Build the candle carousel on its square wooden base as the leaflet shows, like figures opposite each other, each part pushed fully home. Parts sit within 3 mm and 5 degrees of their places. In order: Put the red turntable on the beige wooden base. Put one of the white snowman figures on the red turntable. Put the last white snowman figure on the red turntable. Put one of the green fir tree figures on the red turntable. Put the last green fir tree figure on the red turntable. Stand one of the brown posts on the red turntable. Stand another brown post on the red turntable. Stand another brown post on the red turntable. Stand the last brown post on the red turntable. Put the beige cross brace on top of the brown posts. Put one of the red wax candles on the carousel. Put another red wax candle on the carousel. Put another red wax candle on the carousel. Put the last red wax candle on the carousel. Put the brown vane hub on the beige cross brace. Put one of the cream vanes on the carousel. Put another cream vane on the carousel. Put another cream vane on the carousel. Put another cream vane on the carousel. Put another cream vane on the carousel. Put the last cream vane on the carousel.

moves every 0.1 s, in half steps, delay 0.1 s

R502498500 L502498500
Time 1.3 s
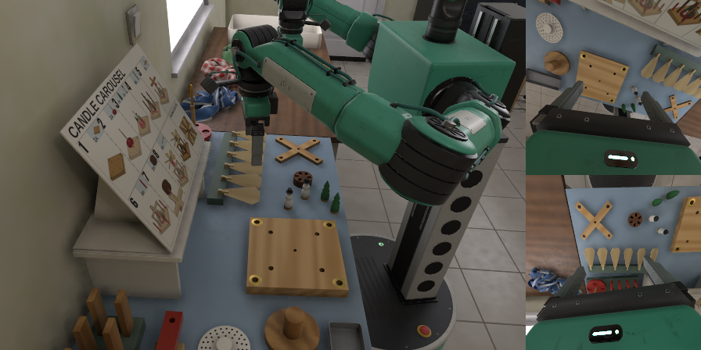C536 R522616529501600501514501401110e520573620 L499617433500600500486500599110e559574363

B499504500
B495513500
B490526500
B486538500
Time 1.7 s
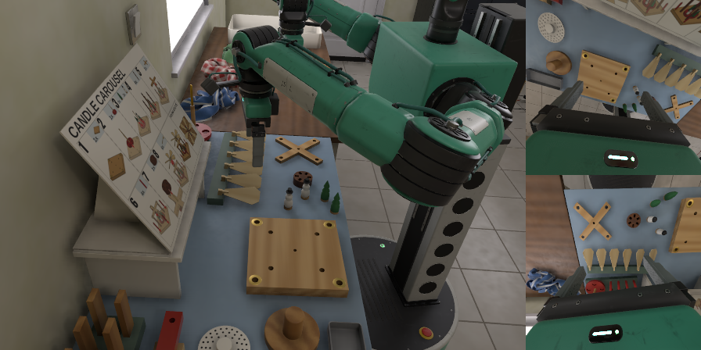C536 R523617526501600500514500401110e521573618 L500617431500600499486501599110e560574361

B483547500
B480554499
B479558499
R502500502 B479558500
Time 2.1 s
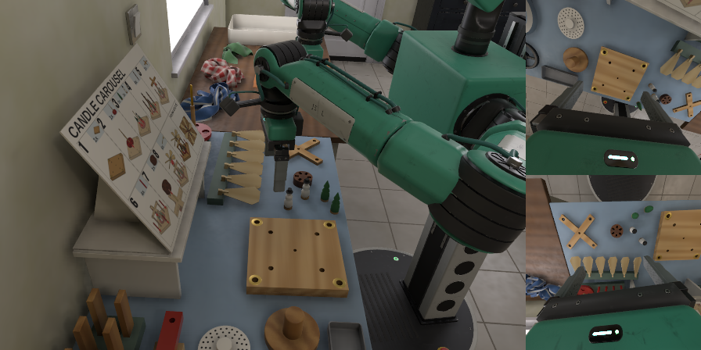C536 R536616502501600501514500401110e534573594 L512616407500600500486500599110e572574337

B480555500
B482549500
B485540500
B489529500
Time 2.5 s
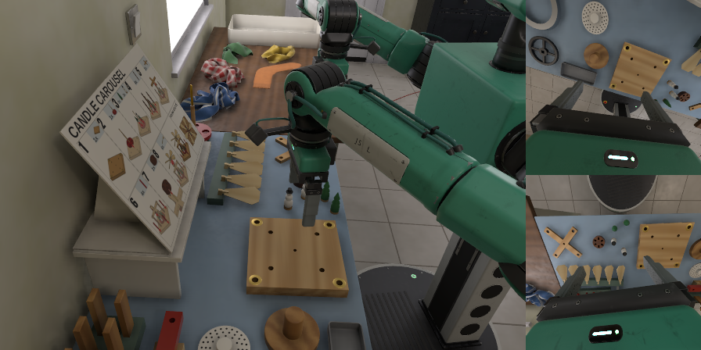C536 R546616483501600501514501401110e543573577 L522617388500600500486500599110e581574321

B494517500
hold
hold
hold
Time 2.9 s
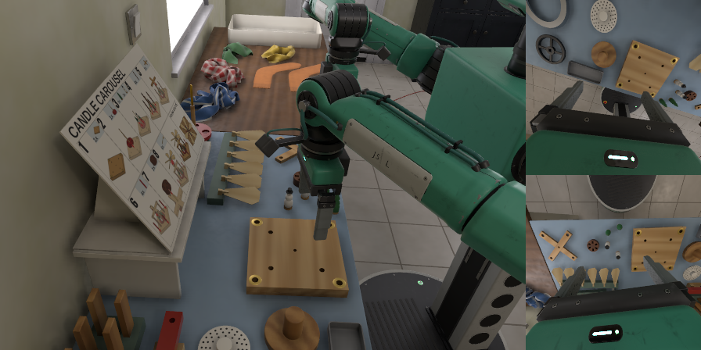C536 R548616478501600501514501401110e547573570 L525617383500600500486500599110e585574313

hold
hold
R484502516500500500460 L512492487502504500500
R457508539500500500460 L519484476506512503500
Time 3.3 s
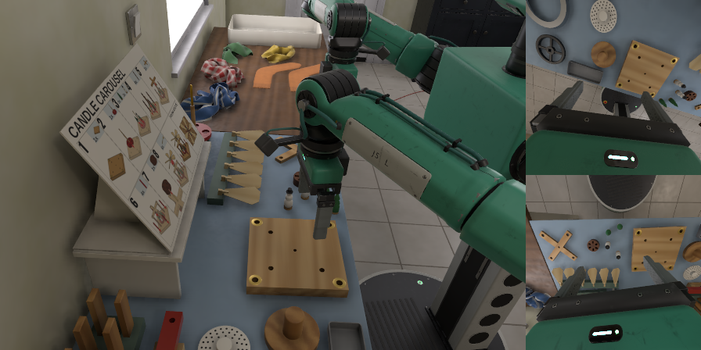C536 R547617479501600501514501401110e548574571 L526616382500600500487500599110e586574312

R427516561500500502460 L532478456515530508500
R409524577499500508460 L544478439524550513500
R398530583500502516475e543536560 L551480434530562518500
R394534587501504524500 L548482440531566524500
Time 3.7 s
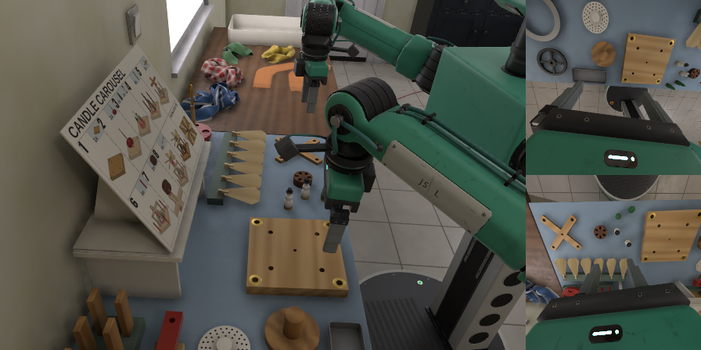C536 R531621493498600500513500401045e552580579 L533612372495599514515487598110e598579304

R392534589498506532500 L544486445530566530500
R390536588497506538500 L541490447528564532500
R390534588497506540500 L543496449527562538500
R391536591498506542500 L545506449527558542500
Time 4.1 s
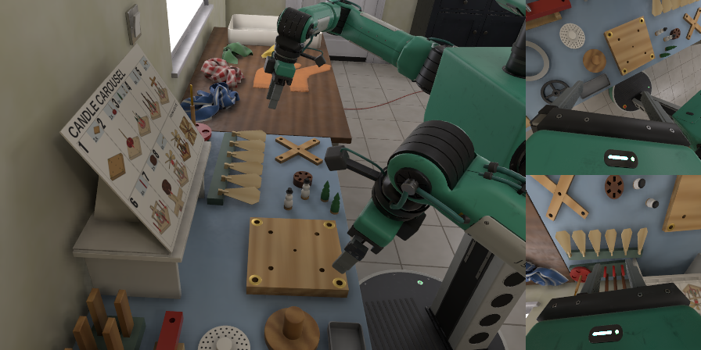C536 R508629511475597499509501400045e563588592 L542610360486590541563476574110e621591293

R393536591497504542500e551528539 L547526448526554546500
R395536589497504540500 L545544449526550548500
R395536589497504536500 L538564455523540541500
R396540587496502530500 L529572461518528533500
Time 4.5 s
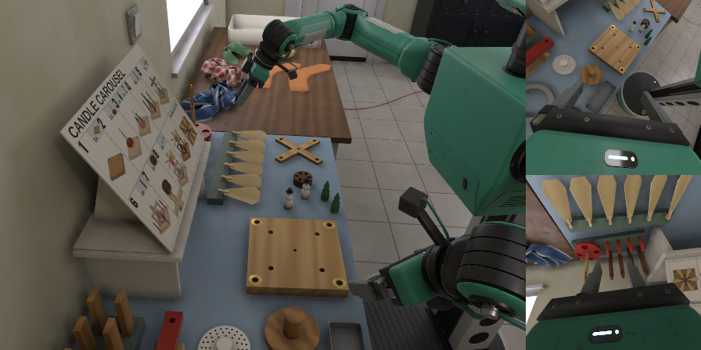C536 R485637530449586498505501400045e574595600 L551617349479574564591491540110e647599291

R396542587497502520500 L518558474510514519500
R398540583498502512500 L510534487
R408536573 L504514497
R420532558499500504500
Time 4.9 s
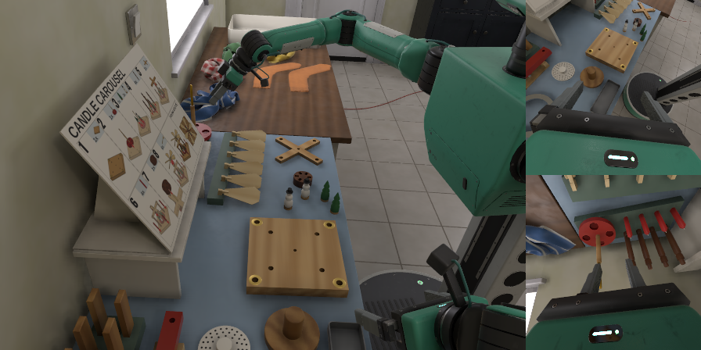C536 R463646549439579498504500400045e575600601 L554628344477567571595500531110e659601292

R445522537
R469512518
R487502506
hold
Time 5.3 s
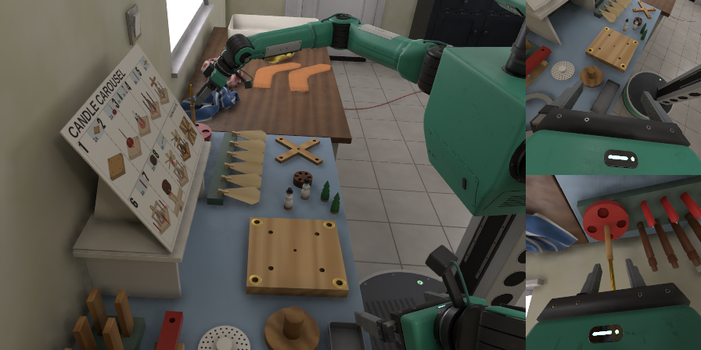C536 R452651556439579498504500400045e570602598 L554628344477567571595500531110e659601292

hold
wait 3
R502496498
hold
hold
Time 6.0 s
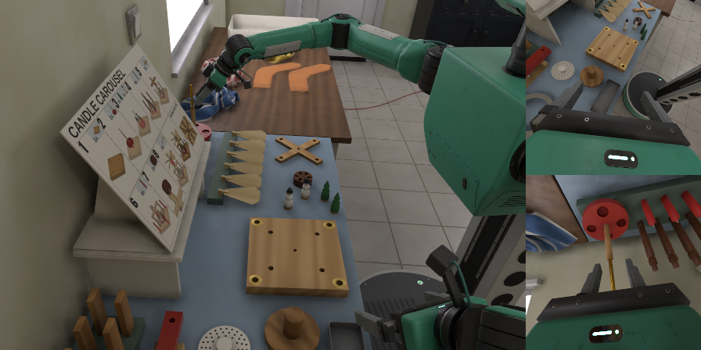C536 R452651556438579498504500400045e570602597 L554628344477567571595500531110e659601292

hold
R506492501
R512486504
R517492508502500498500e509492507 L504496501
R521504511502502498500e509494507 Le494502499
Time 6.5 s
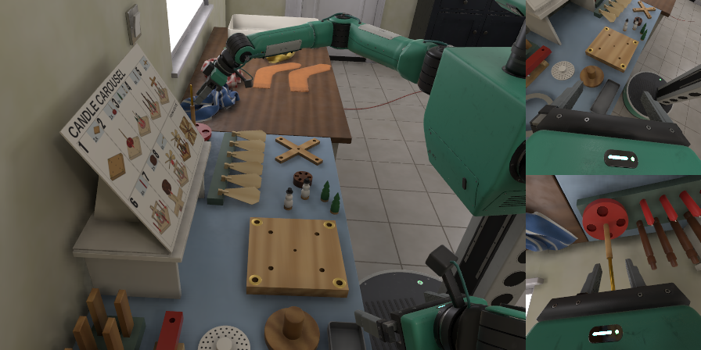C536 R453650556438579498504500400045e570601598 L554628344477567571595500531110e659601292

R513510510
R503510504
R498504500
hold
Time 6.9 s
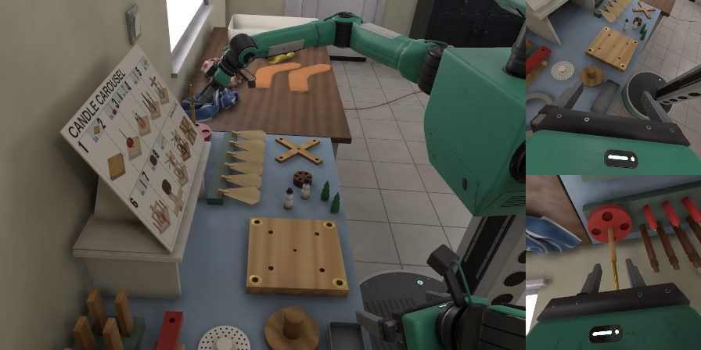C536 R455651558439579499503501400045e572601599 L555628344477567571595500531110e659601292

hold
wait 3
R502498502
hold
hold
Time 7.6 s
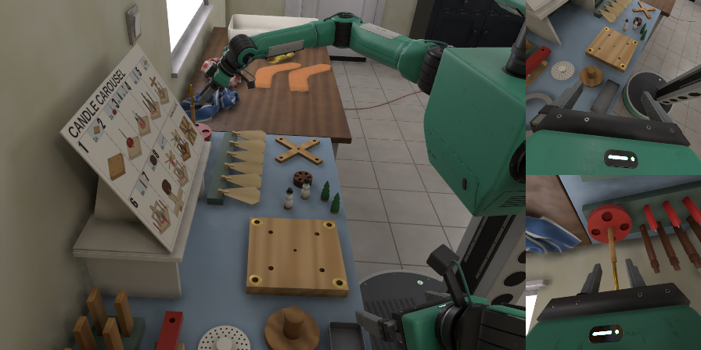C536 R455652558439579499503501400045e572601599 L554628344477567571595500531110e659601292

hold
R492516501
R478532501500500502500
R470540500
R472536500
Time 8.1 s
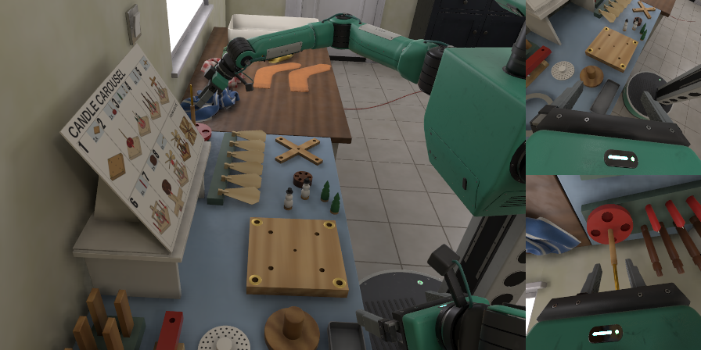C536 R453655558439579499503501400045e570602598 L555628344477567571595500531110e659601292

R480526499
R488514498
R496504499
R502500502
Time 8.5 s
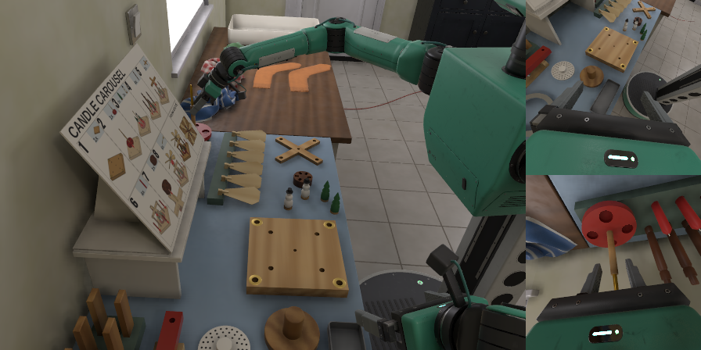C536 R448661558439579499503501400045e566604595 L554628344477567571595500531110e659601292

hold
R502498500498500500460
R502498500498500500460
R502498500500500500460
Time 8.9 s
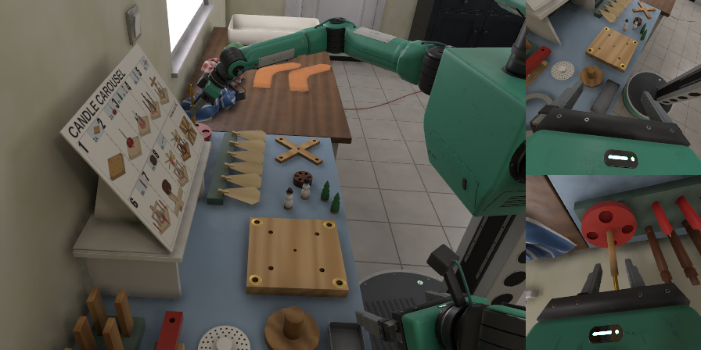C536 R447662558439579498503500400033e566604595 L555628344477567571595500531110e659601292

R502498500500500500478
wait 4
R502486500
R502470500
R504452501
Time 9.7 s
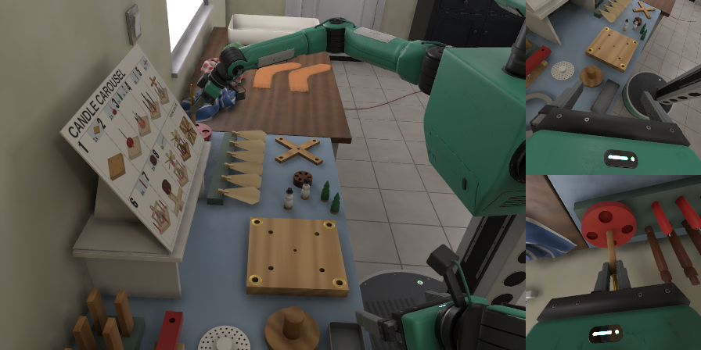C536 R448661558439579498503500400013e566604595 L554628344477567571595500531110e659601292

R506440497
R518430488
R532424474
R553430452
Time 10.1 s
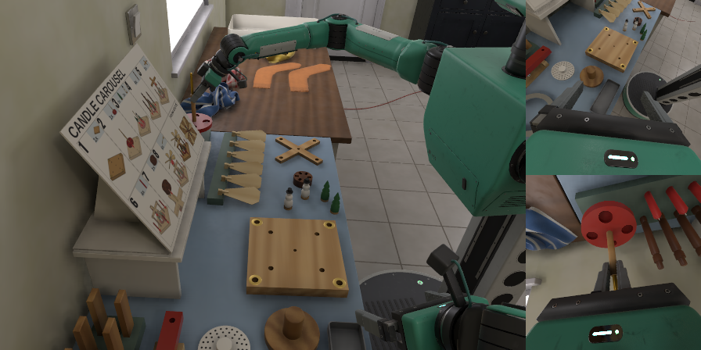C536 R449649557439579498503500400013e567601596 L554628344477567571595500531110e659601292

R572442431e519480513
R582458414e513482510 Le494500499
R586472400e502484500
R585486394500500500500
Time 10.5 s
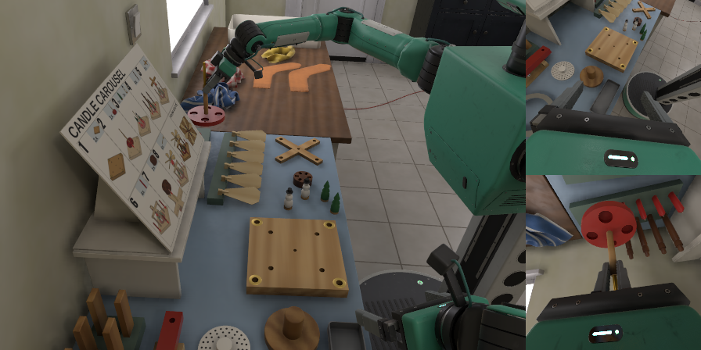C536 R463637543438579498503500400013e571597598 L555628344477567571595500531110e659600292

R583492392
R579498389
R577504387498500500500
R576508385
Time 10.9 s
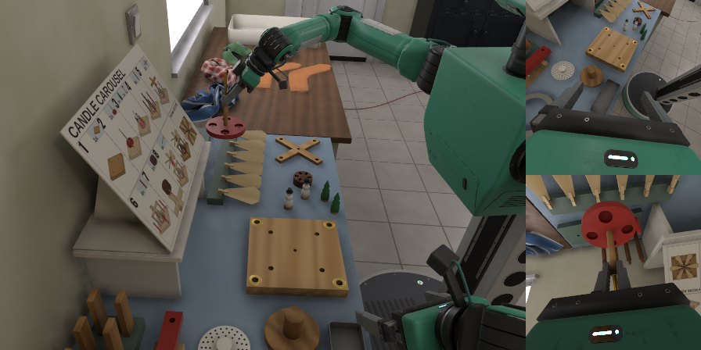C536 R480635520438578499502501400013e568595596 L554628344477567571595500531110e659601292

R574508385500502500500e435488443
R570510384
R568512382
R566514382
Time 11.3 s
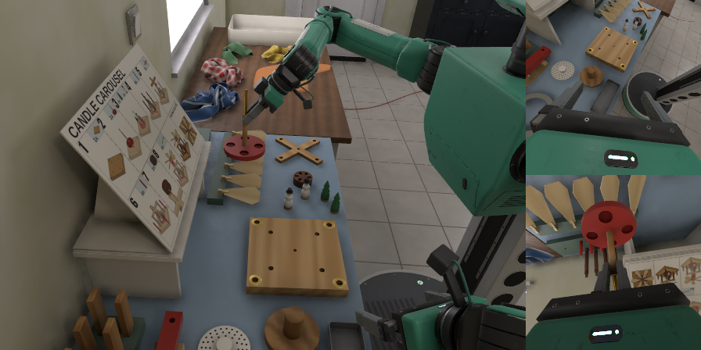C536 R495637495438578500501500400013e554594584 L554628344477567571595500531110e659601292

R564514383 L502498502
R562516383
R560518381e434500370 L502498502
R558520381e443502363
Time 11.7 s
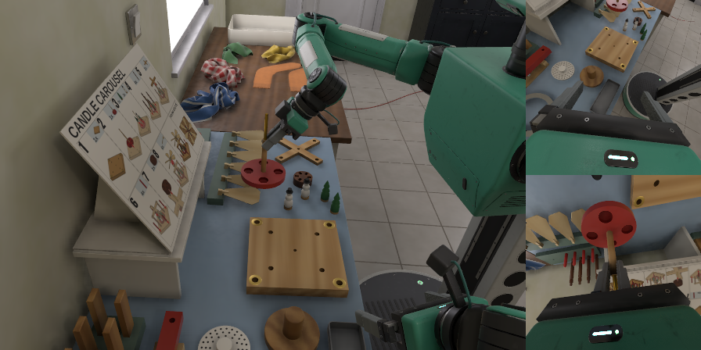C536 R508640469438578500501500400013e538594562 L554628344477567571595500531110e659601292

R556518382
R553520386
R548520393
R542520409e491504384
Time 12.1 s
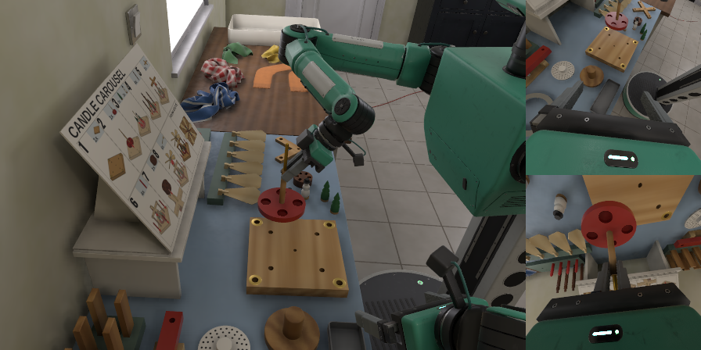C536 R520645443438578500501501400013e527595532 L554628344477567571595500531110e659601292

R534518426e498484405
R523518451e503484432 L502496502500502500500
R516520470
R508520489 L501500504500500500500
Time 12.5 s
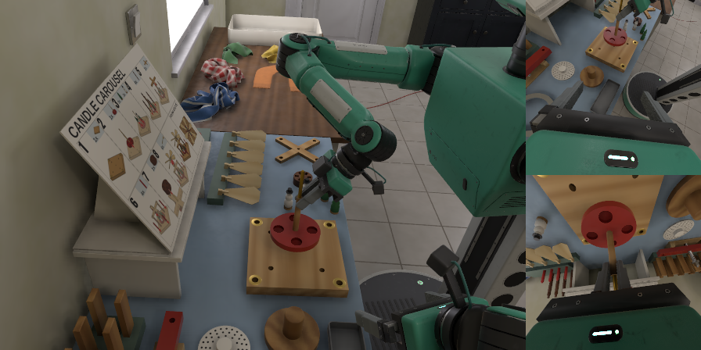C536 R526649426438578500501501400013e526593511 L554628343477567571595500531110e659601292

R502512498
hold
hold
hold
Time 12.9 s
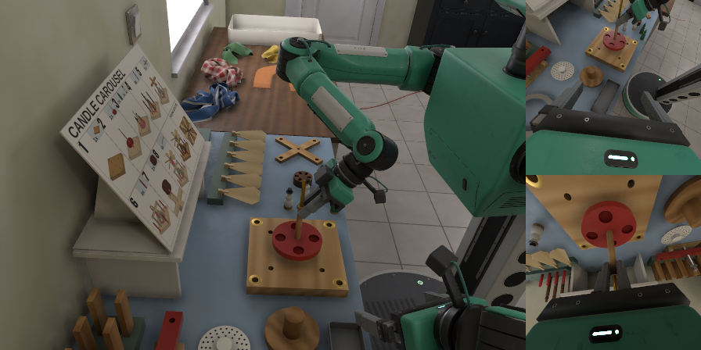C536 R527653424438579499501500400013e526595509 L554628344477567571595500531110e659601292

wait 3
R501500504
R501504506500502500500
R501506508
R501506508500502500500
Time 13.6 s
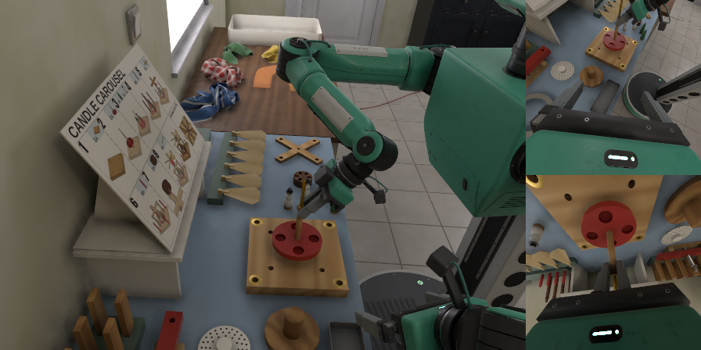C536 R527653424438579500501500400013e526595509 L554628344477567571595500531110e659601292

R501508508
R501508506
R501508504
R502508502
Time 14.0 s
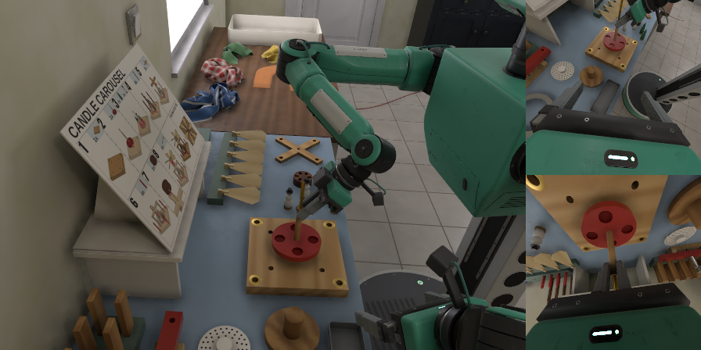C536 R527656426438579500500500400013e526597510 L554628344477567571595500531110e659601292

R502508502
R502508502
R502508502
R502508502
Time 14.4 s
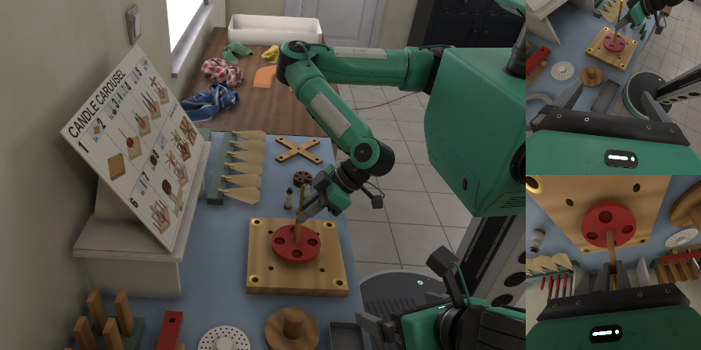C536 R527658426438579500500500400013e526598510 L554628344477567571595500531110e659601292

R502508502
R502508502
R502508502
R502510502
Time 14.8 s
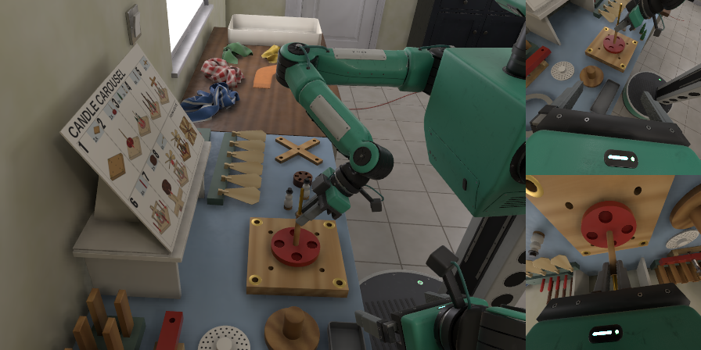C536 R527660426438579500500500400013e526599509 L554628344477567571595500531110e659601292

R502498502
hold
hold
hold
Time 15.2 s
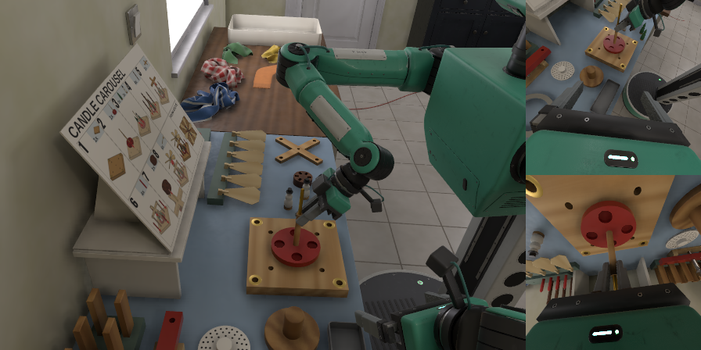C536 R527660426438579500500500400013e526599509 L554629344477567571595500531110e659601292

hold
R502498502
R502498502500500500517
hold
hold
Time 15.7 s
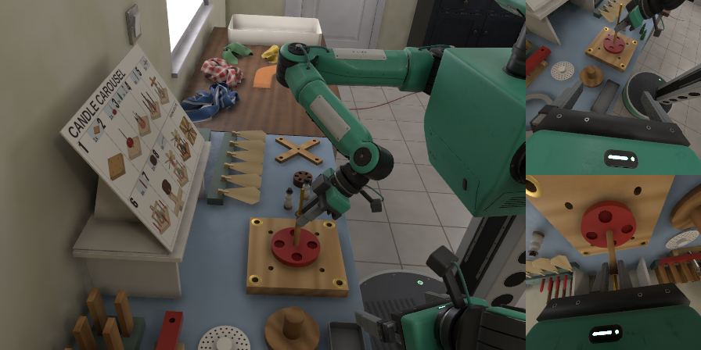C536 R527660426438579500500500400030e526599509 L554628344477567571595500531110e659601292

hold
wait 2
R514484502
R526470501
R532462504
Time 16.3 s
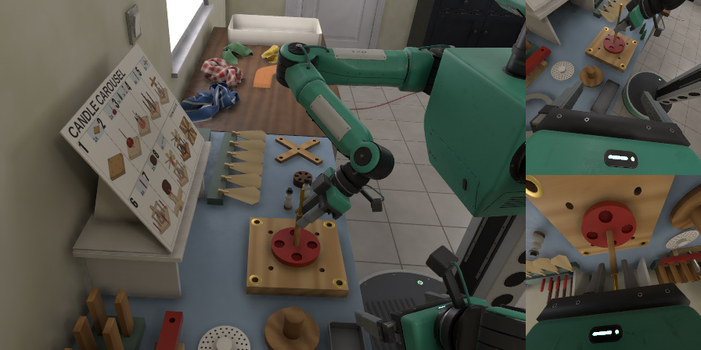C536 R529658426438579500500500400030e526597508 L554628344477567571595500531110e659601292

R530466514500502500520e503466494
R523482539500502498500
R515502567501502494500
R505526598500508486500
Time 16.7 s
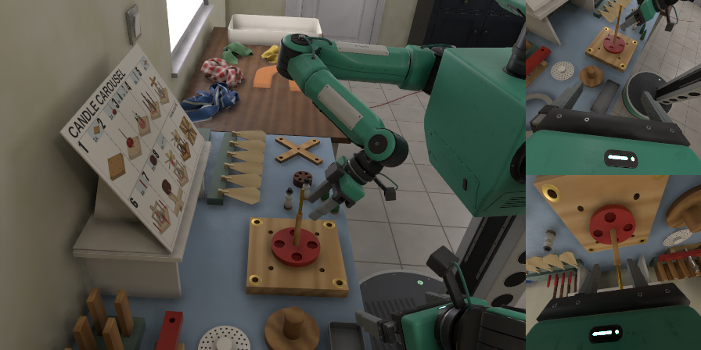C536 R534653429438579501499500400050e526593510 L554628343477567571595500531110e659601292

R497542619499512478500
R492554626497514473500
R490558622497514473500
R488554605500510482500
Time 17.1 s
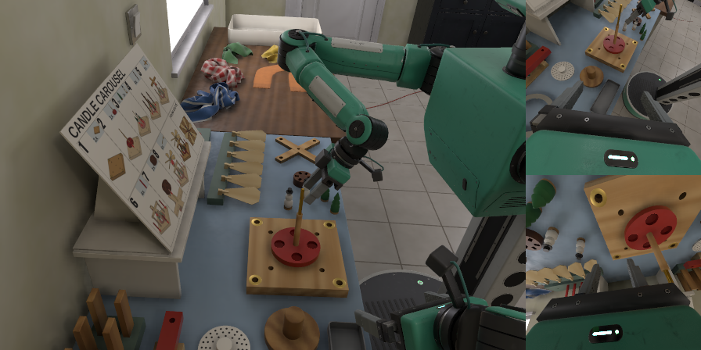C536 R534661452451587504492500400050e528598535 L554628344477567571595500531110e659601292

R489548585
R491534553500502498500
R494520528
R496506512
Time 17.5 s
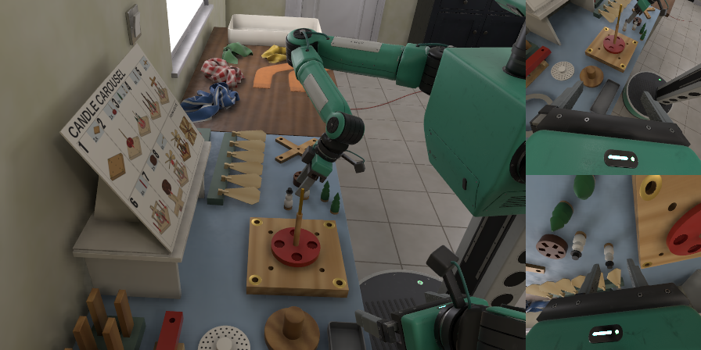C536 R532671470458591506487501401050e535603556 L554628344477567571595500531110e659601292

hold
hold
hold
R495520507
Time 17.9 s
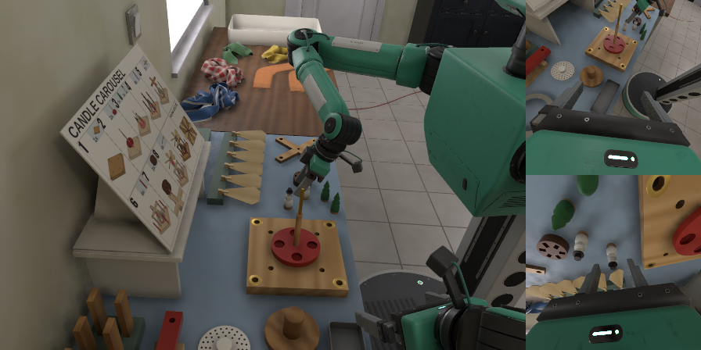C536 R531672472458591506487501401050e535604557 L554628344477567571595500531110e659601292

R488542513
R482552512
R479550509
R485538506
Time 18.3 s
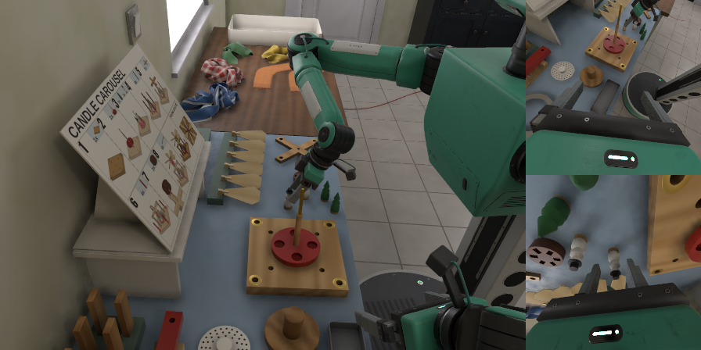C536 R527683474459591506487501401050e536609559 L554628344477567571595500531110e659601292

R492520503
R498508502
R500502502
hold
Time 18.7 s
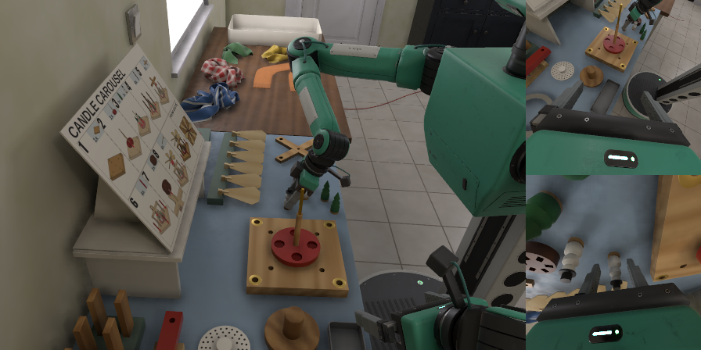C536 R526686474459591506487501401050e537611559 L554628344477567571595500531110e659601292

R502498502500500500460
R502498502500500500460
R502498502500500502460
R502498502500500502473
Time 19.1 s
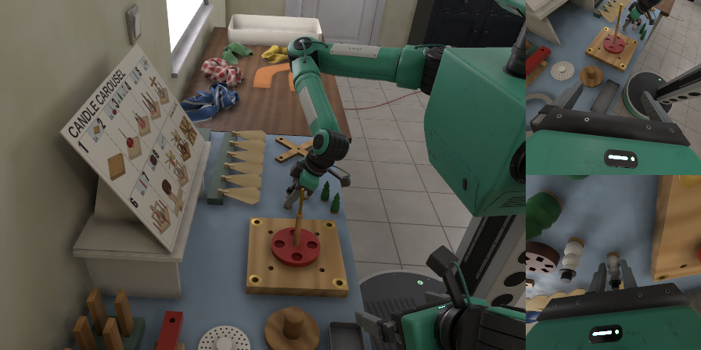C536 R526686474458591506487501401024e537611559 L554628344477567571595500531110e659601292

hold
hold
R500488500
R502474498
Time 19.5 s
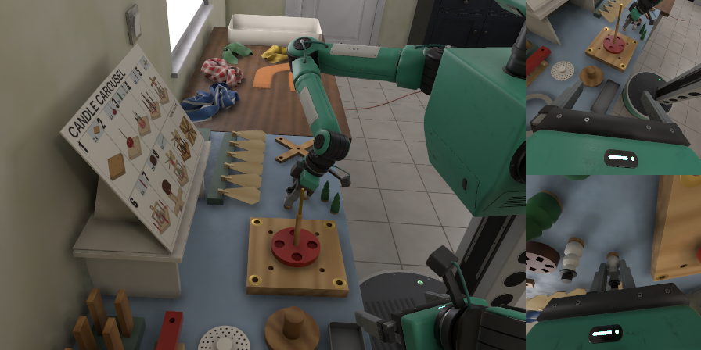C536 R526686474458591506487501401024e537611559 L554628344477567571595500531110e659601292

R506466487
R510462471
R517458444500496500500
R527458419500494500500
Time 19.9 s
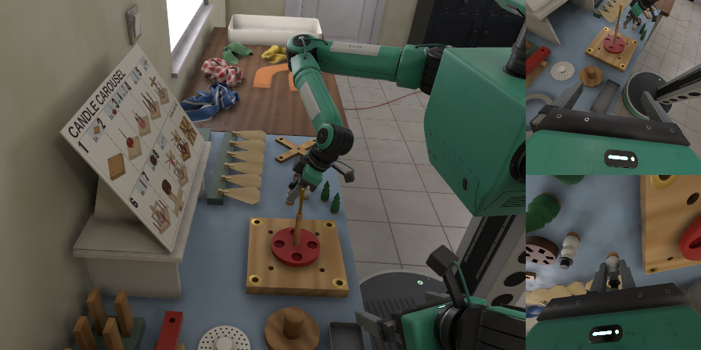C536 R527678469458590506487501401024e535608556 L554628344477567571595500531110e659601292

R531456399500490500500
R534458392500488500500
R534464394500488500500
R530474397500490500500
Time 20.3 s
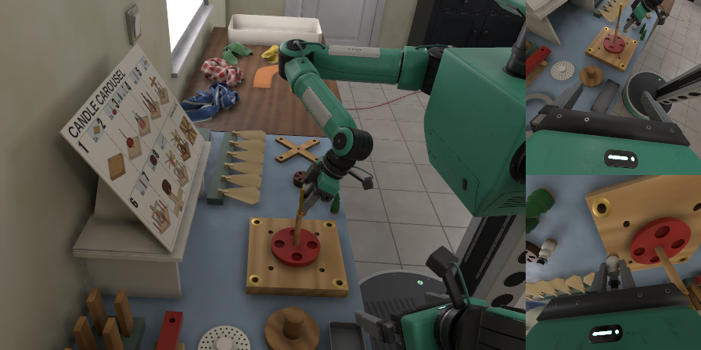C536 R534669444458591503496501400024e527604529 L554628344477567571595500531110e659601292

R522490410
R514502427498498500500
R506512452
R502516472
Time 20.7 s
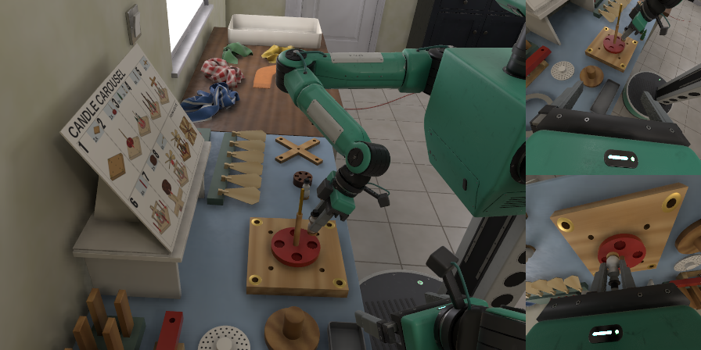C536 R537668429458591502498501400024e526605514 L554628344477567571595500531110e659601292

R501516490
R502512498
R500506502
hold
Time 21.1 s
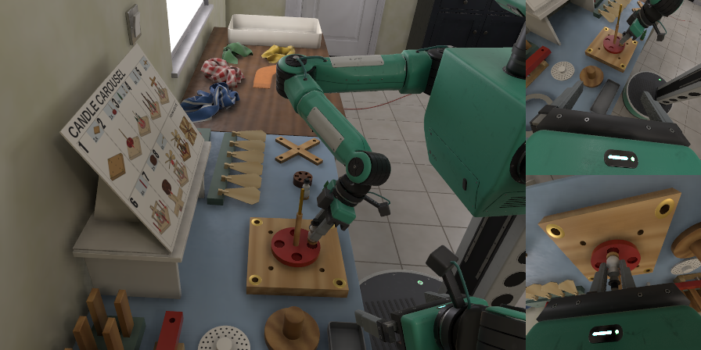C536 R537672426458591501499501400024e526607510 L554628344477567571595500531110e659601292

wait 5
R504500503
R504504501502500500500
R504506499504500501500
R502508498
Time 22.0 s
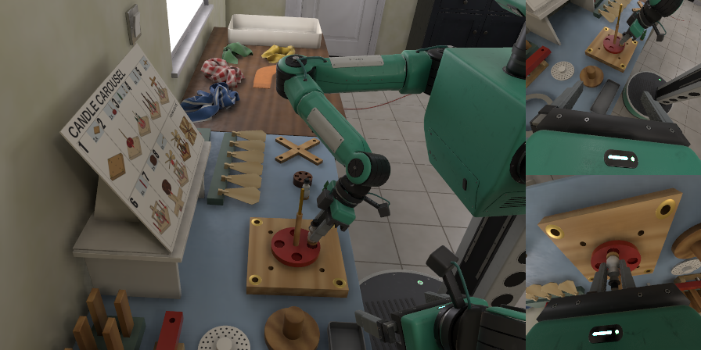C536 R537672426458591502499501400024e526607510 L554628344477567571595500531110e659601292

R502508500502500500500
R504508503
R504508503
R502508502
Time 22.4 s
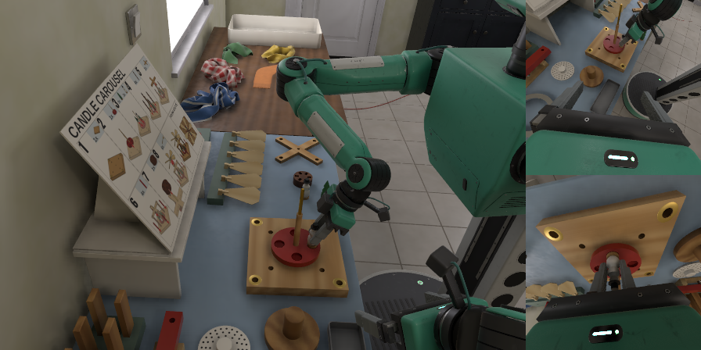C536 R537674426458591504498503400024e526608508 L554628344477567571595500531110e659601292

R502508502
R502508502
R502508502
R500510502
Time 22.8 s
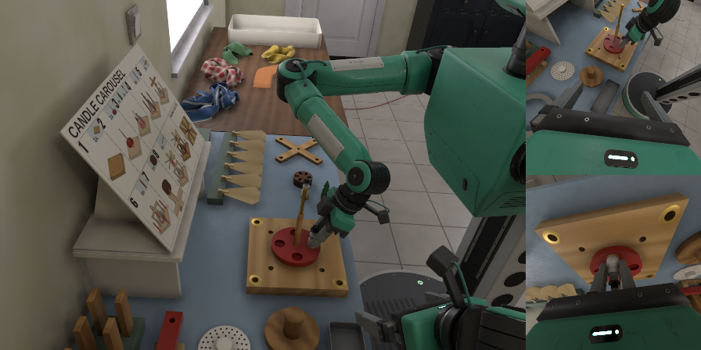C536 R538676426458591504498503400024e526609508 L554628344477567571595500531110e659601292

R500498502
hold
hold
hold
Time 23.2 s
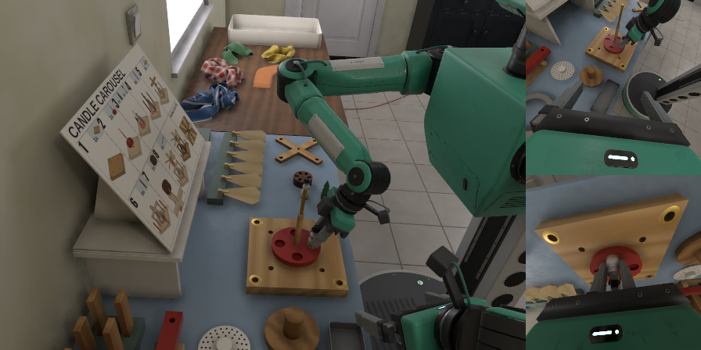C536 R537676426458591504498503400024e526609508 L554629344477567571595500531110e659601292

hold
hold
R502498502500500500513
hold
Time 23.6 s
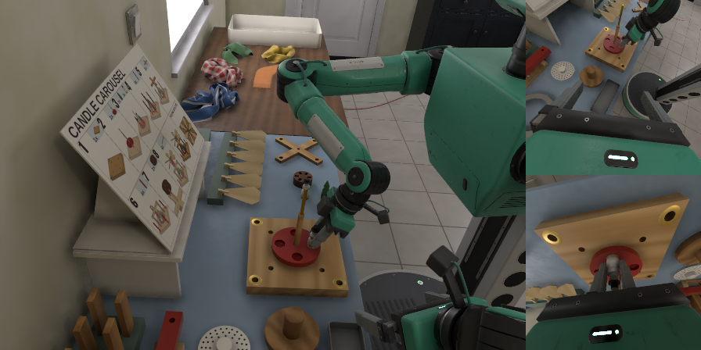C536 R537676426458591504498503400027e526609508 L554628344477567571595500531110e659601292

hold
hold
hold
hold
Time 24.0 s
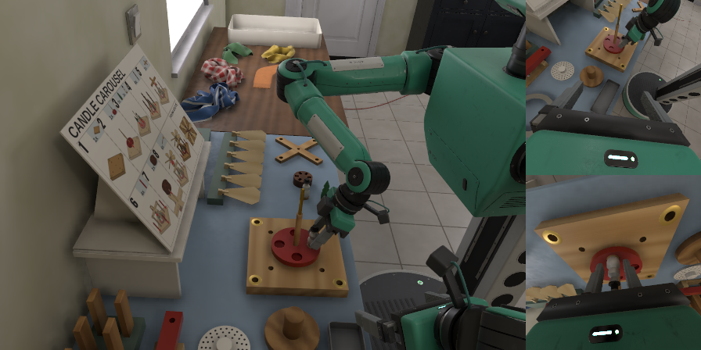C536 R537676426458591504498503400037e526609508 L554628344477567571595500531110e659601292

R508482501
R516464500
R524450499
R528444502
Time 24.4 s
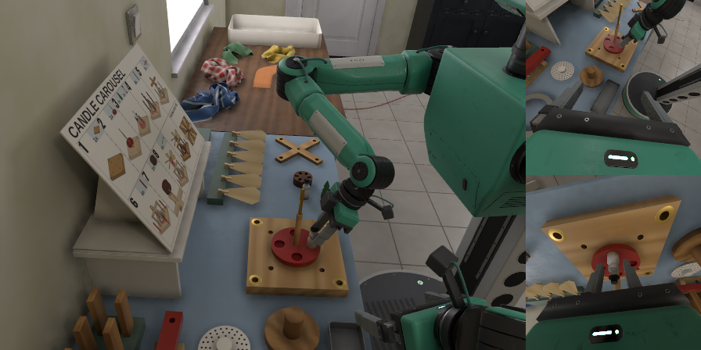C536 R540670425458591504499503400037e526606507 L554628344477567571595500531110e659601292

R523448511
R517460526498502498500
R507468553491510491500
R499472581482518482514
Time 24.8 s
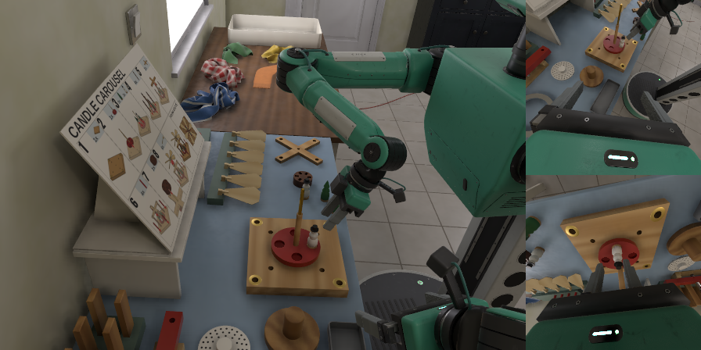C536 R544661429459591503497502400037e526602509 L554628344477567571595500531110e659601292

R495484602472530470500
R491494614465542461500
R487504611466548453500
R486512605470550450500
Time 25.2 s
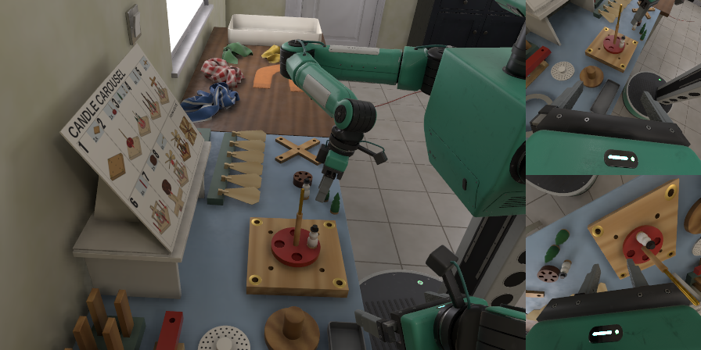C536 R542659454485598487465483408051e533610551 L554628344477567571595500531110e659601292

R487522601475552446500
R484528603479550445500
R482534605484544450500
R482538603490536456500
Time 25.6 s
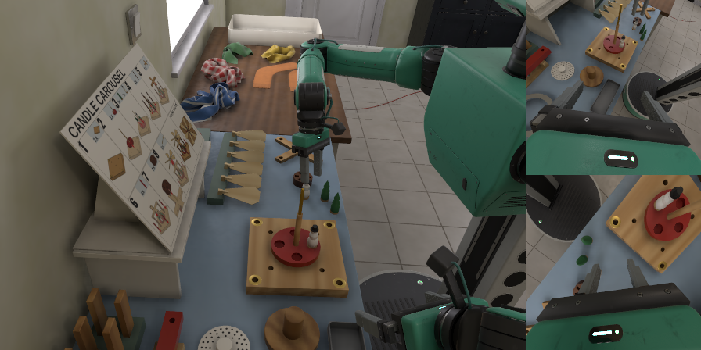C536 R539663473513595473432489427051e548616575 L554628344477567571595500531110e659601292

R487538585494522471500
R490532561498510486500
R495522536501504494500
R498514518
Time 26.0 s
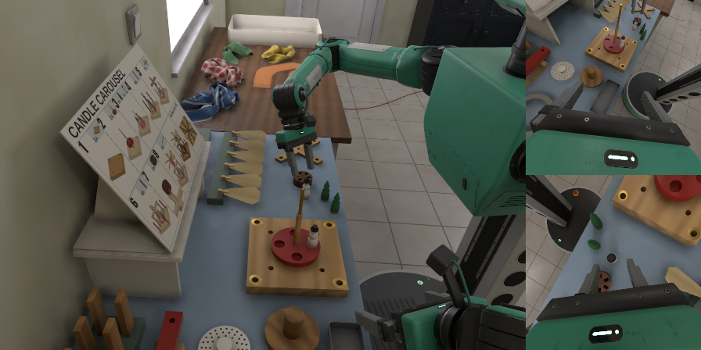C536 R536671489526590466421500438051e562619590 L554628344477567571595500531110e659601292

R501506506
hold
hold
hold
R507520495
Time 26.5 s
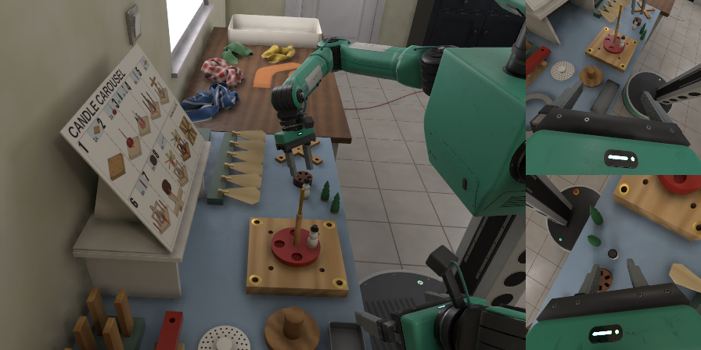C536 R536672490527590467421501439051e564619591 L554628344477567571595500531110e659601292

R512542487
R516554484e493516491
R516554482e491516489
R514538488e495516491
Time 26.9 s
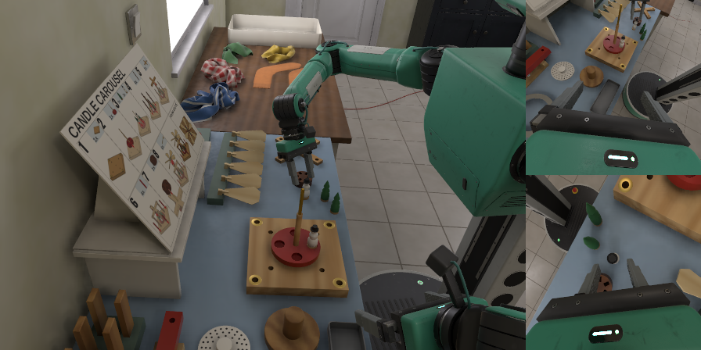C536 R538680488527590467421501438051e563622590 L554628344477567571595500531110e659601292

R509522493
hold
R502502500
R502500500500500502460
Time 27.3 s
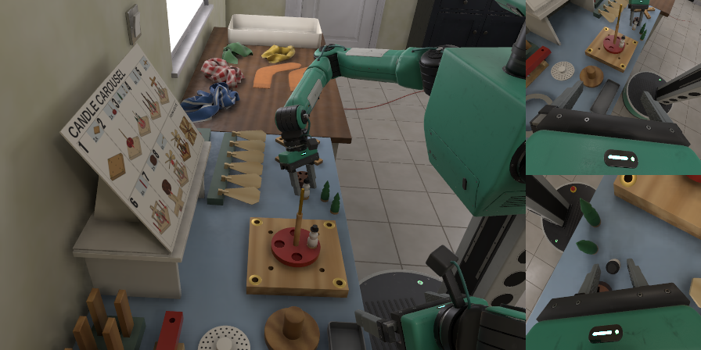C536 R540686486527591467421501438051e562625588 L554628344477567571595500531110e659601292

R502498500500500500460
R502498502500500500460
hold
hold
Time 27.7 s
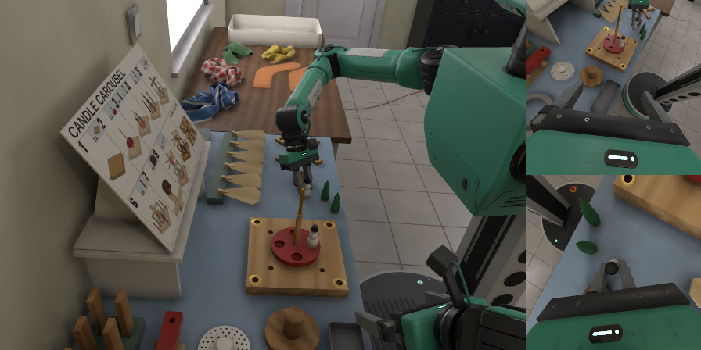C536 R540686486526591467421500439024e562625588 L554628344477567571595500531110e659601292

hold
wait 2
R502486500
R500474498
R496470485
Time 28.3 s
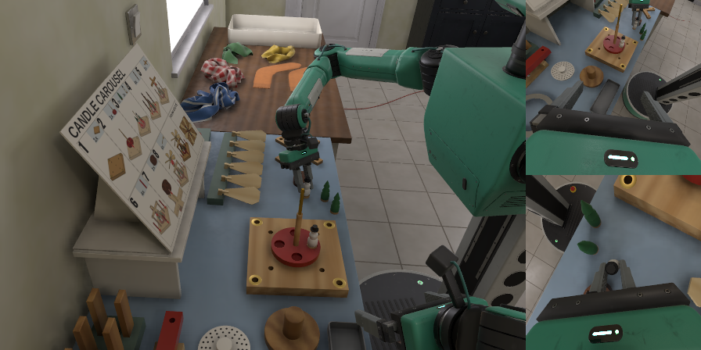C536 R540684486526591467421500439024e562624588 L554628344477567571595500531110e659601292

R490470466
R480468439500498500500
R471466413500494500500
R467466397500492500500
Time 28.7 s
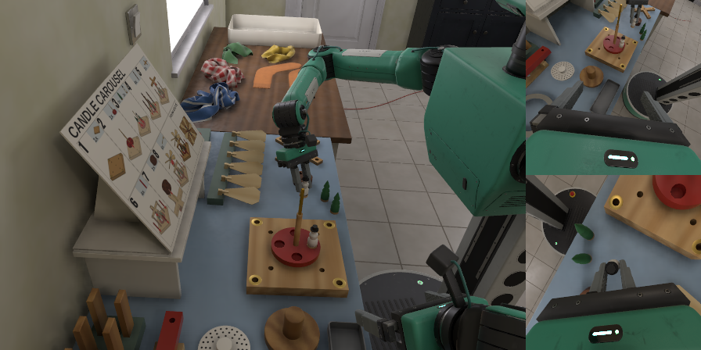C536 R536678476527591467422500438024e556624582 L554628344477567571595500531110e659601292

R464466390500492500500
R464466388500492500500e431492392
R464466388500492502500
R466470391500492502500
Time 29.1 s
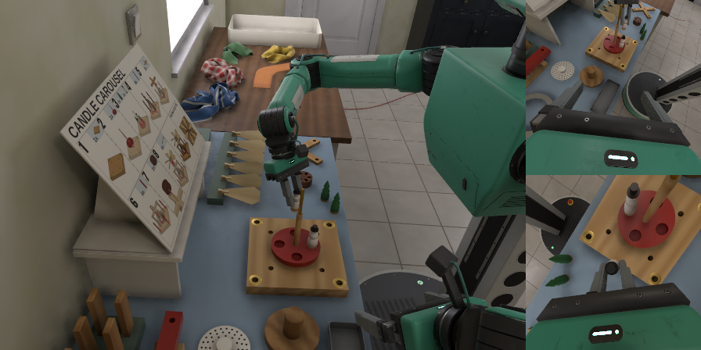C536 R527670449530591470427501432024e537623554 L554628344477567571595500531110e659601292

R469478397498494502500
R471490412498496502500
R477502430500496502500
R484512454
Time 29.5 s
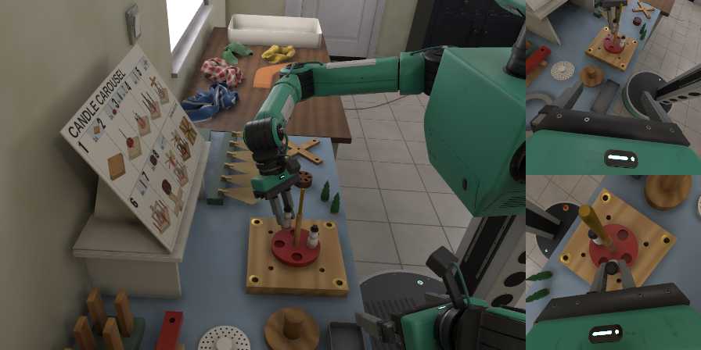C536 R521668431531591471429501429024e531623538 L554628344477567571595500531110e659601292

R491516473
R497516490
R500512500
R501506504
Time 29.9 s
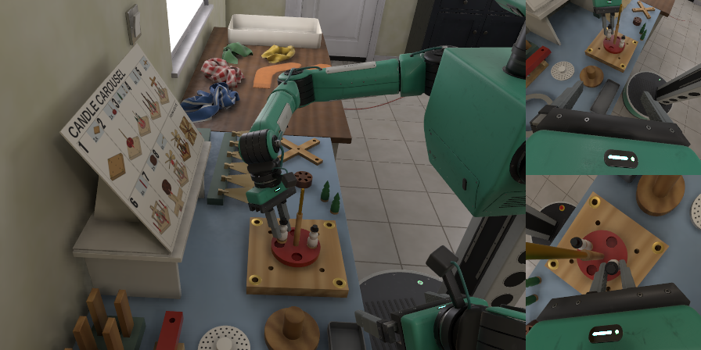C536 R519671425530591471430501429024e529624529 L554628344477567571595500531110e659601292

hold
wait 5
R500500502
R498502502
R497506504
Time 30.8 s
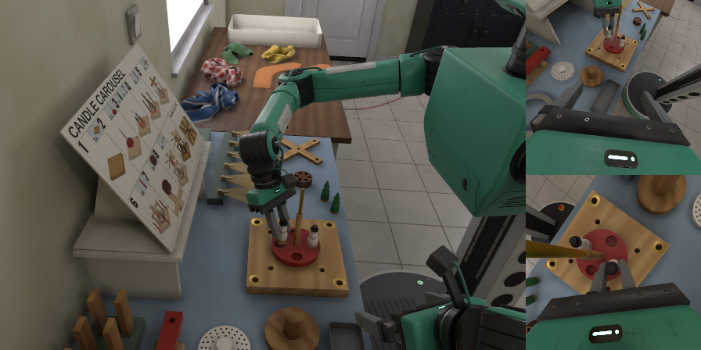C536 R519672425530591471430501429024e530624530 L554628344477567571595500531110e659601292

R497508504498500498500
R497508506
R497508504
R500508502
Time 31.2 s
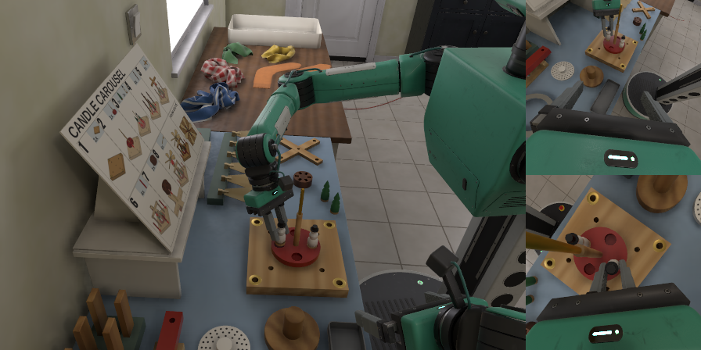C536 R518674426531590470430501429024e530626530 L554628344477567571595500531110e659601292

R502508500
R502508502
R502510502
R502510502
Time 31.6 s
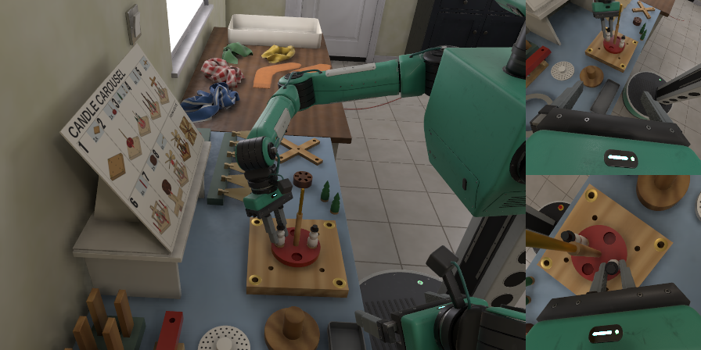C536 R518676426531590470430501429024e530627530 L554628344477567571595500531110e659601292

R502510502
R504514503
R502498502
hold
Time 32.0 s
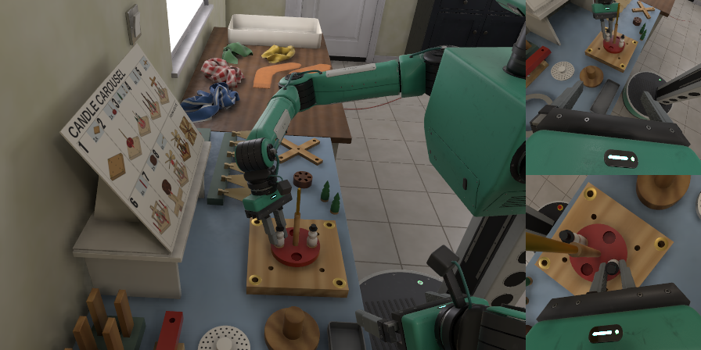C536 R518677426531590470430500429024e530627530 L555628344477567571595500531110e659601292

hold
hold
hold
hold
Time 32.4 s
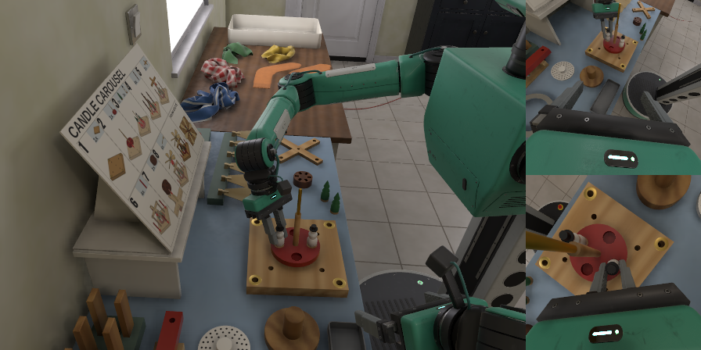C536 R518677426531590470430501429024e530627530 L554628344477567571595500531110e659601292

R504498503500500500513
hold
hold
hold
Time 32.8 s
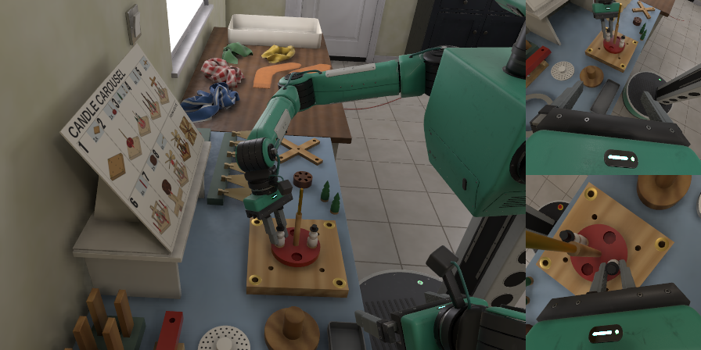C536 R518676426531590470430501429024e530627530 L554628344477567571595500531110e659601292

hold
hold
hold
hold
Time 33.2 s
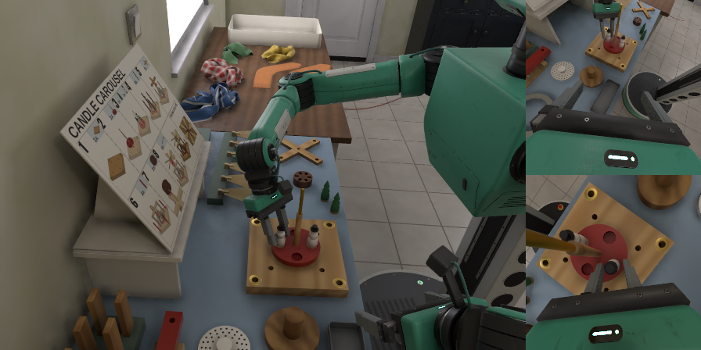C536 R518677426531590470430501429037e530627530 L554628344477567571595500531110e659601292

R495482507
R488464513
R484448518
R485442522
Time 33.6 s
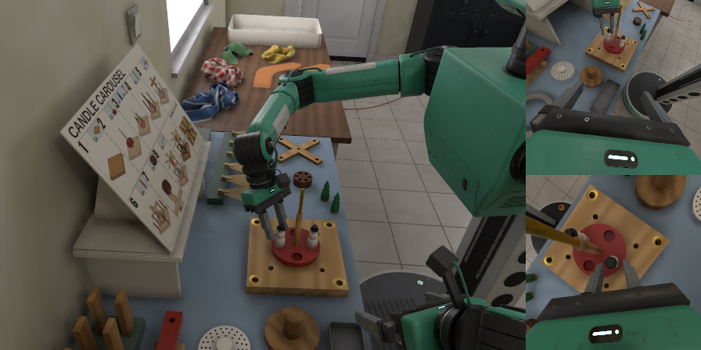C536 R516672427531590470430501429037e530625531 L554628344477567571595500531110e659601292

R494454529
R509474541
R528492566498498498500
R545502589497496496514
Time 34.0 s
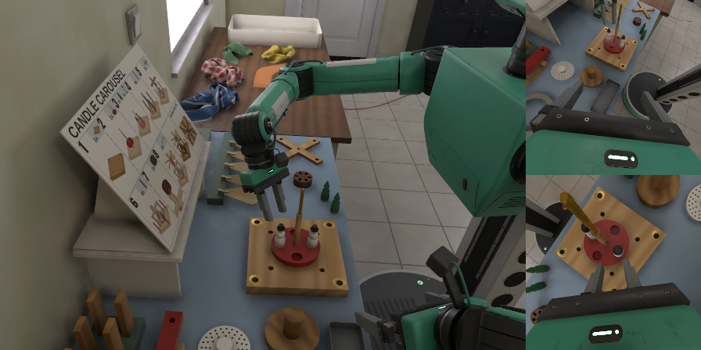C536 R516664435531590470430501429037e530621536 L554628344477567571595500531110e659601292

R555506606493492493500
R562506615489488489500
R563508617490486487500
R565512618489486489500
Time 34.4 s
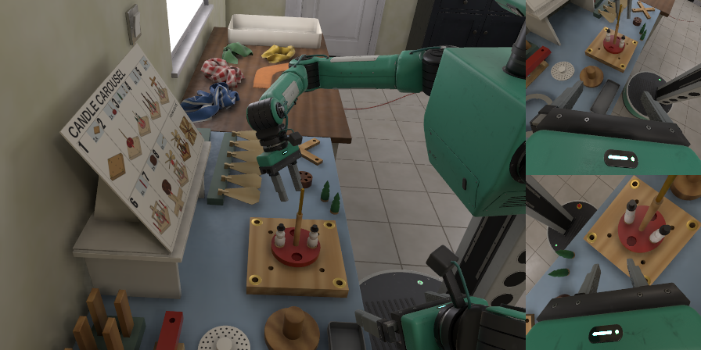C536 R528665457538586467435500424051e539624558 L554628344477567571595500531110e659601292

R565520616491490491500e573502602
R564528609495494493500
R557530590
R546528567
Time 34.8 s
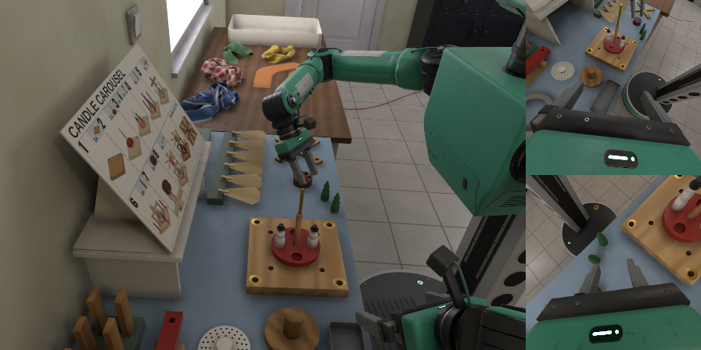C536 R541670481545582465439499421051e555625581 L554628344477567571595500531110e659601292

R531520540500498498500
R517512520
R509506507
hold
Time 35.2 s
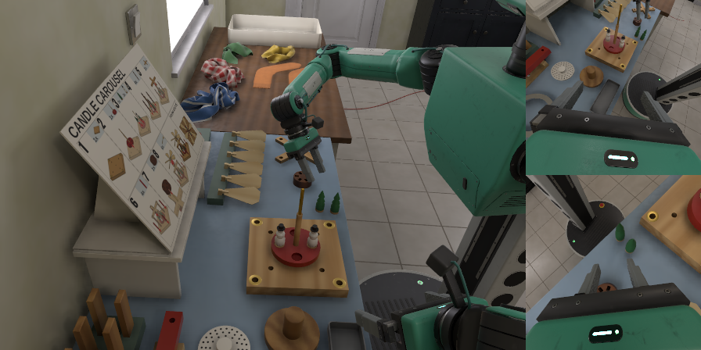C536 R547674488546582465440500420051e564625589 L554628344477567571595500531110e659601292

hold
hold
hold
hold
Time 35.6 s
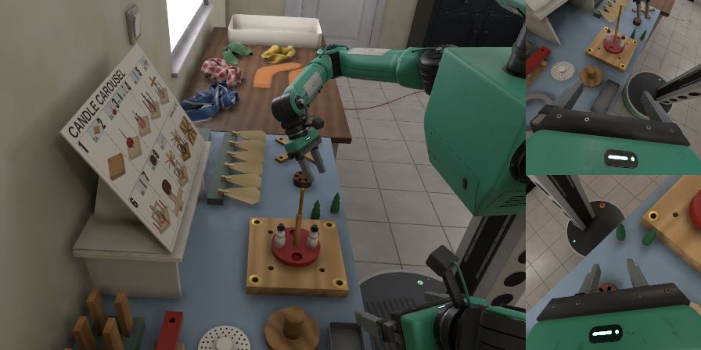C536 R547674488546582466440500420051e564625589 L554628344477567571595500531110e659601292

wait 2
R501490496502506500500
R500482488504514503500
R494474471509532507500
R488472456515552510500
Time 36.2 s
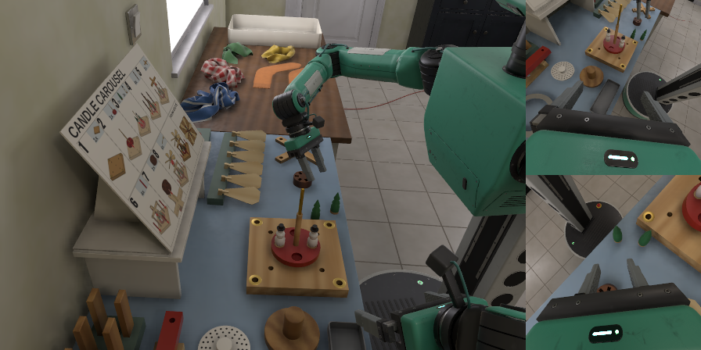C536 R547672486542584464434501425051e563624589 L554628344477567571595500531110e659601292

R487480448515564510500
R487492444511570509500
R493508445507566507500e477506477
R499518449503558504500e475510473
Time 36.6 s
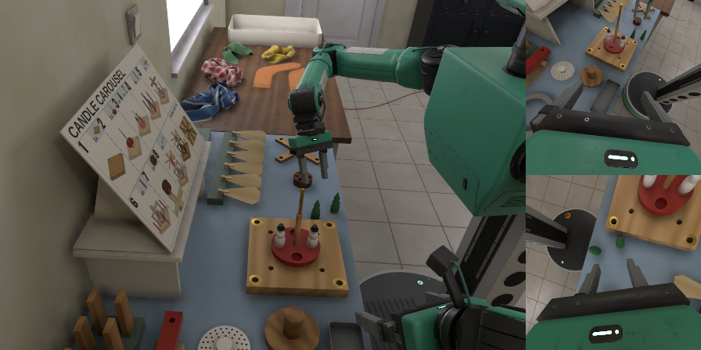C536 R544669474517590460407501464051e559623586 L554628344477567571595500531110e659601292

R500518466501536504500
R502514482500516502500
R503508494
hold
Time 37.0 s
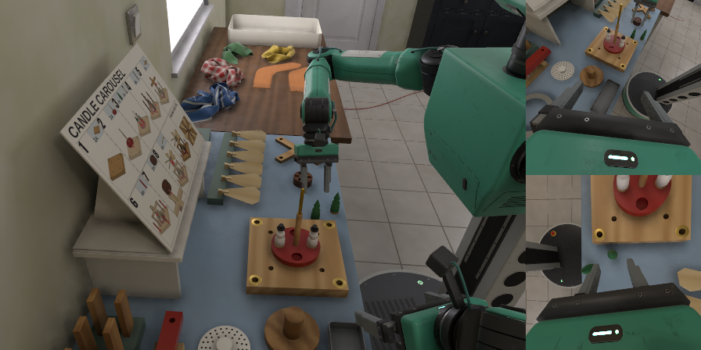C536 R543673467506591458401500486051e556625582 L554628344477567571595500531110e659601292

hold
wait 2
R505520495
R508544487
R509554481
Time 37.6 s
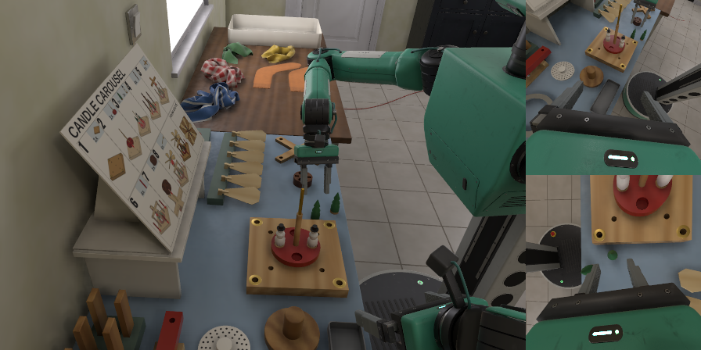C536 R544674467506591458401500486051e555626581 L554628344477567571595500531110e659601292

R505552478
R506540483
R503522490
R503508496
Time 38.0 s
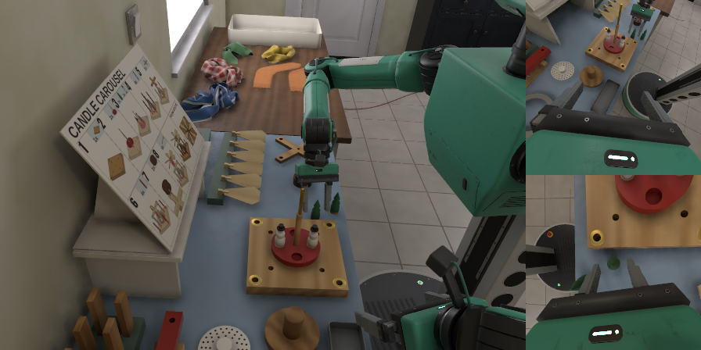C536 R545685462506591458401500486051e554633577 L554628344477567571595500531110e659601292

hold
hold
R502498502500500500460
R502498502500500500460
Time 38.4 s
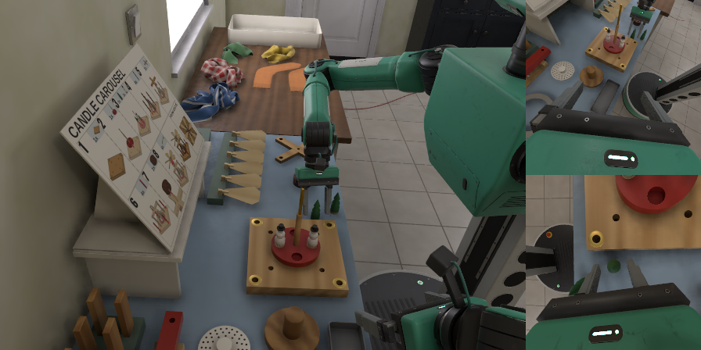C536 R545686462506591458401500486042e554634576 L554628344477567571595500531110e659601292

R502498502500500500460
R502498502500500500476
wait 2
R500488502
R500474500
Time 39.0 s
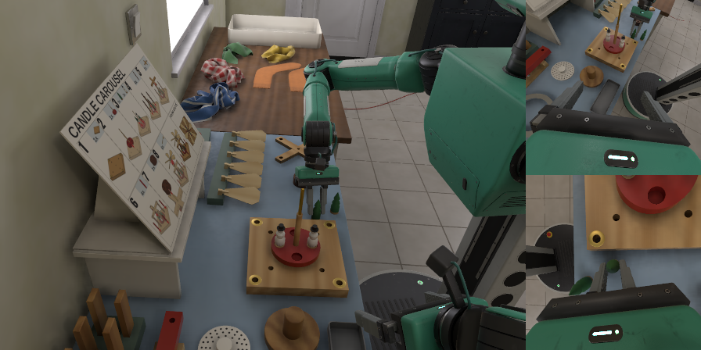C536 R545686462506591458401500486024e554634576 L554628344477567571595500531110e659601292

R495458493500508500500
R488446484502518500500
R472438464502536500500
R457438442502552500500e448484435
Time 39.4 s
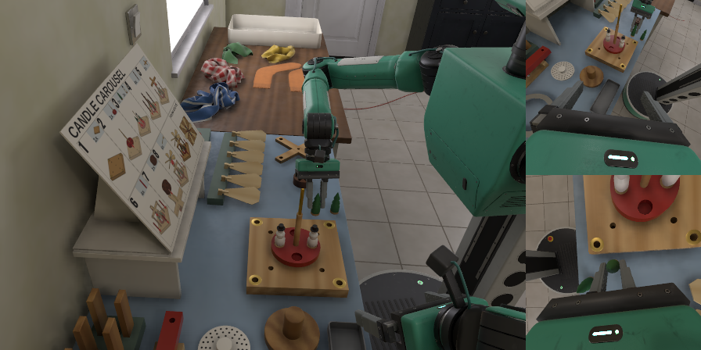C536 R543678460503591459400500493024e552631575 L554628344477567571595500531110e659601292

R451448427500560500500
R452462421498560500500
R457482426498550502500
R466498439498536502500
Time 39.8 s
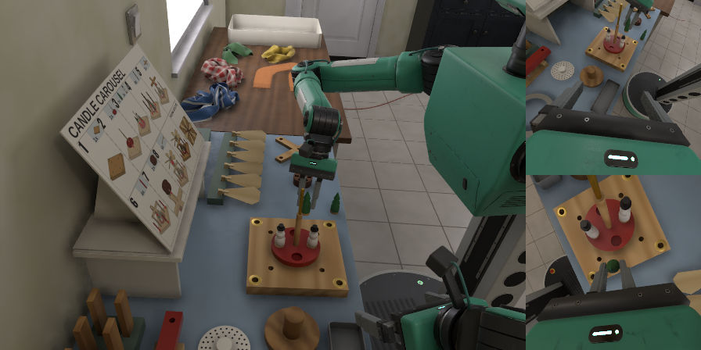C536 R532667443485591462408501538024e538630553 L554628344477567571595500531110e659601292

R477512463498520502500
R488520482
R497518496
R500512500
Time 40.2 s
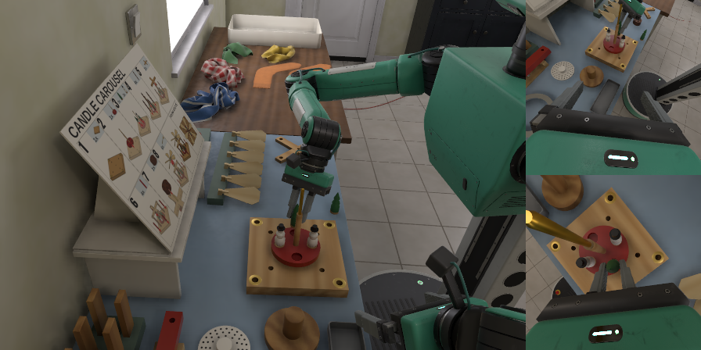C536 R527670436480591464413500550024e537632547 L554628344477567571595500531110e659601292

R502506500
R502502502
hold
hold
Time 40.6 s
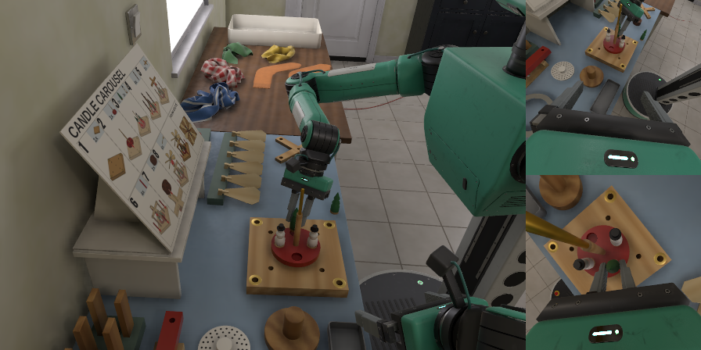C536 R527672436480591464413500549024e537633547 L554628344477567571595500531110e659601292

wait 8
R502502502
R504506503
R506508503
R506508503
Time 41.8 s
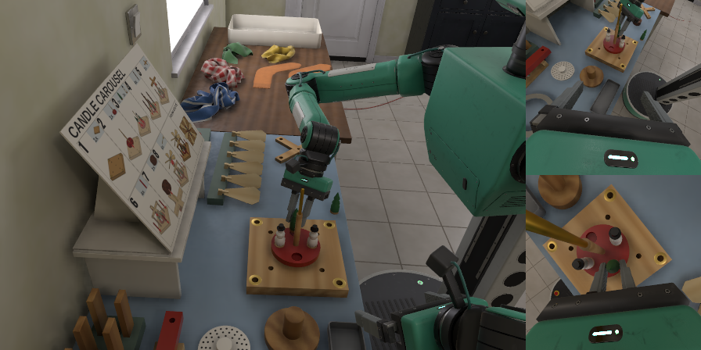C536 R527673436480591463413500549024e537634547 L554628344477567571595500531110e659601292

R504508503
R502508502
R502508502
R502510502
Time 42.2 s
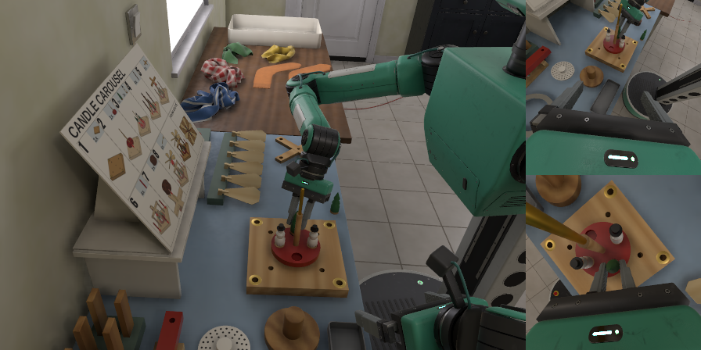C536 R528675436480591464413500549024e538635548 L554628344477567571595500531110e659601292

R502510502
R502508502
R502508502
R502510502
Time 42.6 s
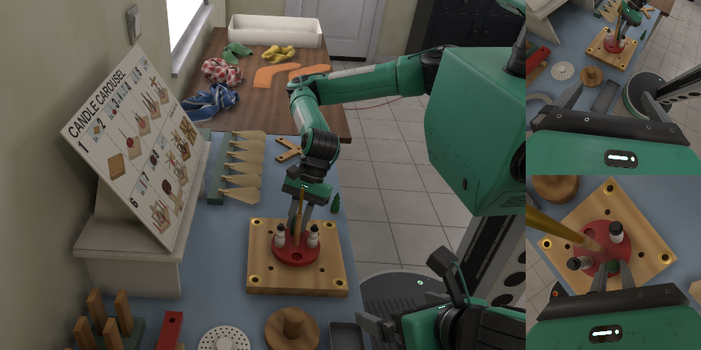C536 R528677436480591463413500549024e538636548 L554628344477567571595500531110e659601292

R502498502500500500500
hold
R500498500
hold
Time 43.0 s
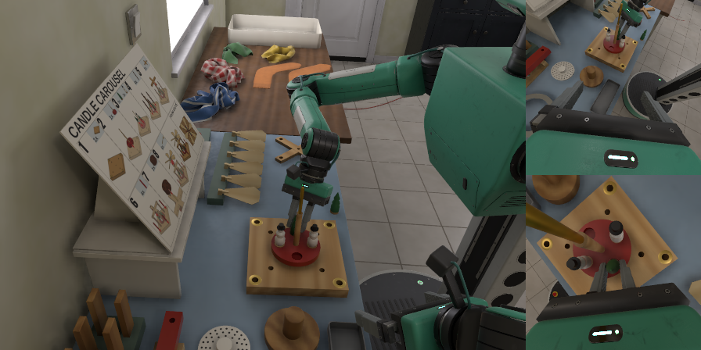C536 R528677436480591463413500549024e538636548 L554629344477567571595500531110e659601292

hold
hold
R502500502500500500513
hold
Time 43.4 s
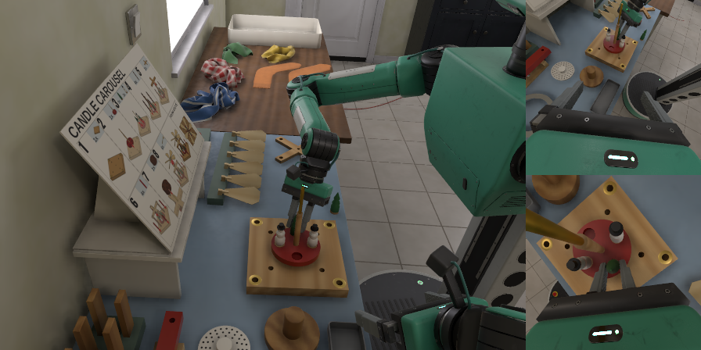C536 R528677436480591463413500549025e538636548 L554628344477567571595500531110e659601292

hold
hold
hold
hold
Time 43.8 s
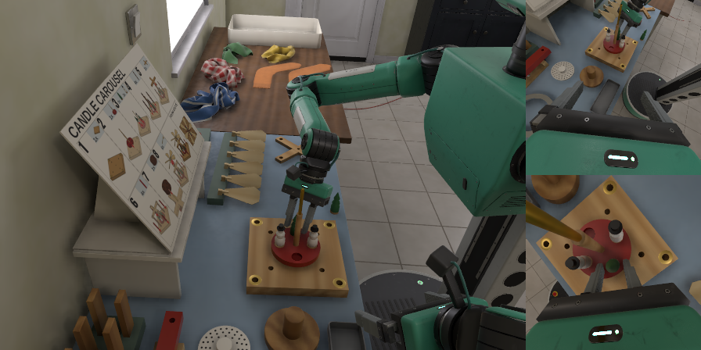C536 R528677436480591463413500549037e538636548 L554628344477567571595500531110e659601292

R505482509
R508464515
R511448522
R517442526500496498500
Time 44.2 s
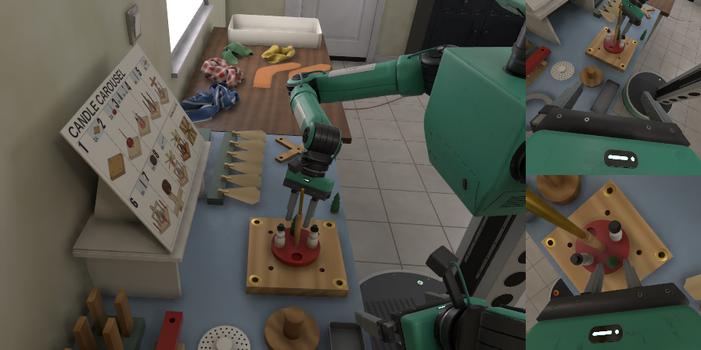C536 R529671438479591463413500549037e538633550 L554628344477567571595500531110e659601292

R522444531508476501500
R525456538518454504514
R529472538522436503500
R531490538522428501500
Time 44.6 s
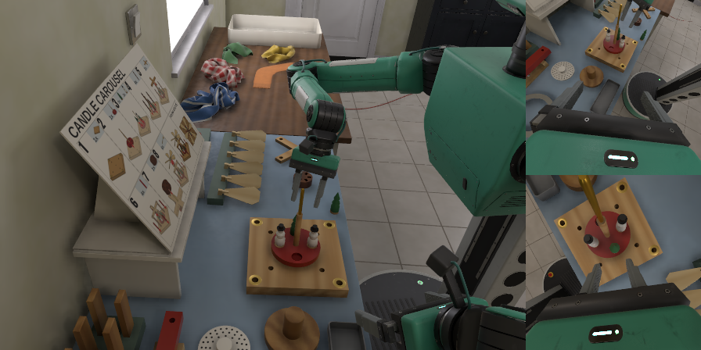C536 R534661446488594468402495521051e537624554 L554628344477567571595500531110e659601292

R529500538520424501500
R527504538518424498500
R526504536515424496500
R526504536511424493500
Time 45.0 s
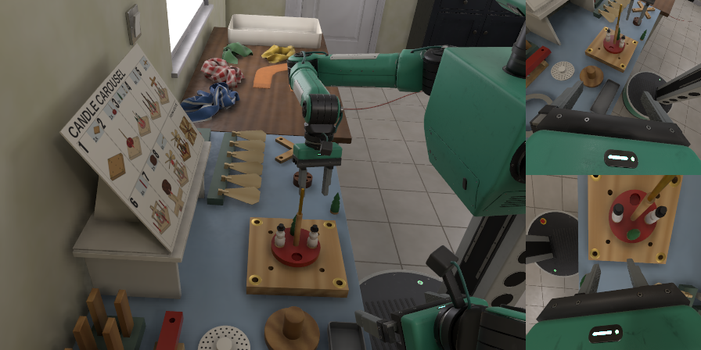C536 R540662453505598479407497464051e537620557 L554628344477567571595500531110e659601292

R526504536507422491500
R524506535505422491500
R524508535502422488500
R524508535498424486500
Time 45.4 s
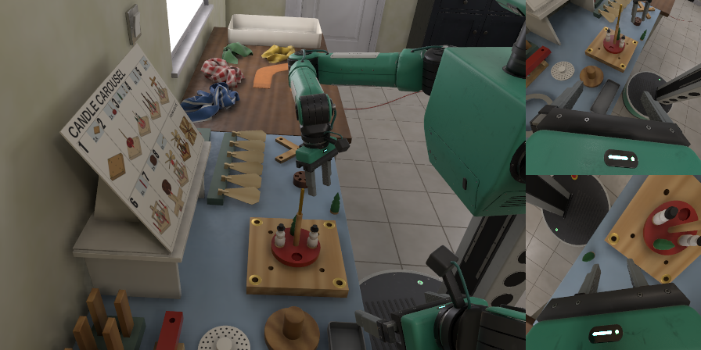C536 R545663460522597490442505418051e538620558 L554628344477567571595500531110e659601292

R523512537496424483500
R525518538494424481500
R528526534490428481500e504516499
R527532528488436482500
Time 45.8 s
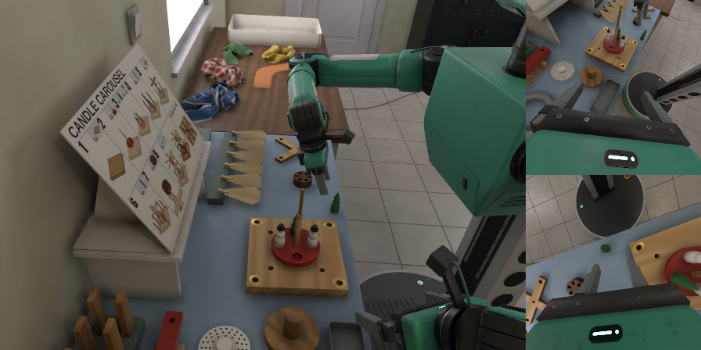C536 R550666467536593501489505401051e538622558 L554628344477567571595500531110e659601292

R522532519494460487500
R517524512499484494500
R509512505
hold
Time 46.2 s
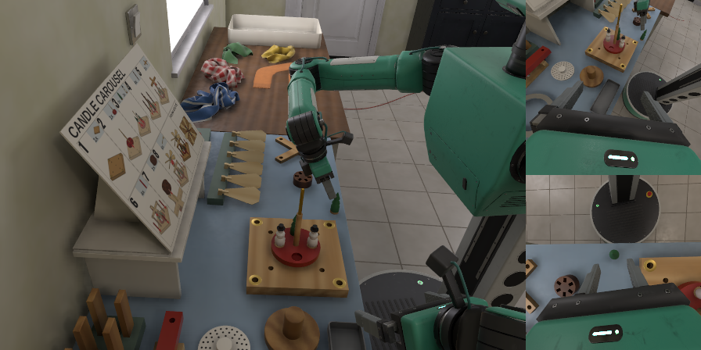C536 R554672470543590506514500401051e540626559 L554628344477567571595500531110e659601292

hold
hold
R510520501
R518542502
R524554503
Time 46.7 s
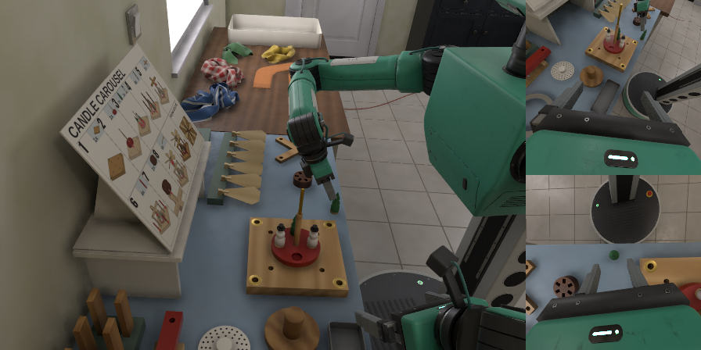C536 R554674470542590506514500401051e540627559 L554628344477567571595500531110e659601292

R524552505
R520538505
R514522504
R506510503
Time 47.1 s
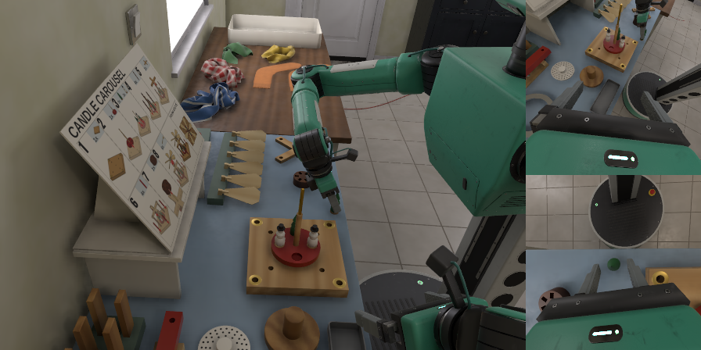C536 R559685471542590506514500401051e542633560 L554628344477567571595500531110e659601292

hold
hold
R502498500498500500460
R502498500498500500460
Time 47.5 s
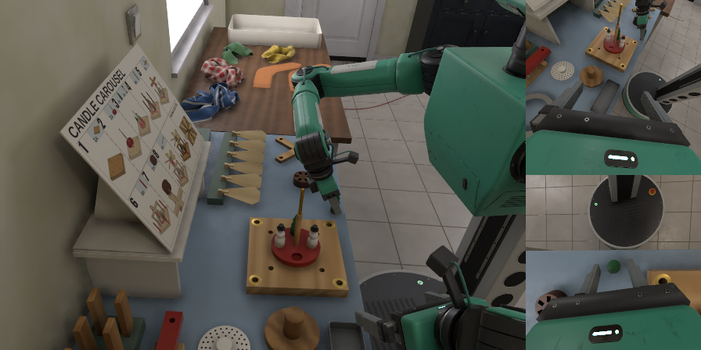C536 R560686471543590506514500401051e543634560 L554628344477567571595500531110e659601292

R502498502500500502460
R502498502500500502471
R502498502500500500500
hold
hold
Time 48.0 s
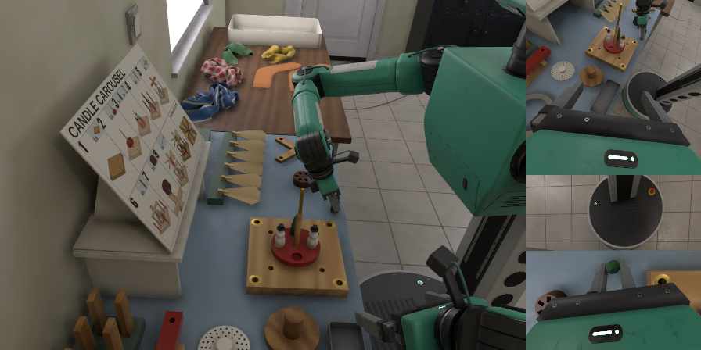C536 R560686471542590506513500401023e543634560 L554628344477567571595500531110e659601292

hold
R502488502
R502470500
R503444492
R507422481
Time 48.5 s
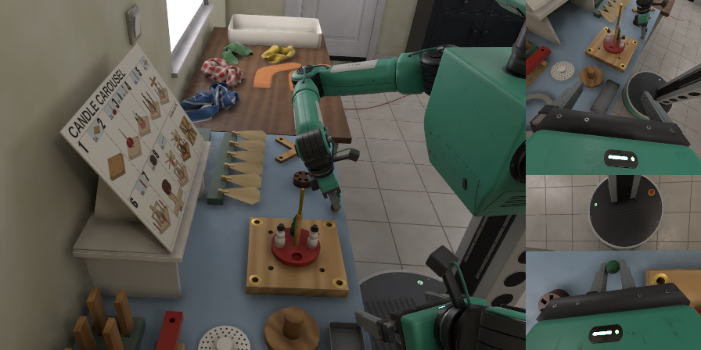C536 R560683471542590506513500401023e542633560 L554628344477567571595500531110e659601292

R505406460
R500398437e457454432
R490404420e453448409
R482416409500498500500
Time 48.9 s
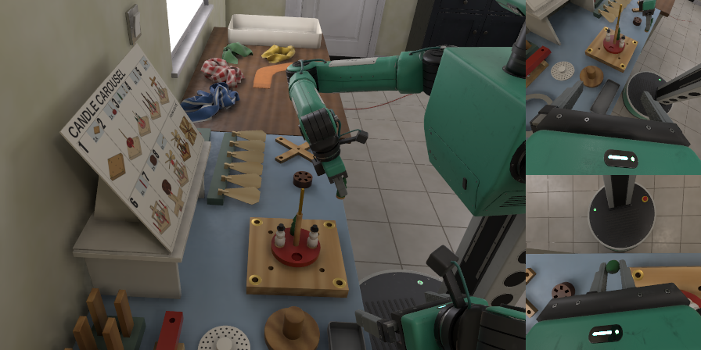C536 R559662460542591506514500401023e533622546 L554628344477567571595500531110e659601292

R473430402500492500500e462436390
R467440397500486500500e469428383
R459454396500486500500e481438387
R453470397498488500500e490440390
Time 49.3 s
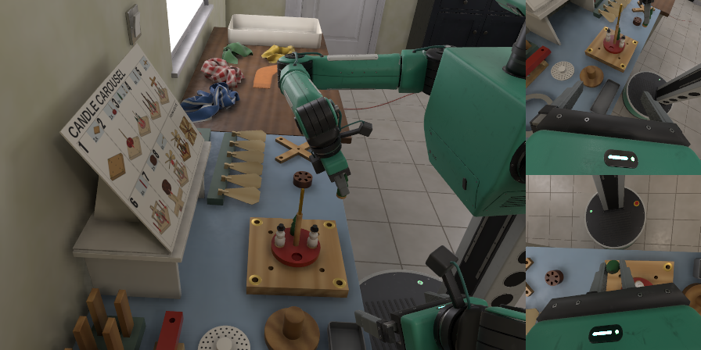C536 R554649441542590509520501402023e527611527 L554628344477567571595500531110e659601292

R445488400498492502500e498454391
R440502405
R441520426
R446536451
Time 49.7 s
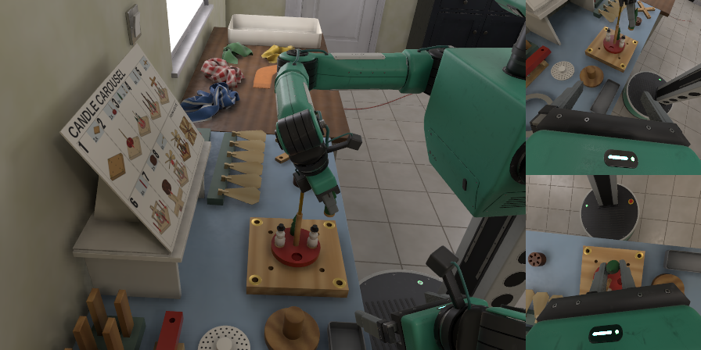C536 R542645418542590512526500403023e526602504 L554628344477567571595500531110e659601292

R452554480
R461566503
R473572521500498502500
R484570530
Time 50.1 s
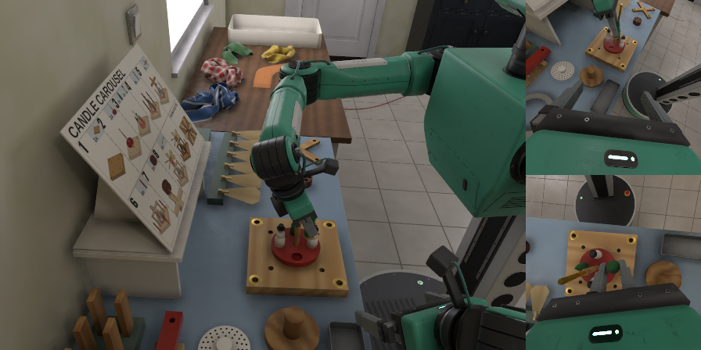C536 R532656412542590511525500403023e527607497 L554628344477567571595500531110e659601292

R495562526
R498550518
R501530510
R501518504
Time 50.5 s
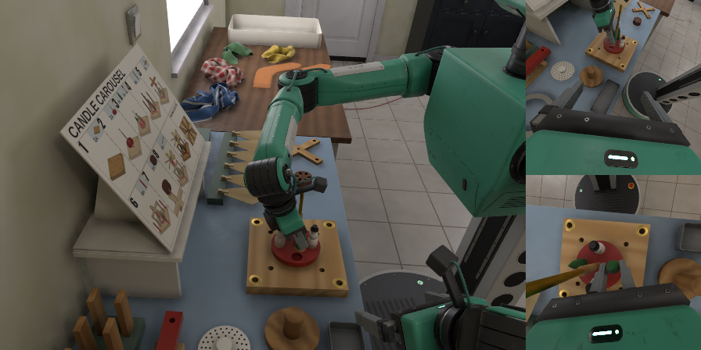C536 R529669416541590512526500404023e527614500 L554628344477567571595500531110e659601292

hold
hold
hold
hold
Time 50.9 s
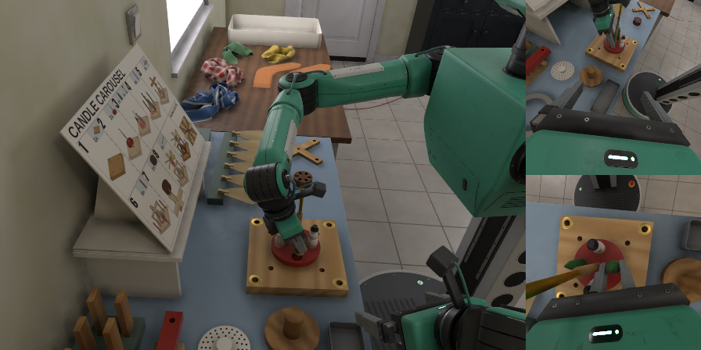C536 R529672417541590512526500404023e528615501 L554628344477567571595500531110e659601292

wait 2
R500500502
R498504500
R496506497
R497506496
R498506498
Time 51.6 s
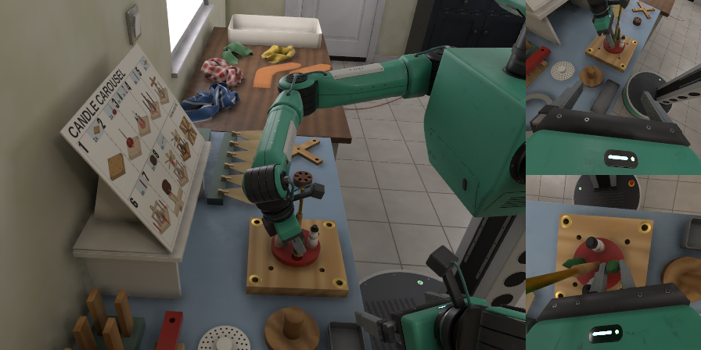C536 R529673416541590512526500404023e528616500 L554628344477567571595500531110e659601292

R502508500
R502510502
R502510502
R502508502
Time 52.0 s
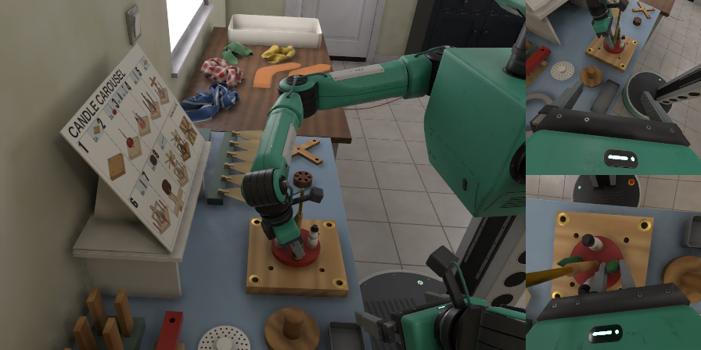C536 R528675416541590512526500404023e528617499 L554628344477567571595500531110e659601292

R502508502
R502508502
R502510502
R502510502
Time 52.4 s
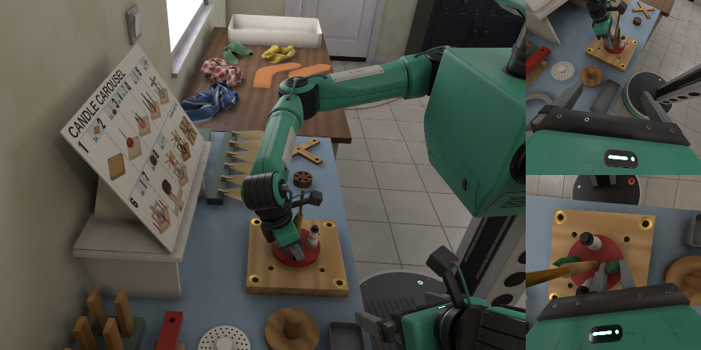C536 R528677416542590512526500404023e528618499 L554628344477567571595500531110e659601292

R502498502
hold
hold
hold
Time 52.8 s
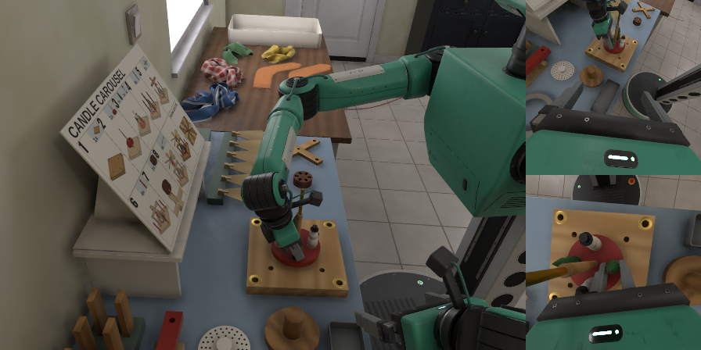C536 R528677416542590512526500404023e528618499 L554629344477567571595500531110e659601292

hold
hold
R502498502500500500513
hold
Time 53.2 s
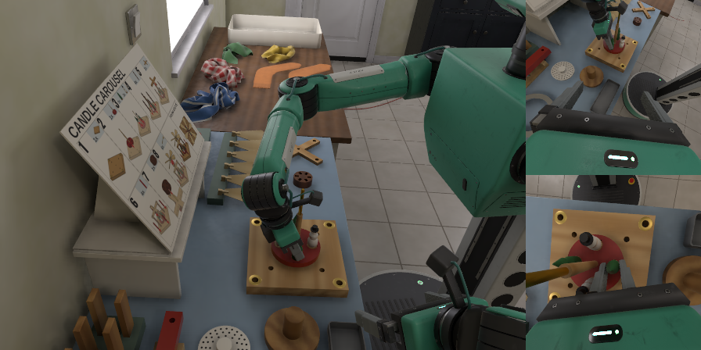C536 R528677416541590512526500404023e528618499 L554628344477567571595500531110e659601292

hold
hold
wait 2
R494482499
R486464498
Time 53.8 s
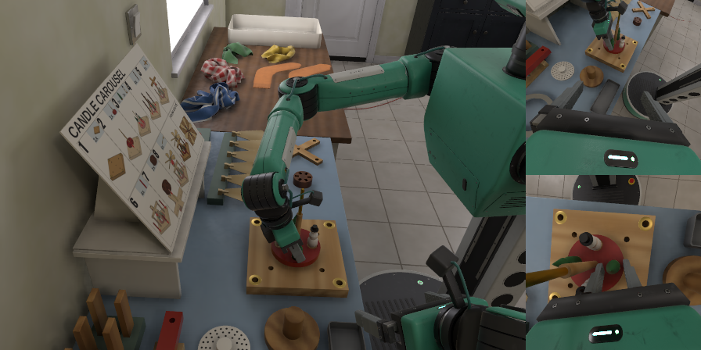C536 R528677416542590512526500404036e528618499 L554628344477567571595500531110e659601292

R480448495
R476442497
R471438502
R468442512
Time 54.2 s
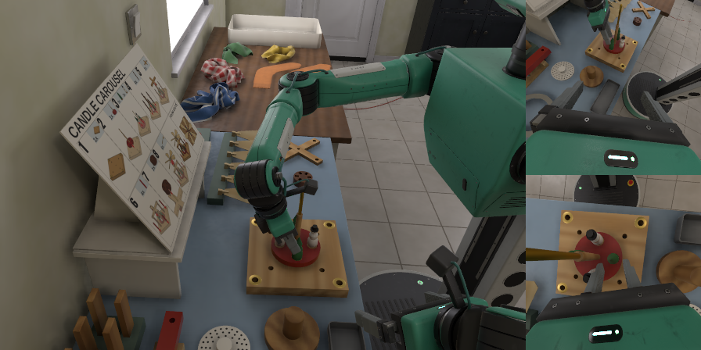C536 R524667415541590512526500404036e528612497 L554628344477567571595500531110e659601292

R463442539
R455442569500502500500e490444549
R448442592501508504500e491436571
R446444604505516509497
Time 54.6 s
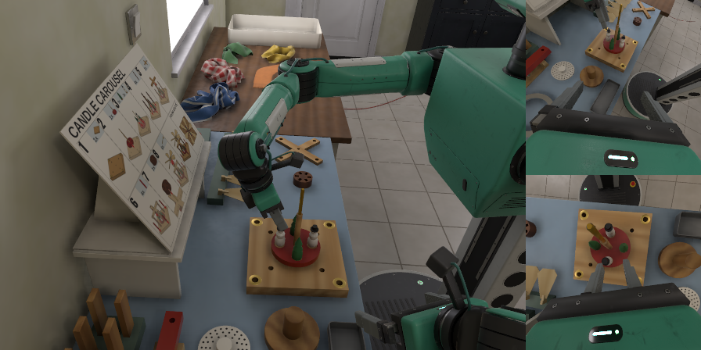C536 R514653425541590511525500403036e526600507 L554628344477567571595500531110e659602292

R449452610506524513500
R449456610508530517500
R447460612508534519500
R447464614508536519500
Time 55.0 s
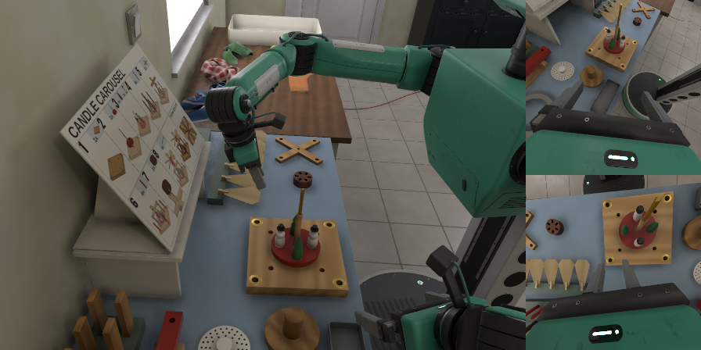C536 R504644445534594509509506401033e526594523 L554628344477567571595500531110e659602292

R444470616506540519500
R440472615506542519500e524472582
R437476615505542521500e525476574
R435480612503542521500
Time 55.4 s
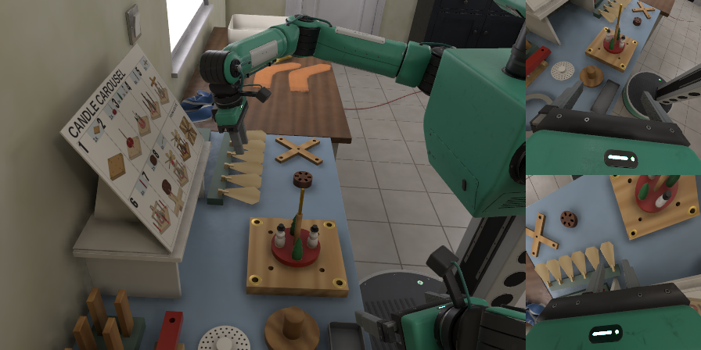C536 R489637473521598505474510404033e532587548 L554628344477567571595500531110e659601292

R431486610502542518500
R425490607500540518500
R422496603500536516500
R418502598500532514500
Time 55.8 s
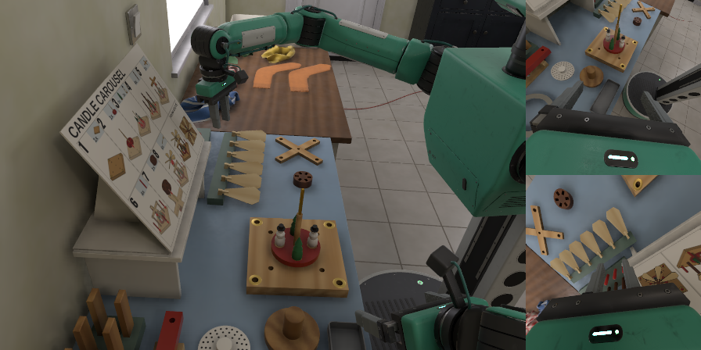C536 R474635496508600501445506417033e537587559 L554628344477567571595500531110e659601292

R413512591498526512500
R408524585499518508500
R412540571499508506500
R420552556
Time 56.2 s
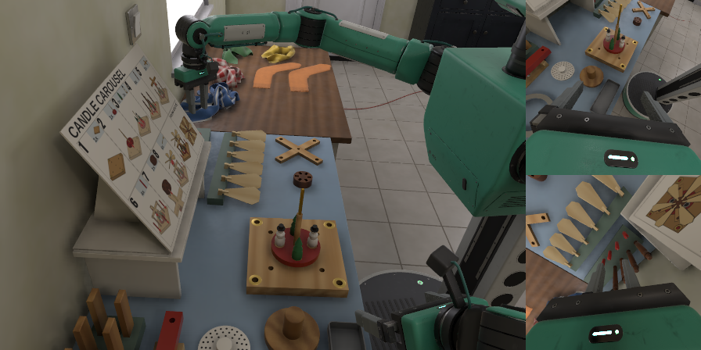C536 R455639515502600499431501427033e536590557 L554628344477567571595500531110e659601292

R440558539502500502500
R461560521
R481548510
R494530503
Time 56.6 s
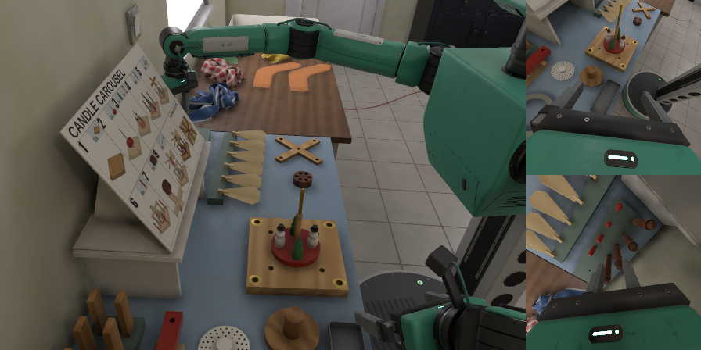C536 R443652523502600500431501428033e532596549 L554628344477567571595500531110e659601292

R500514500
hold
hold
hold
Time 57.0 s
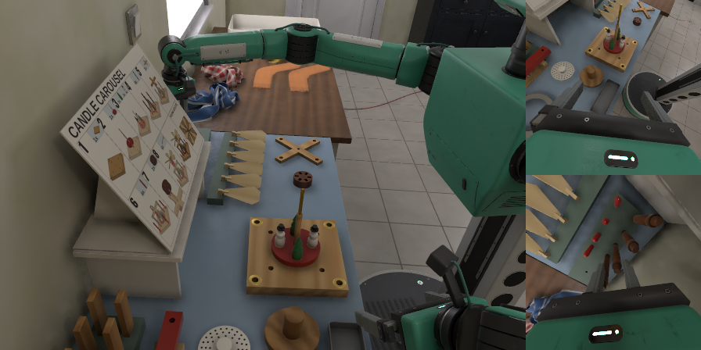C536 R442654523501600500431501428033e532597548 L554628344477567571595500531110e659601292

hold
hold
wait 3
R500518498
R497536496500498502500
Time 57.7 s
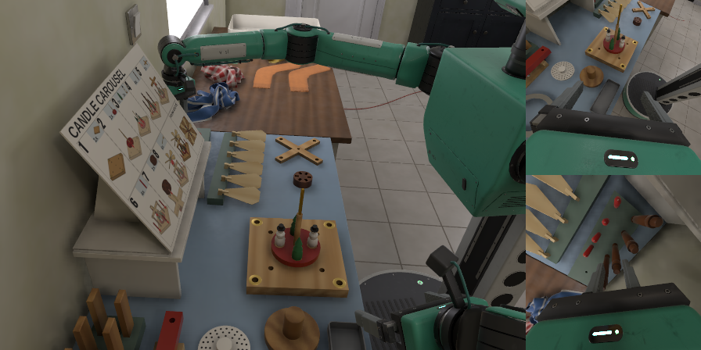C536 R442655522501600500431501428033e532597548 L554628344477567571595500531110e659601292

R496546497
R500542502
R502530502
R504518503
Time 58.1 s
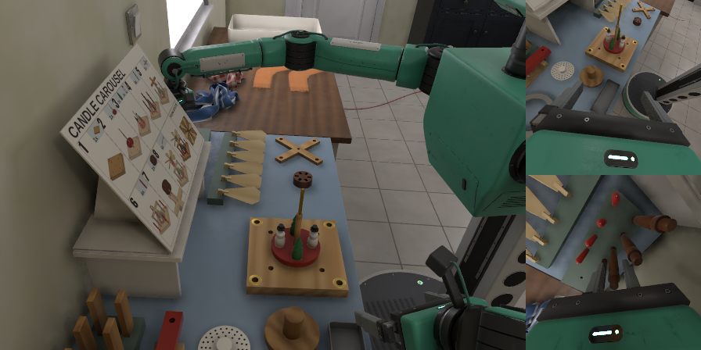C536 R442665522500600500432500427033e531602547 L554628344477567571595500531110e659601292

hold
R502500502
R502498502500500500467
hold
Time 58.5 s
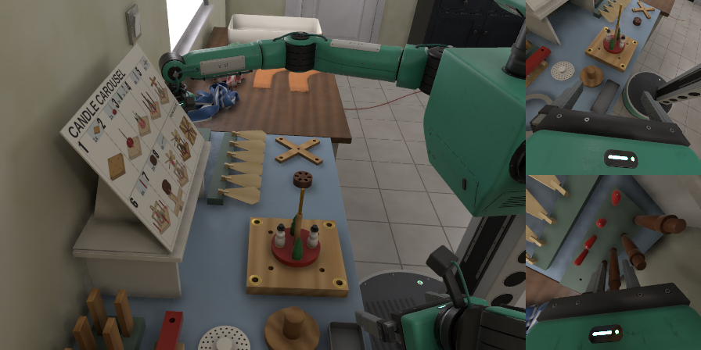C536 R442666522500600500432500427033e531603547 L554628344477567571595500531110e659601292

hold
hold
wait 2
R502486500
R504470501
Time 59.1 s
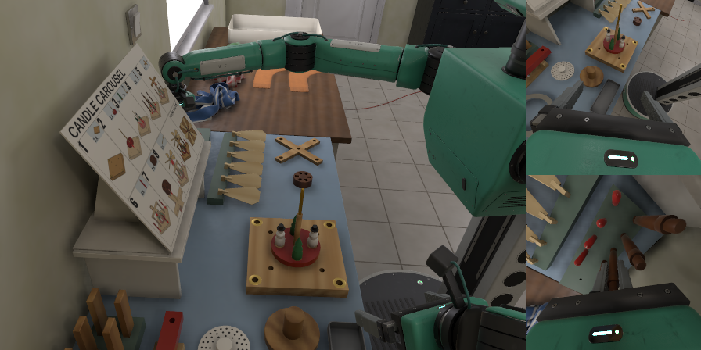C536 R442666522500600500432500427017e531603547 L554628344477567571595500531110e659601292

R508448501
R514430500
R529412494e511454524
R548402484e521446539
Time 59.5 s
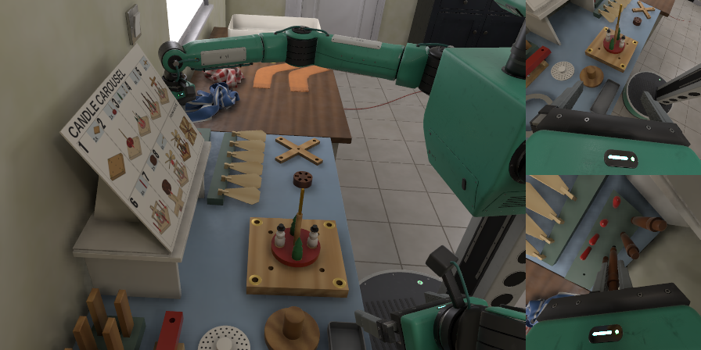C536 R443656521500600500432500427017e532598549 L554628344477567571595500531110e659601292

R568400471
R582406458498500498500
R588416443
R590426429
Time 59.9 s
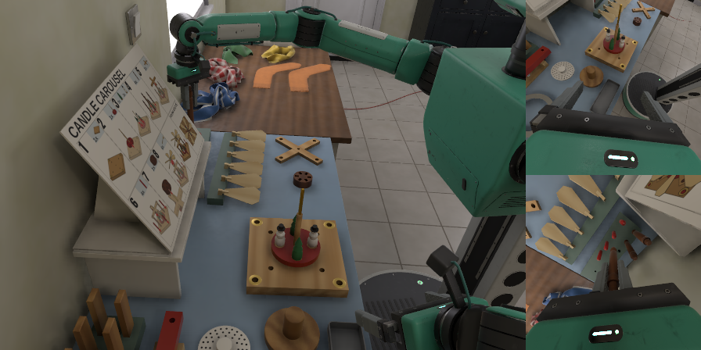C536 R456635515500600500432500427017e537587559 L554628344477567571595500531110e659601292

R588442415
R585454404
R581468394
R577482387e483484459
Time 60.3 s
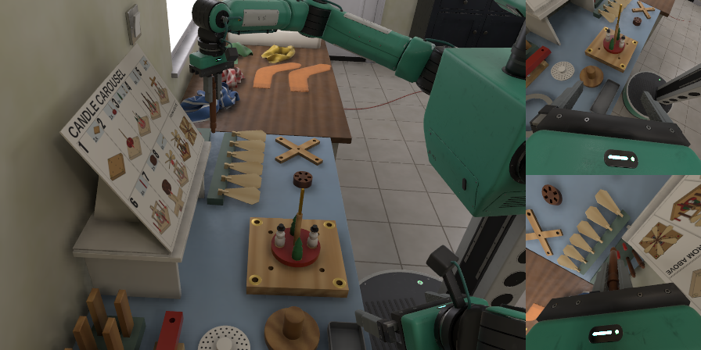C536 R474622498500600500432500427017e540581561 L554628344477567571595500531110e659601292

R570496380498502498500e479486447
R565506377e474490434
R561520377498502500500e473498428
R556528378498502500500e472504420
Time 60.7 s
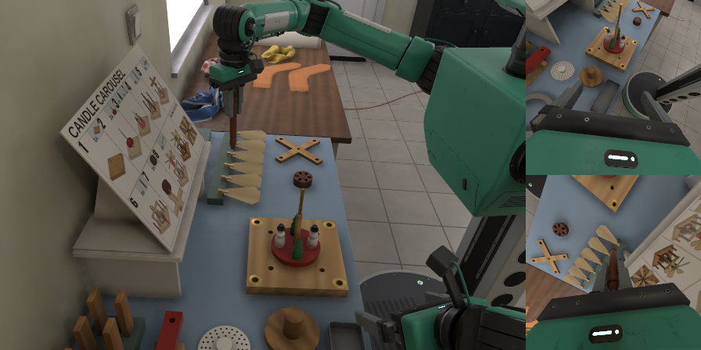C536 R490621469501600500431501428017e534577547 L554628344477567571595500531110e659601292

R552538380498502498500e473510414
R548546381498502498500
R545554385498502500500
R543560389
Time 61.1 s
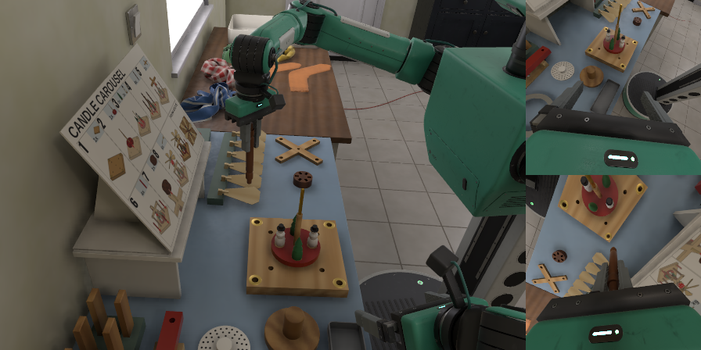C536 R499628445502600500430501429017e530579533 L554628344477567571595500531110e659601292

R540566394
R537568402
R531566419
R526560437
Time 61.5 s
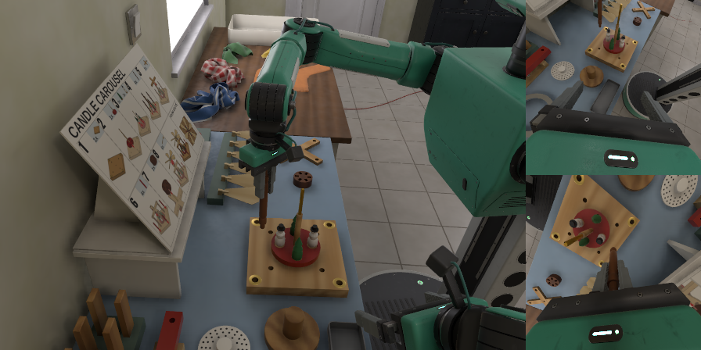C536 R507643422502600500429501429017e527586513 L554628344477567571595500531110e659601292

R520552458
R514542474
R508528489
R502516498
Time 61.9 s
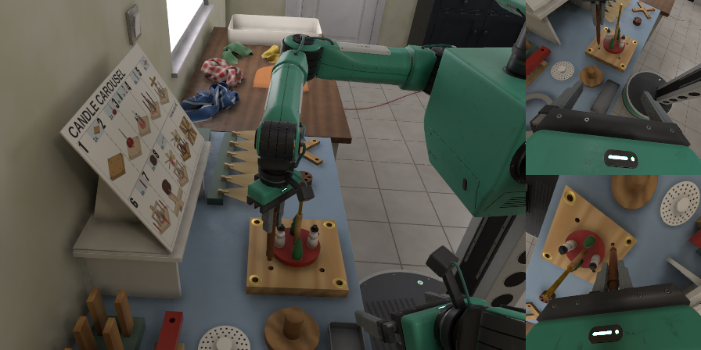C536 R512654411502600500429501429017e527592503 L554628344477567571595500531110e659601292

R502506502
hold
hold
hold
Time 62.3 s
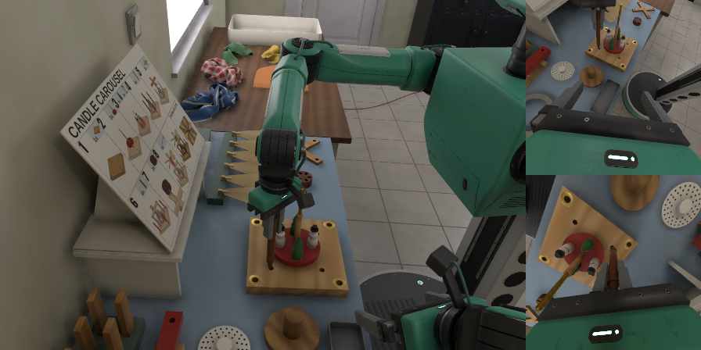C536 R512657410501600499429501429017e527593502 L554628344477567571595500531110e659601292

hold
hold
R499496504
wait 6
R504500503
R506504503
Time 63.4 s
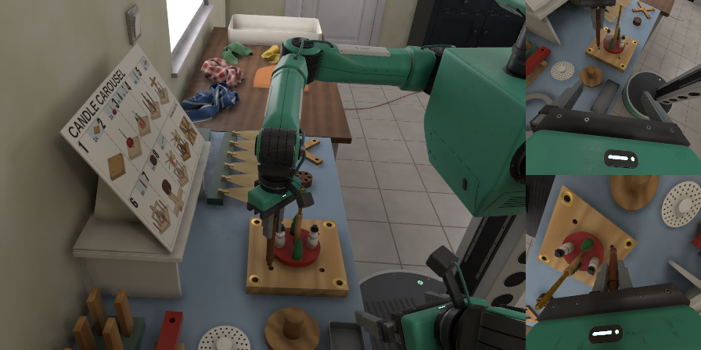C536 R512657411501600499429501429017e527593502 L554628344477567571595500531110e659601292

R506508503
R506508503
R504508503
R504508503502500500500
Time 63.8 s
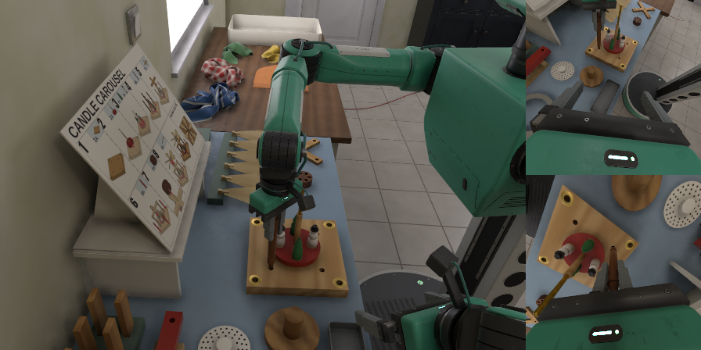C536 R513659411501600499429501429017e527594502 L554628344477567571595500531110e659601292

R504508503
R502510500
R502510502
R502510502
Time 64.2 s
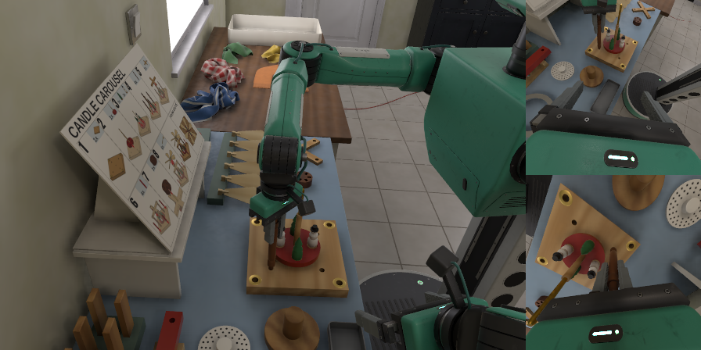C536 R513662411501600500429501429017e527595502 L554628344477567571595500531110e659601292

R502508502
R502508502
R502508502
R502508502
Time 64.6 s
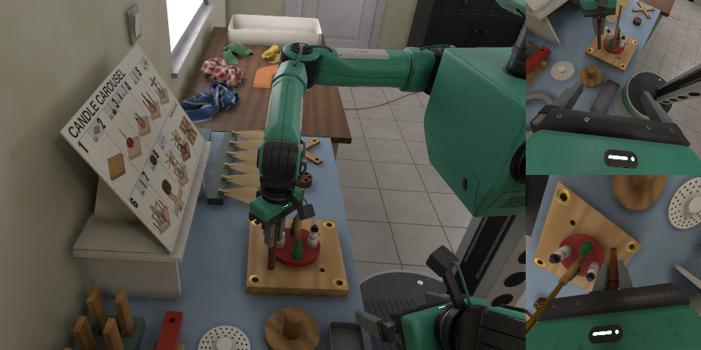C536 R513664411501600500429501429017e527596502 L554628344477567571595500531110e659601292

R502508502
R502512502
R502498502
hold
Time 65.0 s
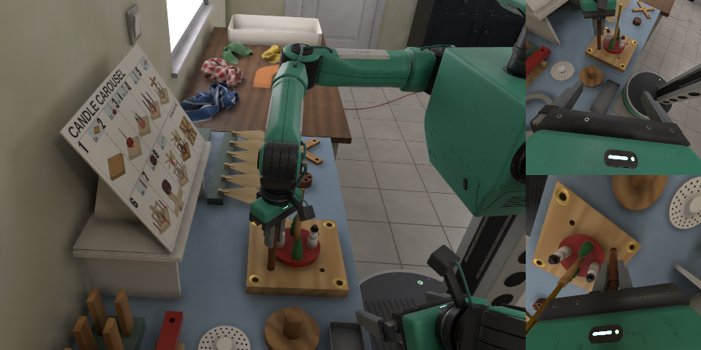C536 R513664411501600501429501429017e527597501 L555628344477567571595500531110e659601292

hold
hold
hold
hold
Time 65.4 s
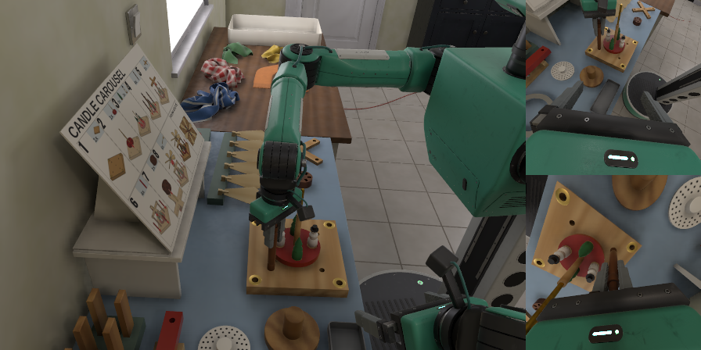C536 R513664411501600500429501429017e527597502 L554628344477567571595500531110e659601292

R502498502500500500513
hold
hold
hold
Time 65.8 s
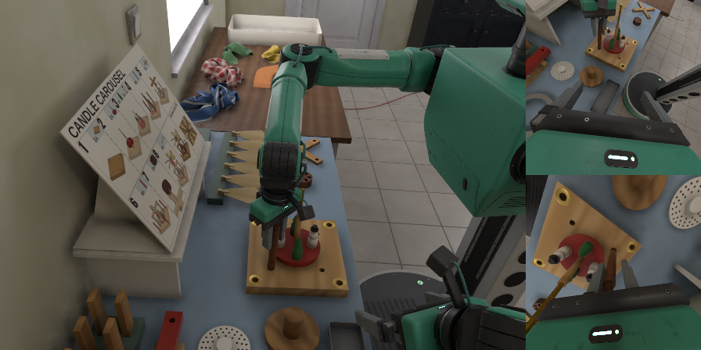C536 R513664411501600500429501429030e527597502 L554628344477567571595500531110e659601292

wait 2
R502480502
R502458502
R502440502
R502432502
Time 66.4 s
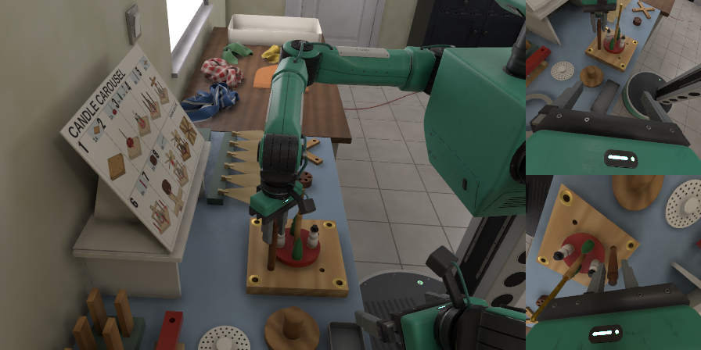C536 R513657411501600500429501429030e527593502 L554628344477567571595500531110e659601292

R502428502
R499432508
R496448530
R492468558
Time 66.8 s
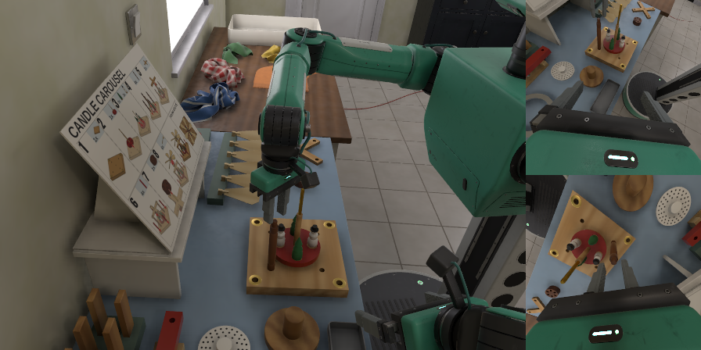C536 R512644412501600500430501429030e527587503 L554628344477567571595500531110e659601292

R484478591
R474484618498500498504
R467488629
R460492632
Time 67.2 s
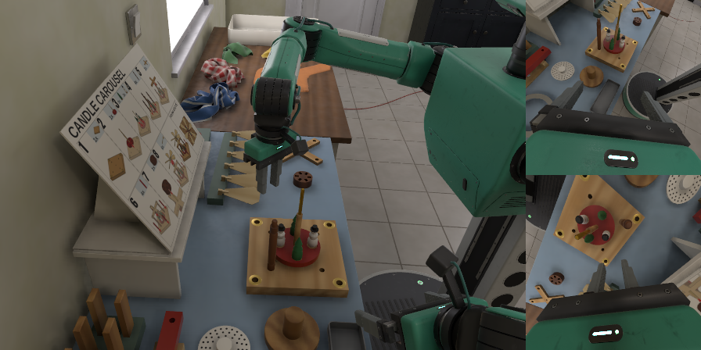C536 R507640436502600499430501429034e528585527 L554628344477567571595500531110e659601292

R455496629e519500603
R451498627502498500500
R445500626
R439502625
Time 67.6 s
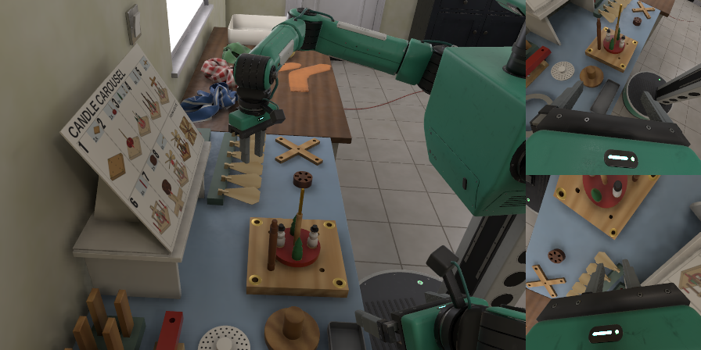C536 R496639463501600500430501428034e533586548 L554628344477567571595500531110e659601292

R433504622500500500500
R430506618
R428508616500498502500
R425510611
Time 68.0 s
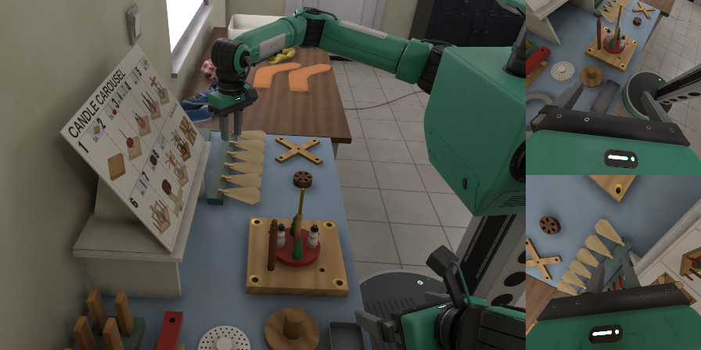C536 R483641486502600499430501428034e537589559 L554628344477567571595500531110e659601292

R419510608e506506515
R415512608e501506504
R413514606e493506491
R412518601502498500500e483512474
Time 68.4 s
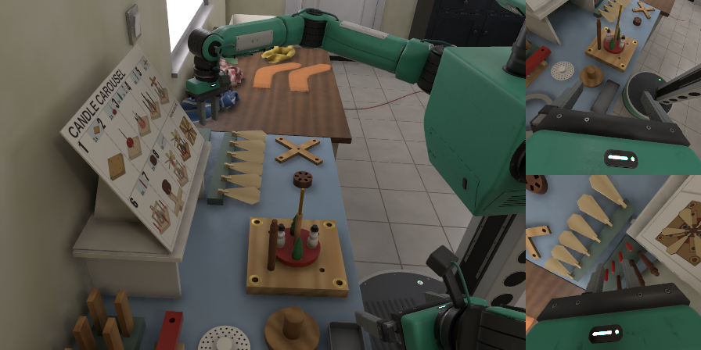C536 R465644509502600499431500428034e540591565 L554628344477567571595500531110e659601292

R411518593
R417522582502500502500
R431524564
R450524546
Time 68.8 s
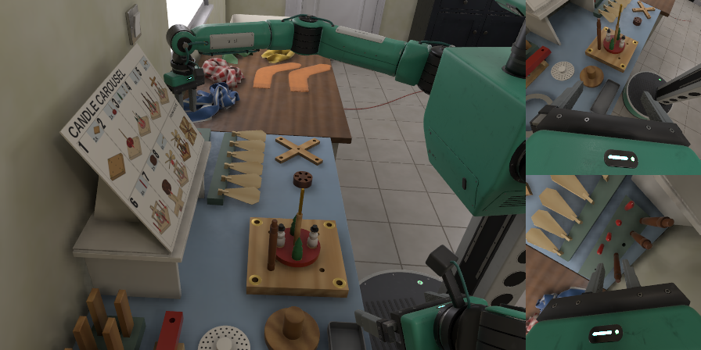C536 R447649528502600499431501427034e536594558 L554628344477567571595500531110e659601292

R468520526
R486514512
R496508503
hold
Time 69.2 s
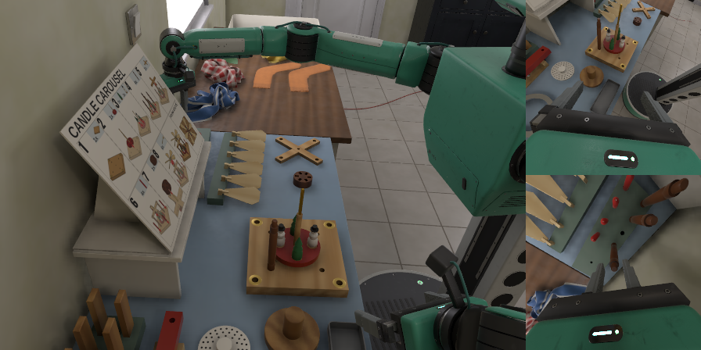C536 R441653534502600499431501427034e532597550 L554628344477567571595500531110e659601292

hold
hold
hold
hold
R504498499
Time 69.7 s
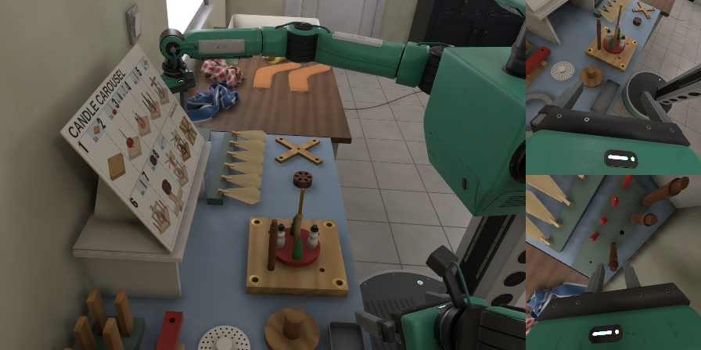C536 R441653534501600499431500427034e532597549 L554628344477567571595500531110e659601292

hold
hold
hold
R504518501500500502500
R506538499
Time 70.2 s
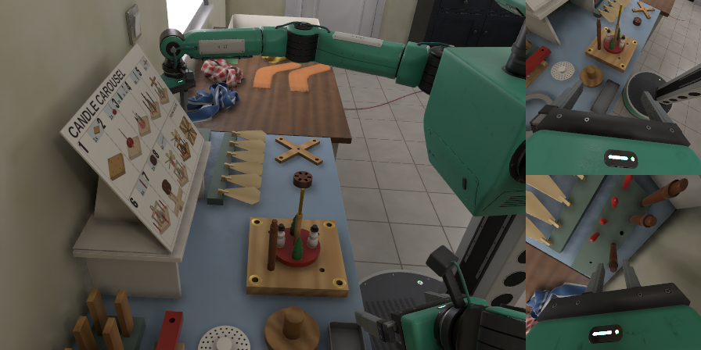C536 R441654533501600499431500427034e532597550 L554628344477567571595500531110e659601292

R506550501
R504548501
R502534500
R502520500
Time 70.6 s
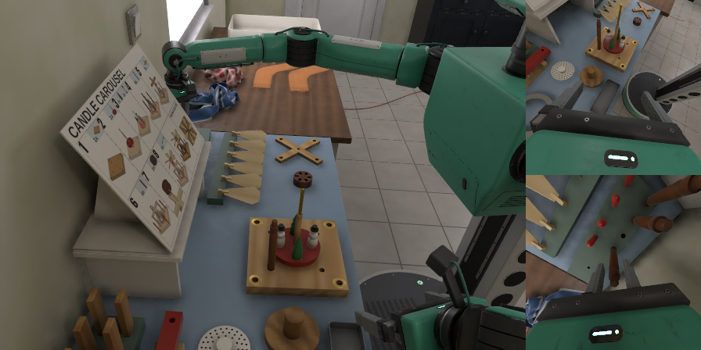C536 R441663533501600499431500427034e533601551 L554628344477567571595500531110e659601292

hold
hold
R504498503500500500466
hold
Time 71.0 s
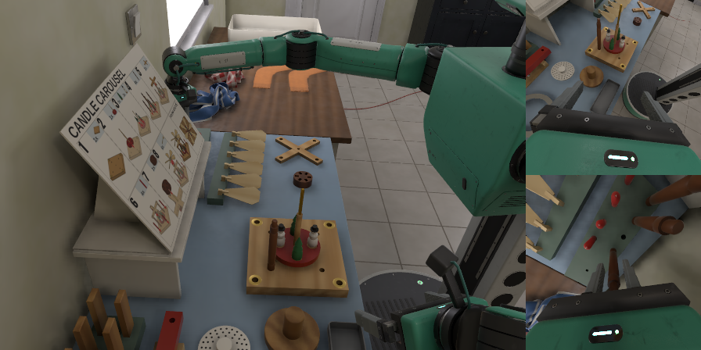C536 R441666533501600499431500427034e532603551 L554628344477567571595500531110e659601292

hold
hold
R502500500
hold
hold
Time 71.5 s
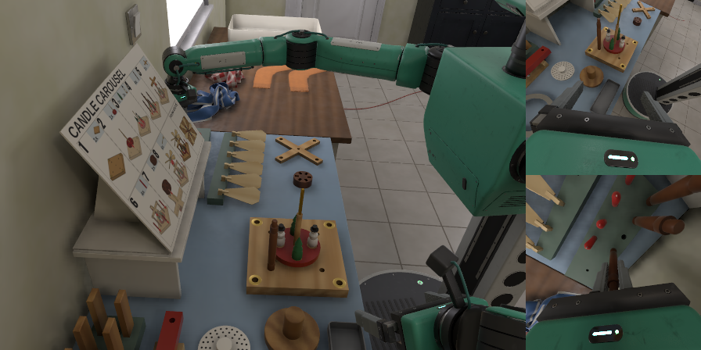C536 R441666533501600499431500427017e532603551 L554628344477567571595500531110e659601292

R502486500500500502500
R502472500
R504454499
R509440491
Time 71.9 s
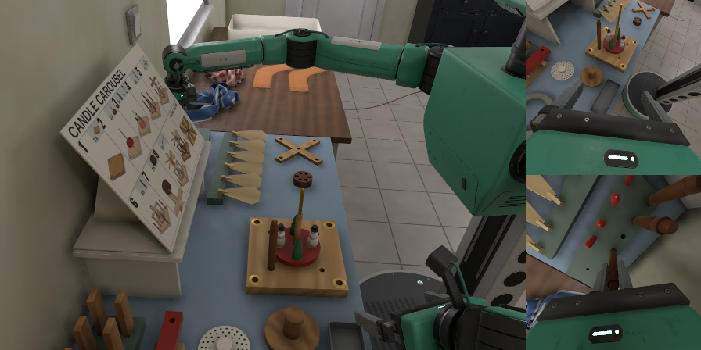C536 R441663533500600500431500427017e533601551 L554628344477567571595500531110e659601292

R522422471
R535412450
R551416438
R565430432
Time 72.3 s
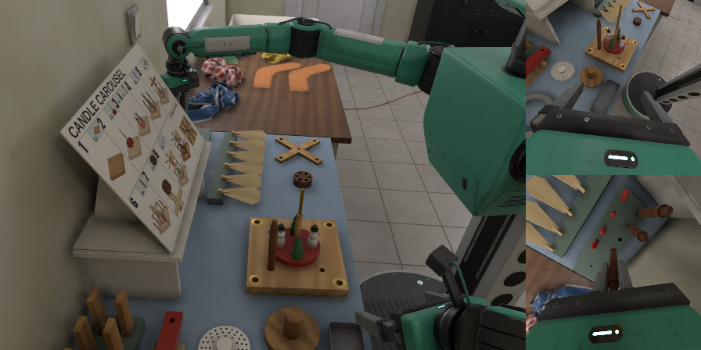C536 R445648526500600500431500427017e534594555 L554628344477567571595500531110e659601292

R580448428498502498500
R591462421e517478526
R599476420e513482522
R603488419
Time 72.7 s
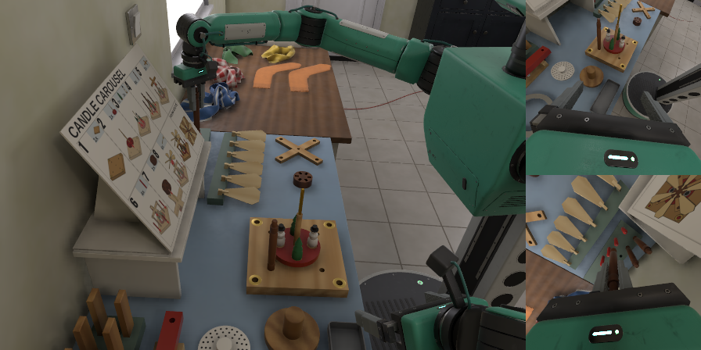C536 R461635511499600500431500428017e539587562 L554628344477567571595500531110e659601292

R603500421499502496500
R603508423
R605514423
R605520423
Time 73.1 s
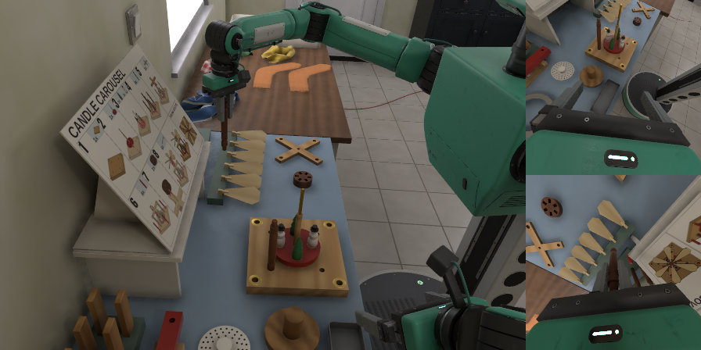C536 R482634493500600500430500428017e541586565 L554628344477567571595500531110e659601292

R605524423498502498500e490500483
R603526423
R603528421
R601532421
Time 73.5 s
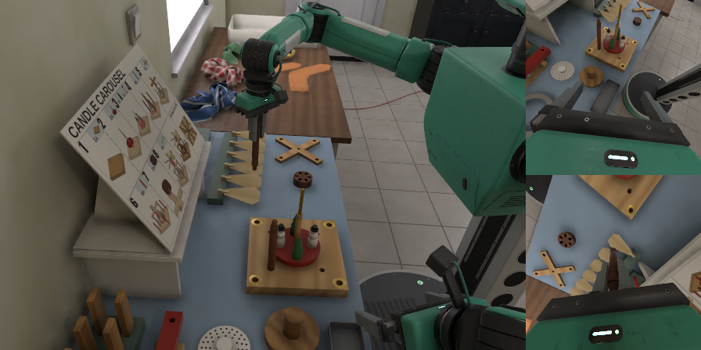C536 R504639476501600500430500429017e539586562 L554628344477567571595500531110e659601292

R599532420
R597530420e472502434
R593530419
R585528424
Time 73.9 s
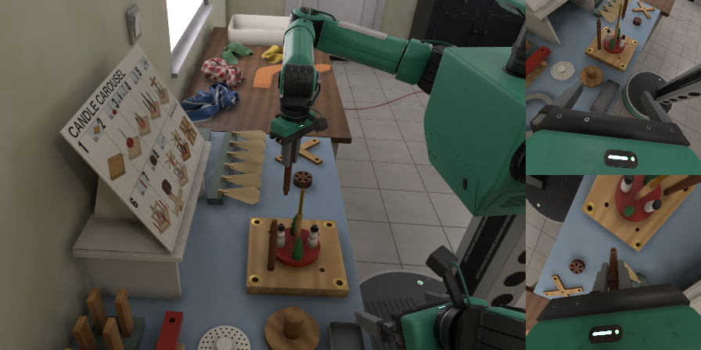C536 R525646459501600500429501429017e534587551 L554628344477567571595500531110e659601292

R571526433
R556524445
R537526461
R523526477
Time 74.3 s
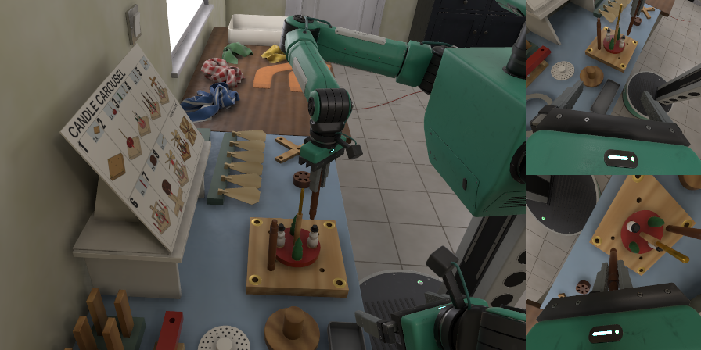C536 R540651444501600500429501429017e529589535 L554628344477567571595500531110e659601292

R511522489
R504514499
R502506502
hold
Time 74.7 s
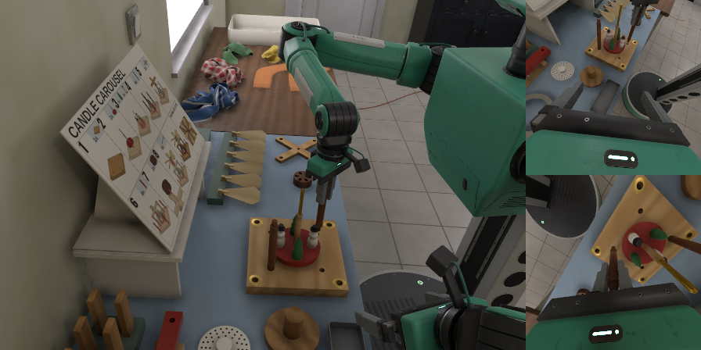C536 R543657440501600500429501429017e528592531 L554628344477567571595500531110e659601292

hold
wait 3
R499498504
hold
hold
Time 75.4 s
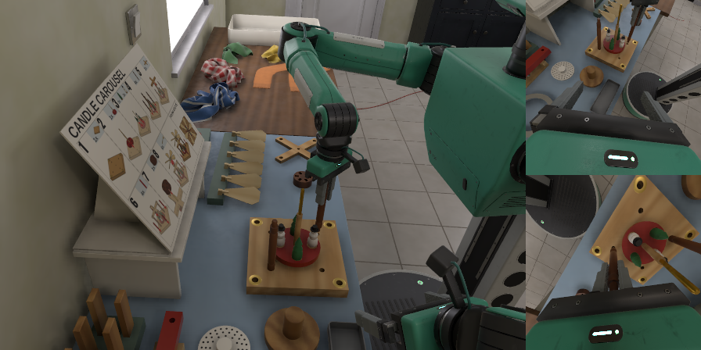C536 R543657440501600500430501429017e528592531 L554628344477567571595500531110e659601292

R502498502500502500500
hold
hold
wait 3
R502502502
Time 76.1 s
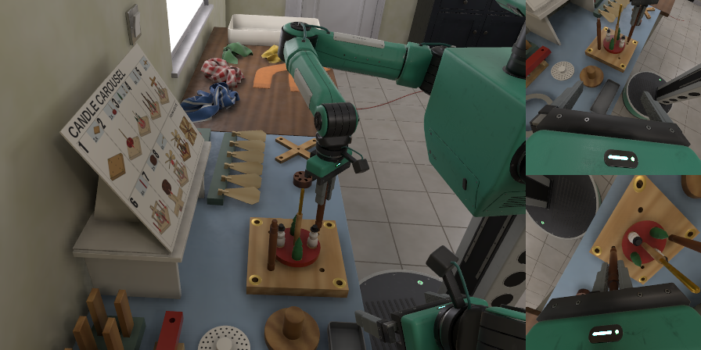C536 R543657440501600500429501430017e528592531 L554628344477567571595500531110e659601292

R502506502
R502508500
R502508500
R502508502
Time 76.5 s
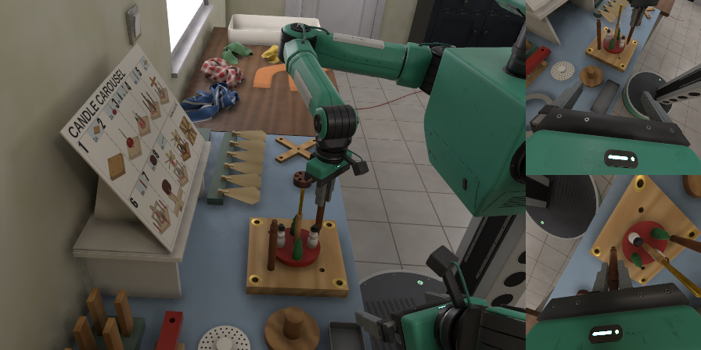C536 R543658440501600500429501430017e527593531 L554628344477567571595500531110e659601292

R502508502
R502508502
R502508502
R502508502
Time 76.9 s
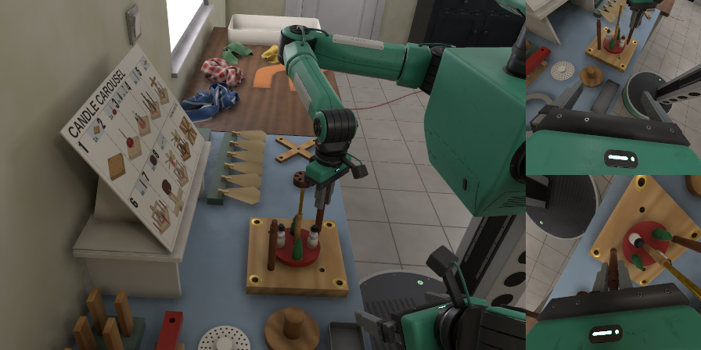C536 R543660440501600500429501430017e527594531 L554628344477567571595500531110e659601292

R502508502
R502508502
R502510502
R502510502
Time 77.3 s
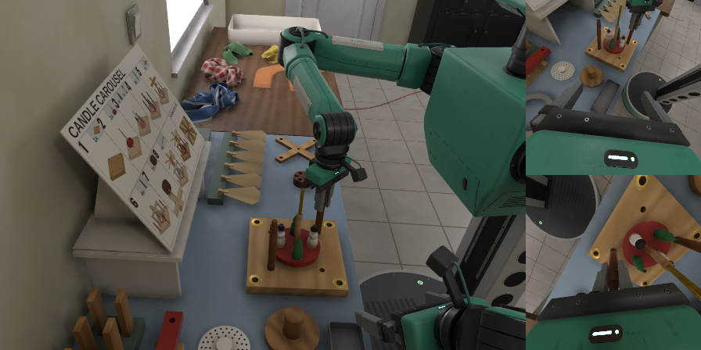C536 R543662440501600500429501430017e527595531 L554628344477567571595500531110e659601292

R502508502
R502508502
R502512502
R502498502
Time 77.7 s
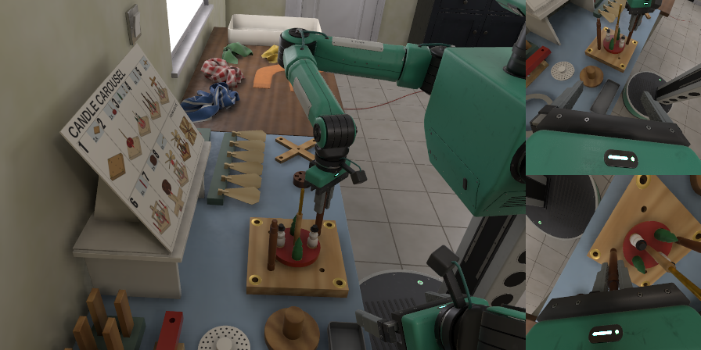C536 R543664440501600500429501430017e527596531 L555628344477567571595500531110e659601292

hold
hold
hold
hold
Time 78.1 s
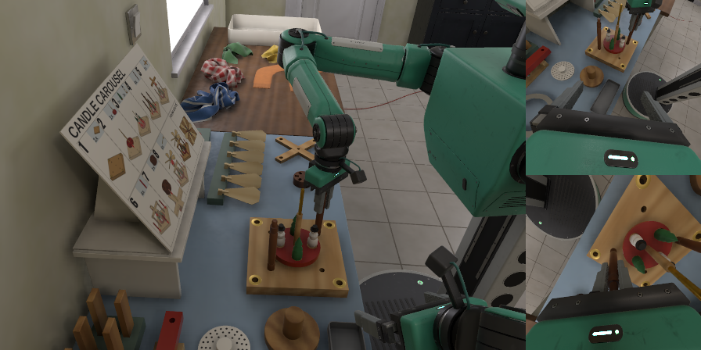C536 R543663440501600500429501430017e527596531 L554628344477567571595500531110e659601292

hold
R502498502500500500513
hold
hold
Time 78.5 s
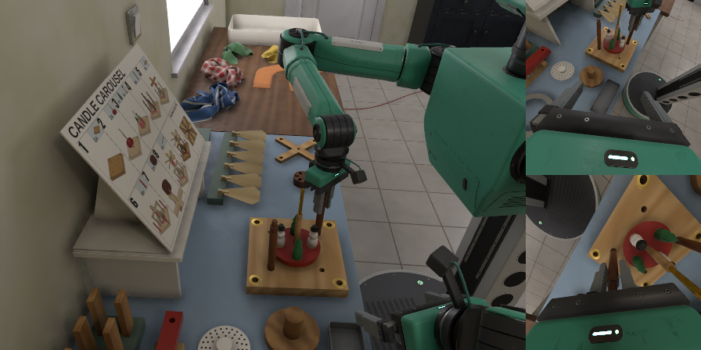C536 R543663440501600500429501430030e527596531 L554628344477567571595500531110e659601292

hold
hold
hold
hold
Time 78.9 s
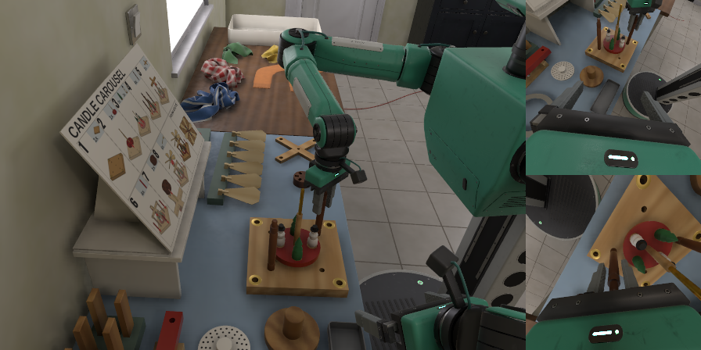C536 R543663440501600500429501430030e527596531 L554628344477567571595500531110e659601292

R502480500
R502460500
R502440502
R502430502
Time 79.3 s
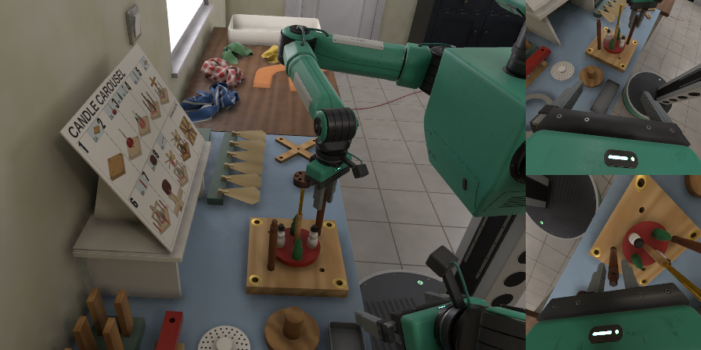C536 R543658440501600500429501430030e527594531 L554628344477567571595500531110e659601292

R500426502
R499426504
R498432516
R492440531
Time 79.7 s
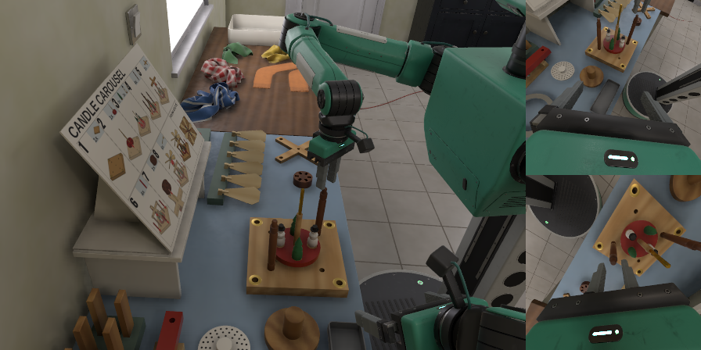C536 R543642441501600500429501430030e528586532 L554628344477567571595500531110e659601292

R478450562500502500500e518478563
R466454590500506500504e528482592
R453458609500518500500e537490604
R444462616500530500500e544496607
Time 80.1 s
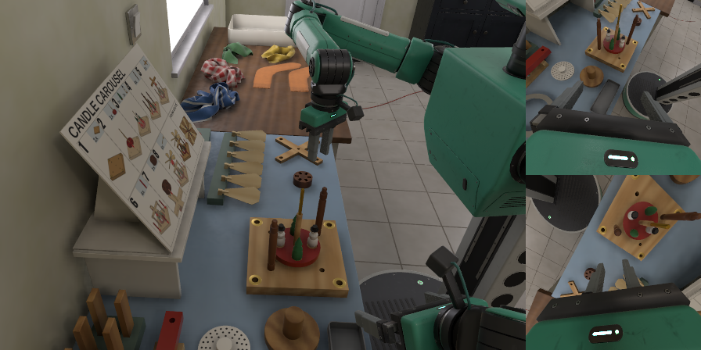C536 R537632455501600499426500432034e533581545 L554628344477567571595500531110e659601292

R436464617500540500500e549498601
R431466614500548500500e549500587
R425470611502552498500e545502572
R417474608502556500500e541500558
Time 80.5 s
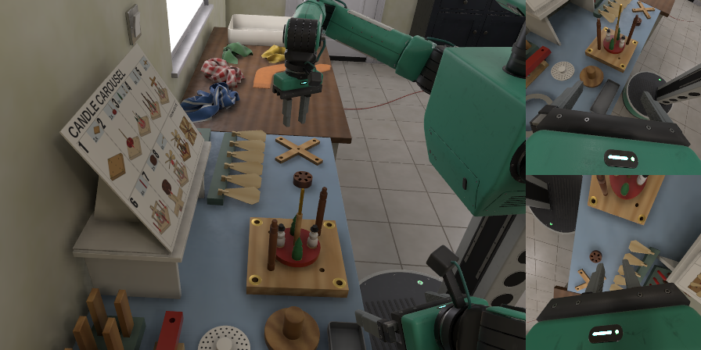C536 R521624483502600499407501463034e546580571 L554628344477567571595500531110e659601292

R408480601502558500500
R403486596502560500500
R394494587502560500500
R387502578502560502500
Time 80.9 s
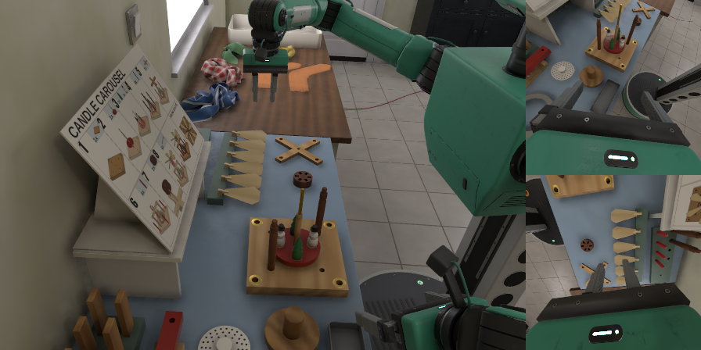C536 R503621501502600499400502501034e551581578 L554628344477567571595500531110e659601292

R381512563502558502500
R376522550502556502500e467504459
R375536534502554502500e455506442
R376546520502550502500e451510429
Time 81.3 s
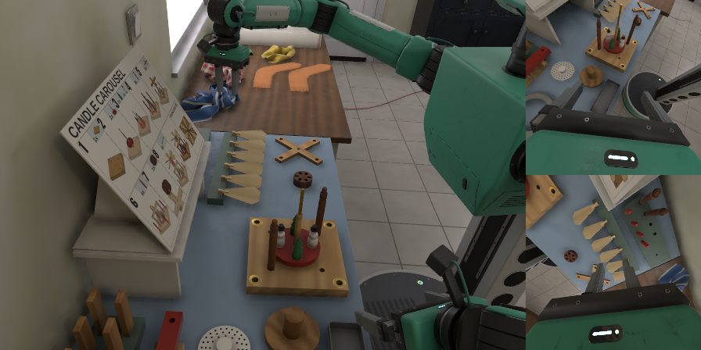C536 R477624514502600499409502542034e548582574 L554628344477567571595500531110e659601292

R385556503502542502500
R396562490501532504500
R412568482501520504500
R424566478501510504500
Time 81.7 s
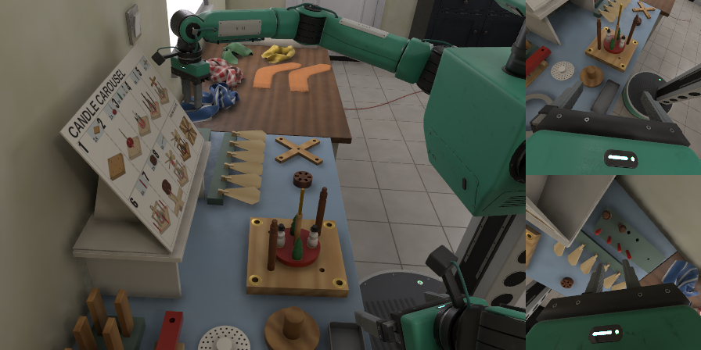C536 R453637515502600499425502566034e537586558 L554628344477567571595500531110e659601292

R445562477
R462556479
R479544487
R491528493
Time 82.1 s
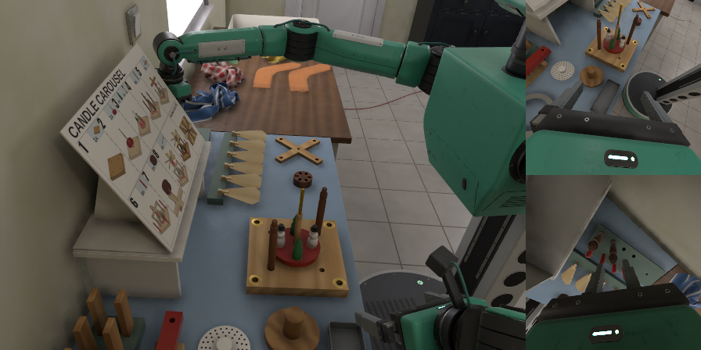C536 R442650511502600500427501568034e530593543 L554628344477567571595500531110e659601292

R498512500
hold
R502500500500500500500
hold
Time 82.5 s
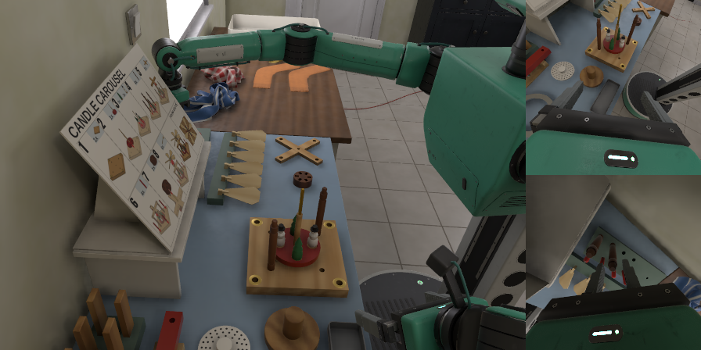C536 R441653510501600500427501568034e529595540 L554628344477567571595500531110e659601292

hold
R504520501500500502500
R504540499
R504552501
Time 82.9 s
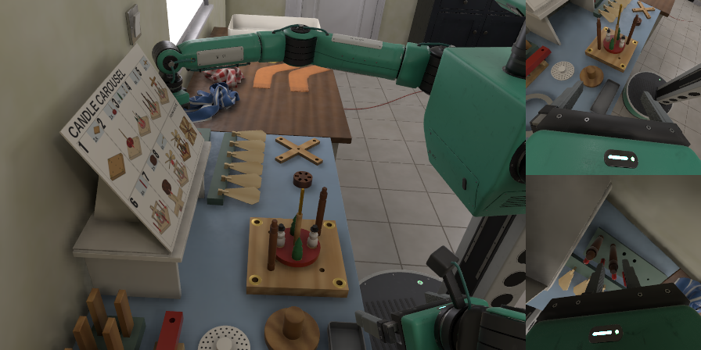C536 R442657510501600500427500568034e529597541 L554628344477567571595500531110e659601292

R502550500
R504538503
R502520502
R502508502
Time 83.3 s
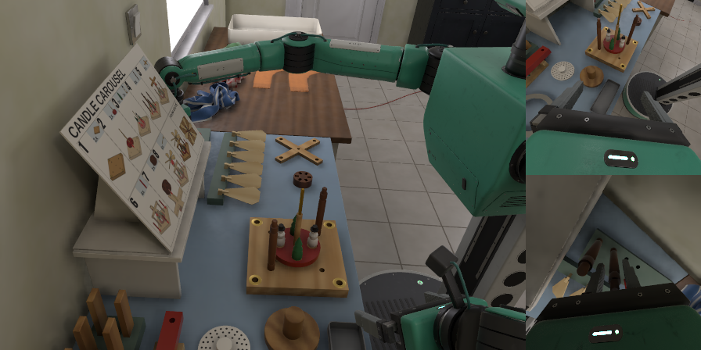C536 R442665510501600500427500568034e529601541 L554628344477567571595500531110e659601292

hold
hold
R504498503500500500466
hold
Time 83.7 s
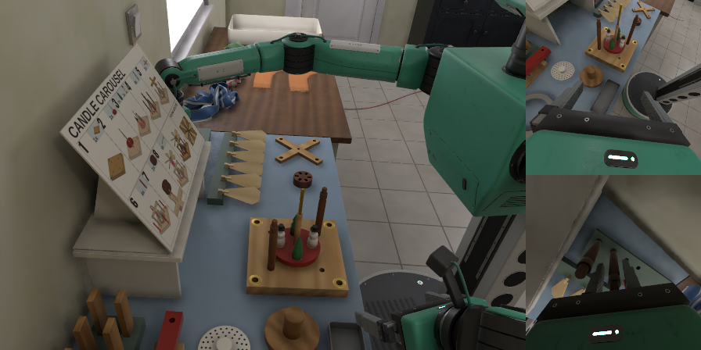C536 R441666510500600500427500568034e529602540 L554628344477567571595500531110e659601292

hold
hold
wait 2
R502484500
R502468500
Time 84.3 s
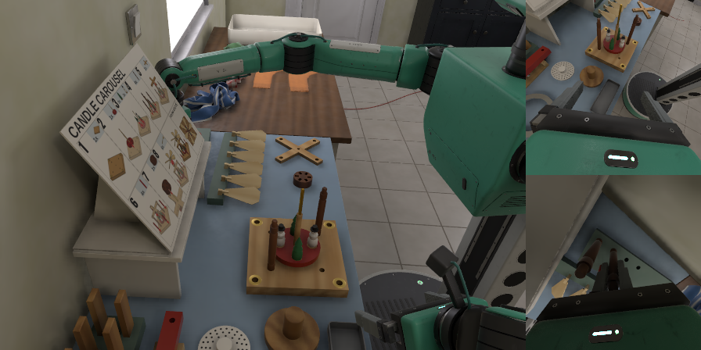C536 R442666510501600500427500568017e529602540 L554628344477567571595500531110e659601292

R506446503
R513430508
R534410519
R555400527
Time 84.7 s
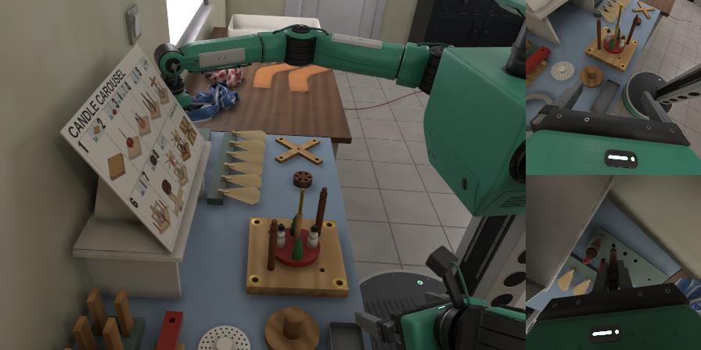C536 R443654510500600500427500568017e530597543 L554628344477567571595500531110e659601292

R575400526
R592408518
R604418504
R613426487498500498500e544464564
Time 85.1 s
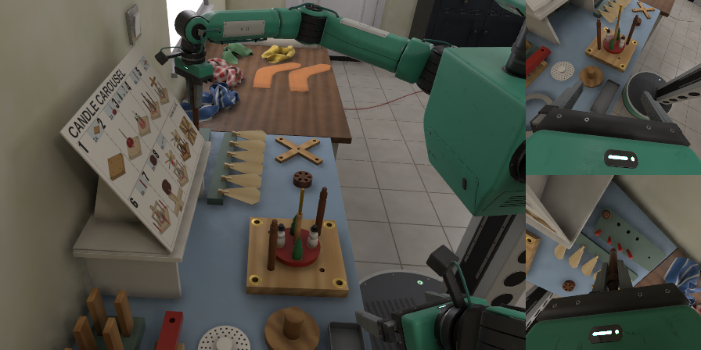C536 R460633515499600500427499568017e538586561 L554628344477567571595500531110e659601292

R617436467
R618446449
R612458430
R606466417
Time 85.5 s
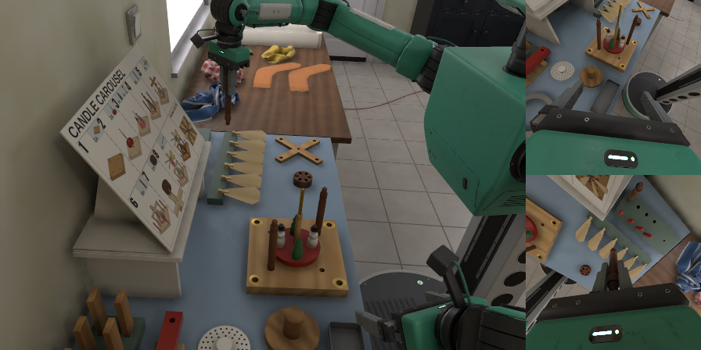C536 R484620506499600500427499568017e547580573 L554628344477567571595500531110e659601292

R599476406498502498500
R594484397498504498500e483476463
R589492391e475472446
R583498388498502498500e470474436
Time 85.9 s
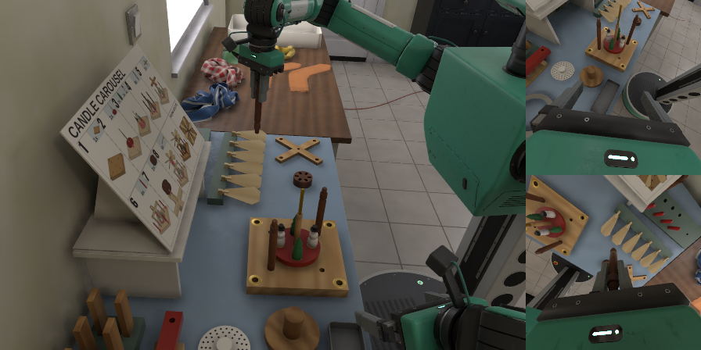C536 R506615483499600500428499570017e544574566 L554628344477567571595500531110e659601292

R578508383498502498500
R574514383
R570520382
R564526381
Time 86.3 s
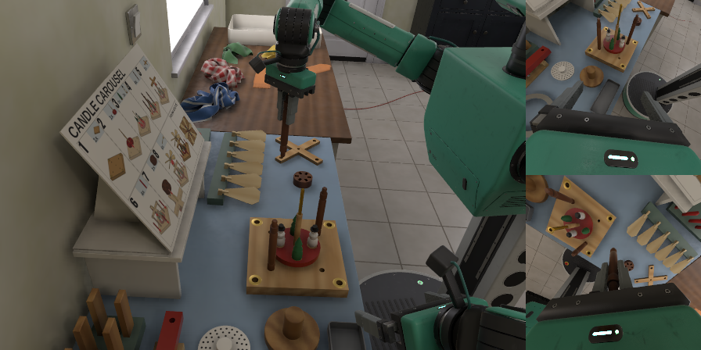C536 R520617460500600500429500570017e539570553 L554628344477567571595500531110e659601292

R560536383
R556544384e474502388
R553554390
R548562395
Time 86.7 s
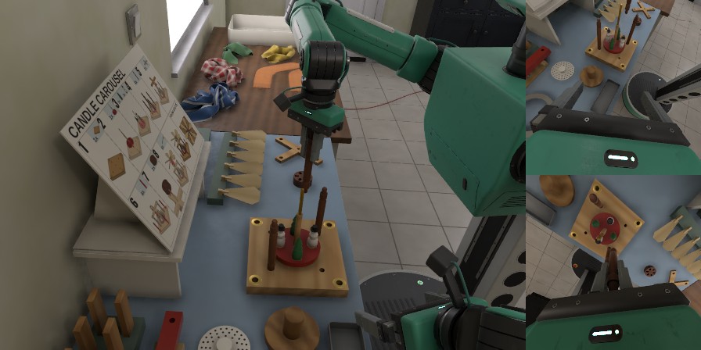C536 R532625435500600500429500570017e532570530 L554628344477567571595500531110e659601292

R541574405
R537580418
R528582439
R519578460
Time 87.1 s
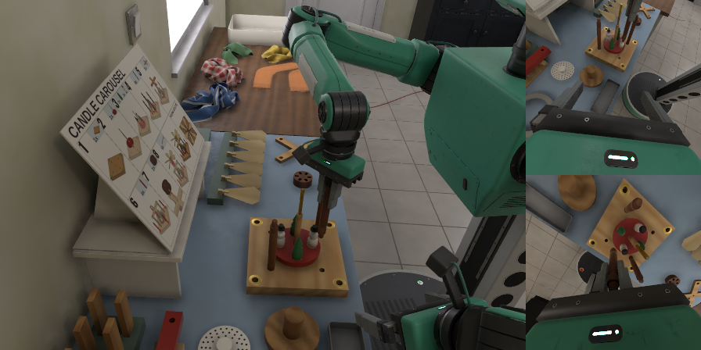C536 R541642415501600500429500570017e529576508 L554628344477567571595500531110e659601292

R511566479
R505552493
R502534500
R502518502
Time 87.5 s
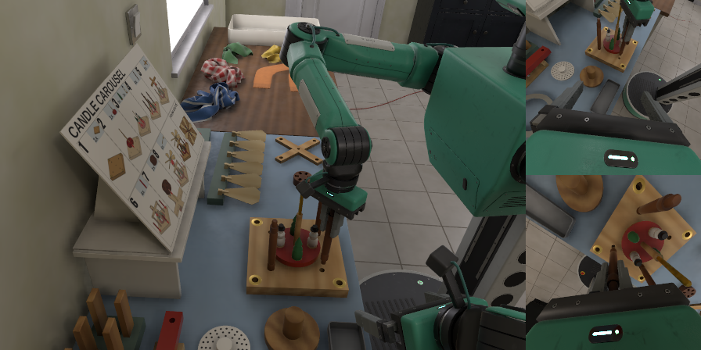C536 R543656410501600500429501570017e528584501 L554628344477567571595500531110e659601292

R502506502
hold
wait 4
R502500502
R500504502
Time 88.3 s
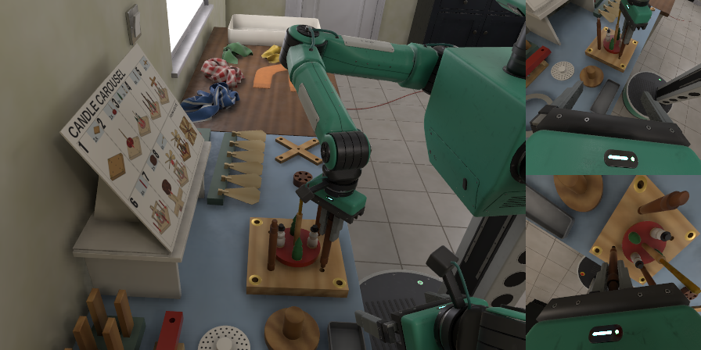C536 R543657410500600500429501570017e528585501 L554628344477567571595500531110e659601292

R500508502
R502510502
R502510502
R502508502
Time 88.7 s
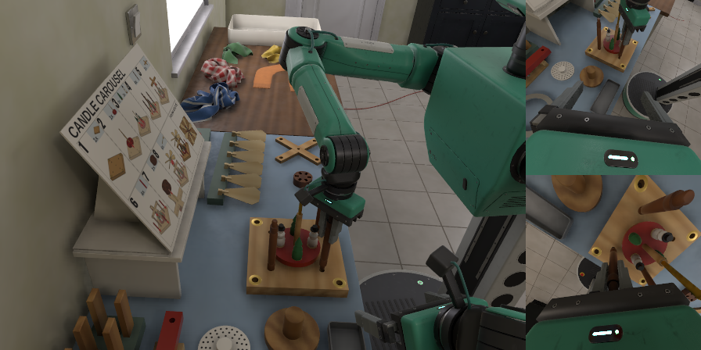C536 R542659410500600500429501570017e528586501 L554628344477567571595500531110e659601292

R502508502
R502508502
R502508502
R502508502
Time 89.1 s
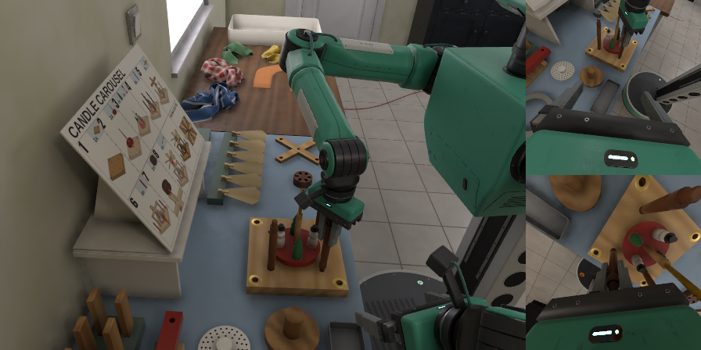C536 R543661410500600500429501570017e528588500 L554628344477567571595500531110e659601292

R502508502
R502508502
R502508502
R502508502
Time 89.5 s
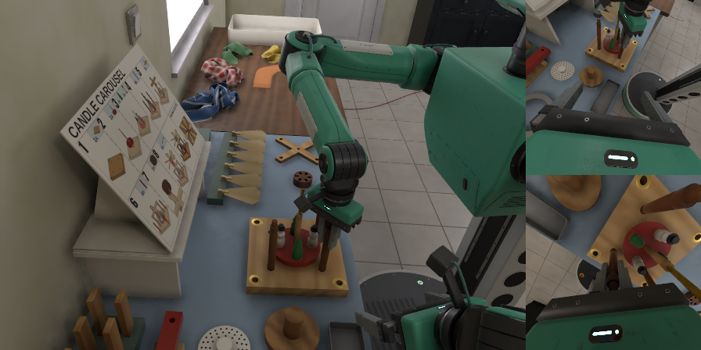C536 R543664410500600500429501570017e527589500 L554628344477567571595500531110e659601292

R502508502
R502510502
R502498502
hold
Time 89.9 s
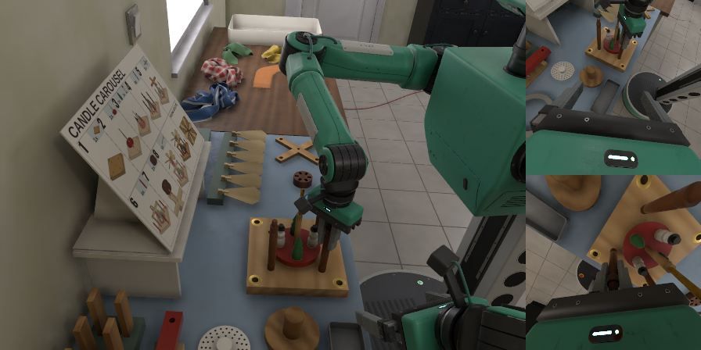C536 R543664410500600500429500570017e527589500 L555628344477567571595500531110e659601292

hold
hold
hold
hold
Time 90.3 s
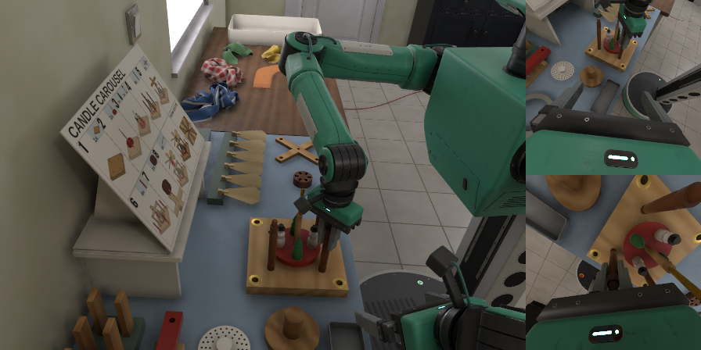C536 R543664410500600499429501570017e527589500 L554628344477567571595500531110e659601292

R502498502500500500513
hold
hold
hold
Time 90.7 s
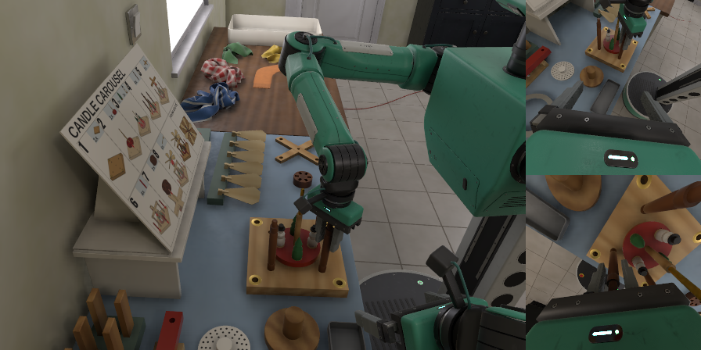C536 R543664410500600500429501570030e527589500 L554628344477567571595500531110e659601292

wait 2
R502480502
R502458502
R502438502
R502428500
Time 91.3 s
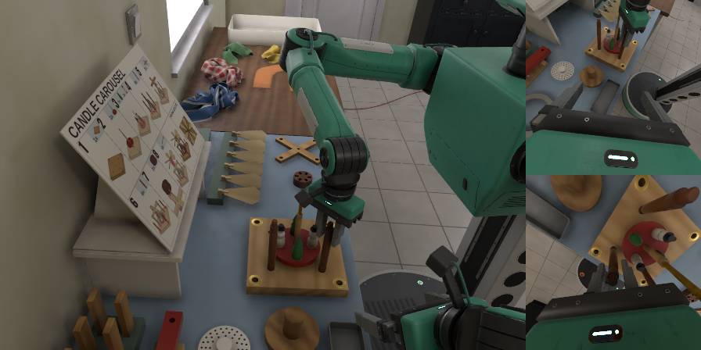C536 R543658410500600500429501570030e528587501 L554628344477567571595500531110e659601292

R502426502
R501428504
R502440518
R499452538502502500500
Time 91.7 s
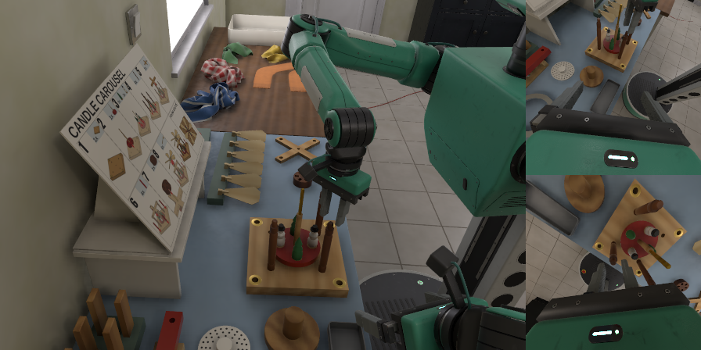C536 R542643411500600499429501570030e529579502 L554628344477567571595500531110e659601292

R493464570500510500500
R485472601498522500504
R474476622496538499500
R465474629496552497500
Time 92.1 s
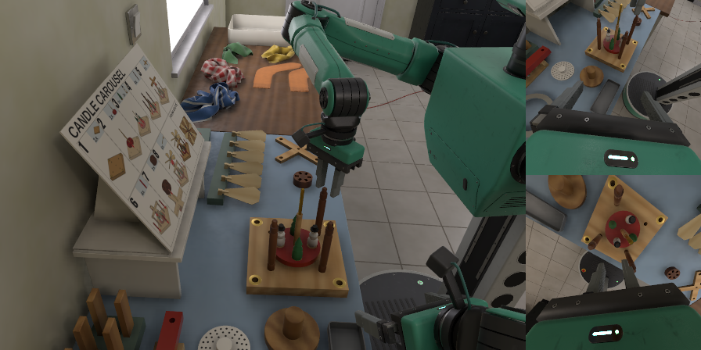C536 R540636428500600499437501578034e529575517 L554628344477567571595500531110e659601292

R457472627496562497500e529486633
R447468624497568496500e538488628
R436466621497574496500e543494619
R426468615495576495500e545500605
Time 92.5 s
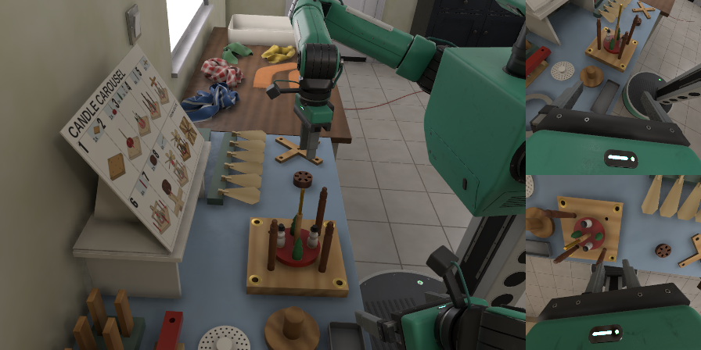C536 R530630454501600495480505598034e535572546 L554628344477567571595500531110e659601292

R417468608495578495500
R412470601495580493500
R403472594497582492500
R396478587497580492500
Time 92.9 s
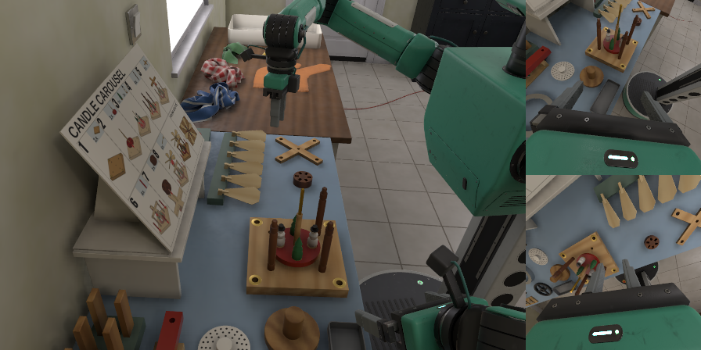C536 R511623477501600491539508592034e545573566 L554628344477567571595500531110e659601292

R389486578495578491500
R382492569495576491500
R377502560497572492500e483500476
R374512552497568492500
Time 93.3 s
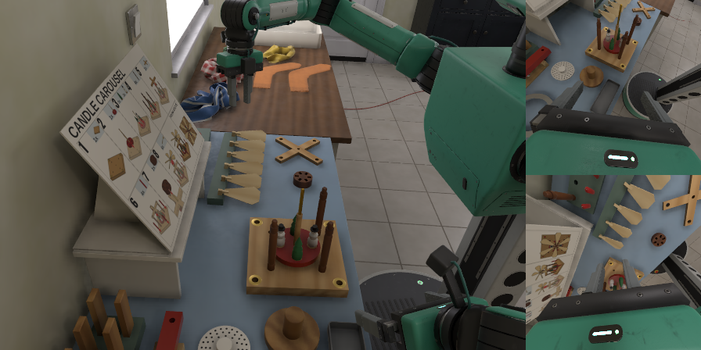C536 R487621493503599487583505555034e547574570 L554628344477567571595500531110e659601292

R374524540499564494500
R375538530499556494500
R387552519499542496500
R402564511498530498500
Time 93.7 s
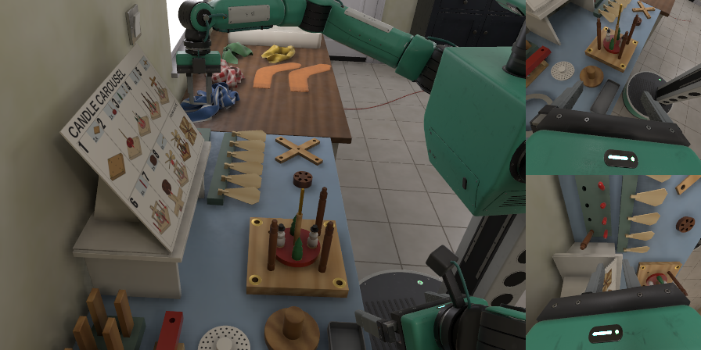C536 R460628502503599484599499513034e540577560 L554628344477567571595500531110e659601292

R421572502
R440574494502504502500
R463572489
R479564489
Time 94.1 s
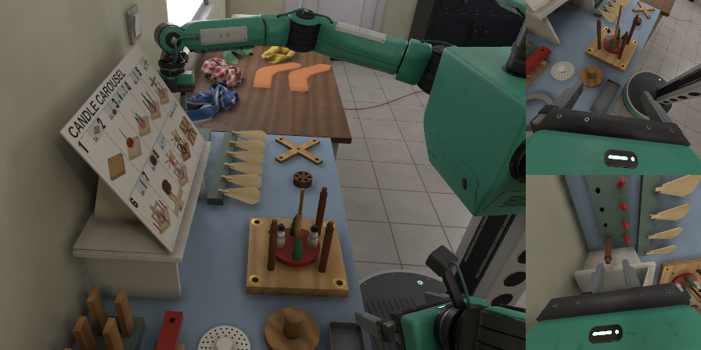C536 R444643502503599483600497502034e531586544 L554628344477567571595500531110e659601292

R491548493
R497530496
hold
R502502500
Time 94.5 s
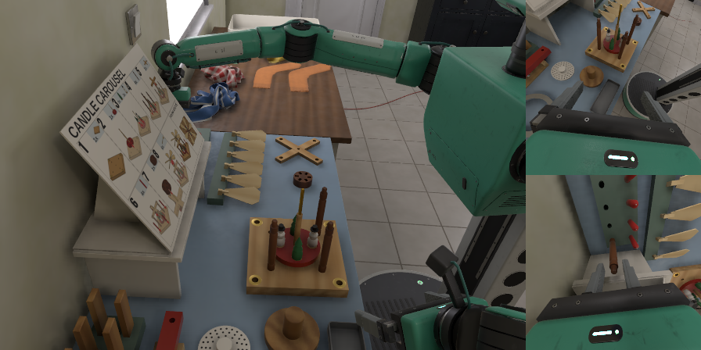C536 R442652501502599484600498503034e529592539 L554628344477567571595500531110e659601292

R504500501
hold
hold
R502520498500500502500
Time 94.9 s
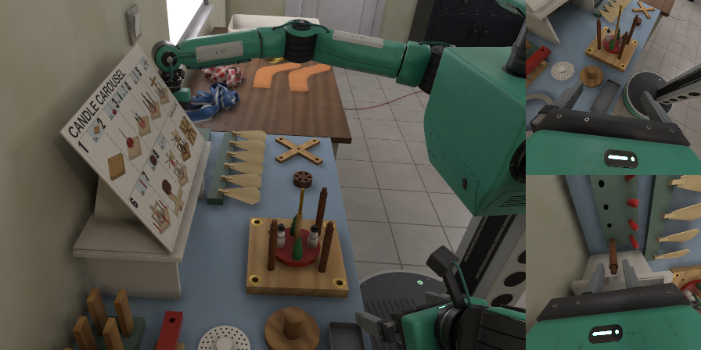C536 R442652500502599484600498503034e529592539 L554628344477567571595500531110e659601292

R503540496499500504500
R503552494
R503550494
R503538492
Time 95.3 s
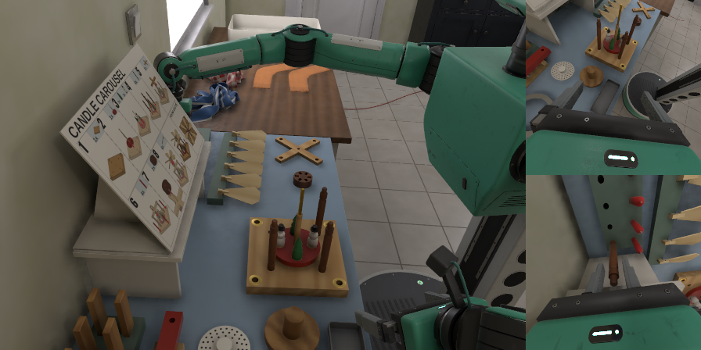C536 R442661499501599484600500503034e529596540 L554628344477567571595500531110e659601292

R503520496
R504508501
R504502503
hold
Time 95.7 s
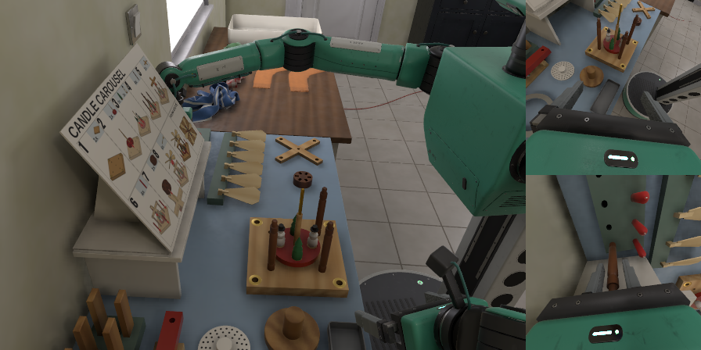C536 R442666498501599484600500503034e529599539 L554628344477567571595500531110e659601292

R502498502500498502466
hold
R502498502500500500500
hold
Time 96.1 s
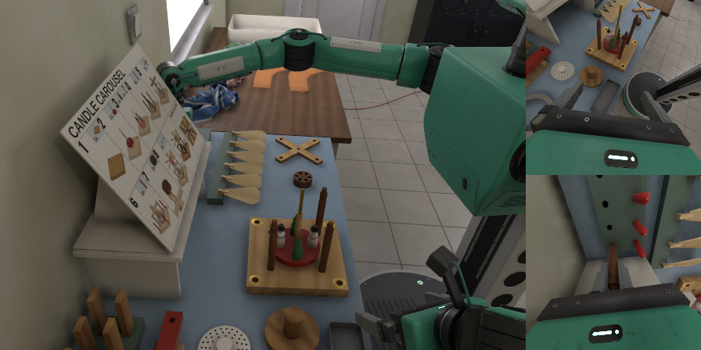C536 R442666498500599484600500504017e529599539 L554628344477567571595500531110e659601292

hold
hold
R502484502
R503470504
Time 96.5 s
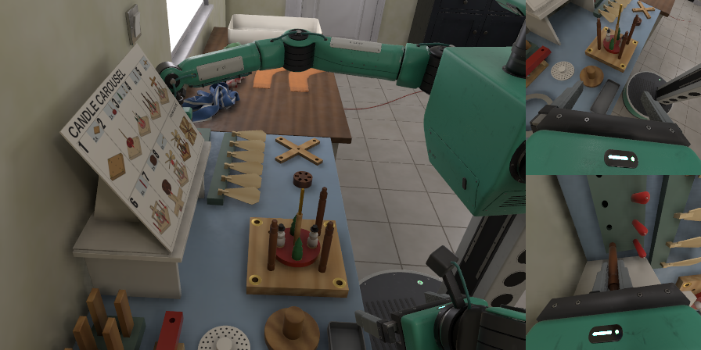C536 R442666498501599484600500504017e529599539 L554628344477567571595500531110e659601292

R507454507
R514440514
R529422524498500500500
R546412532e528446562
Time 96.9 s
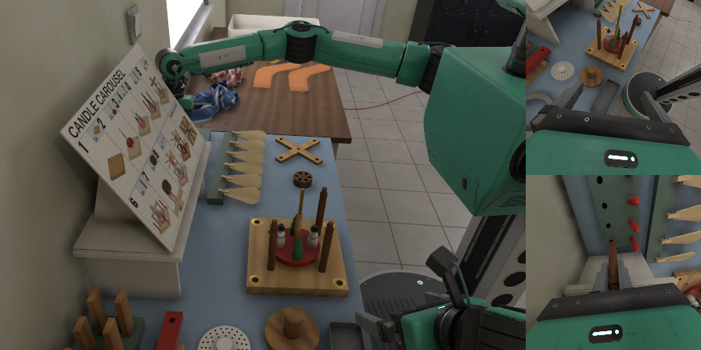C536 R444655500500599484600501504017e530594542 L554628344477567571595500531110e659601292

R565412529
R581418517
R593432498500496498500
R601450481500492498500
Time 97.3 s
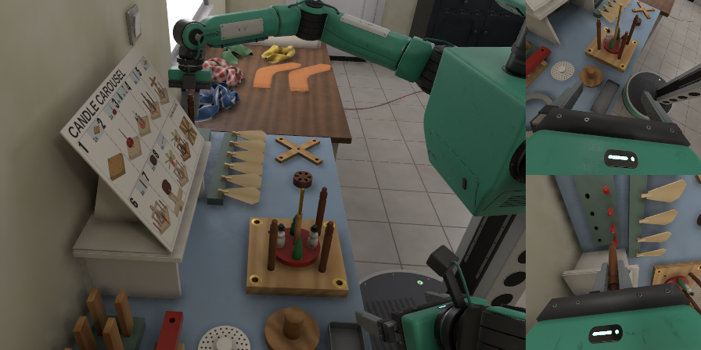C536 R458637504499599483600501504017e538582558 L554628344477567571595500531110e659601292

R606472460500490498500
R609488442501488496500
R605506423501486496500
R600518412500486498500
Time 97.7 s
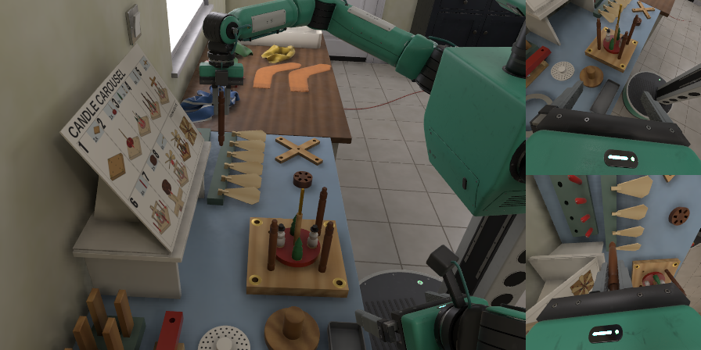C536 R480631494501599485599501512017e545577569 L554628344477567571595500531110e659601292

R591528403500486498500e484494472
R584536400500486498500
R576542395500486498500
R568544394500490498500
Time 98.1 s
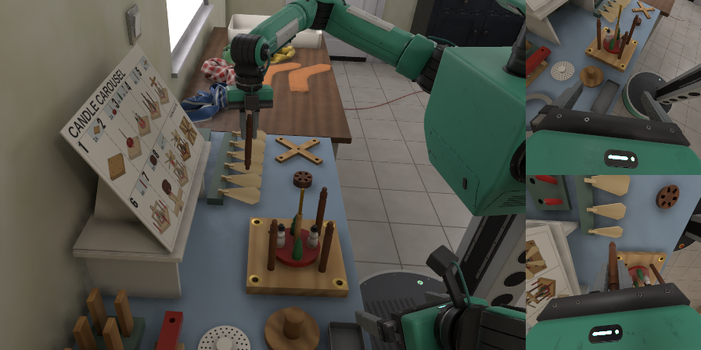C536 R499638473503599486598500522017e542576564 L554628344477567571595500531110e659601292

R560546393500494498500
R552544398500496500500
R538540410e470508421
R526534427e477508430
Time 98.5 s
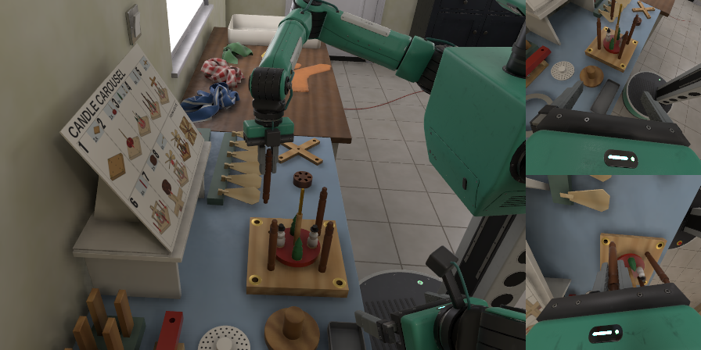C536 R511649448505599487597499526017e533578544 L554628344477567571595500531110e659601292

R515530449
R506530471
R502522488
R502514498
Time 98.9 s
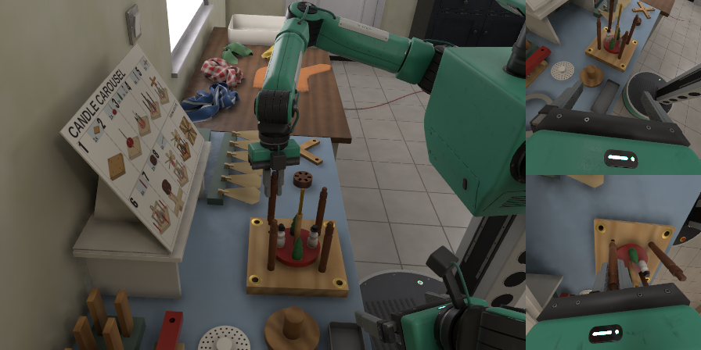C536 R513655440505599487597499526017e530580537 L554628344477567571595500531110e659601292

hold
hold
hold
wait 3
R502502502
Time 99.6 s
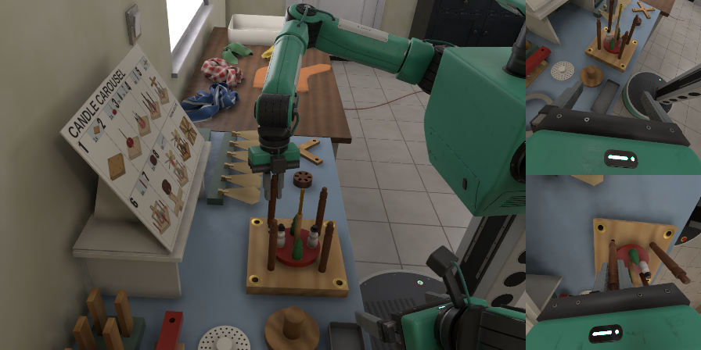C536 R513656440505599486597499526017e530581536 L554628344477567571595500531110e659601292

R502506502498500500500
R502508502
R502508502
R504510501498500500500
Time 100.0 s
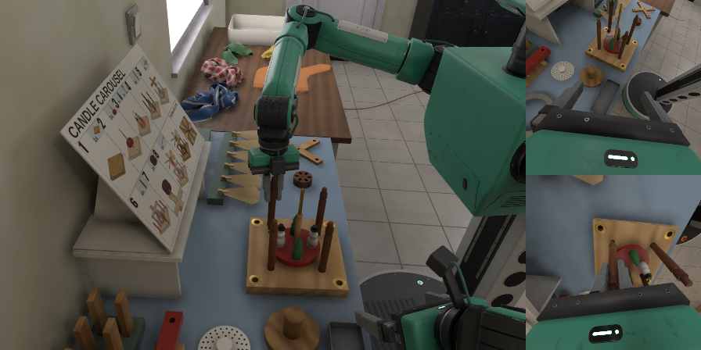C536 R513658440505599486597499526017e530582537 L554628344477567571595500531110e659601292

R504510501
R502508502
R502508502
R502510502
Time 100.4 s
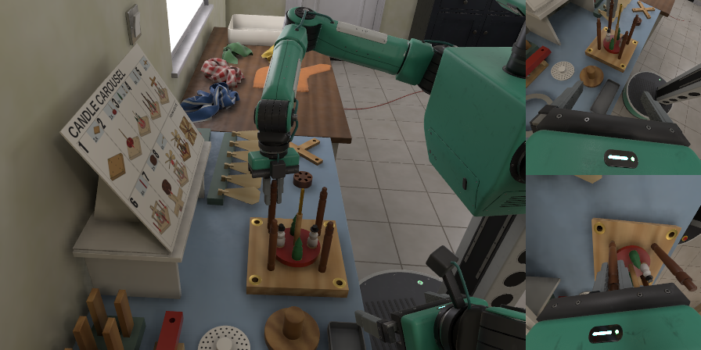C536 R513660440505599485597499526017e530584537 L554628344477567571595500531110e659601292

R502510502
R502510502
R502508502
R502508502
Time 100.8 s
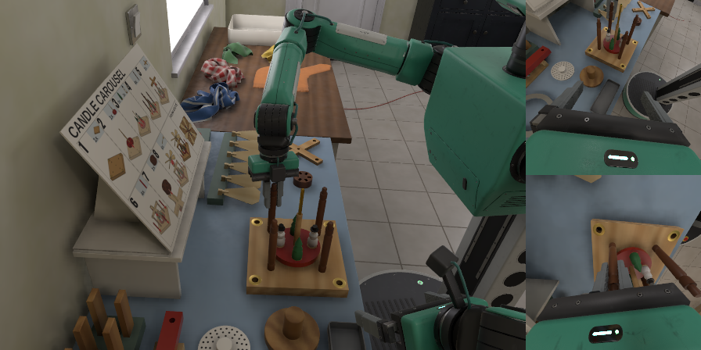C536 R513663440505599485597499526017e529585537 L554628344477567571595500531110e659601292

R502508502
R502510502
R502510502
R502498502
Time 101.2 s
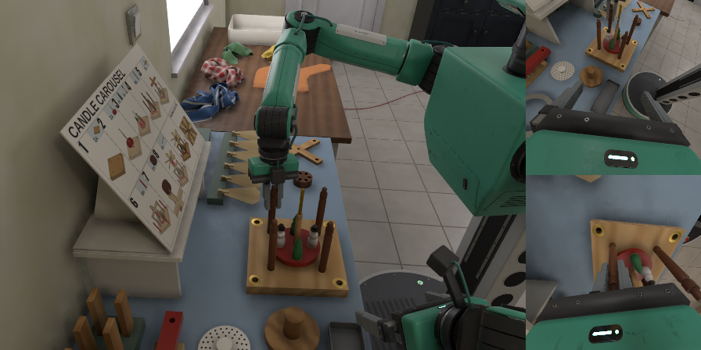C536 R513664440505599485597499526017e529586536 L555628344477567571595500531110e659601292

hold
hold
hold
hold
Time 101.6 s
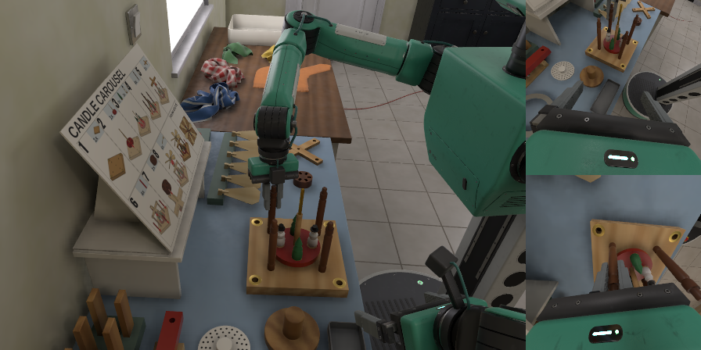C536 R513664440505599485597499526017e529586536 L554628344477567571595500531110e659601292

hold
R502498502500500498513
hold
hold
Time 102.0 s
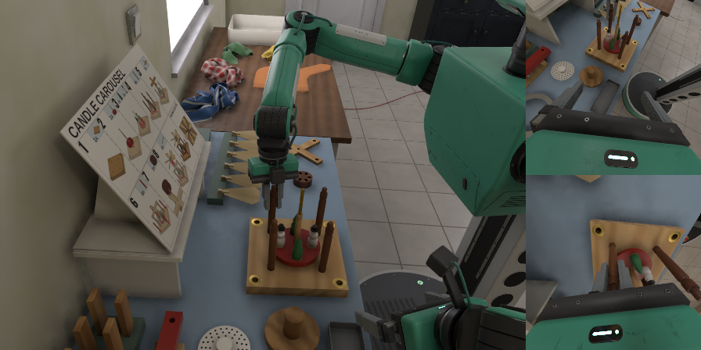C536 R513664440506599485597498526029e529586536 L554628344477567571595500531110e659601292

hold
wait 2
R499480504
R499460508
R498442512
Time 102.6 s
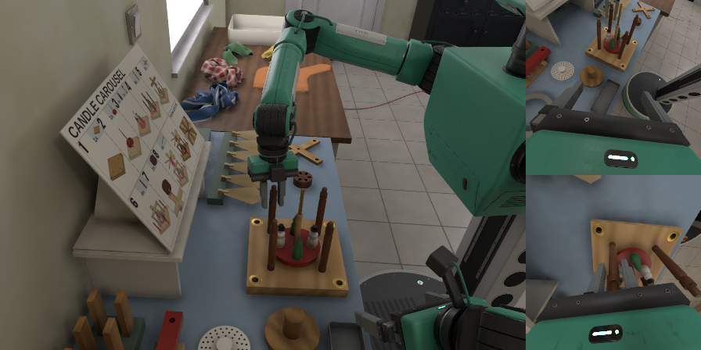C536 R513661440506599485597498526030e529585537 L554628344477567571595500531110e659601292

R500434512
R498430512
R500436516
R506460531500494502500
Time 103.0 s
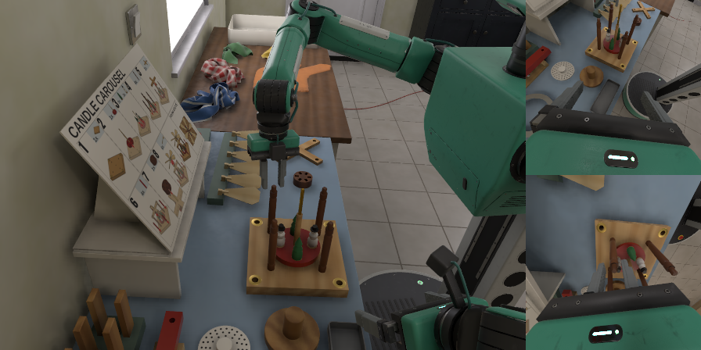C536 R512648443506599485597498526030e531579540 L554628344477567571595500531110e659601292

R515486552500486502500
R522504582501464506500
R529512603501440510500
R530516607501426510500
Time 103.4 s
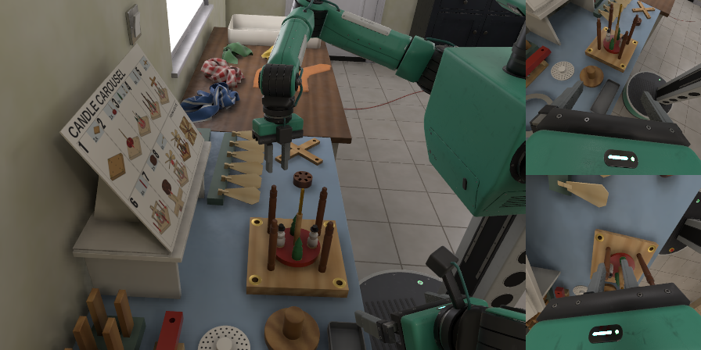C536 R516645456505599486590502545030e535578550 L554628344477567571595500531110e659601292

R529514603501422510540e541518586
R528514596503420510540e544516580
R526514592503418510540e545518572
R525514588503418510520e547520569
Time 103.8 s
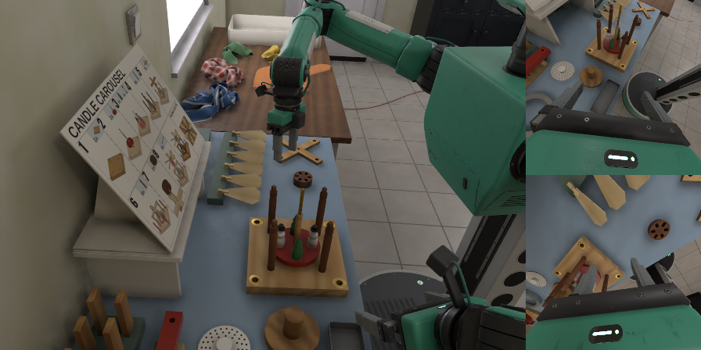C536 R522648477504599489549508587075e545582570 L554628344477567571595500531110e659601292

R523514588503420510500e550520565
R521514585503420508500
R521514583503418506500
R521516583503418506500
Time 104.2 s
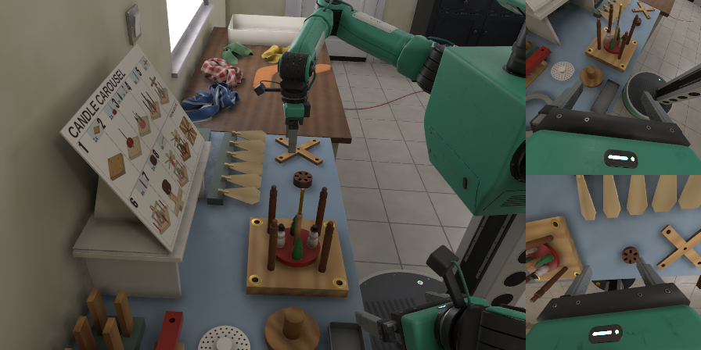C536 R527652498503600493482508598084e559588588 L554628344477567571595500531110e659601292

R519518583503418506500
R519522585503418506500e566516551
R519524587503418506500
R519528589503420504500
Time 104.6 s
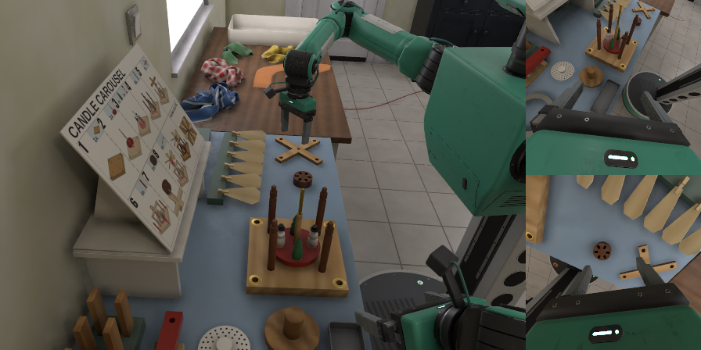C536 R531656514502600495434505575084e570591597 L554628344477567571595500531110e659601292

R518536593505420505500
R517548597505418505500
R517558599506422503500
R516562591504442503500
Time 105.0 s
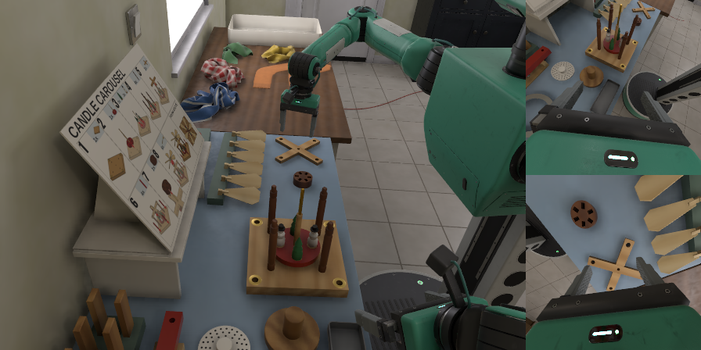C536 R535665534501600499403501525084e587598607 L554628344477567571595500531110e659601292

R512560574502464500500
R508546547502484500500
R503528523
R503510508
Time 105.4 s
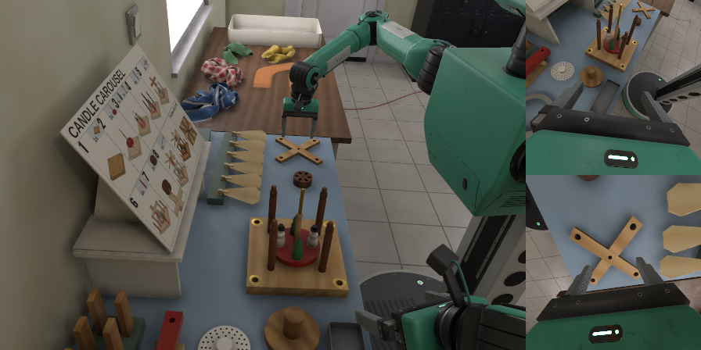C536 R537677547501600500400501502084e600602611 L554628344477567571595500531110e659601292

R502502502500500500500
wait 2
R502498500
hold
R502498498
hold
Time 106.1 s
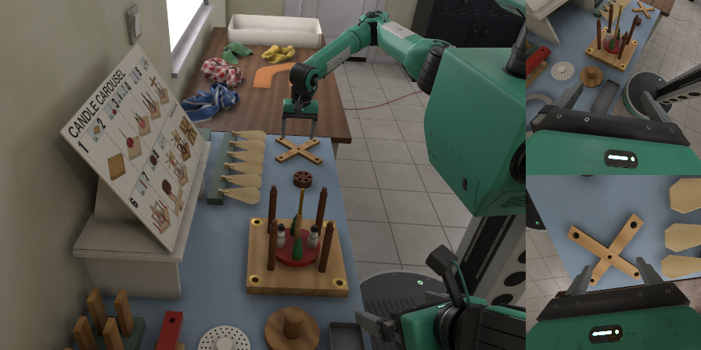C536 R537678548501600500400501502084e601602611 L554628344477567571595500531110e659601292

hold
hold
R510516501
R516536502
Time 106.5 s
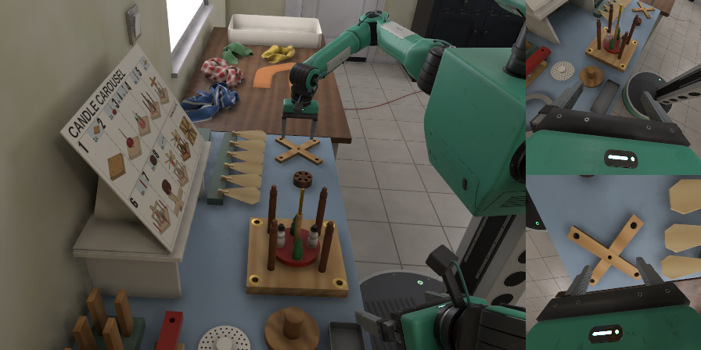C536 R537679548501600500400501502084e601602611 L554628344477567571595500531110e659601292

R514546502502500498500
R508544501e484500496
R504534501e486498498
R502520500e492498499
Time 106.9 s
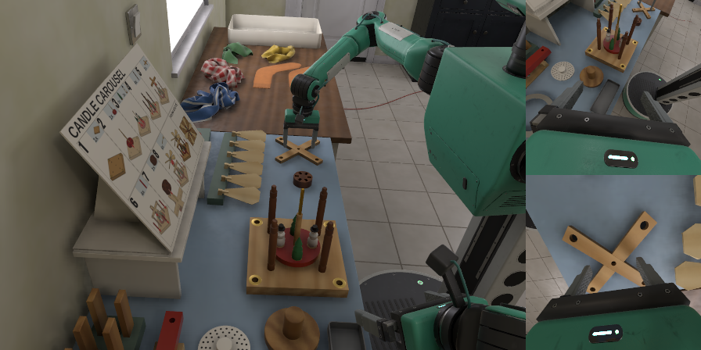C536 R539687548502600501400502502084e599603611 L554628344477567571595500531110e659601292

R502506500e496500499
R502500500e498500500
Re498500500
R500500500500500500460
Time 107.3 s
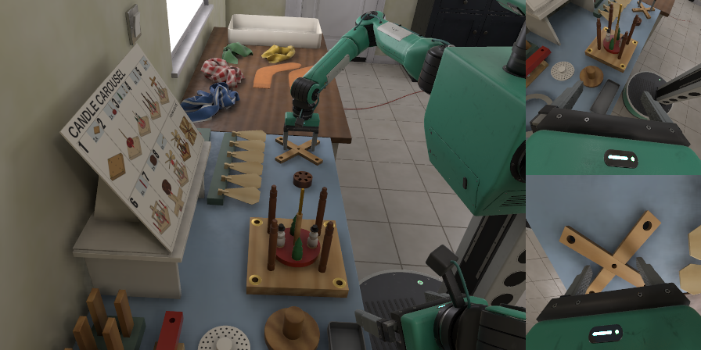C536 R539689548501600501400501502084e598602611 L554628344477567571595500531110e659601292

R502498500500500500460
R502498500500500500460
R502498500500500502460
R502500500500500502490
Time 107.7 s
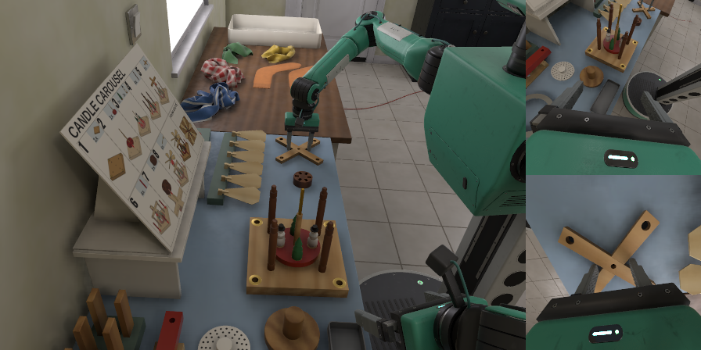C536 R539689548501600501400501502059e598602611 L554628344477567571595500531110e659601292

R502500500500500500490
R502500500498500500490
hold
hold
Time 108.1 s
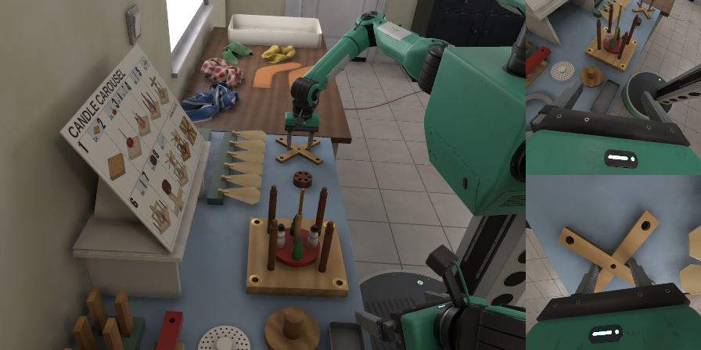C536 R539689548501600501400501502058e598602611 L554628344477567571595500531110e659601292

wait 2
R500486500
R499470494
R498454469
R494444441
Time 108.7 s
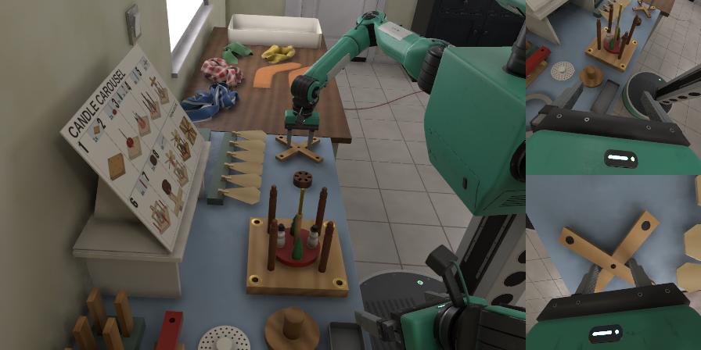C536 R539685547501600500400501502058e598602611 L554628344477567571595500531110e659601292

R487438414
R486436393e401474459 Le498502500
R487436383e390464447
R490436380
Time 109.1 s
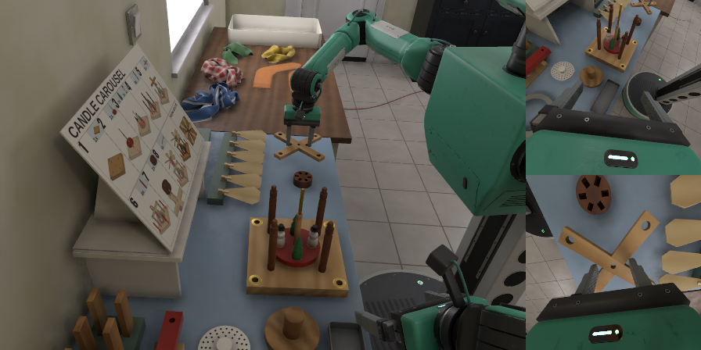C536 R536672527501600501400501502058e579597603 L554628344477567571595500531110e659600292

R492440380
R492440380e398464418
R494436380500498498500e403458411
R496434380e410460401
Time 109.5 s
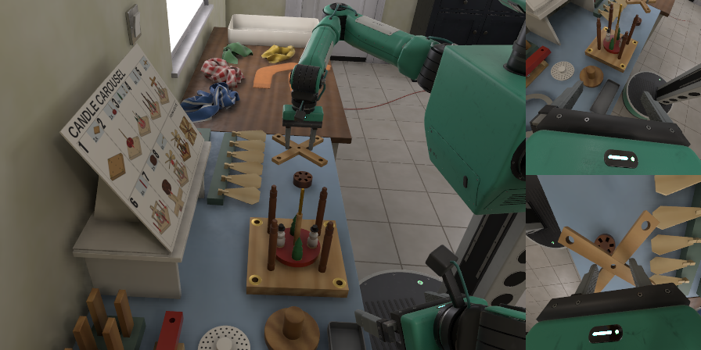C536 R534661504501600501400501502058e561591591 L554628344477567571595500531110e659601292

R496436380e421456399
R497438383e431458394
R497436383e441456393
R497438383498498500500e450460391
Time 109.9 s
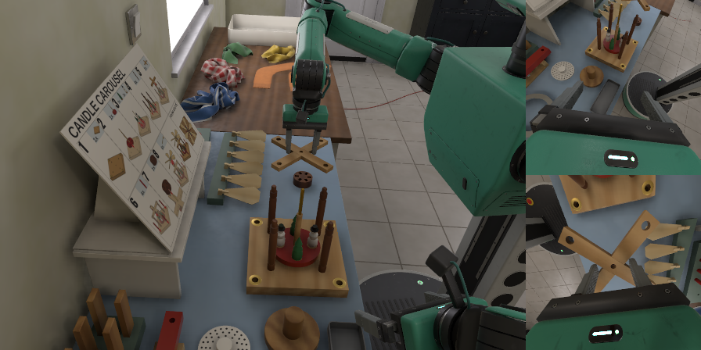C536 R532647478502600501400502501058e544582568 L554628344477567571595500531110e659601292

R498438381e457466385
R500442381e467464385
R497448385
R495456388
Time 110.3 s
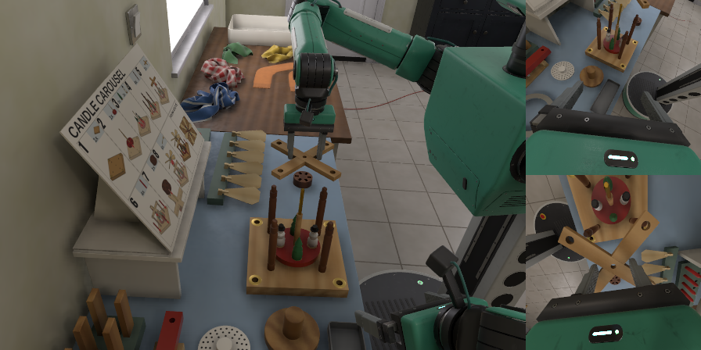C536 R531635452503600501400503500058e534573543 L554628344477567571595500531110e659601292

R493472402
R490486420
R491502446
R492512469
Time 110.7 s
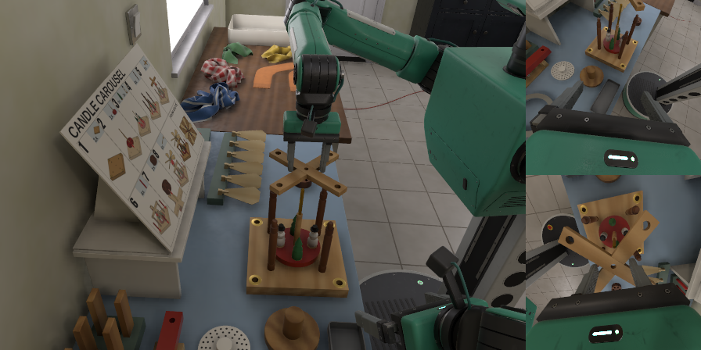C536 R529628430503600501400503500058e531570522 L554628344477567571595500531110e659601292

R496516487
R500512498
R501506504
R501500504
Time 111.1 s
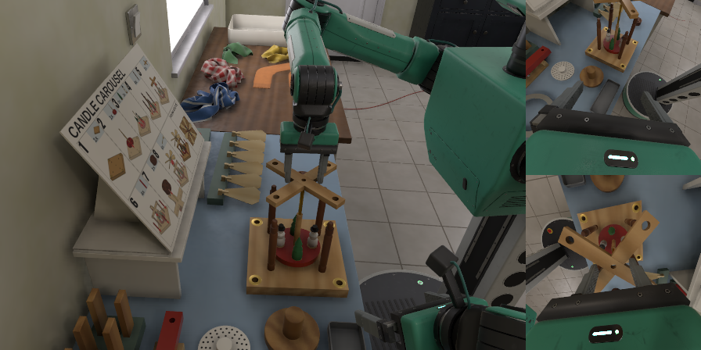C536 R527631425502600501400502500058e530572517 L554628344477567571595500531110e659601292

hold
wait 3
R501498504
hold
hold
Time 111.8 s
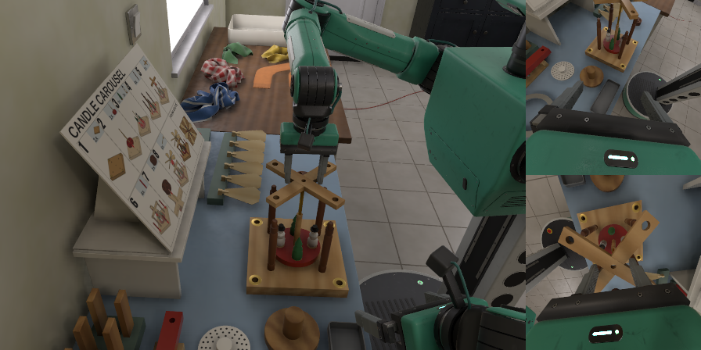C536 R527632425502600501400502500058e530572518 L554628344477567571595500531110e659601292

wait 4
R504500503
R504504503
R501508504
R501510504
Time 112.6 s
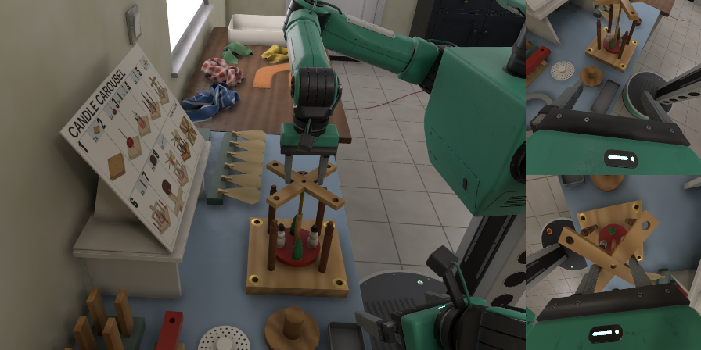C536 R528633425502600501400502500058e530572518 L554628344477567571595500531110e659601292

R504510503
R504508503
R502508502
R502510502
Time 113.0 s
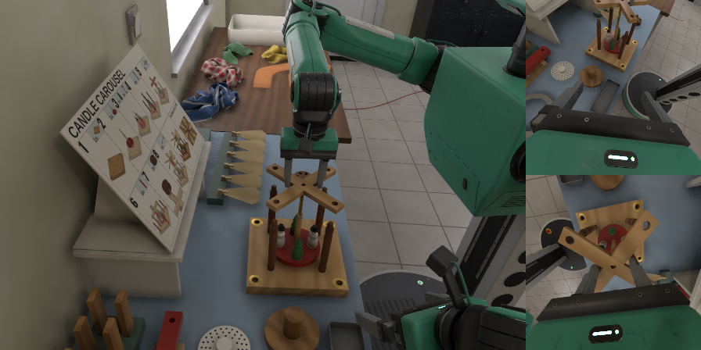C536 R528635426502600501400502500058e529574518 L554628344477567571595500531110e659601292

R502510502500500502500
R502508502
R502508502
R504508503
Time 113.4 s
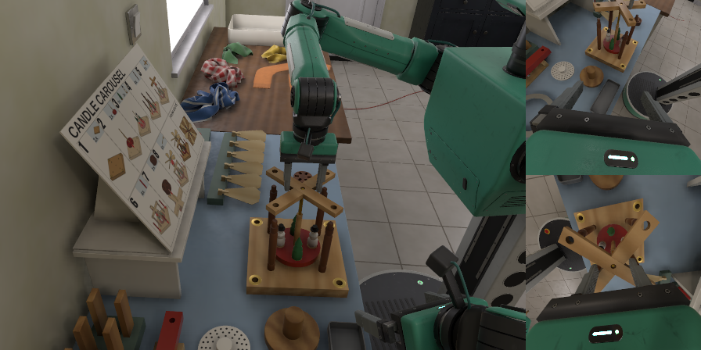C536 R528637426501600501400501500058e529574518 L554628344477567571595500531110e659601292

R502508502
R502508502
R502510502
R502510502
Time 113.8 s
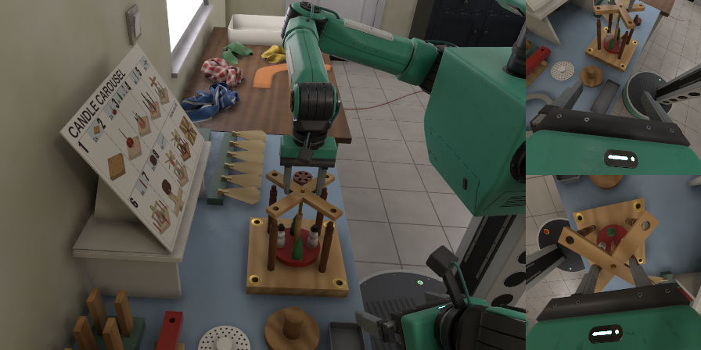C536 R528640426501600501400501500058e529576518 L554628344477567571595500531110e659601292

R502508502
R501508504
R501510504
R502510502
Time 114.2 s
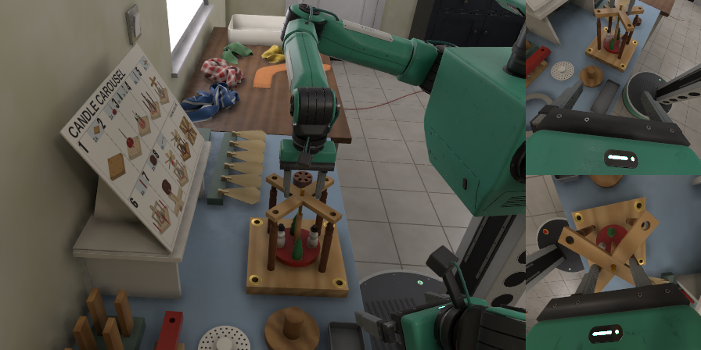C536 R528643426501600501400501500058e529577518 L554628344477567571595500531110e659601292

R502508502e501498496
R502508502
R502508502
R504510503
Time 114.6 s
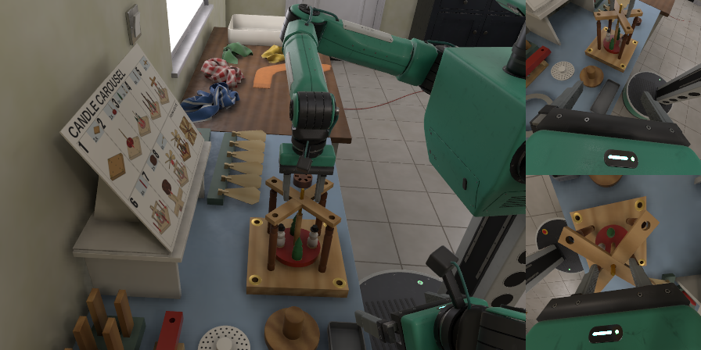C536 R528645426501600501400501500058e529577518 L554628344477567571595500531110e659601292

R502508502
R502508502
R502508502
R502508502
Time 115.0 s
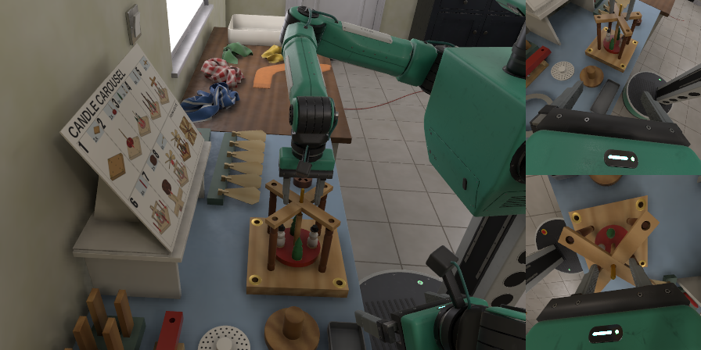C536 R528647426502600501400502500058e528578517 L554628344477567571595500531110e659601292

R502508502
R502510502
R502510502
R502512502
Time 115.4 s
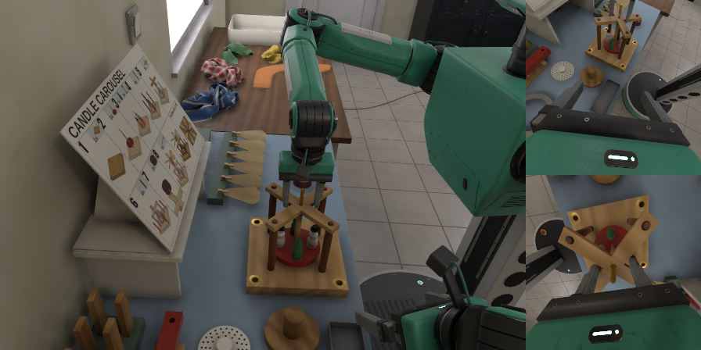C536 R528649426501600501400501500058e528579517 L554628344477567571595500531110e659601292

R502498502
hold
hold
hold
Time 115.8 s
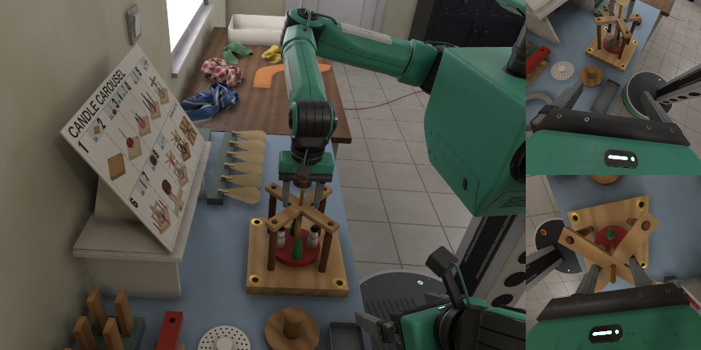C536 R528649426501600501400501500058e528580517 L554628344477567571595500531110e659601292

hold
hold
R502498502500500500514
hold
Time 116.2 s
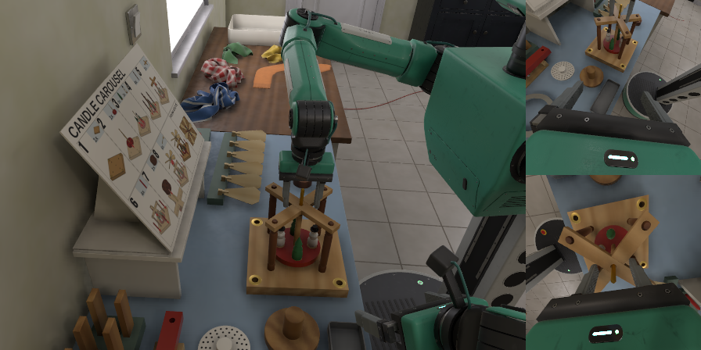C536 R528649426502600501400502500058e528580517 L554628344477567571595500531110e659601292

hold
hold
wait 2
R502480502
R499462506
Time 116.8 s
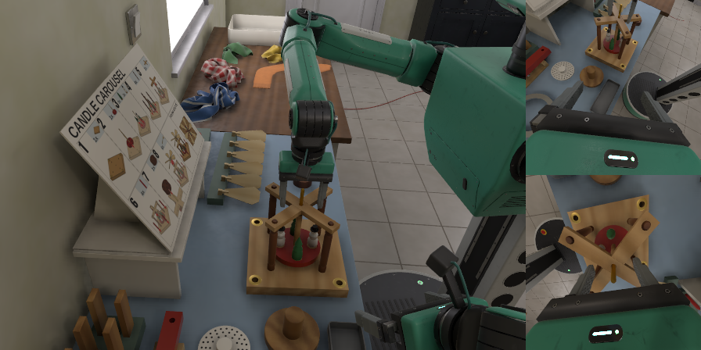C536 R528648426502600501400502500072e528579517 L554628344477567571595500531110e659601292

R489462525
R476472547
R460480577498502500500
R447482600
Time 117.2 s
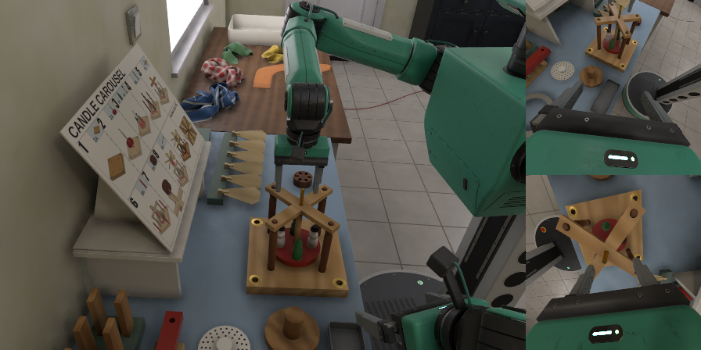C536 R524642432501600500400501500072e529577523 L554628344477567571595500531110e659601292

R437484615496504501500
R434488618494506501460e526506606
R434494618494508501460
R432498618494510501460
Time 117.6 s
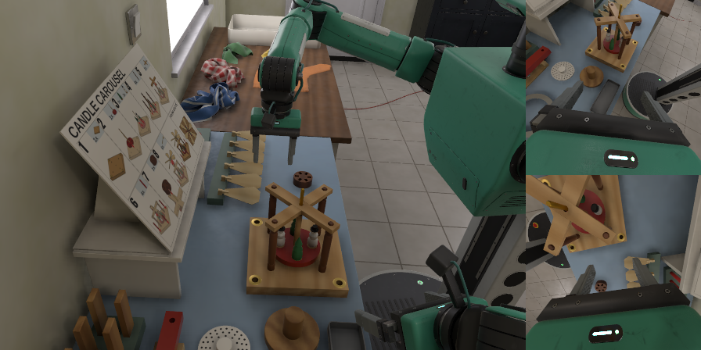C536 R508639460501600496400501505049e535578551 L554628344477567571595500531110e659601292

R432506618494510501481
R432514616492508501500
R431520614492508501500
R429524612492510501500e533528559
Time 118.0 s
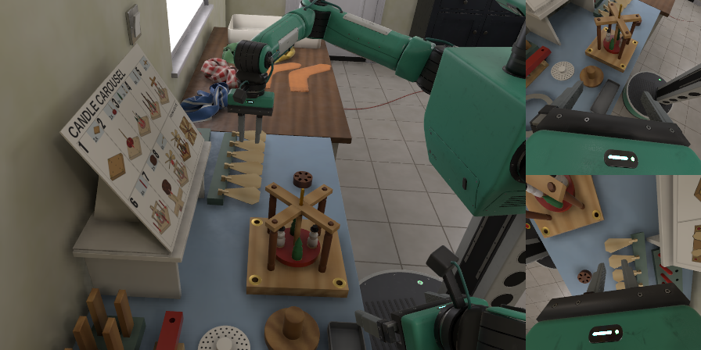C536 R495641482500600490401501511030e541583565 L554628344477567571595500531110e659601292

R427532609492510501500e528522546
R427536609492510503500
R425540607492508503500
R426544605494508501500
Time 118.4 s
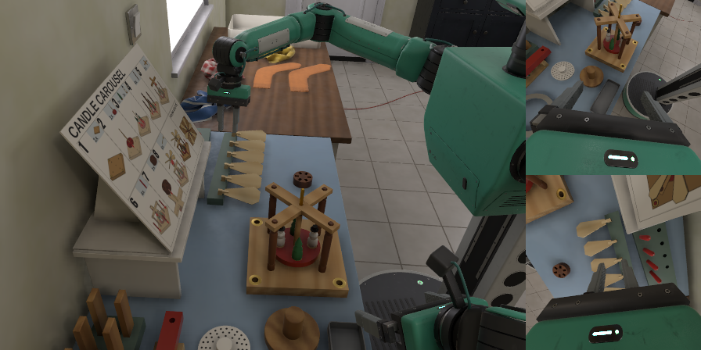C536 R480649505499599484402502518030e548589576 L554628344477567571595500531110e659601292

R424546603494508501500
R426546599496506501500
R434542586498504502500
R446536570
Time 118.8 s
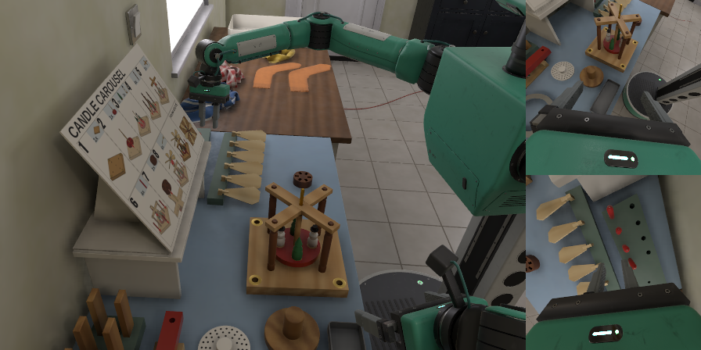C536 R462660529498598479403503523030e548598578 L554628344477567571595500531110e659601292

R466526546
R481514522
R493504505
R500500500
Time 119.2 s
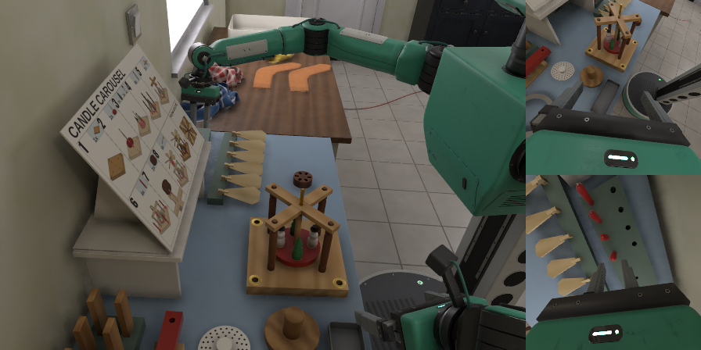C536 R456665536497598479403502523030e546600575 L554628344477567571595500531110e659601292

hold
hold
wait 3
R500498498
hold
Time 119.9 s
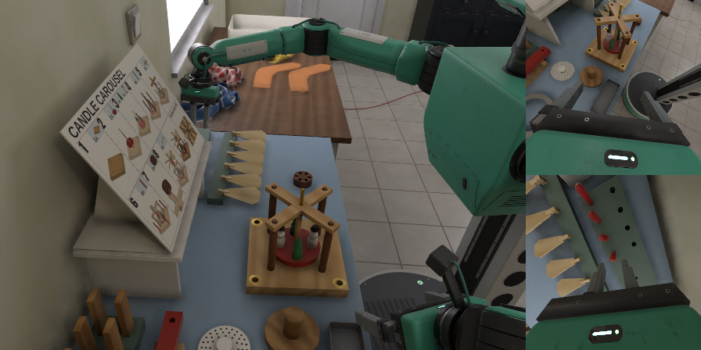C536 R456665536497598480403502523030e546600575 L554628344477567571595500531110e659601292

hold
hold
R503514496500500502500
R503530492501500504500e496506497
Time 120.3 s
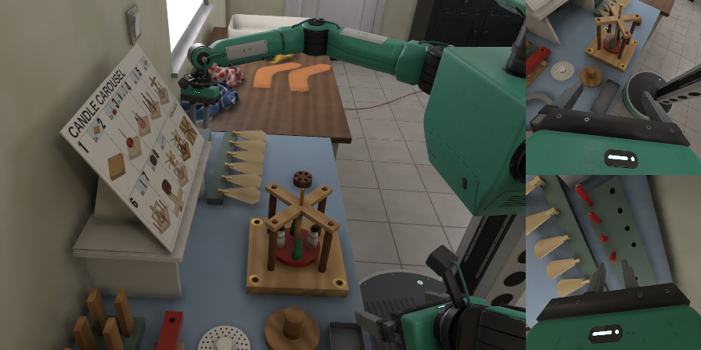C536 R456665535497598479403502523030e546600575 L554628344477567571595500531110e659601292

R503538492
R501534492
R501526494
R500516498
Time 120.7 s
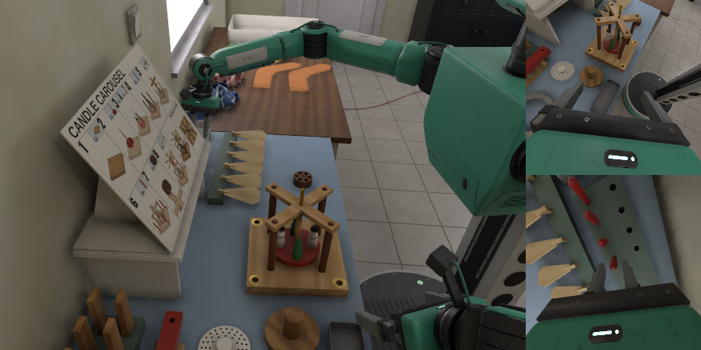C536 R456673533496598480403500523030e546602574 L554628344477567571595500531110e659601292

hold
R502500500
R502498498500500500470
hold
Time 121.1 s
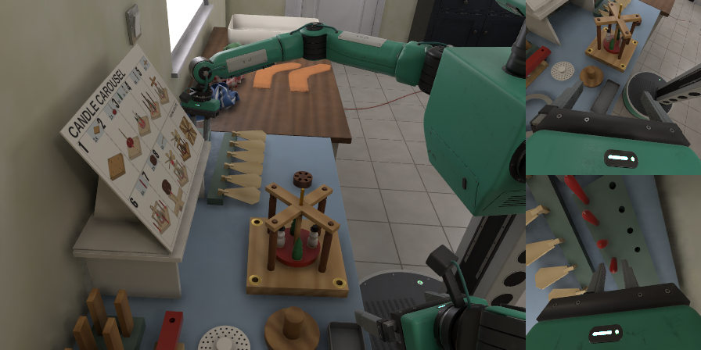C536 R456674533496598480403500523030e545603574 L554628344477567571595500531110e659601292

hold
hold
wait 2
R502484502
R504470501
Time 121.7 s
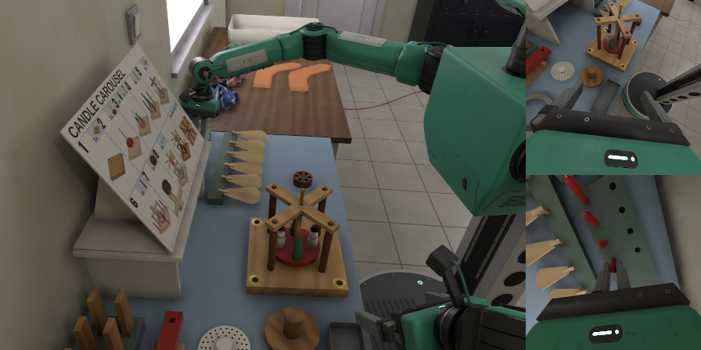C536 R456674533496598480403500523013e545603574 L554628344477567571595500531110e659601292

R506460497
R515458490
R538460469
R563464448
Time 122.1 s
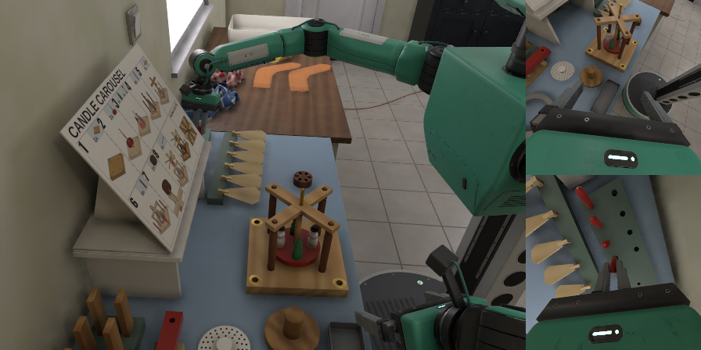C536 R458666531495598480403500523013e547599577 L554628344477567571595500531110e659601292

R584468428
R598470416
R605478411498500498500e518482518
R605484409e507482507
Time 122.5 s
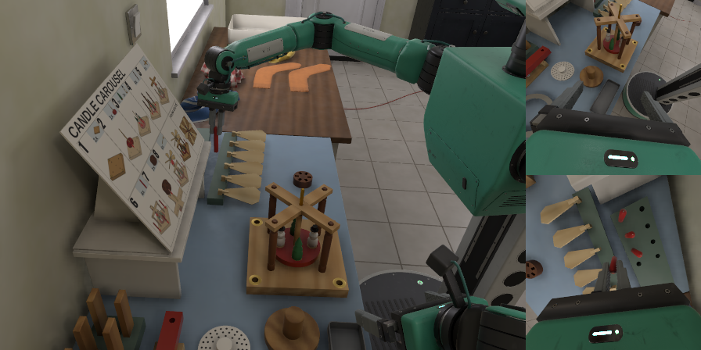C536 R474660517495598481403499523013e552596582 L554628344477567571595500531110e659601292

R605488409498502498500e502486500
R607492409
R608498411
R607500409
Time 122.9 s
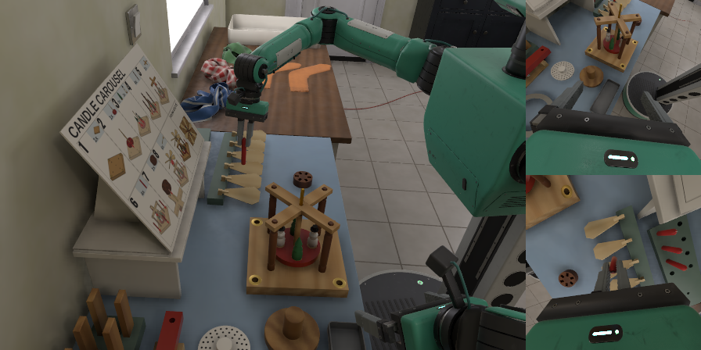C536 R496658498495598481403500524013e553593583 L554629344477567571595500531110e659602292

R606506411498502498500
R606508411500502498500e465494459
R606508411e459486446
R608508411
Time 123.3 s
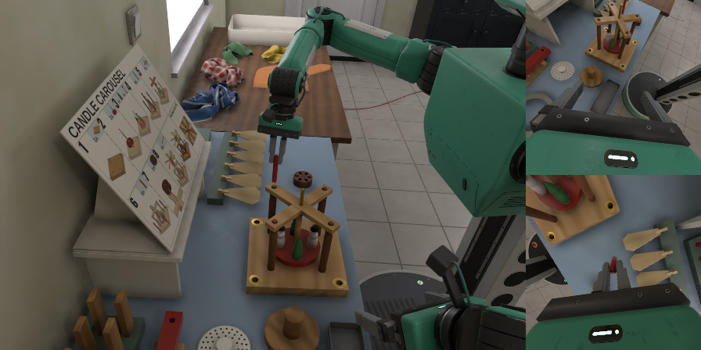C536 R518658478495598481403500525013e548592577 L554628344477567571595500531110e659601292

R604508413498502498500
R600506416
R586506429
R570508443
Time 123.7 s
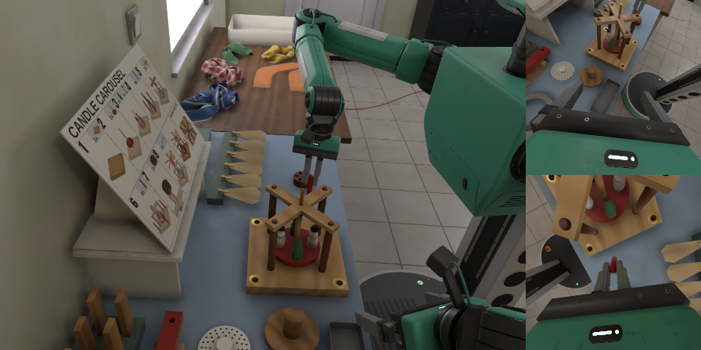C536 R540660459495598481404501526013e537591561 L554628344477567571595500531110e659601292

R550514460e477502445
R531518476
R515518490
R506514499
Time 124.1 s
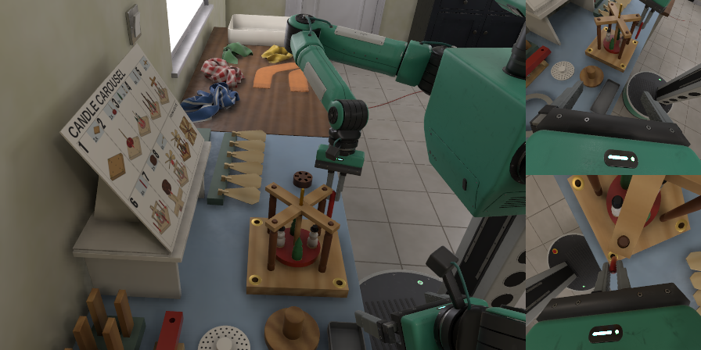C536 R551663449496598481404501526013e532591548 L554628344477567571595500531110e659602292

hold
hold
hold
hold
hold
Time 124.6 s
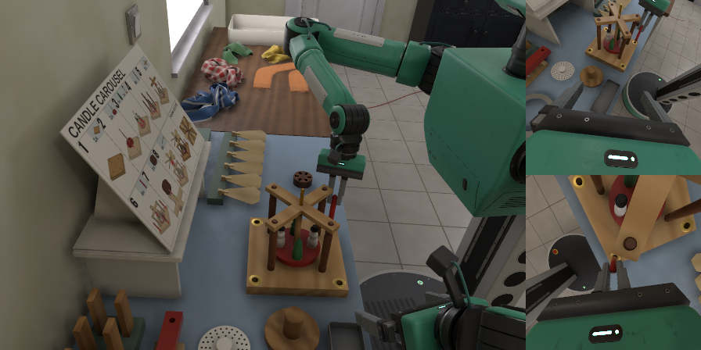C536 R552665449496598481404501526013e532593547 L554628344477567571595500531110e659602292

R499500504
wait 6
R502500502
R504506503
R504510503
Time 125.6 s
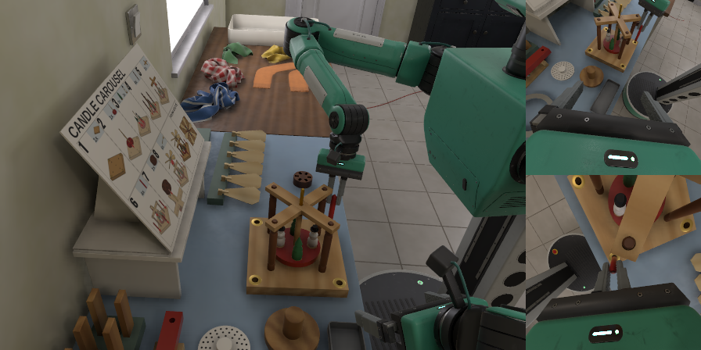C536 R552665449496598481404501526013e532593547 L554628344477567571595500531110e659602292

R502510500500500502500
R502508500
R502508502
R502510502
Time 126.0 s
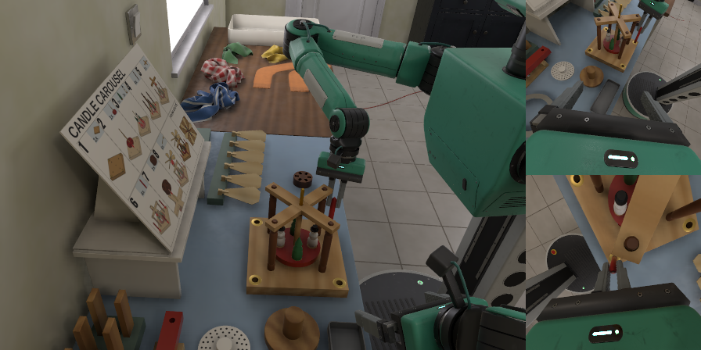C536 R552668449495598481404500526013e531595547 L554628344477567571595500531110e659602292

R500510502
R502510502
R502508502
R502510502
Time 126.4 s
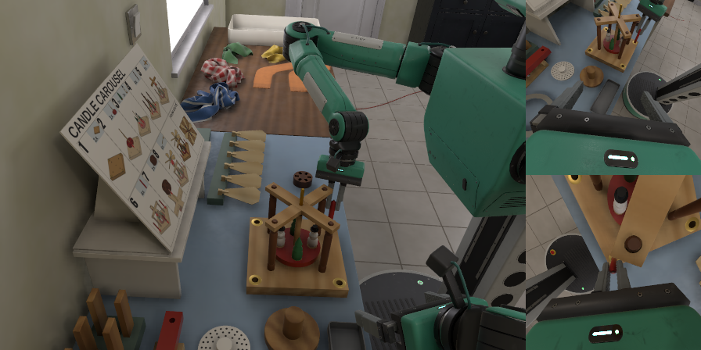C536 R552670449495598481404500526013e531596547 L554628344477567571595500531110e659602292

R502510502
R502510502
R502510502
R502508502
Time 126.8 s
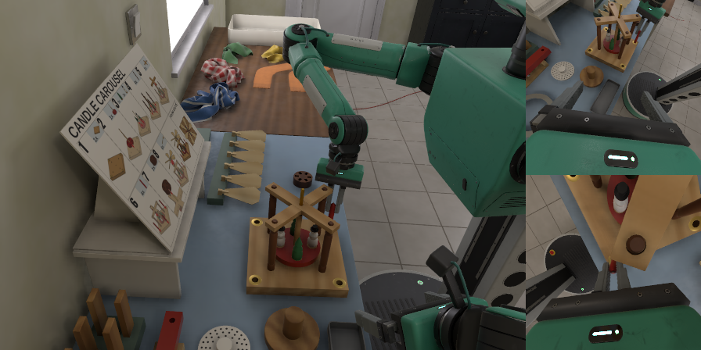C536 R552672449495598481404500526013e531598547 L554628344477567571595500531110e659602292

R502498502
hold
hold
hold
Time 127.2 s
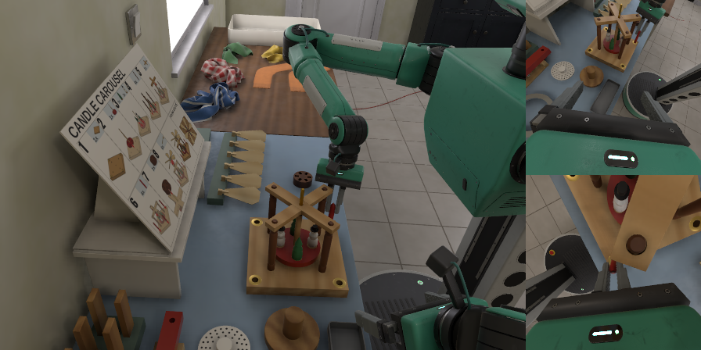C536 R552672449495598481404500526013e531598547 L554629344477567571595500531110e659602292

hold
hold
R502498502500500500513
hold
hold
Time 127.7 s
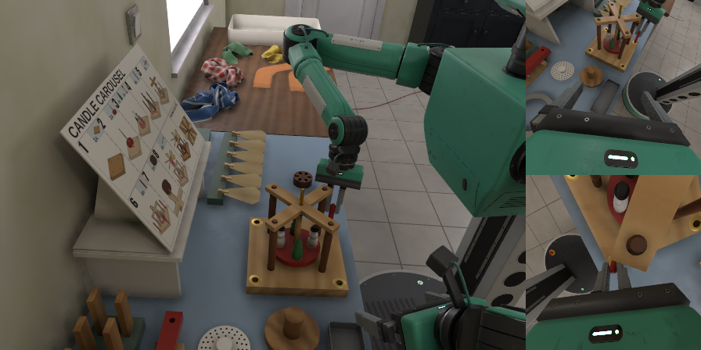C536 R552672449495598481404500526024e531598547 L554628344477567571595500531110e659602292

hold
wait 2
R503482506
R503462508
R502448512
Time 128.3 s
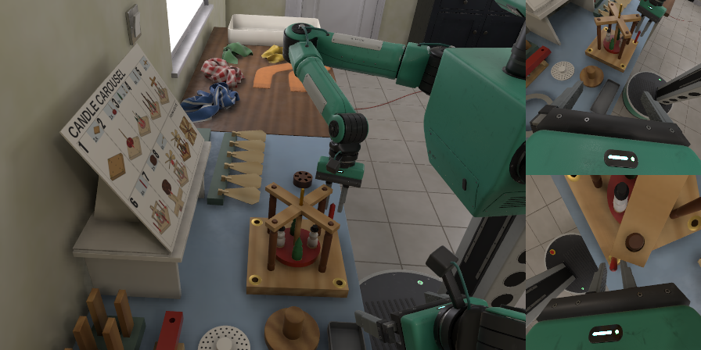C536 R552670449495598481404500526026e531597547 L554628344477567571595500531110e659602292

R500446516
R479462523
R455480532
R429492549e528496562
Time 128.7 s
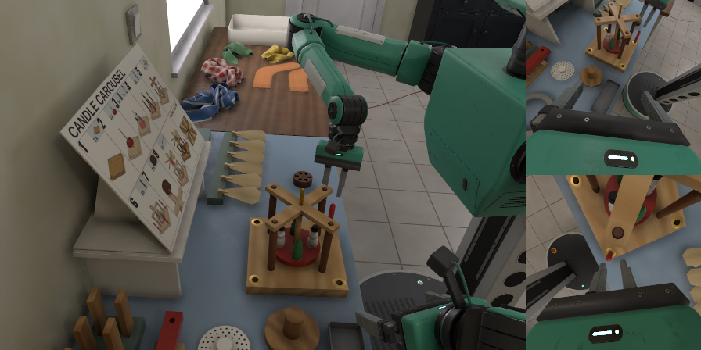C536 R548661454495598481403500526026e535591555 L554628344477567571595500531110e659602292

R407496562500502500500e535496571
R398498569500506500500
R396496573500508500504
R397496577500510500500
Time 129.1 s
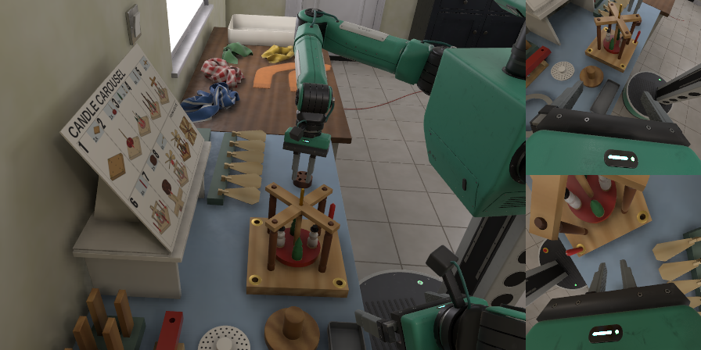C536 R526660468495598481404501529030e543592570 L554628344477567571595500531110e659602292

R397496579500512502500
R399494579500512502500
R400492582500512500500e522500529
R402492582500512500500e516498518
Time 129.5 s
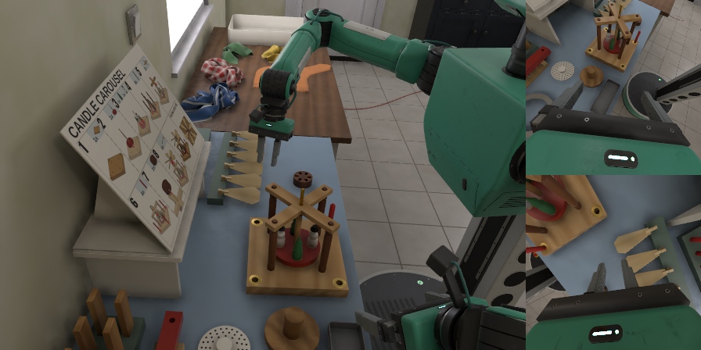C536 R504659486494598481407501538030e549593578 L554628344477567571595500531110e659602292

R400492582500512502500e510504513
R397494577500510502500e502504502
R394498573500510502500
R391506562500508500500
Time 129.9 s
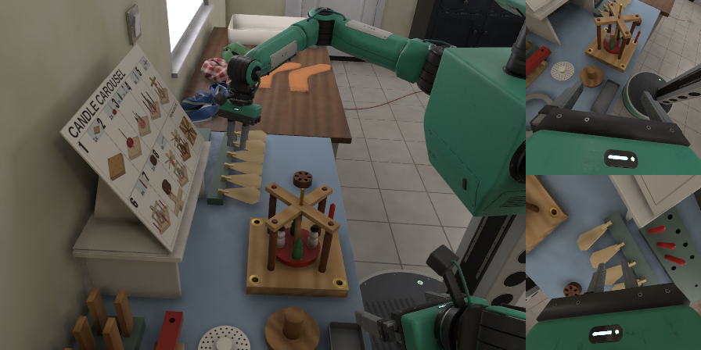C536 R485659500492598481410502544030e550594580 L554628344477567571595500531110e659601292

R392508552
R408514540502502502500
R425514531
R451510518
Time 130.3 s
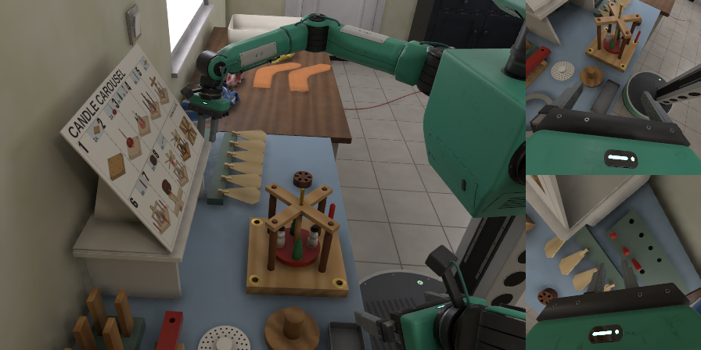C536 R463662511492598481412502547030e545597574 L554628344477567571595500531110e659602292

R475506507500500502500
R492504501
hold
hold
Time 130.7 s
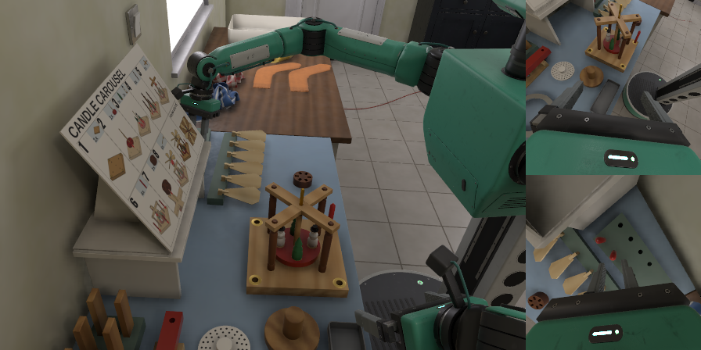C536 R458663513492598481412502547030e542598570 L554628344477567571595500531110e659602292

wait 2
R501516496
R499536492502502502500
R497544490
R499542492500500502500
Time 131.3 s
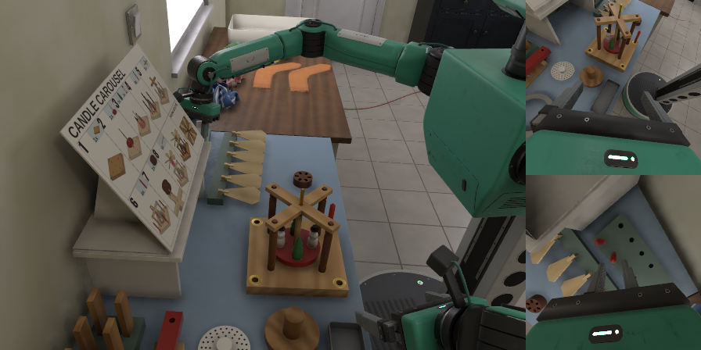C536 R457667512491598482412501547030e542600569 L554628344477567571595500531110e659602292

R499530496
R500518498
hold
hold
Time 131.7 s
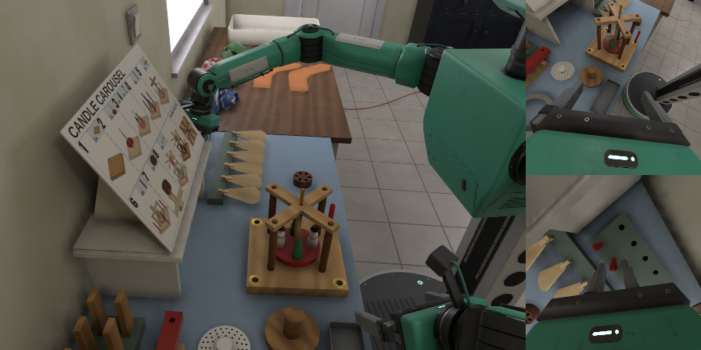C536 R457674510490598482412500547030e541603567 L554628344477567571595500531110e659602292

hold
R502498502500500500470
hold
hold
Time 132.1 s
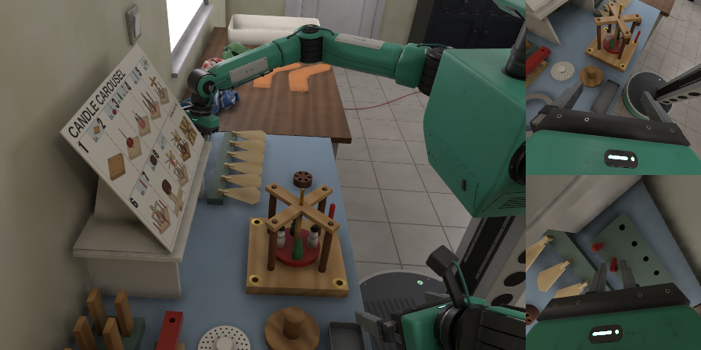C536 R457674510490598482412500547013e541603567 L554628344477567571595500531110e659602292

hold
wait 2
R502486500
R502472500
R506462501e500480500
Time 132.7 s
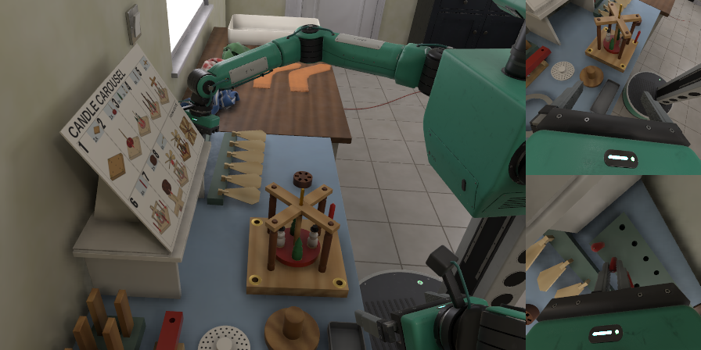C536 R457673510490598482412500547013e541602568 L554628344477567571595500531110e659602292

R516460500e507476509
R539458493
R566458487
R590454478500504500500
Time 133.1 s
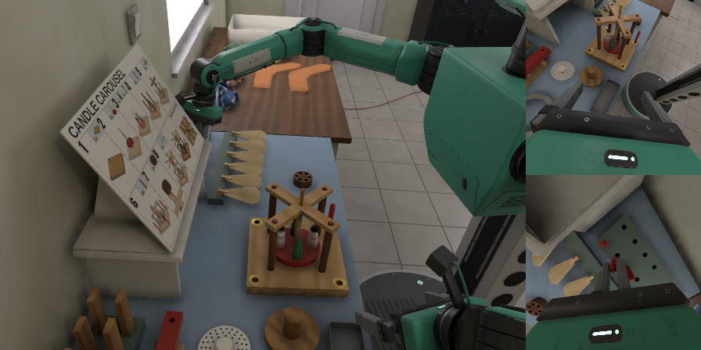C536 R461665509490598482412500547013e543598571 L554628344477567571595500531110e659601292

R607452470500510498500
R616454461501518496500
R617456455501524496500e523472523
R615460451501530496500e516472514
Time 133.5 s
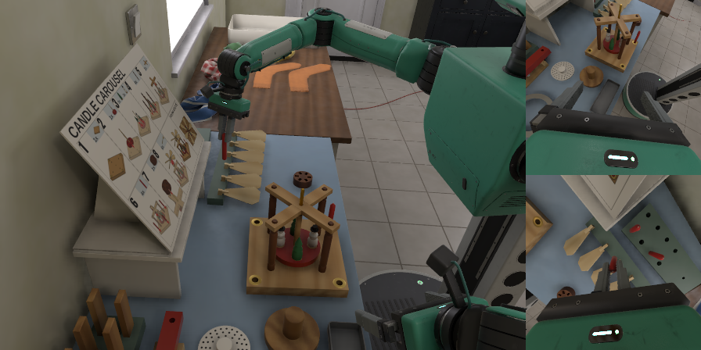C536 R482655503489598483416499554013e551593580 L554628344477567571595500531110e659601292

R614462446501532496500e508470503
R613464440501534496500
R611468436501538496500
R608472429501540496500
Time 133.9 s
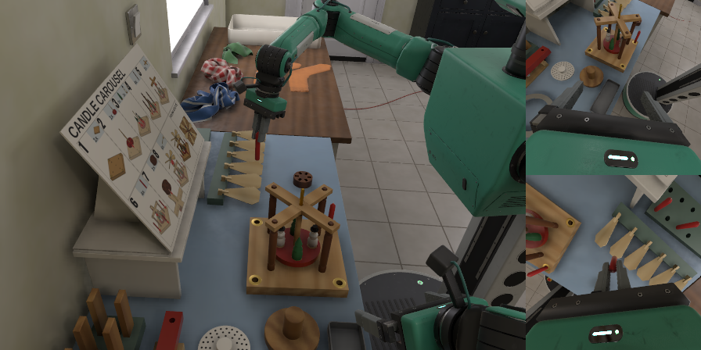C536 R506647491487598487431500572013e553586582 L554628344477567571595500531110e659602292

R607476425503540496500
R603478419502542498500e455456428
R600482414500542500500e451454409
R595488410500542500500e450454393
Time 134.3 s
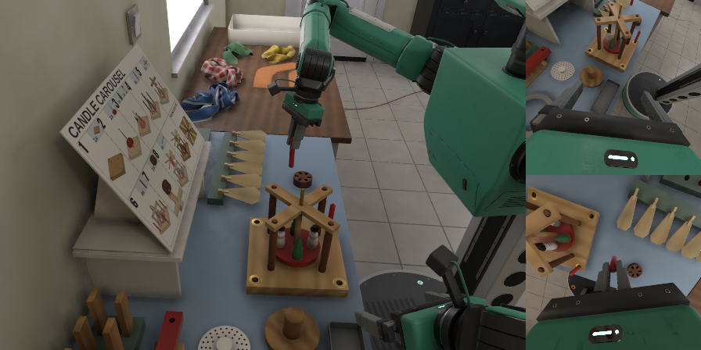C536 R528642475485599493455499590013e546579571 L554628344477567571595500531110e659601292

R587494407500540500500e450460372
R579498404500538500500e458462361
R572504400498538502500
R562512395498536502500
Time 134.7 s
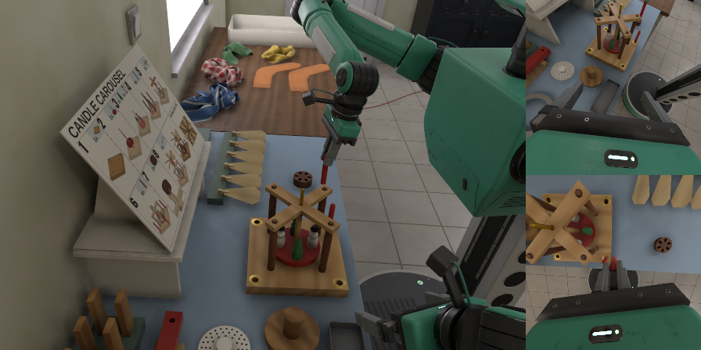C536 R546640454482598499484498599013e536569544 L554628344477567571595500531110e659601292

R553518390498534502500
R539528386497534504500
R525538386497530504500
R506546390497526504500e509524372
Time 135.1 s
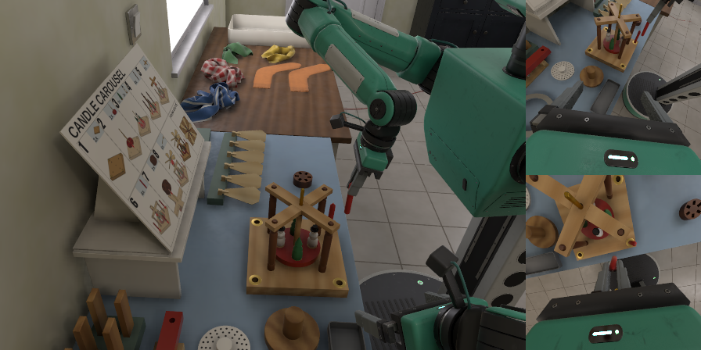C536 R557644430481598503511499599013e532567510 L554628344477567571595500531110e659602292

R489552400497520504500
R478554418498510502500
R472552440498504502500
R473546462
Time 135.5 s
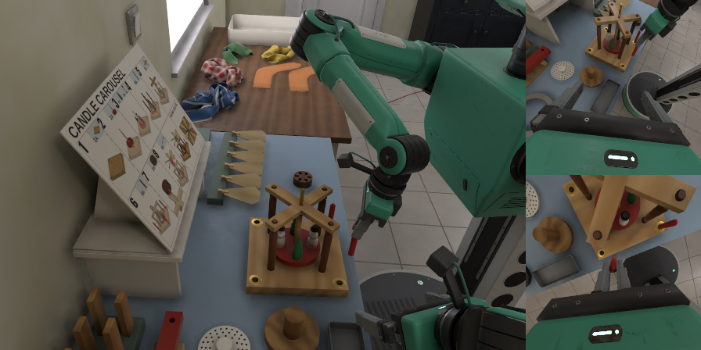C536 R557656408480598507525499597013e534574487 L554628344477567571595500531110e659601292

R479538479
R487526492
R496516499
R500506502
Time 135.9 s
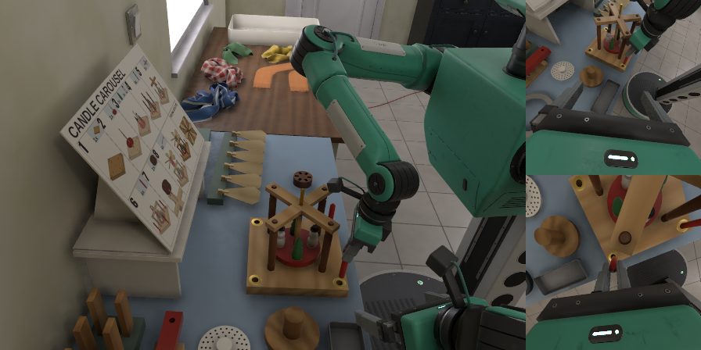C536 R552665402479598506526500597013e534580481 L554628344477567571595500531110e659601292

hold
hold
hold
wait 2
R502502502
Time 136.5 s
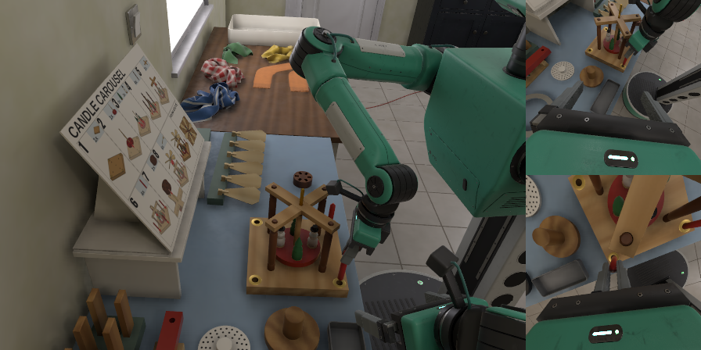C536 R552665402479598506526500597013e534581481 L554628344477567571595500531110e659601292

R502506500500500498500
R500508500
R500508500
R500508500
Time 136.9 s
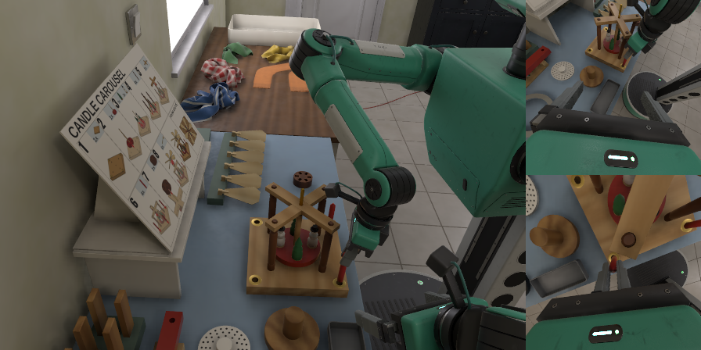C536 R552667402480598506526499597013e533582481 L554628344477567571595500531110e659601292

R502508502
R502510502
R502510502
R502510502
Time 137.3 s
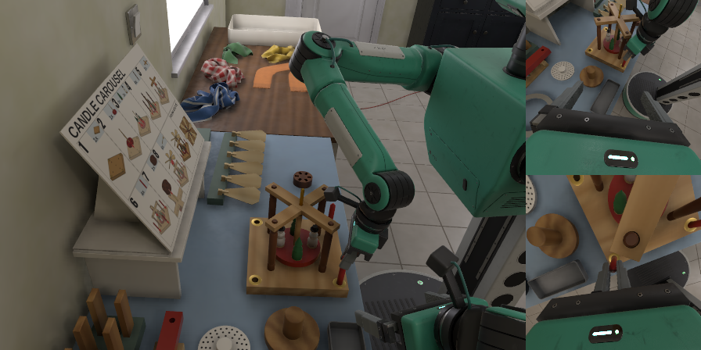C536 R552669401480598506526500597013e533583481 L554628344477567571595500531110e659601292

R502510502
R501510504
R501508504
R501508504
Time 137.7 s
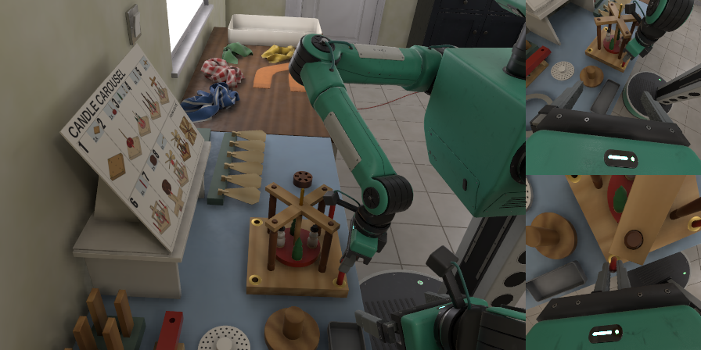C536 R552671401480598506526500597013e533584480 L554628344477567571595500531110e659601292

R502510502
R502510502
R502498502500500500500
hold
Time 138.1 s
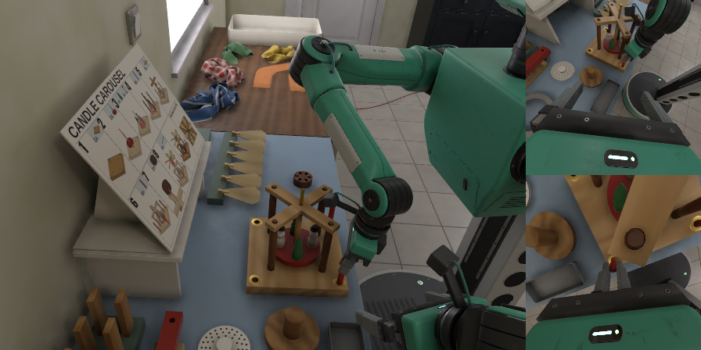C536 R552673401480598506526500597013e533585480 L554628344477567571595500531110e659601292

hold
hold
hold
hold
R502498502500500500513
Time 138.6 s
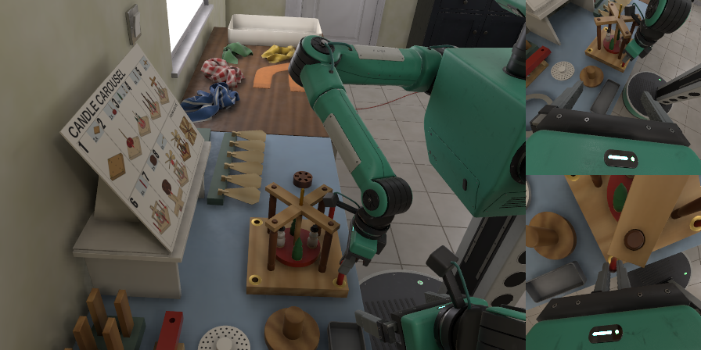C536 R552673401480598506526500597013e533585480 L554628344477567571595500531110e659601292

hold
hold
hold
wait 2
R504480503
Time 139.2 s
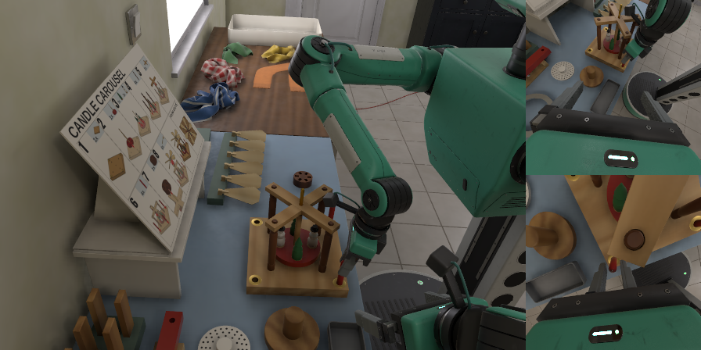C536 R552673401480598506526500597026e533585480 L554628344477567571595500531110e659601292

R508460501
R514446500
R518440504500500498500
R521438523
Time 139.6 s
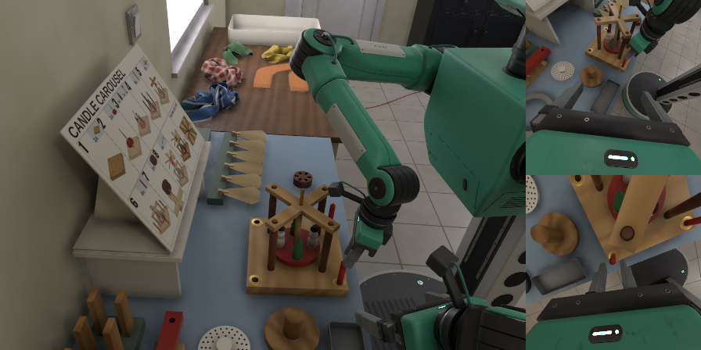C536 R554664401480598505525500597026e534581481 L554628344477567571595500531110e659601292

R522440547
R512438574
R495436596500502500504
R476440608494508497500
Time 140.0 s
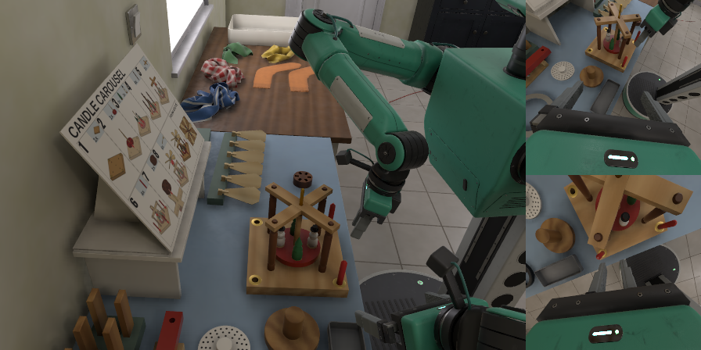C536 R556649416480598505526500597029e532571496 L554628344477567571595500531110e659601292

R457444609489516494500
R442452607483526490500
R434460602479532487500
R426468599476538483500e521524664
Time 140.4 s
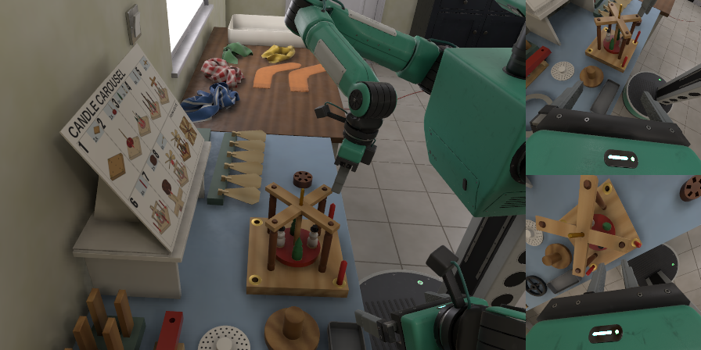C536 R544639438487599496542509590030e532570530 L554628344477567571595500531110e659601292

R421474596474542480500
R413480593475546479500
R410486589475546477500
R408492587475546475500
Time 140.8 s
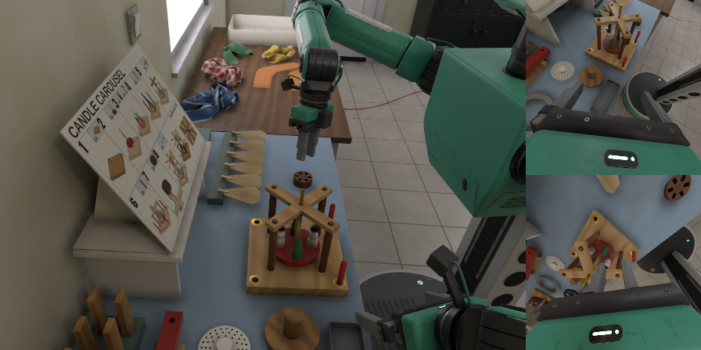C536 R529635456497598482568515572030e538576555 L554628344477567571595500531110e659602292

R406496584477544473500
R402500582480540471500
R401506580483536474500
R399514577485530476500e511528522
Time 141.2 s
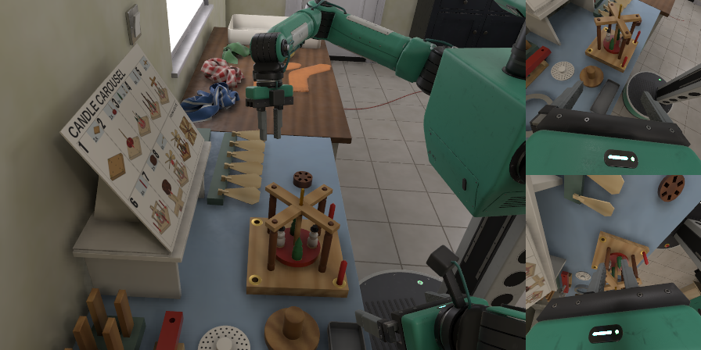C536 R505635476510592463591507542030e547589575 L554628344477567571595500531110e659602292

R397518575489526478500
R398524573494516487500
R398534569497508494500
R399540563
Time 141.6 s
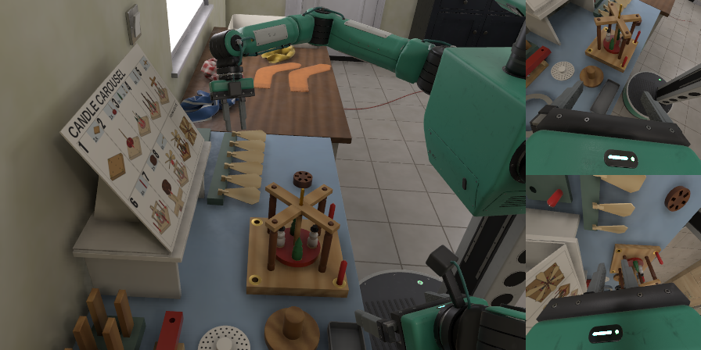C536 R485639490515588456595498530030e547592576 L554628344477567571595500531110e659601292

R401546560
R405556550
R414566541
R434568524
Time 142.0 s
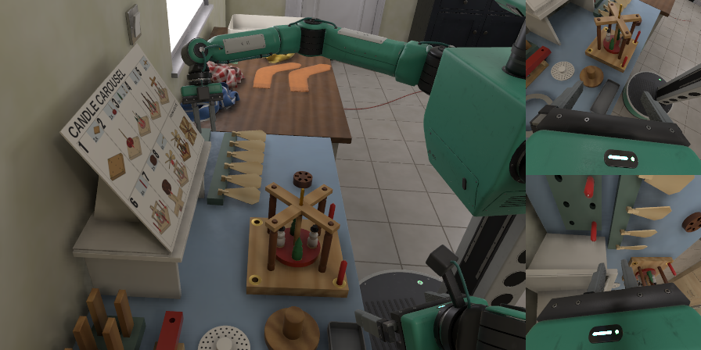C536 R464651502516588455596497529030e541598568 L554628344477567571595500531110e659601292

R459564509
R480548495
R493530491
R499512496502500502500
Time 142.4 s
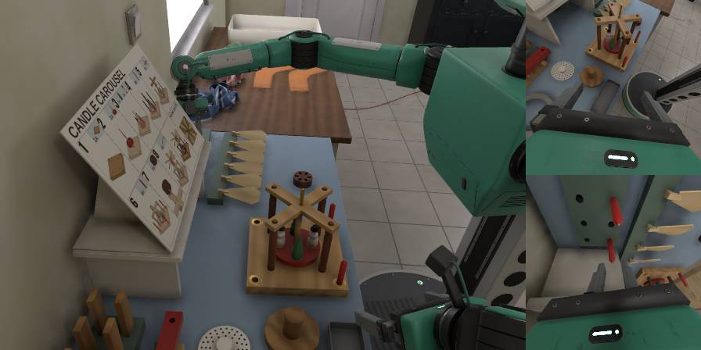C536 R456663504516588455596497529030e536605558 L554628344477567571595500531110e659601292

R502502498
hold
R502498500
R502502500
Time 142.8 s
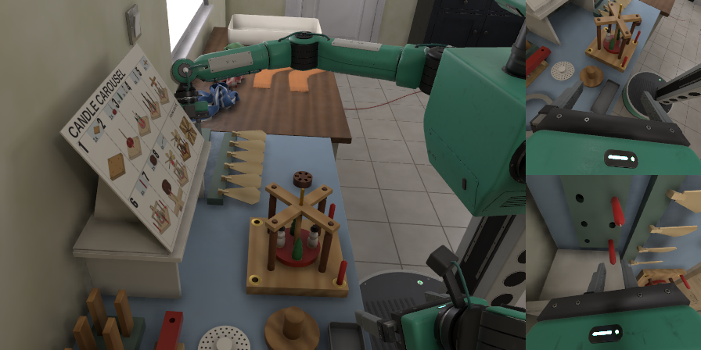C536 R456664503515588456596498529030e535606557 L554628344477567571595500531110e659601292

R503514492500498502500
R504530484499498504500
R506538483
R508536483
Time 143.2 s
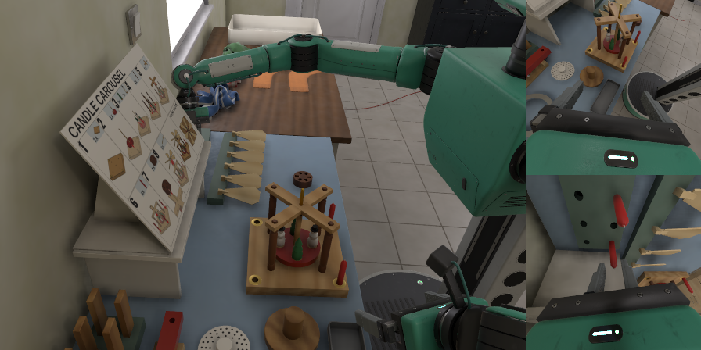C536 R456669501514588456596499530030e535607557 L554628344477567571595500531110e659601292

R508526487
R505516493
R502506498
hold
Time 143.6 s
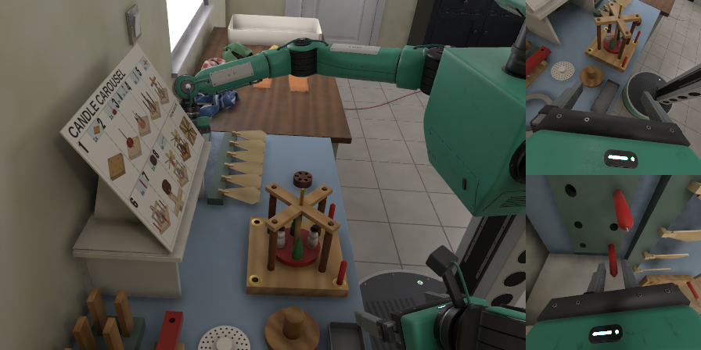C536 R457674498514588455596499530030e535610556 L554628344477567571595500531110e659601292

hold
R502498502500500500470
hold
hold
hold
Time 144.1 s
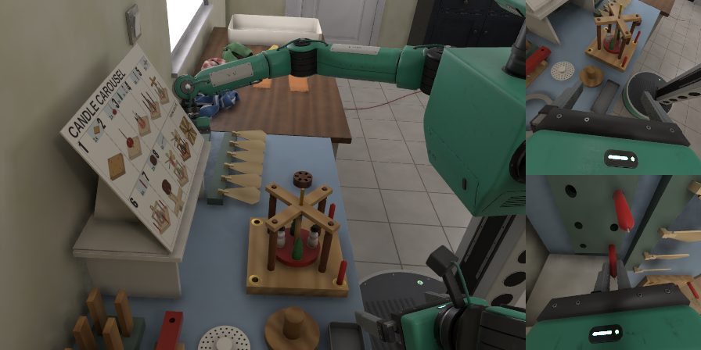C536 R457674498514588456596499529013e535610556 L554628344477567571595500531110e659601292

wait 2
R504484501
R504470503
R507462505
R517462506
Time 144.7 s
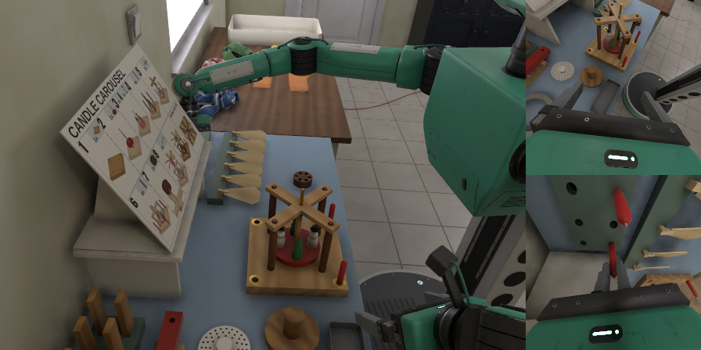C536 R457671498514589456596499530013e535609556 L554628344477567571595500531110e659601292

R543466508
R574470506e536474567
R598468493500502498500e545472574
R609462470
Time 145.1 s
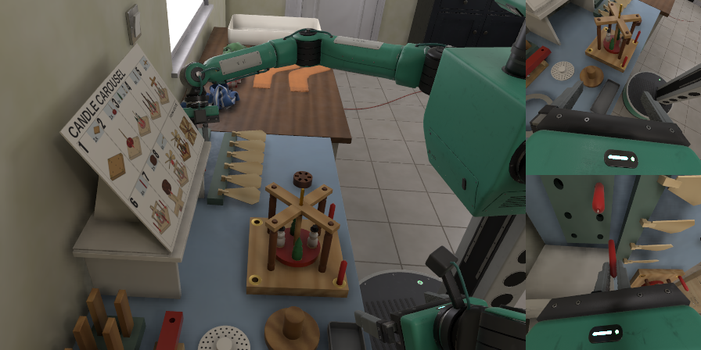C536 R468664499514589456596500529013e543602571 L554628344477567571595500531110e659601292

R607462441
R598462418500502498500
R584468398
R574474385500502498500
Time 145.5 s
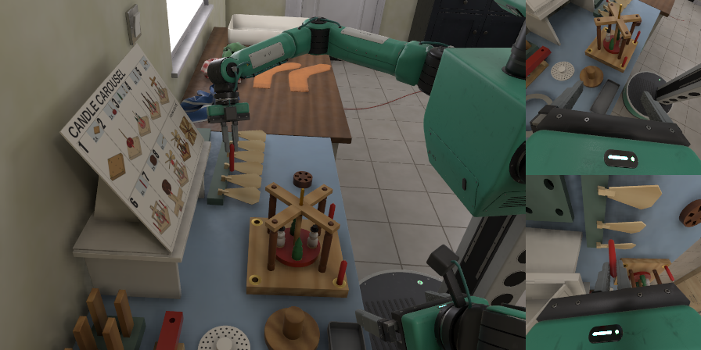C536 R487656488513589457596499528013e547599576 L554628344477567571595500531110e659602292

R561488377
R548504379
R536522394
R527536417500502500500e468506439
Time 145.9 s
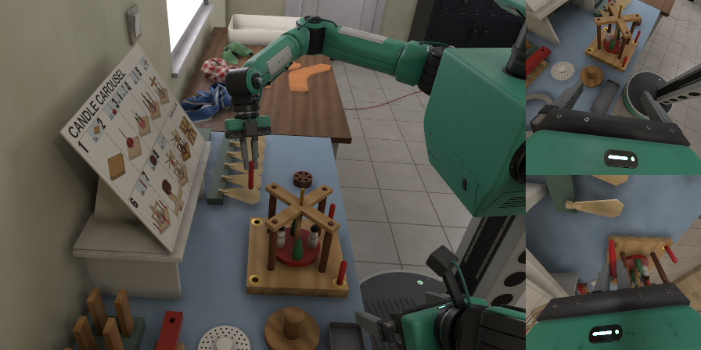C536 R501655459514589457596498527013e538597562 L554628344477567571595500531110e659602292

R517544446
R512542471
R506532489
R502518500
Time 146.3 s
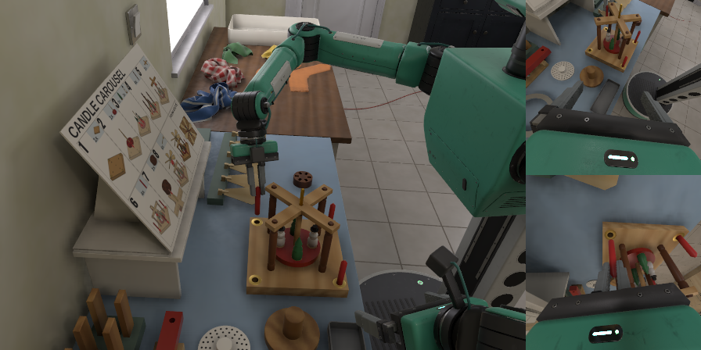C536 R504663449513590458597498526013e535599556 L554628344477567571595500531110e659601292

R502506502
R502500502
hold
hold
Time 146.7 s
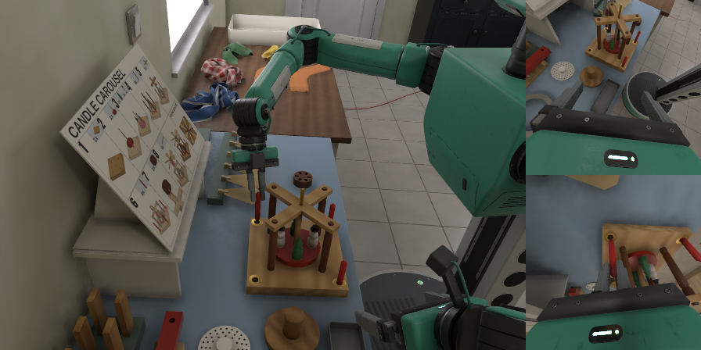C536 R504666448513589457597498526013e534601555 L554628344477567571595500531110e659601292

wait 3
R502500502
R501506504
R501508504
R501508504498500502500
R501508504
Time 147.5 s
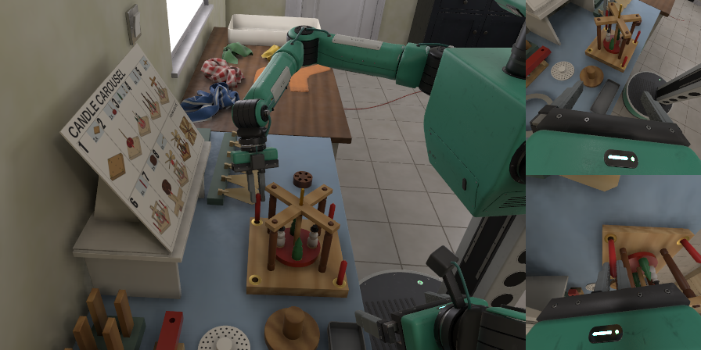C536 R504667449513589457597498526013e534601555 L554628344477567571595500531110e659601292

R501510504
R501510504
R502510502
R502510502
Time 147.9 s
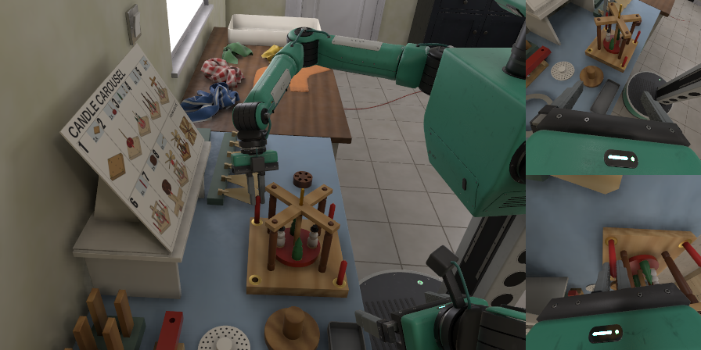C536 R504669449513589456597499526013e535603556 L554628344477567571595500531110e659601292

R502510502
R502508502
R502508502
R502508502
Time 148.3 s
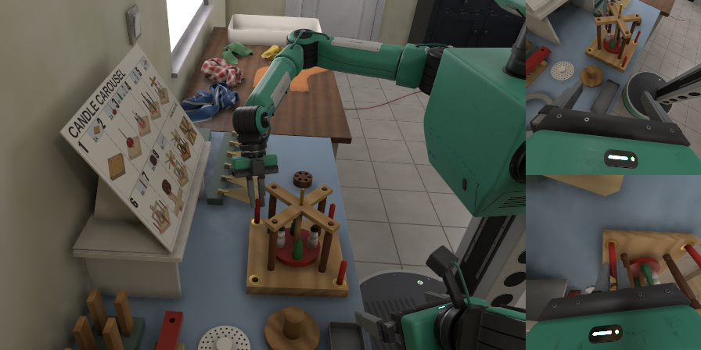C536 R504671449513589456597499526013e535604556 L554628344477567571595500531110e659601292

R502510502
R502510502
R502510502
R502498502
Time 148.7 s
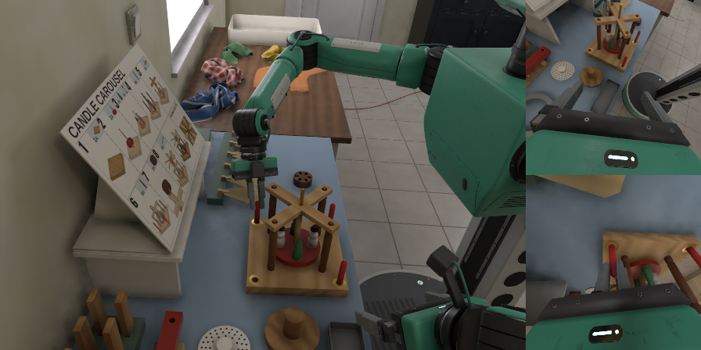C536 R504673449513589456597499526013e535605556 L554628344477567571595500531110e659601292

hold
hold
hold
hold
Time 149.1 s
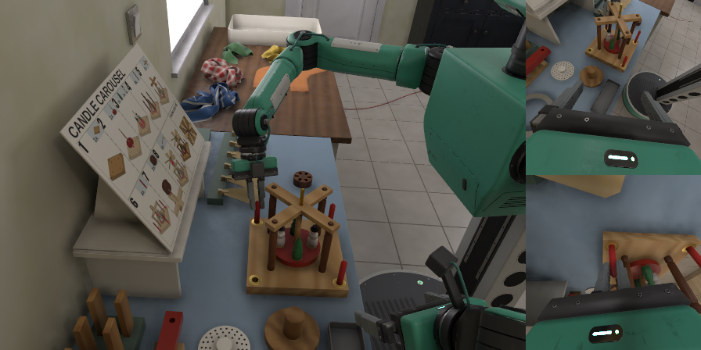C536 R504673449513589456597498526013e535605556 L554628344477567571595500531110e659601292

hold
R502500502500500500513
hold
hold
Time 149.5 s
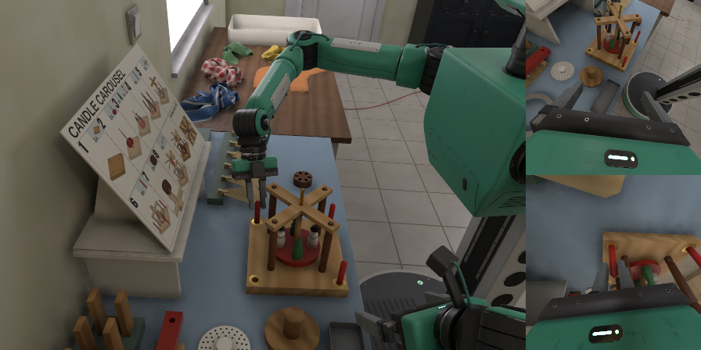C536 R504673449513589456597499526026e535605556 L554628344477567571595500531110e659601292

hold
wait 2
R499480510
R497462520
R494444528
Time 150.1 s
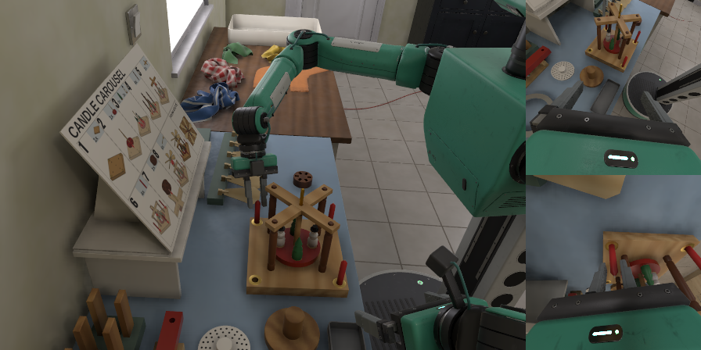C536 R504669451513589457597499526026e535603558 L554628344477567571595500531110e659601292

R493434535500496502500
R487430553500474512500
R485432567499450524504
R480448574498434532500
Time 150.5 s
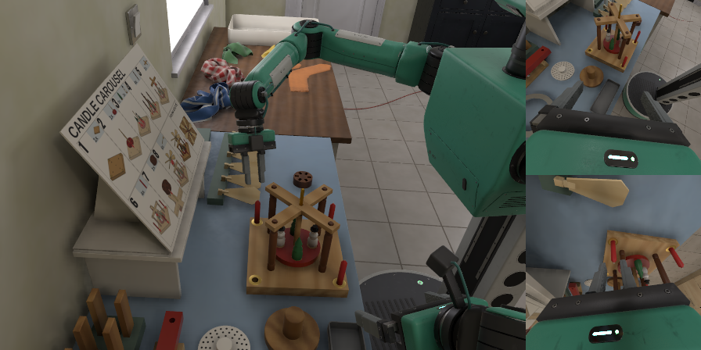C536 R501655461512590458590508543029e539598565 L554628344477567571595500531110e659601292

R476464576498426534500
R472478573498424534500
R471486567498424534500
R472492563498424532500e512504518
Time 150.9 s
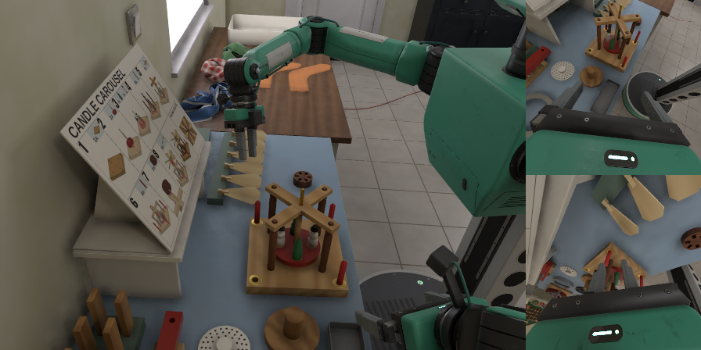C536 R496650475511592462555526579030e543598571 L554628344477567571595500531110e659601292

R470496559498422532500e509500511
R468498556498422532500 Le496502499
R469498554498422530500
R469498552498422528500
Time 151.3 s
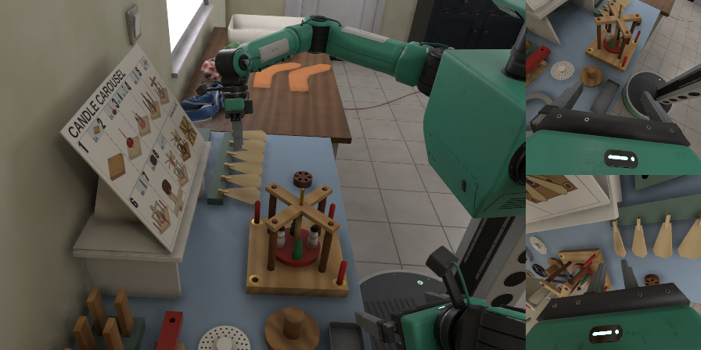C536 R489649487510594466496534594030e546598574 L554628344477567571595500531110e659602292

R467506554500422528500
R463506552500420528500
R463508552499420526500
R463508552499420526500
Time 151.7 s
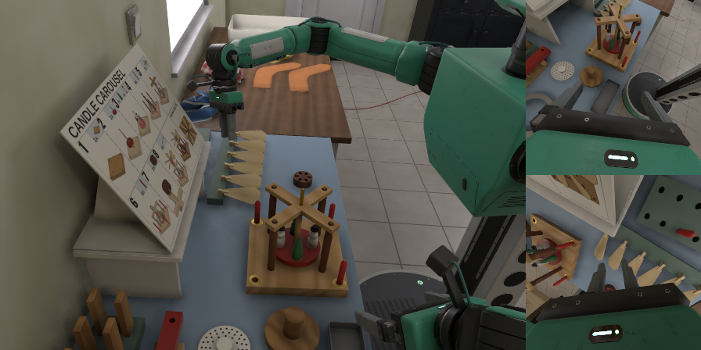C536 R480651500510595472432527568030e546600575 L554628344477567571595500531110e659601292

R461510553499420526500
R457516553501420524500
R451518554501420522500
R444522557501420522500
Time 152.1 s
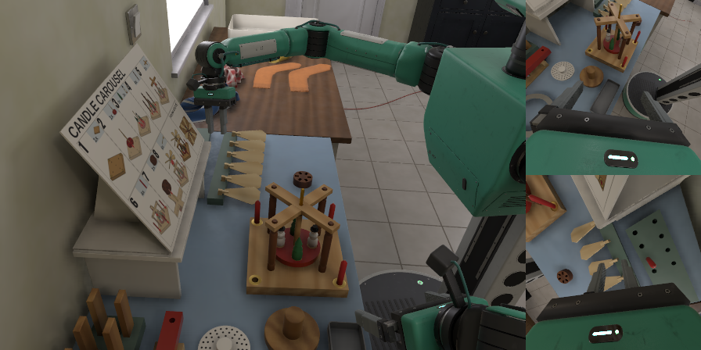C536 R472654510509597476404515524030e545602574 L554628344477567571595500531110e659601292

R442526559501424520500
R442532555502442516500
R448532546501462510500
R464524532501482506500
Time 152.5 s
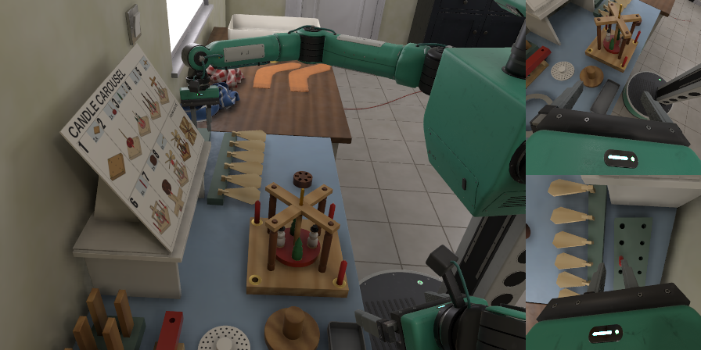C536 R459660521508597479403502476030e542605569 L554628344477567571595500531110e659601292

R482514516
R495506505
hold
R502498500500500500500
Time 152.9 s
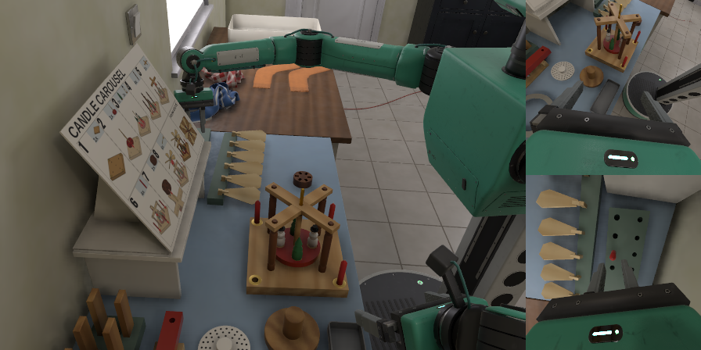C536 R456663524507598480404501471030e540606566 L554628344477567571595500531110e659601292

hold
R502500500
R504516497
R507532493502500502500
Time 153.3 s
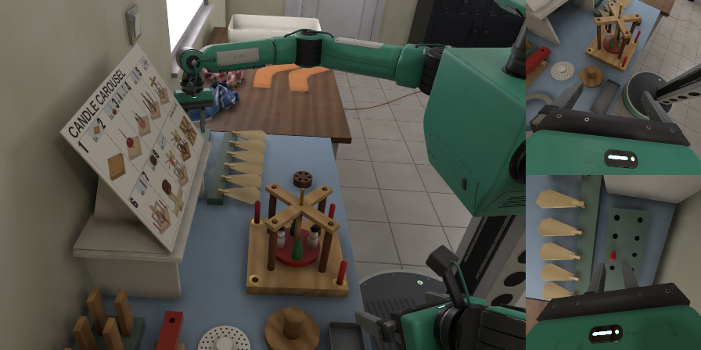C536 R455664524507598480404501471030e540606565 L554628344477567571595500531110e659601292

R507542491
R505542493
R503530494
R502516498
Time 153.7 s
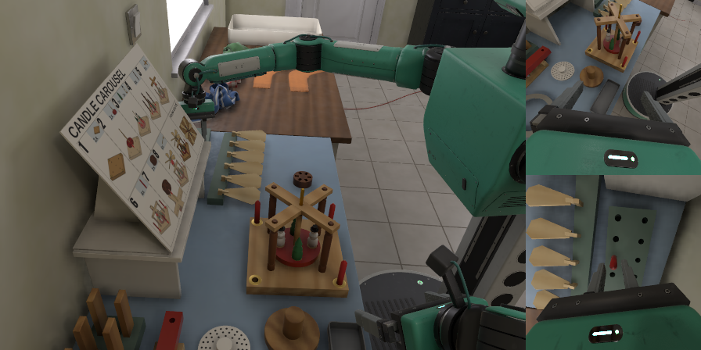C536 R456673522506598481404500471030e540610565 L554628344477567571595500531110e659601292

R504508501
hold
hold
R502498500500500500470
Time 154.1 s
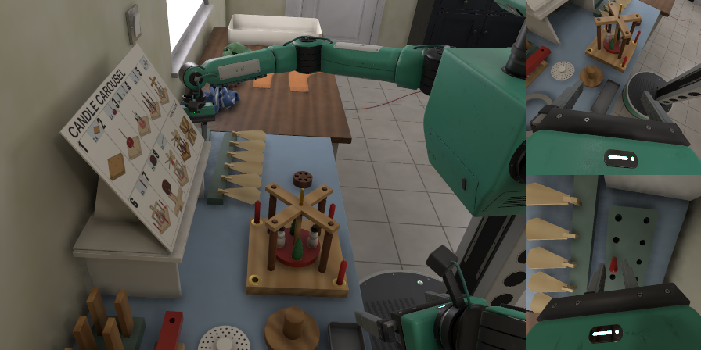C536 R457674522506598481404500471030e540611565 L554628344477567571595500531110e659601292

hold
hold
hold
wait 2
R502484502
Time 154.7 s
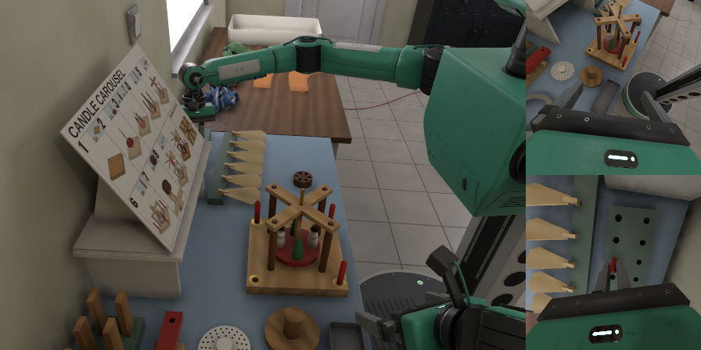C536 R457674522506598481404501471013e540611565 L554628344477567571595500531110e659601292

R502470502
R506462499
R517462494
R539464477e515482524
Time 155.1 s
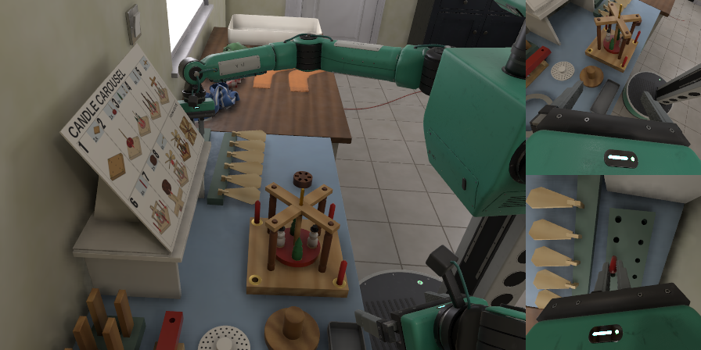C536 R457670522506598481404500471013e540609566 L554628344477567571595500531110e659601292

R562468458e518482531
R579470436
R586470416
R583476402498496500500
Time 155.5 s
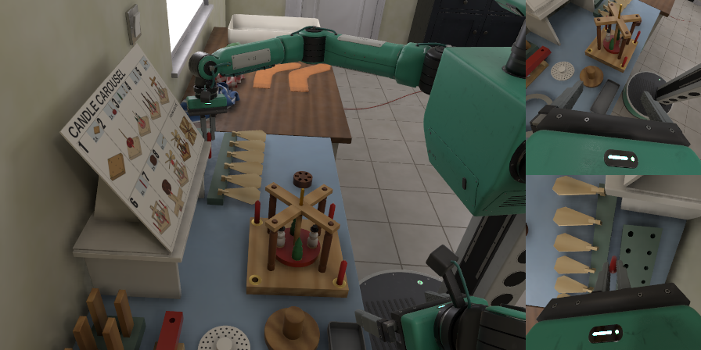C536 R468663513506598481404500471013e544605572 L554628344477567571595500531110e659601292

R577480393500488500500
R565484386502472500500
R558488381504454503500e460492436
R550492378504440503500e454492419
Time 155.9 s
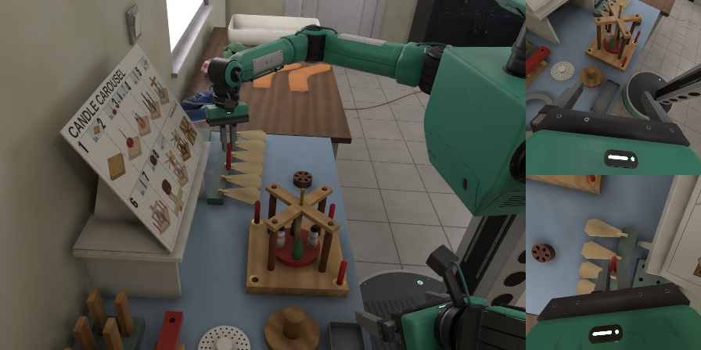C536 R484658490507598483408500461013e542604569 L554628344477567571595500531110e659601292

R542494376504432503500e452492405
R537498376504426503500
R531498375504422501500
R527500374502422498500
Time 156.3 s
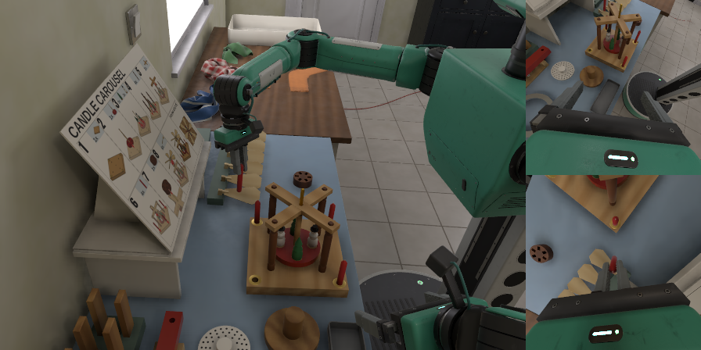C536 R494657460513599491444500417013e530603543 L554628344477567571595500531110e659602292

R525502374500424498500
R523506374500428498500
R521506374501432496500
R522508378499440496500
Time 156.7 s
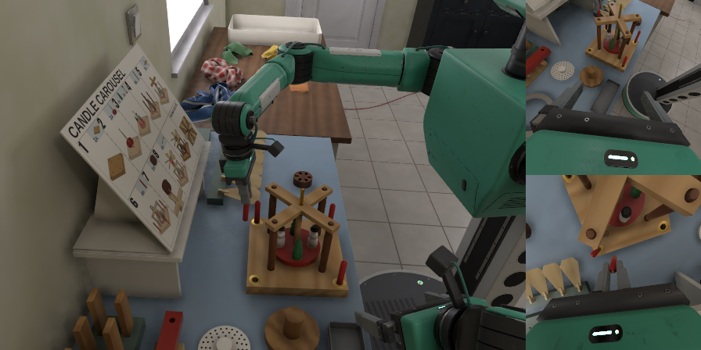C536 R498658436517598500490501400013e526603521 L554628344477567571595500531110e659602292

R523510386499452496500
R523512404498472498500
R522512422498488500500
R519516448
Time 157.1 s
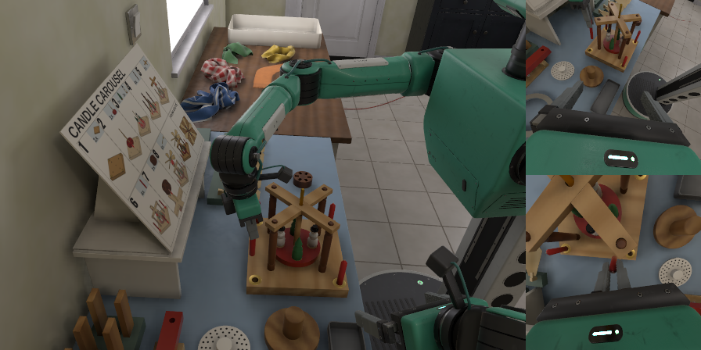C536 R502661411521598506525500403013e528605493 L554628344477567571595500531110e659602292

R516520470
R508518489
R502512498
hold
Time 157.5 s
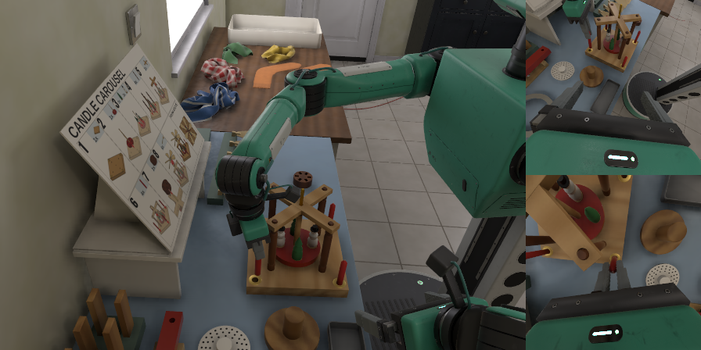C536 R505665402520598506527500404013e530607485 L554628344477567571595500531110e659602292

hold
hold
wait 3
R502502502
R500506502
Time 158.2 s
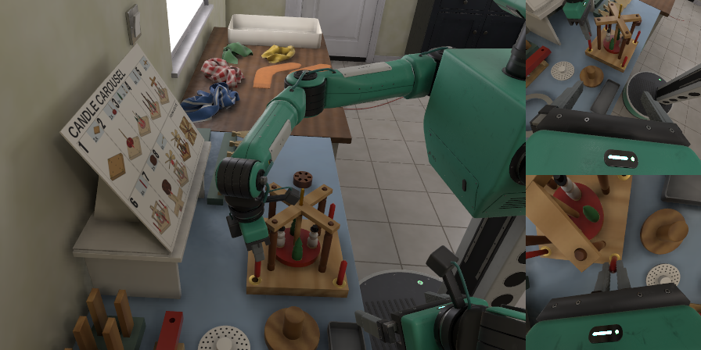C536 R505666402520598505527500404013e530607485 L554628344477567571595500531110e659602292

R498508502
R496508501
R498508502498500500500
R500508500
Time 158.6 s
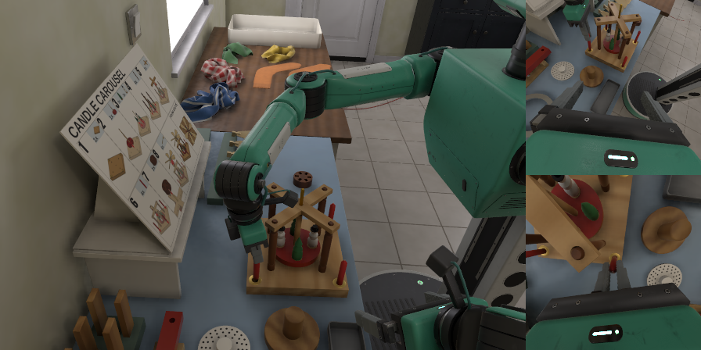C536 R504667402520598505527500404013e531608484 L554628344477567571595500531110e659602292

R502508502
R502508502
R502508502
R502510502
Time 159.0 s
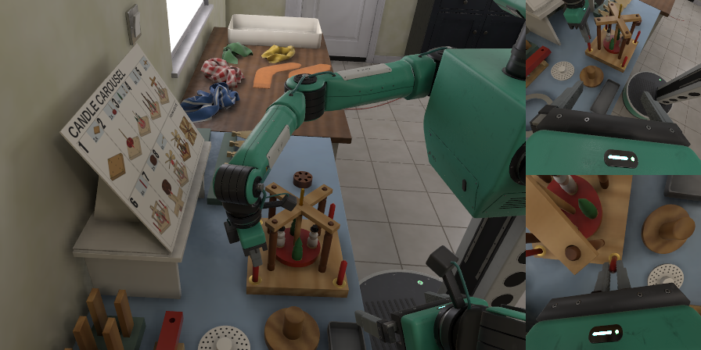C536 R504670402521598505527499404013e531610484 L554628344477567571595500531110e659602292

R502510502
R502510502
R504510503
R502508502
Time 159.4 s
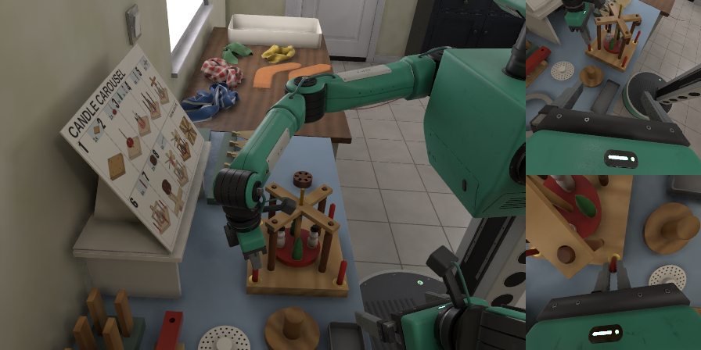C536 R504672402521598505527499404013e531611484 L554628344477567571595500531110e659602292

R502508502
R502512502
R502498502
hold
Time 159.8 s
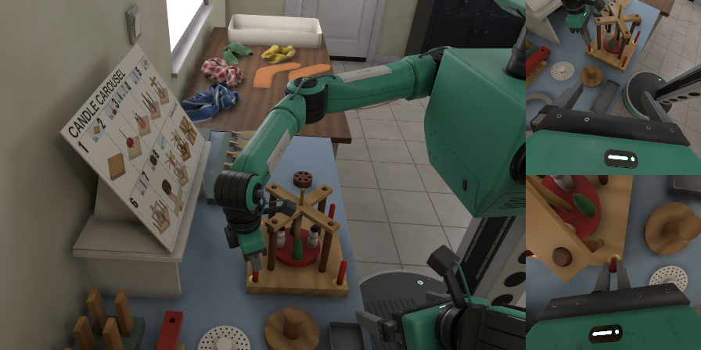C536 R504673402520598505527499404013e531611484 L555628344477567571595500531110e659602292

hold
hold
hold
hold
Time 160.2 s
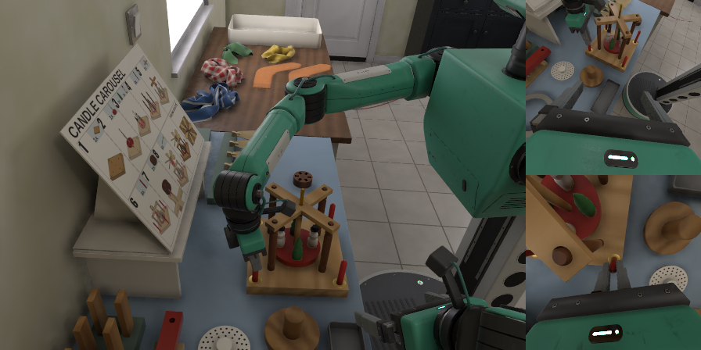C536 R504673402520598505527499404013e531611484 L554628344477567571595500531110e659602292

R502498502500500500513
hold
hold
hold
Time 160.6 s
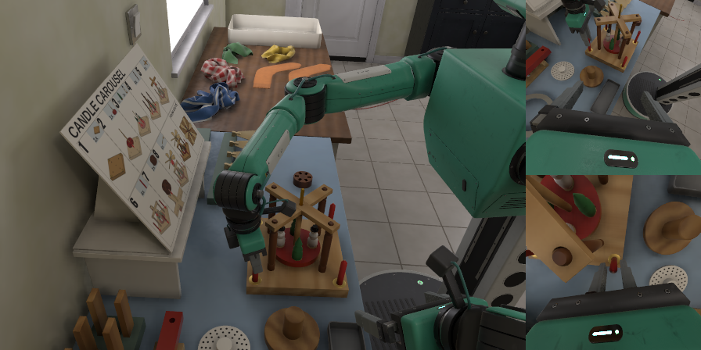C536 R504673402520598505527499404026e531611484 L554628344477567571595500531110e659602292

hold
hold
hold
hold
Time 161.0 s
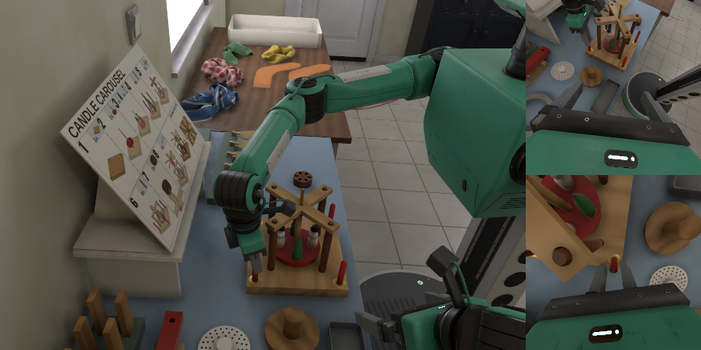C536 R504673402521598505527499404026e531611484 L554628344477567571595500531110e659602292

R498480502
R494458501
R492440501
R489432507
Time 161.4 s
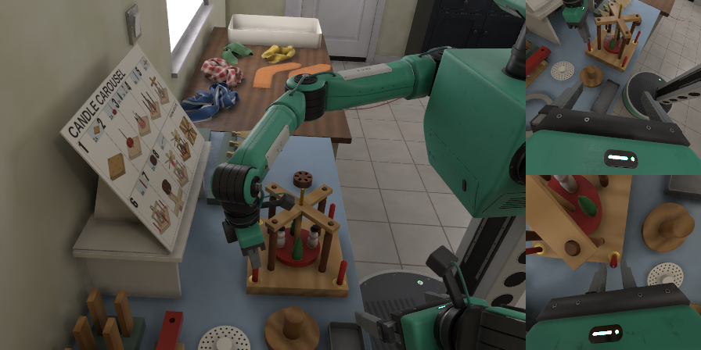C536 R503668402521598505527499404026e531609484 L554628344477567571595500531110e659602292

R482424528502506500500
R479420556502514502500
R481422586503528504500
R485430611505542507540
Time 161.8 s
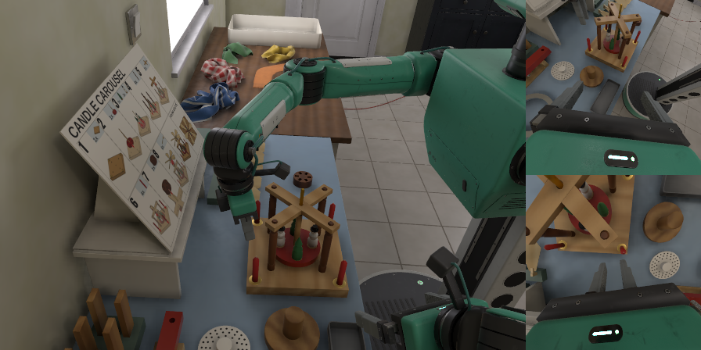C536 R499652409519598504519501402026e529601489 L554628344477567571595500531110e659602292

R497448627507554509540
R511470635507560509540
R525494634507564511524
R535512632507566511500
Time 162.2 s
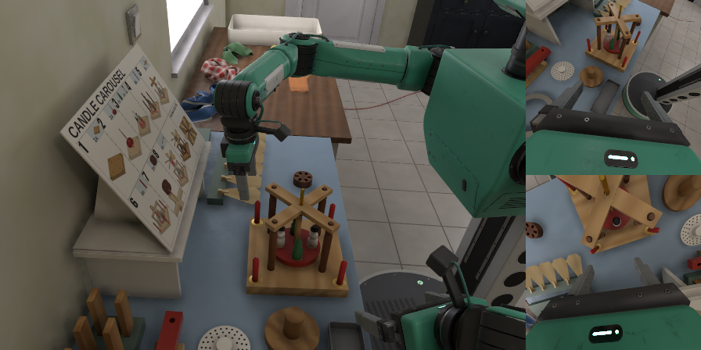C536 R499642436513599503479505402082e526594517 L554628344477567571595500531110e659602292

R546528629505566509500
R552540624503566508500
R557550618501564508500
R562556613501562508500
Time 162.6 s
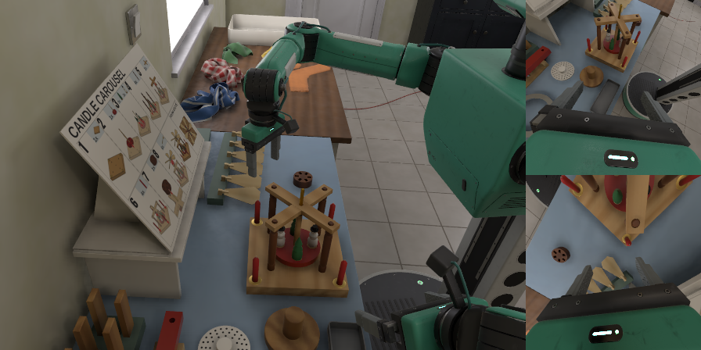C536 R509649463506600501435505424082e531596547 L554628344477567571595500531110e659602292

R567560608499556506500e558520613
R569564604499546506500
R572566600500530502500
R572566596500514500500
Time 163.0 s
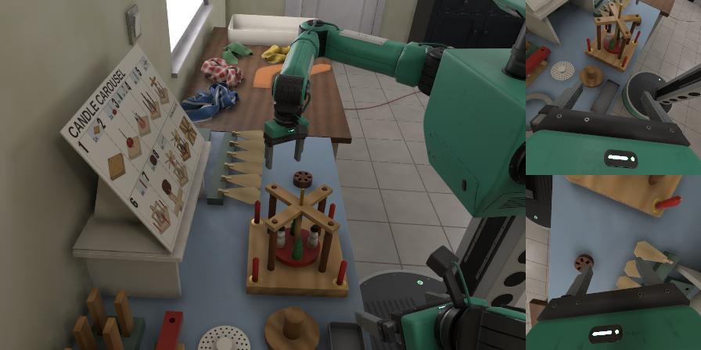C536 R523662486500600500411500454082e544601573 L554628344477567571595500531110e659602292

R566564583
R558556568
R538540545
R521524523
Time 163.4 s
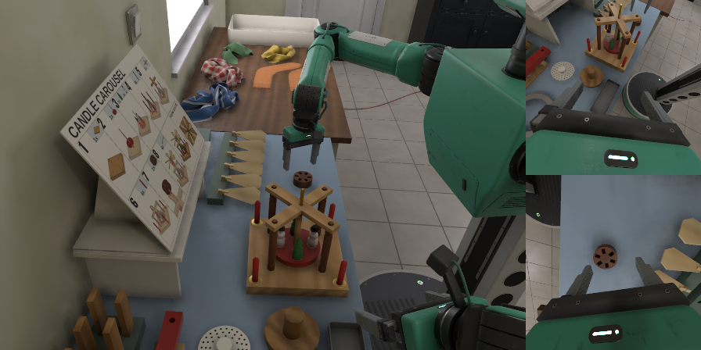C536 R537676503500600500410500457082e561608591 L554628344477567571595500531110e659602292

R509512509
hold
hold
hold
R506516503
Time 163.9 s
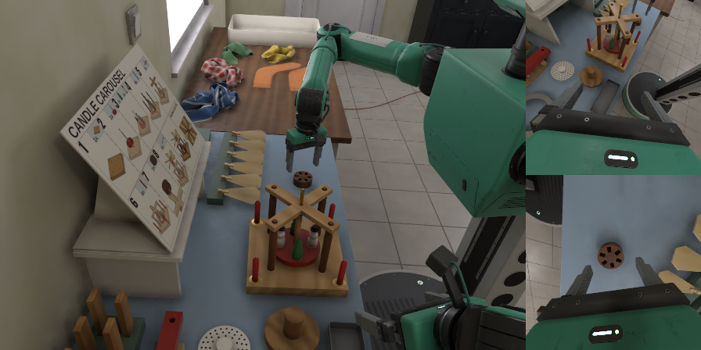C536 R538677504500600500410500457082e563608592 L554628344477567571595500531110e659602292

R511536506500502500500
R511548506
R506546503
R502534500
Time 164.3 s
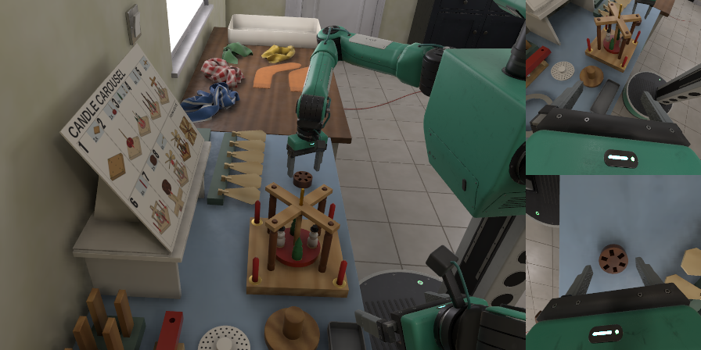C536 R539684504500600500409501458082e563611592 L554628344477567571595500531110e659602292

R502520502e497504496
R502510502e496496497
Re498496500
hold
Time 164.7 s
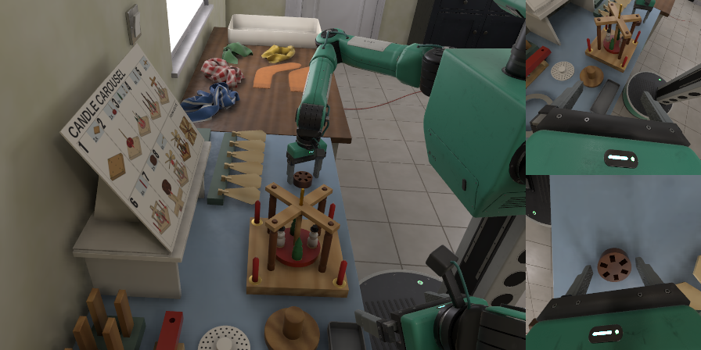C536 R539689504500600500409501458082e562613591 L554628344477567571595500531110e659602292

hold
R502498502500500500460
R502498502500500500460
R502498500500500500460
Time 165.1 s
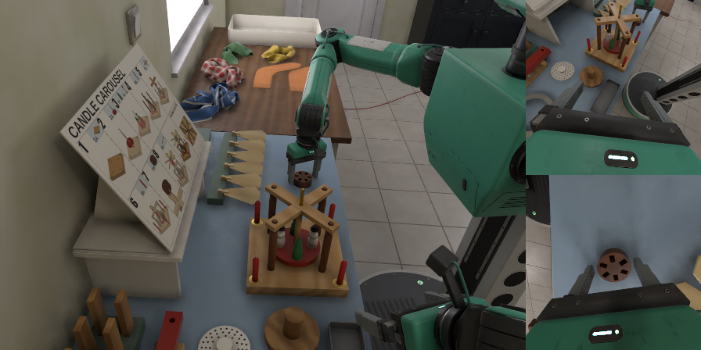C536 R539689504500600500409500458065e562613591 L554628344477567571595500531110e659602292

R502500500500500500460
R502498500500500500490
R502498502500500500490
R502500502500500500490
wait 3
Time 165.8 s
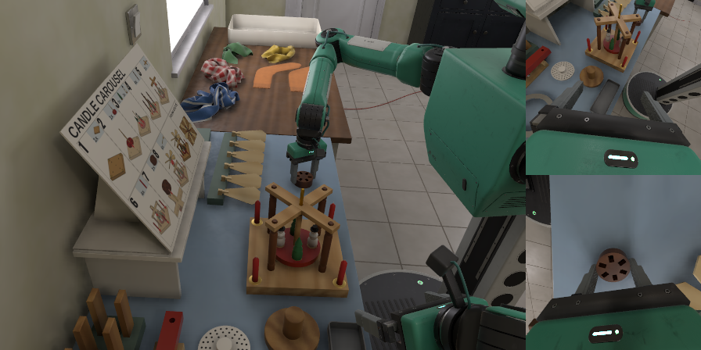C536 R539689504500600500409501458058e562613591 L554628344477567571595500531110e659602292

hold
R500486500
R501474494
R495460477
R488448456
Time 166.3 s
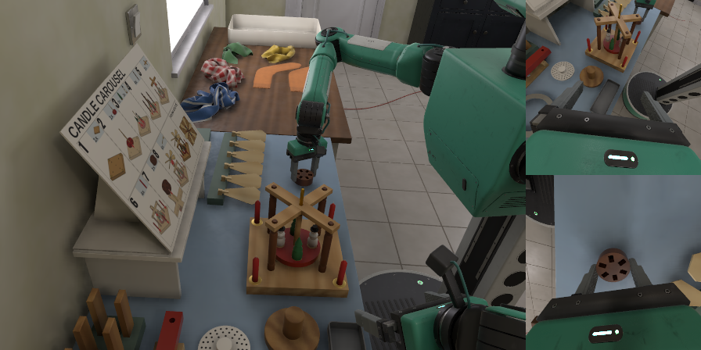C536 R539686503501600500409501458058e562612591 L554628344477567571595500531110e659602292

R481434429500504500500
R479426413500508500500
R482422405500514500500e428468420
R484422403498520500500
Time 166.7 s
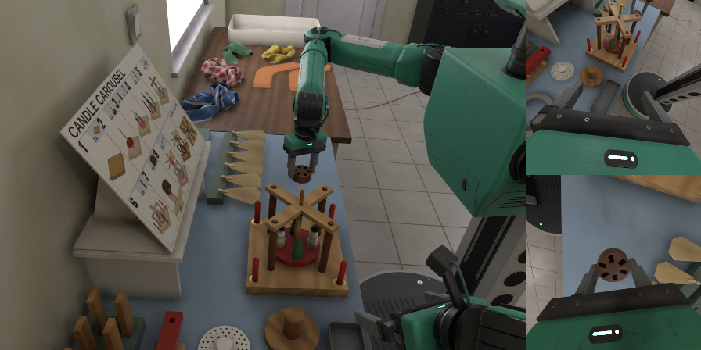C536 R535672487501600501407501462058e551608580 L554628344477567571595500531110e659602292

R484420403498522500500
R488418404500524500500
R490416406500526500500
R492416406498526500500
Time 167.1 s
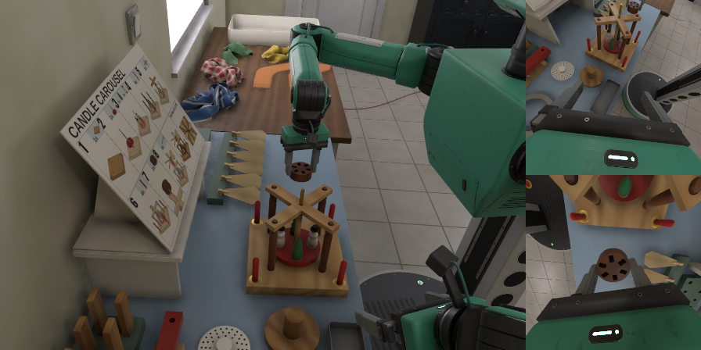C536 R531654466501600501402501479058e537601561 L554628344477567571595500531110e659602292

R494416406498524500500e468452405
R496418407498520500500e475450402
R496426407498516500500e481456403
R496438411500510500500e486464405
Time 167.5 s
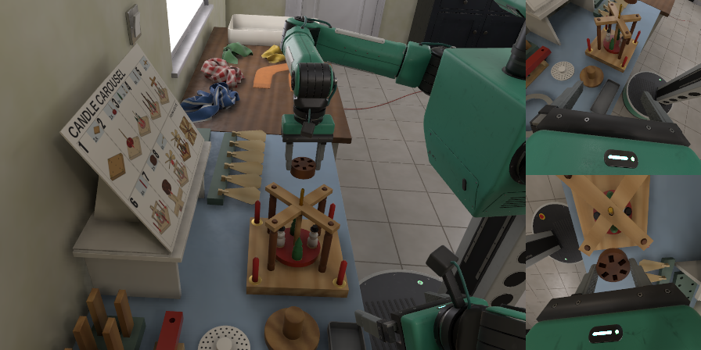C536 R529635443502600500400502497058e529588535 L554628344477567571595500531110e659602292

R494456421e493470418
R492474434e495486429
R492494457e496500451
R493508475e497506473
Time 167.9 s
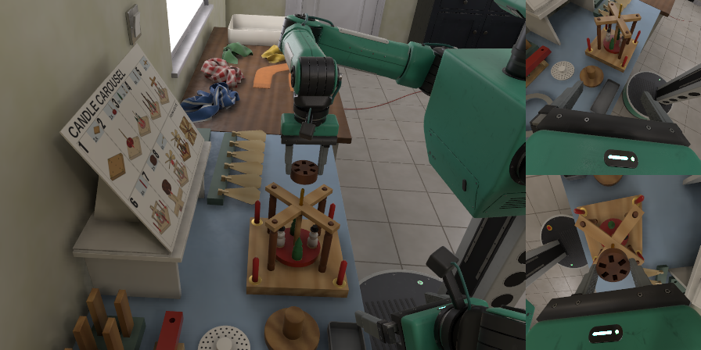C536 R527629429502600500400502498058e528584522 L554628344477567571595500531110e659602292

R497512490e498508486
R500510498e499508496
R502506502e500502502
Re500502500
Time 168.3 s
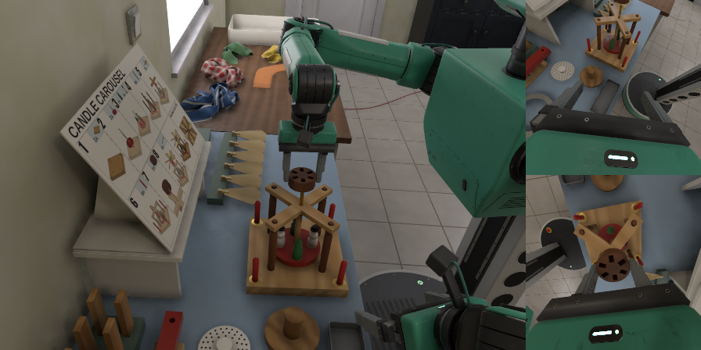C536 R526632426502600500400502498058e527585518 L554628344477567571595500531110e659602292

hold
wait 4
R504500503
R506504503
R506508503500502502500
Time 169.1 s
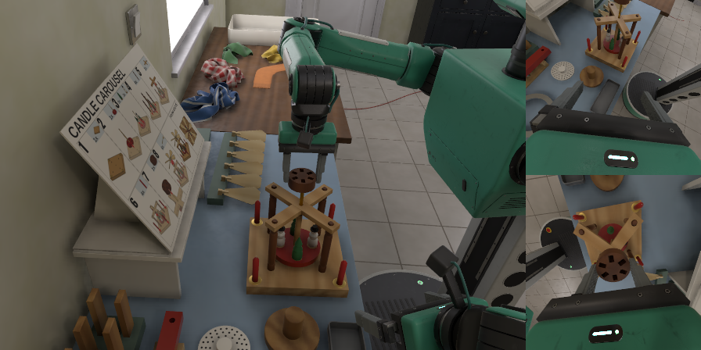C536 R527632426502600500400502498058e527585519 L554628344477567571595500531110e659602292

R506508503
R504508501
R504508501
R504508503
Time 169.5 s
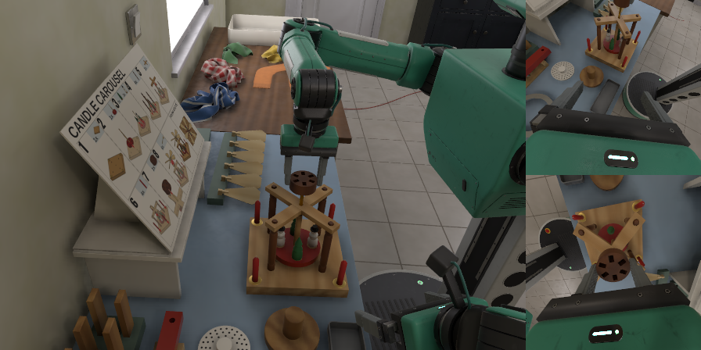C536 R527634426501600500400501499058e527586519 L554628344477567571595500531110e659602292

R502508502
R502508502
R502508502
R501508504
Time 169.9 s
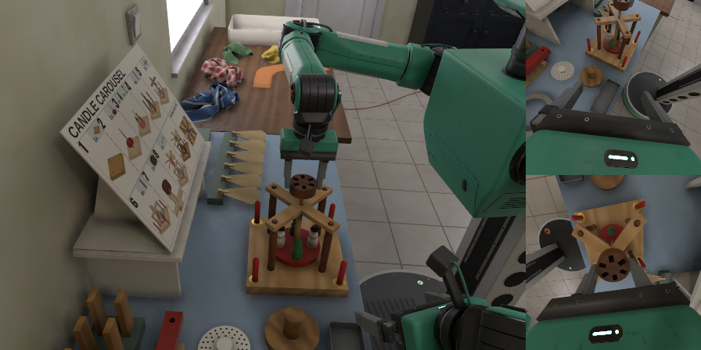C536 R528636426501600500400501499058e527587519 L554628344477567571595500531110e659602292

R501508504
R502508502
R502508502
R502508502
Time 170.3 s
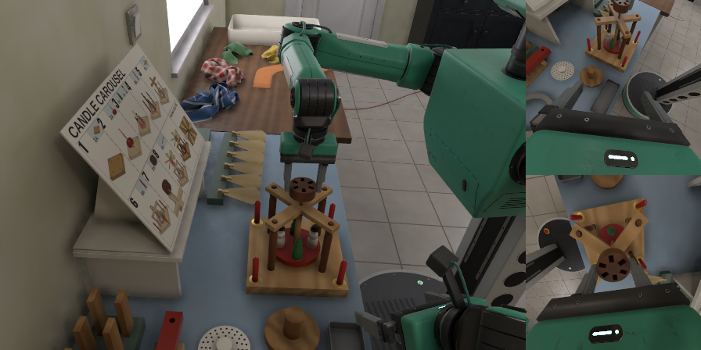C536 R527638426501600500400501499058e527588519 L554628344477567571595500531110e659602292

R502512502
R502498502
hold
hold
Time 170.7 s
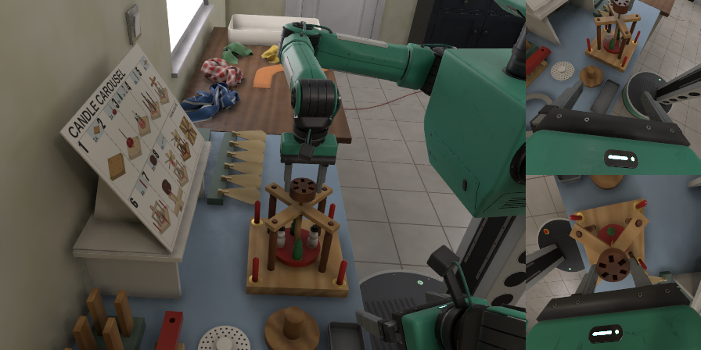C536 R528638426501600500400501499058e527588519 L554628344477567571595500531110e659602292

hold
hold
hold
R502498502500500500512
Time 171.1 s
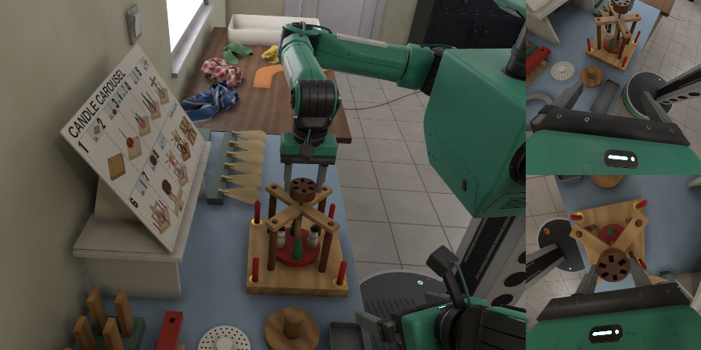C536 R528638426501600500400501499058e527588519 L554628344477567571595500531110e659602292

hold
hold
hold
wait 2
R502480502
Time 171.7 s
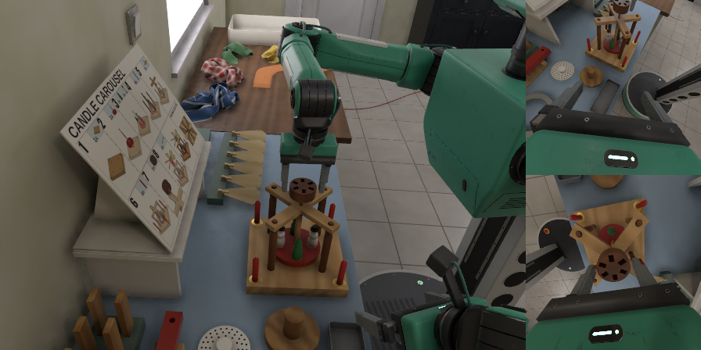C536 R528638426501600500400501499070e527588519 L554628344477567571595500531110e659602292

R501462504
R498456512500500502500
R491460525500504502500
R477472551499518506500
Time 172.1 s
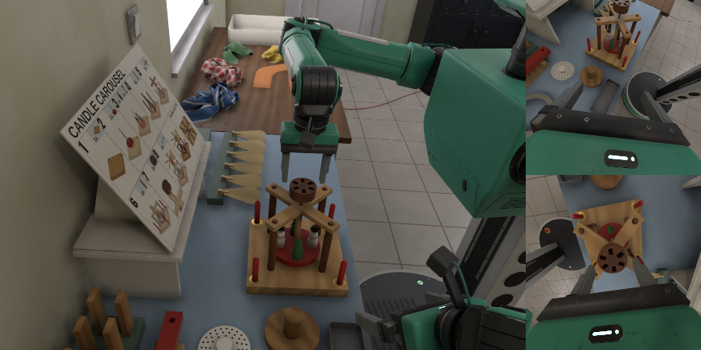C536 R527631428500600500400500499070e527585519 L554628344477567571595500531110e659602292

R461486580498534512460
R450504600498552518460
R445520610495566522469
R444536606491572525500
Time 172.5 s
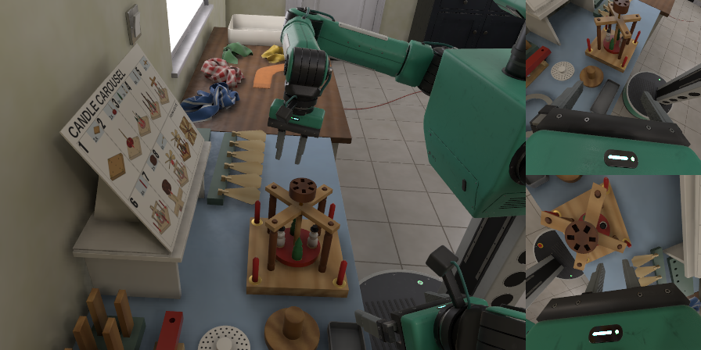C536 R516631448488599500407489536024e531583540 L554628344477567571595500531110e659602292

R447546596486574526500
R450556588482574528500
R453560585480574528500
R453566583476572527500
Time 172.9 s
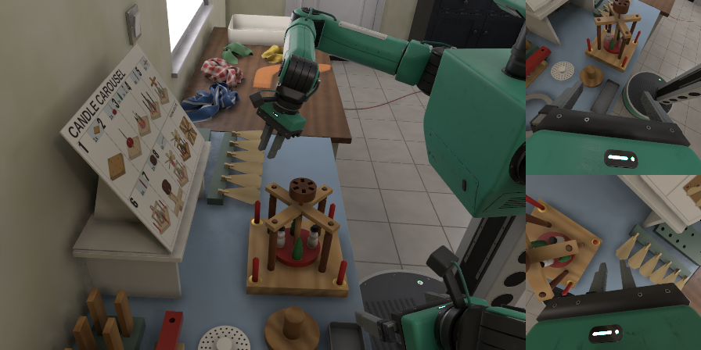C536 R506641465470596501439480576024e535588555 L554628344477567571595500531110e659602292

R451572582472570529500
R450580586470564528500e539558572
R450582586471554524500e542556566 Le494498499
R456576577477540519500e538548551
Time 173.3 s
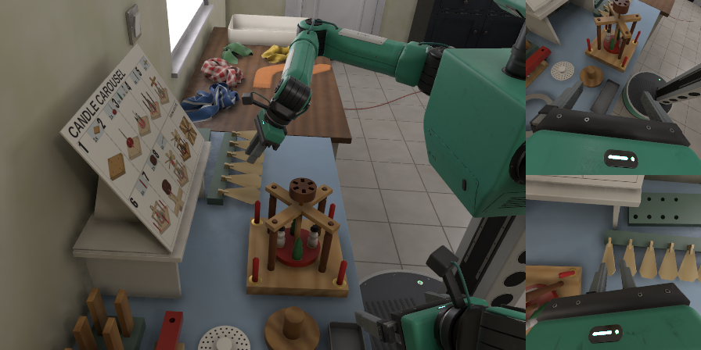C536 R494660485450587501492494599024e545602574 L554628344477567571595500531110e659602292

R461566564486524512500
R472546541493512507500
R483528522
R493512507
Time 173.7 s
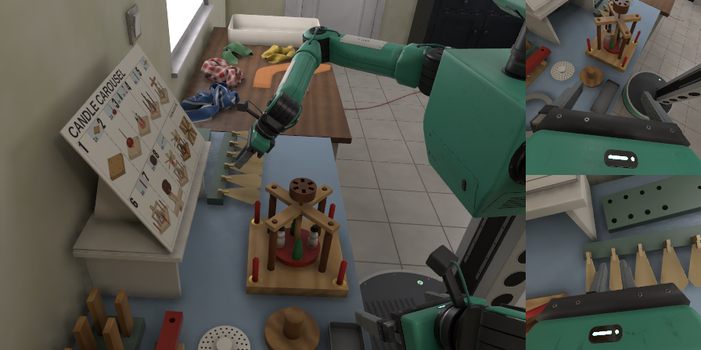C536 R488670495446584502504500600024e549608579 L554628344477567571595500531110e659602292

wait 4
R502498502
hold
hold
hold
R500492500
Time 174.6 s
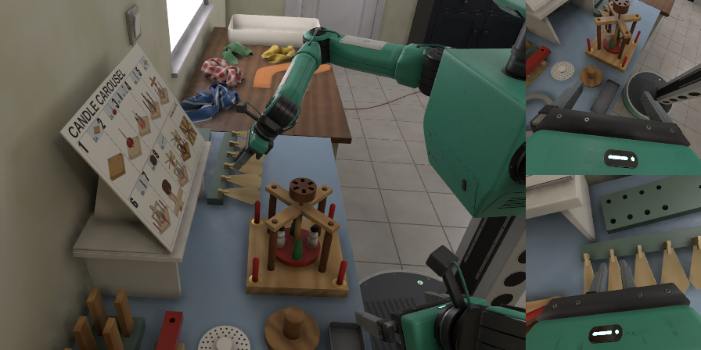C536 R488671495445584502504500600024e550609579 L554628344477567571595500531110e659602292

R496486499500500498500
R490492499
R484502498502502498500
R486510498
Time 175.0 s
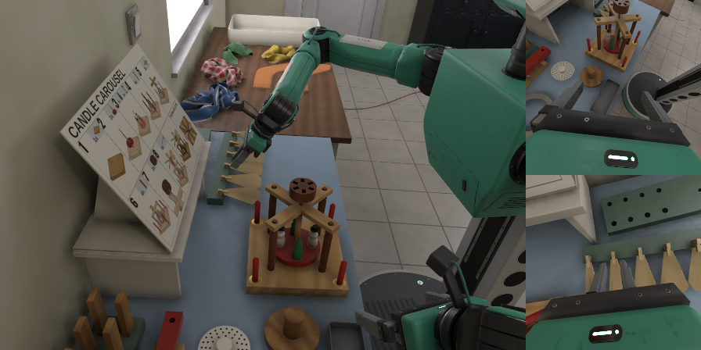C536 R486670495446584503504499600024e549608579 L554628344477567571595500531110e659602292

R492510501
R498506502
hold
hold
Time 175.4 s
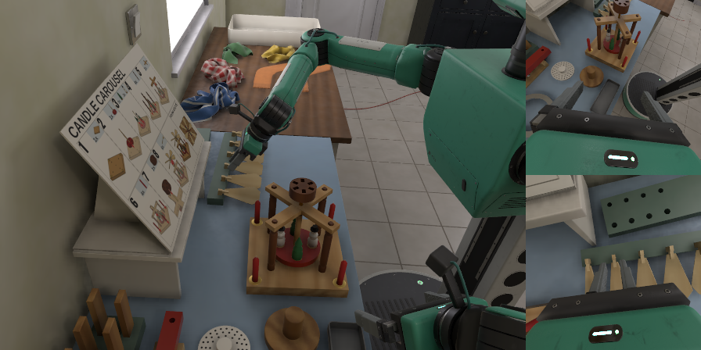C536 R484672494447585504505499600024e548609577 L554628344477567571595500531110e659602292

hold
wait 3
R494514503
R485528504
R479534503
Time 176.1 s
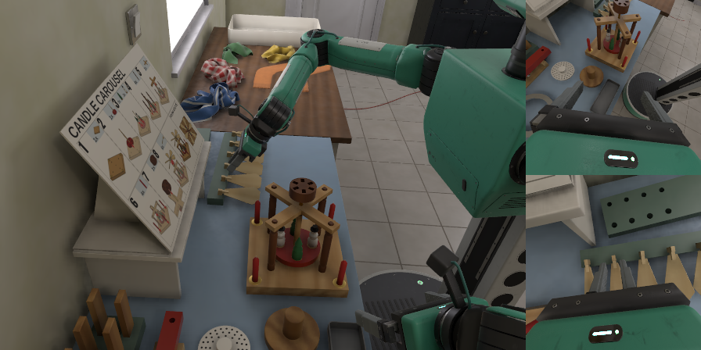C536 R482675495447585504505498600024e547610576 L554628344477567571595500531110e659602292

R482528502
R488522502
R492512503
hold
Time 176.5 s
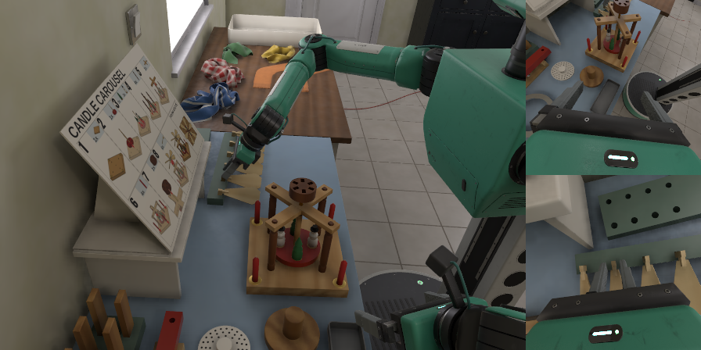C536 R479681495447585504505499600024e547613575 L554628344477567571595500531110e659602292

hold
R502500500498500500476
Re497494496
R502498502
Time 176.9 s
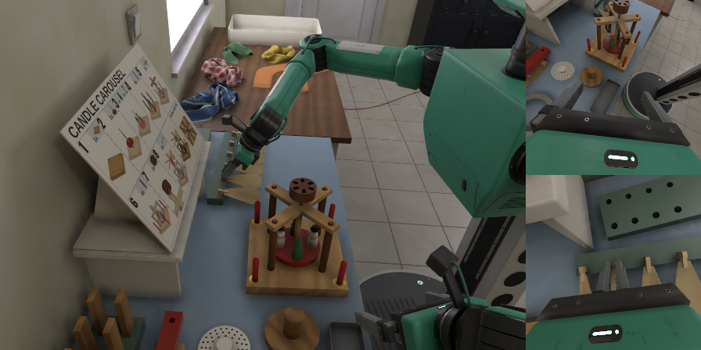C536 R479681495447585503505499600000e547613575 L554628344477567571595500531110e659602292

hold
hold
hold
R502498502500500500524
hold
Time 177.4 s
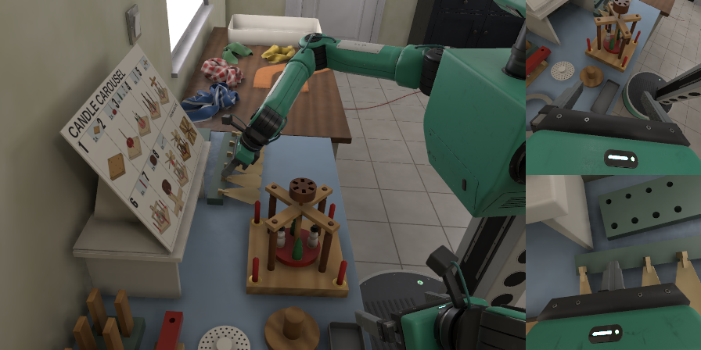C536 R479681495447585503505499600000e546612575 L554628344477567571595500531110e659602292

hold
hold
hold
hold
R496506501500502502500
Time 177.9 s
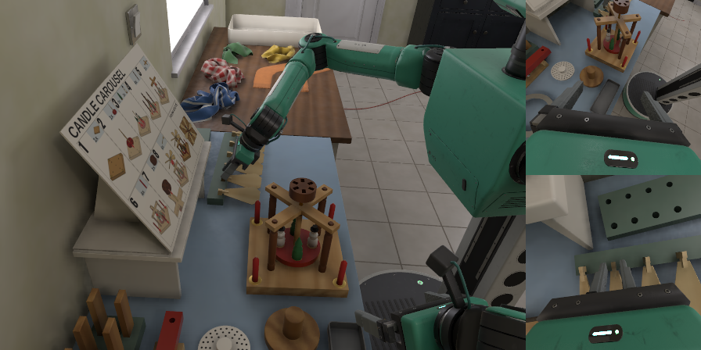C536 R479681495447585503505499600024e547612575 L554628344477567571595500531110e659602292

R492512501
hold
hold
hold
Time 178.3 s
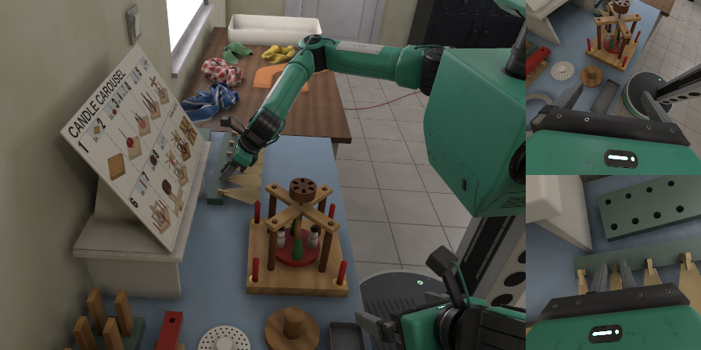C536 R478682495446584504506499600024e546613574 L554628344477567571595500531110e659602292

R502498502500500500476
hold
hold
hold
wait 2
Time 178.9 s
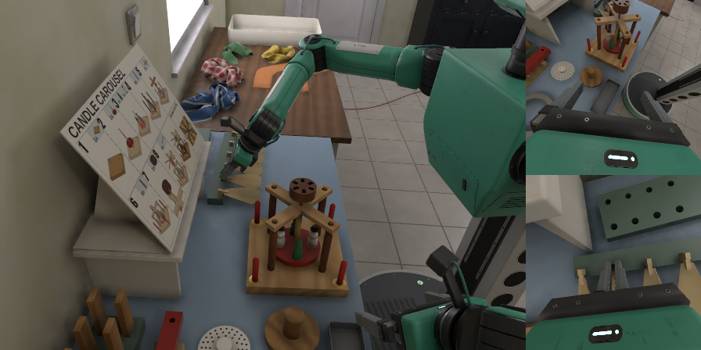C536 R478682495447584504506499600007e546613574 L554628344477567571595500531110e659602292

R502486500
R504472499
R511454491
R519440480
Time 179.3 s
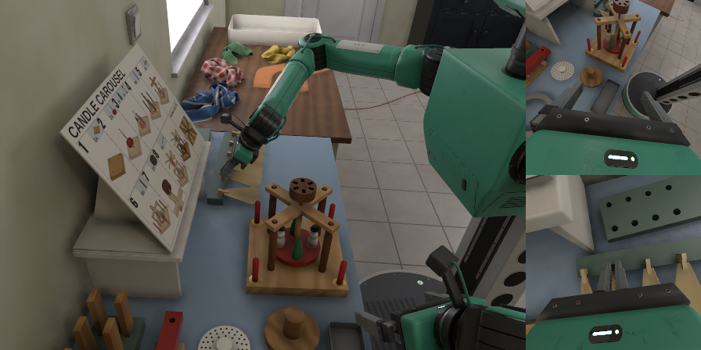C536 R478679495447584504506499600007e546612574 L554628344477567571595500531110e659602292

R536426456
R551420434e472464464
R561418419501490496500
R566420416501480494500
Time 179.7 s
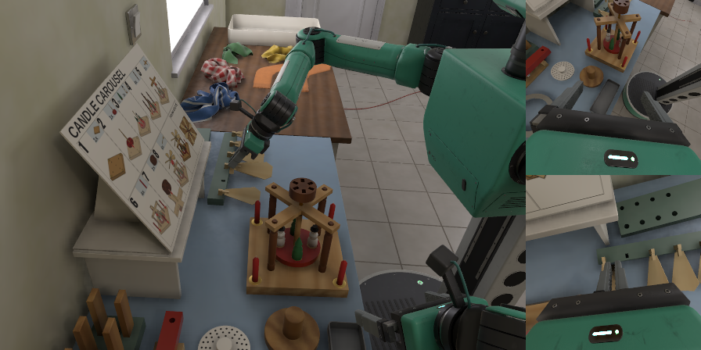C536 R486663483446584503505499600007e543606571 L554628344477567571595500531110e659602292

R568422414501474494500
R570422412501468494500
R572422413501464492500e477452448
R576422415501464492500
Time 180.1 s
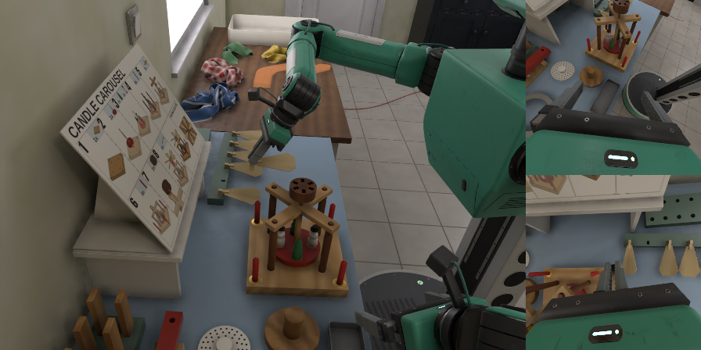C536 R501646464451587493483499599007e537598562 L554628344477567571595500531110e659602292

R578422415501464494500
R578428415499464496500
R576436415498468498500
R573448419498474498500
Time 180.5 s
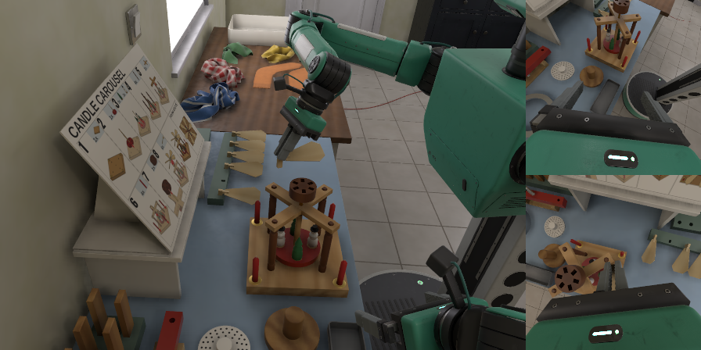C536 R517630445458588481458500591007e533588550 L554628344477567571595500531110e659602292

R564462428498486500500e485470427
R552474442498494500500e490472434
R537492461
R523504477
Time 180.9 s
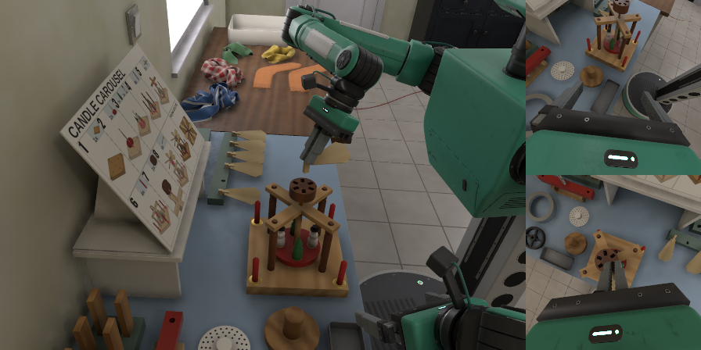C536 R530623429460589476449500586007e529581532 L554628344477567571595500531110e659602292

R511512491
R504512499
R502506502
hold
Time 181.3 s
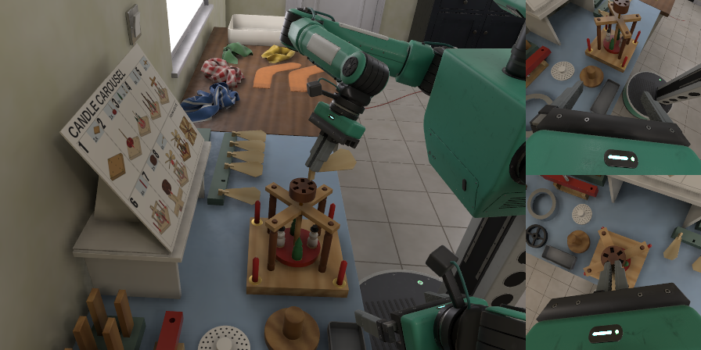C536 R531625428460589476449501586007e529582530 L554628344477567571595500531110e659602292

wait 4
R502500502
R502504500500500502500
R502508500500502502500
R502510500500502502500
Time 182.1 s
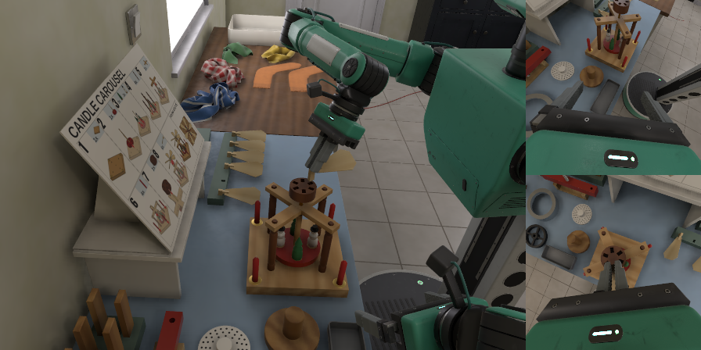C536 R531626428460588476449500586007e529582530 L554628344477567571595500531110e659602292

R502510502
R502510502
R502508502
R502508502
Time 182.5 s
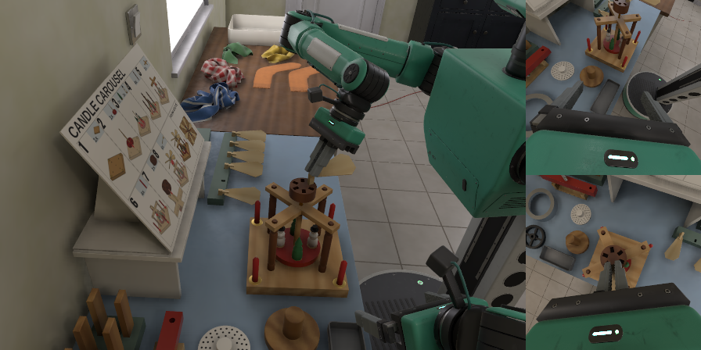C536 R531628428459588476450500587007e528584530 L554628344477567571595500531110e659602292

R502508502
R502510502
R502510502
R502508502
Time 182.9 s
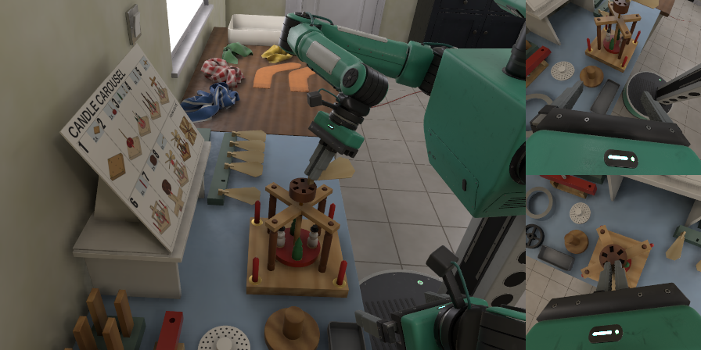C536 R531631428459588476450500587007e528585530 L554628344477567571595500531110e659602292

R501510504
R501514504
R500498502500500500500
hold
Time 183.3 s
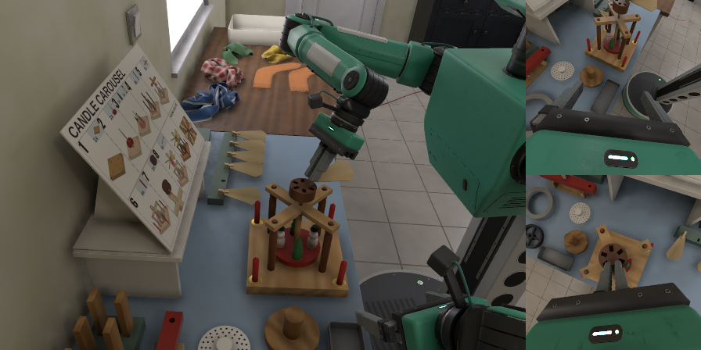C536 R531631428458587476450500587007e528586530 L555628344477567571595500531110e659602292

hold
hold
R504498503500500500500
hold
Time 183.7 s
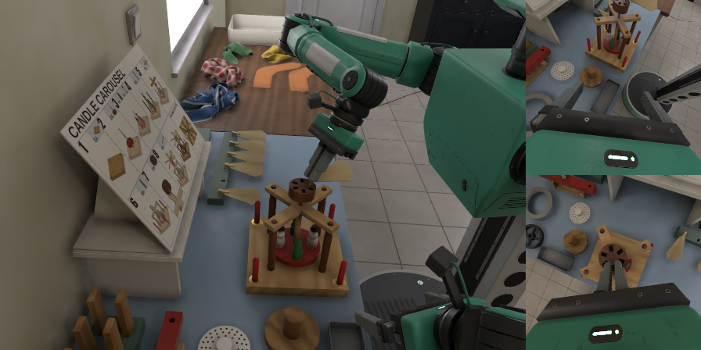C536 R531631428458588476450500587007e528586530 L554628344477567571595500531110e659602292

hold
R502500502500500500510
R502500502500500500505
hold
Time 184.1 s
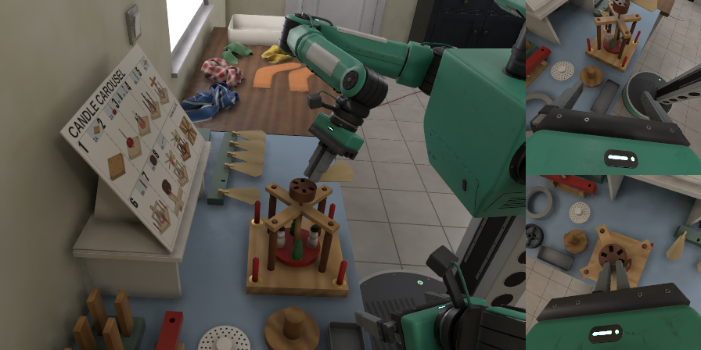C536 R531631428459588476450500587017e528586529 L554628344477567571595500531110e659602292

hold
hold
hold
R507484507
R510472515
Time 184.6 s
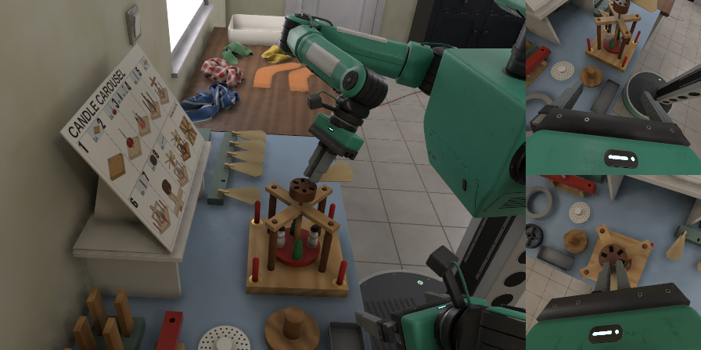C536 R531631428459588476450500587012e528586529 L554628344477567571595500531110e659602292

R496474532502496500500
R475486549506490499500
R450496572515474496500
R438502591521454495500
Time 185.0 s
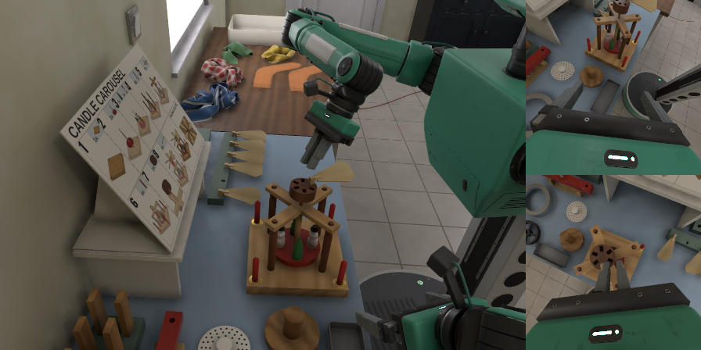C536 R528627435461589477445497583012e530584536 L554628344477567571595500531110e659602292

R432508602525440493500
R434514604527432493512
R441518599527426491500
R447520594523424491500
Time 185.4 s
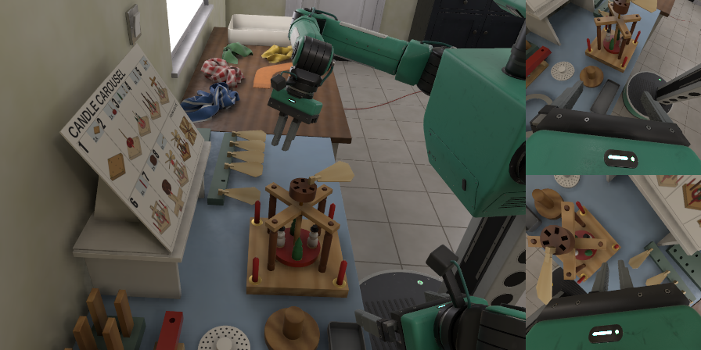C536 R514630457476595480413489549024e536588557 L554628344477567571595500531110e659602292

R452522589520422488500
R456526587518422488500e518514533
R459530583514422488500
R461530584508420487500
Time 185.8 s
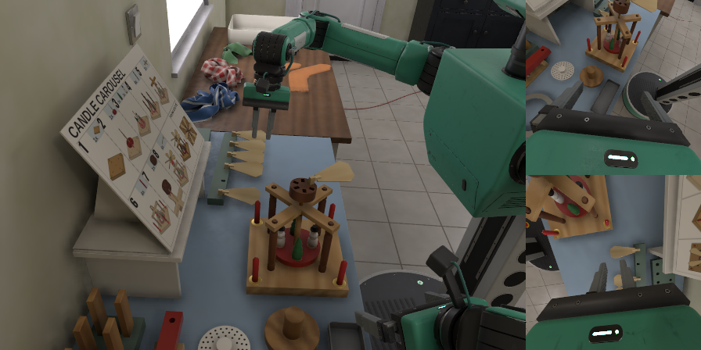C536 R503635476496599485400495492024e541593568 L554628344477567571595500531110e659602292

R463536582504420486500
R463538584502422486500
R463544584498422484500
R462548586494422483500
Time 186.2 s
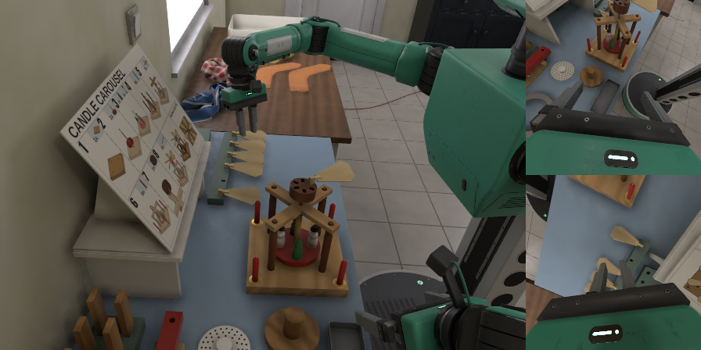C536 R495643493515598489422505438024e544598572 L554628344477567571595500531110e659602292

R462558590492422483500
R462564592488424482500
R460572592486430482500
R460576590488440484500
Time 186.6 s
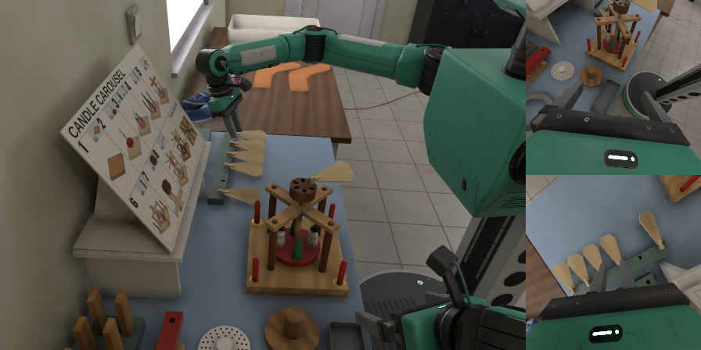C536 R486656513534594494469506405024e543605571 L554628344477567571595500531110e659602292

R466572576491462491500
R474562557496482497500
R485542536500492500500e495508489
R495524520
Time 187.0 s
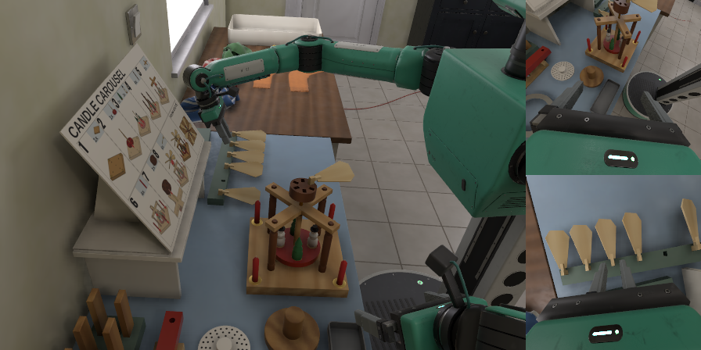C536 R480671527541591498493501400024e541611567 L554628344477567571595500531110e659602292

R497508506
R500504502
hold
hold
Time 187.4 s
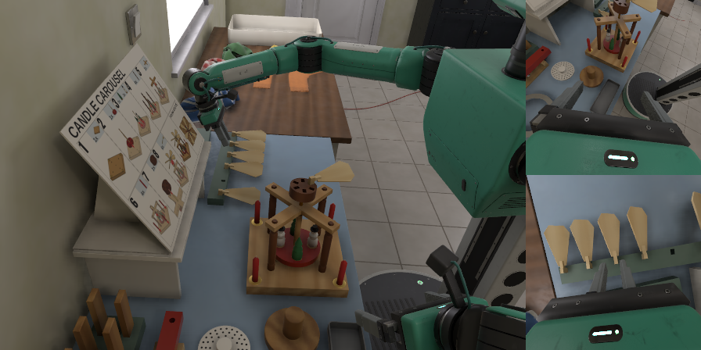C536 R479674529541591498493501400024e541612567 L554628344477567571595500531110e659602292

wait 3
R508512497500498502500
R513528496498496502500
R515536496
R514532500
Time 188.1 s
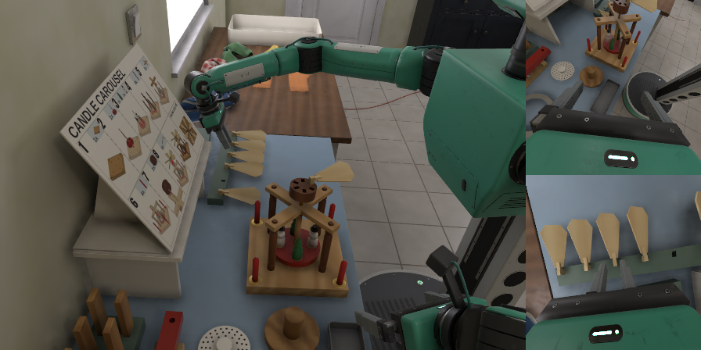C536 R480677528541591498495500400024e542613568 L554628344477567571595500531110e659602292

R512524500
R508514501
hold
R504500501
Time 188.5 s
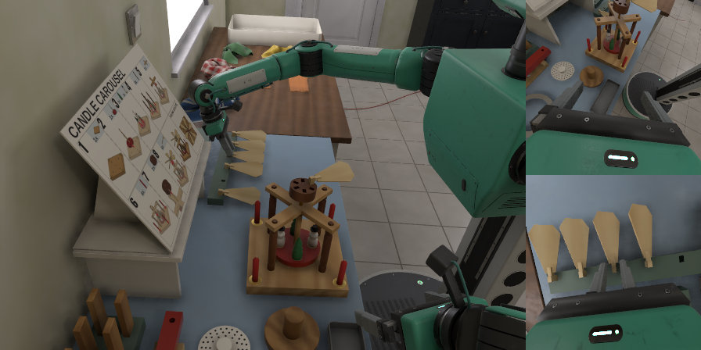C536 R483682528541591498495500400024e543615569 L554628344477567571595500531110e659602292

R502498500500500500476
hold
hold
hold
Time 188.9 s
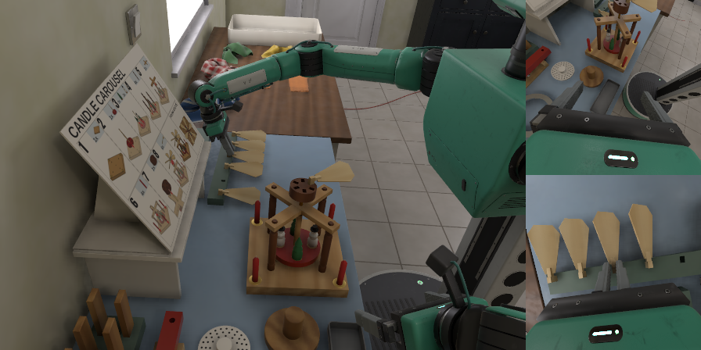C536 R483682528541591498495500400008e543615569 L554628344477567571595500531110e659602292

hold
hold
R504486501
R504472499
R507454491
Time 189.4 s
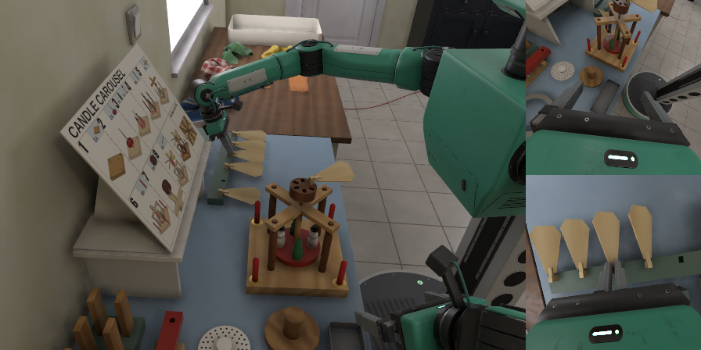C536 R483681527541591498495500400007e543615569 L554628344477567571595500531110e659602292

R513442478500506502500
R523430449501522504500
R533422422501540508500
R537420402501554510500
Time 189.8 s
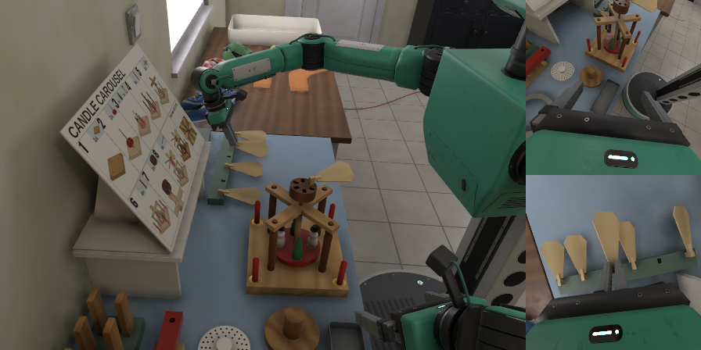C536 R486668519538593495484501401007e544611571 L554628344477567571595500531110e659602292

R540424394499564510500
R543428391495572507500e505476509
R545430389491578505500
R545432387488580502500
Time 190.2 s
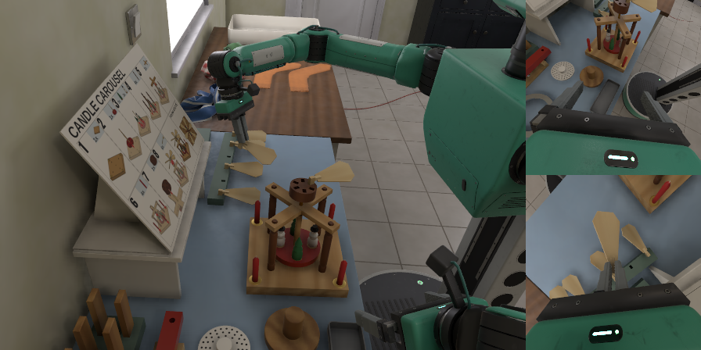C536 R494652496524595480439498420007e545606574 L554628344477567571595500531110e659602292

R547436387486580500500
R549438385482576498500
R549440385480570495500e486476480
R552442384481562493500
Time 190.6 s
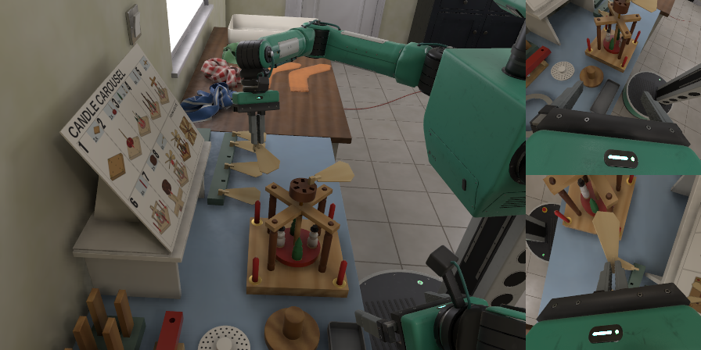C536 R505637469505592460404493473007e544600572 L554628344477567571595500531110e659602292

R554446384483552492500
R556452384489534494500
R557456387492516497500
R557462390e461466412
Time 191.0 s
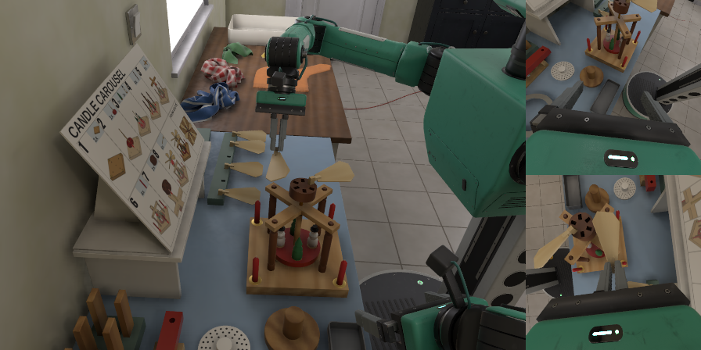C536 R515627447496588453400496499007e539596563 L554628344477567571595500531110e659602292

R556470396498502500500
R548478411
R538488428
R527502451
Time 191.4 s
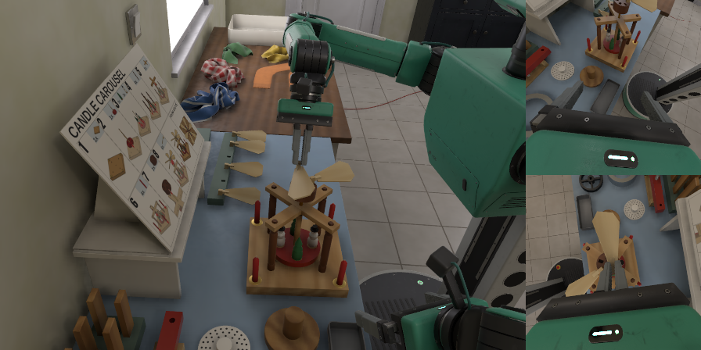C536 R525622425496588452400496501007e531589545 L554628344477567571595500531110e659602292

R516512470
R509514489
R504510499
R502506502
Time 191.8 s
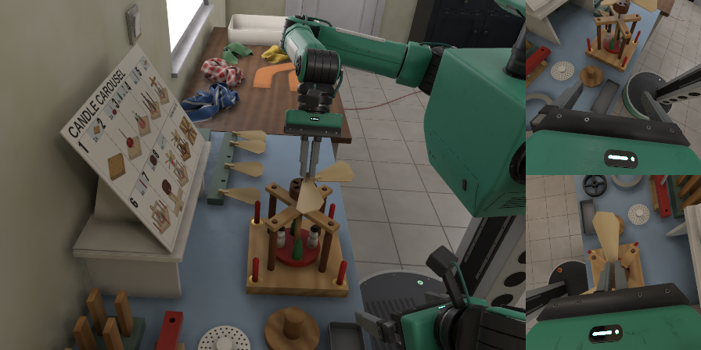C536 R528624419496588452400496501007e529589537 L554628344477567571595500531110e659602292

hold
hold
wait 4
R502500502
R502504502500498498500
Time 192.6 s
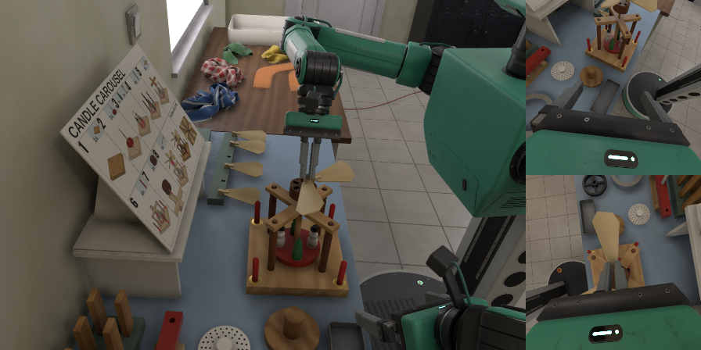C536 R528625419496588452400496501007e529589537 L554628344477567571595500531110e659602292

R502508500503498496500
R502510500503498496500
R502510502
R502508502500500498500
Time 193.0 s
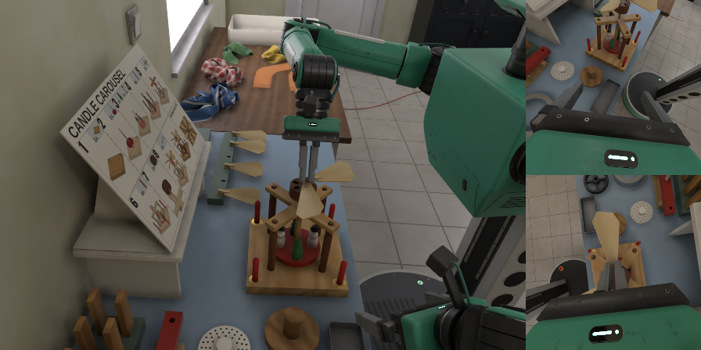C536 R528627419499588453400498500007e529590536 L554628344477567571595500531110e659602292

R502508502
R502508502500502500500
R502508502
R502510502500502500500
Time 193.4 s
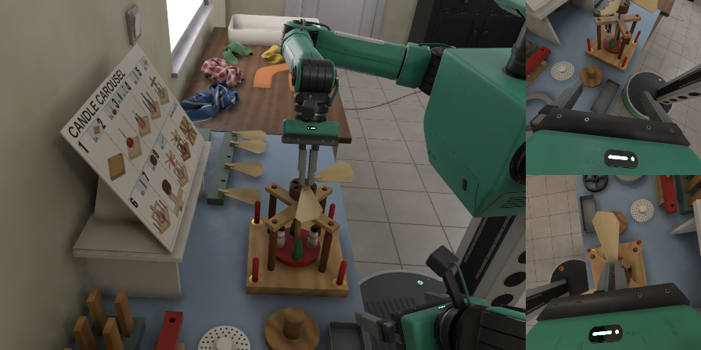C536 R528629419499588453400499501007e529592536 L554628344477567571595500531110e659602292

R502510502
R502508502
R501508504
R501512504
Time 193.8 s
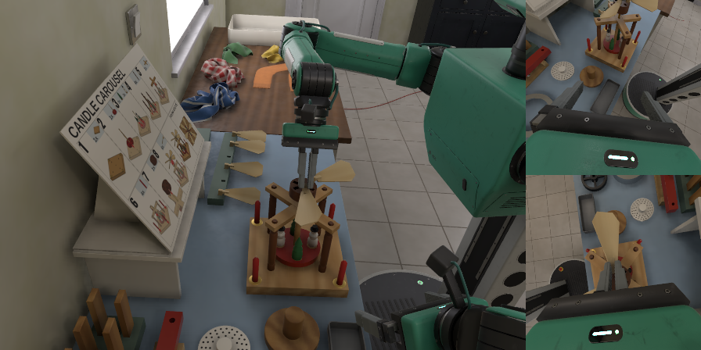C536 R528631419499588453400499501007e529592536 L554628344477567571595500531110e659602292

R502512502500500500500
R502498502
hold
hold
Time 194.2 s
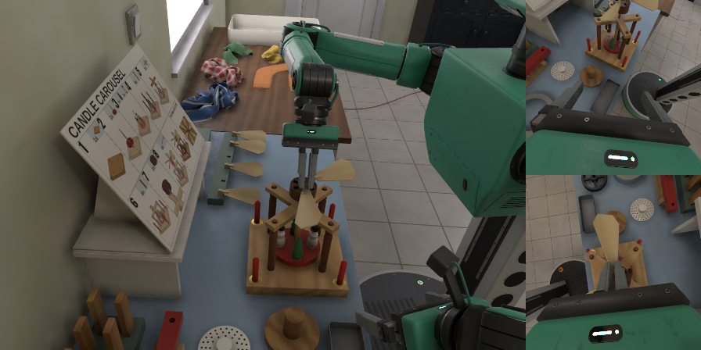C536 R528631419499588453400499501007e529593537 L554629344477567571595500531110e659602292

hold
hold
hold
hold
R502498502500500500510
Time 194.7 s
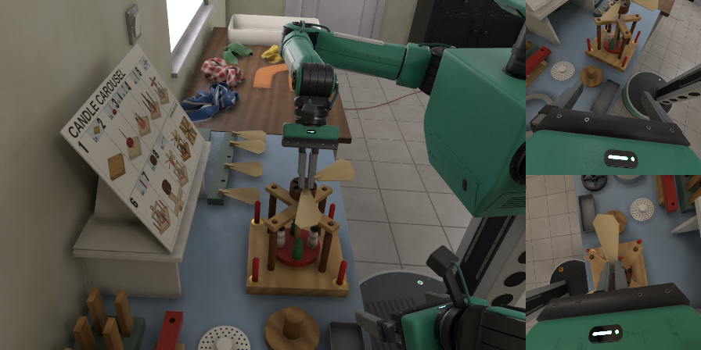C536 R528631419499588453400499501007e529593537 L554628344477567571595500531110e659602292

R502498502500500500506
hold
hold
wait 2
R502484512
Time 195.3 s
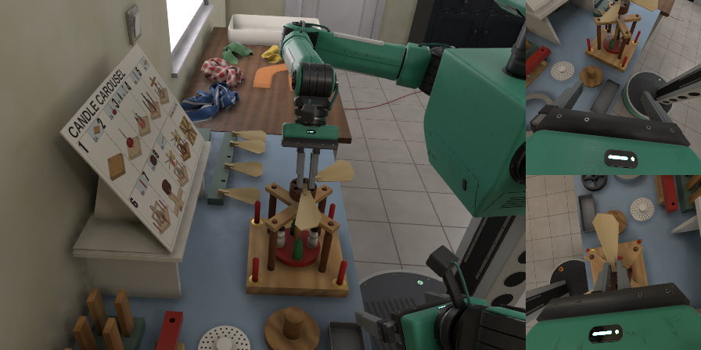C536 R528631419499588453400499501013e529593537 L554628344477567571595500531110e659602292

R501472524
R494478544
R485492565500502500500
R476508592502508498500
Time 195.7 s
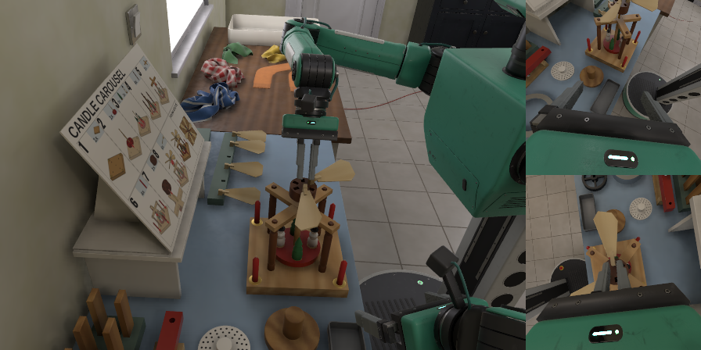C536 R527627424498588453400499501013e530591541 L554628344477567571595500531110e659602292

R469520613502514498511
R466528623504526497500
R465534627508538497500e550504595
R465540627510546497500
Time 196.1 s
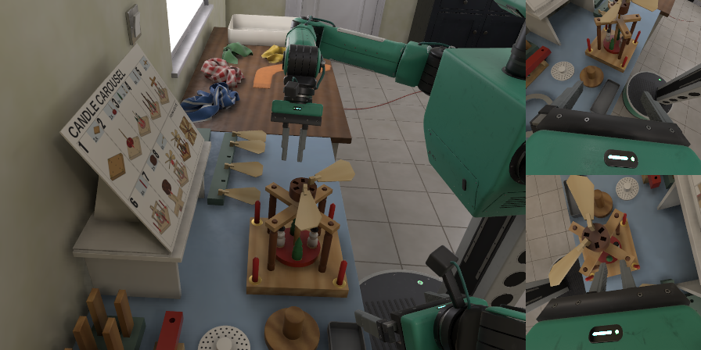C536 R521631446494589455401500513024e537595561 L554628344477567571595500531110e659602292

R463540626508550497500
R463542626506554497500
R465546627506558499500
R465546627506562503500e562512565
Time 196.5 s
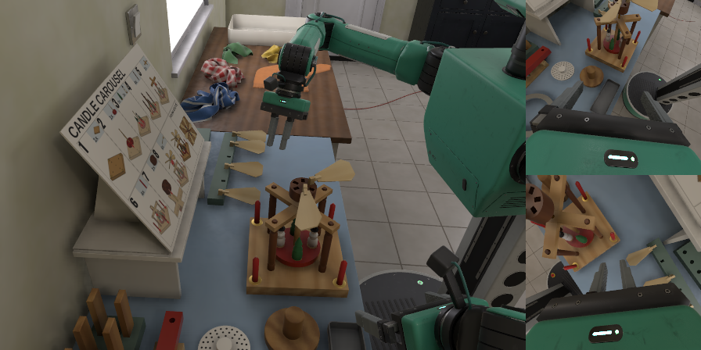C536 R513640473482592465412501548024e550597580 L554628344477567571595500531110e659602292

R463544626503562504500e565508561
R463544626501562506500
R463546626499560508500
R465546625497558510500
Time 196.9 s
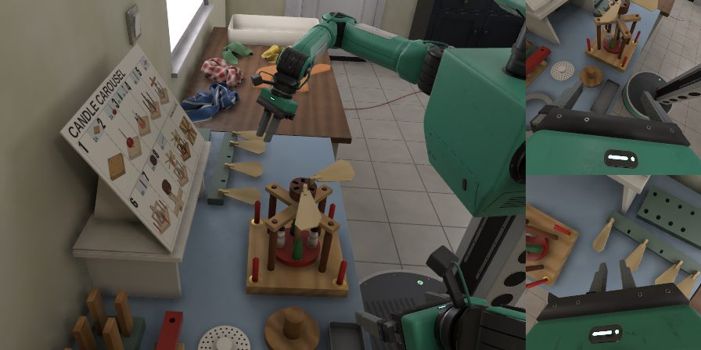C536 R505651500466592480443497582024e565600594 L554628344477567571595500531110e659602292

R465546625496556512500
R463544624494550513500
R464544622494546513500e558506532
R464544622494540511500e551504525
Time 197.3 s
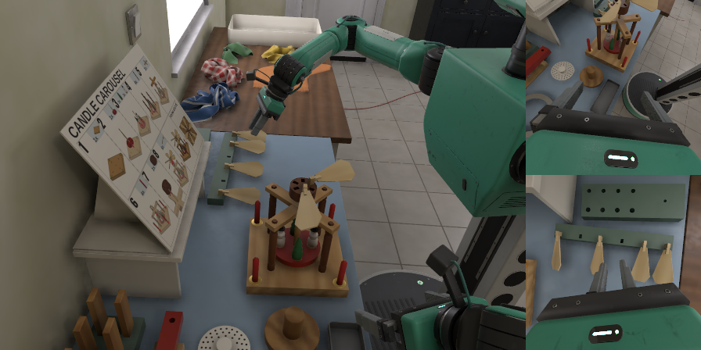C536 R497661527454588494482497598024e580605603 L554628344477567571595500531110e659602292

R464544618495532509500e544504520
R468540605497518506500
R473534585499506504500
R481524556
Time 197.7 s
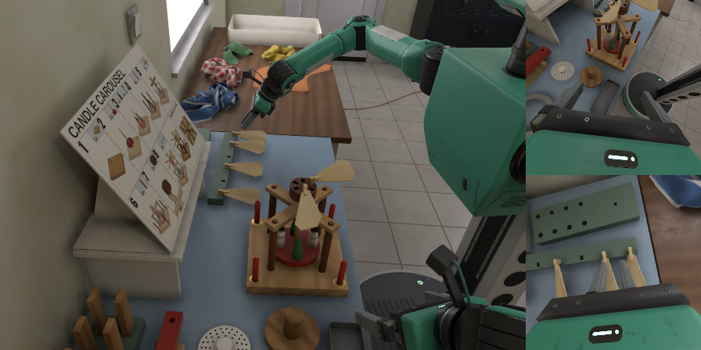C536 R490670552448585502505500600024e589605608 L554628344477567571595500531110e659601292

R490514531
R496506514
hold
hold
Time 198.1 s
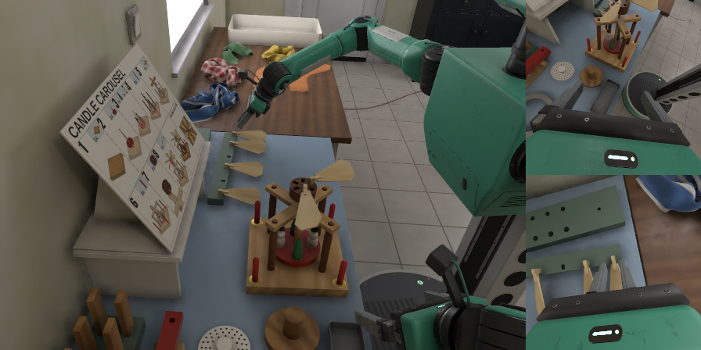C536 R487675560447585502505501600024e591606608 L554628344477567571595500531110e659601292

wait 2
R502496498
hold
R500498498
hold
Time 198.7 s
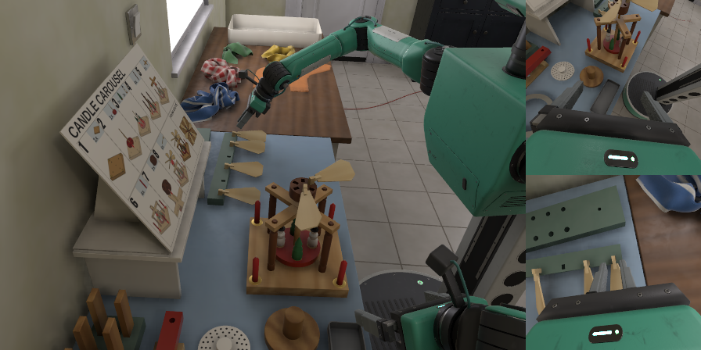C536 R487674560447585503505500600024e591606608 L554628344477567571595500531110e659601292

hold
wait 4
R494512501
R488526502
R484530502
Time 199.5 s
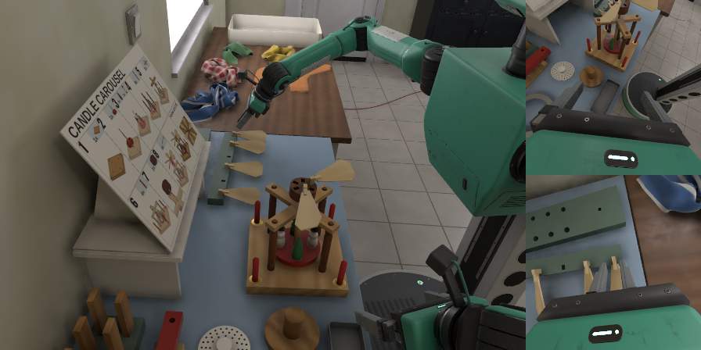C536 R486676560447585503505500600024e590606608 L554628344477567571595500531110e659601292

R484528502
R488520502
R494510499
R498504500
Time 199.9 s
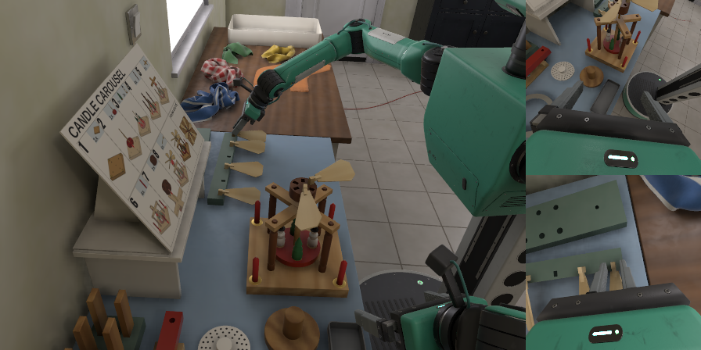C536 R482682560447585502505500600024e587608606 L554628344477567571595500531110e659601292

hold
hold
R502496500500502500476
hold
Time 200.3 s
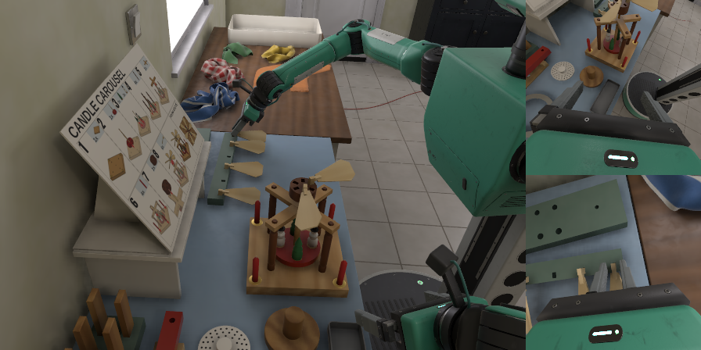C536 R482683560447585502505500600024e586608606 L554628344477567571595500531110e659601292

hold
hold
hold
hold
R502486500
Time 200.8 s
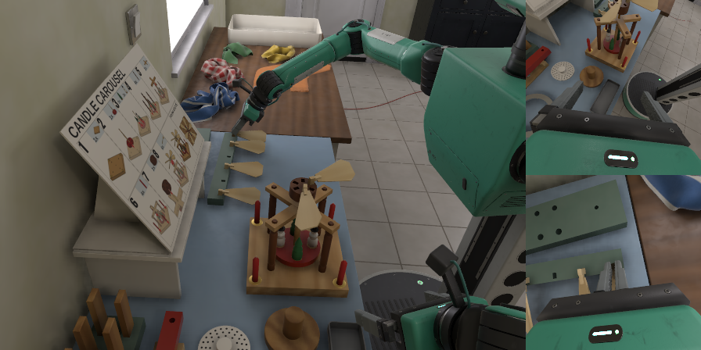C536 R482682560447585503506500600007e586608606 L554628344477567571595500531110e659601292

R504472499
R508456489502498500500
R514450474502494498500
R524444443509482493500e486484496
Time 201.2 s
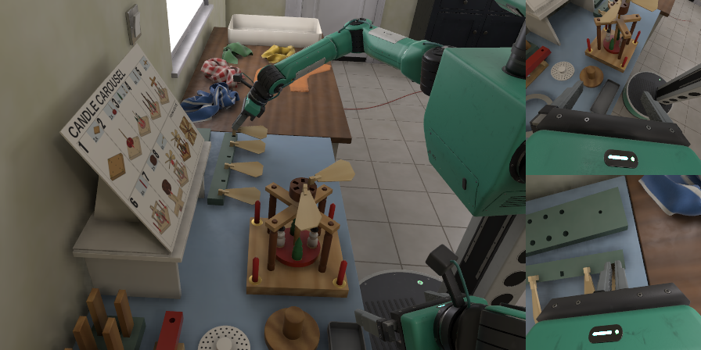C536 R483676559447585503505500600007e587607607 L554628344477567571595500531110e659601292

R536442412516468488500
R543442391520452483500
R545446385521442477500
R548450381521434475500
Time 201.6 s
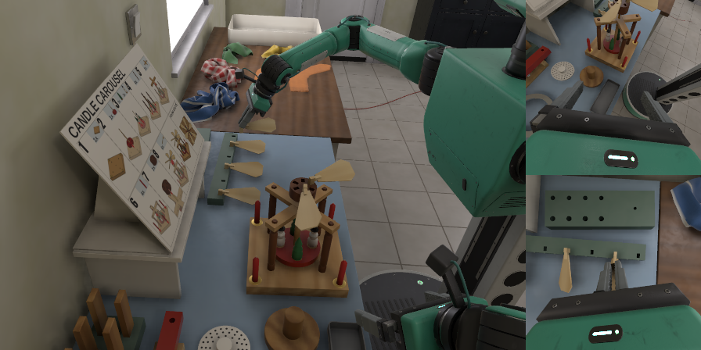C536 R490664539456590500477489597007e582604605 L554628344477567571595500531110e659602292

R548452383521426475500e427476456 Le500500500
R545456389517422476500e428472450
R544458393513422476500
R544460395509420477500
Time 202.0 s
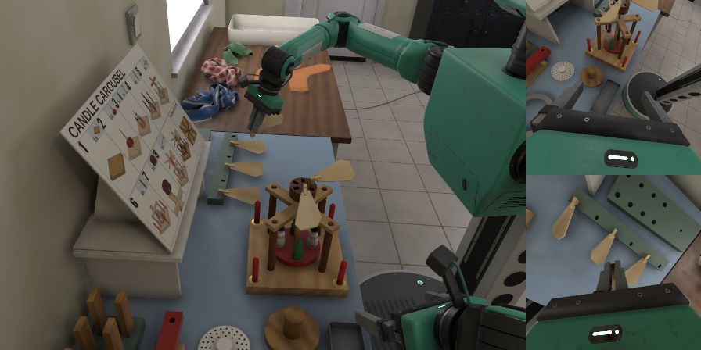C536 R500654515475597494428485568007e568600596 L554628344477567571595500531110e659602292

R540460398507420479500
R539462402503420480500
R539460400498420482500
R537458400492420481500e439486425
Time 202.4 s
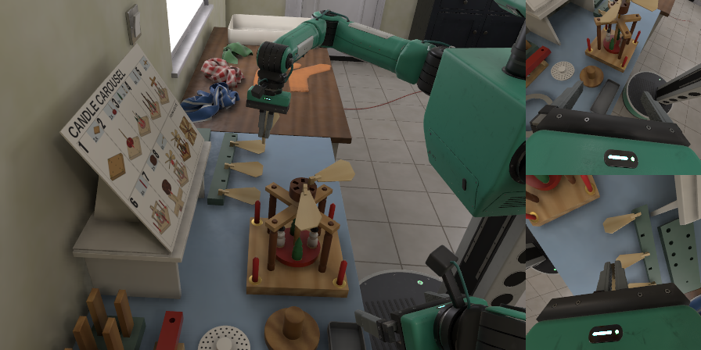C536 R509645490498599488400499506007e550596580 L554628344477567571595500531110e659602292

R538458398488420482500e443488424
R538456392484420486500e444492416
R537454386481422487500
R536450382479426487500
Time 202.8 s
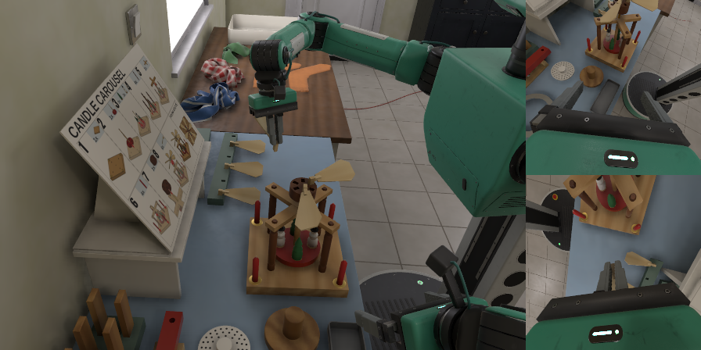C536 R515637470517597483411508455007e541594567 L554628344477567571595500531110e659602292

R534450379477432489500
R532452383479442491500
R528456391481454493500
R522466406486472496500
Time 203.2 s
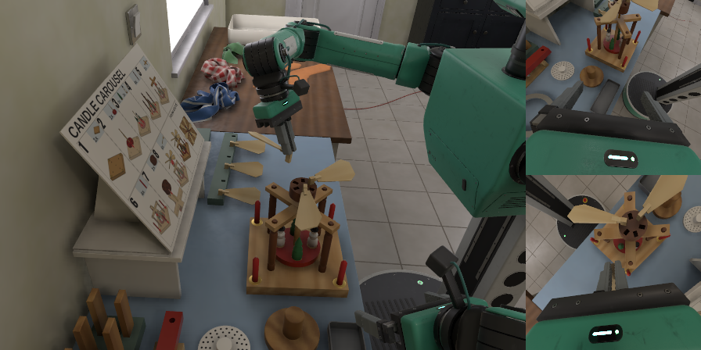C536 R522626444534592480443503418007e531594544 L554628344477567571595500531110e659602292

R516478423492488499500e487486428
R511492449e492492451
R506504469e496498469
R504512486e498506486
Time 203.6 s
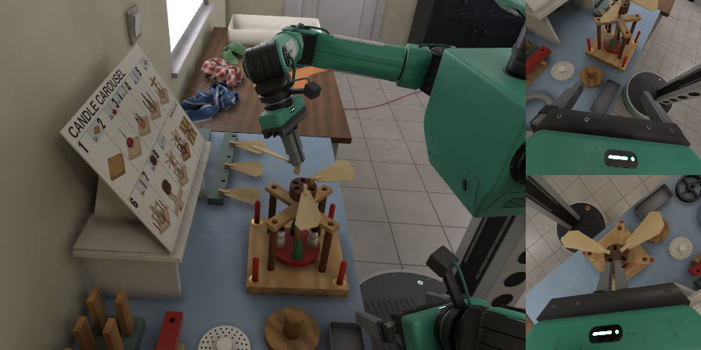C536 R524623429537591479451500413007e527592528 L554628344477567571595500531110e659602292

R502512498
hold
hold
R502500502
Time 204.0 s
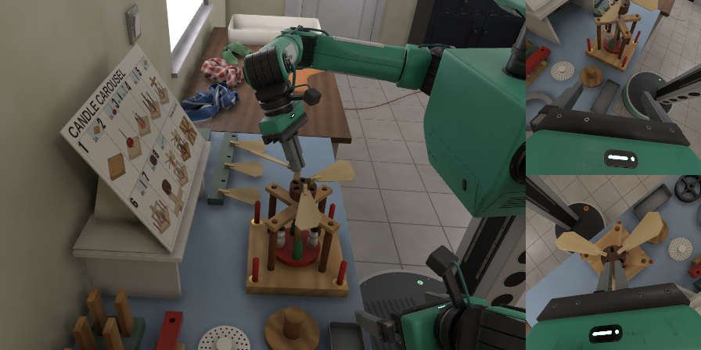C536 R524625427537591479450500413007e527593527 L554628344477567571595500531110e659602292

hold
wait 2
R503498504
R503498506
hold
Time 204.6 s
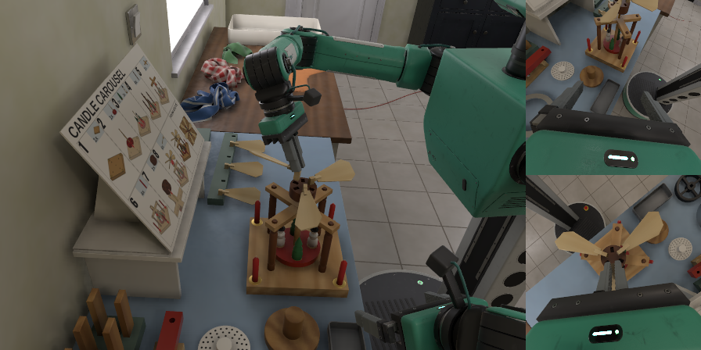C536 R524625427537591479450500413007e527593527 L554628344477567571595500531110e659602292

hold
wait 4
R502500502
R500504502500500498500
R500508502499500496500
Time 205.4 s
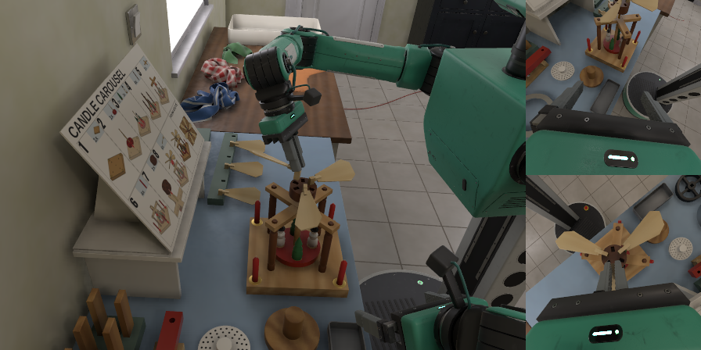C536 R524625428537591479450500413007e527594528 L554628344477567571595500531110e659602292

R500510502499500496500
R500508502499500496500
R502508502
R502508502
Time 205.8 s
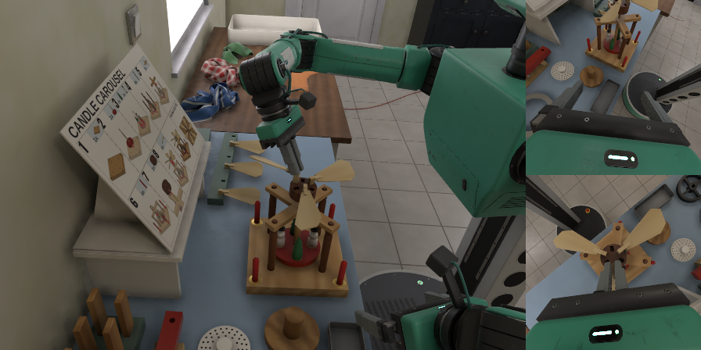C536 R524628428540589478450501413007e527596527 L554628344477567571595500531110e659602292

R502510502
R502510502
R502510502
R502508502
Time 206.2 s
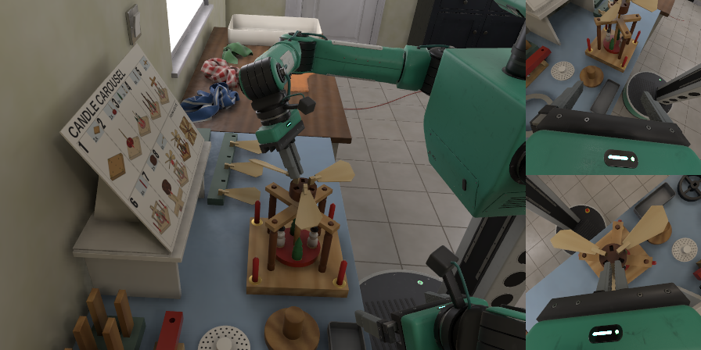C536 R524630428540589478450501413007e527597528 L554628344477567571595500531110e659602292

R502508502
R501510504
R501512504
R502514502
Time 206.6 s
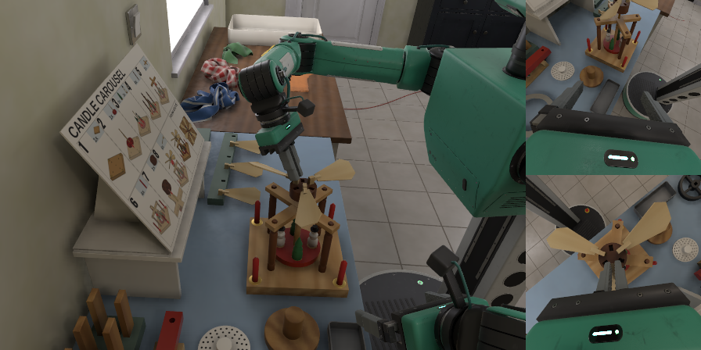C536 R524631428540589477450500413007e527598528 L555628344477567571595500531110e659602292

R502498502
hold
hold
hold
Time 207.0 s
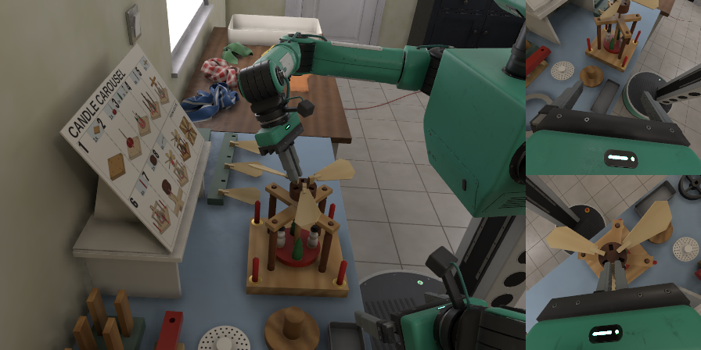C536 R524631428540589478450501413007e527598528 L554629344477567571595500531110e659602292

hold
hold
R502498500500500500510
R504498501500500500505
hold
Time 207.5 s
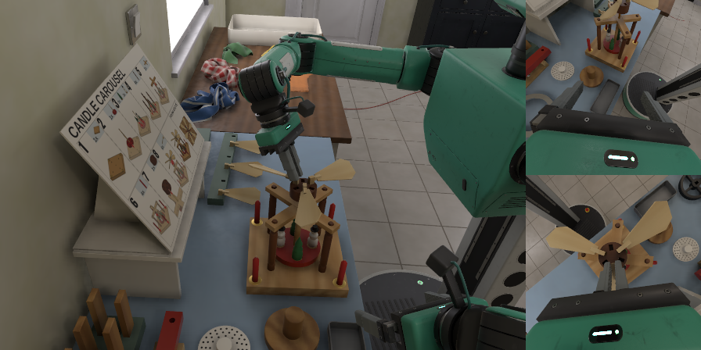C536 R524631428540589478450501413017e527598528 L554628344477567571595500531110e659602292

hold
hold
hold
R495484507
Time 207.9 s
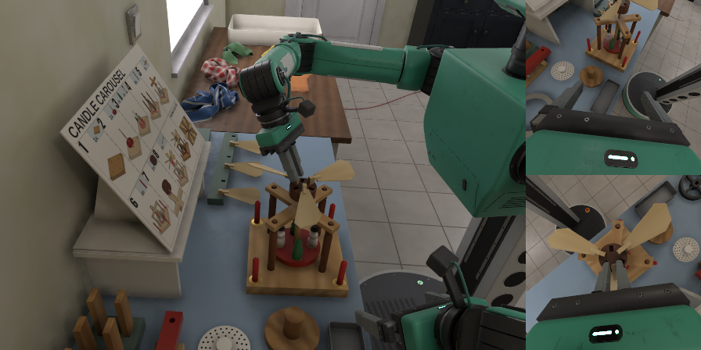C536 R524631428540589478450501413012e527598528 L554628344477567571595500531110e659602292

R486472514500502502500
R477474535506514503500
R468486556514530504500
R460500571521550507500
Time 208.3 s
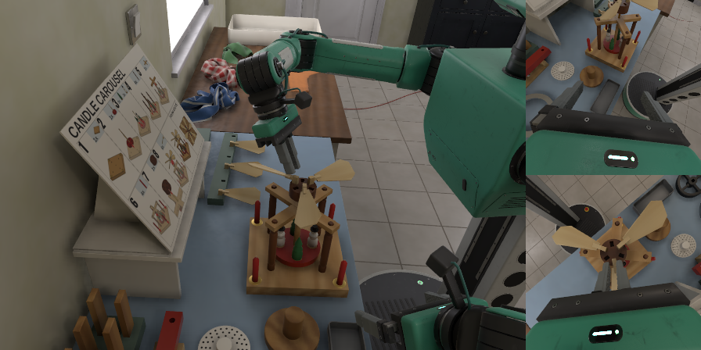C536 R521628431538590478447502415012e527596530 L554628344477567571595500531110e659602292

R458510575527566512512
R459518569526574514500
R460524561522578513500
R463530554518578515500e517478543
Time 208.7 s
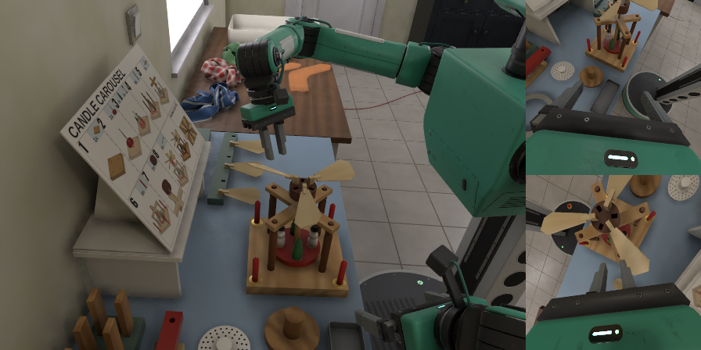C536 R512630446522596482415510449024e530590543 L554628344477567571595500531110e659602292

R465534548514578516500e515480536
R466534544510580517500
R467536540508580519500
R469538536503580521500
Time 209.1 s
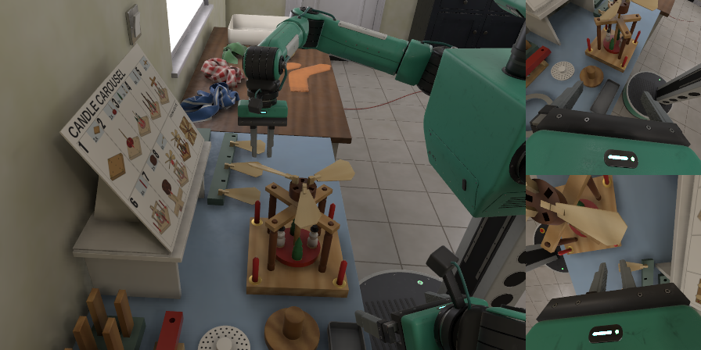C536 R504637456501599486400502506024e534586551 L554628344477567571595500531110e659602292

R471540535497578520500
R471542535493578521500
R470544532491578523500
R470548530487578524500
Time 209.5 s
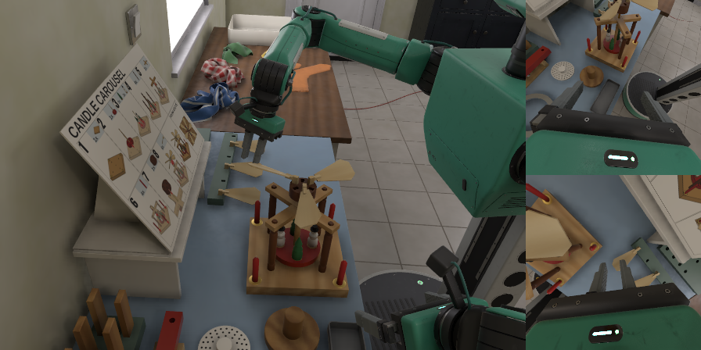C536 R497646463480598493422488561024e536587556 L554628344477567571595500531110e659602292

R470554532482576526500
R469560534476574527500e502538512
R467566536474570527500e502542512
R465570538477560523500
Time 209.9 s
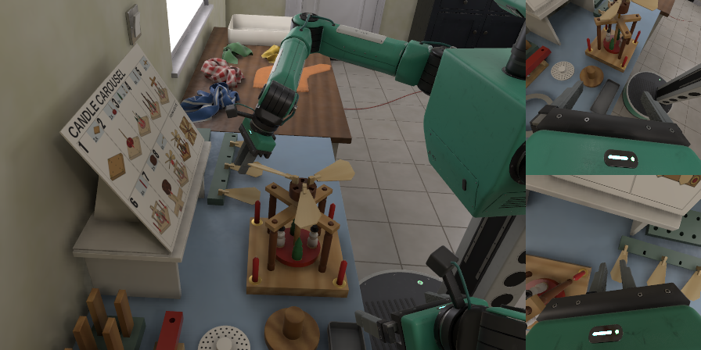C536 R489660471456590500477489597024e537596560 L554628344477567571595500531110e659601292

R467572536479546519500
R476554527489526511500
R488532517
R495512507500500502500
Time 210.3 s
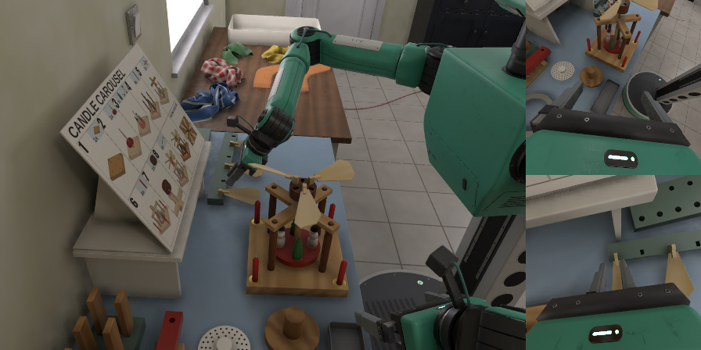C536 R483673477447585503505499600024e538604562 L554628344477567571595500531110e659601292

hold
hold
hold
hold
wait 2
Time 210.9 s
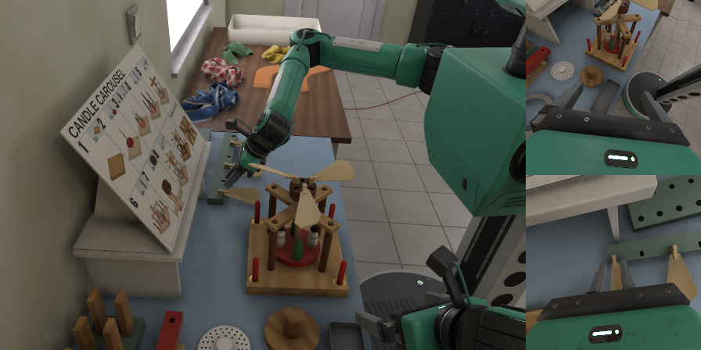C536 R483674478447584503505500600024e538605562 L554628344477567571595500531110e659601292

R492512503
R481526504
R479532503498500498500
R481528504
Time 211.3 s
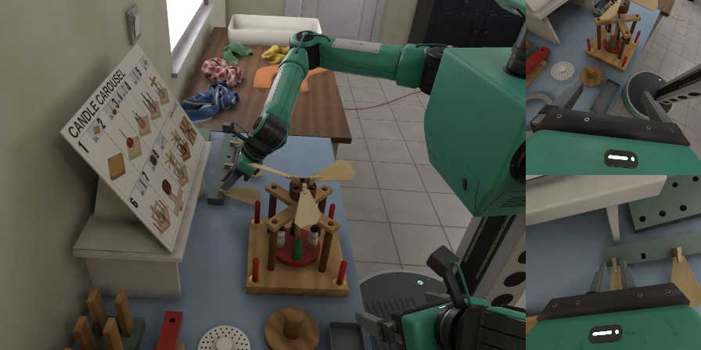C536 R480678478447585503506500600024e537607561 L554628344477567571595500531110e659601292

R486522502
R492512503
R498504502
hold
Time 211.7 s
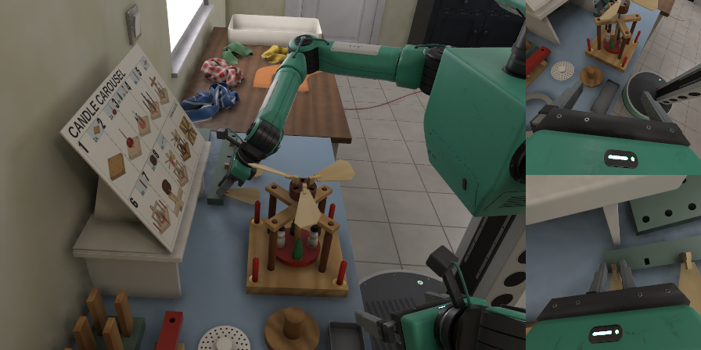C536 R477683478448585503506500600024e537609560 L554628344477567571595500531110e659601292

R502498502500500502476
R502498502
R502500502500500500500
hold
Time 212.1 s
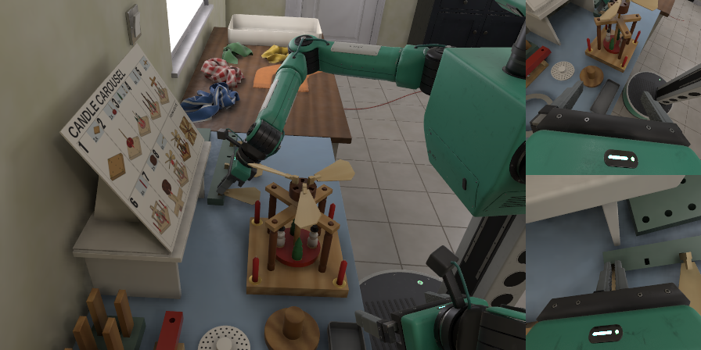C536 R477683478447585503506500600008e537610560 L554628344477567571595500531110e659601292

hold
hold
R502486502
R504470501e498480500
R511446495e498470500
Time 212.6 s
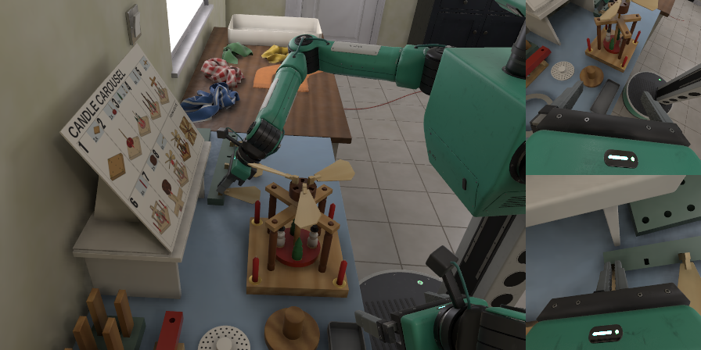C536 R477681478447585503506500600007e537609560 L554628344477567571595500531110e659601292

R520426486e497466496
R534406472500504498500e493456489 Le496498499
R548396460500506498500e489448476
R557388451498514498500e485446462 Le494504499
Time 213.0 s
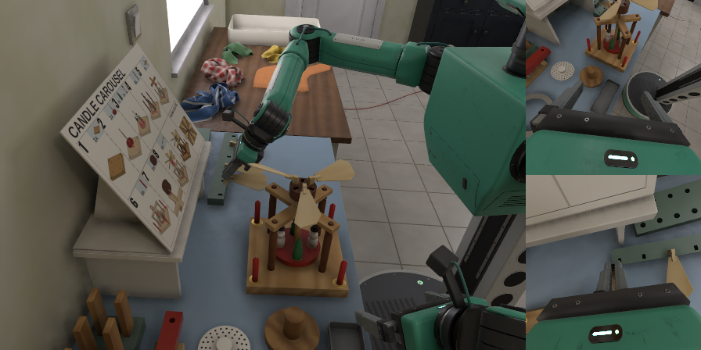C536 R482664474448585504507500600007e537601560 L554628344477567571595500531110e659601292

R561390448499522496500e481446447
R562390446499528494500e478444435
R564398444499530494500e480448425
R569400438499532494500e483444417
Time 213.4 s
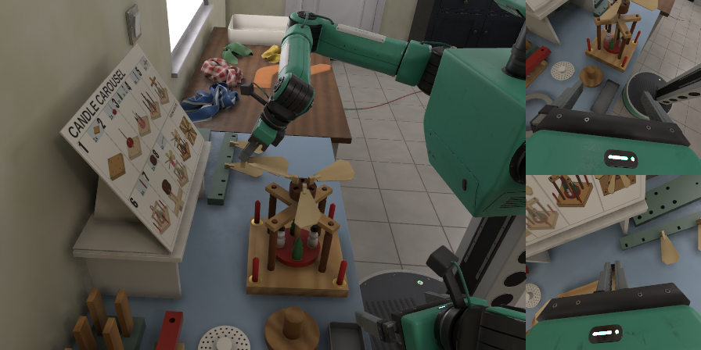C536 R495641462451587511523501597007e533589550 L554628344477567571595500531110e659602292

R571408433499532496500e490428406
R576420425499530496500e507394398
R581436422498526498500e522380394
R584458416500518498500e524408394
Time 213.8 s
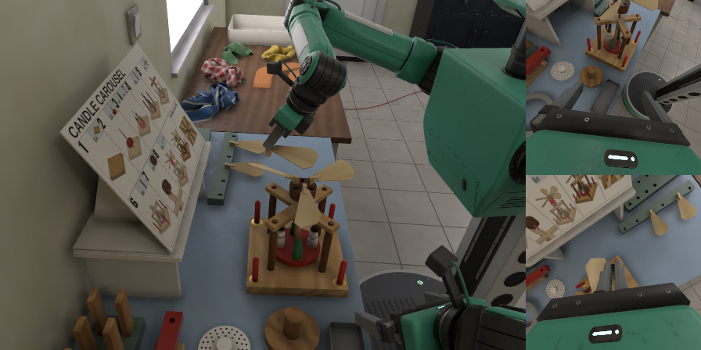C536 R512621444458588522546500589007e533566525 L554628344477567571595500531110e659602292

R584480414500508498500e524436394
R575502423498504500500e524454406
R561512437e518476424
R544522457
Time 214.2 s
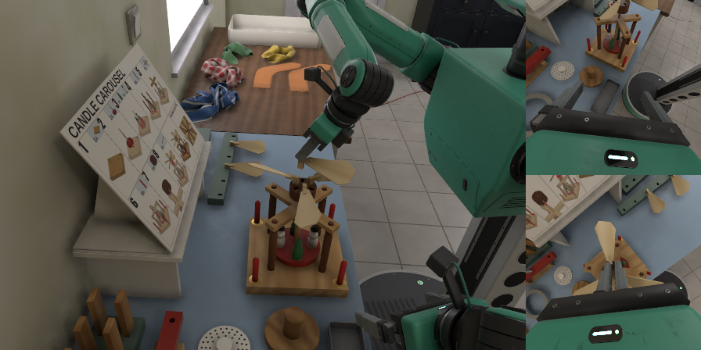C536 R527620428459588524550500586007e537556508 L554628344477567571595500531110e659601292

R527524475
R513522492
R506514499
R502506502
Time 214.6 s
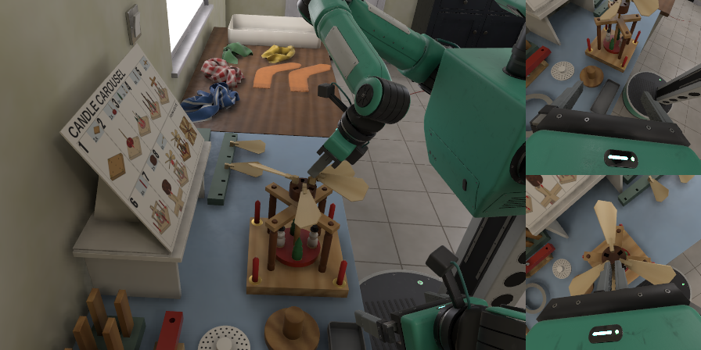C536 R531625423459588523550500587007e538556500 L554628344477567571595500531110e659601292

hold
hold
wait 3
R502502502
R502506502
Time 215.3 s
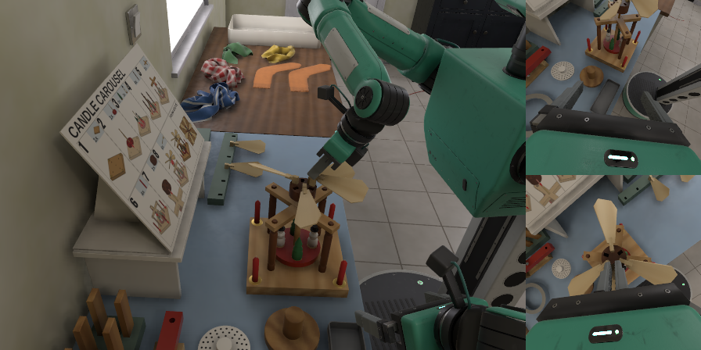C536 R531625423459588523550501587007e537557500 L554628344477567571595500531110e659601292

R501508504
R501508504
R502508502
R502508502
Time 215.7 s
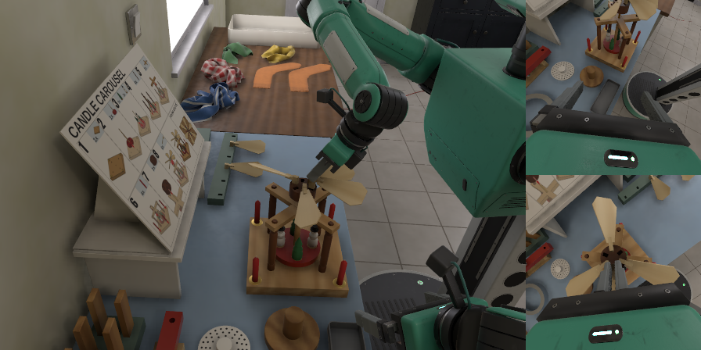C536 R531627423459588523550501587007e537558500 L554628344477567571595500531110e659601292

R502508502
R502510502
R502510502
R502508502
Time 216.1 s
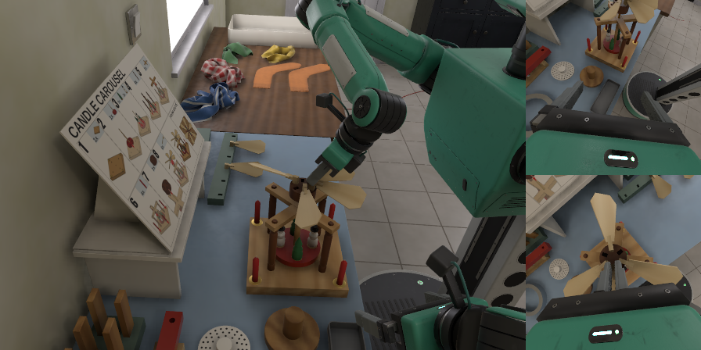C536 R531630423459588523550501587007e536559499 L554628344477567571595500531110e659601292

R502508502
R502508502
R502508502
R502512502500500498500
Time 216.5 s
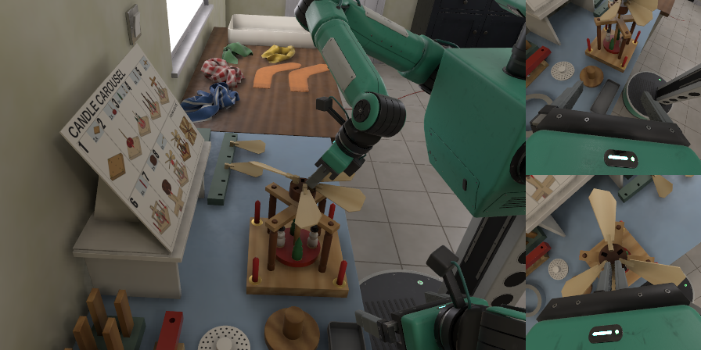C536 R531631423459588523550501587007e536560499 L554628344477567571595500531110e659601292

R502498502500500500500
R501498504500500498500
hold
R502498502
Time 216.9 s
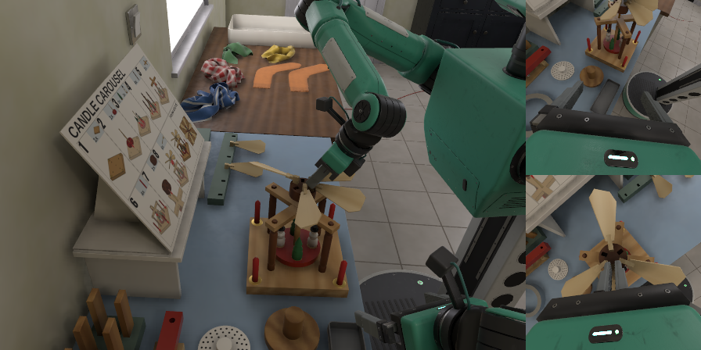C536 R531631423459588524550500587007e536560499 L554629344477567571595500531110e659601292

hold
hold
R502500502500500500510
R501500504500500500505
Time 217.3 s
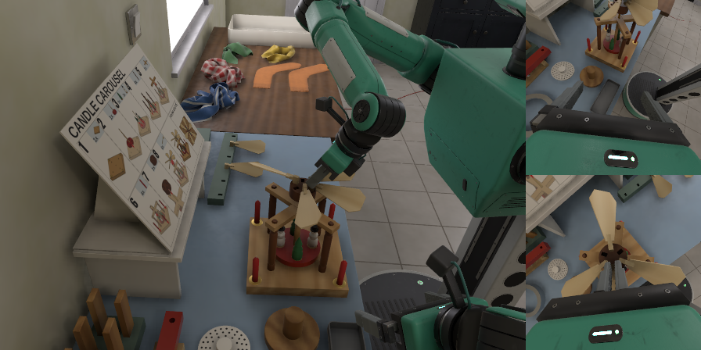C536 R531631423459588524550500587007e536560499 L554628344477567571595500531110e659601292

hold
hold
R502500502
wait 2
R506486501
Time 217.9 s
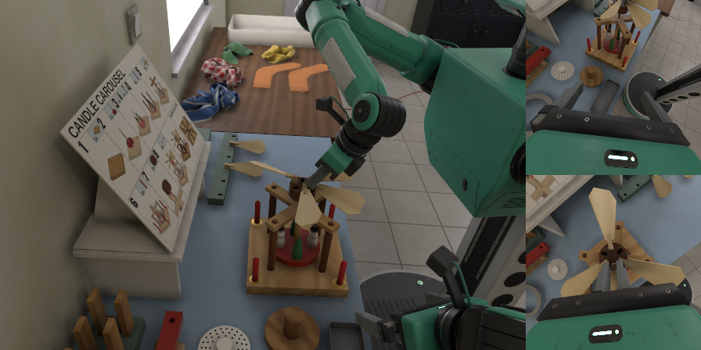C536 R531631423459588524550500587012e536560499 L554628344477567571595500531110e659601292

R510474501
R501474520
R488484545498498500500
R470494575498494500500
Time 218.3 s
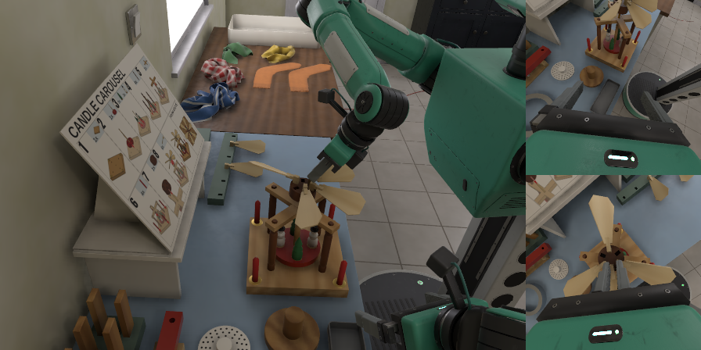C536 R531627427459588523550500587012e536558504 L554628343477567571595500531110e659601292

R457504595500490500500
R448514606502486500500
R445524610502484502512
R445534612502482502500
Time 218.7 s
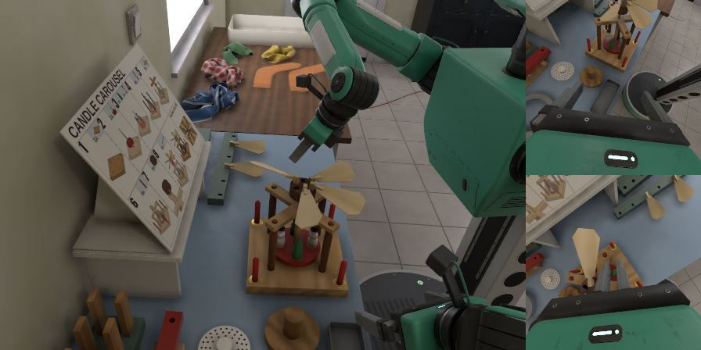C536 R522629446457588520542500591012e535559522 L554628344477567571595500531110e659601292

R447542608500480502500e514532621
R448552604500480502500
R449558600501480504500
R449566596503480504500
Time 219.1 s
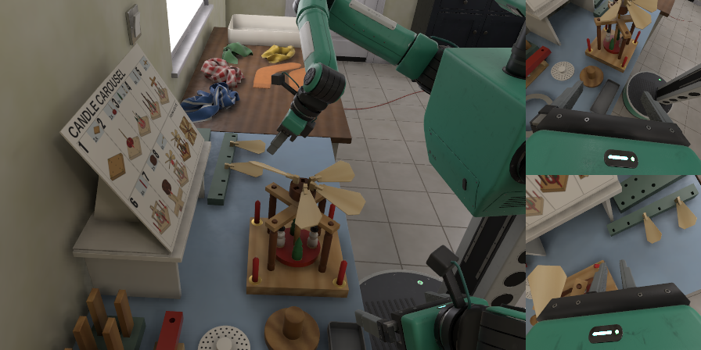C536 R510640469453587513528501596024e538567549 L554628344477567571595500531110e659601292

R450572592501480504500e531550589
R450576590501482504500e532552579
R450576588501482504500e533554571
R448578588501484504500e534550565
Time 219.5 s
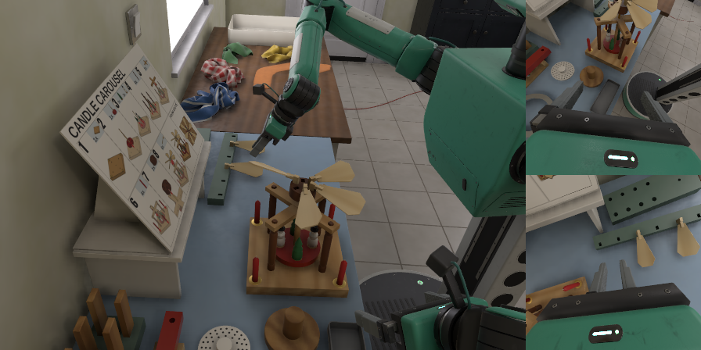C536 R498658491449586507513500599024e547581572 L554628344477567571595500531110e659601292

R448574588501488504500e535546559
R453562581500492502500e529536542
R459548569e522526529
R470530546
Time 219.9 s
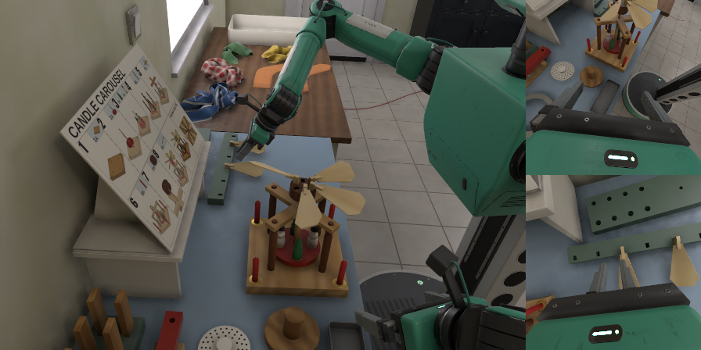C536 R488671506448585504506500600024e552587581 L554628344477567571595500531110e659601292

R482518526500500502500
R494506511
hold
hold
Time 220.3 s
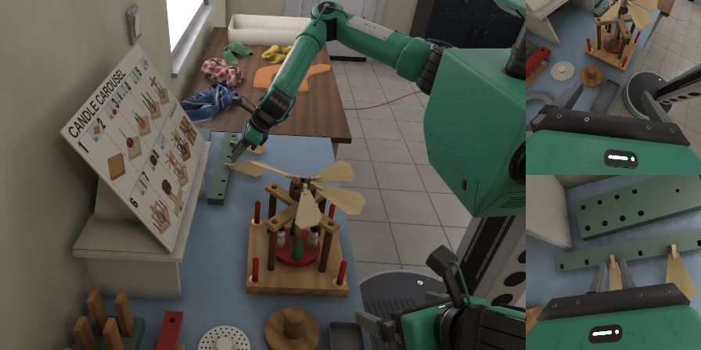C536 R485675511447585503506500600024e555590584 L554628344477567571595500531110e659602292

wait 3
R500498500
hold
hold
R502500500
hold
hold
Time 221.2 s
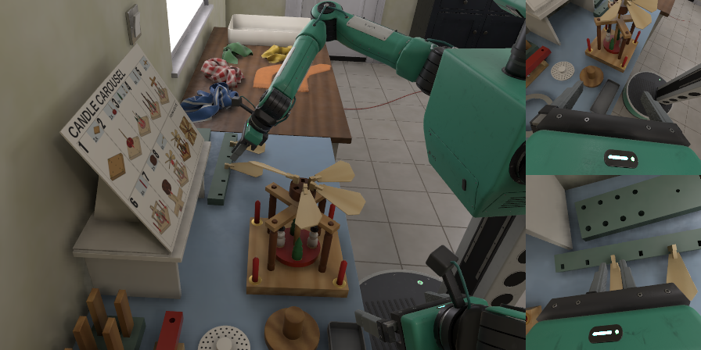C536 R485675511447585504506500600024e554590584 L554628344477567571595500531110e659602292

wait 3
R492510501
R482524502
R480532501
R482528502
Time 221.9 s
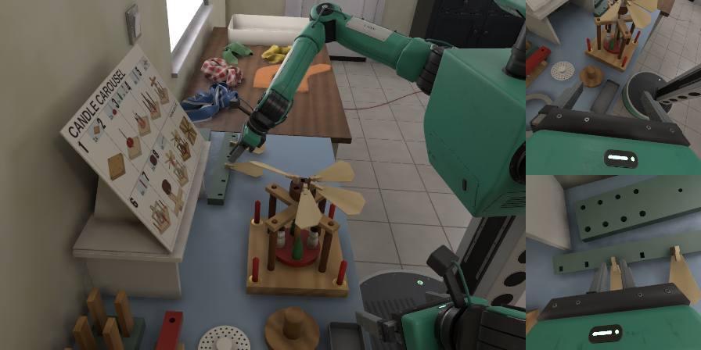C536 R483678511447585504506500600024e553592582 L554628344477567571595500531110e659602292

R488520500
R494510501
R500504502
hold
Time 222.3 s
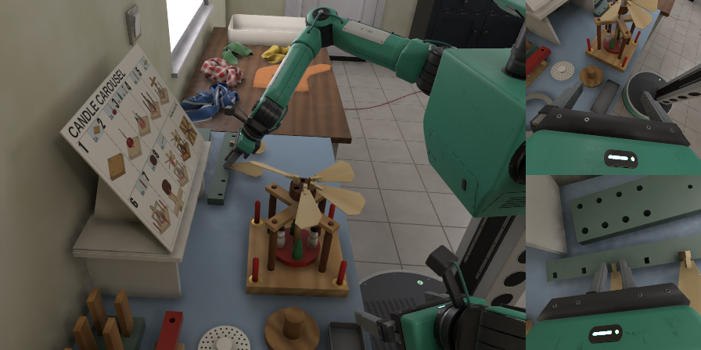C536 R479682511447585504506500600024e551594581 L554628344477567571595500531110e659602292

hold
R500500502500500500476
Re495494493
R502498502
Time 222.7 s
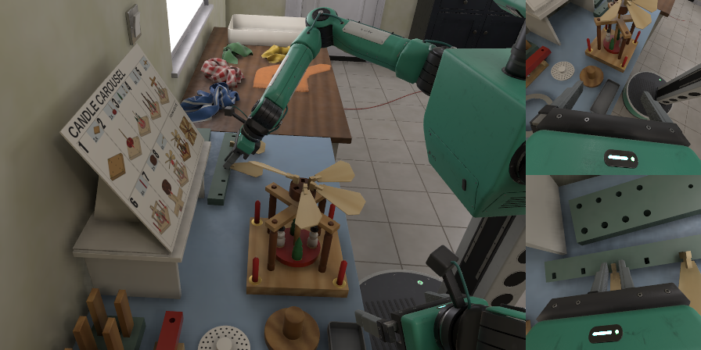C536 R479683511447585504506500600010e551594580 L554628344477567571595500531110e659602292

hold
hold
hold
R502484500
R504470499500498500500
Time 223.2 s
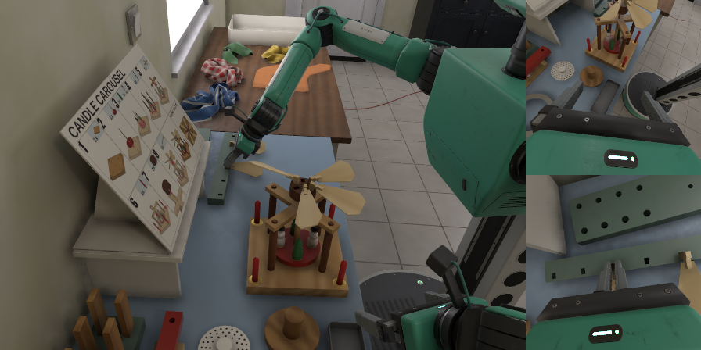C536 R479682511447585503506500600007e551593580 L554628344477567571595500531110e659602292

R511452489
R520440474502492498500
R536430444505476493500e496456487
R549424416508458487500e488446472
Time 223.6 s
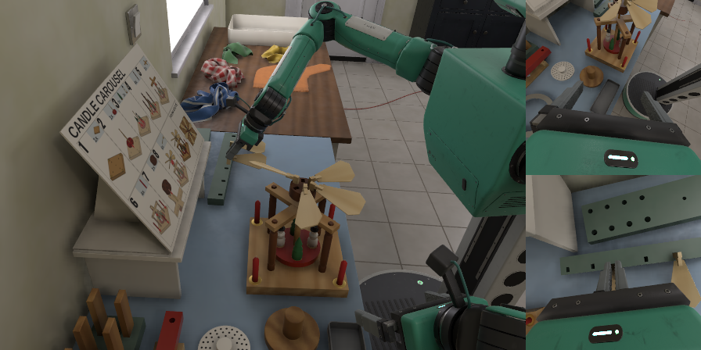C536 R482672507448585502501499600007e552590581 L554628344477567571595500531110e659602292

R560424399510444485500e484446466
R565428392510432483500e483450461
R567430390508424485500e483456461
R569432390506418487500e483464461
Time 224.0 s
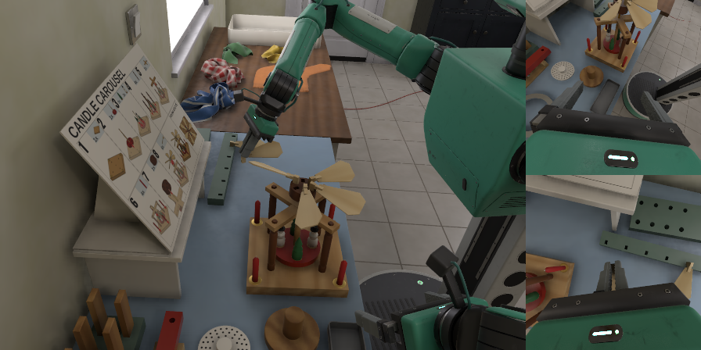C536 R495656485460591487457494590007e549578575 L554628344477567571595500531110e659601292

R571432390501414490500e483474461
R571432390497414494500e479482457
R571432390494418497500
R571430390492424501500
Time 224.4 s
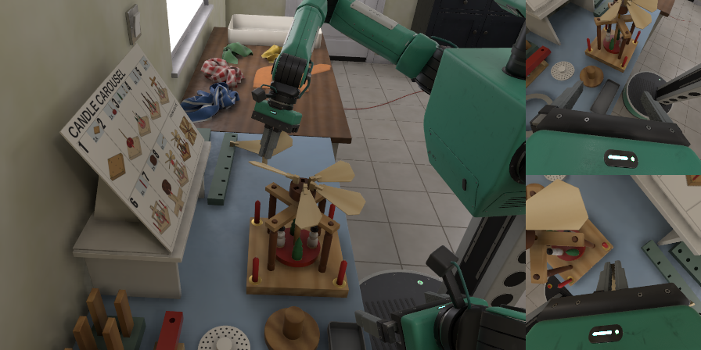C536 R509641461480593469412497548007e546571567 L554628344477567571595500531110e659602292

R568432394490434503500
R565438402489444505500e475490442
R555448417492464503500
R543460433496482501500
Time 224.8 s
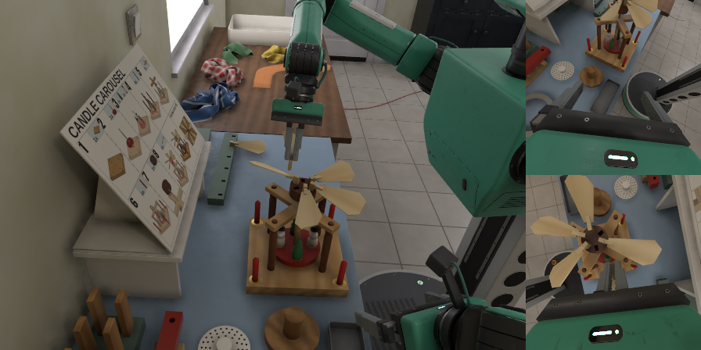C536 R523628439495590457400496504007e540569555 L554628344477567571595500531110e659601292

R530480456
R518496474
R509506489498500500500
R504510499
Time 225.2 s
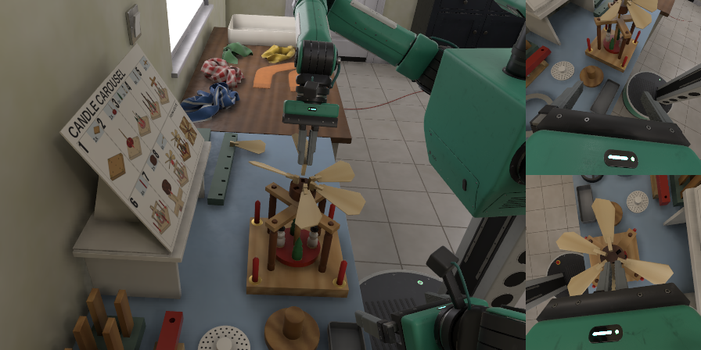C536 R528624430497590456400496500007e538566546 L554628344477567571595500531110e659602292

hold
hold
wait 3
R501498504
hold
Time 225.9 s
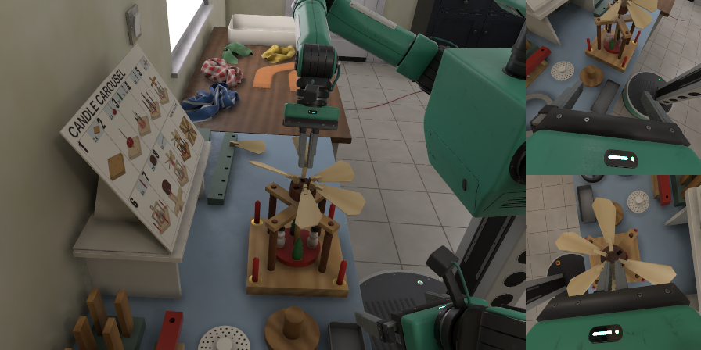C536 R528626429497590456400496500007e537567546 L554628344477567571595500531110e659602292

hold
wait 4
R502502502
R502506502498500498500
R504508503497500496500
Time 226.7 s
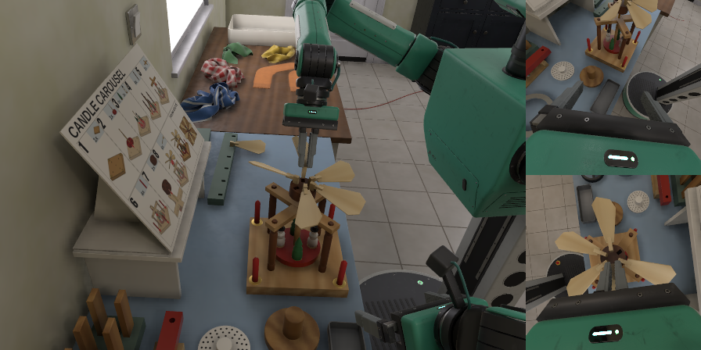C536 R528626430497590456400496500007e537567546 L554628344477567571595500531110e659602292

R502508502497500496500
R502508502
R502510502
R504510503
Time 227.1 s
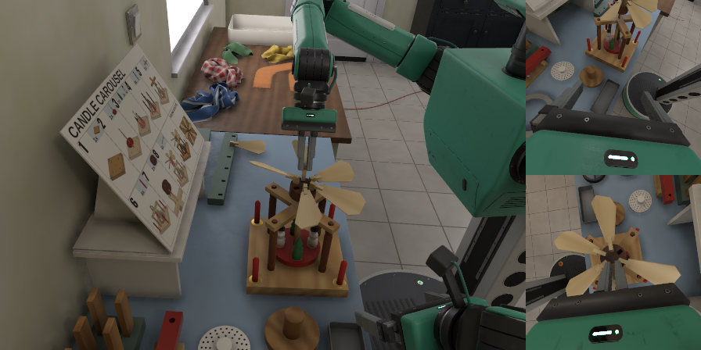C536 R528628430499589454400499500007e537569547 L554628344477567571595500531110e659602292

R502510502
R502508502
R502508502
R502508502
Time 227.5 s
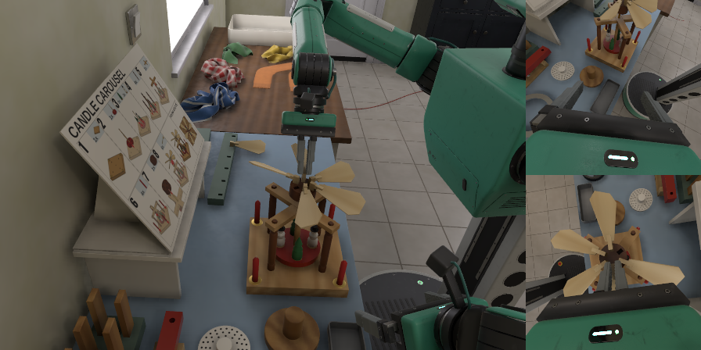C536 R528630430499589454400499500007e536570547 L554628344477567571595500531110e659602292

R502510502
R501510504
R501516504
R502498502
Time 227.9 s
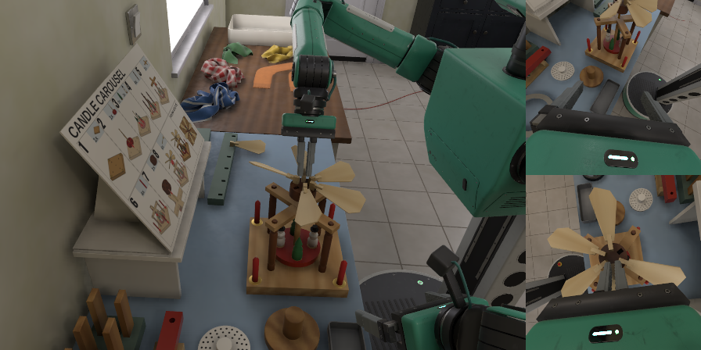C536 R528631430499589454400499500007e536571547 L555628344477567571595500531110e659601292

hold
hold
hold
hold
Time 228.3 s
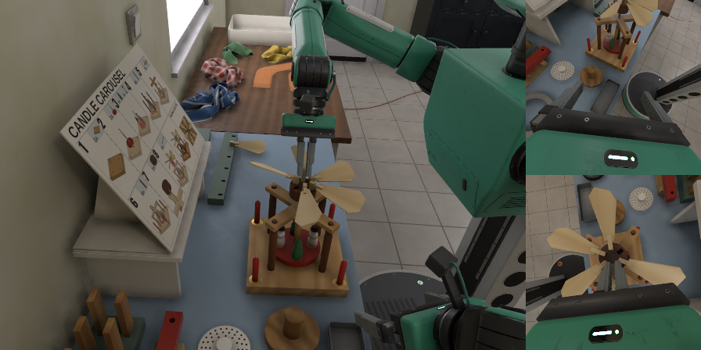C536 R528631430499589454400499500007e536571547 L554629344477567571595500531110e659602292

hold
R502500502500500500510
R502500502500500500505
hold
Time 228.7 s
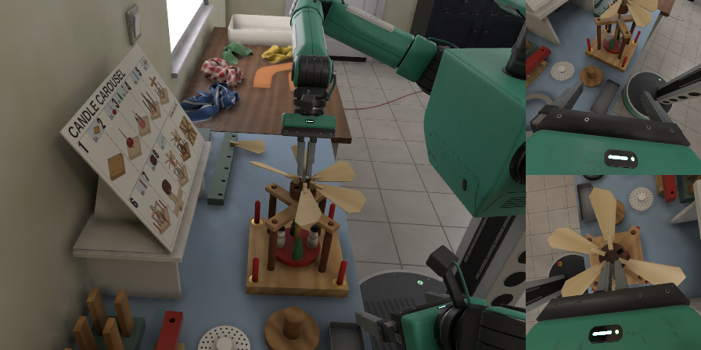C536 R528631430499589454400499500009e536571547 L554628344477567571595500531110e659602292

hold
hold
hold
R501484510
R499470522
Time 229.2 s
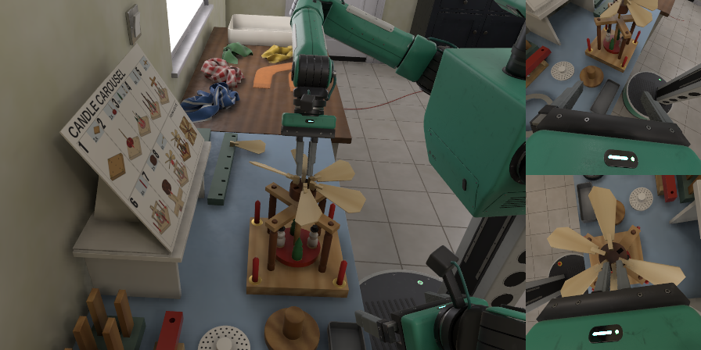C536 R528631430499589454400499500012e536571547 L554628344477567571595500531110e659602292

R491462541500496500500
R479466564502490502512
R466480590506480503500
R455496609509468505500e525528568
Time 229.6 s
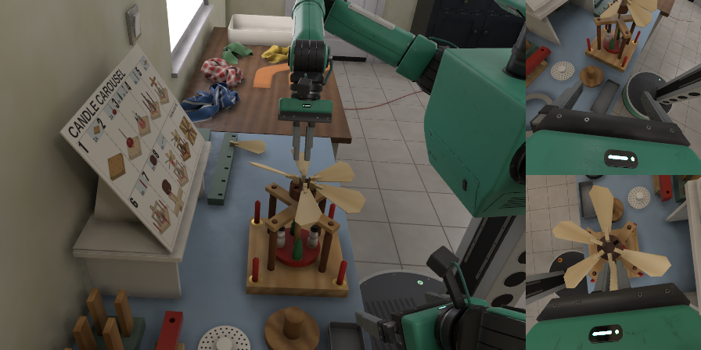C536 R526625438500589455400498496023e539571555 L554628344477567571595500531110e659602292

R450514619511458506500e524534562
R452530619511454506500e523538555
R454542617511448506500e518542545
R454548617512444504500e514540534
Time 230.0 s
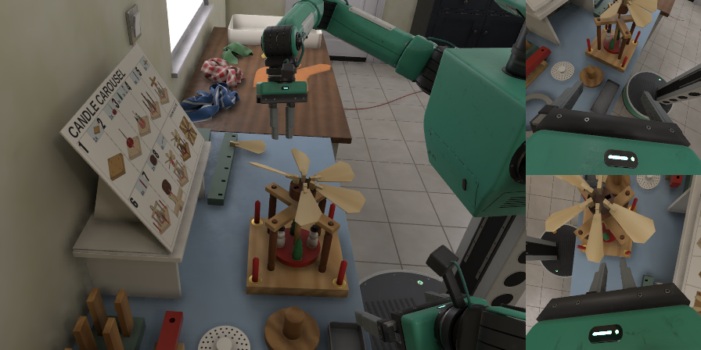C536 R516627462509592462405496468024e545578569 L554628344477567571595500531110e659602292

R455554615510442501500e510540528
R455558613508442501500e508534519
R455560611508440499500
R455560611506440499500
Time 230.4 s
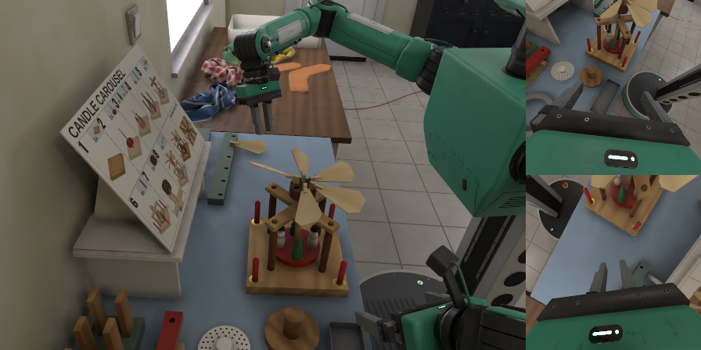C536 R506638487521594474427497432024e549586576 L554628344477567571595500531110e659602292

R453560609504442497500
R453562609503446494500
R453562609501450494500e489522491
R451562609501454494500
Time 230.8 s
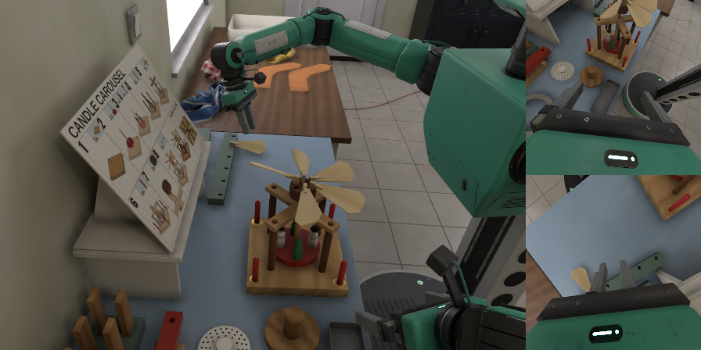C536 R495653513534593488466500406024e548595577 L554628344477567571595500531110e659602292

R452562607501460496500
R454564601501468496500
R458558589500482498500
R464548574502492500500
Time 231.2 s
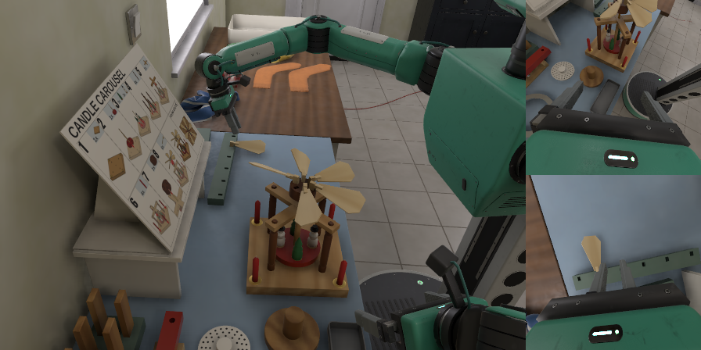C536 R486665533539592496491499400024e547599576 L554628344477567571595500531110e659602292

R475534551
R486522528
R496510512
hold
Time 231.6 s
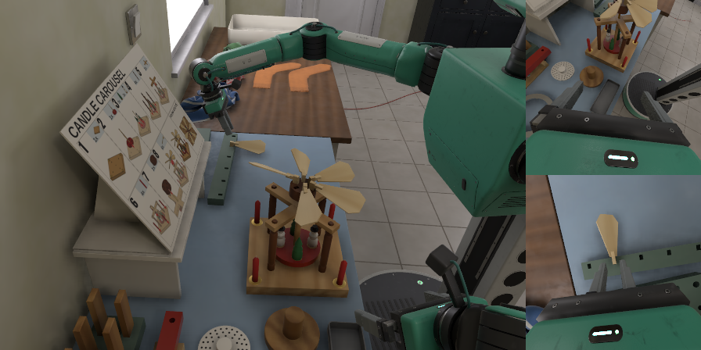C536 R480673544540592497494499400024e545603574 L554628344477567571595500531110e659602292

hold
hold
R500500500
R500500498
hold
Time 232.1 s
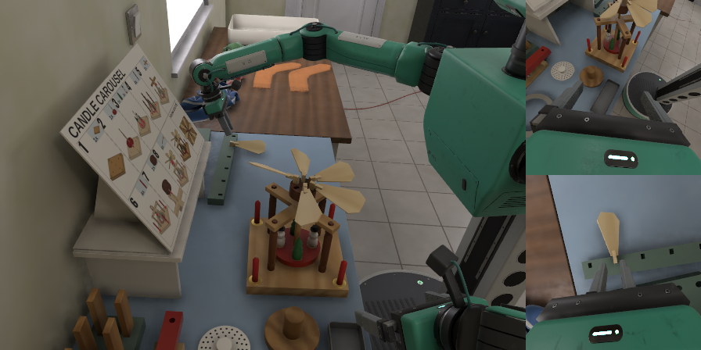C536 R480673544540592498494500400024e545603574 L554628344477567571595500531110e659602292

hold
hold
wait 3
R508514499500500498500
R512530498500498498500
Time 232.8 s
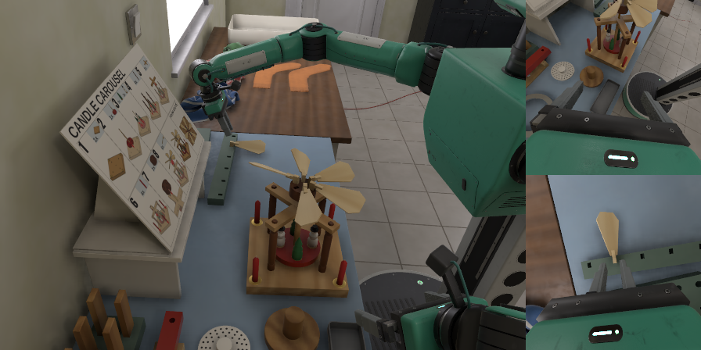C536 R480675544540592498494500400024e545604574 L554628344477567571595500531110e659601292

R516536498
R516534500
R514524500498500500500
R510514499
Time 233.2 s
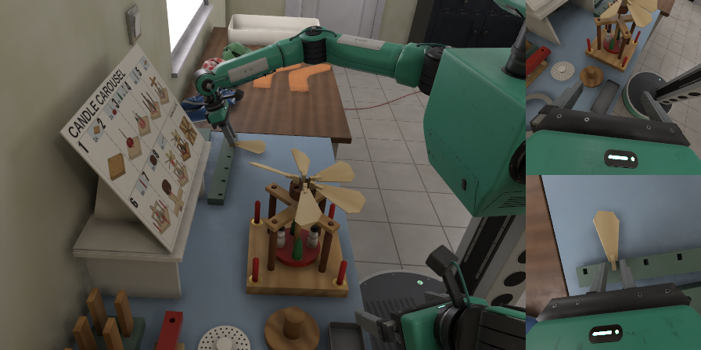C536 R483682544541591498495500400024e546607575 L554628344477567571595500531110e659602292

hold
hold
R502498502500500500476
hold
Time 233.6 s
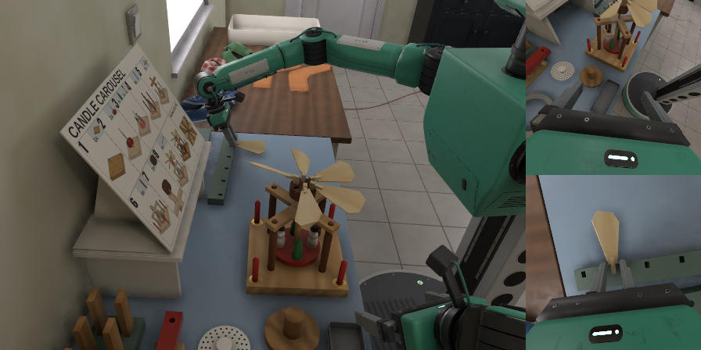C536 R484683543541591497495500400021e546607575 L554628344477567571595500531110e659602292

hold
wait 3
R502486500
R504472499
R509452493500502502500e501472506
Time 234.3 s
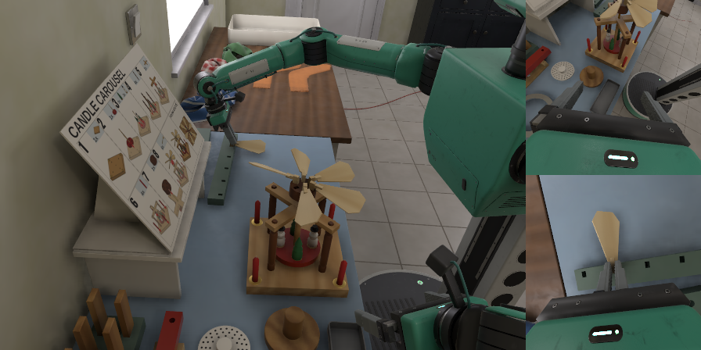C536 R484682544541591498495500400007e546607575 L554628344477567571595500531110e659602292

R515436482502508502500
R522420458507522507500
R531412435509538509500
R536410422510552513500
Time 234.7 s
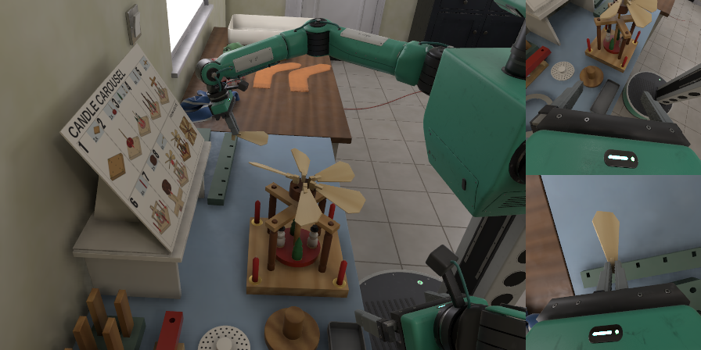C536 R486669539538592497487502401007e549600578 L554628344477567571595500531110e659602292

R539414414510560515500
R538418408510568517500
R537422404508574517500e508462503
R535428404504576517500e506456499
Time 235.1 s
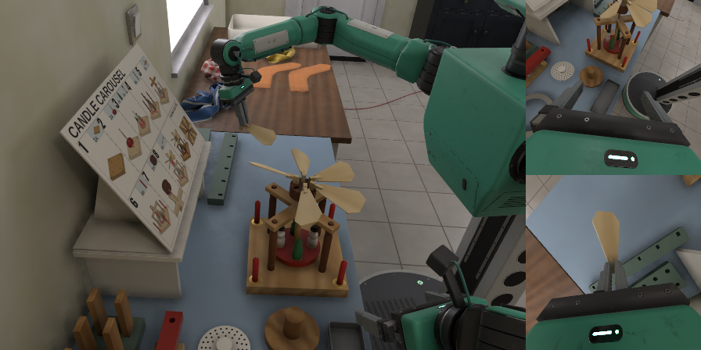C536 R495649518522597492440507420007e554590583 L554628344477567571595500531110e659601292

R535434406500578516500
R534440408496578516500
R532444407492578515500
R530448407490578515500
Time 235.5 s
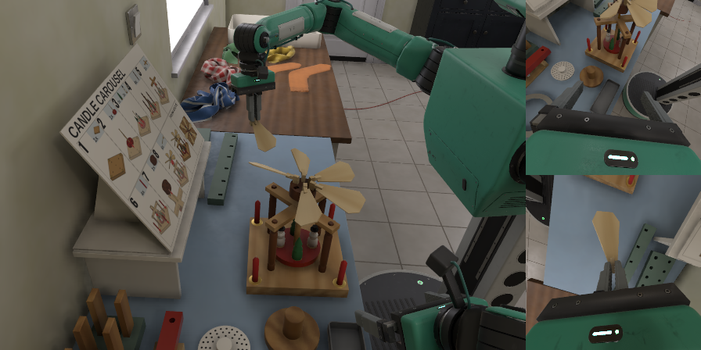C536 R501636500505599486409499459007e554584582 L554628344477567571595500531110e659602292

R531450405486578512500
R533454401482576512500e481454459
R534456398478576511500e478450449
R534460392474574511500e472452436
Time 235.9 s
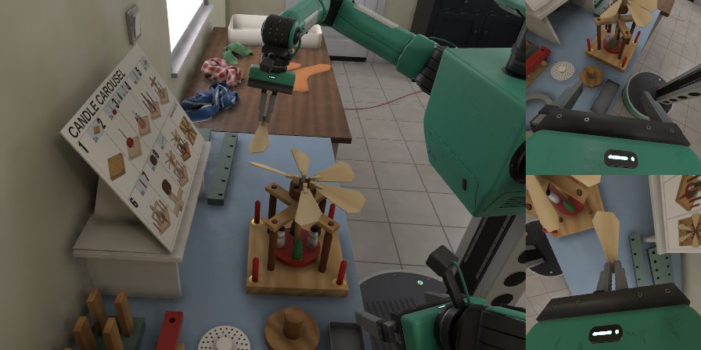C536 R508625476482596480404487524007e550572572 L554628344477567571595500531110e659602292

R535464386473572509500e468452423
R536472382471566508500e466452409
R538480380471560506500e467458397
R535490384473550505500e468466391
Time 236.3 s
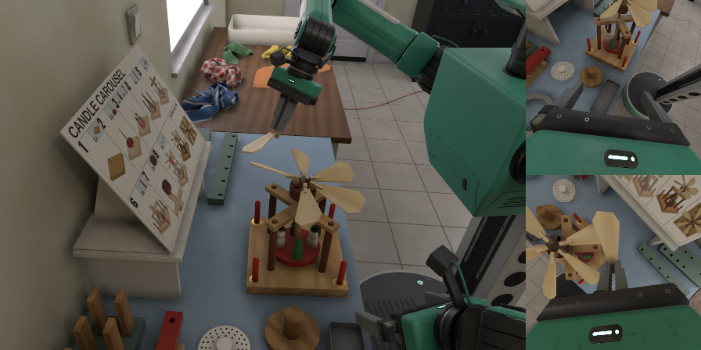C536 R514619454466591477425489566007e544564559 L554628344477567571595500531110e659601292

R532500391477540503500e472476389
R528510407484526502500e477486400
R524518424492512501500
R517524450496504501500
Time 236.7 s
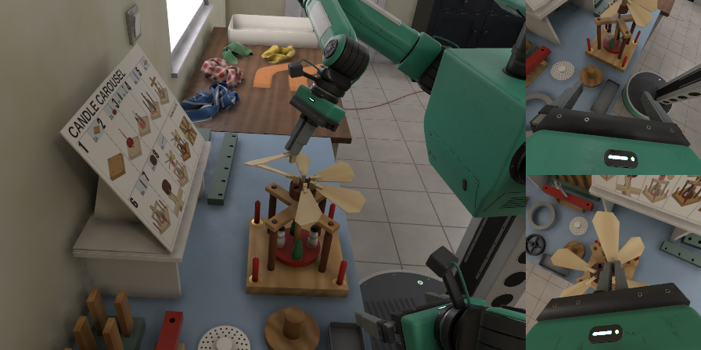C536 R521619428456586475450500586007e537558532 L554628344477567571595500531110e659601292

R510528471
R506524489
R504514499
R502504502
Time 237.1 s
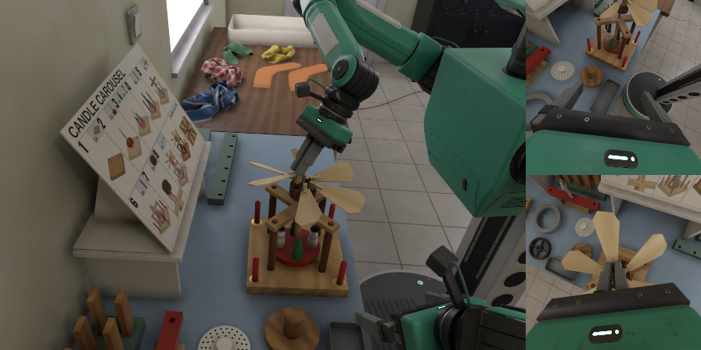C536 R522624422455586474451500587007e536560527 L554628344477567571595500531110e659601292

R502500502
hold
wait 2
R501498504
hold
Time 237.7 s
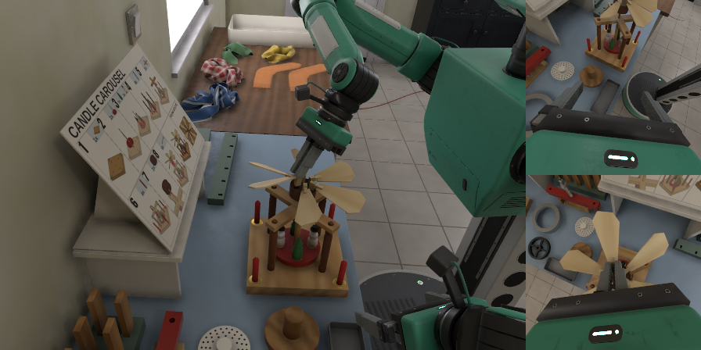C536 R522625422455586474451501587007e535560527 L554628344477567571595500531110e659601292

R503498504
hold
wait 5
R499500504
R497504504502500498500
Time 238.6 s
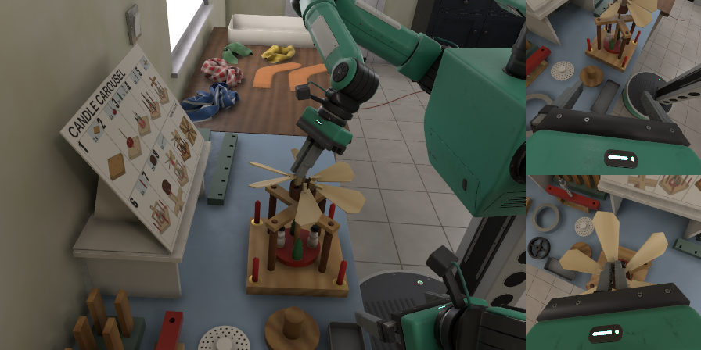C536 R523625422455586474451501587007e535560527 L554628344477567571595500531110e659601292

R498508502503502496500
R500508502501502496500
R500508502
R502508502
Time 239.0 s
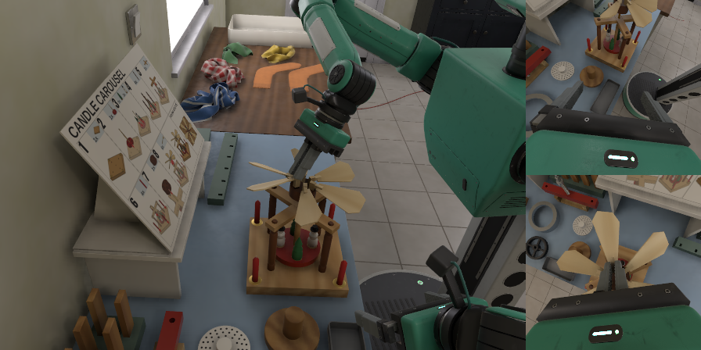C536 R522627422457587475451501587007e535562527 L554628344477567571595500531110e659601292

R502510502
R502510502
R502510502
R502508502
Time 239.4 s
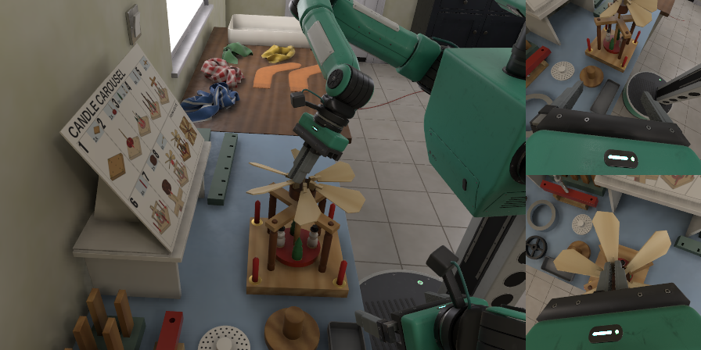C536 R522629422457587475451501587007e534563526 L554628344477567571595500531110e659601292

R502508502
R502510502
R502510502
R502512502
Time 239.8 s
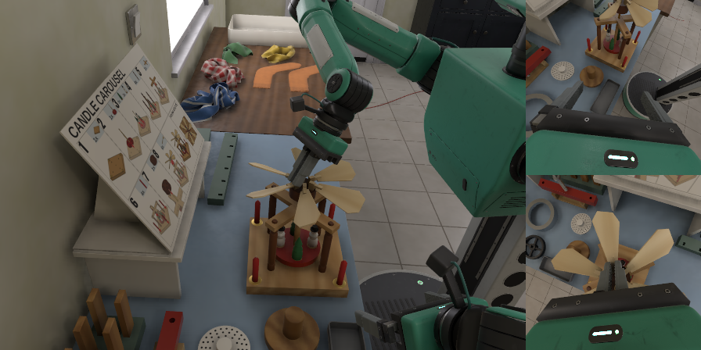C536 R522631422457587475451501587007e534564526 L554628344477567571595500531110e659601292

R502514502
R502498502
hold
hold
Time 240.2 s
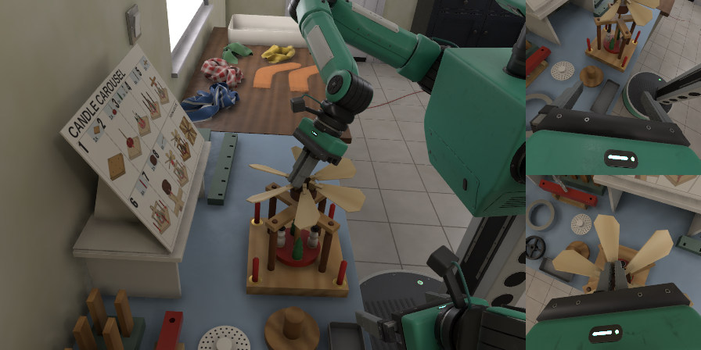C536 R522631422457587475451501587007e534564526 L554628344477567571595500531110e659601292

hold
hold
hold
hold
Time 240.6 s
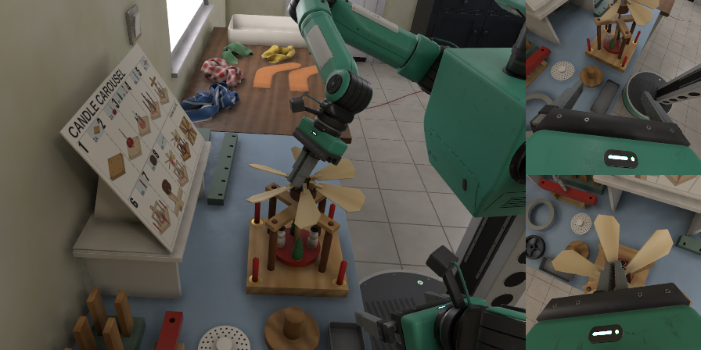C536 R522631422457587475451501587007e534564526 L554628344477567571595500531110e659601292

hold
R503498504
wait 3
R502500502500500498510
R502500502500500498505
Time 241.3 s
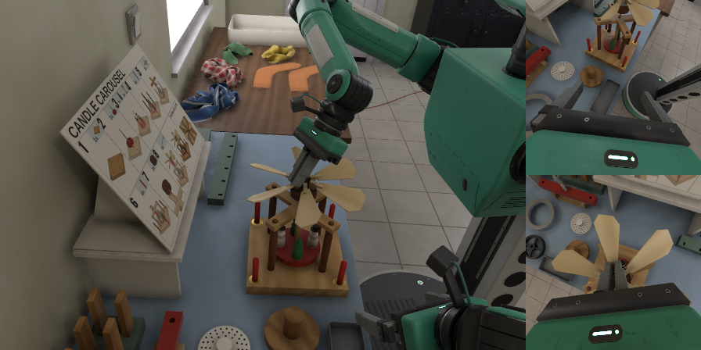C536 R522631423457587475451501587007e534564526 L554628344477567571595500531110e659601292

R502500502500500500500
R502498502
hold
hold
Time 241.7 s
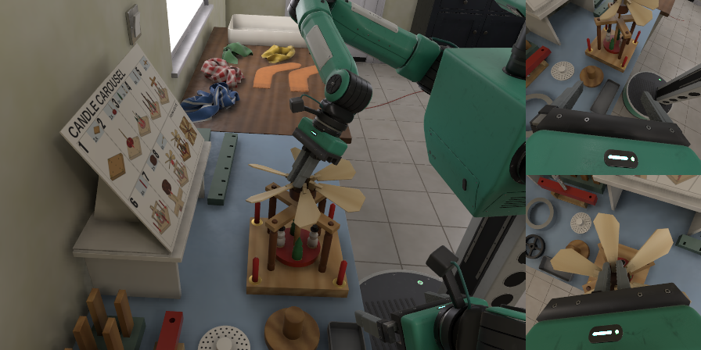C536 R522632422458587475451501587012e534564526 L554628344477567571595500531110e659601292

hold
R509484507
R517468512500500500540
R521456521500500500540
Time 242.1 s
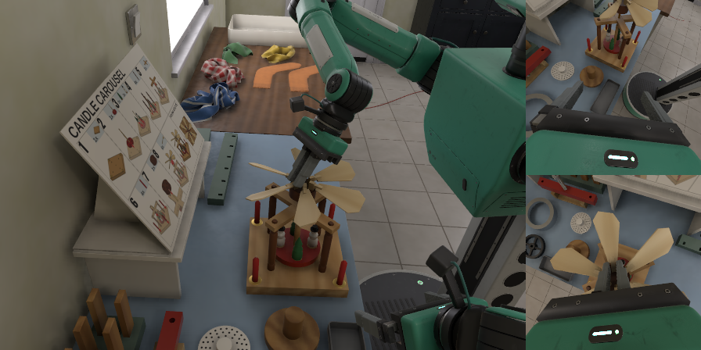C536 R522630423458587475451501587012e534563527 L554628344477567571595500531110e659601292

R522454533502500498540
R520466565505500491540
R514480597511500481540e521496583
R509488616513500478538
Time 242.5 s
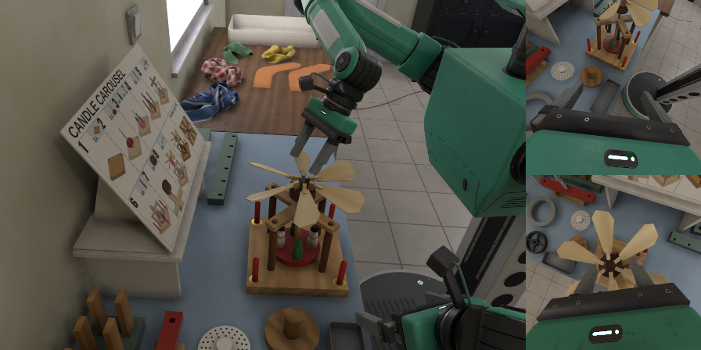C536 R527622431460589477451500587073e537560534 L554628344477567571595500531110e659601292

R508490622513500478500
R508492622513500478500
R508492620513500476500
R508492620515500476500e539518586
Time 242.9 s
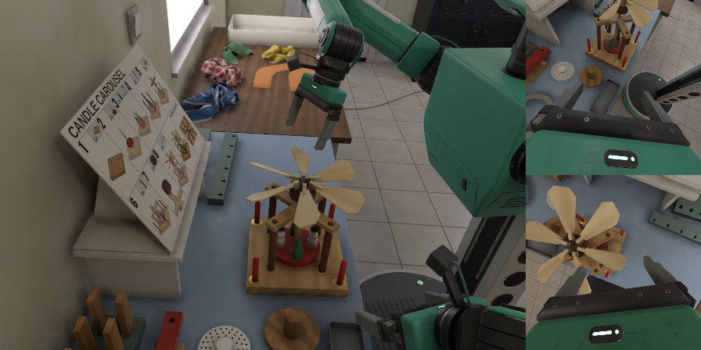C536 R528620456475596485451501587110e544562556 L554628344477567571595500531110e659601292

R508492622515500478500e544518580
R507492618513500478500e545522574
R508492610513500479500e542522564
R505494583510500483500
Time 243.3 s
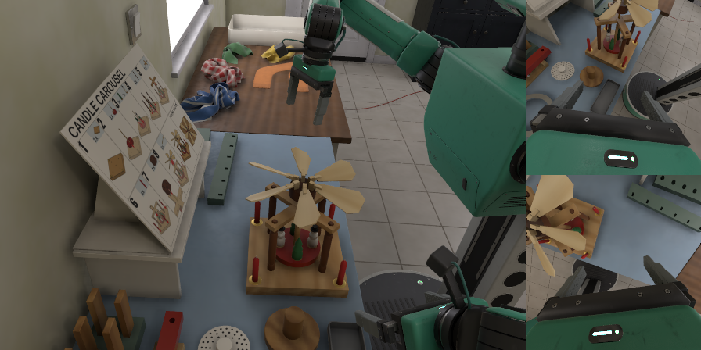C536 R530618481492600495451501587110e553567574 L554628344477567571595500531110e659601292

R505496555508502489500
R503498527
hold
hold
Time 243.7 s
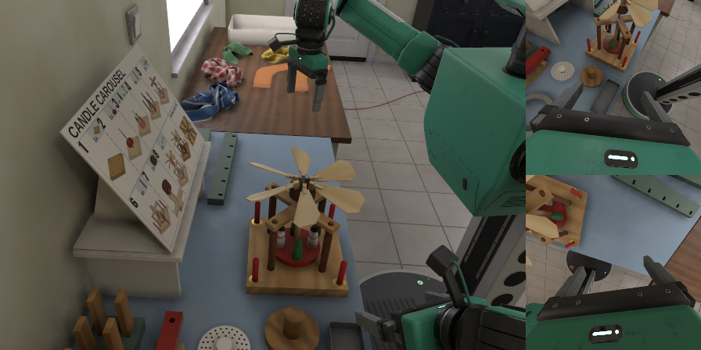C536 R531617493500600500451501587110e558570582 L554628344477567571595500531110e659601292

R502500502
hold
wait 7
R502498502 L504496503
hold
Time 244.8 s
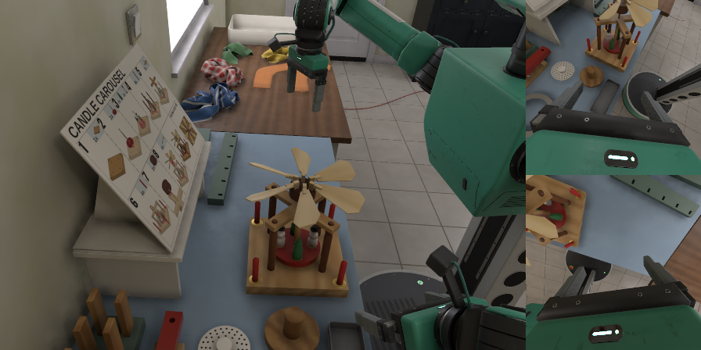C536 R531617493500600500452500587110e558569581 L554628344477567571595500531110e659601292

L502498502
hold
R500500500500496500500
R498506488500480500500
R494514471500462500500
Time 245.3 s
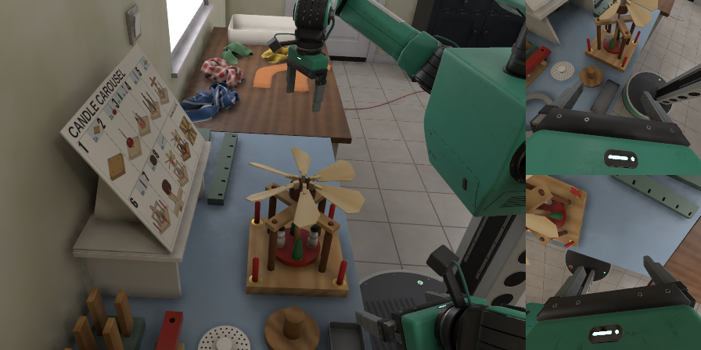C536 R531618493500600500449500586110e558570581 L554628344477567571595500531110e659601292

R490522456500444500500 L502498502
R487526448500434500500e458508452
R485528444500428500500e458506448
R485528444500428502500
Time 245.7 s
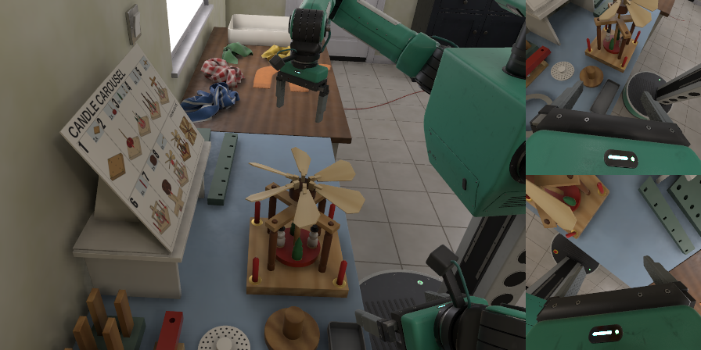C536 R528623483501600500418501557110e551571574 L554628344477567571595500531110e659601292

R487528446500428502500
R489528446500432502500
R493530449500452500500
R496528453500476500500
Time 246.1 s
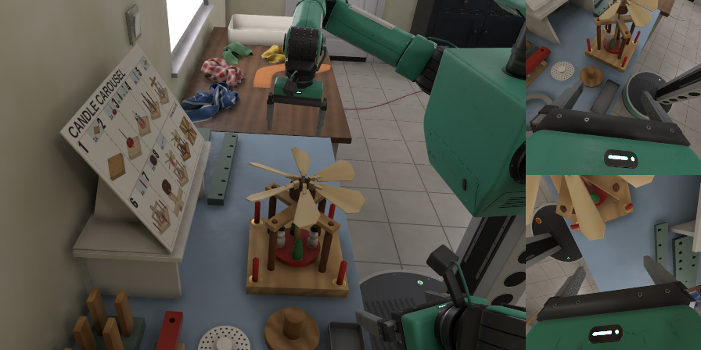C536 R524629470500600501400500509110e542574563 L554628344477567571595500531110e659602292

R498528455
R500528458e479506459
R501528460e481504459
R501524464
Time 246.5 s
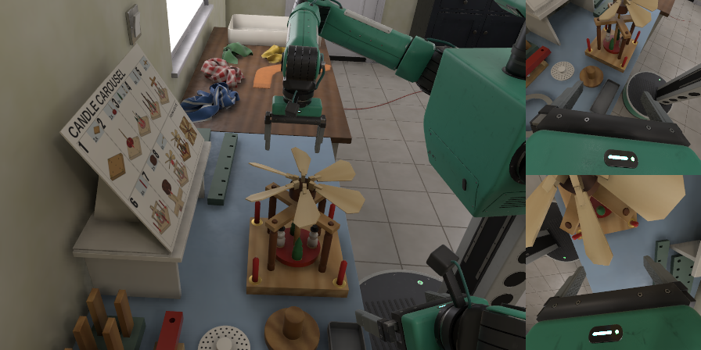C536 R524636459501600501400501503110e536577551 L554628344477567571595500531110e659601292

R502518472
R502512484
R501504494
R502500500
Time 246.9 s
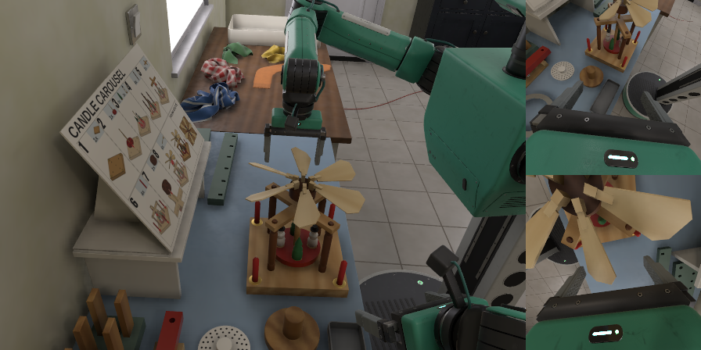C536 R523640455501600501400501503110e534578546 L554628344477567571595500531110e659601292

hold
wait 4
R496498501
R490498503
R490498503
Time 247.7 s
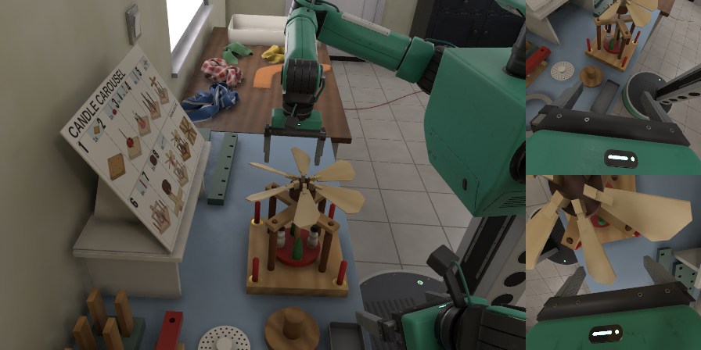C536 R523639455500600501400500503110e534578546 L555628344477567571595500531110e659601292

R494498503
R498498502
R498498502
R498498502
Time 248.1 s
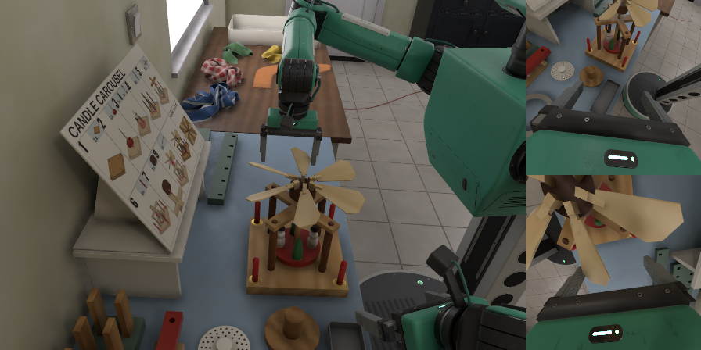C536 R521639455501600501400501503110e534578546 L554628344477567571595500531110e659601292

R497500504
hold
hold
hold
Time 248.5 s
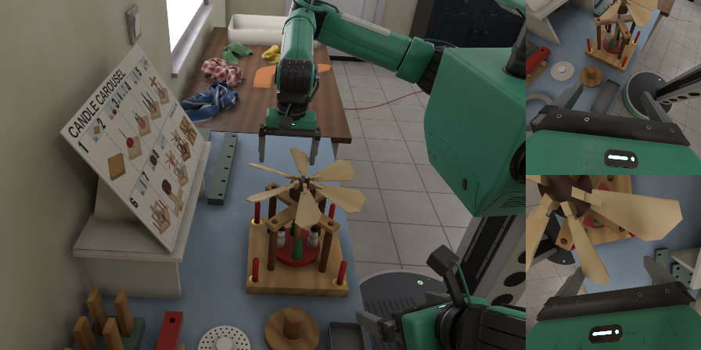C536 R520640455501600501400501503110e534578546 L554628344477567571595500531110e659601292

hold
hold
hold
R508498501
R516496504
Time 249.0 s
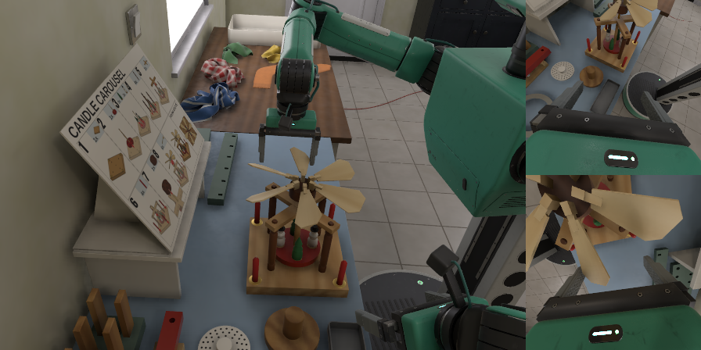C536 R520640455501600501400500503110e534578546 L554628344477567571595500531110e659601292

R517484522
R514472544
R511460566
R508452580
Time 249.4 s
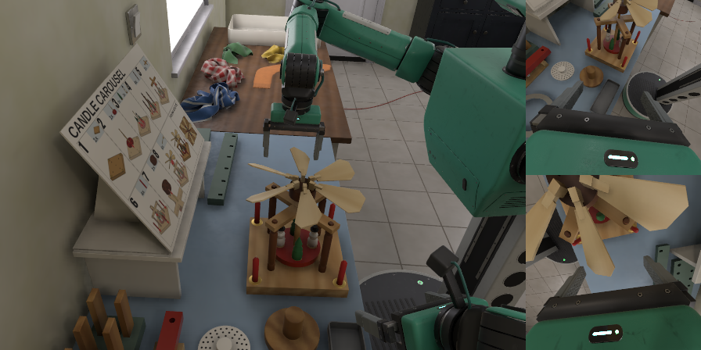C536 R523636461500600501400500503110e537577554 L554628344477567571595500531110e659601292

R505448585e543484574
R505448585e545486570
R505448583e546490567
R504452577
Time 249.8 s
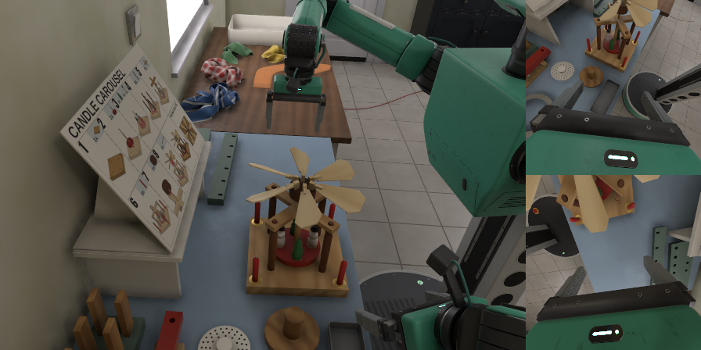C536 R524626477500600500400500503110e545574567 L555628344477567571595500531110e659601292

R505464557
R503478537
R502488518
hold
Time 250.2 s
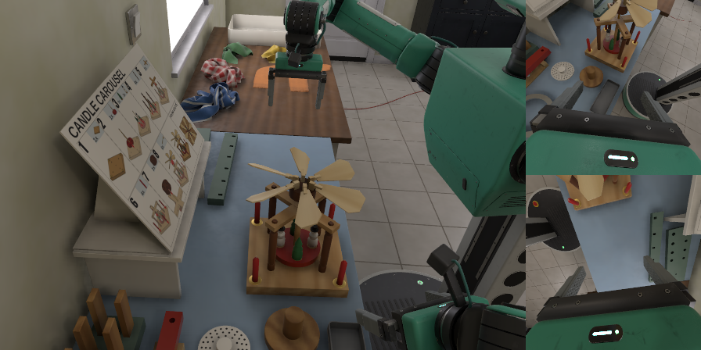C536 R525618489500600500400500503110e552574577 L555628344477567571595500531110e659601292

hold
hold
hold
hold
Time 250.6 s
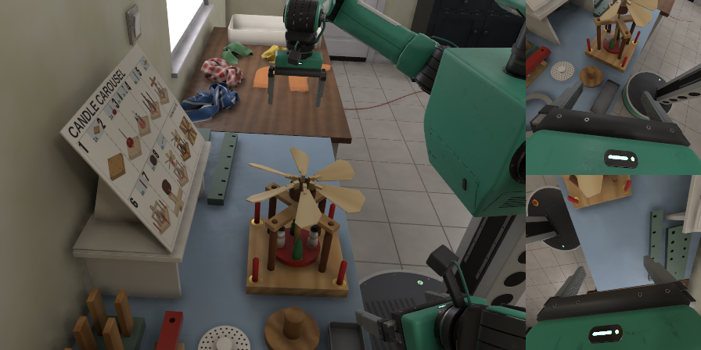C536 R525618490500600501400500503110e553574577 L554628344477567571595500531110e659601292

hold
hold
hold
hold
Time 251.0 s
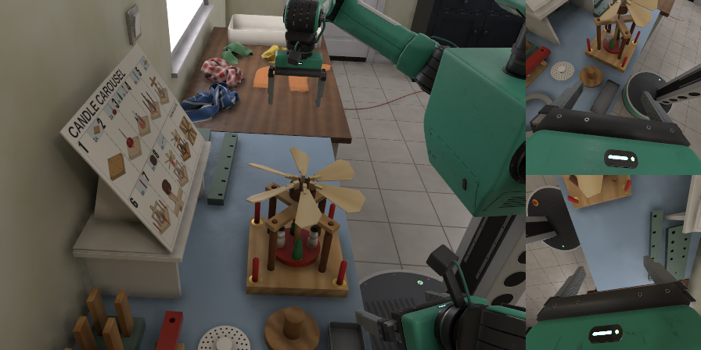C536 R525618490500600501400500503110e553574577 L554628344477567571595500531110e659601292

hold
hold
hold
hold
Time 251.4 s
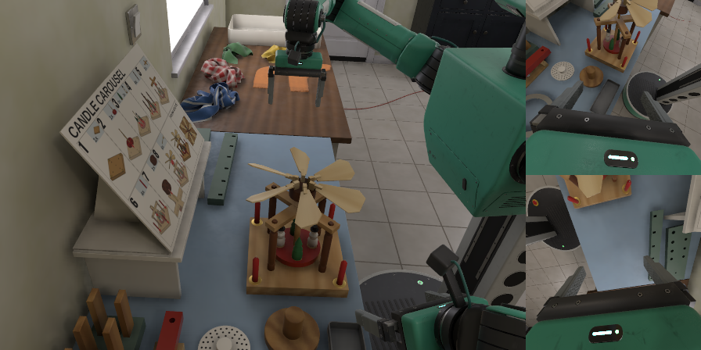C536 R525618490500600501400500503110e553574577 L554628344477567571595500531110e659601292

done
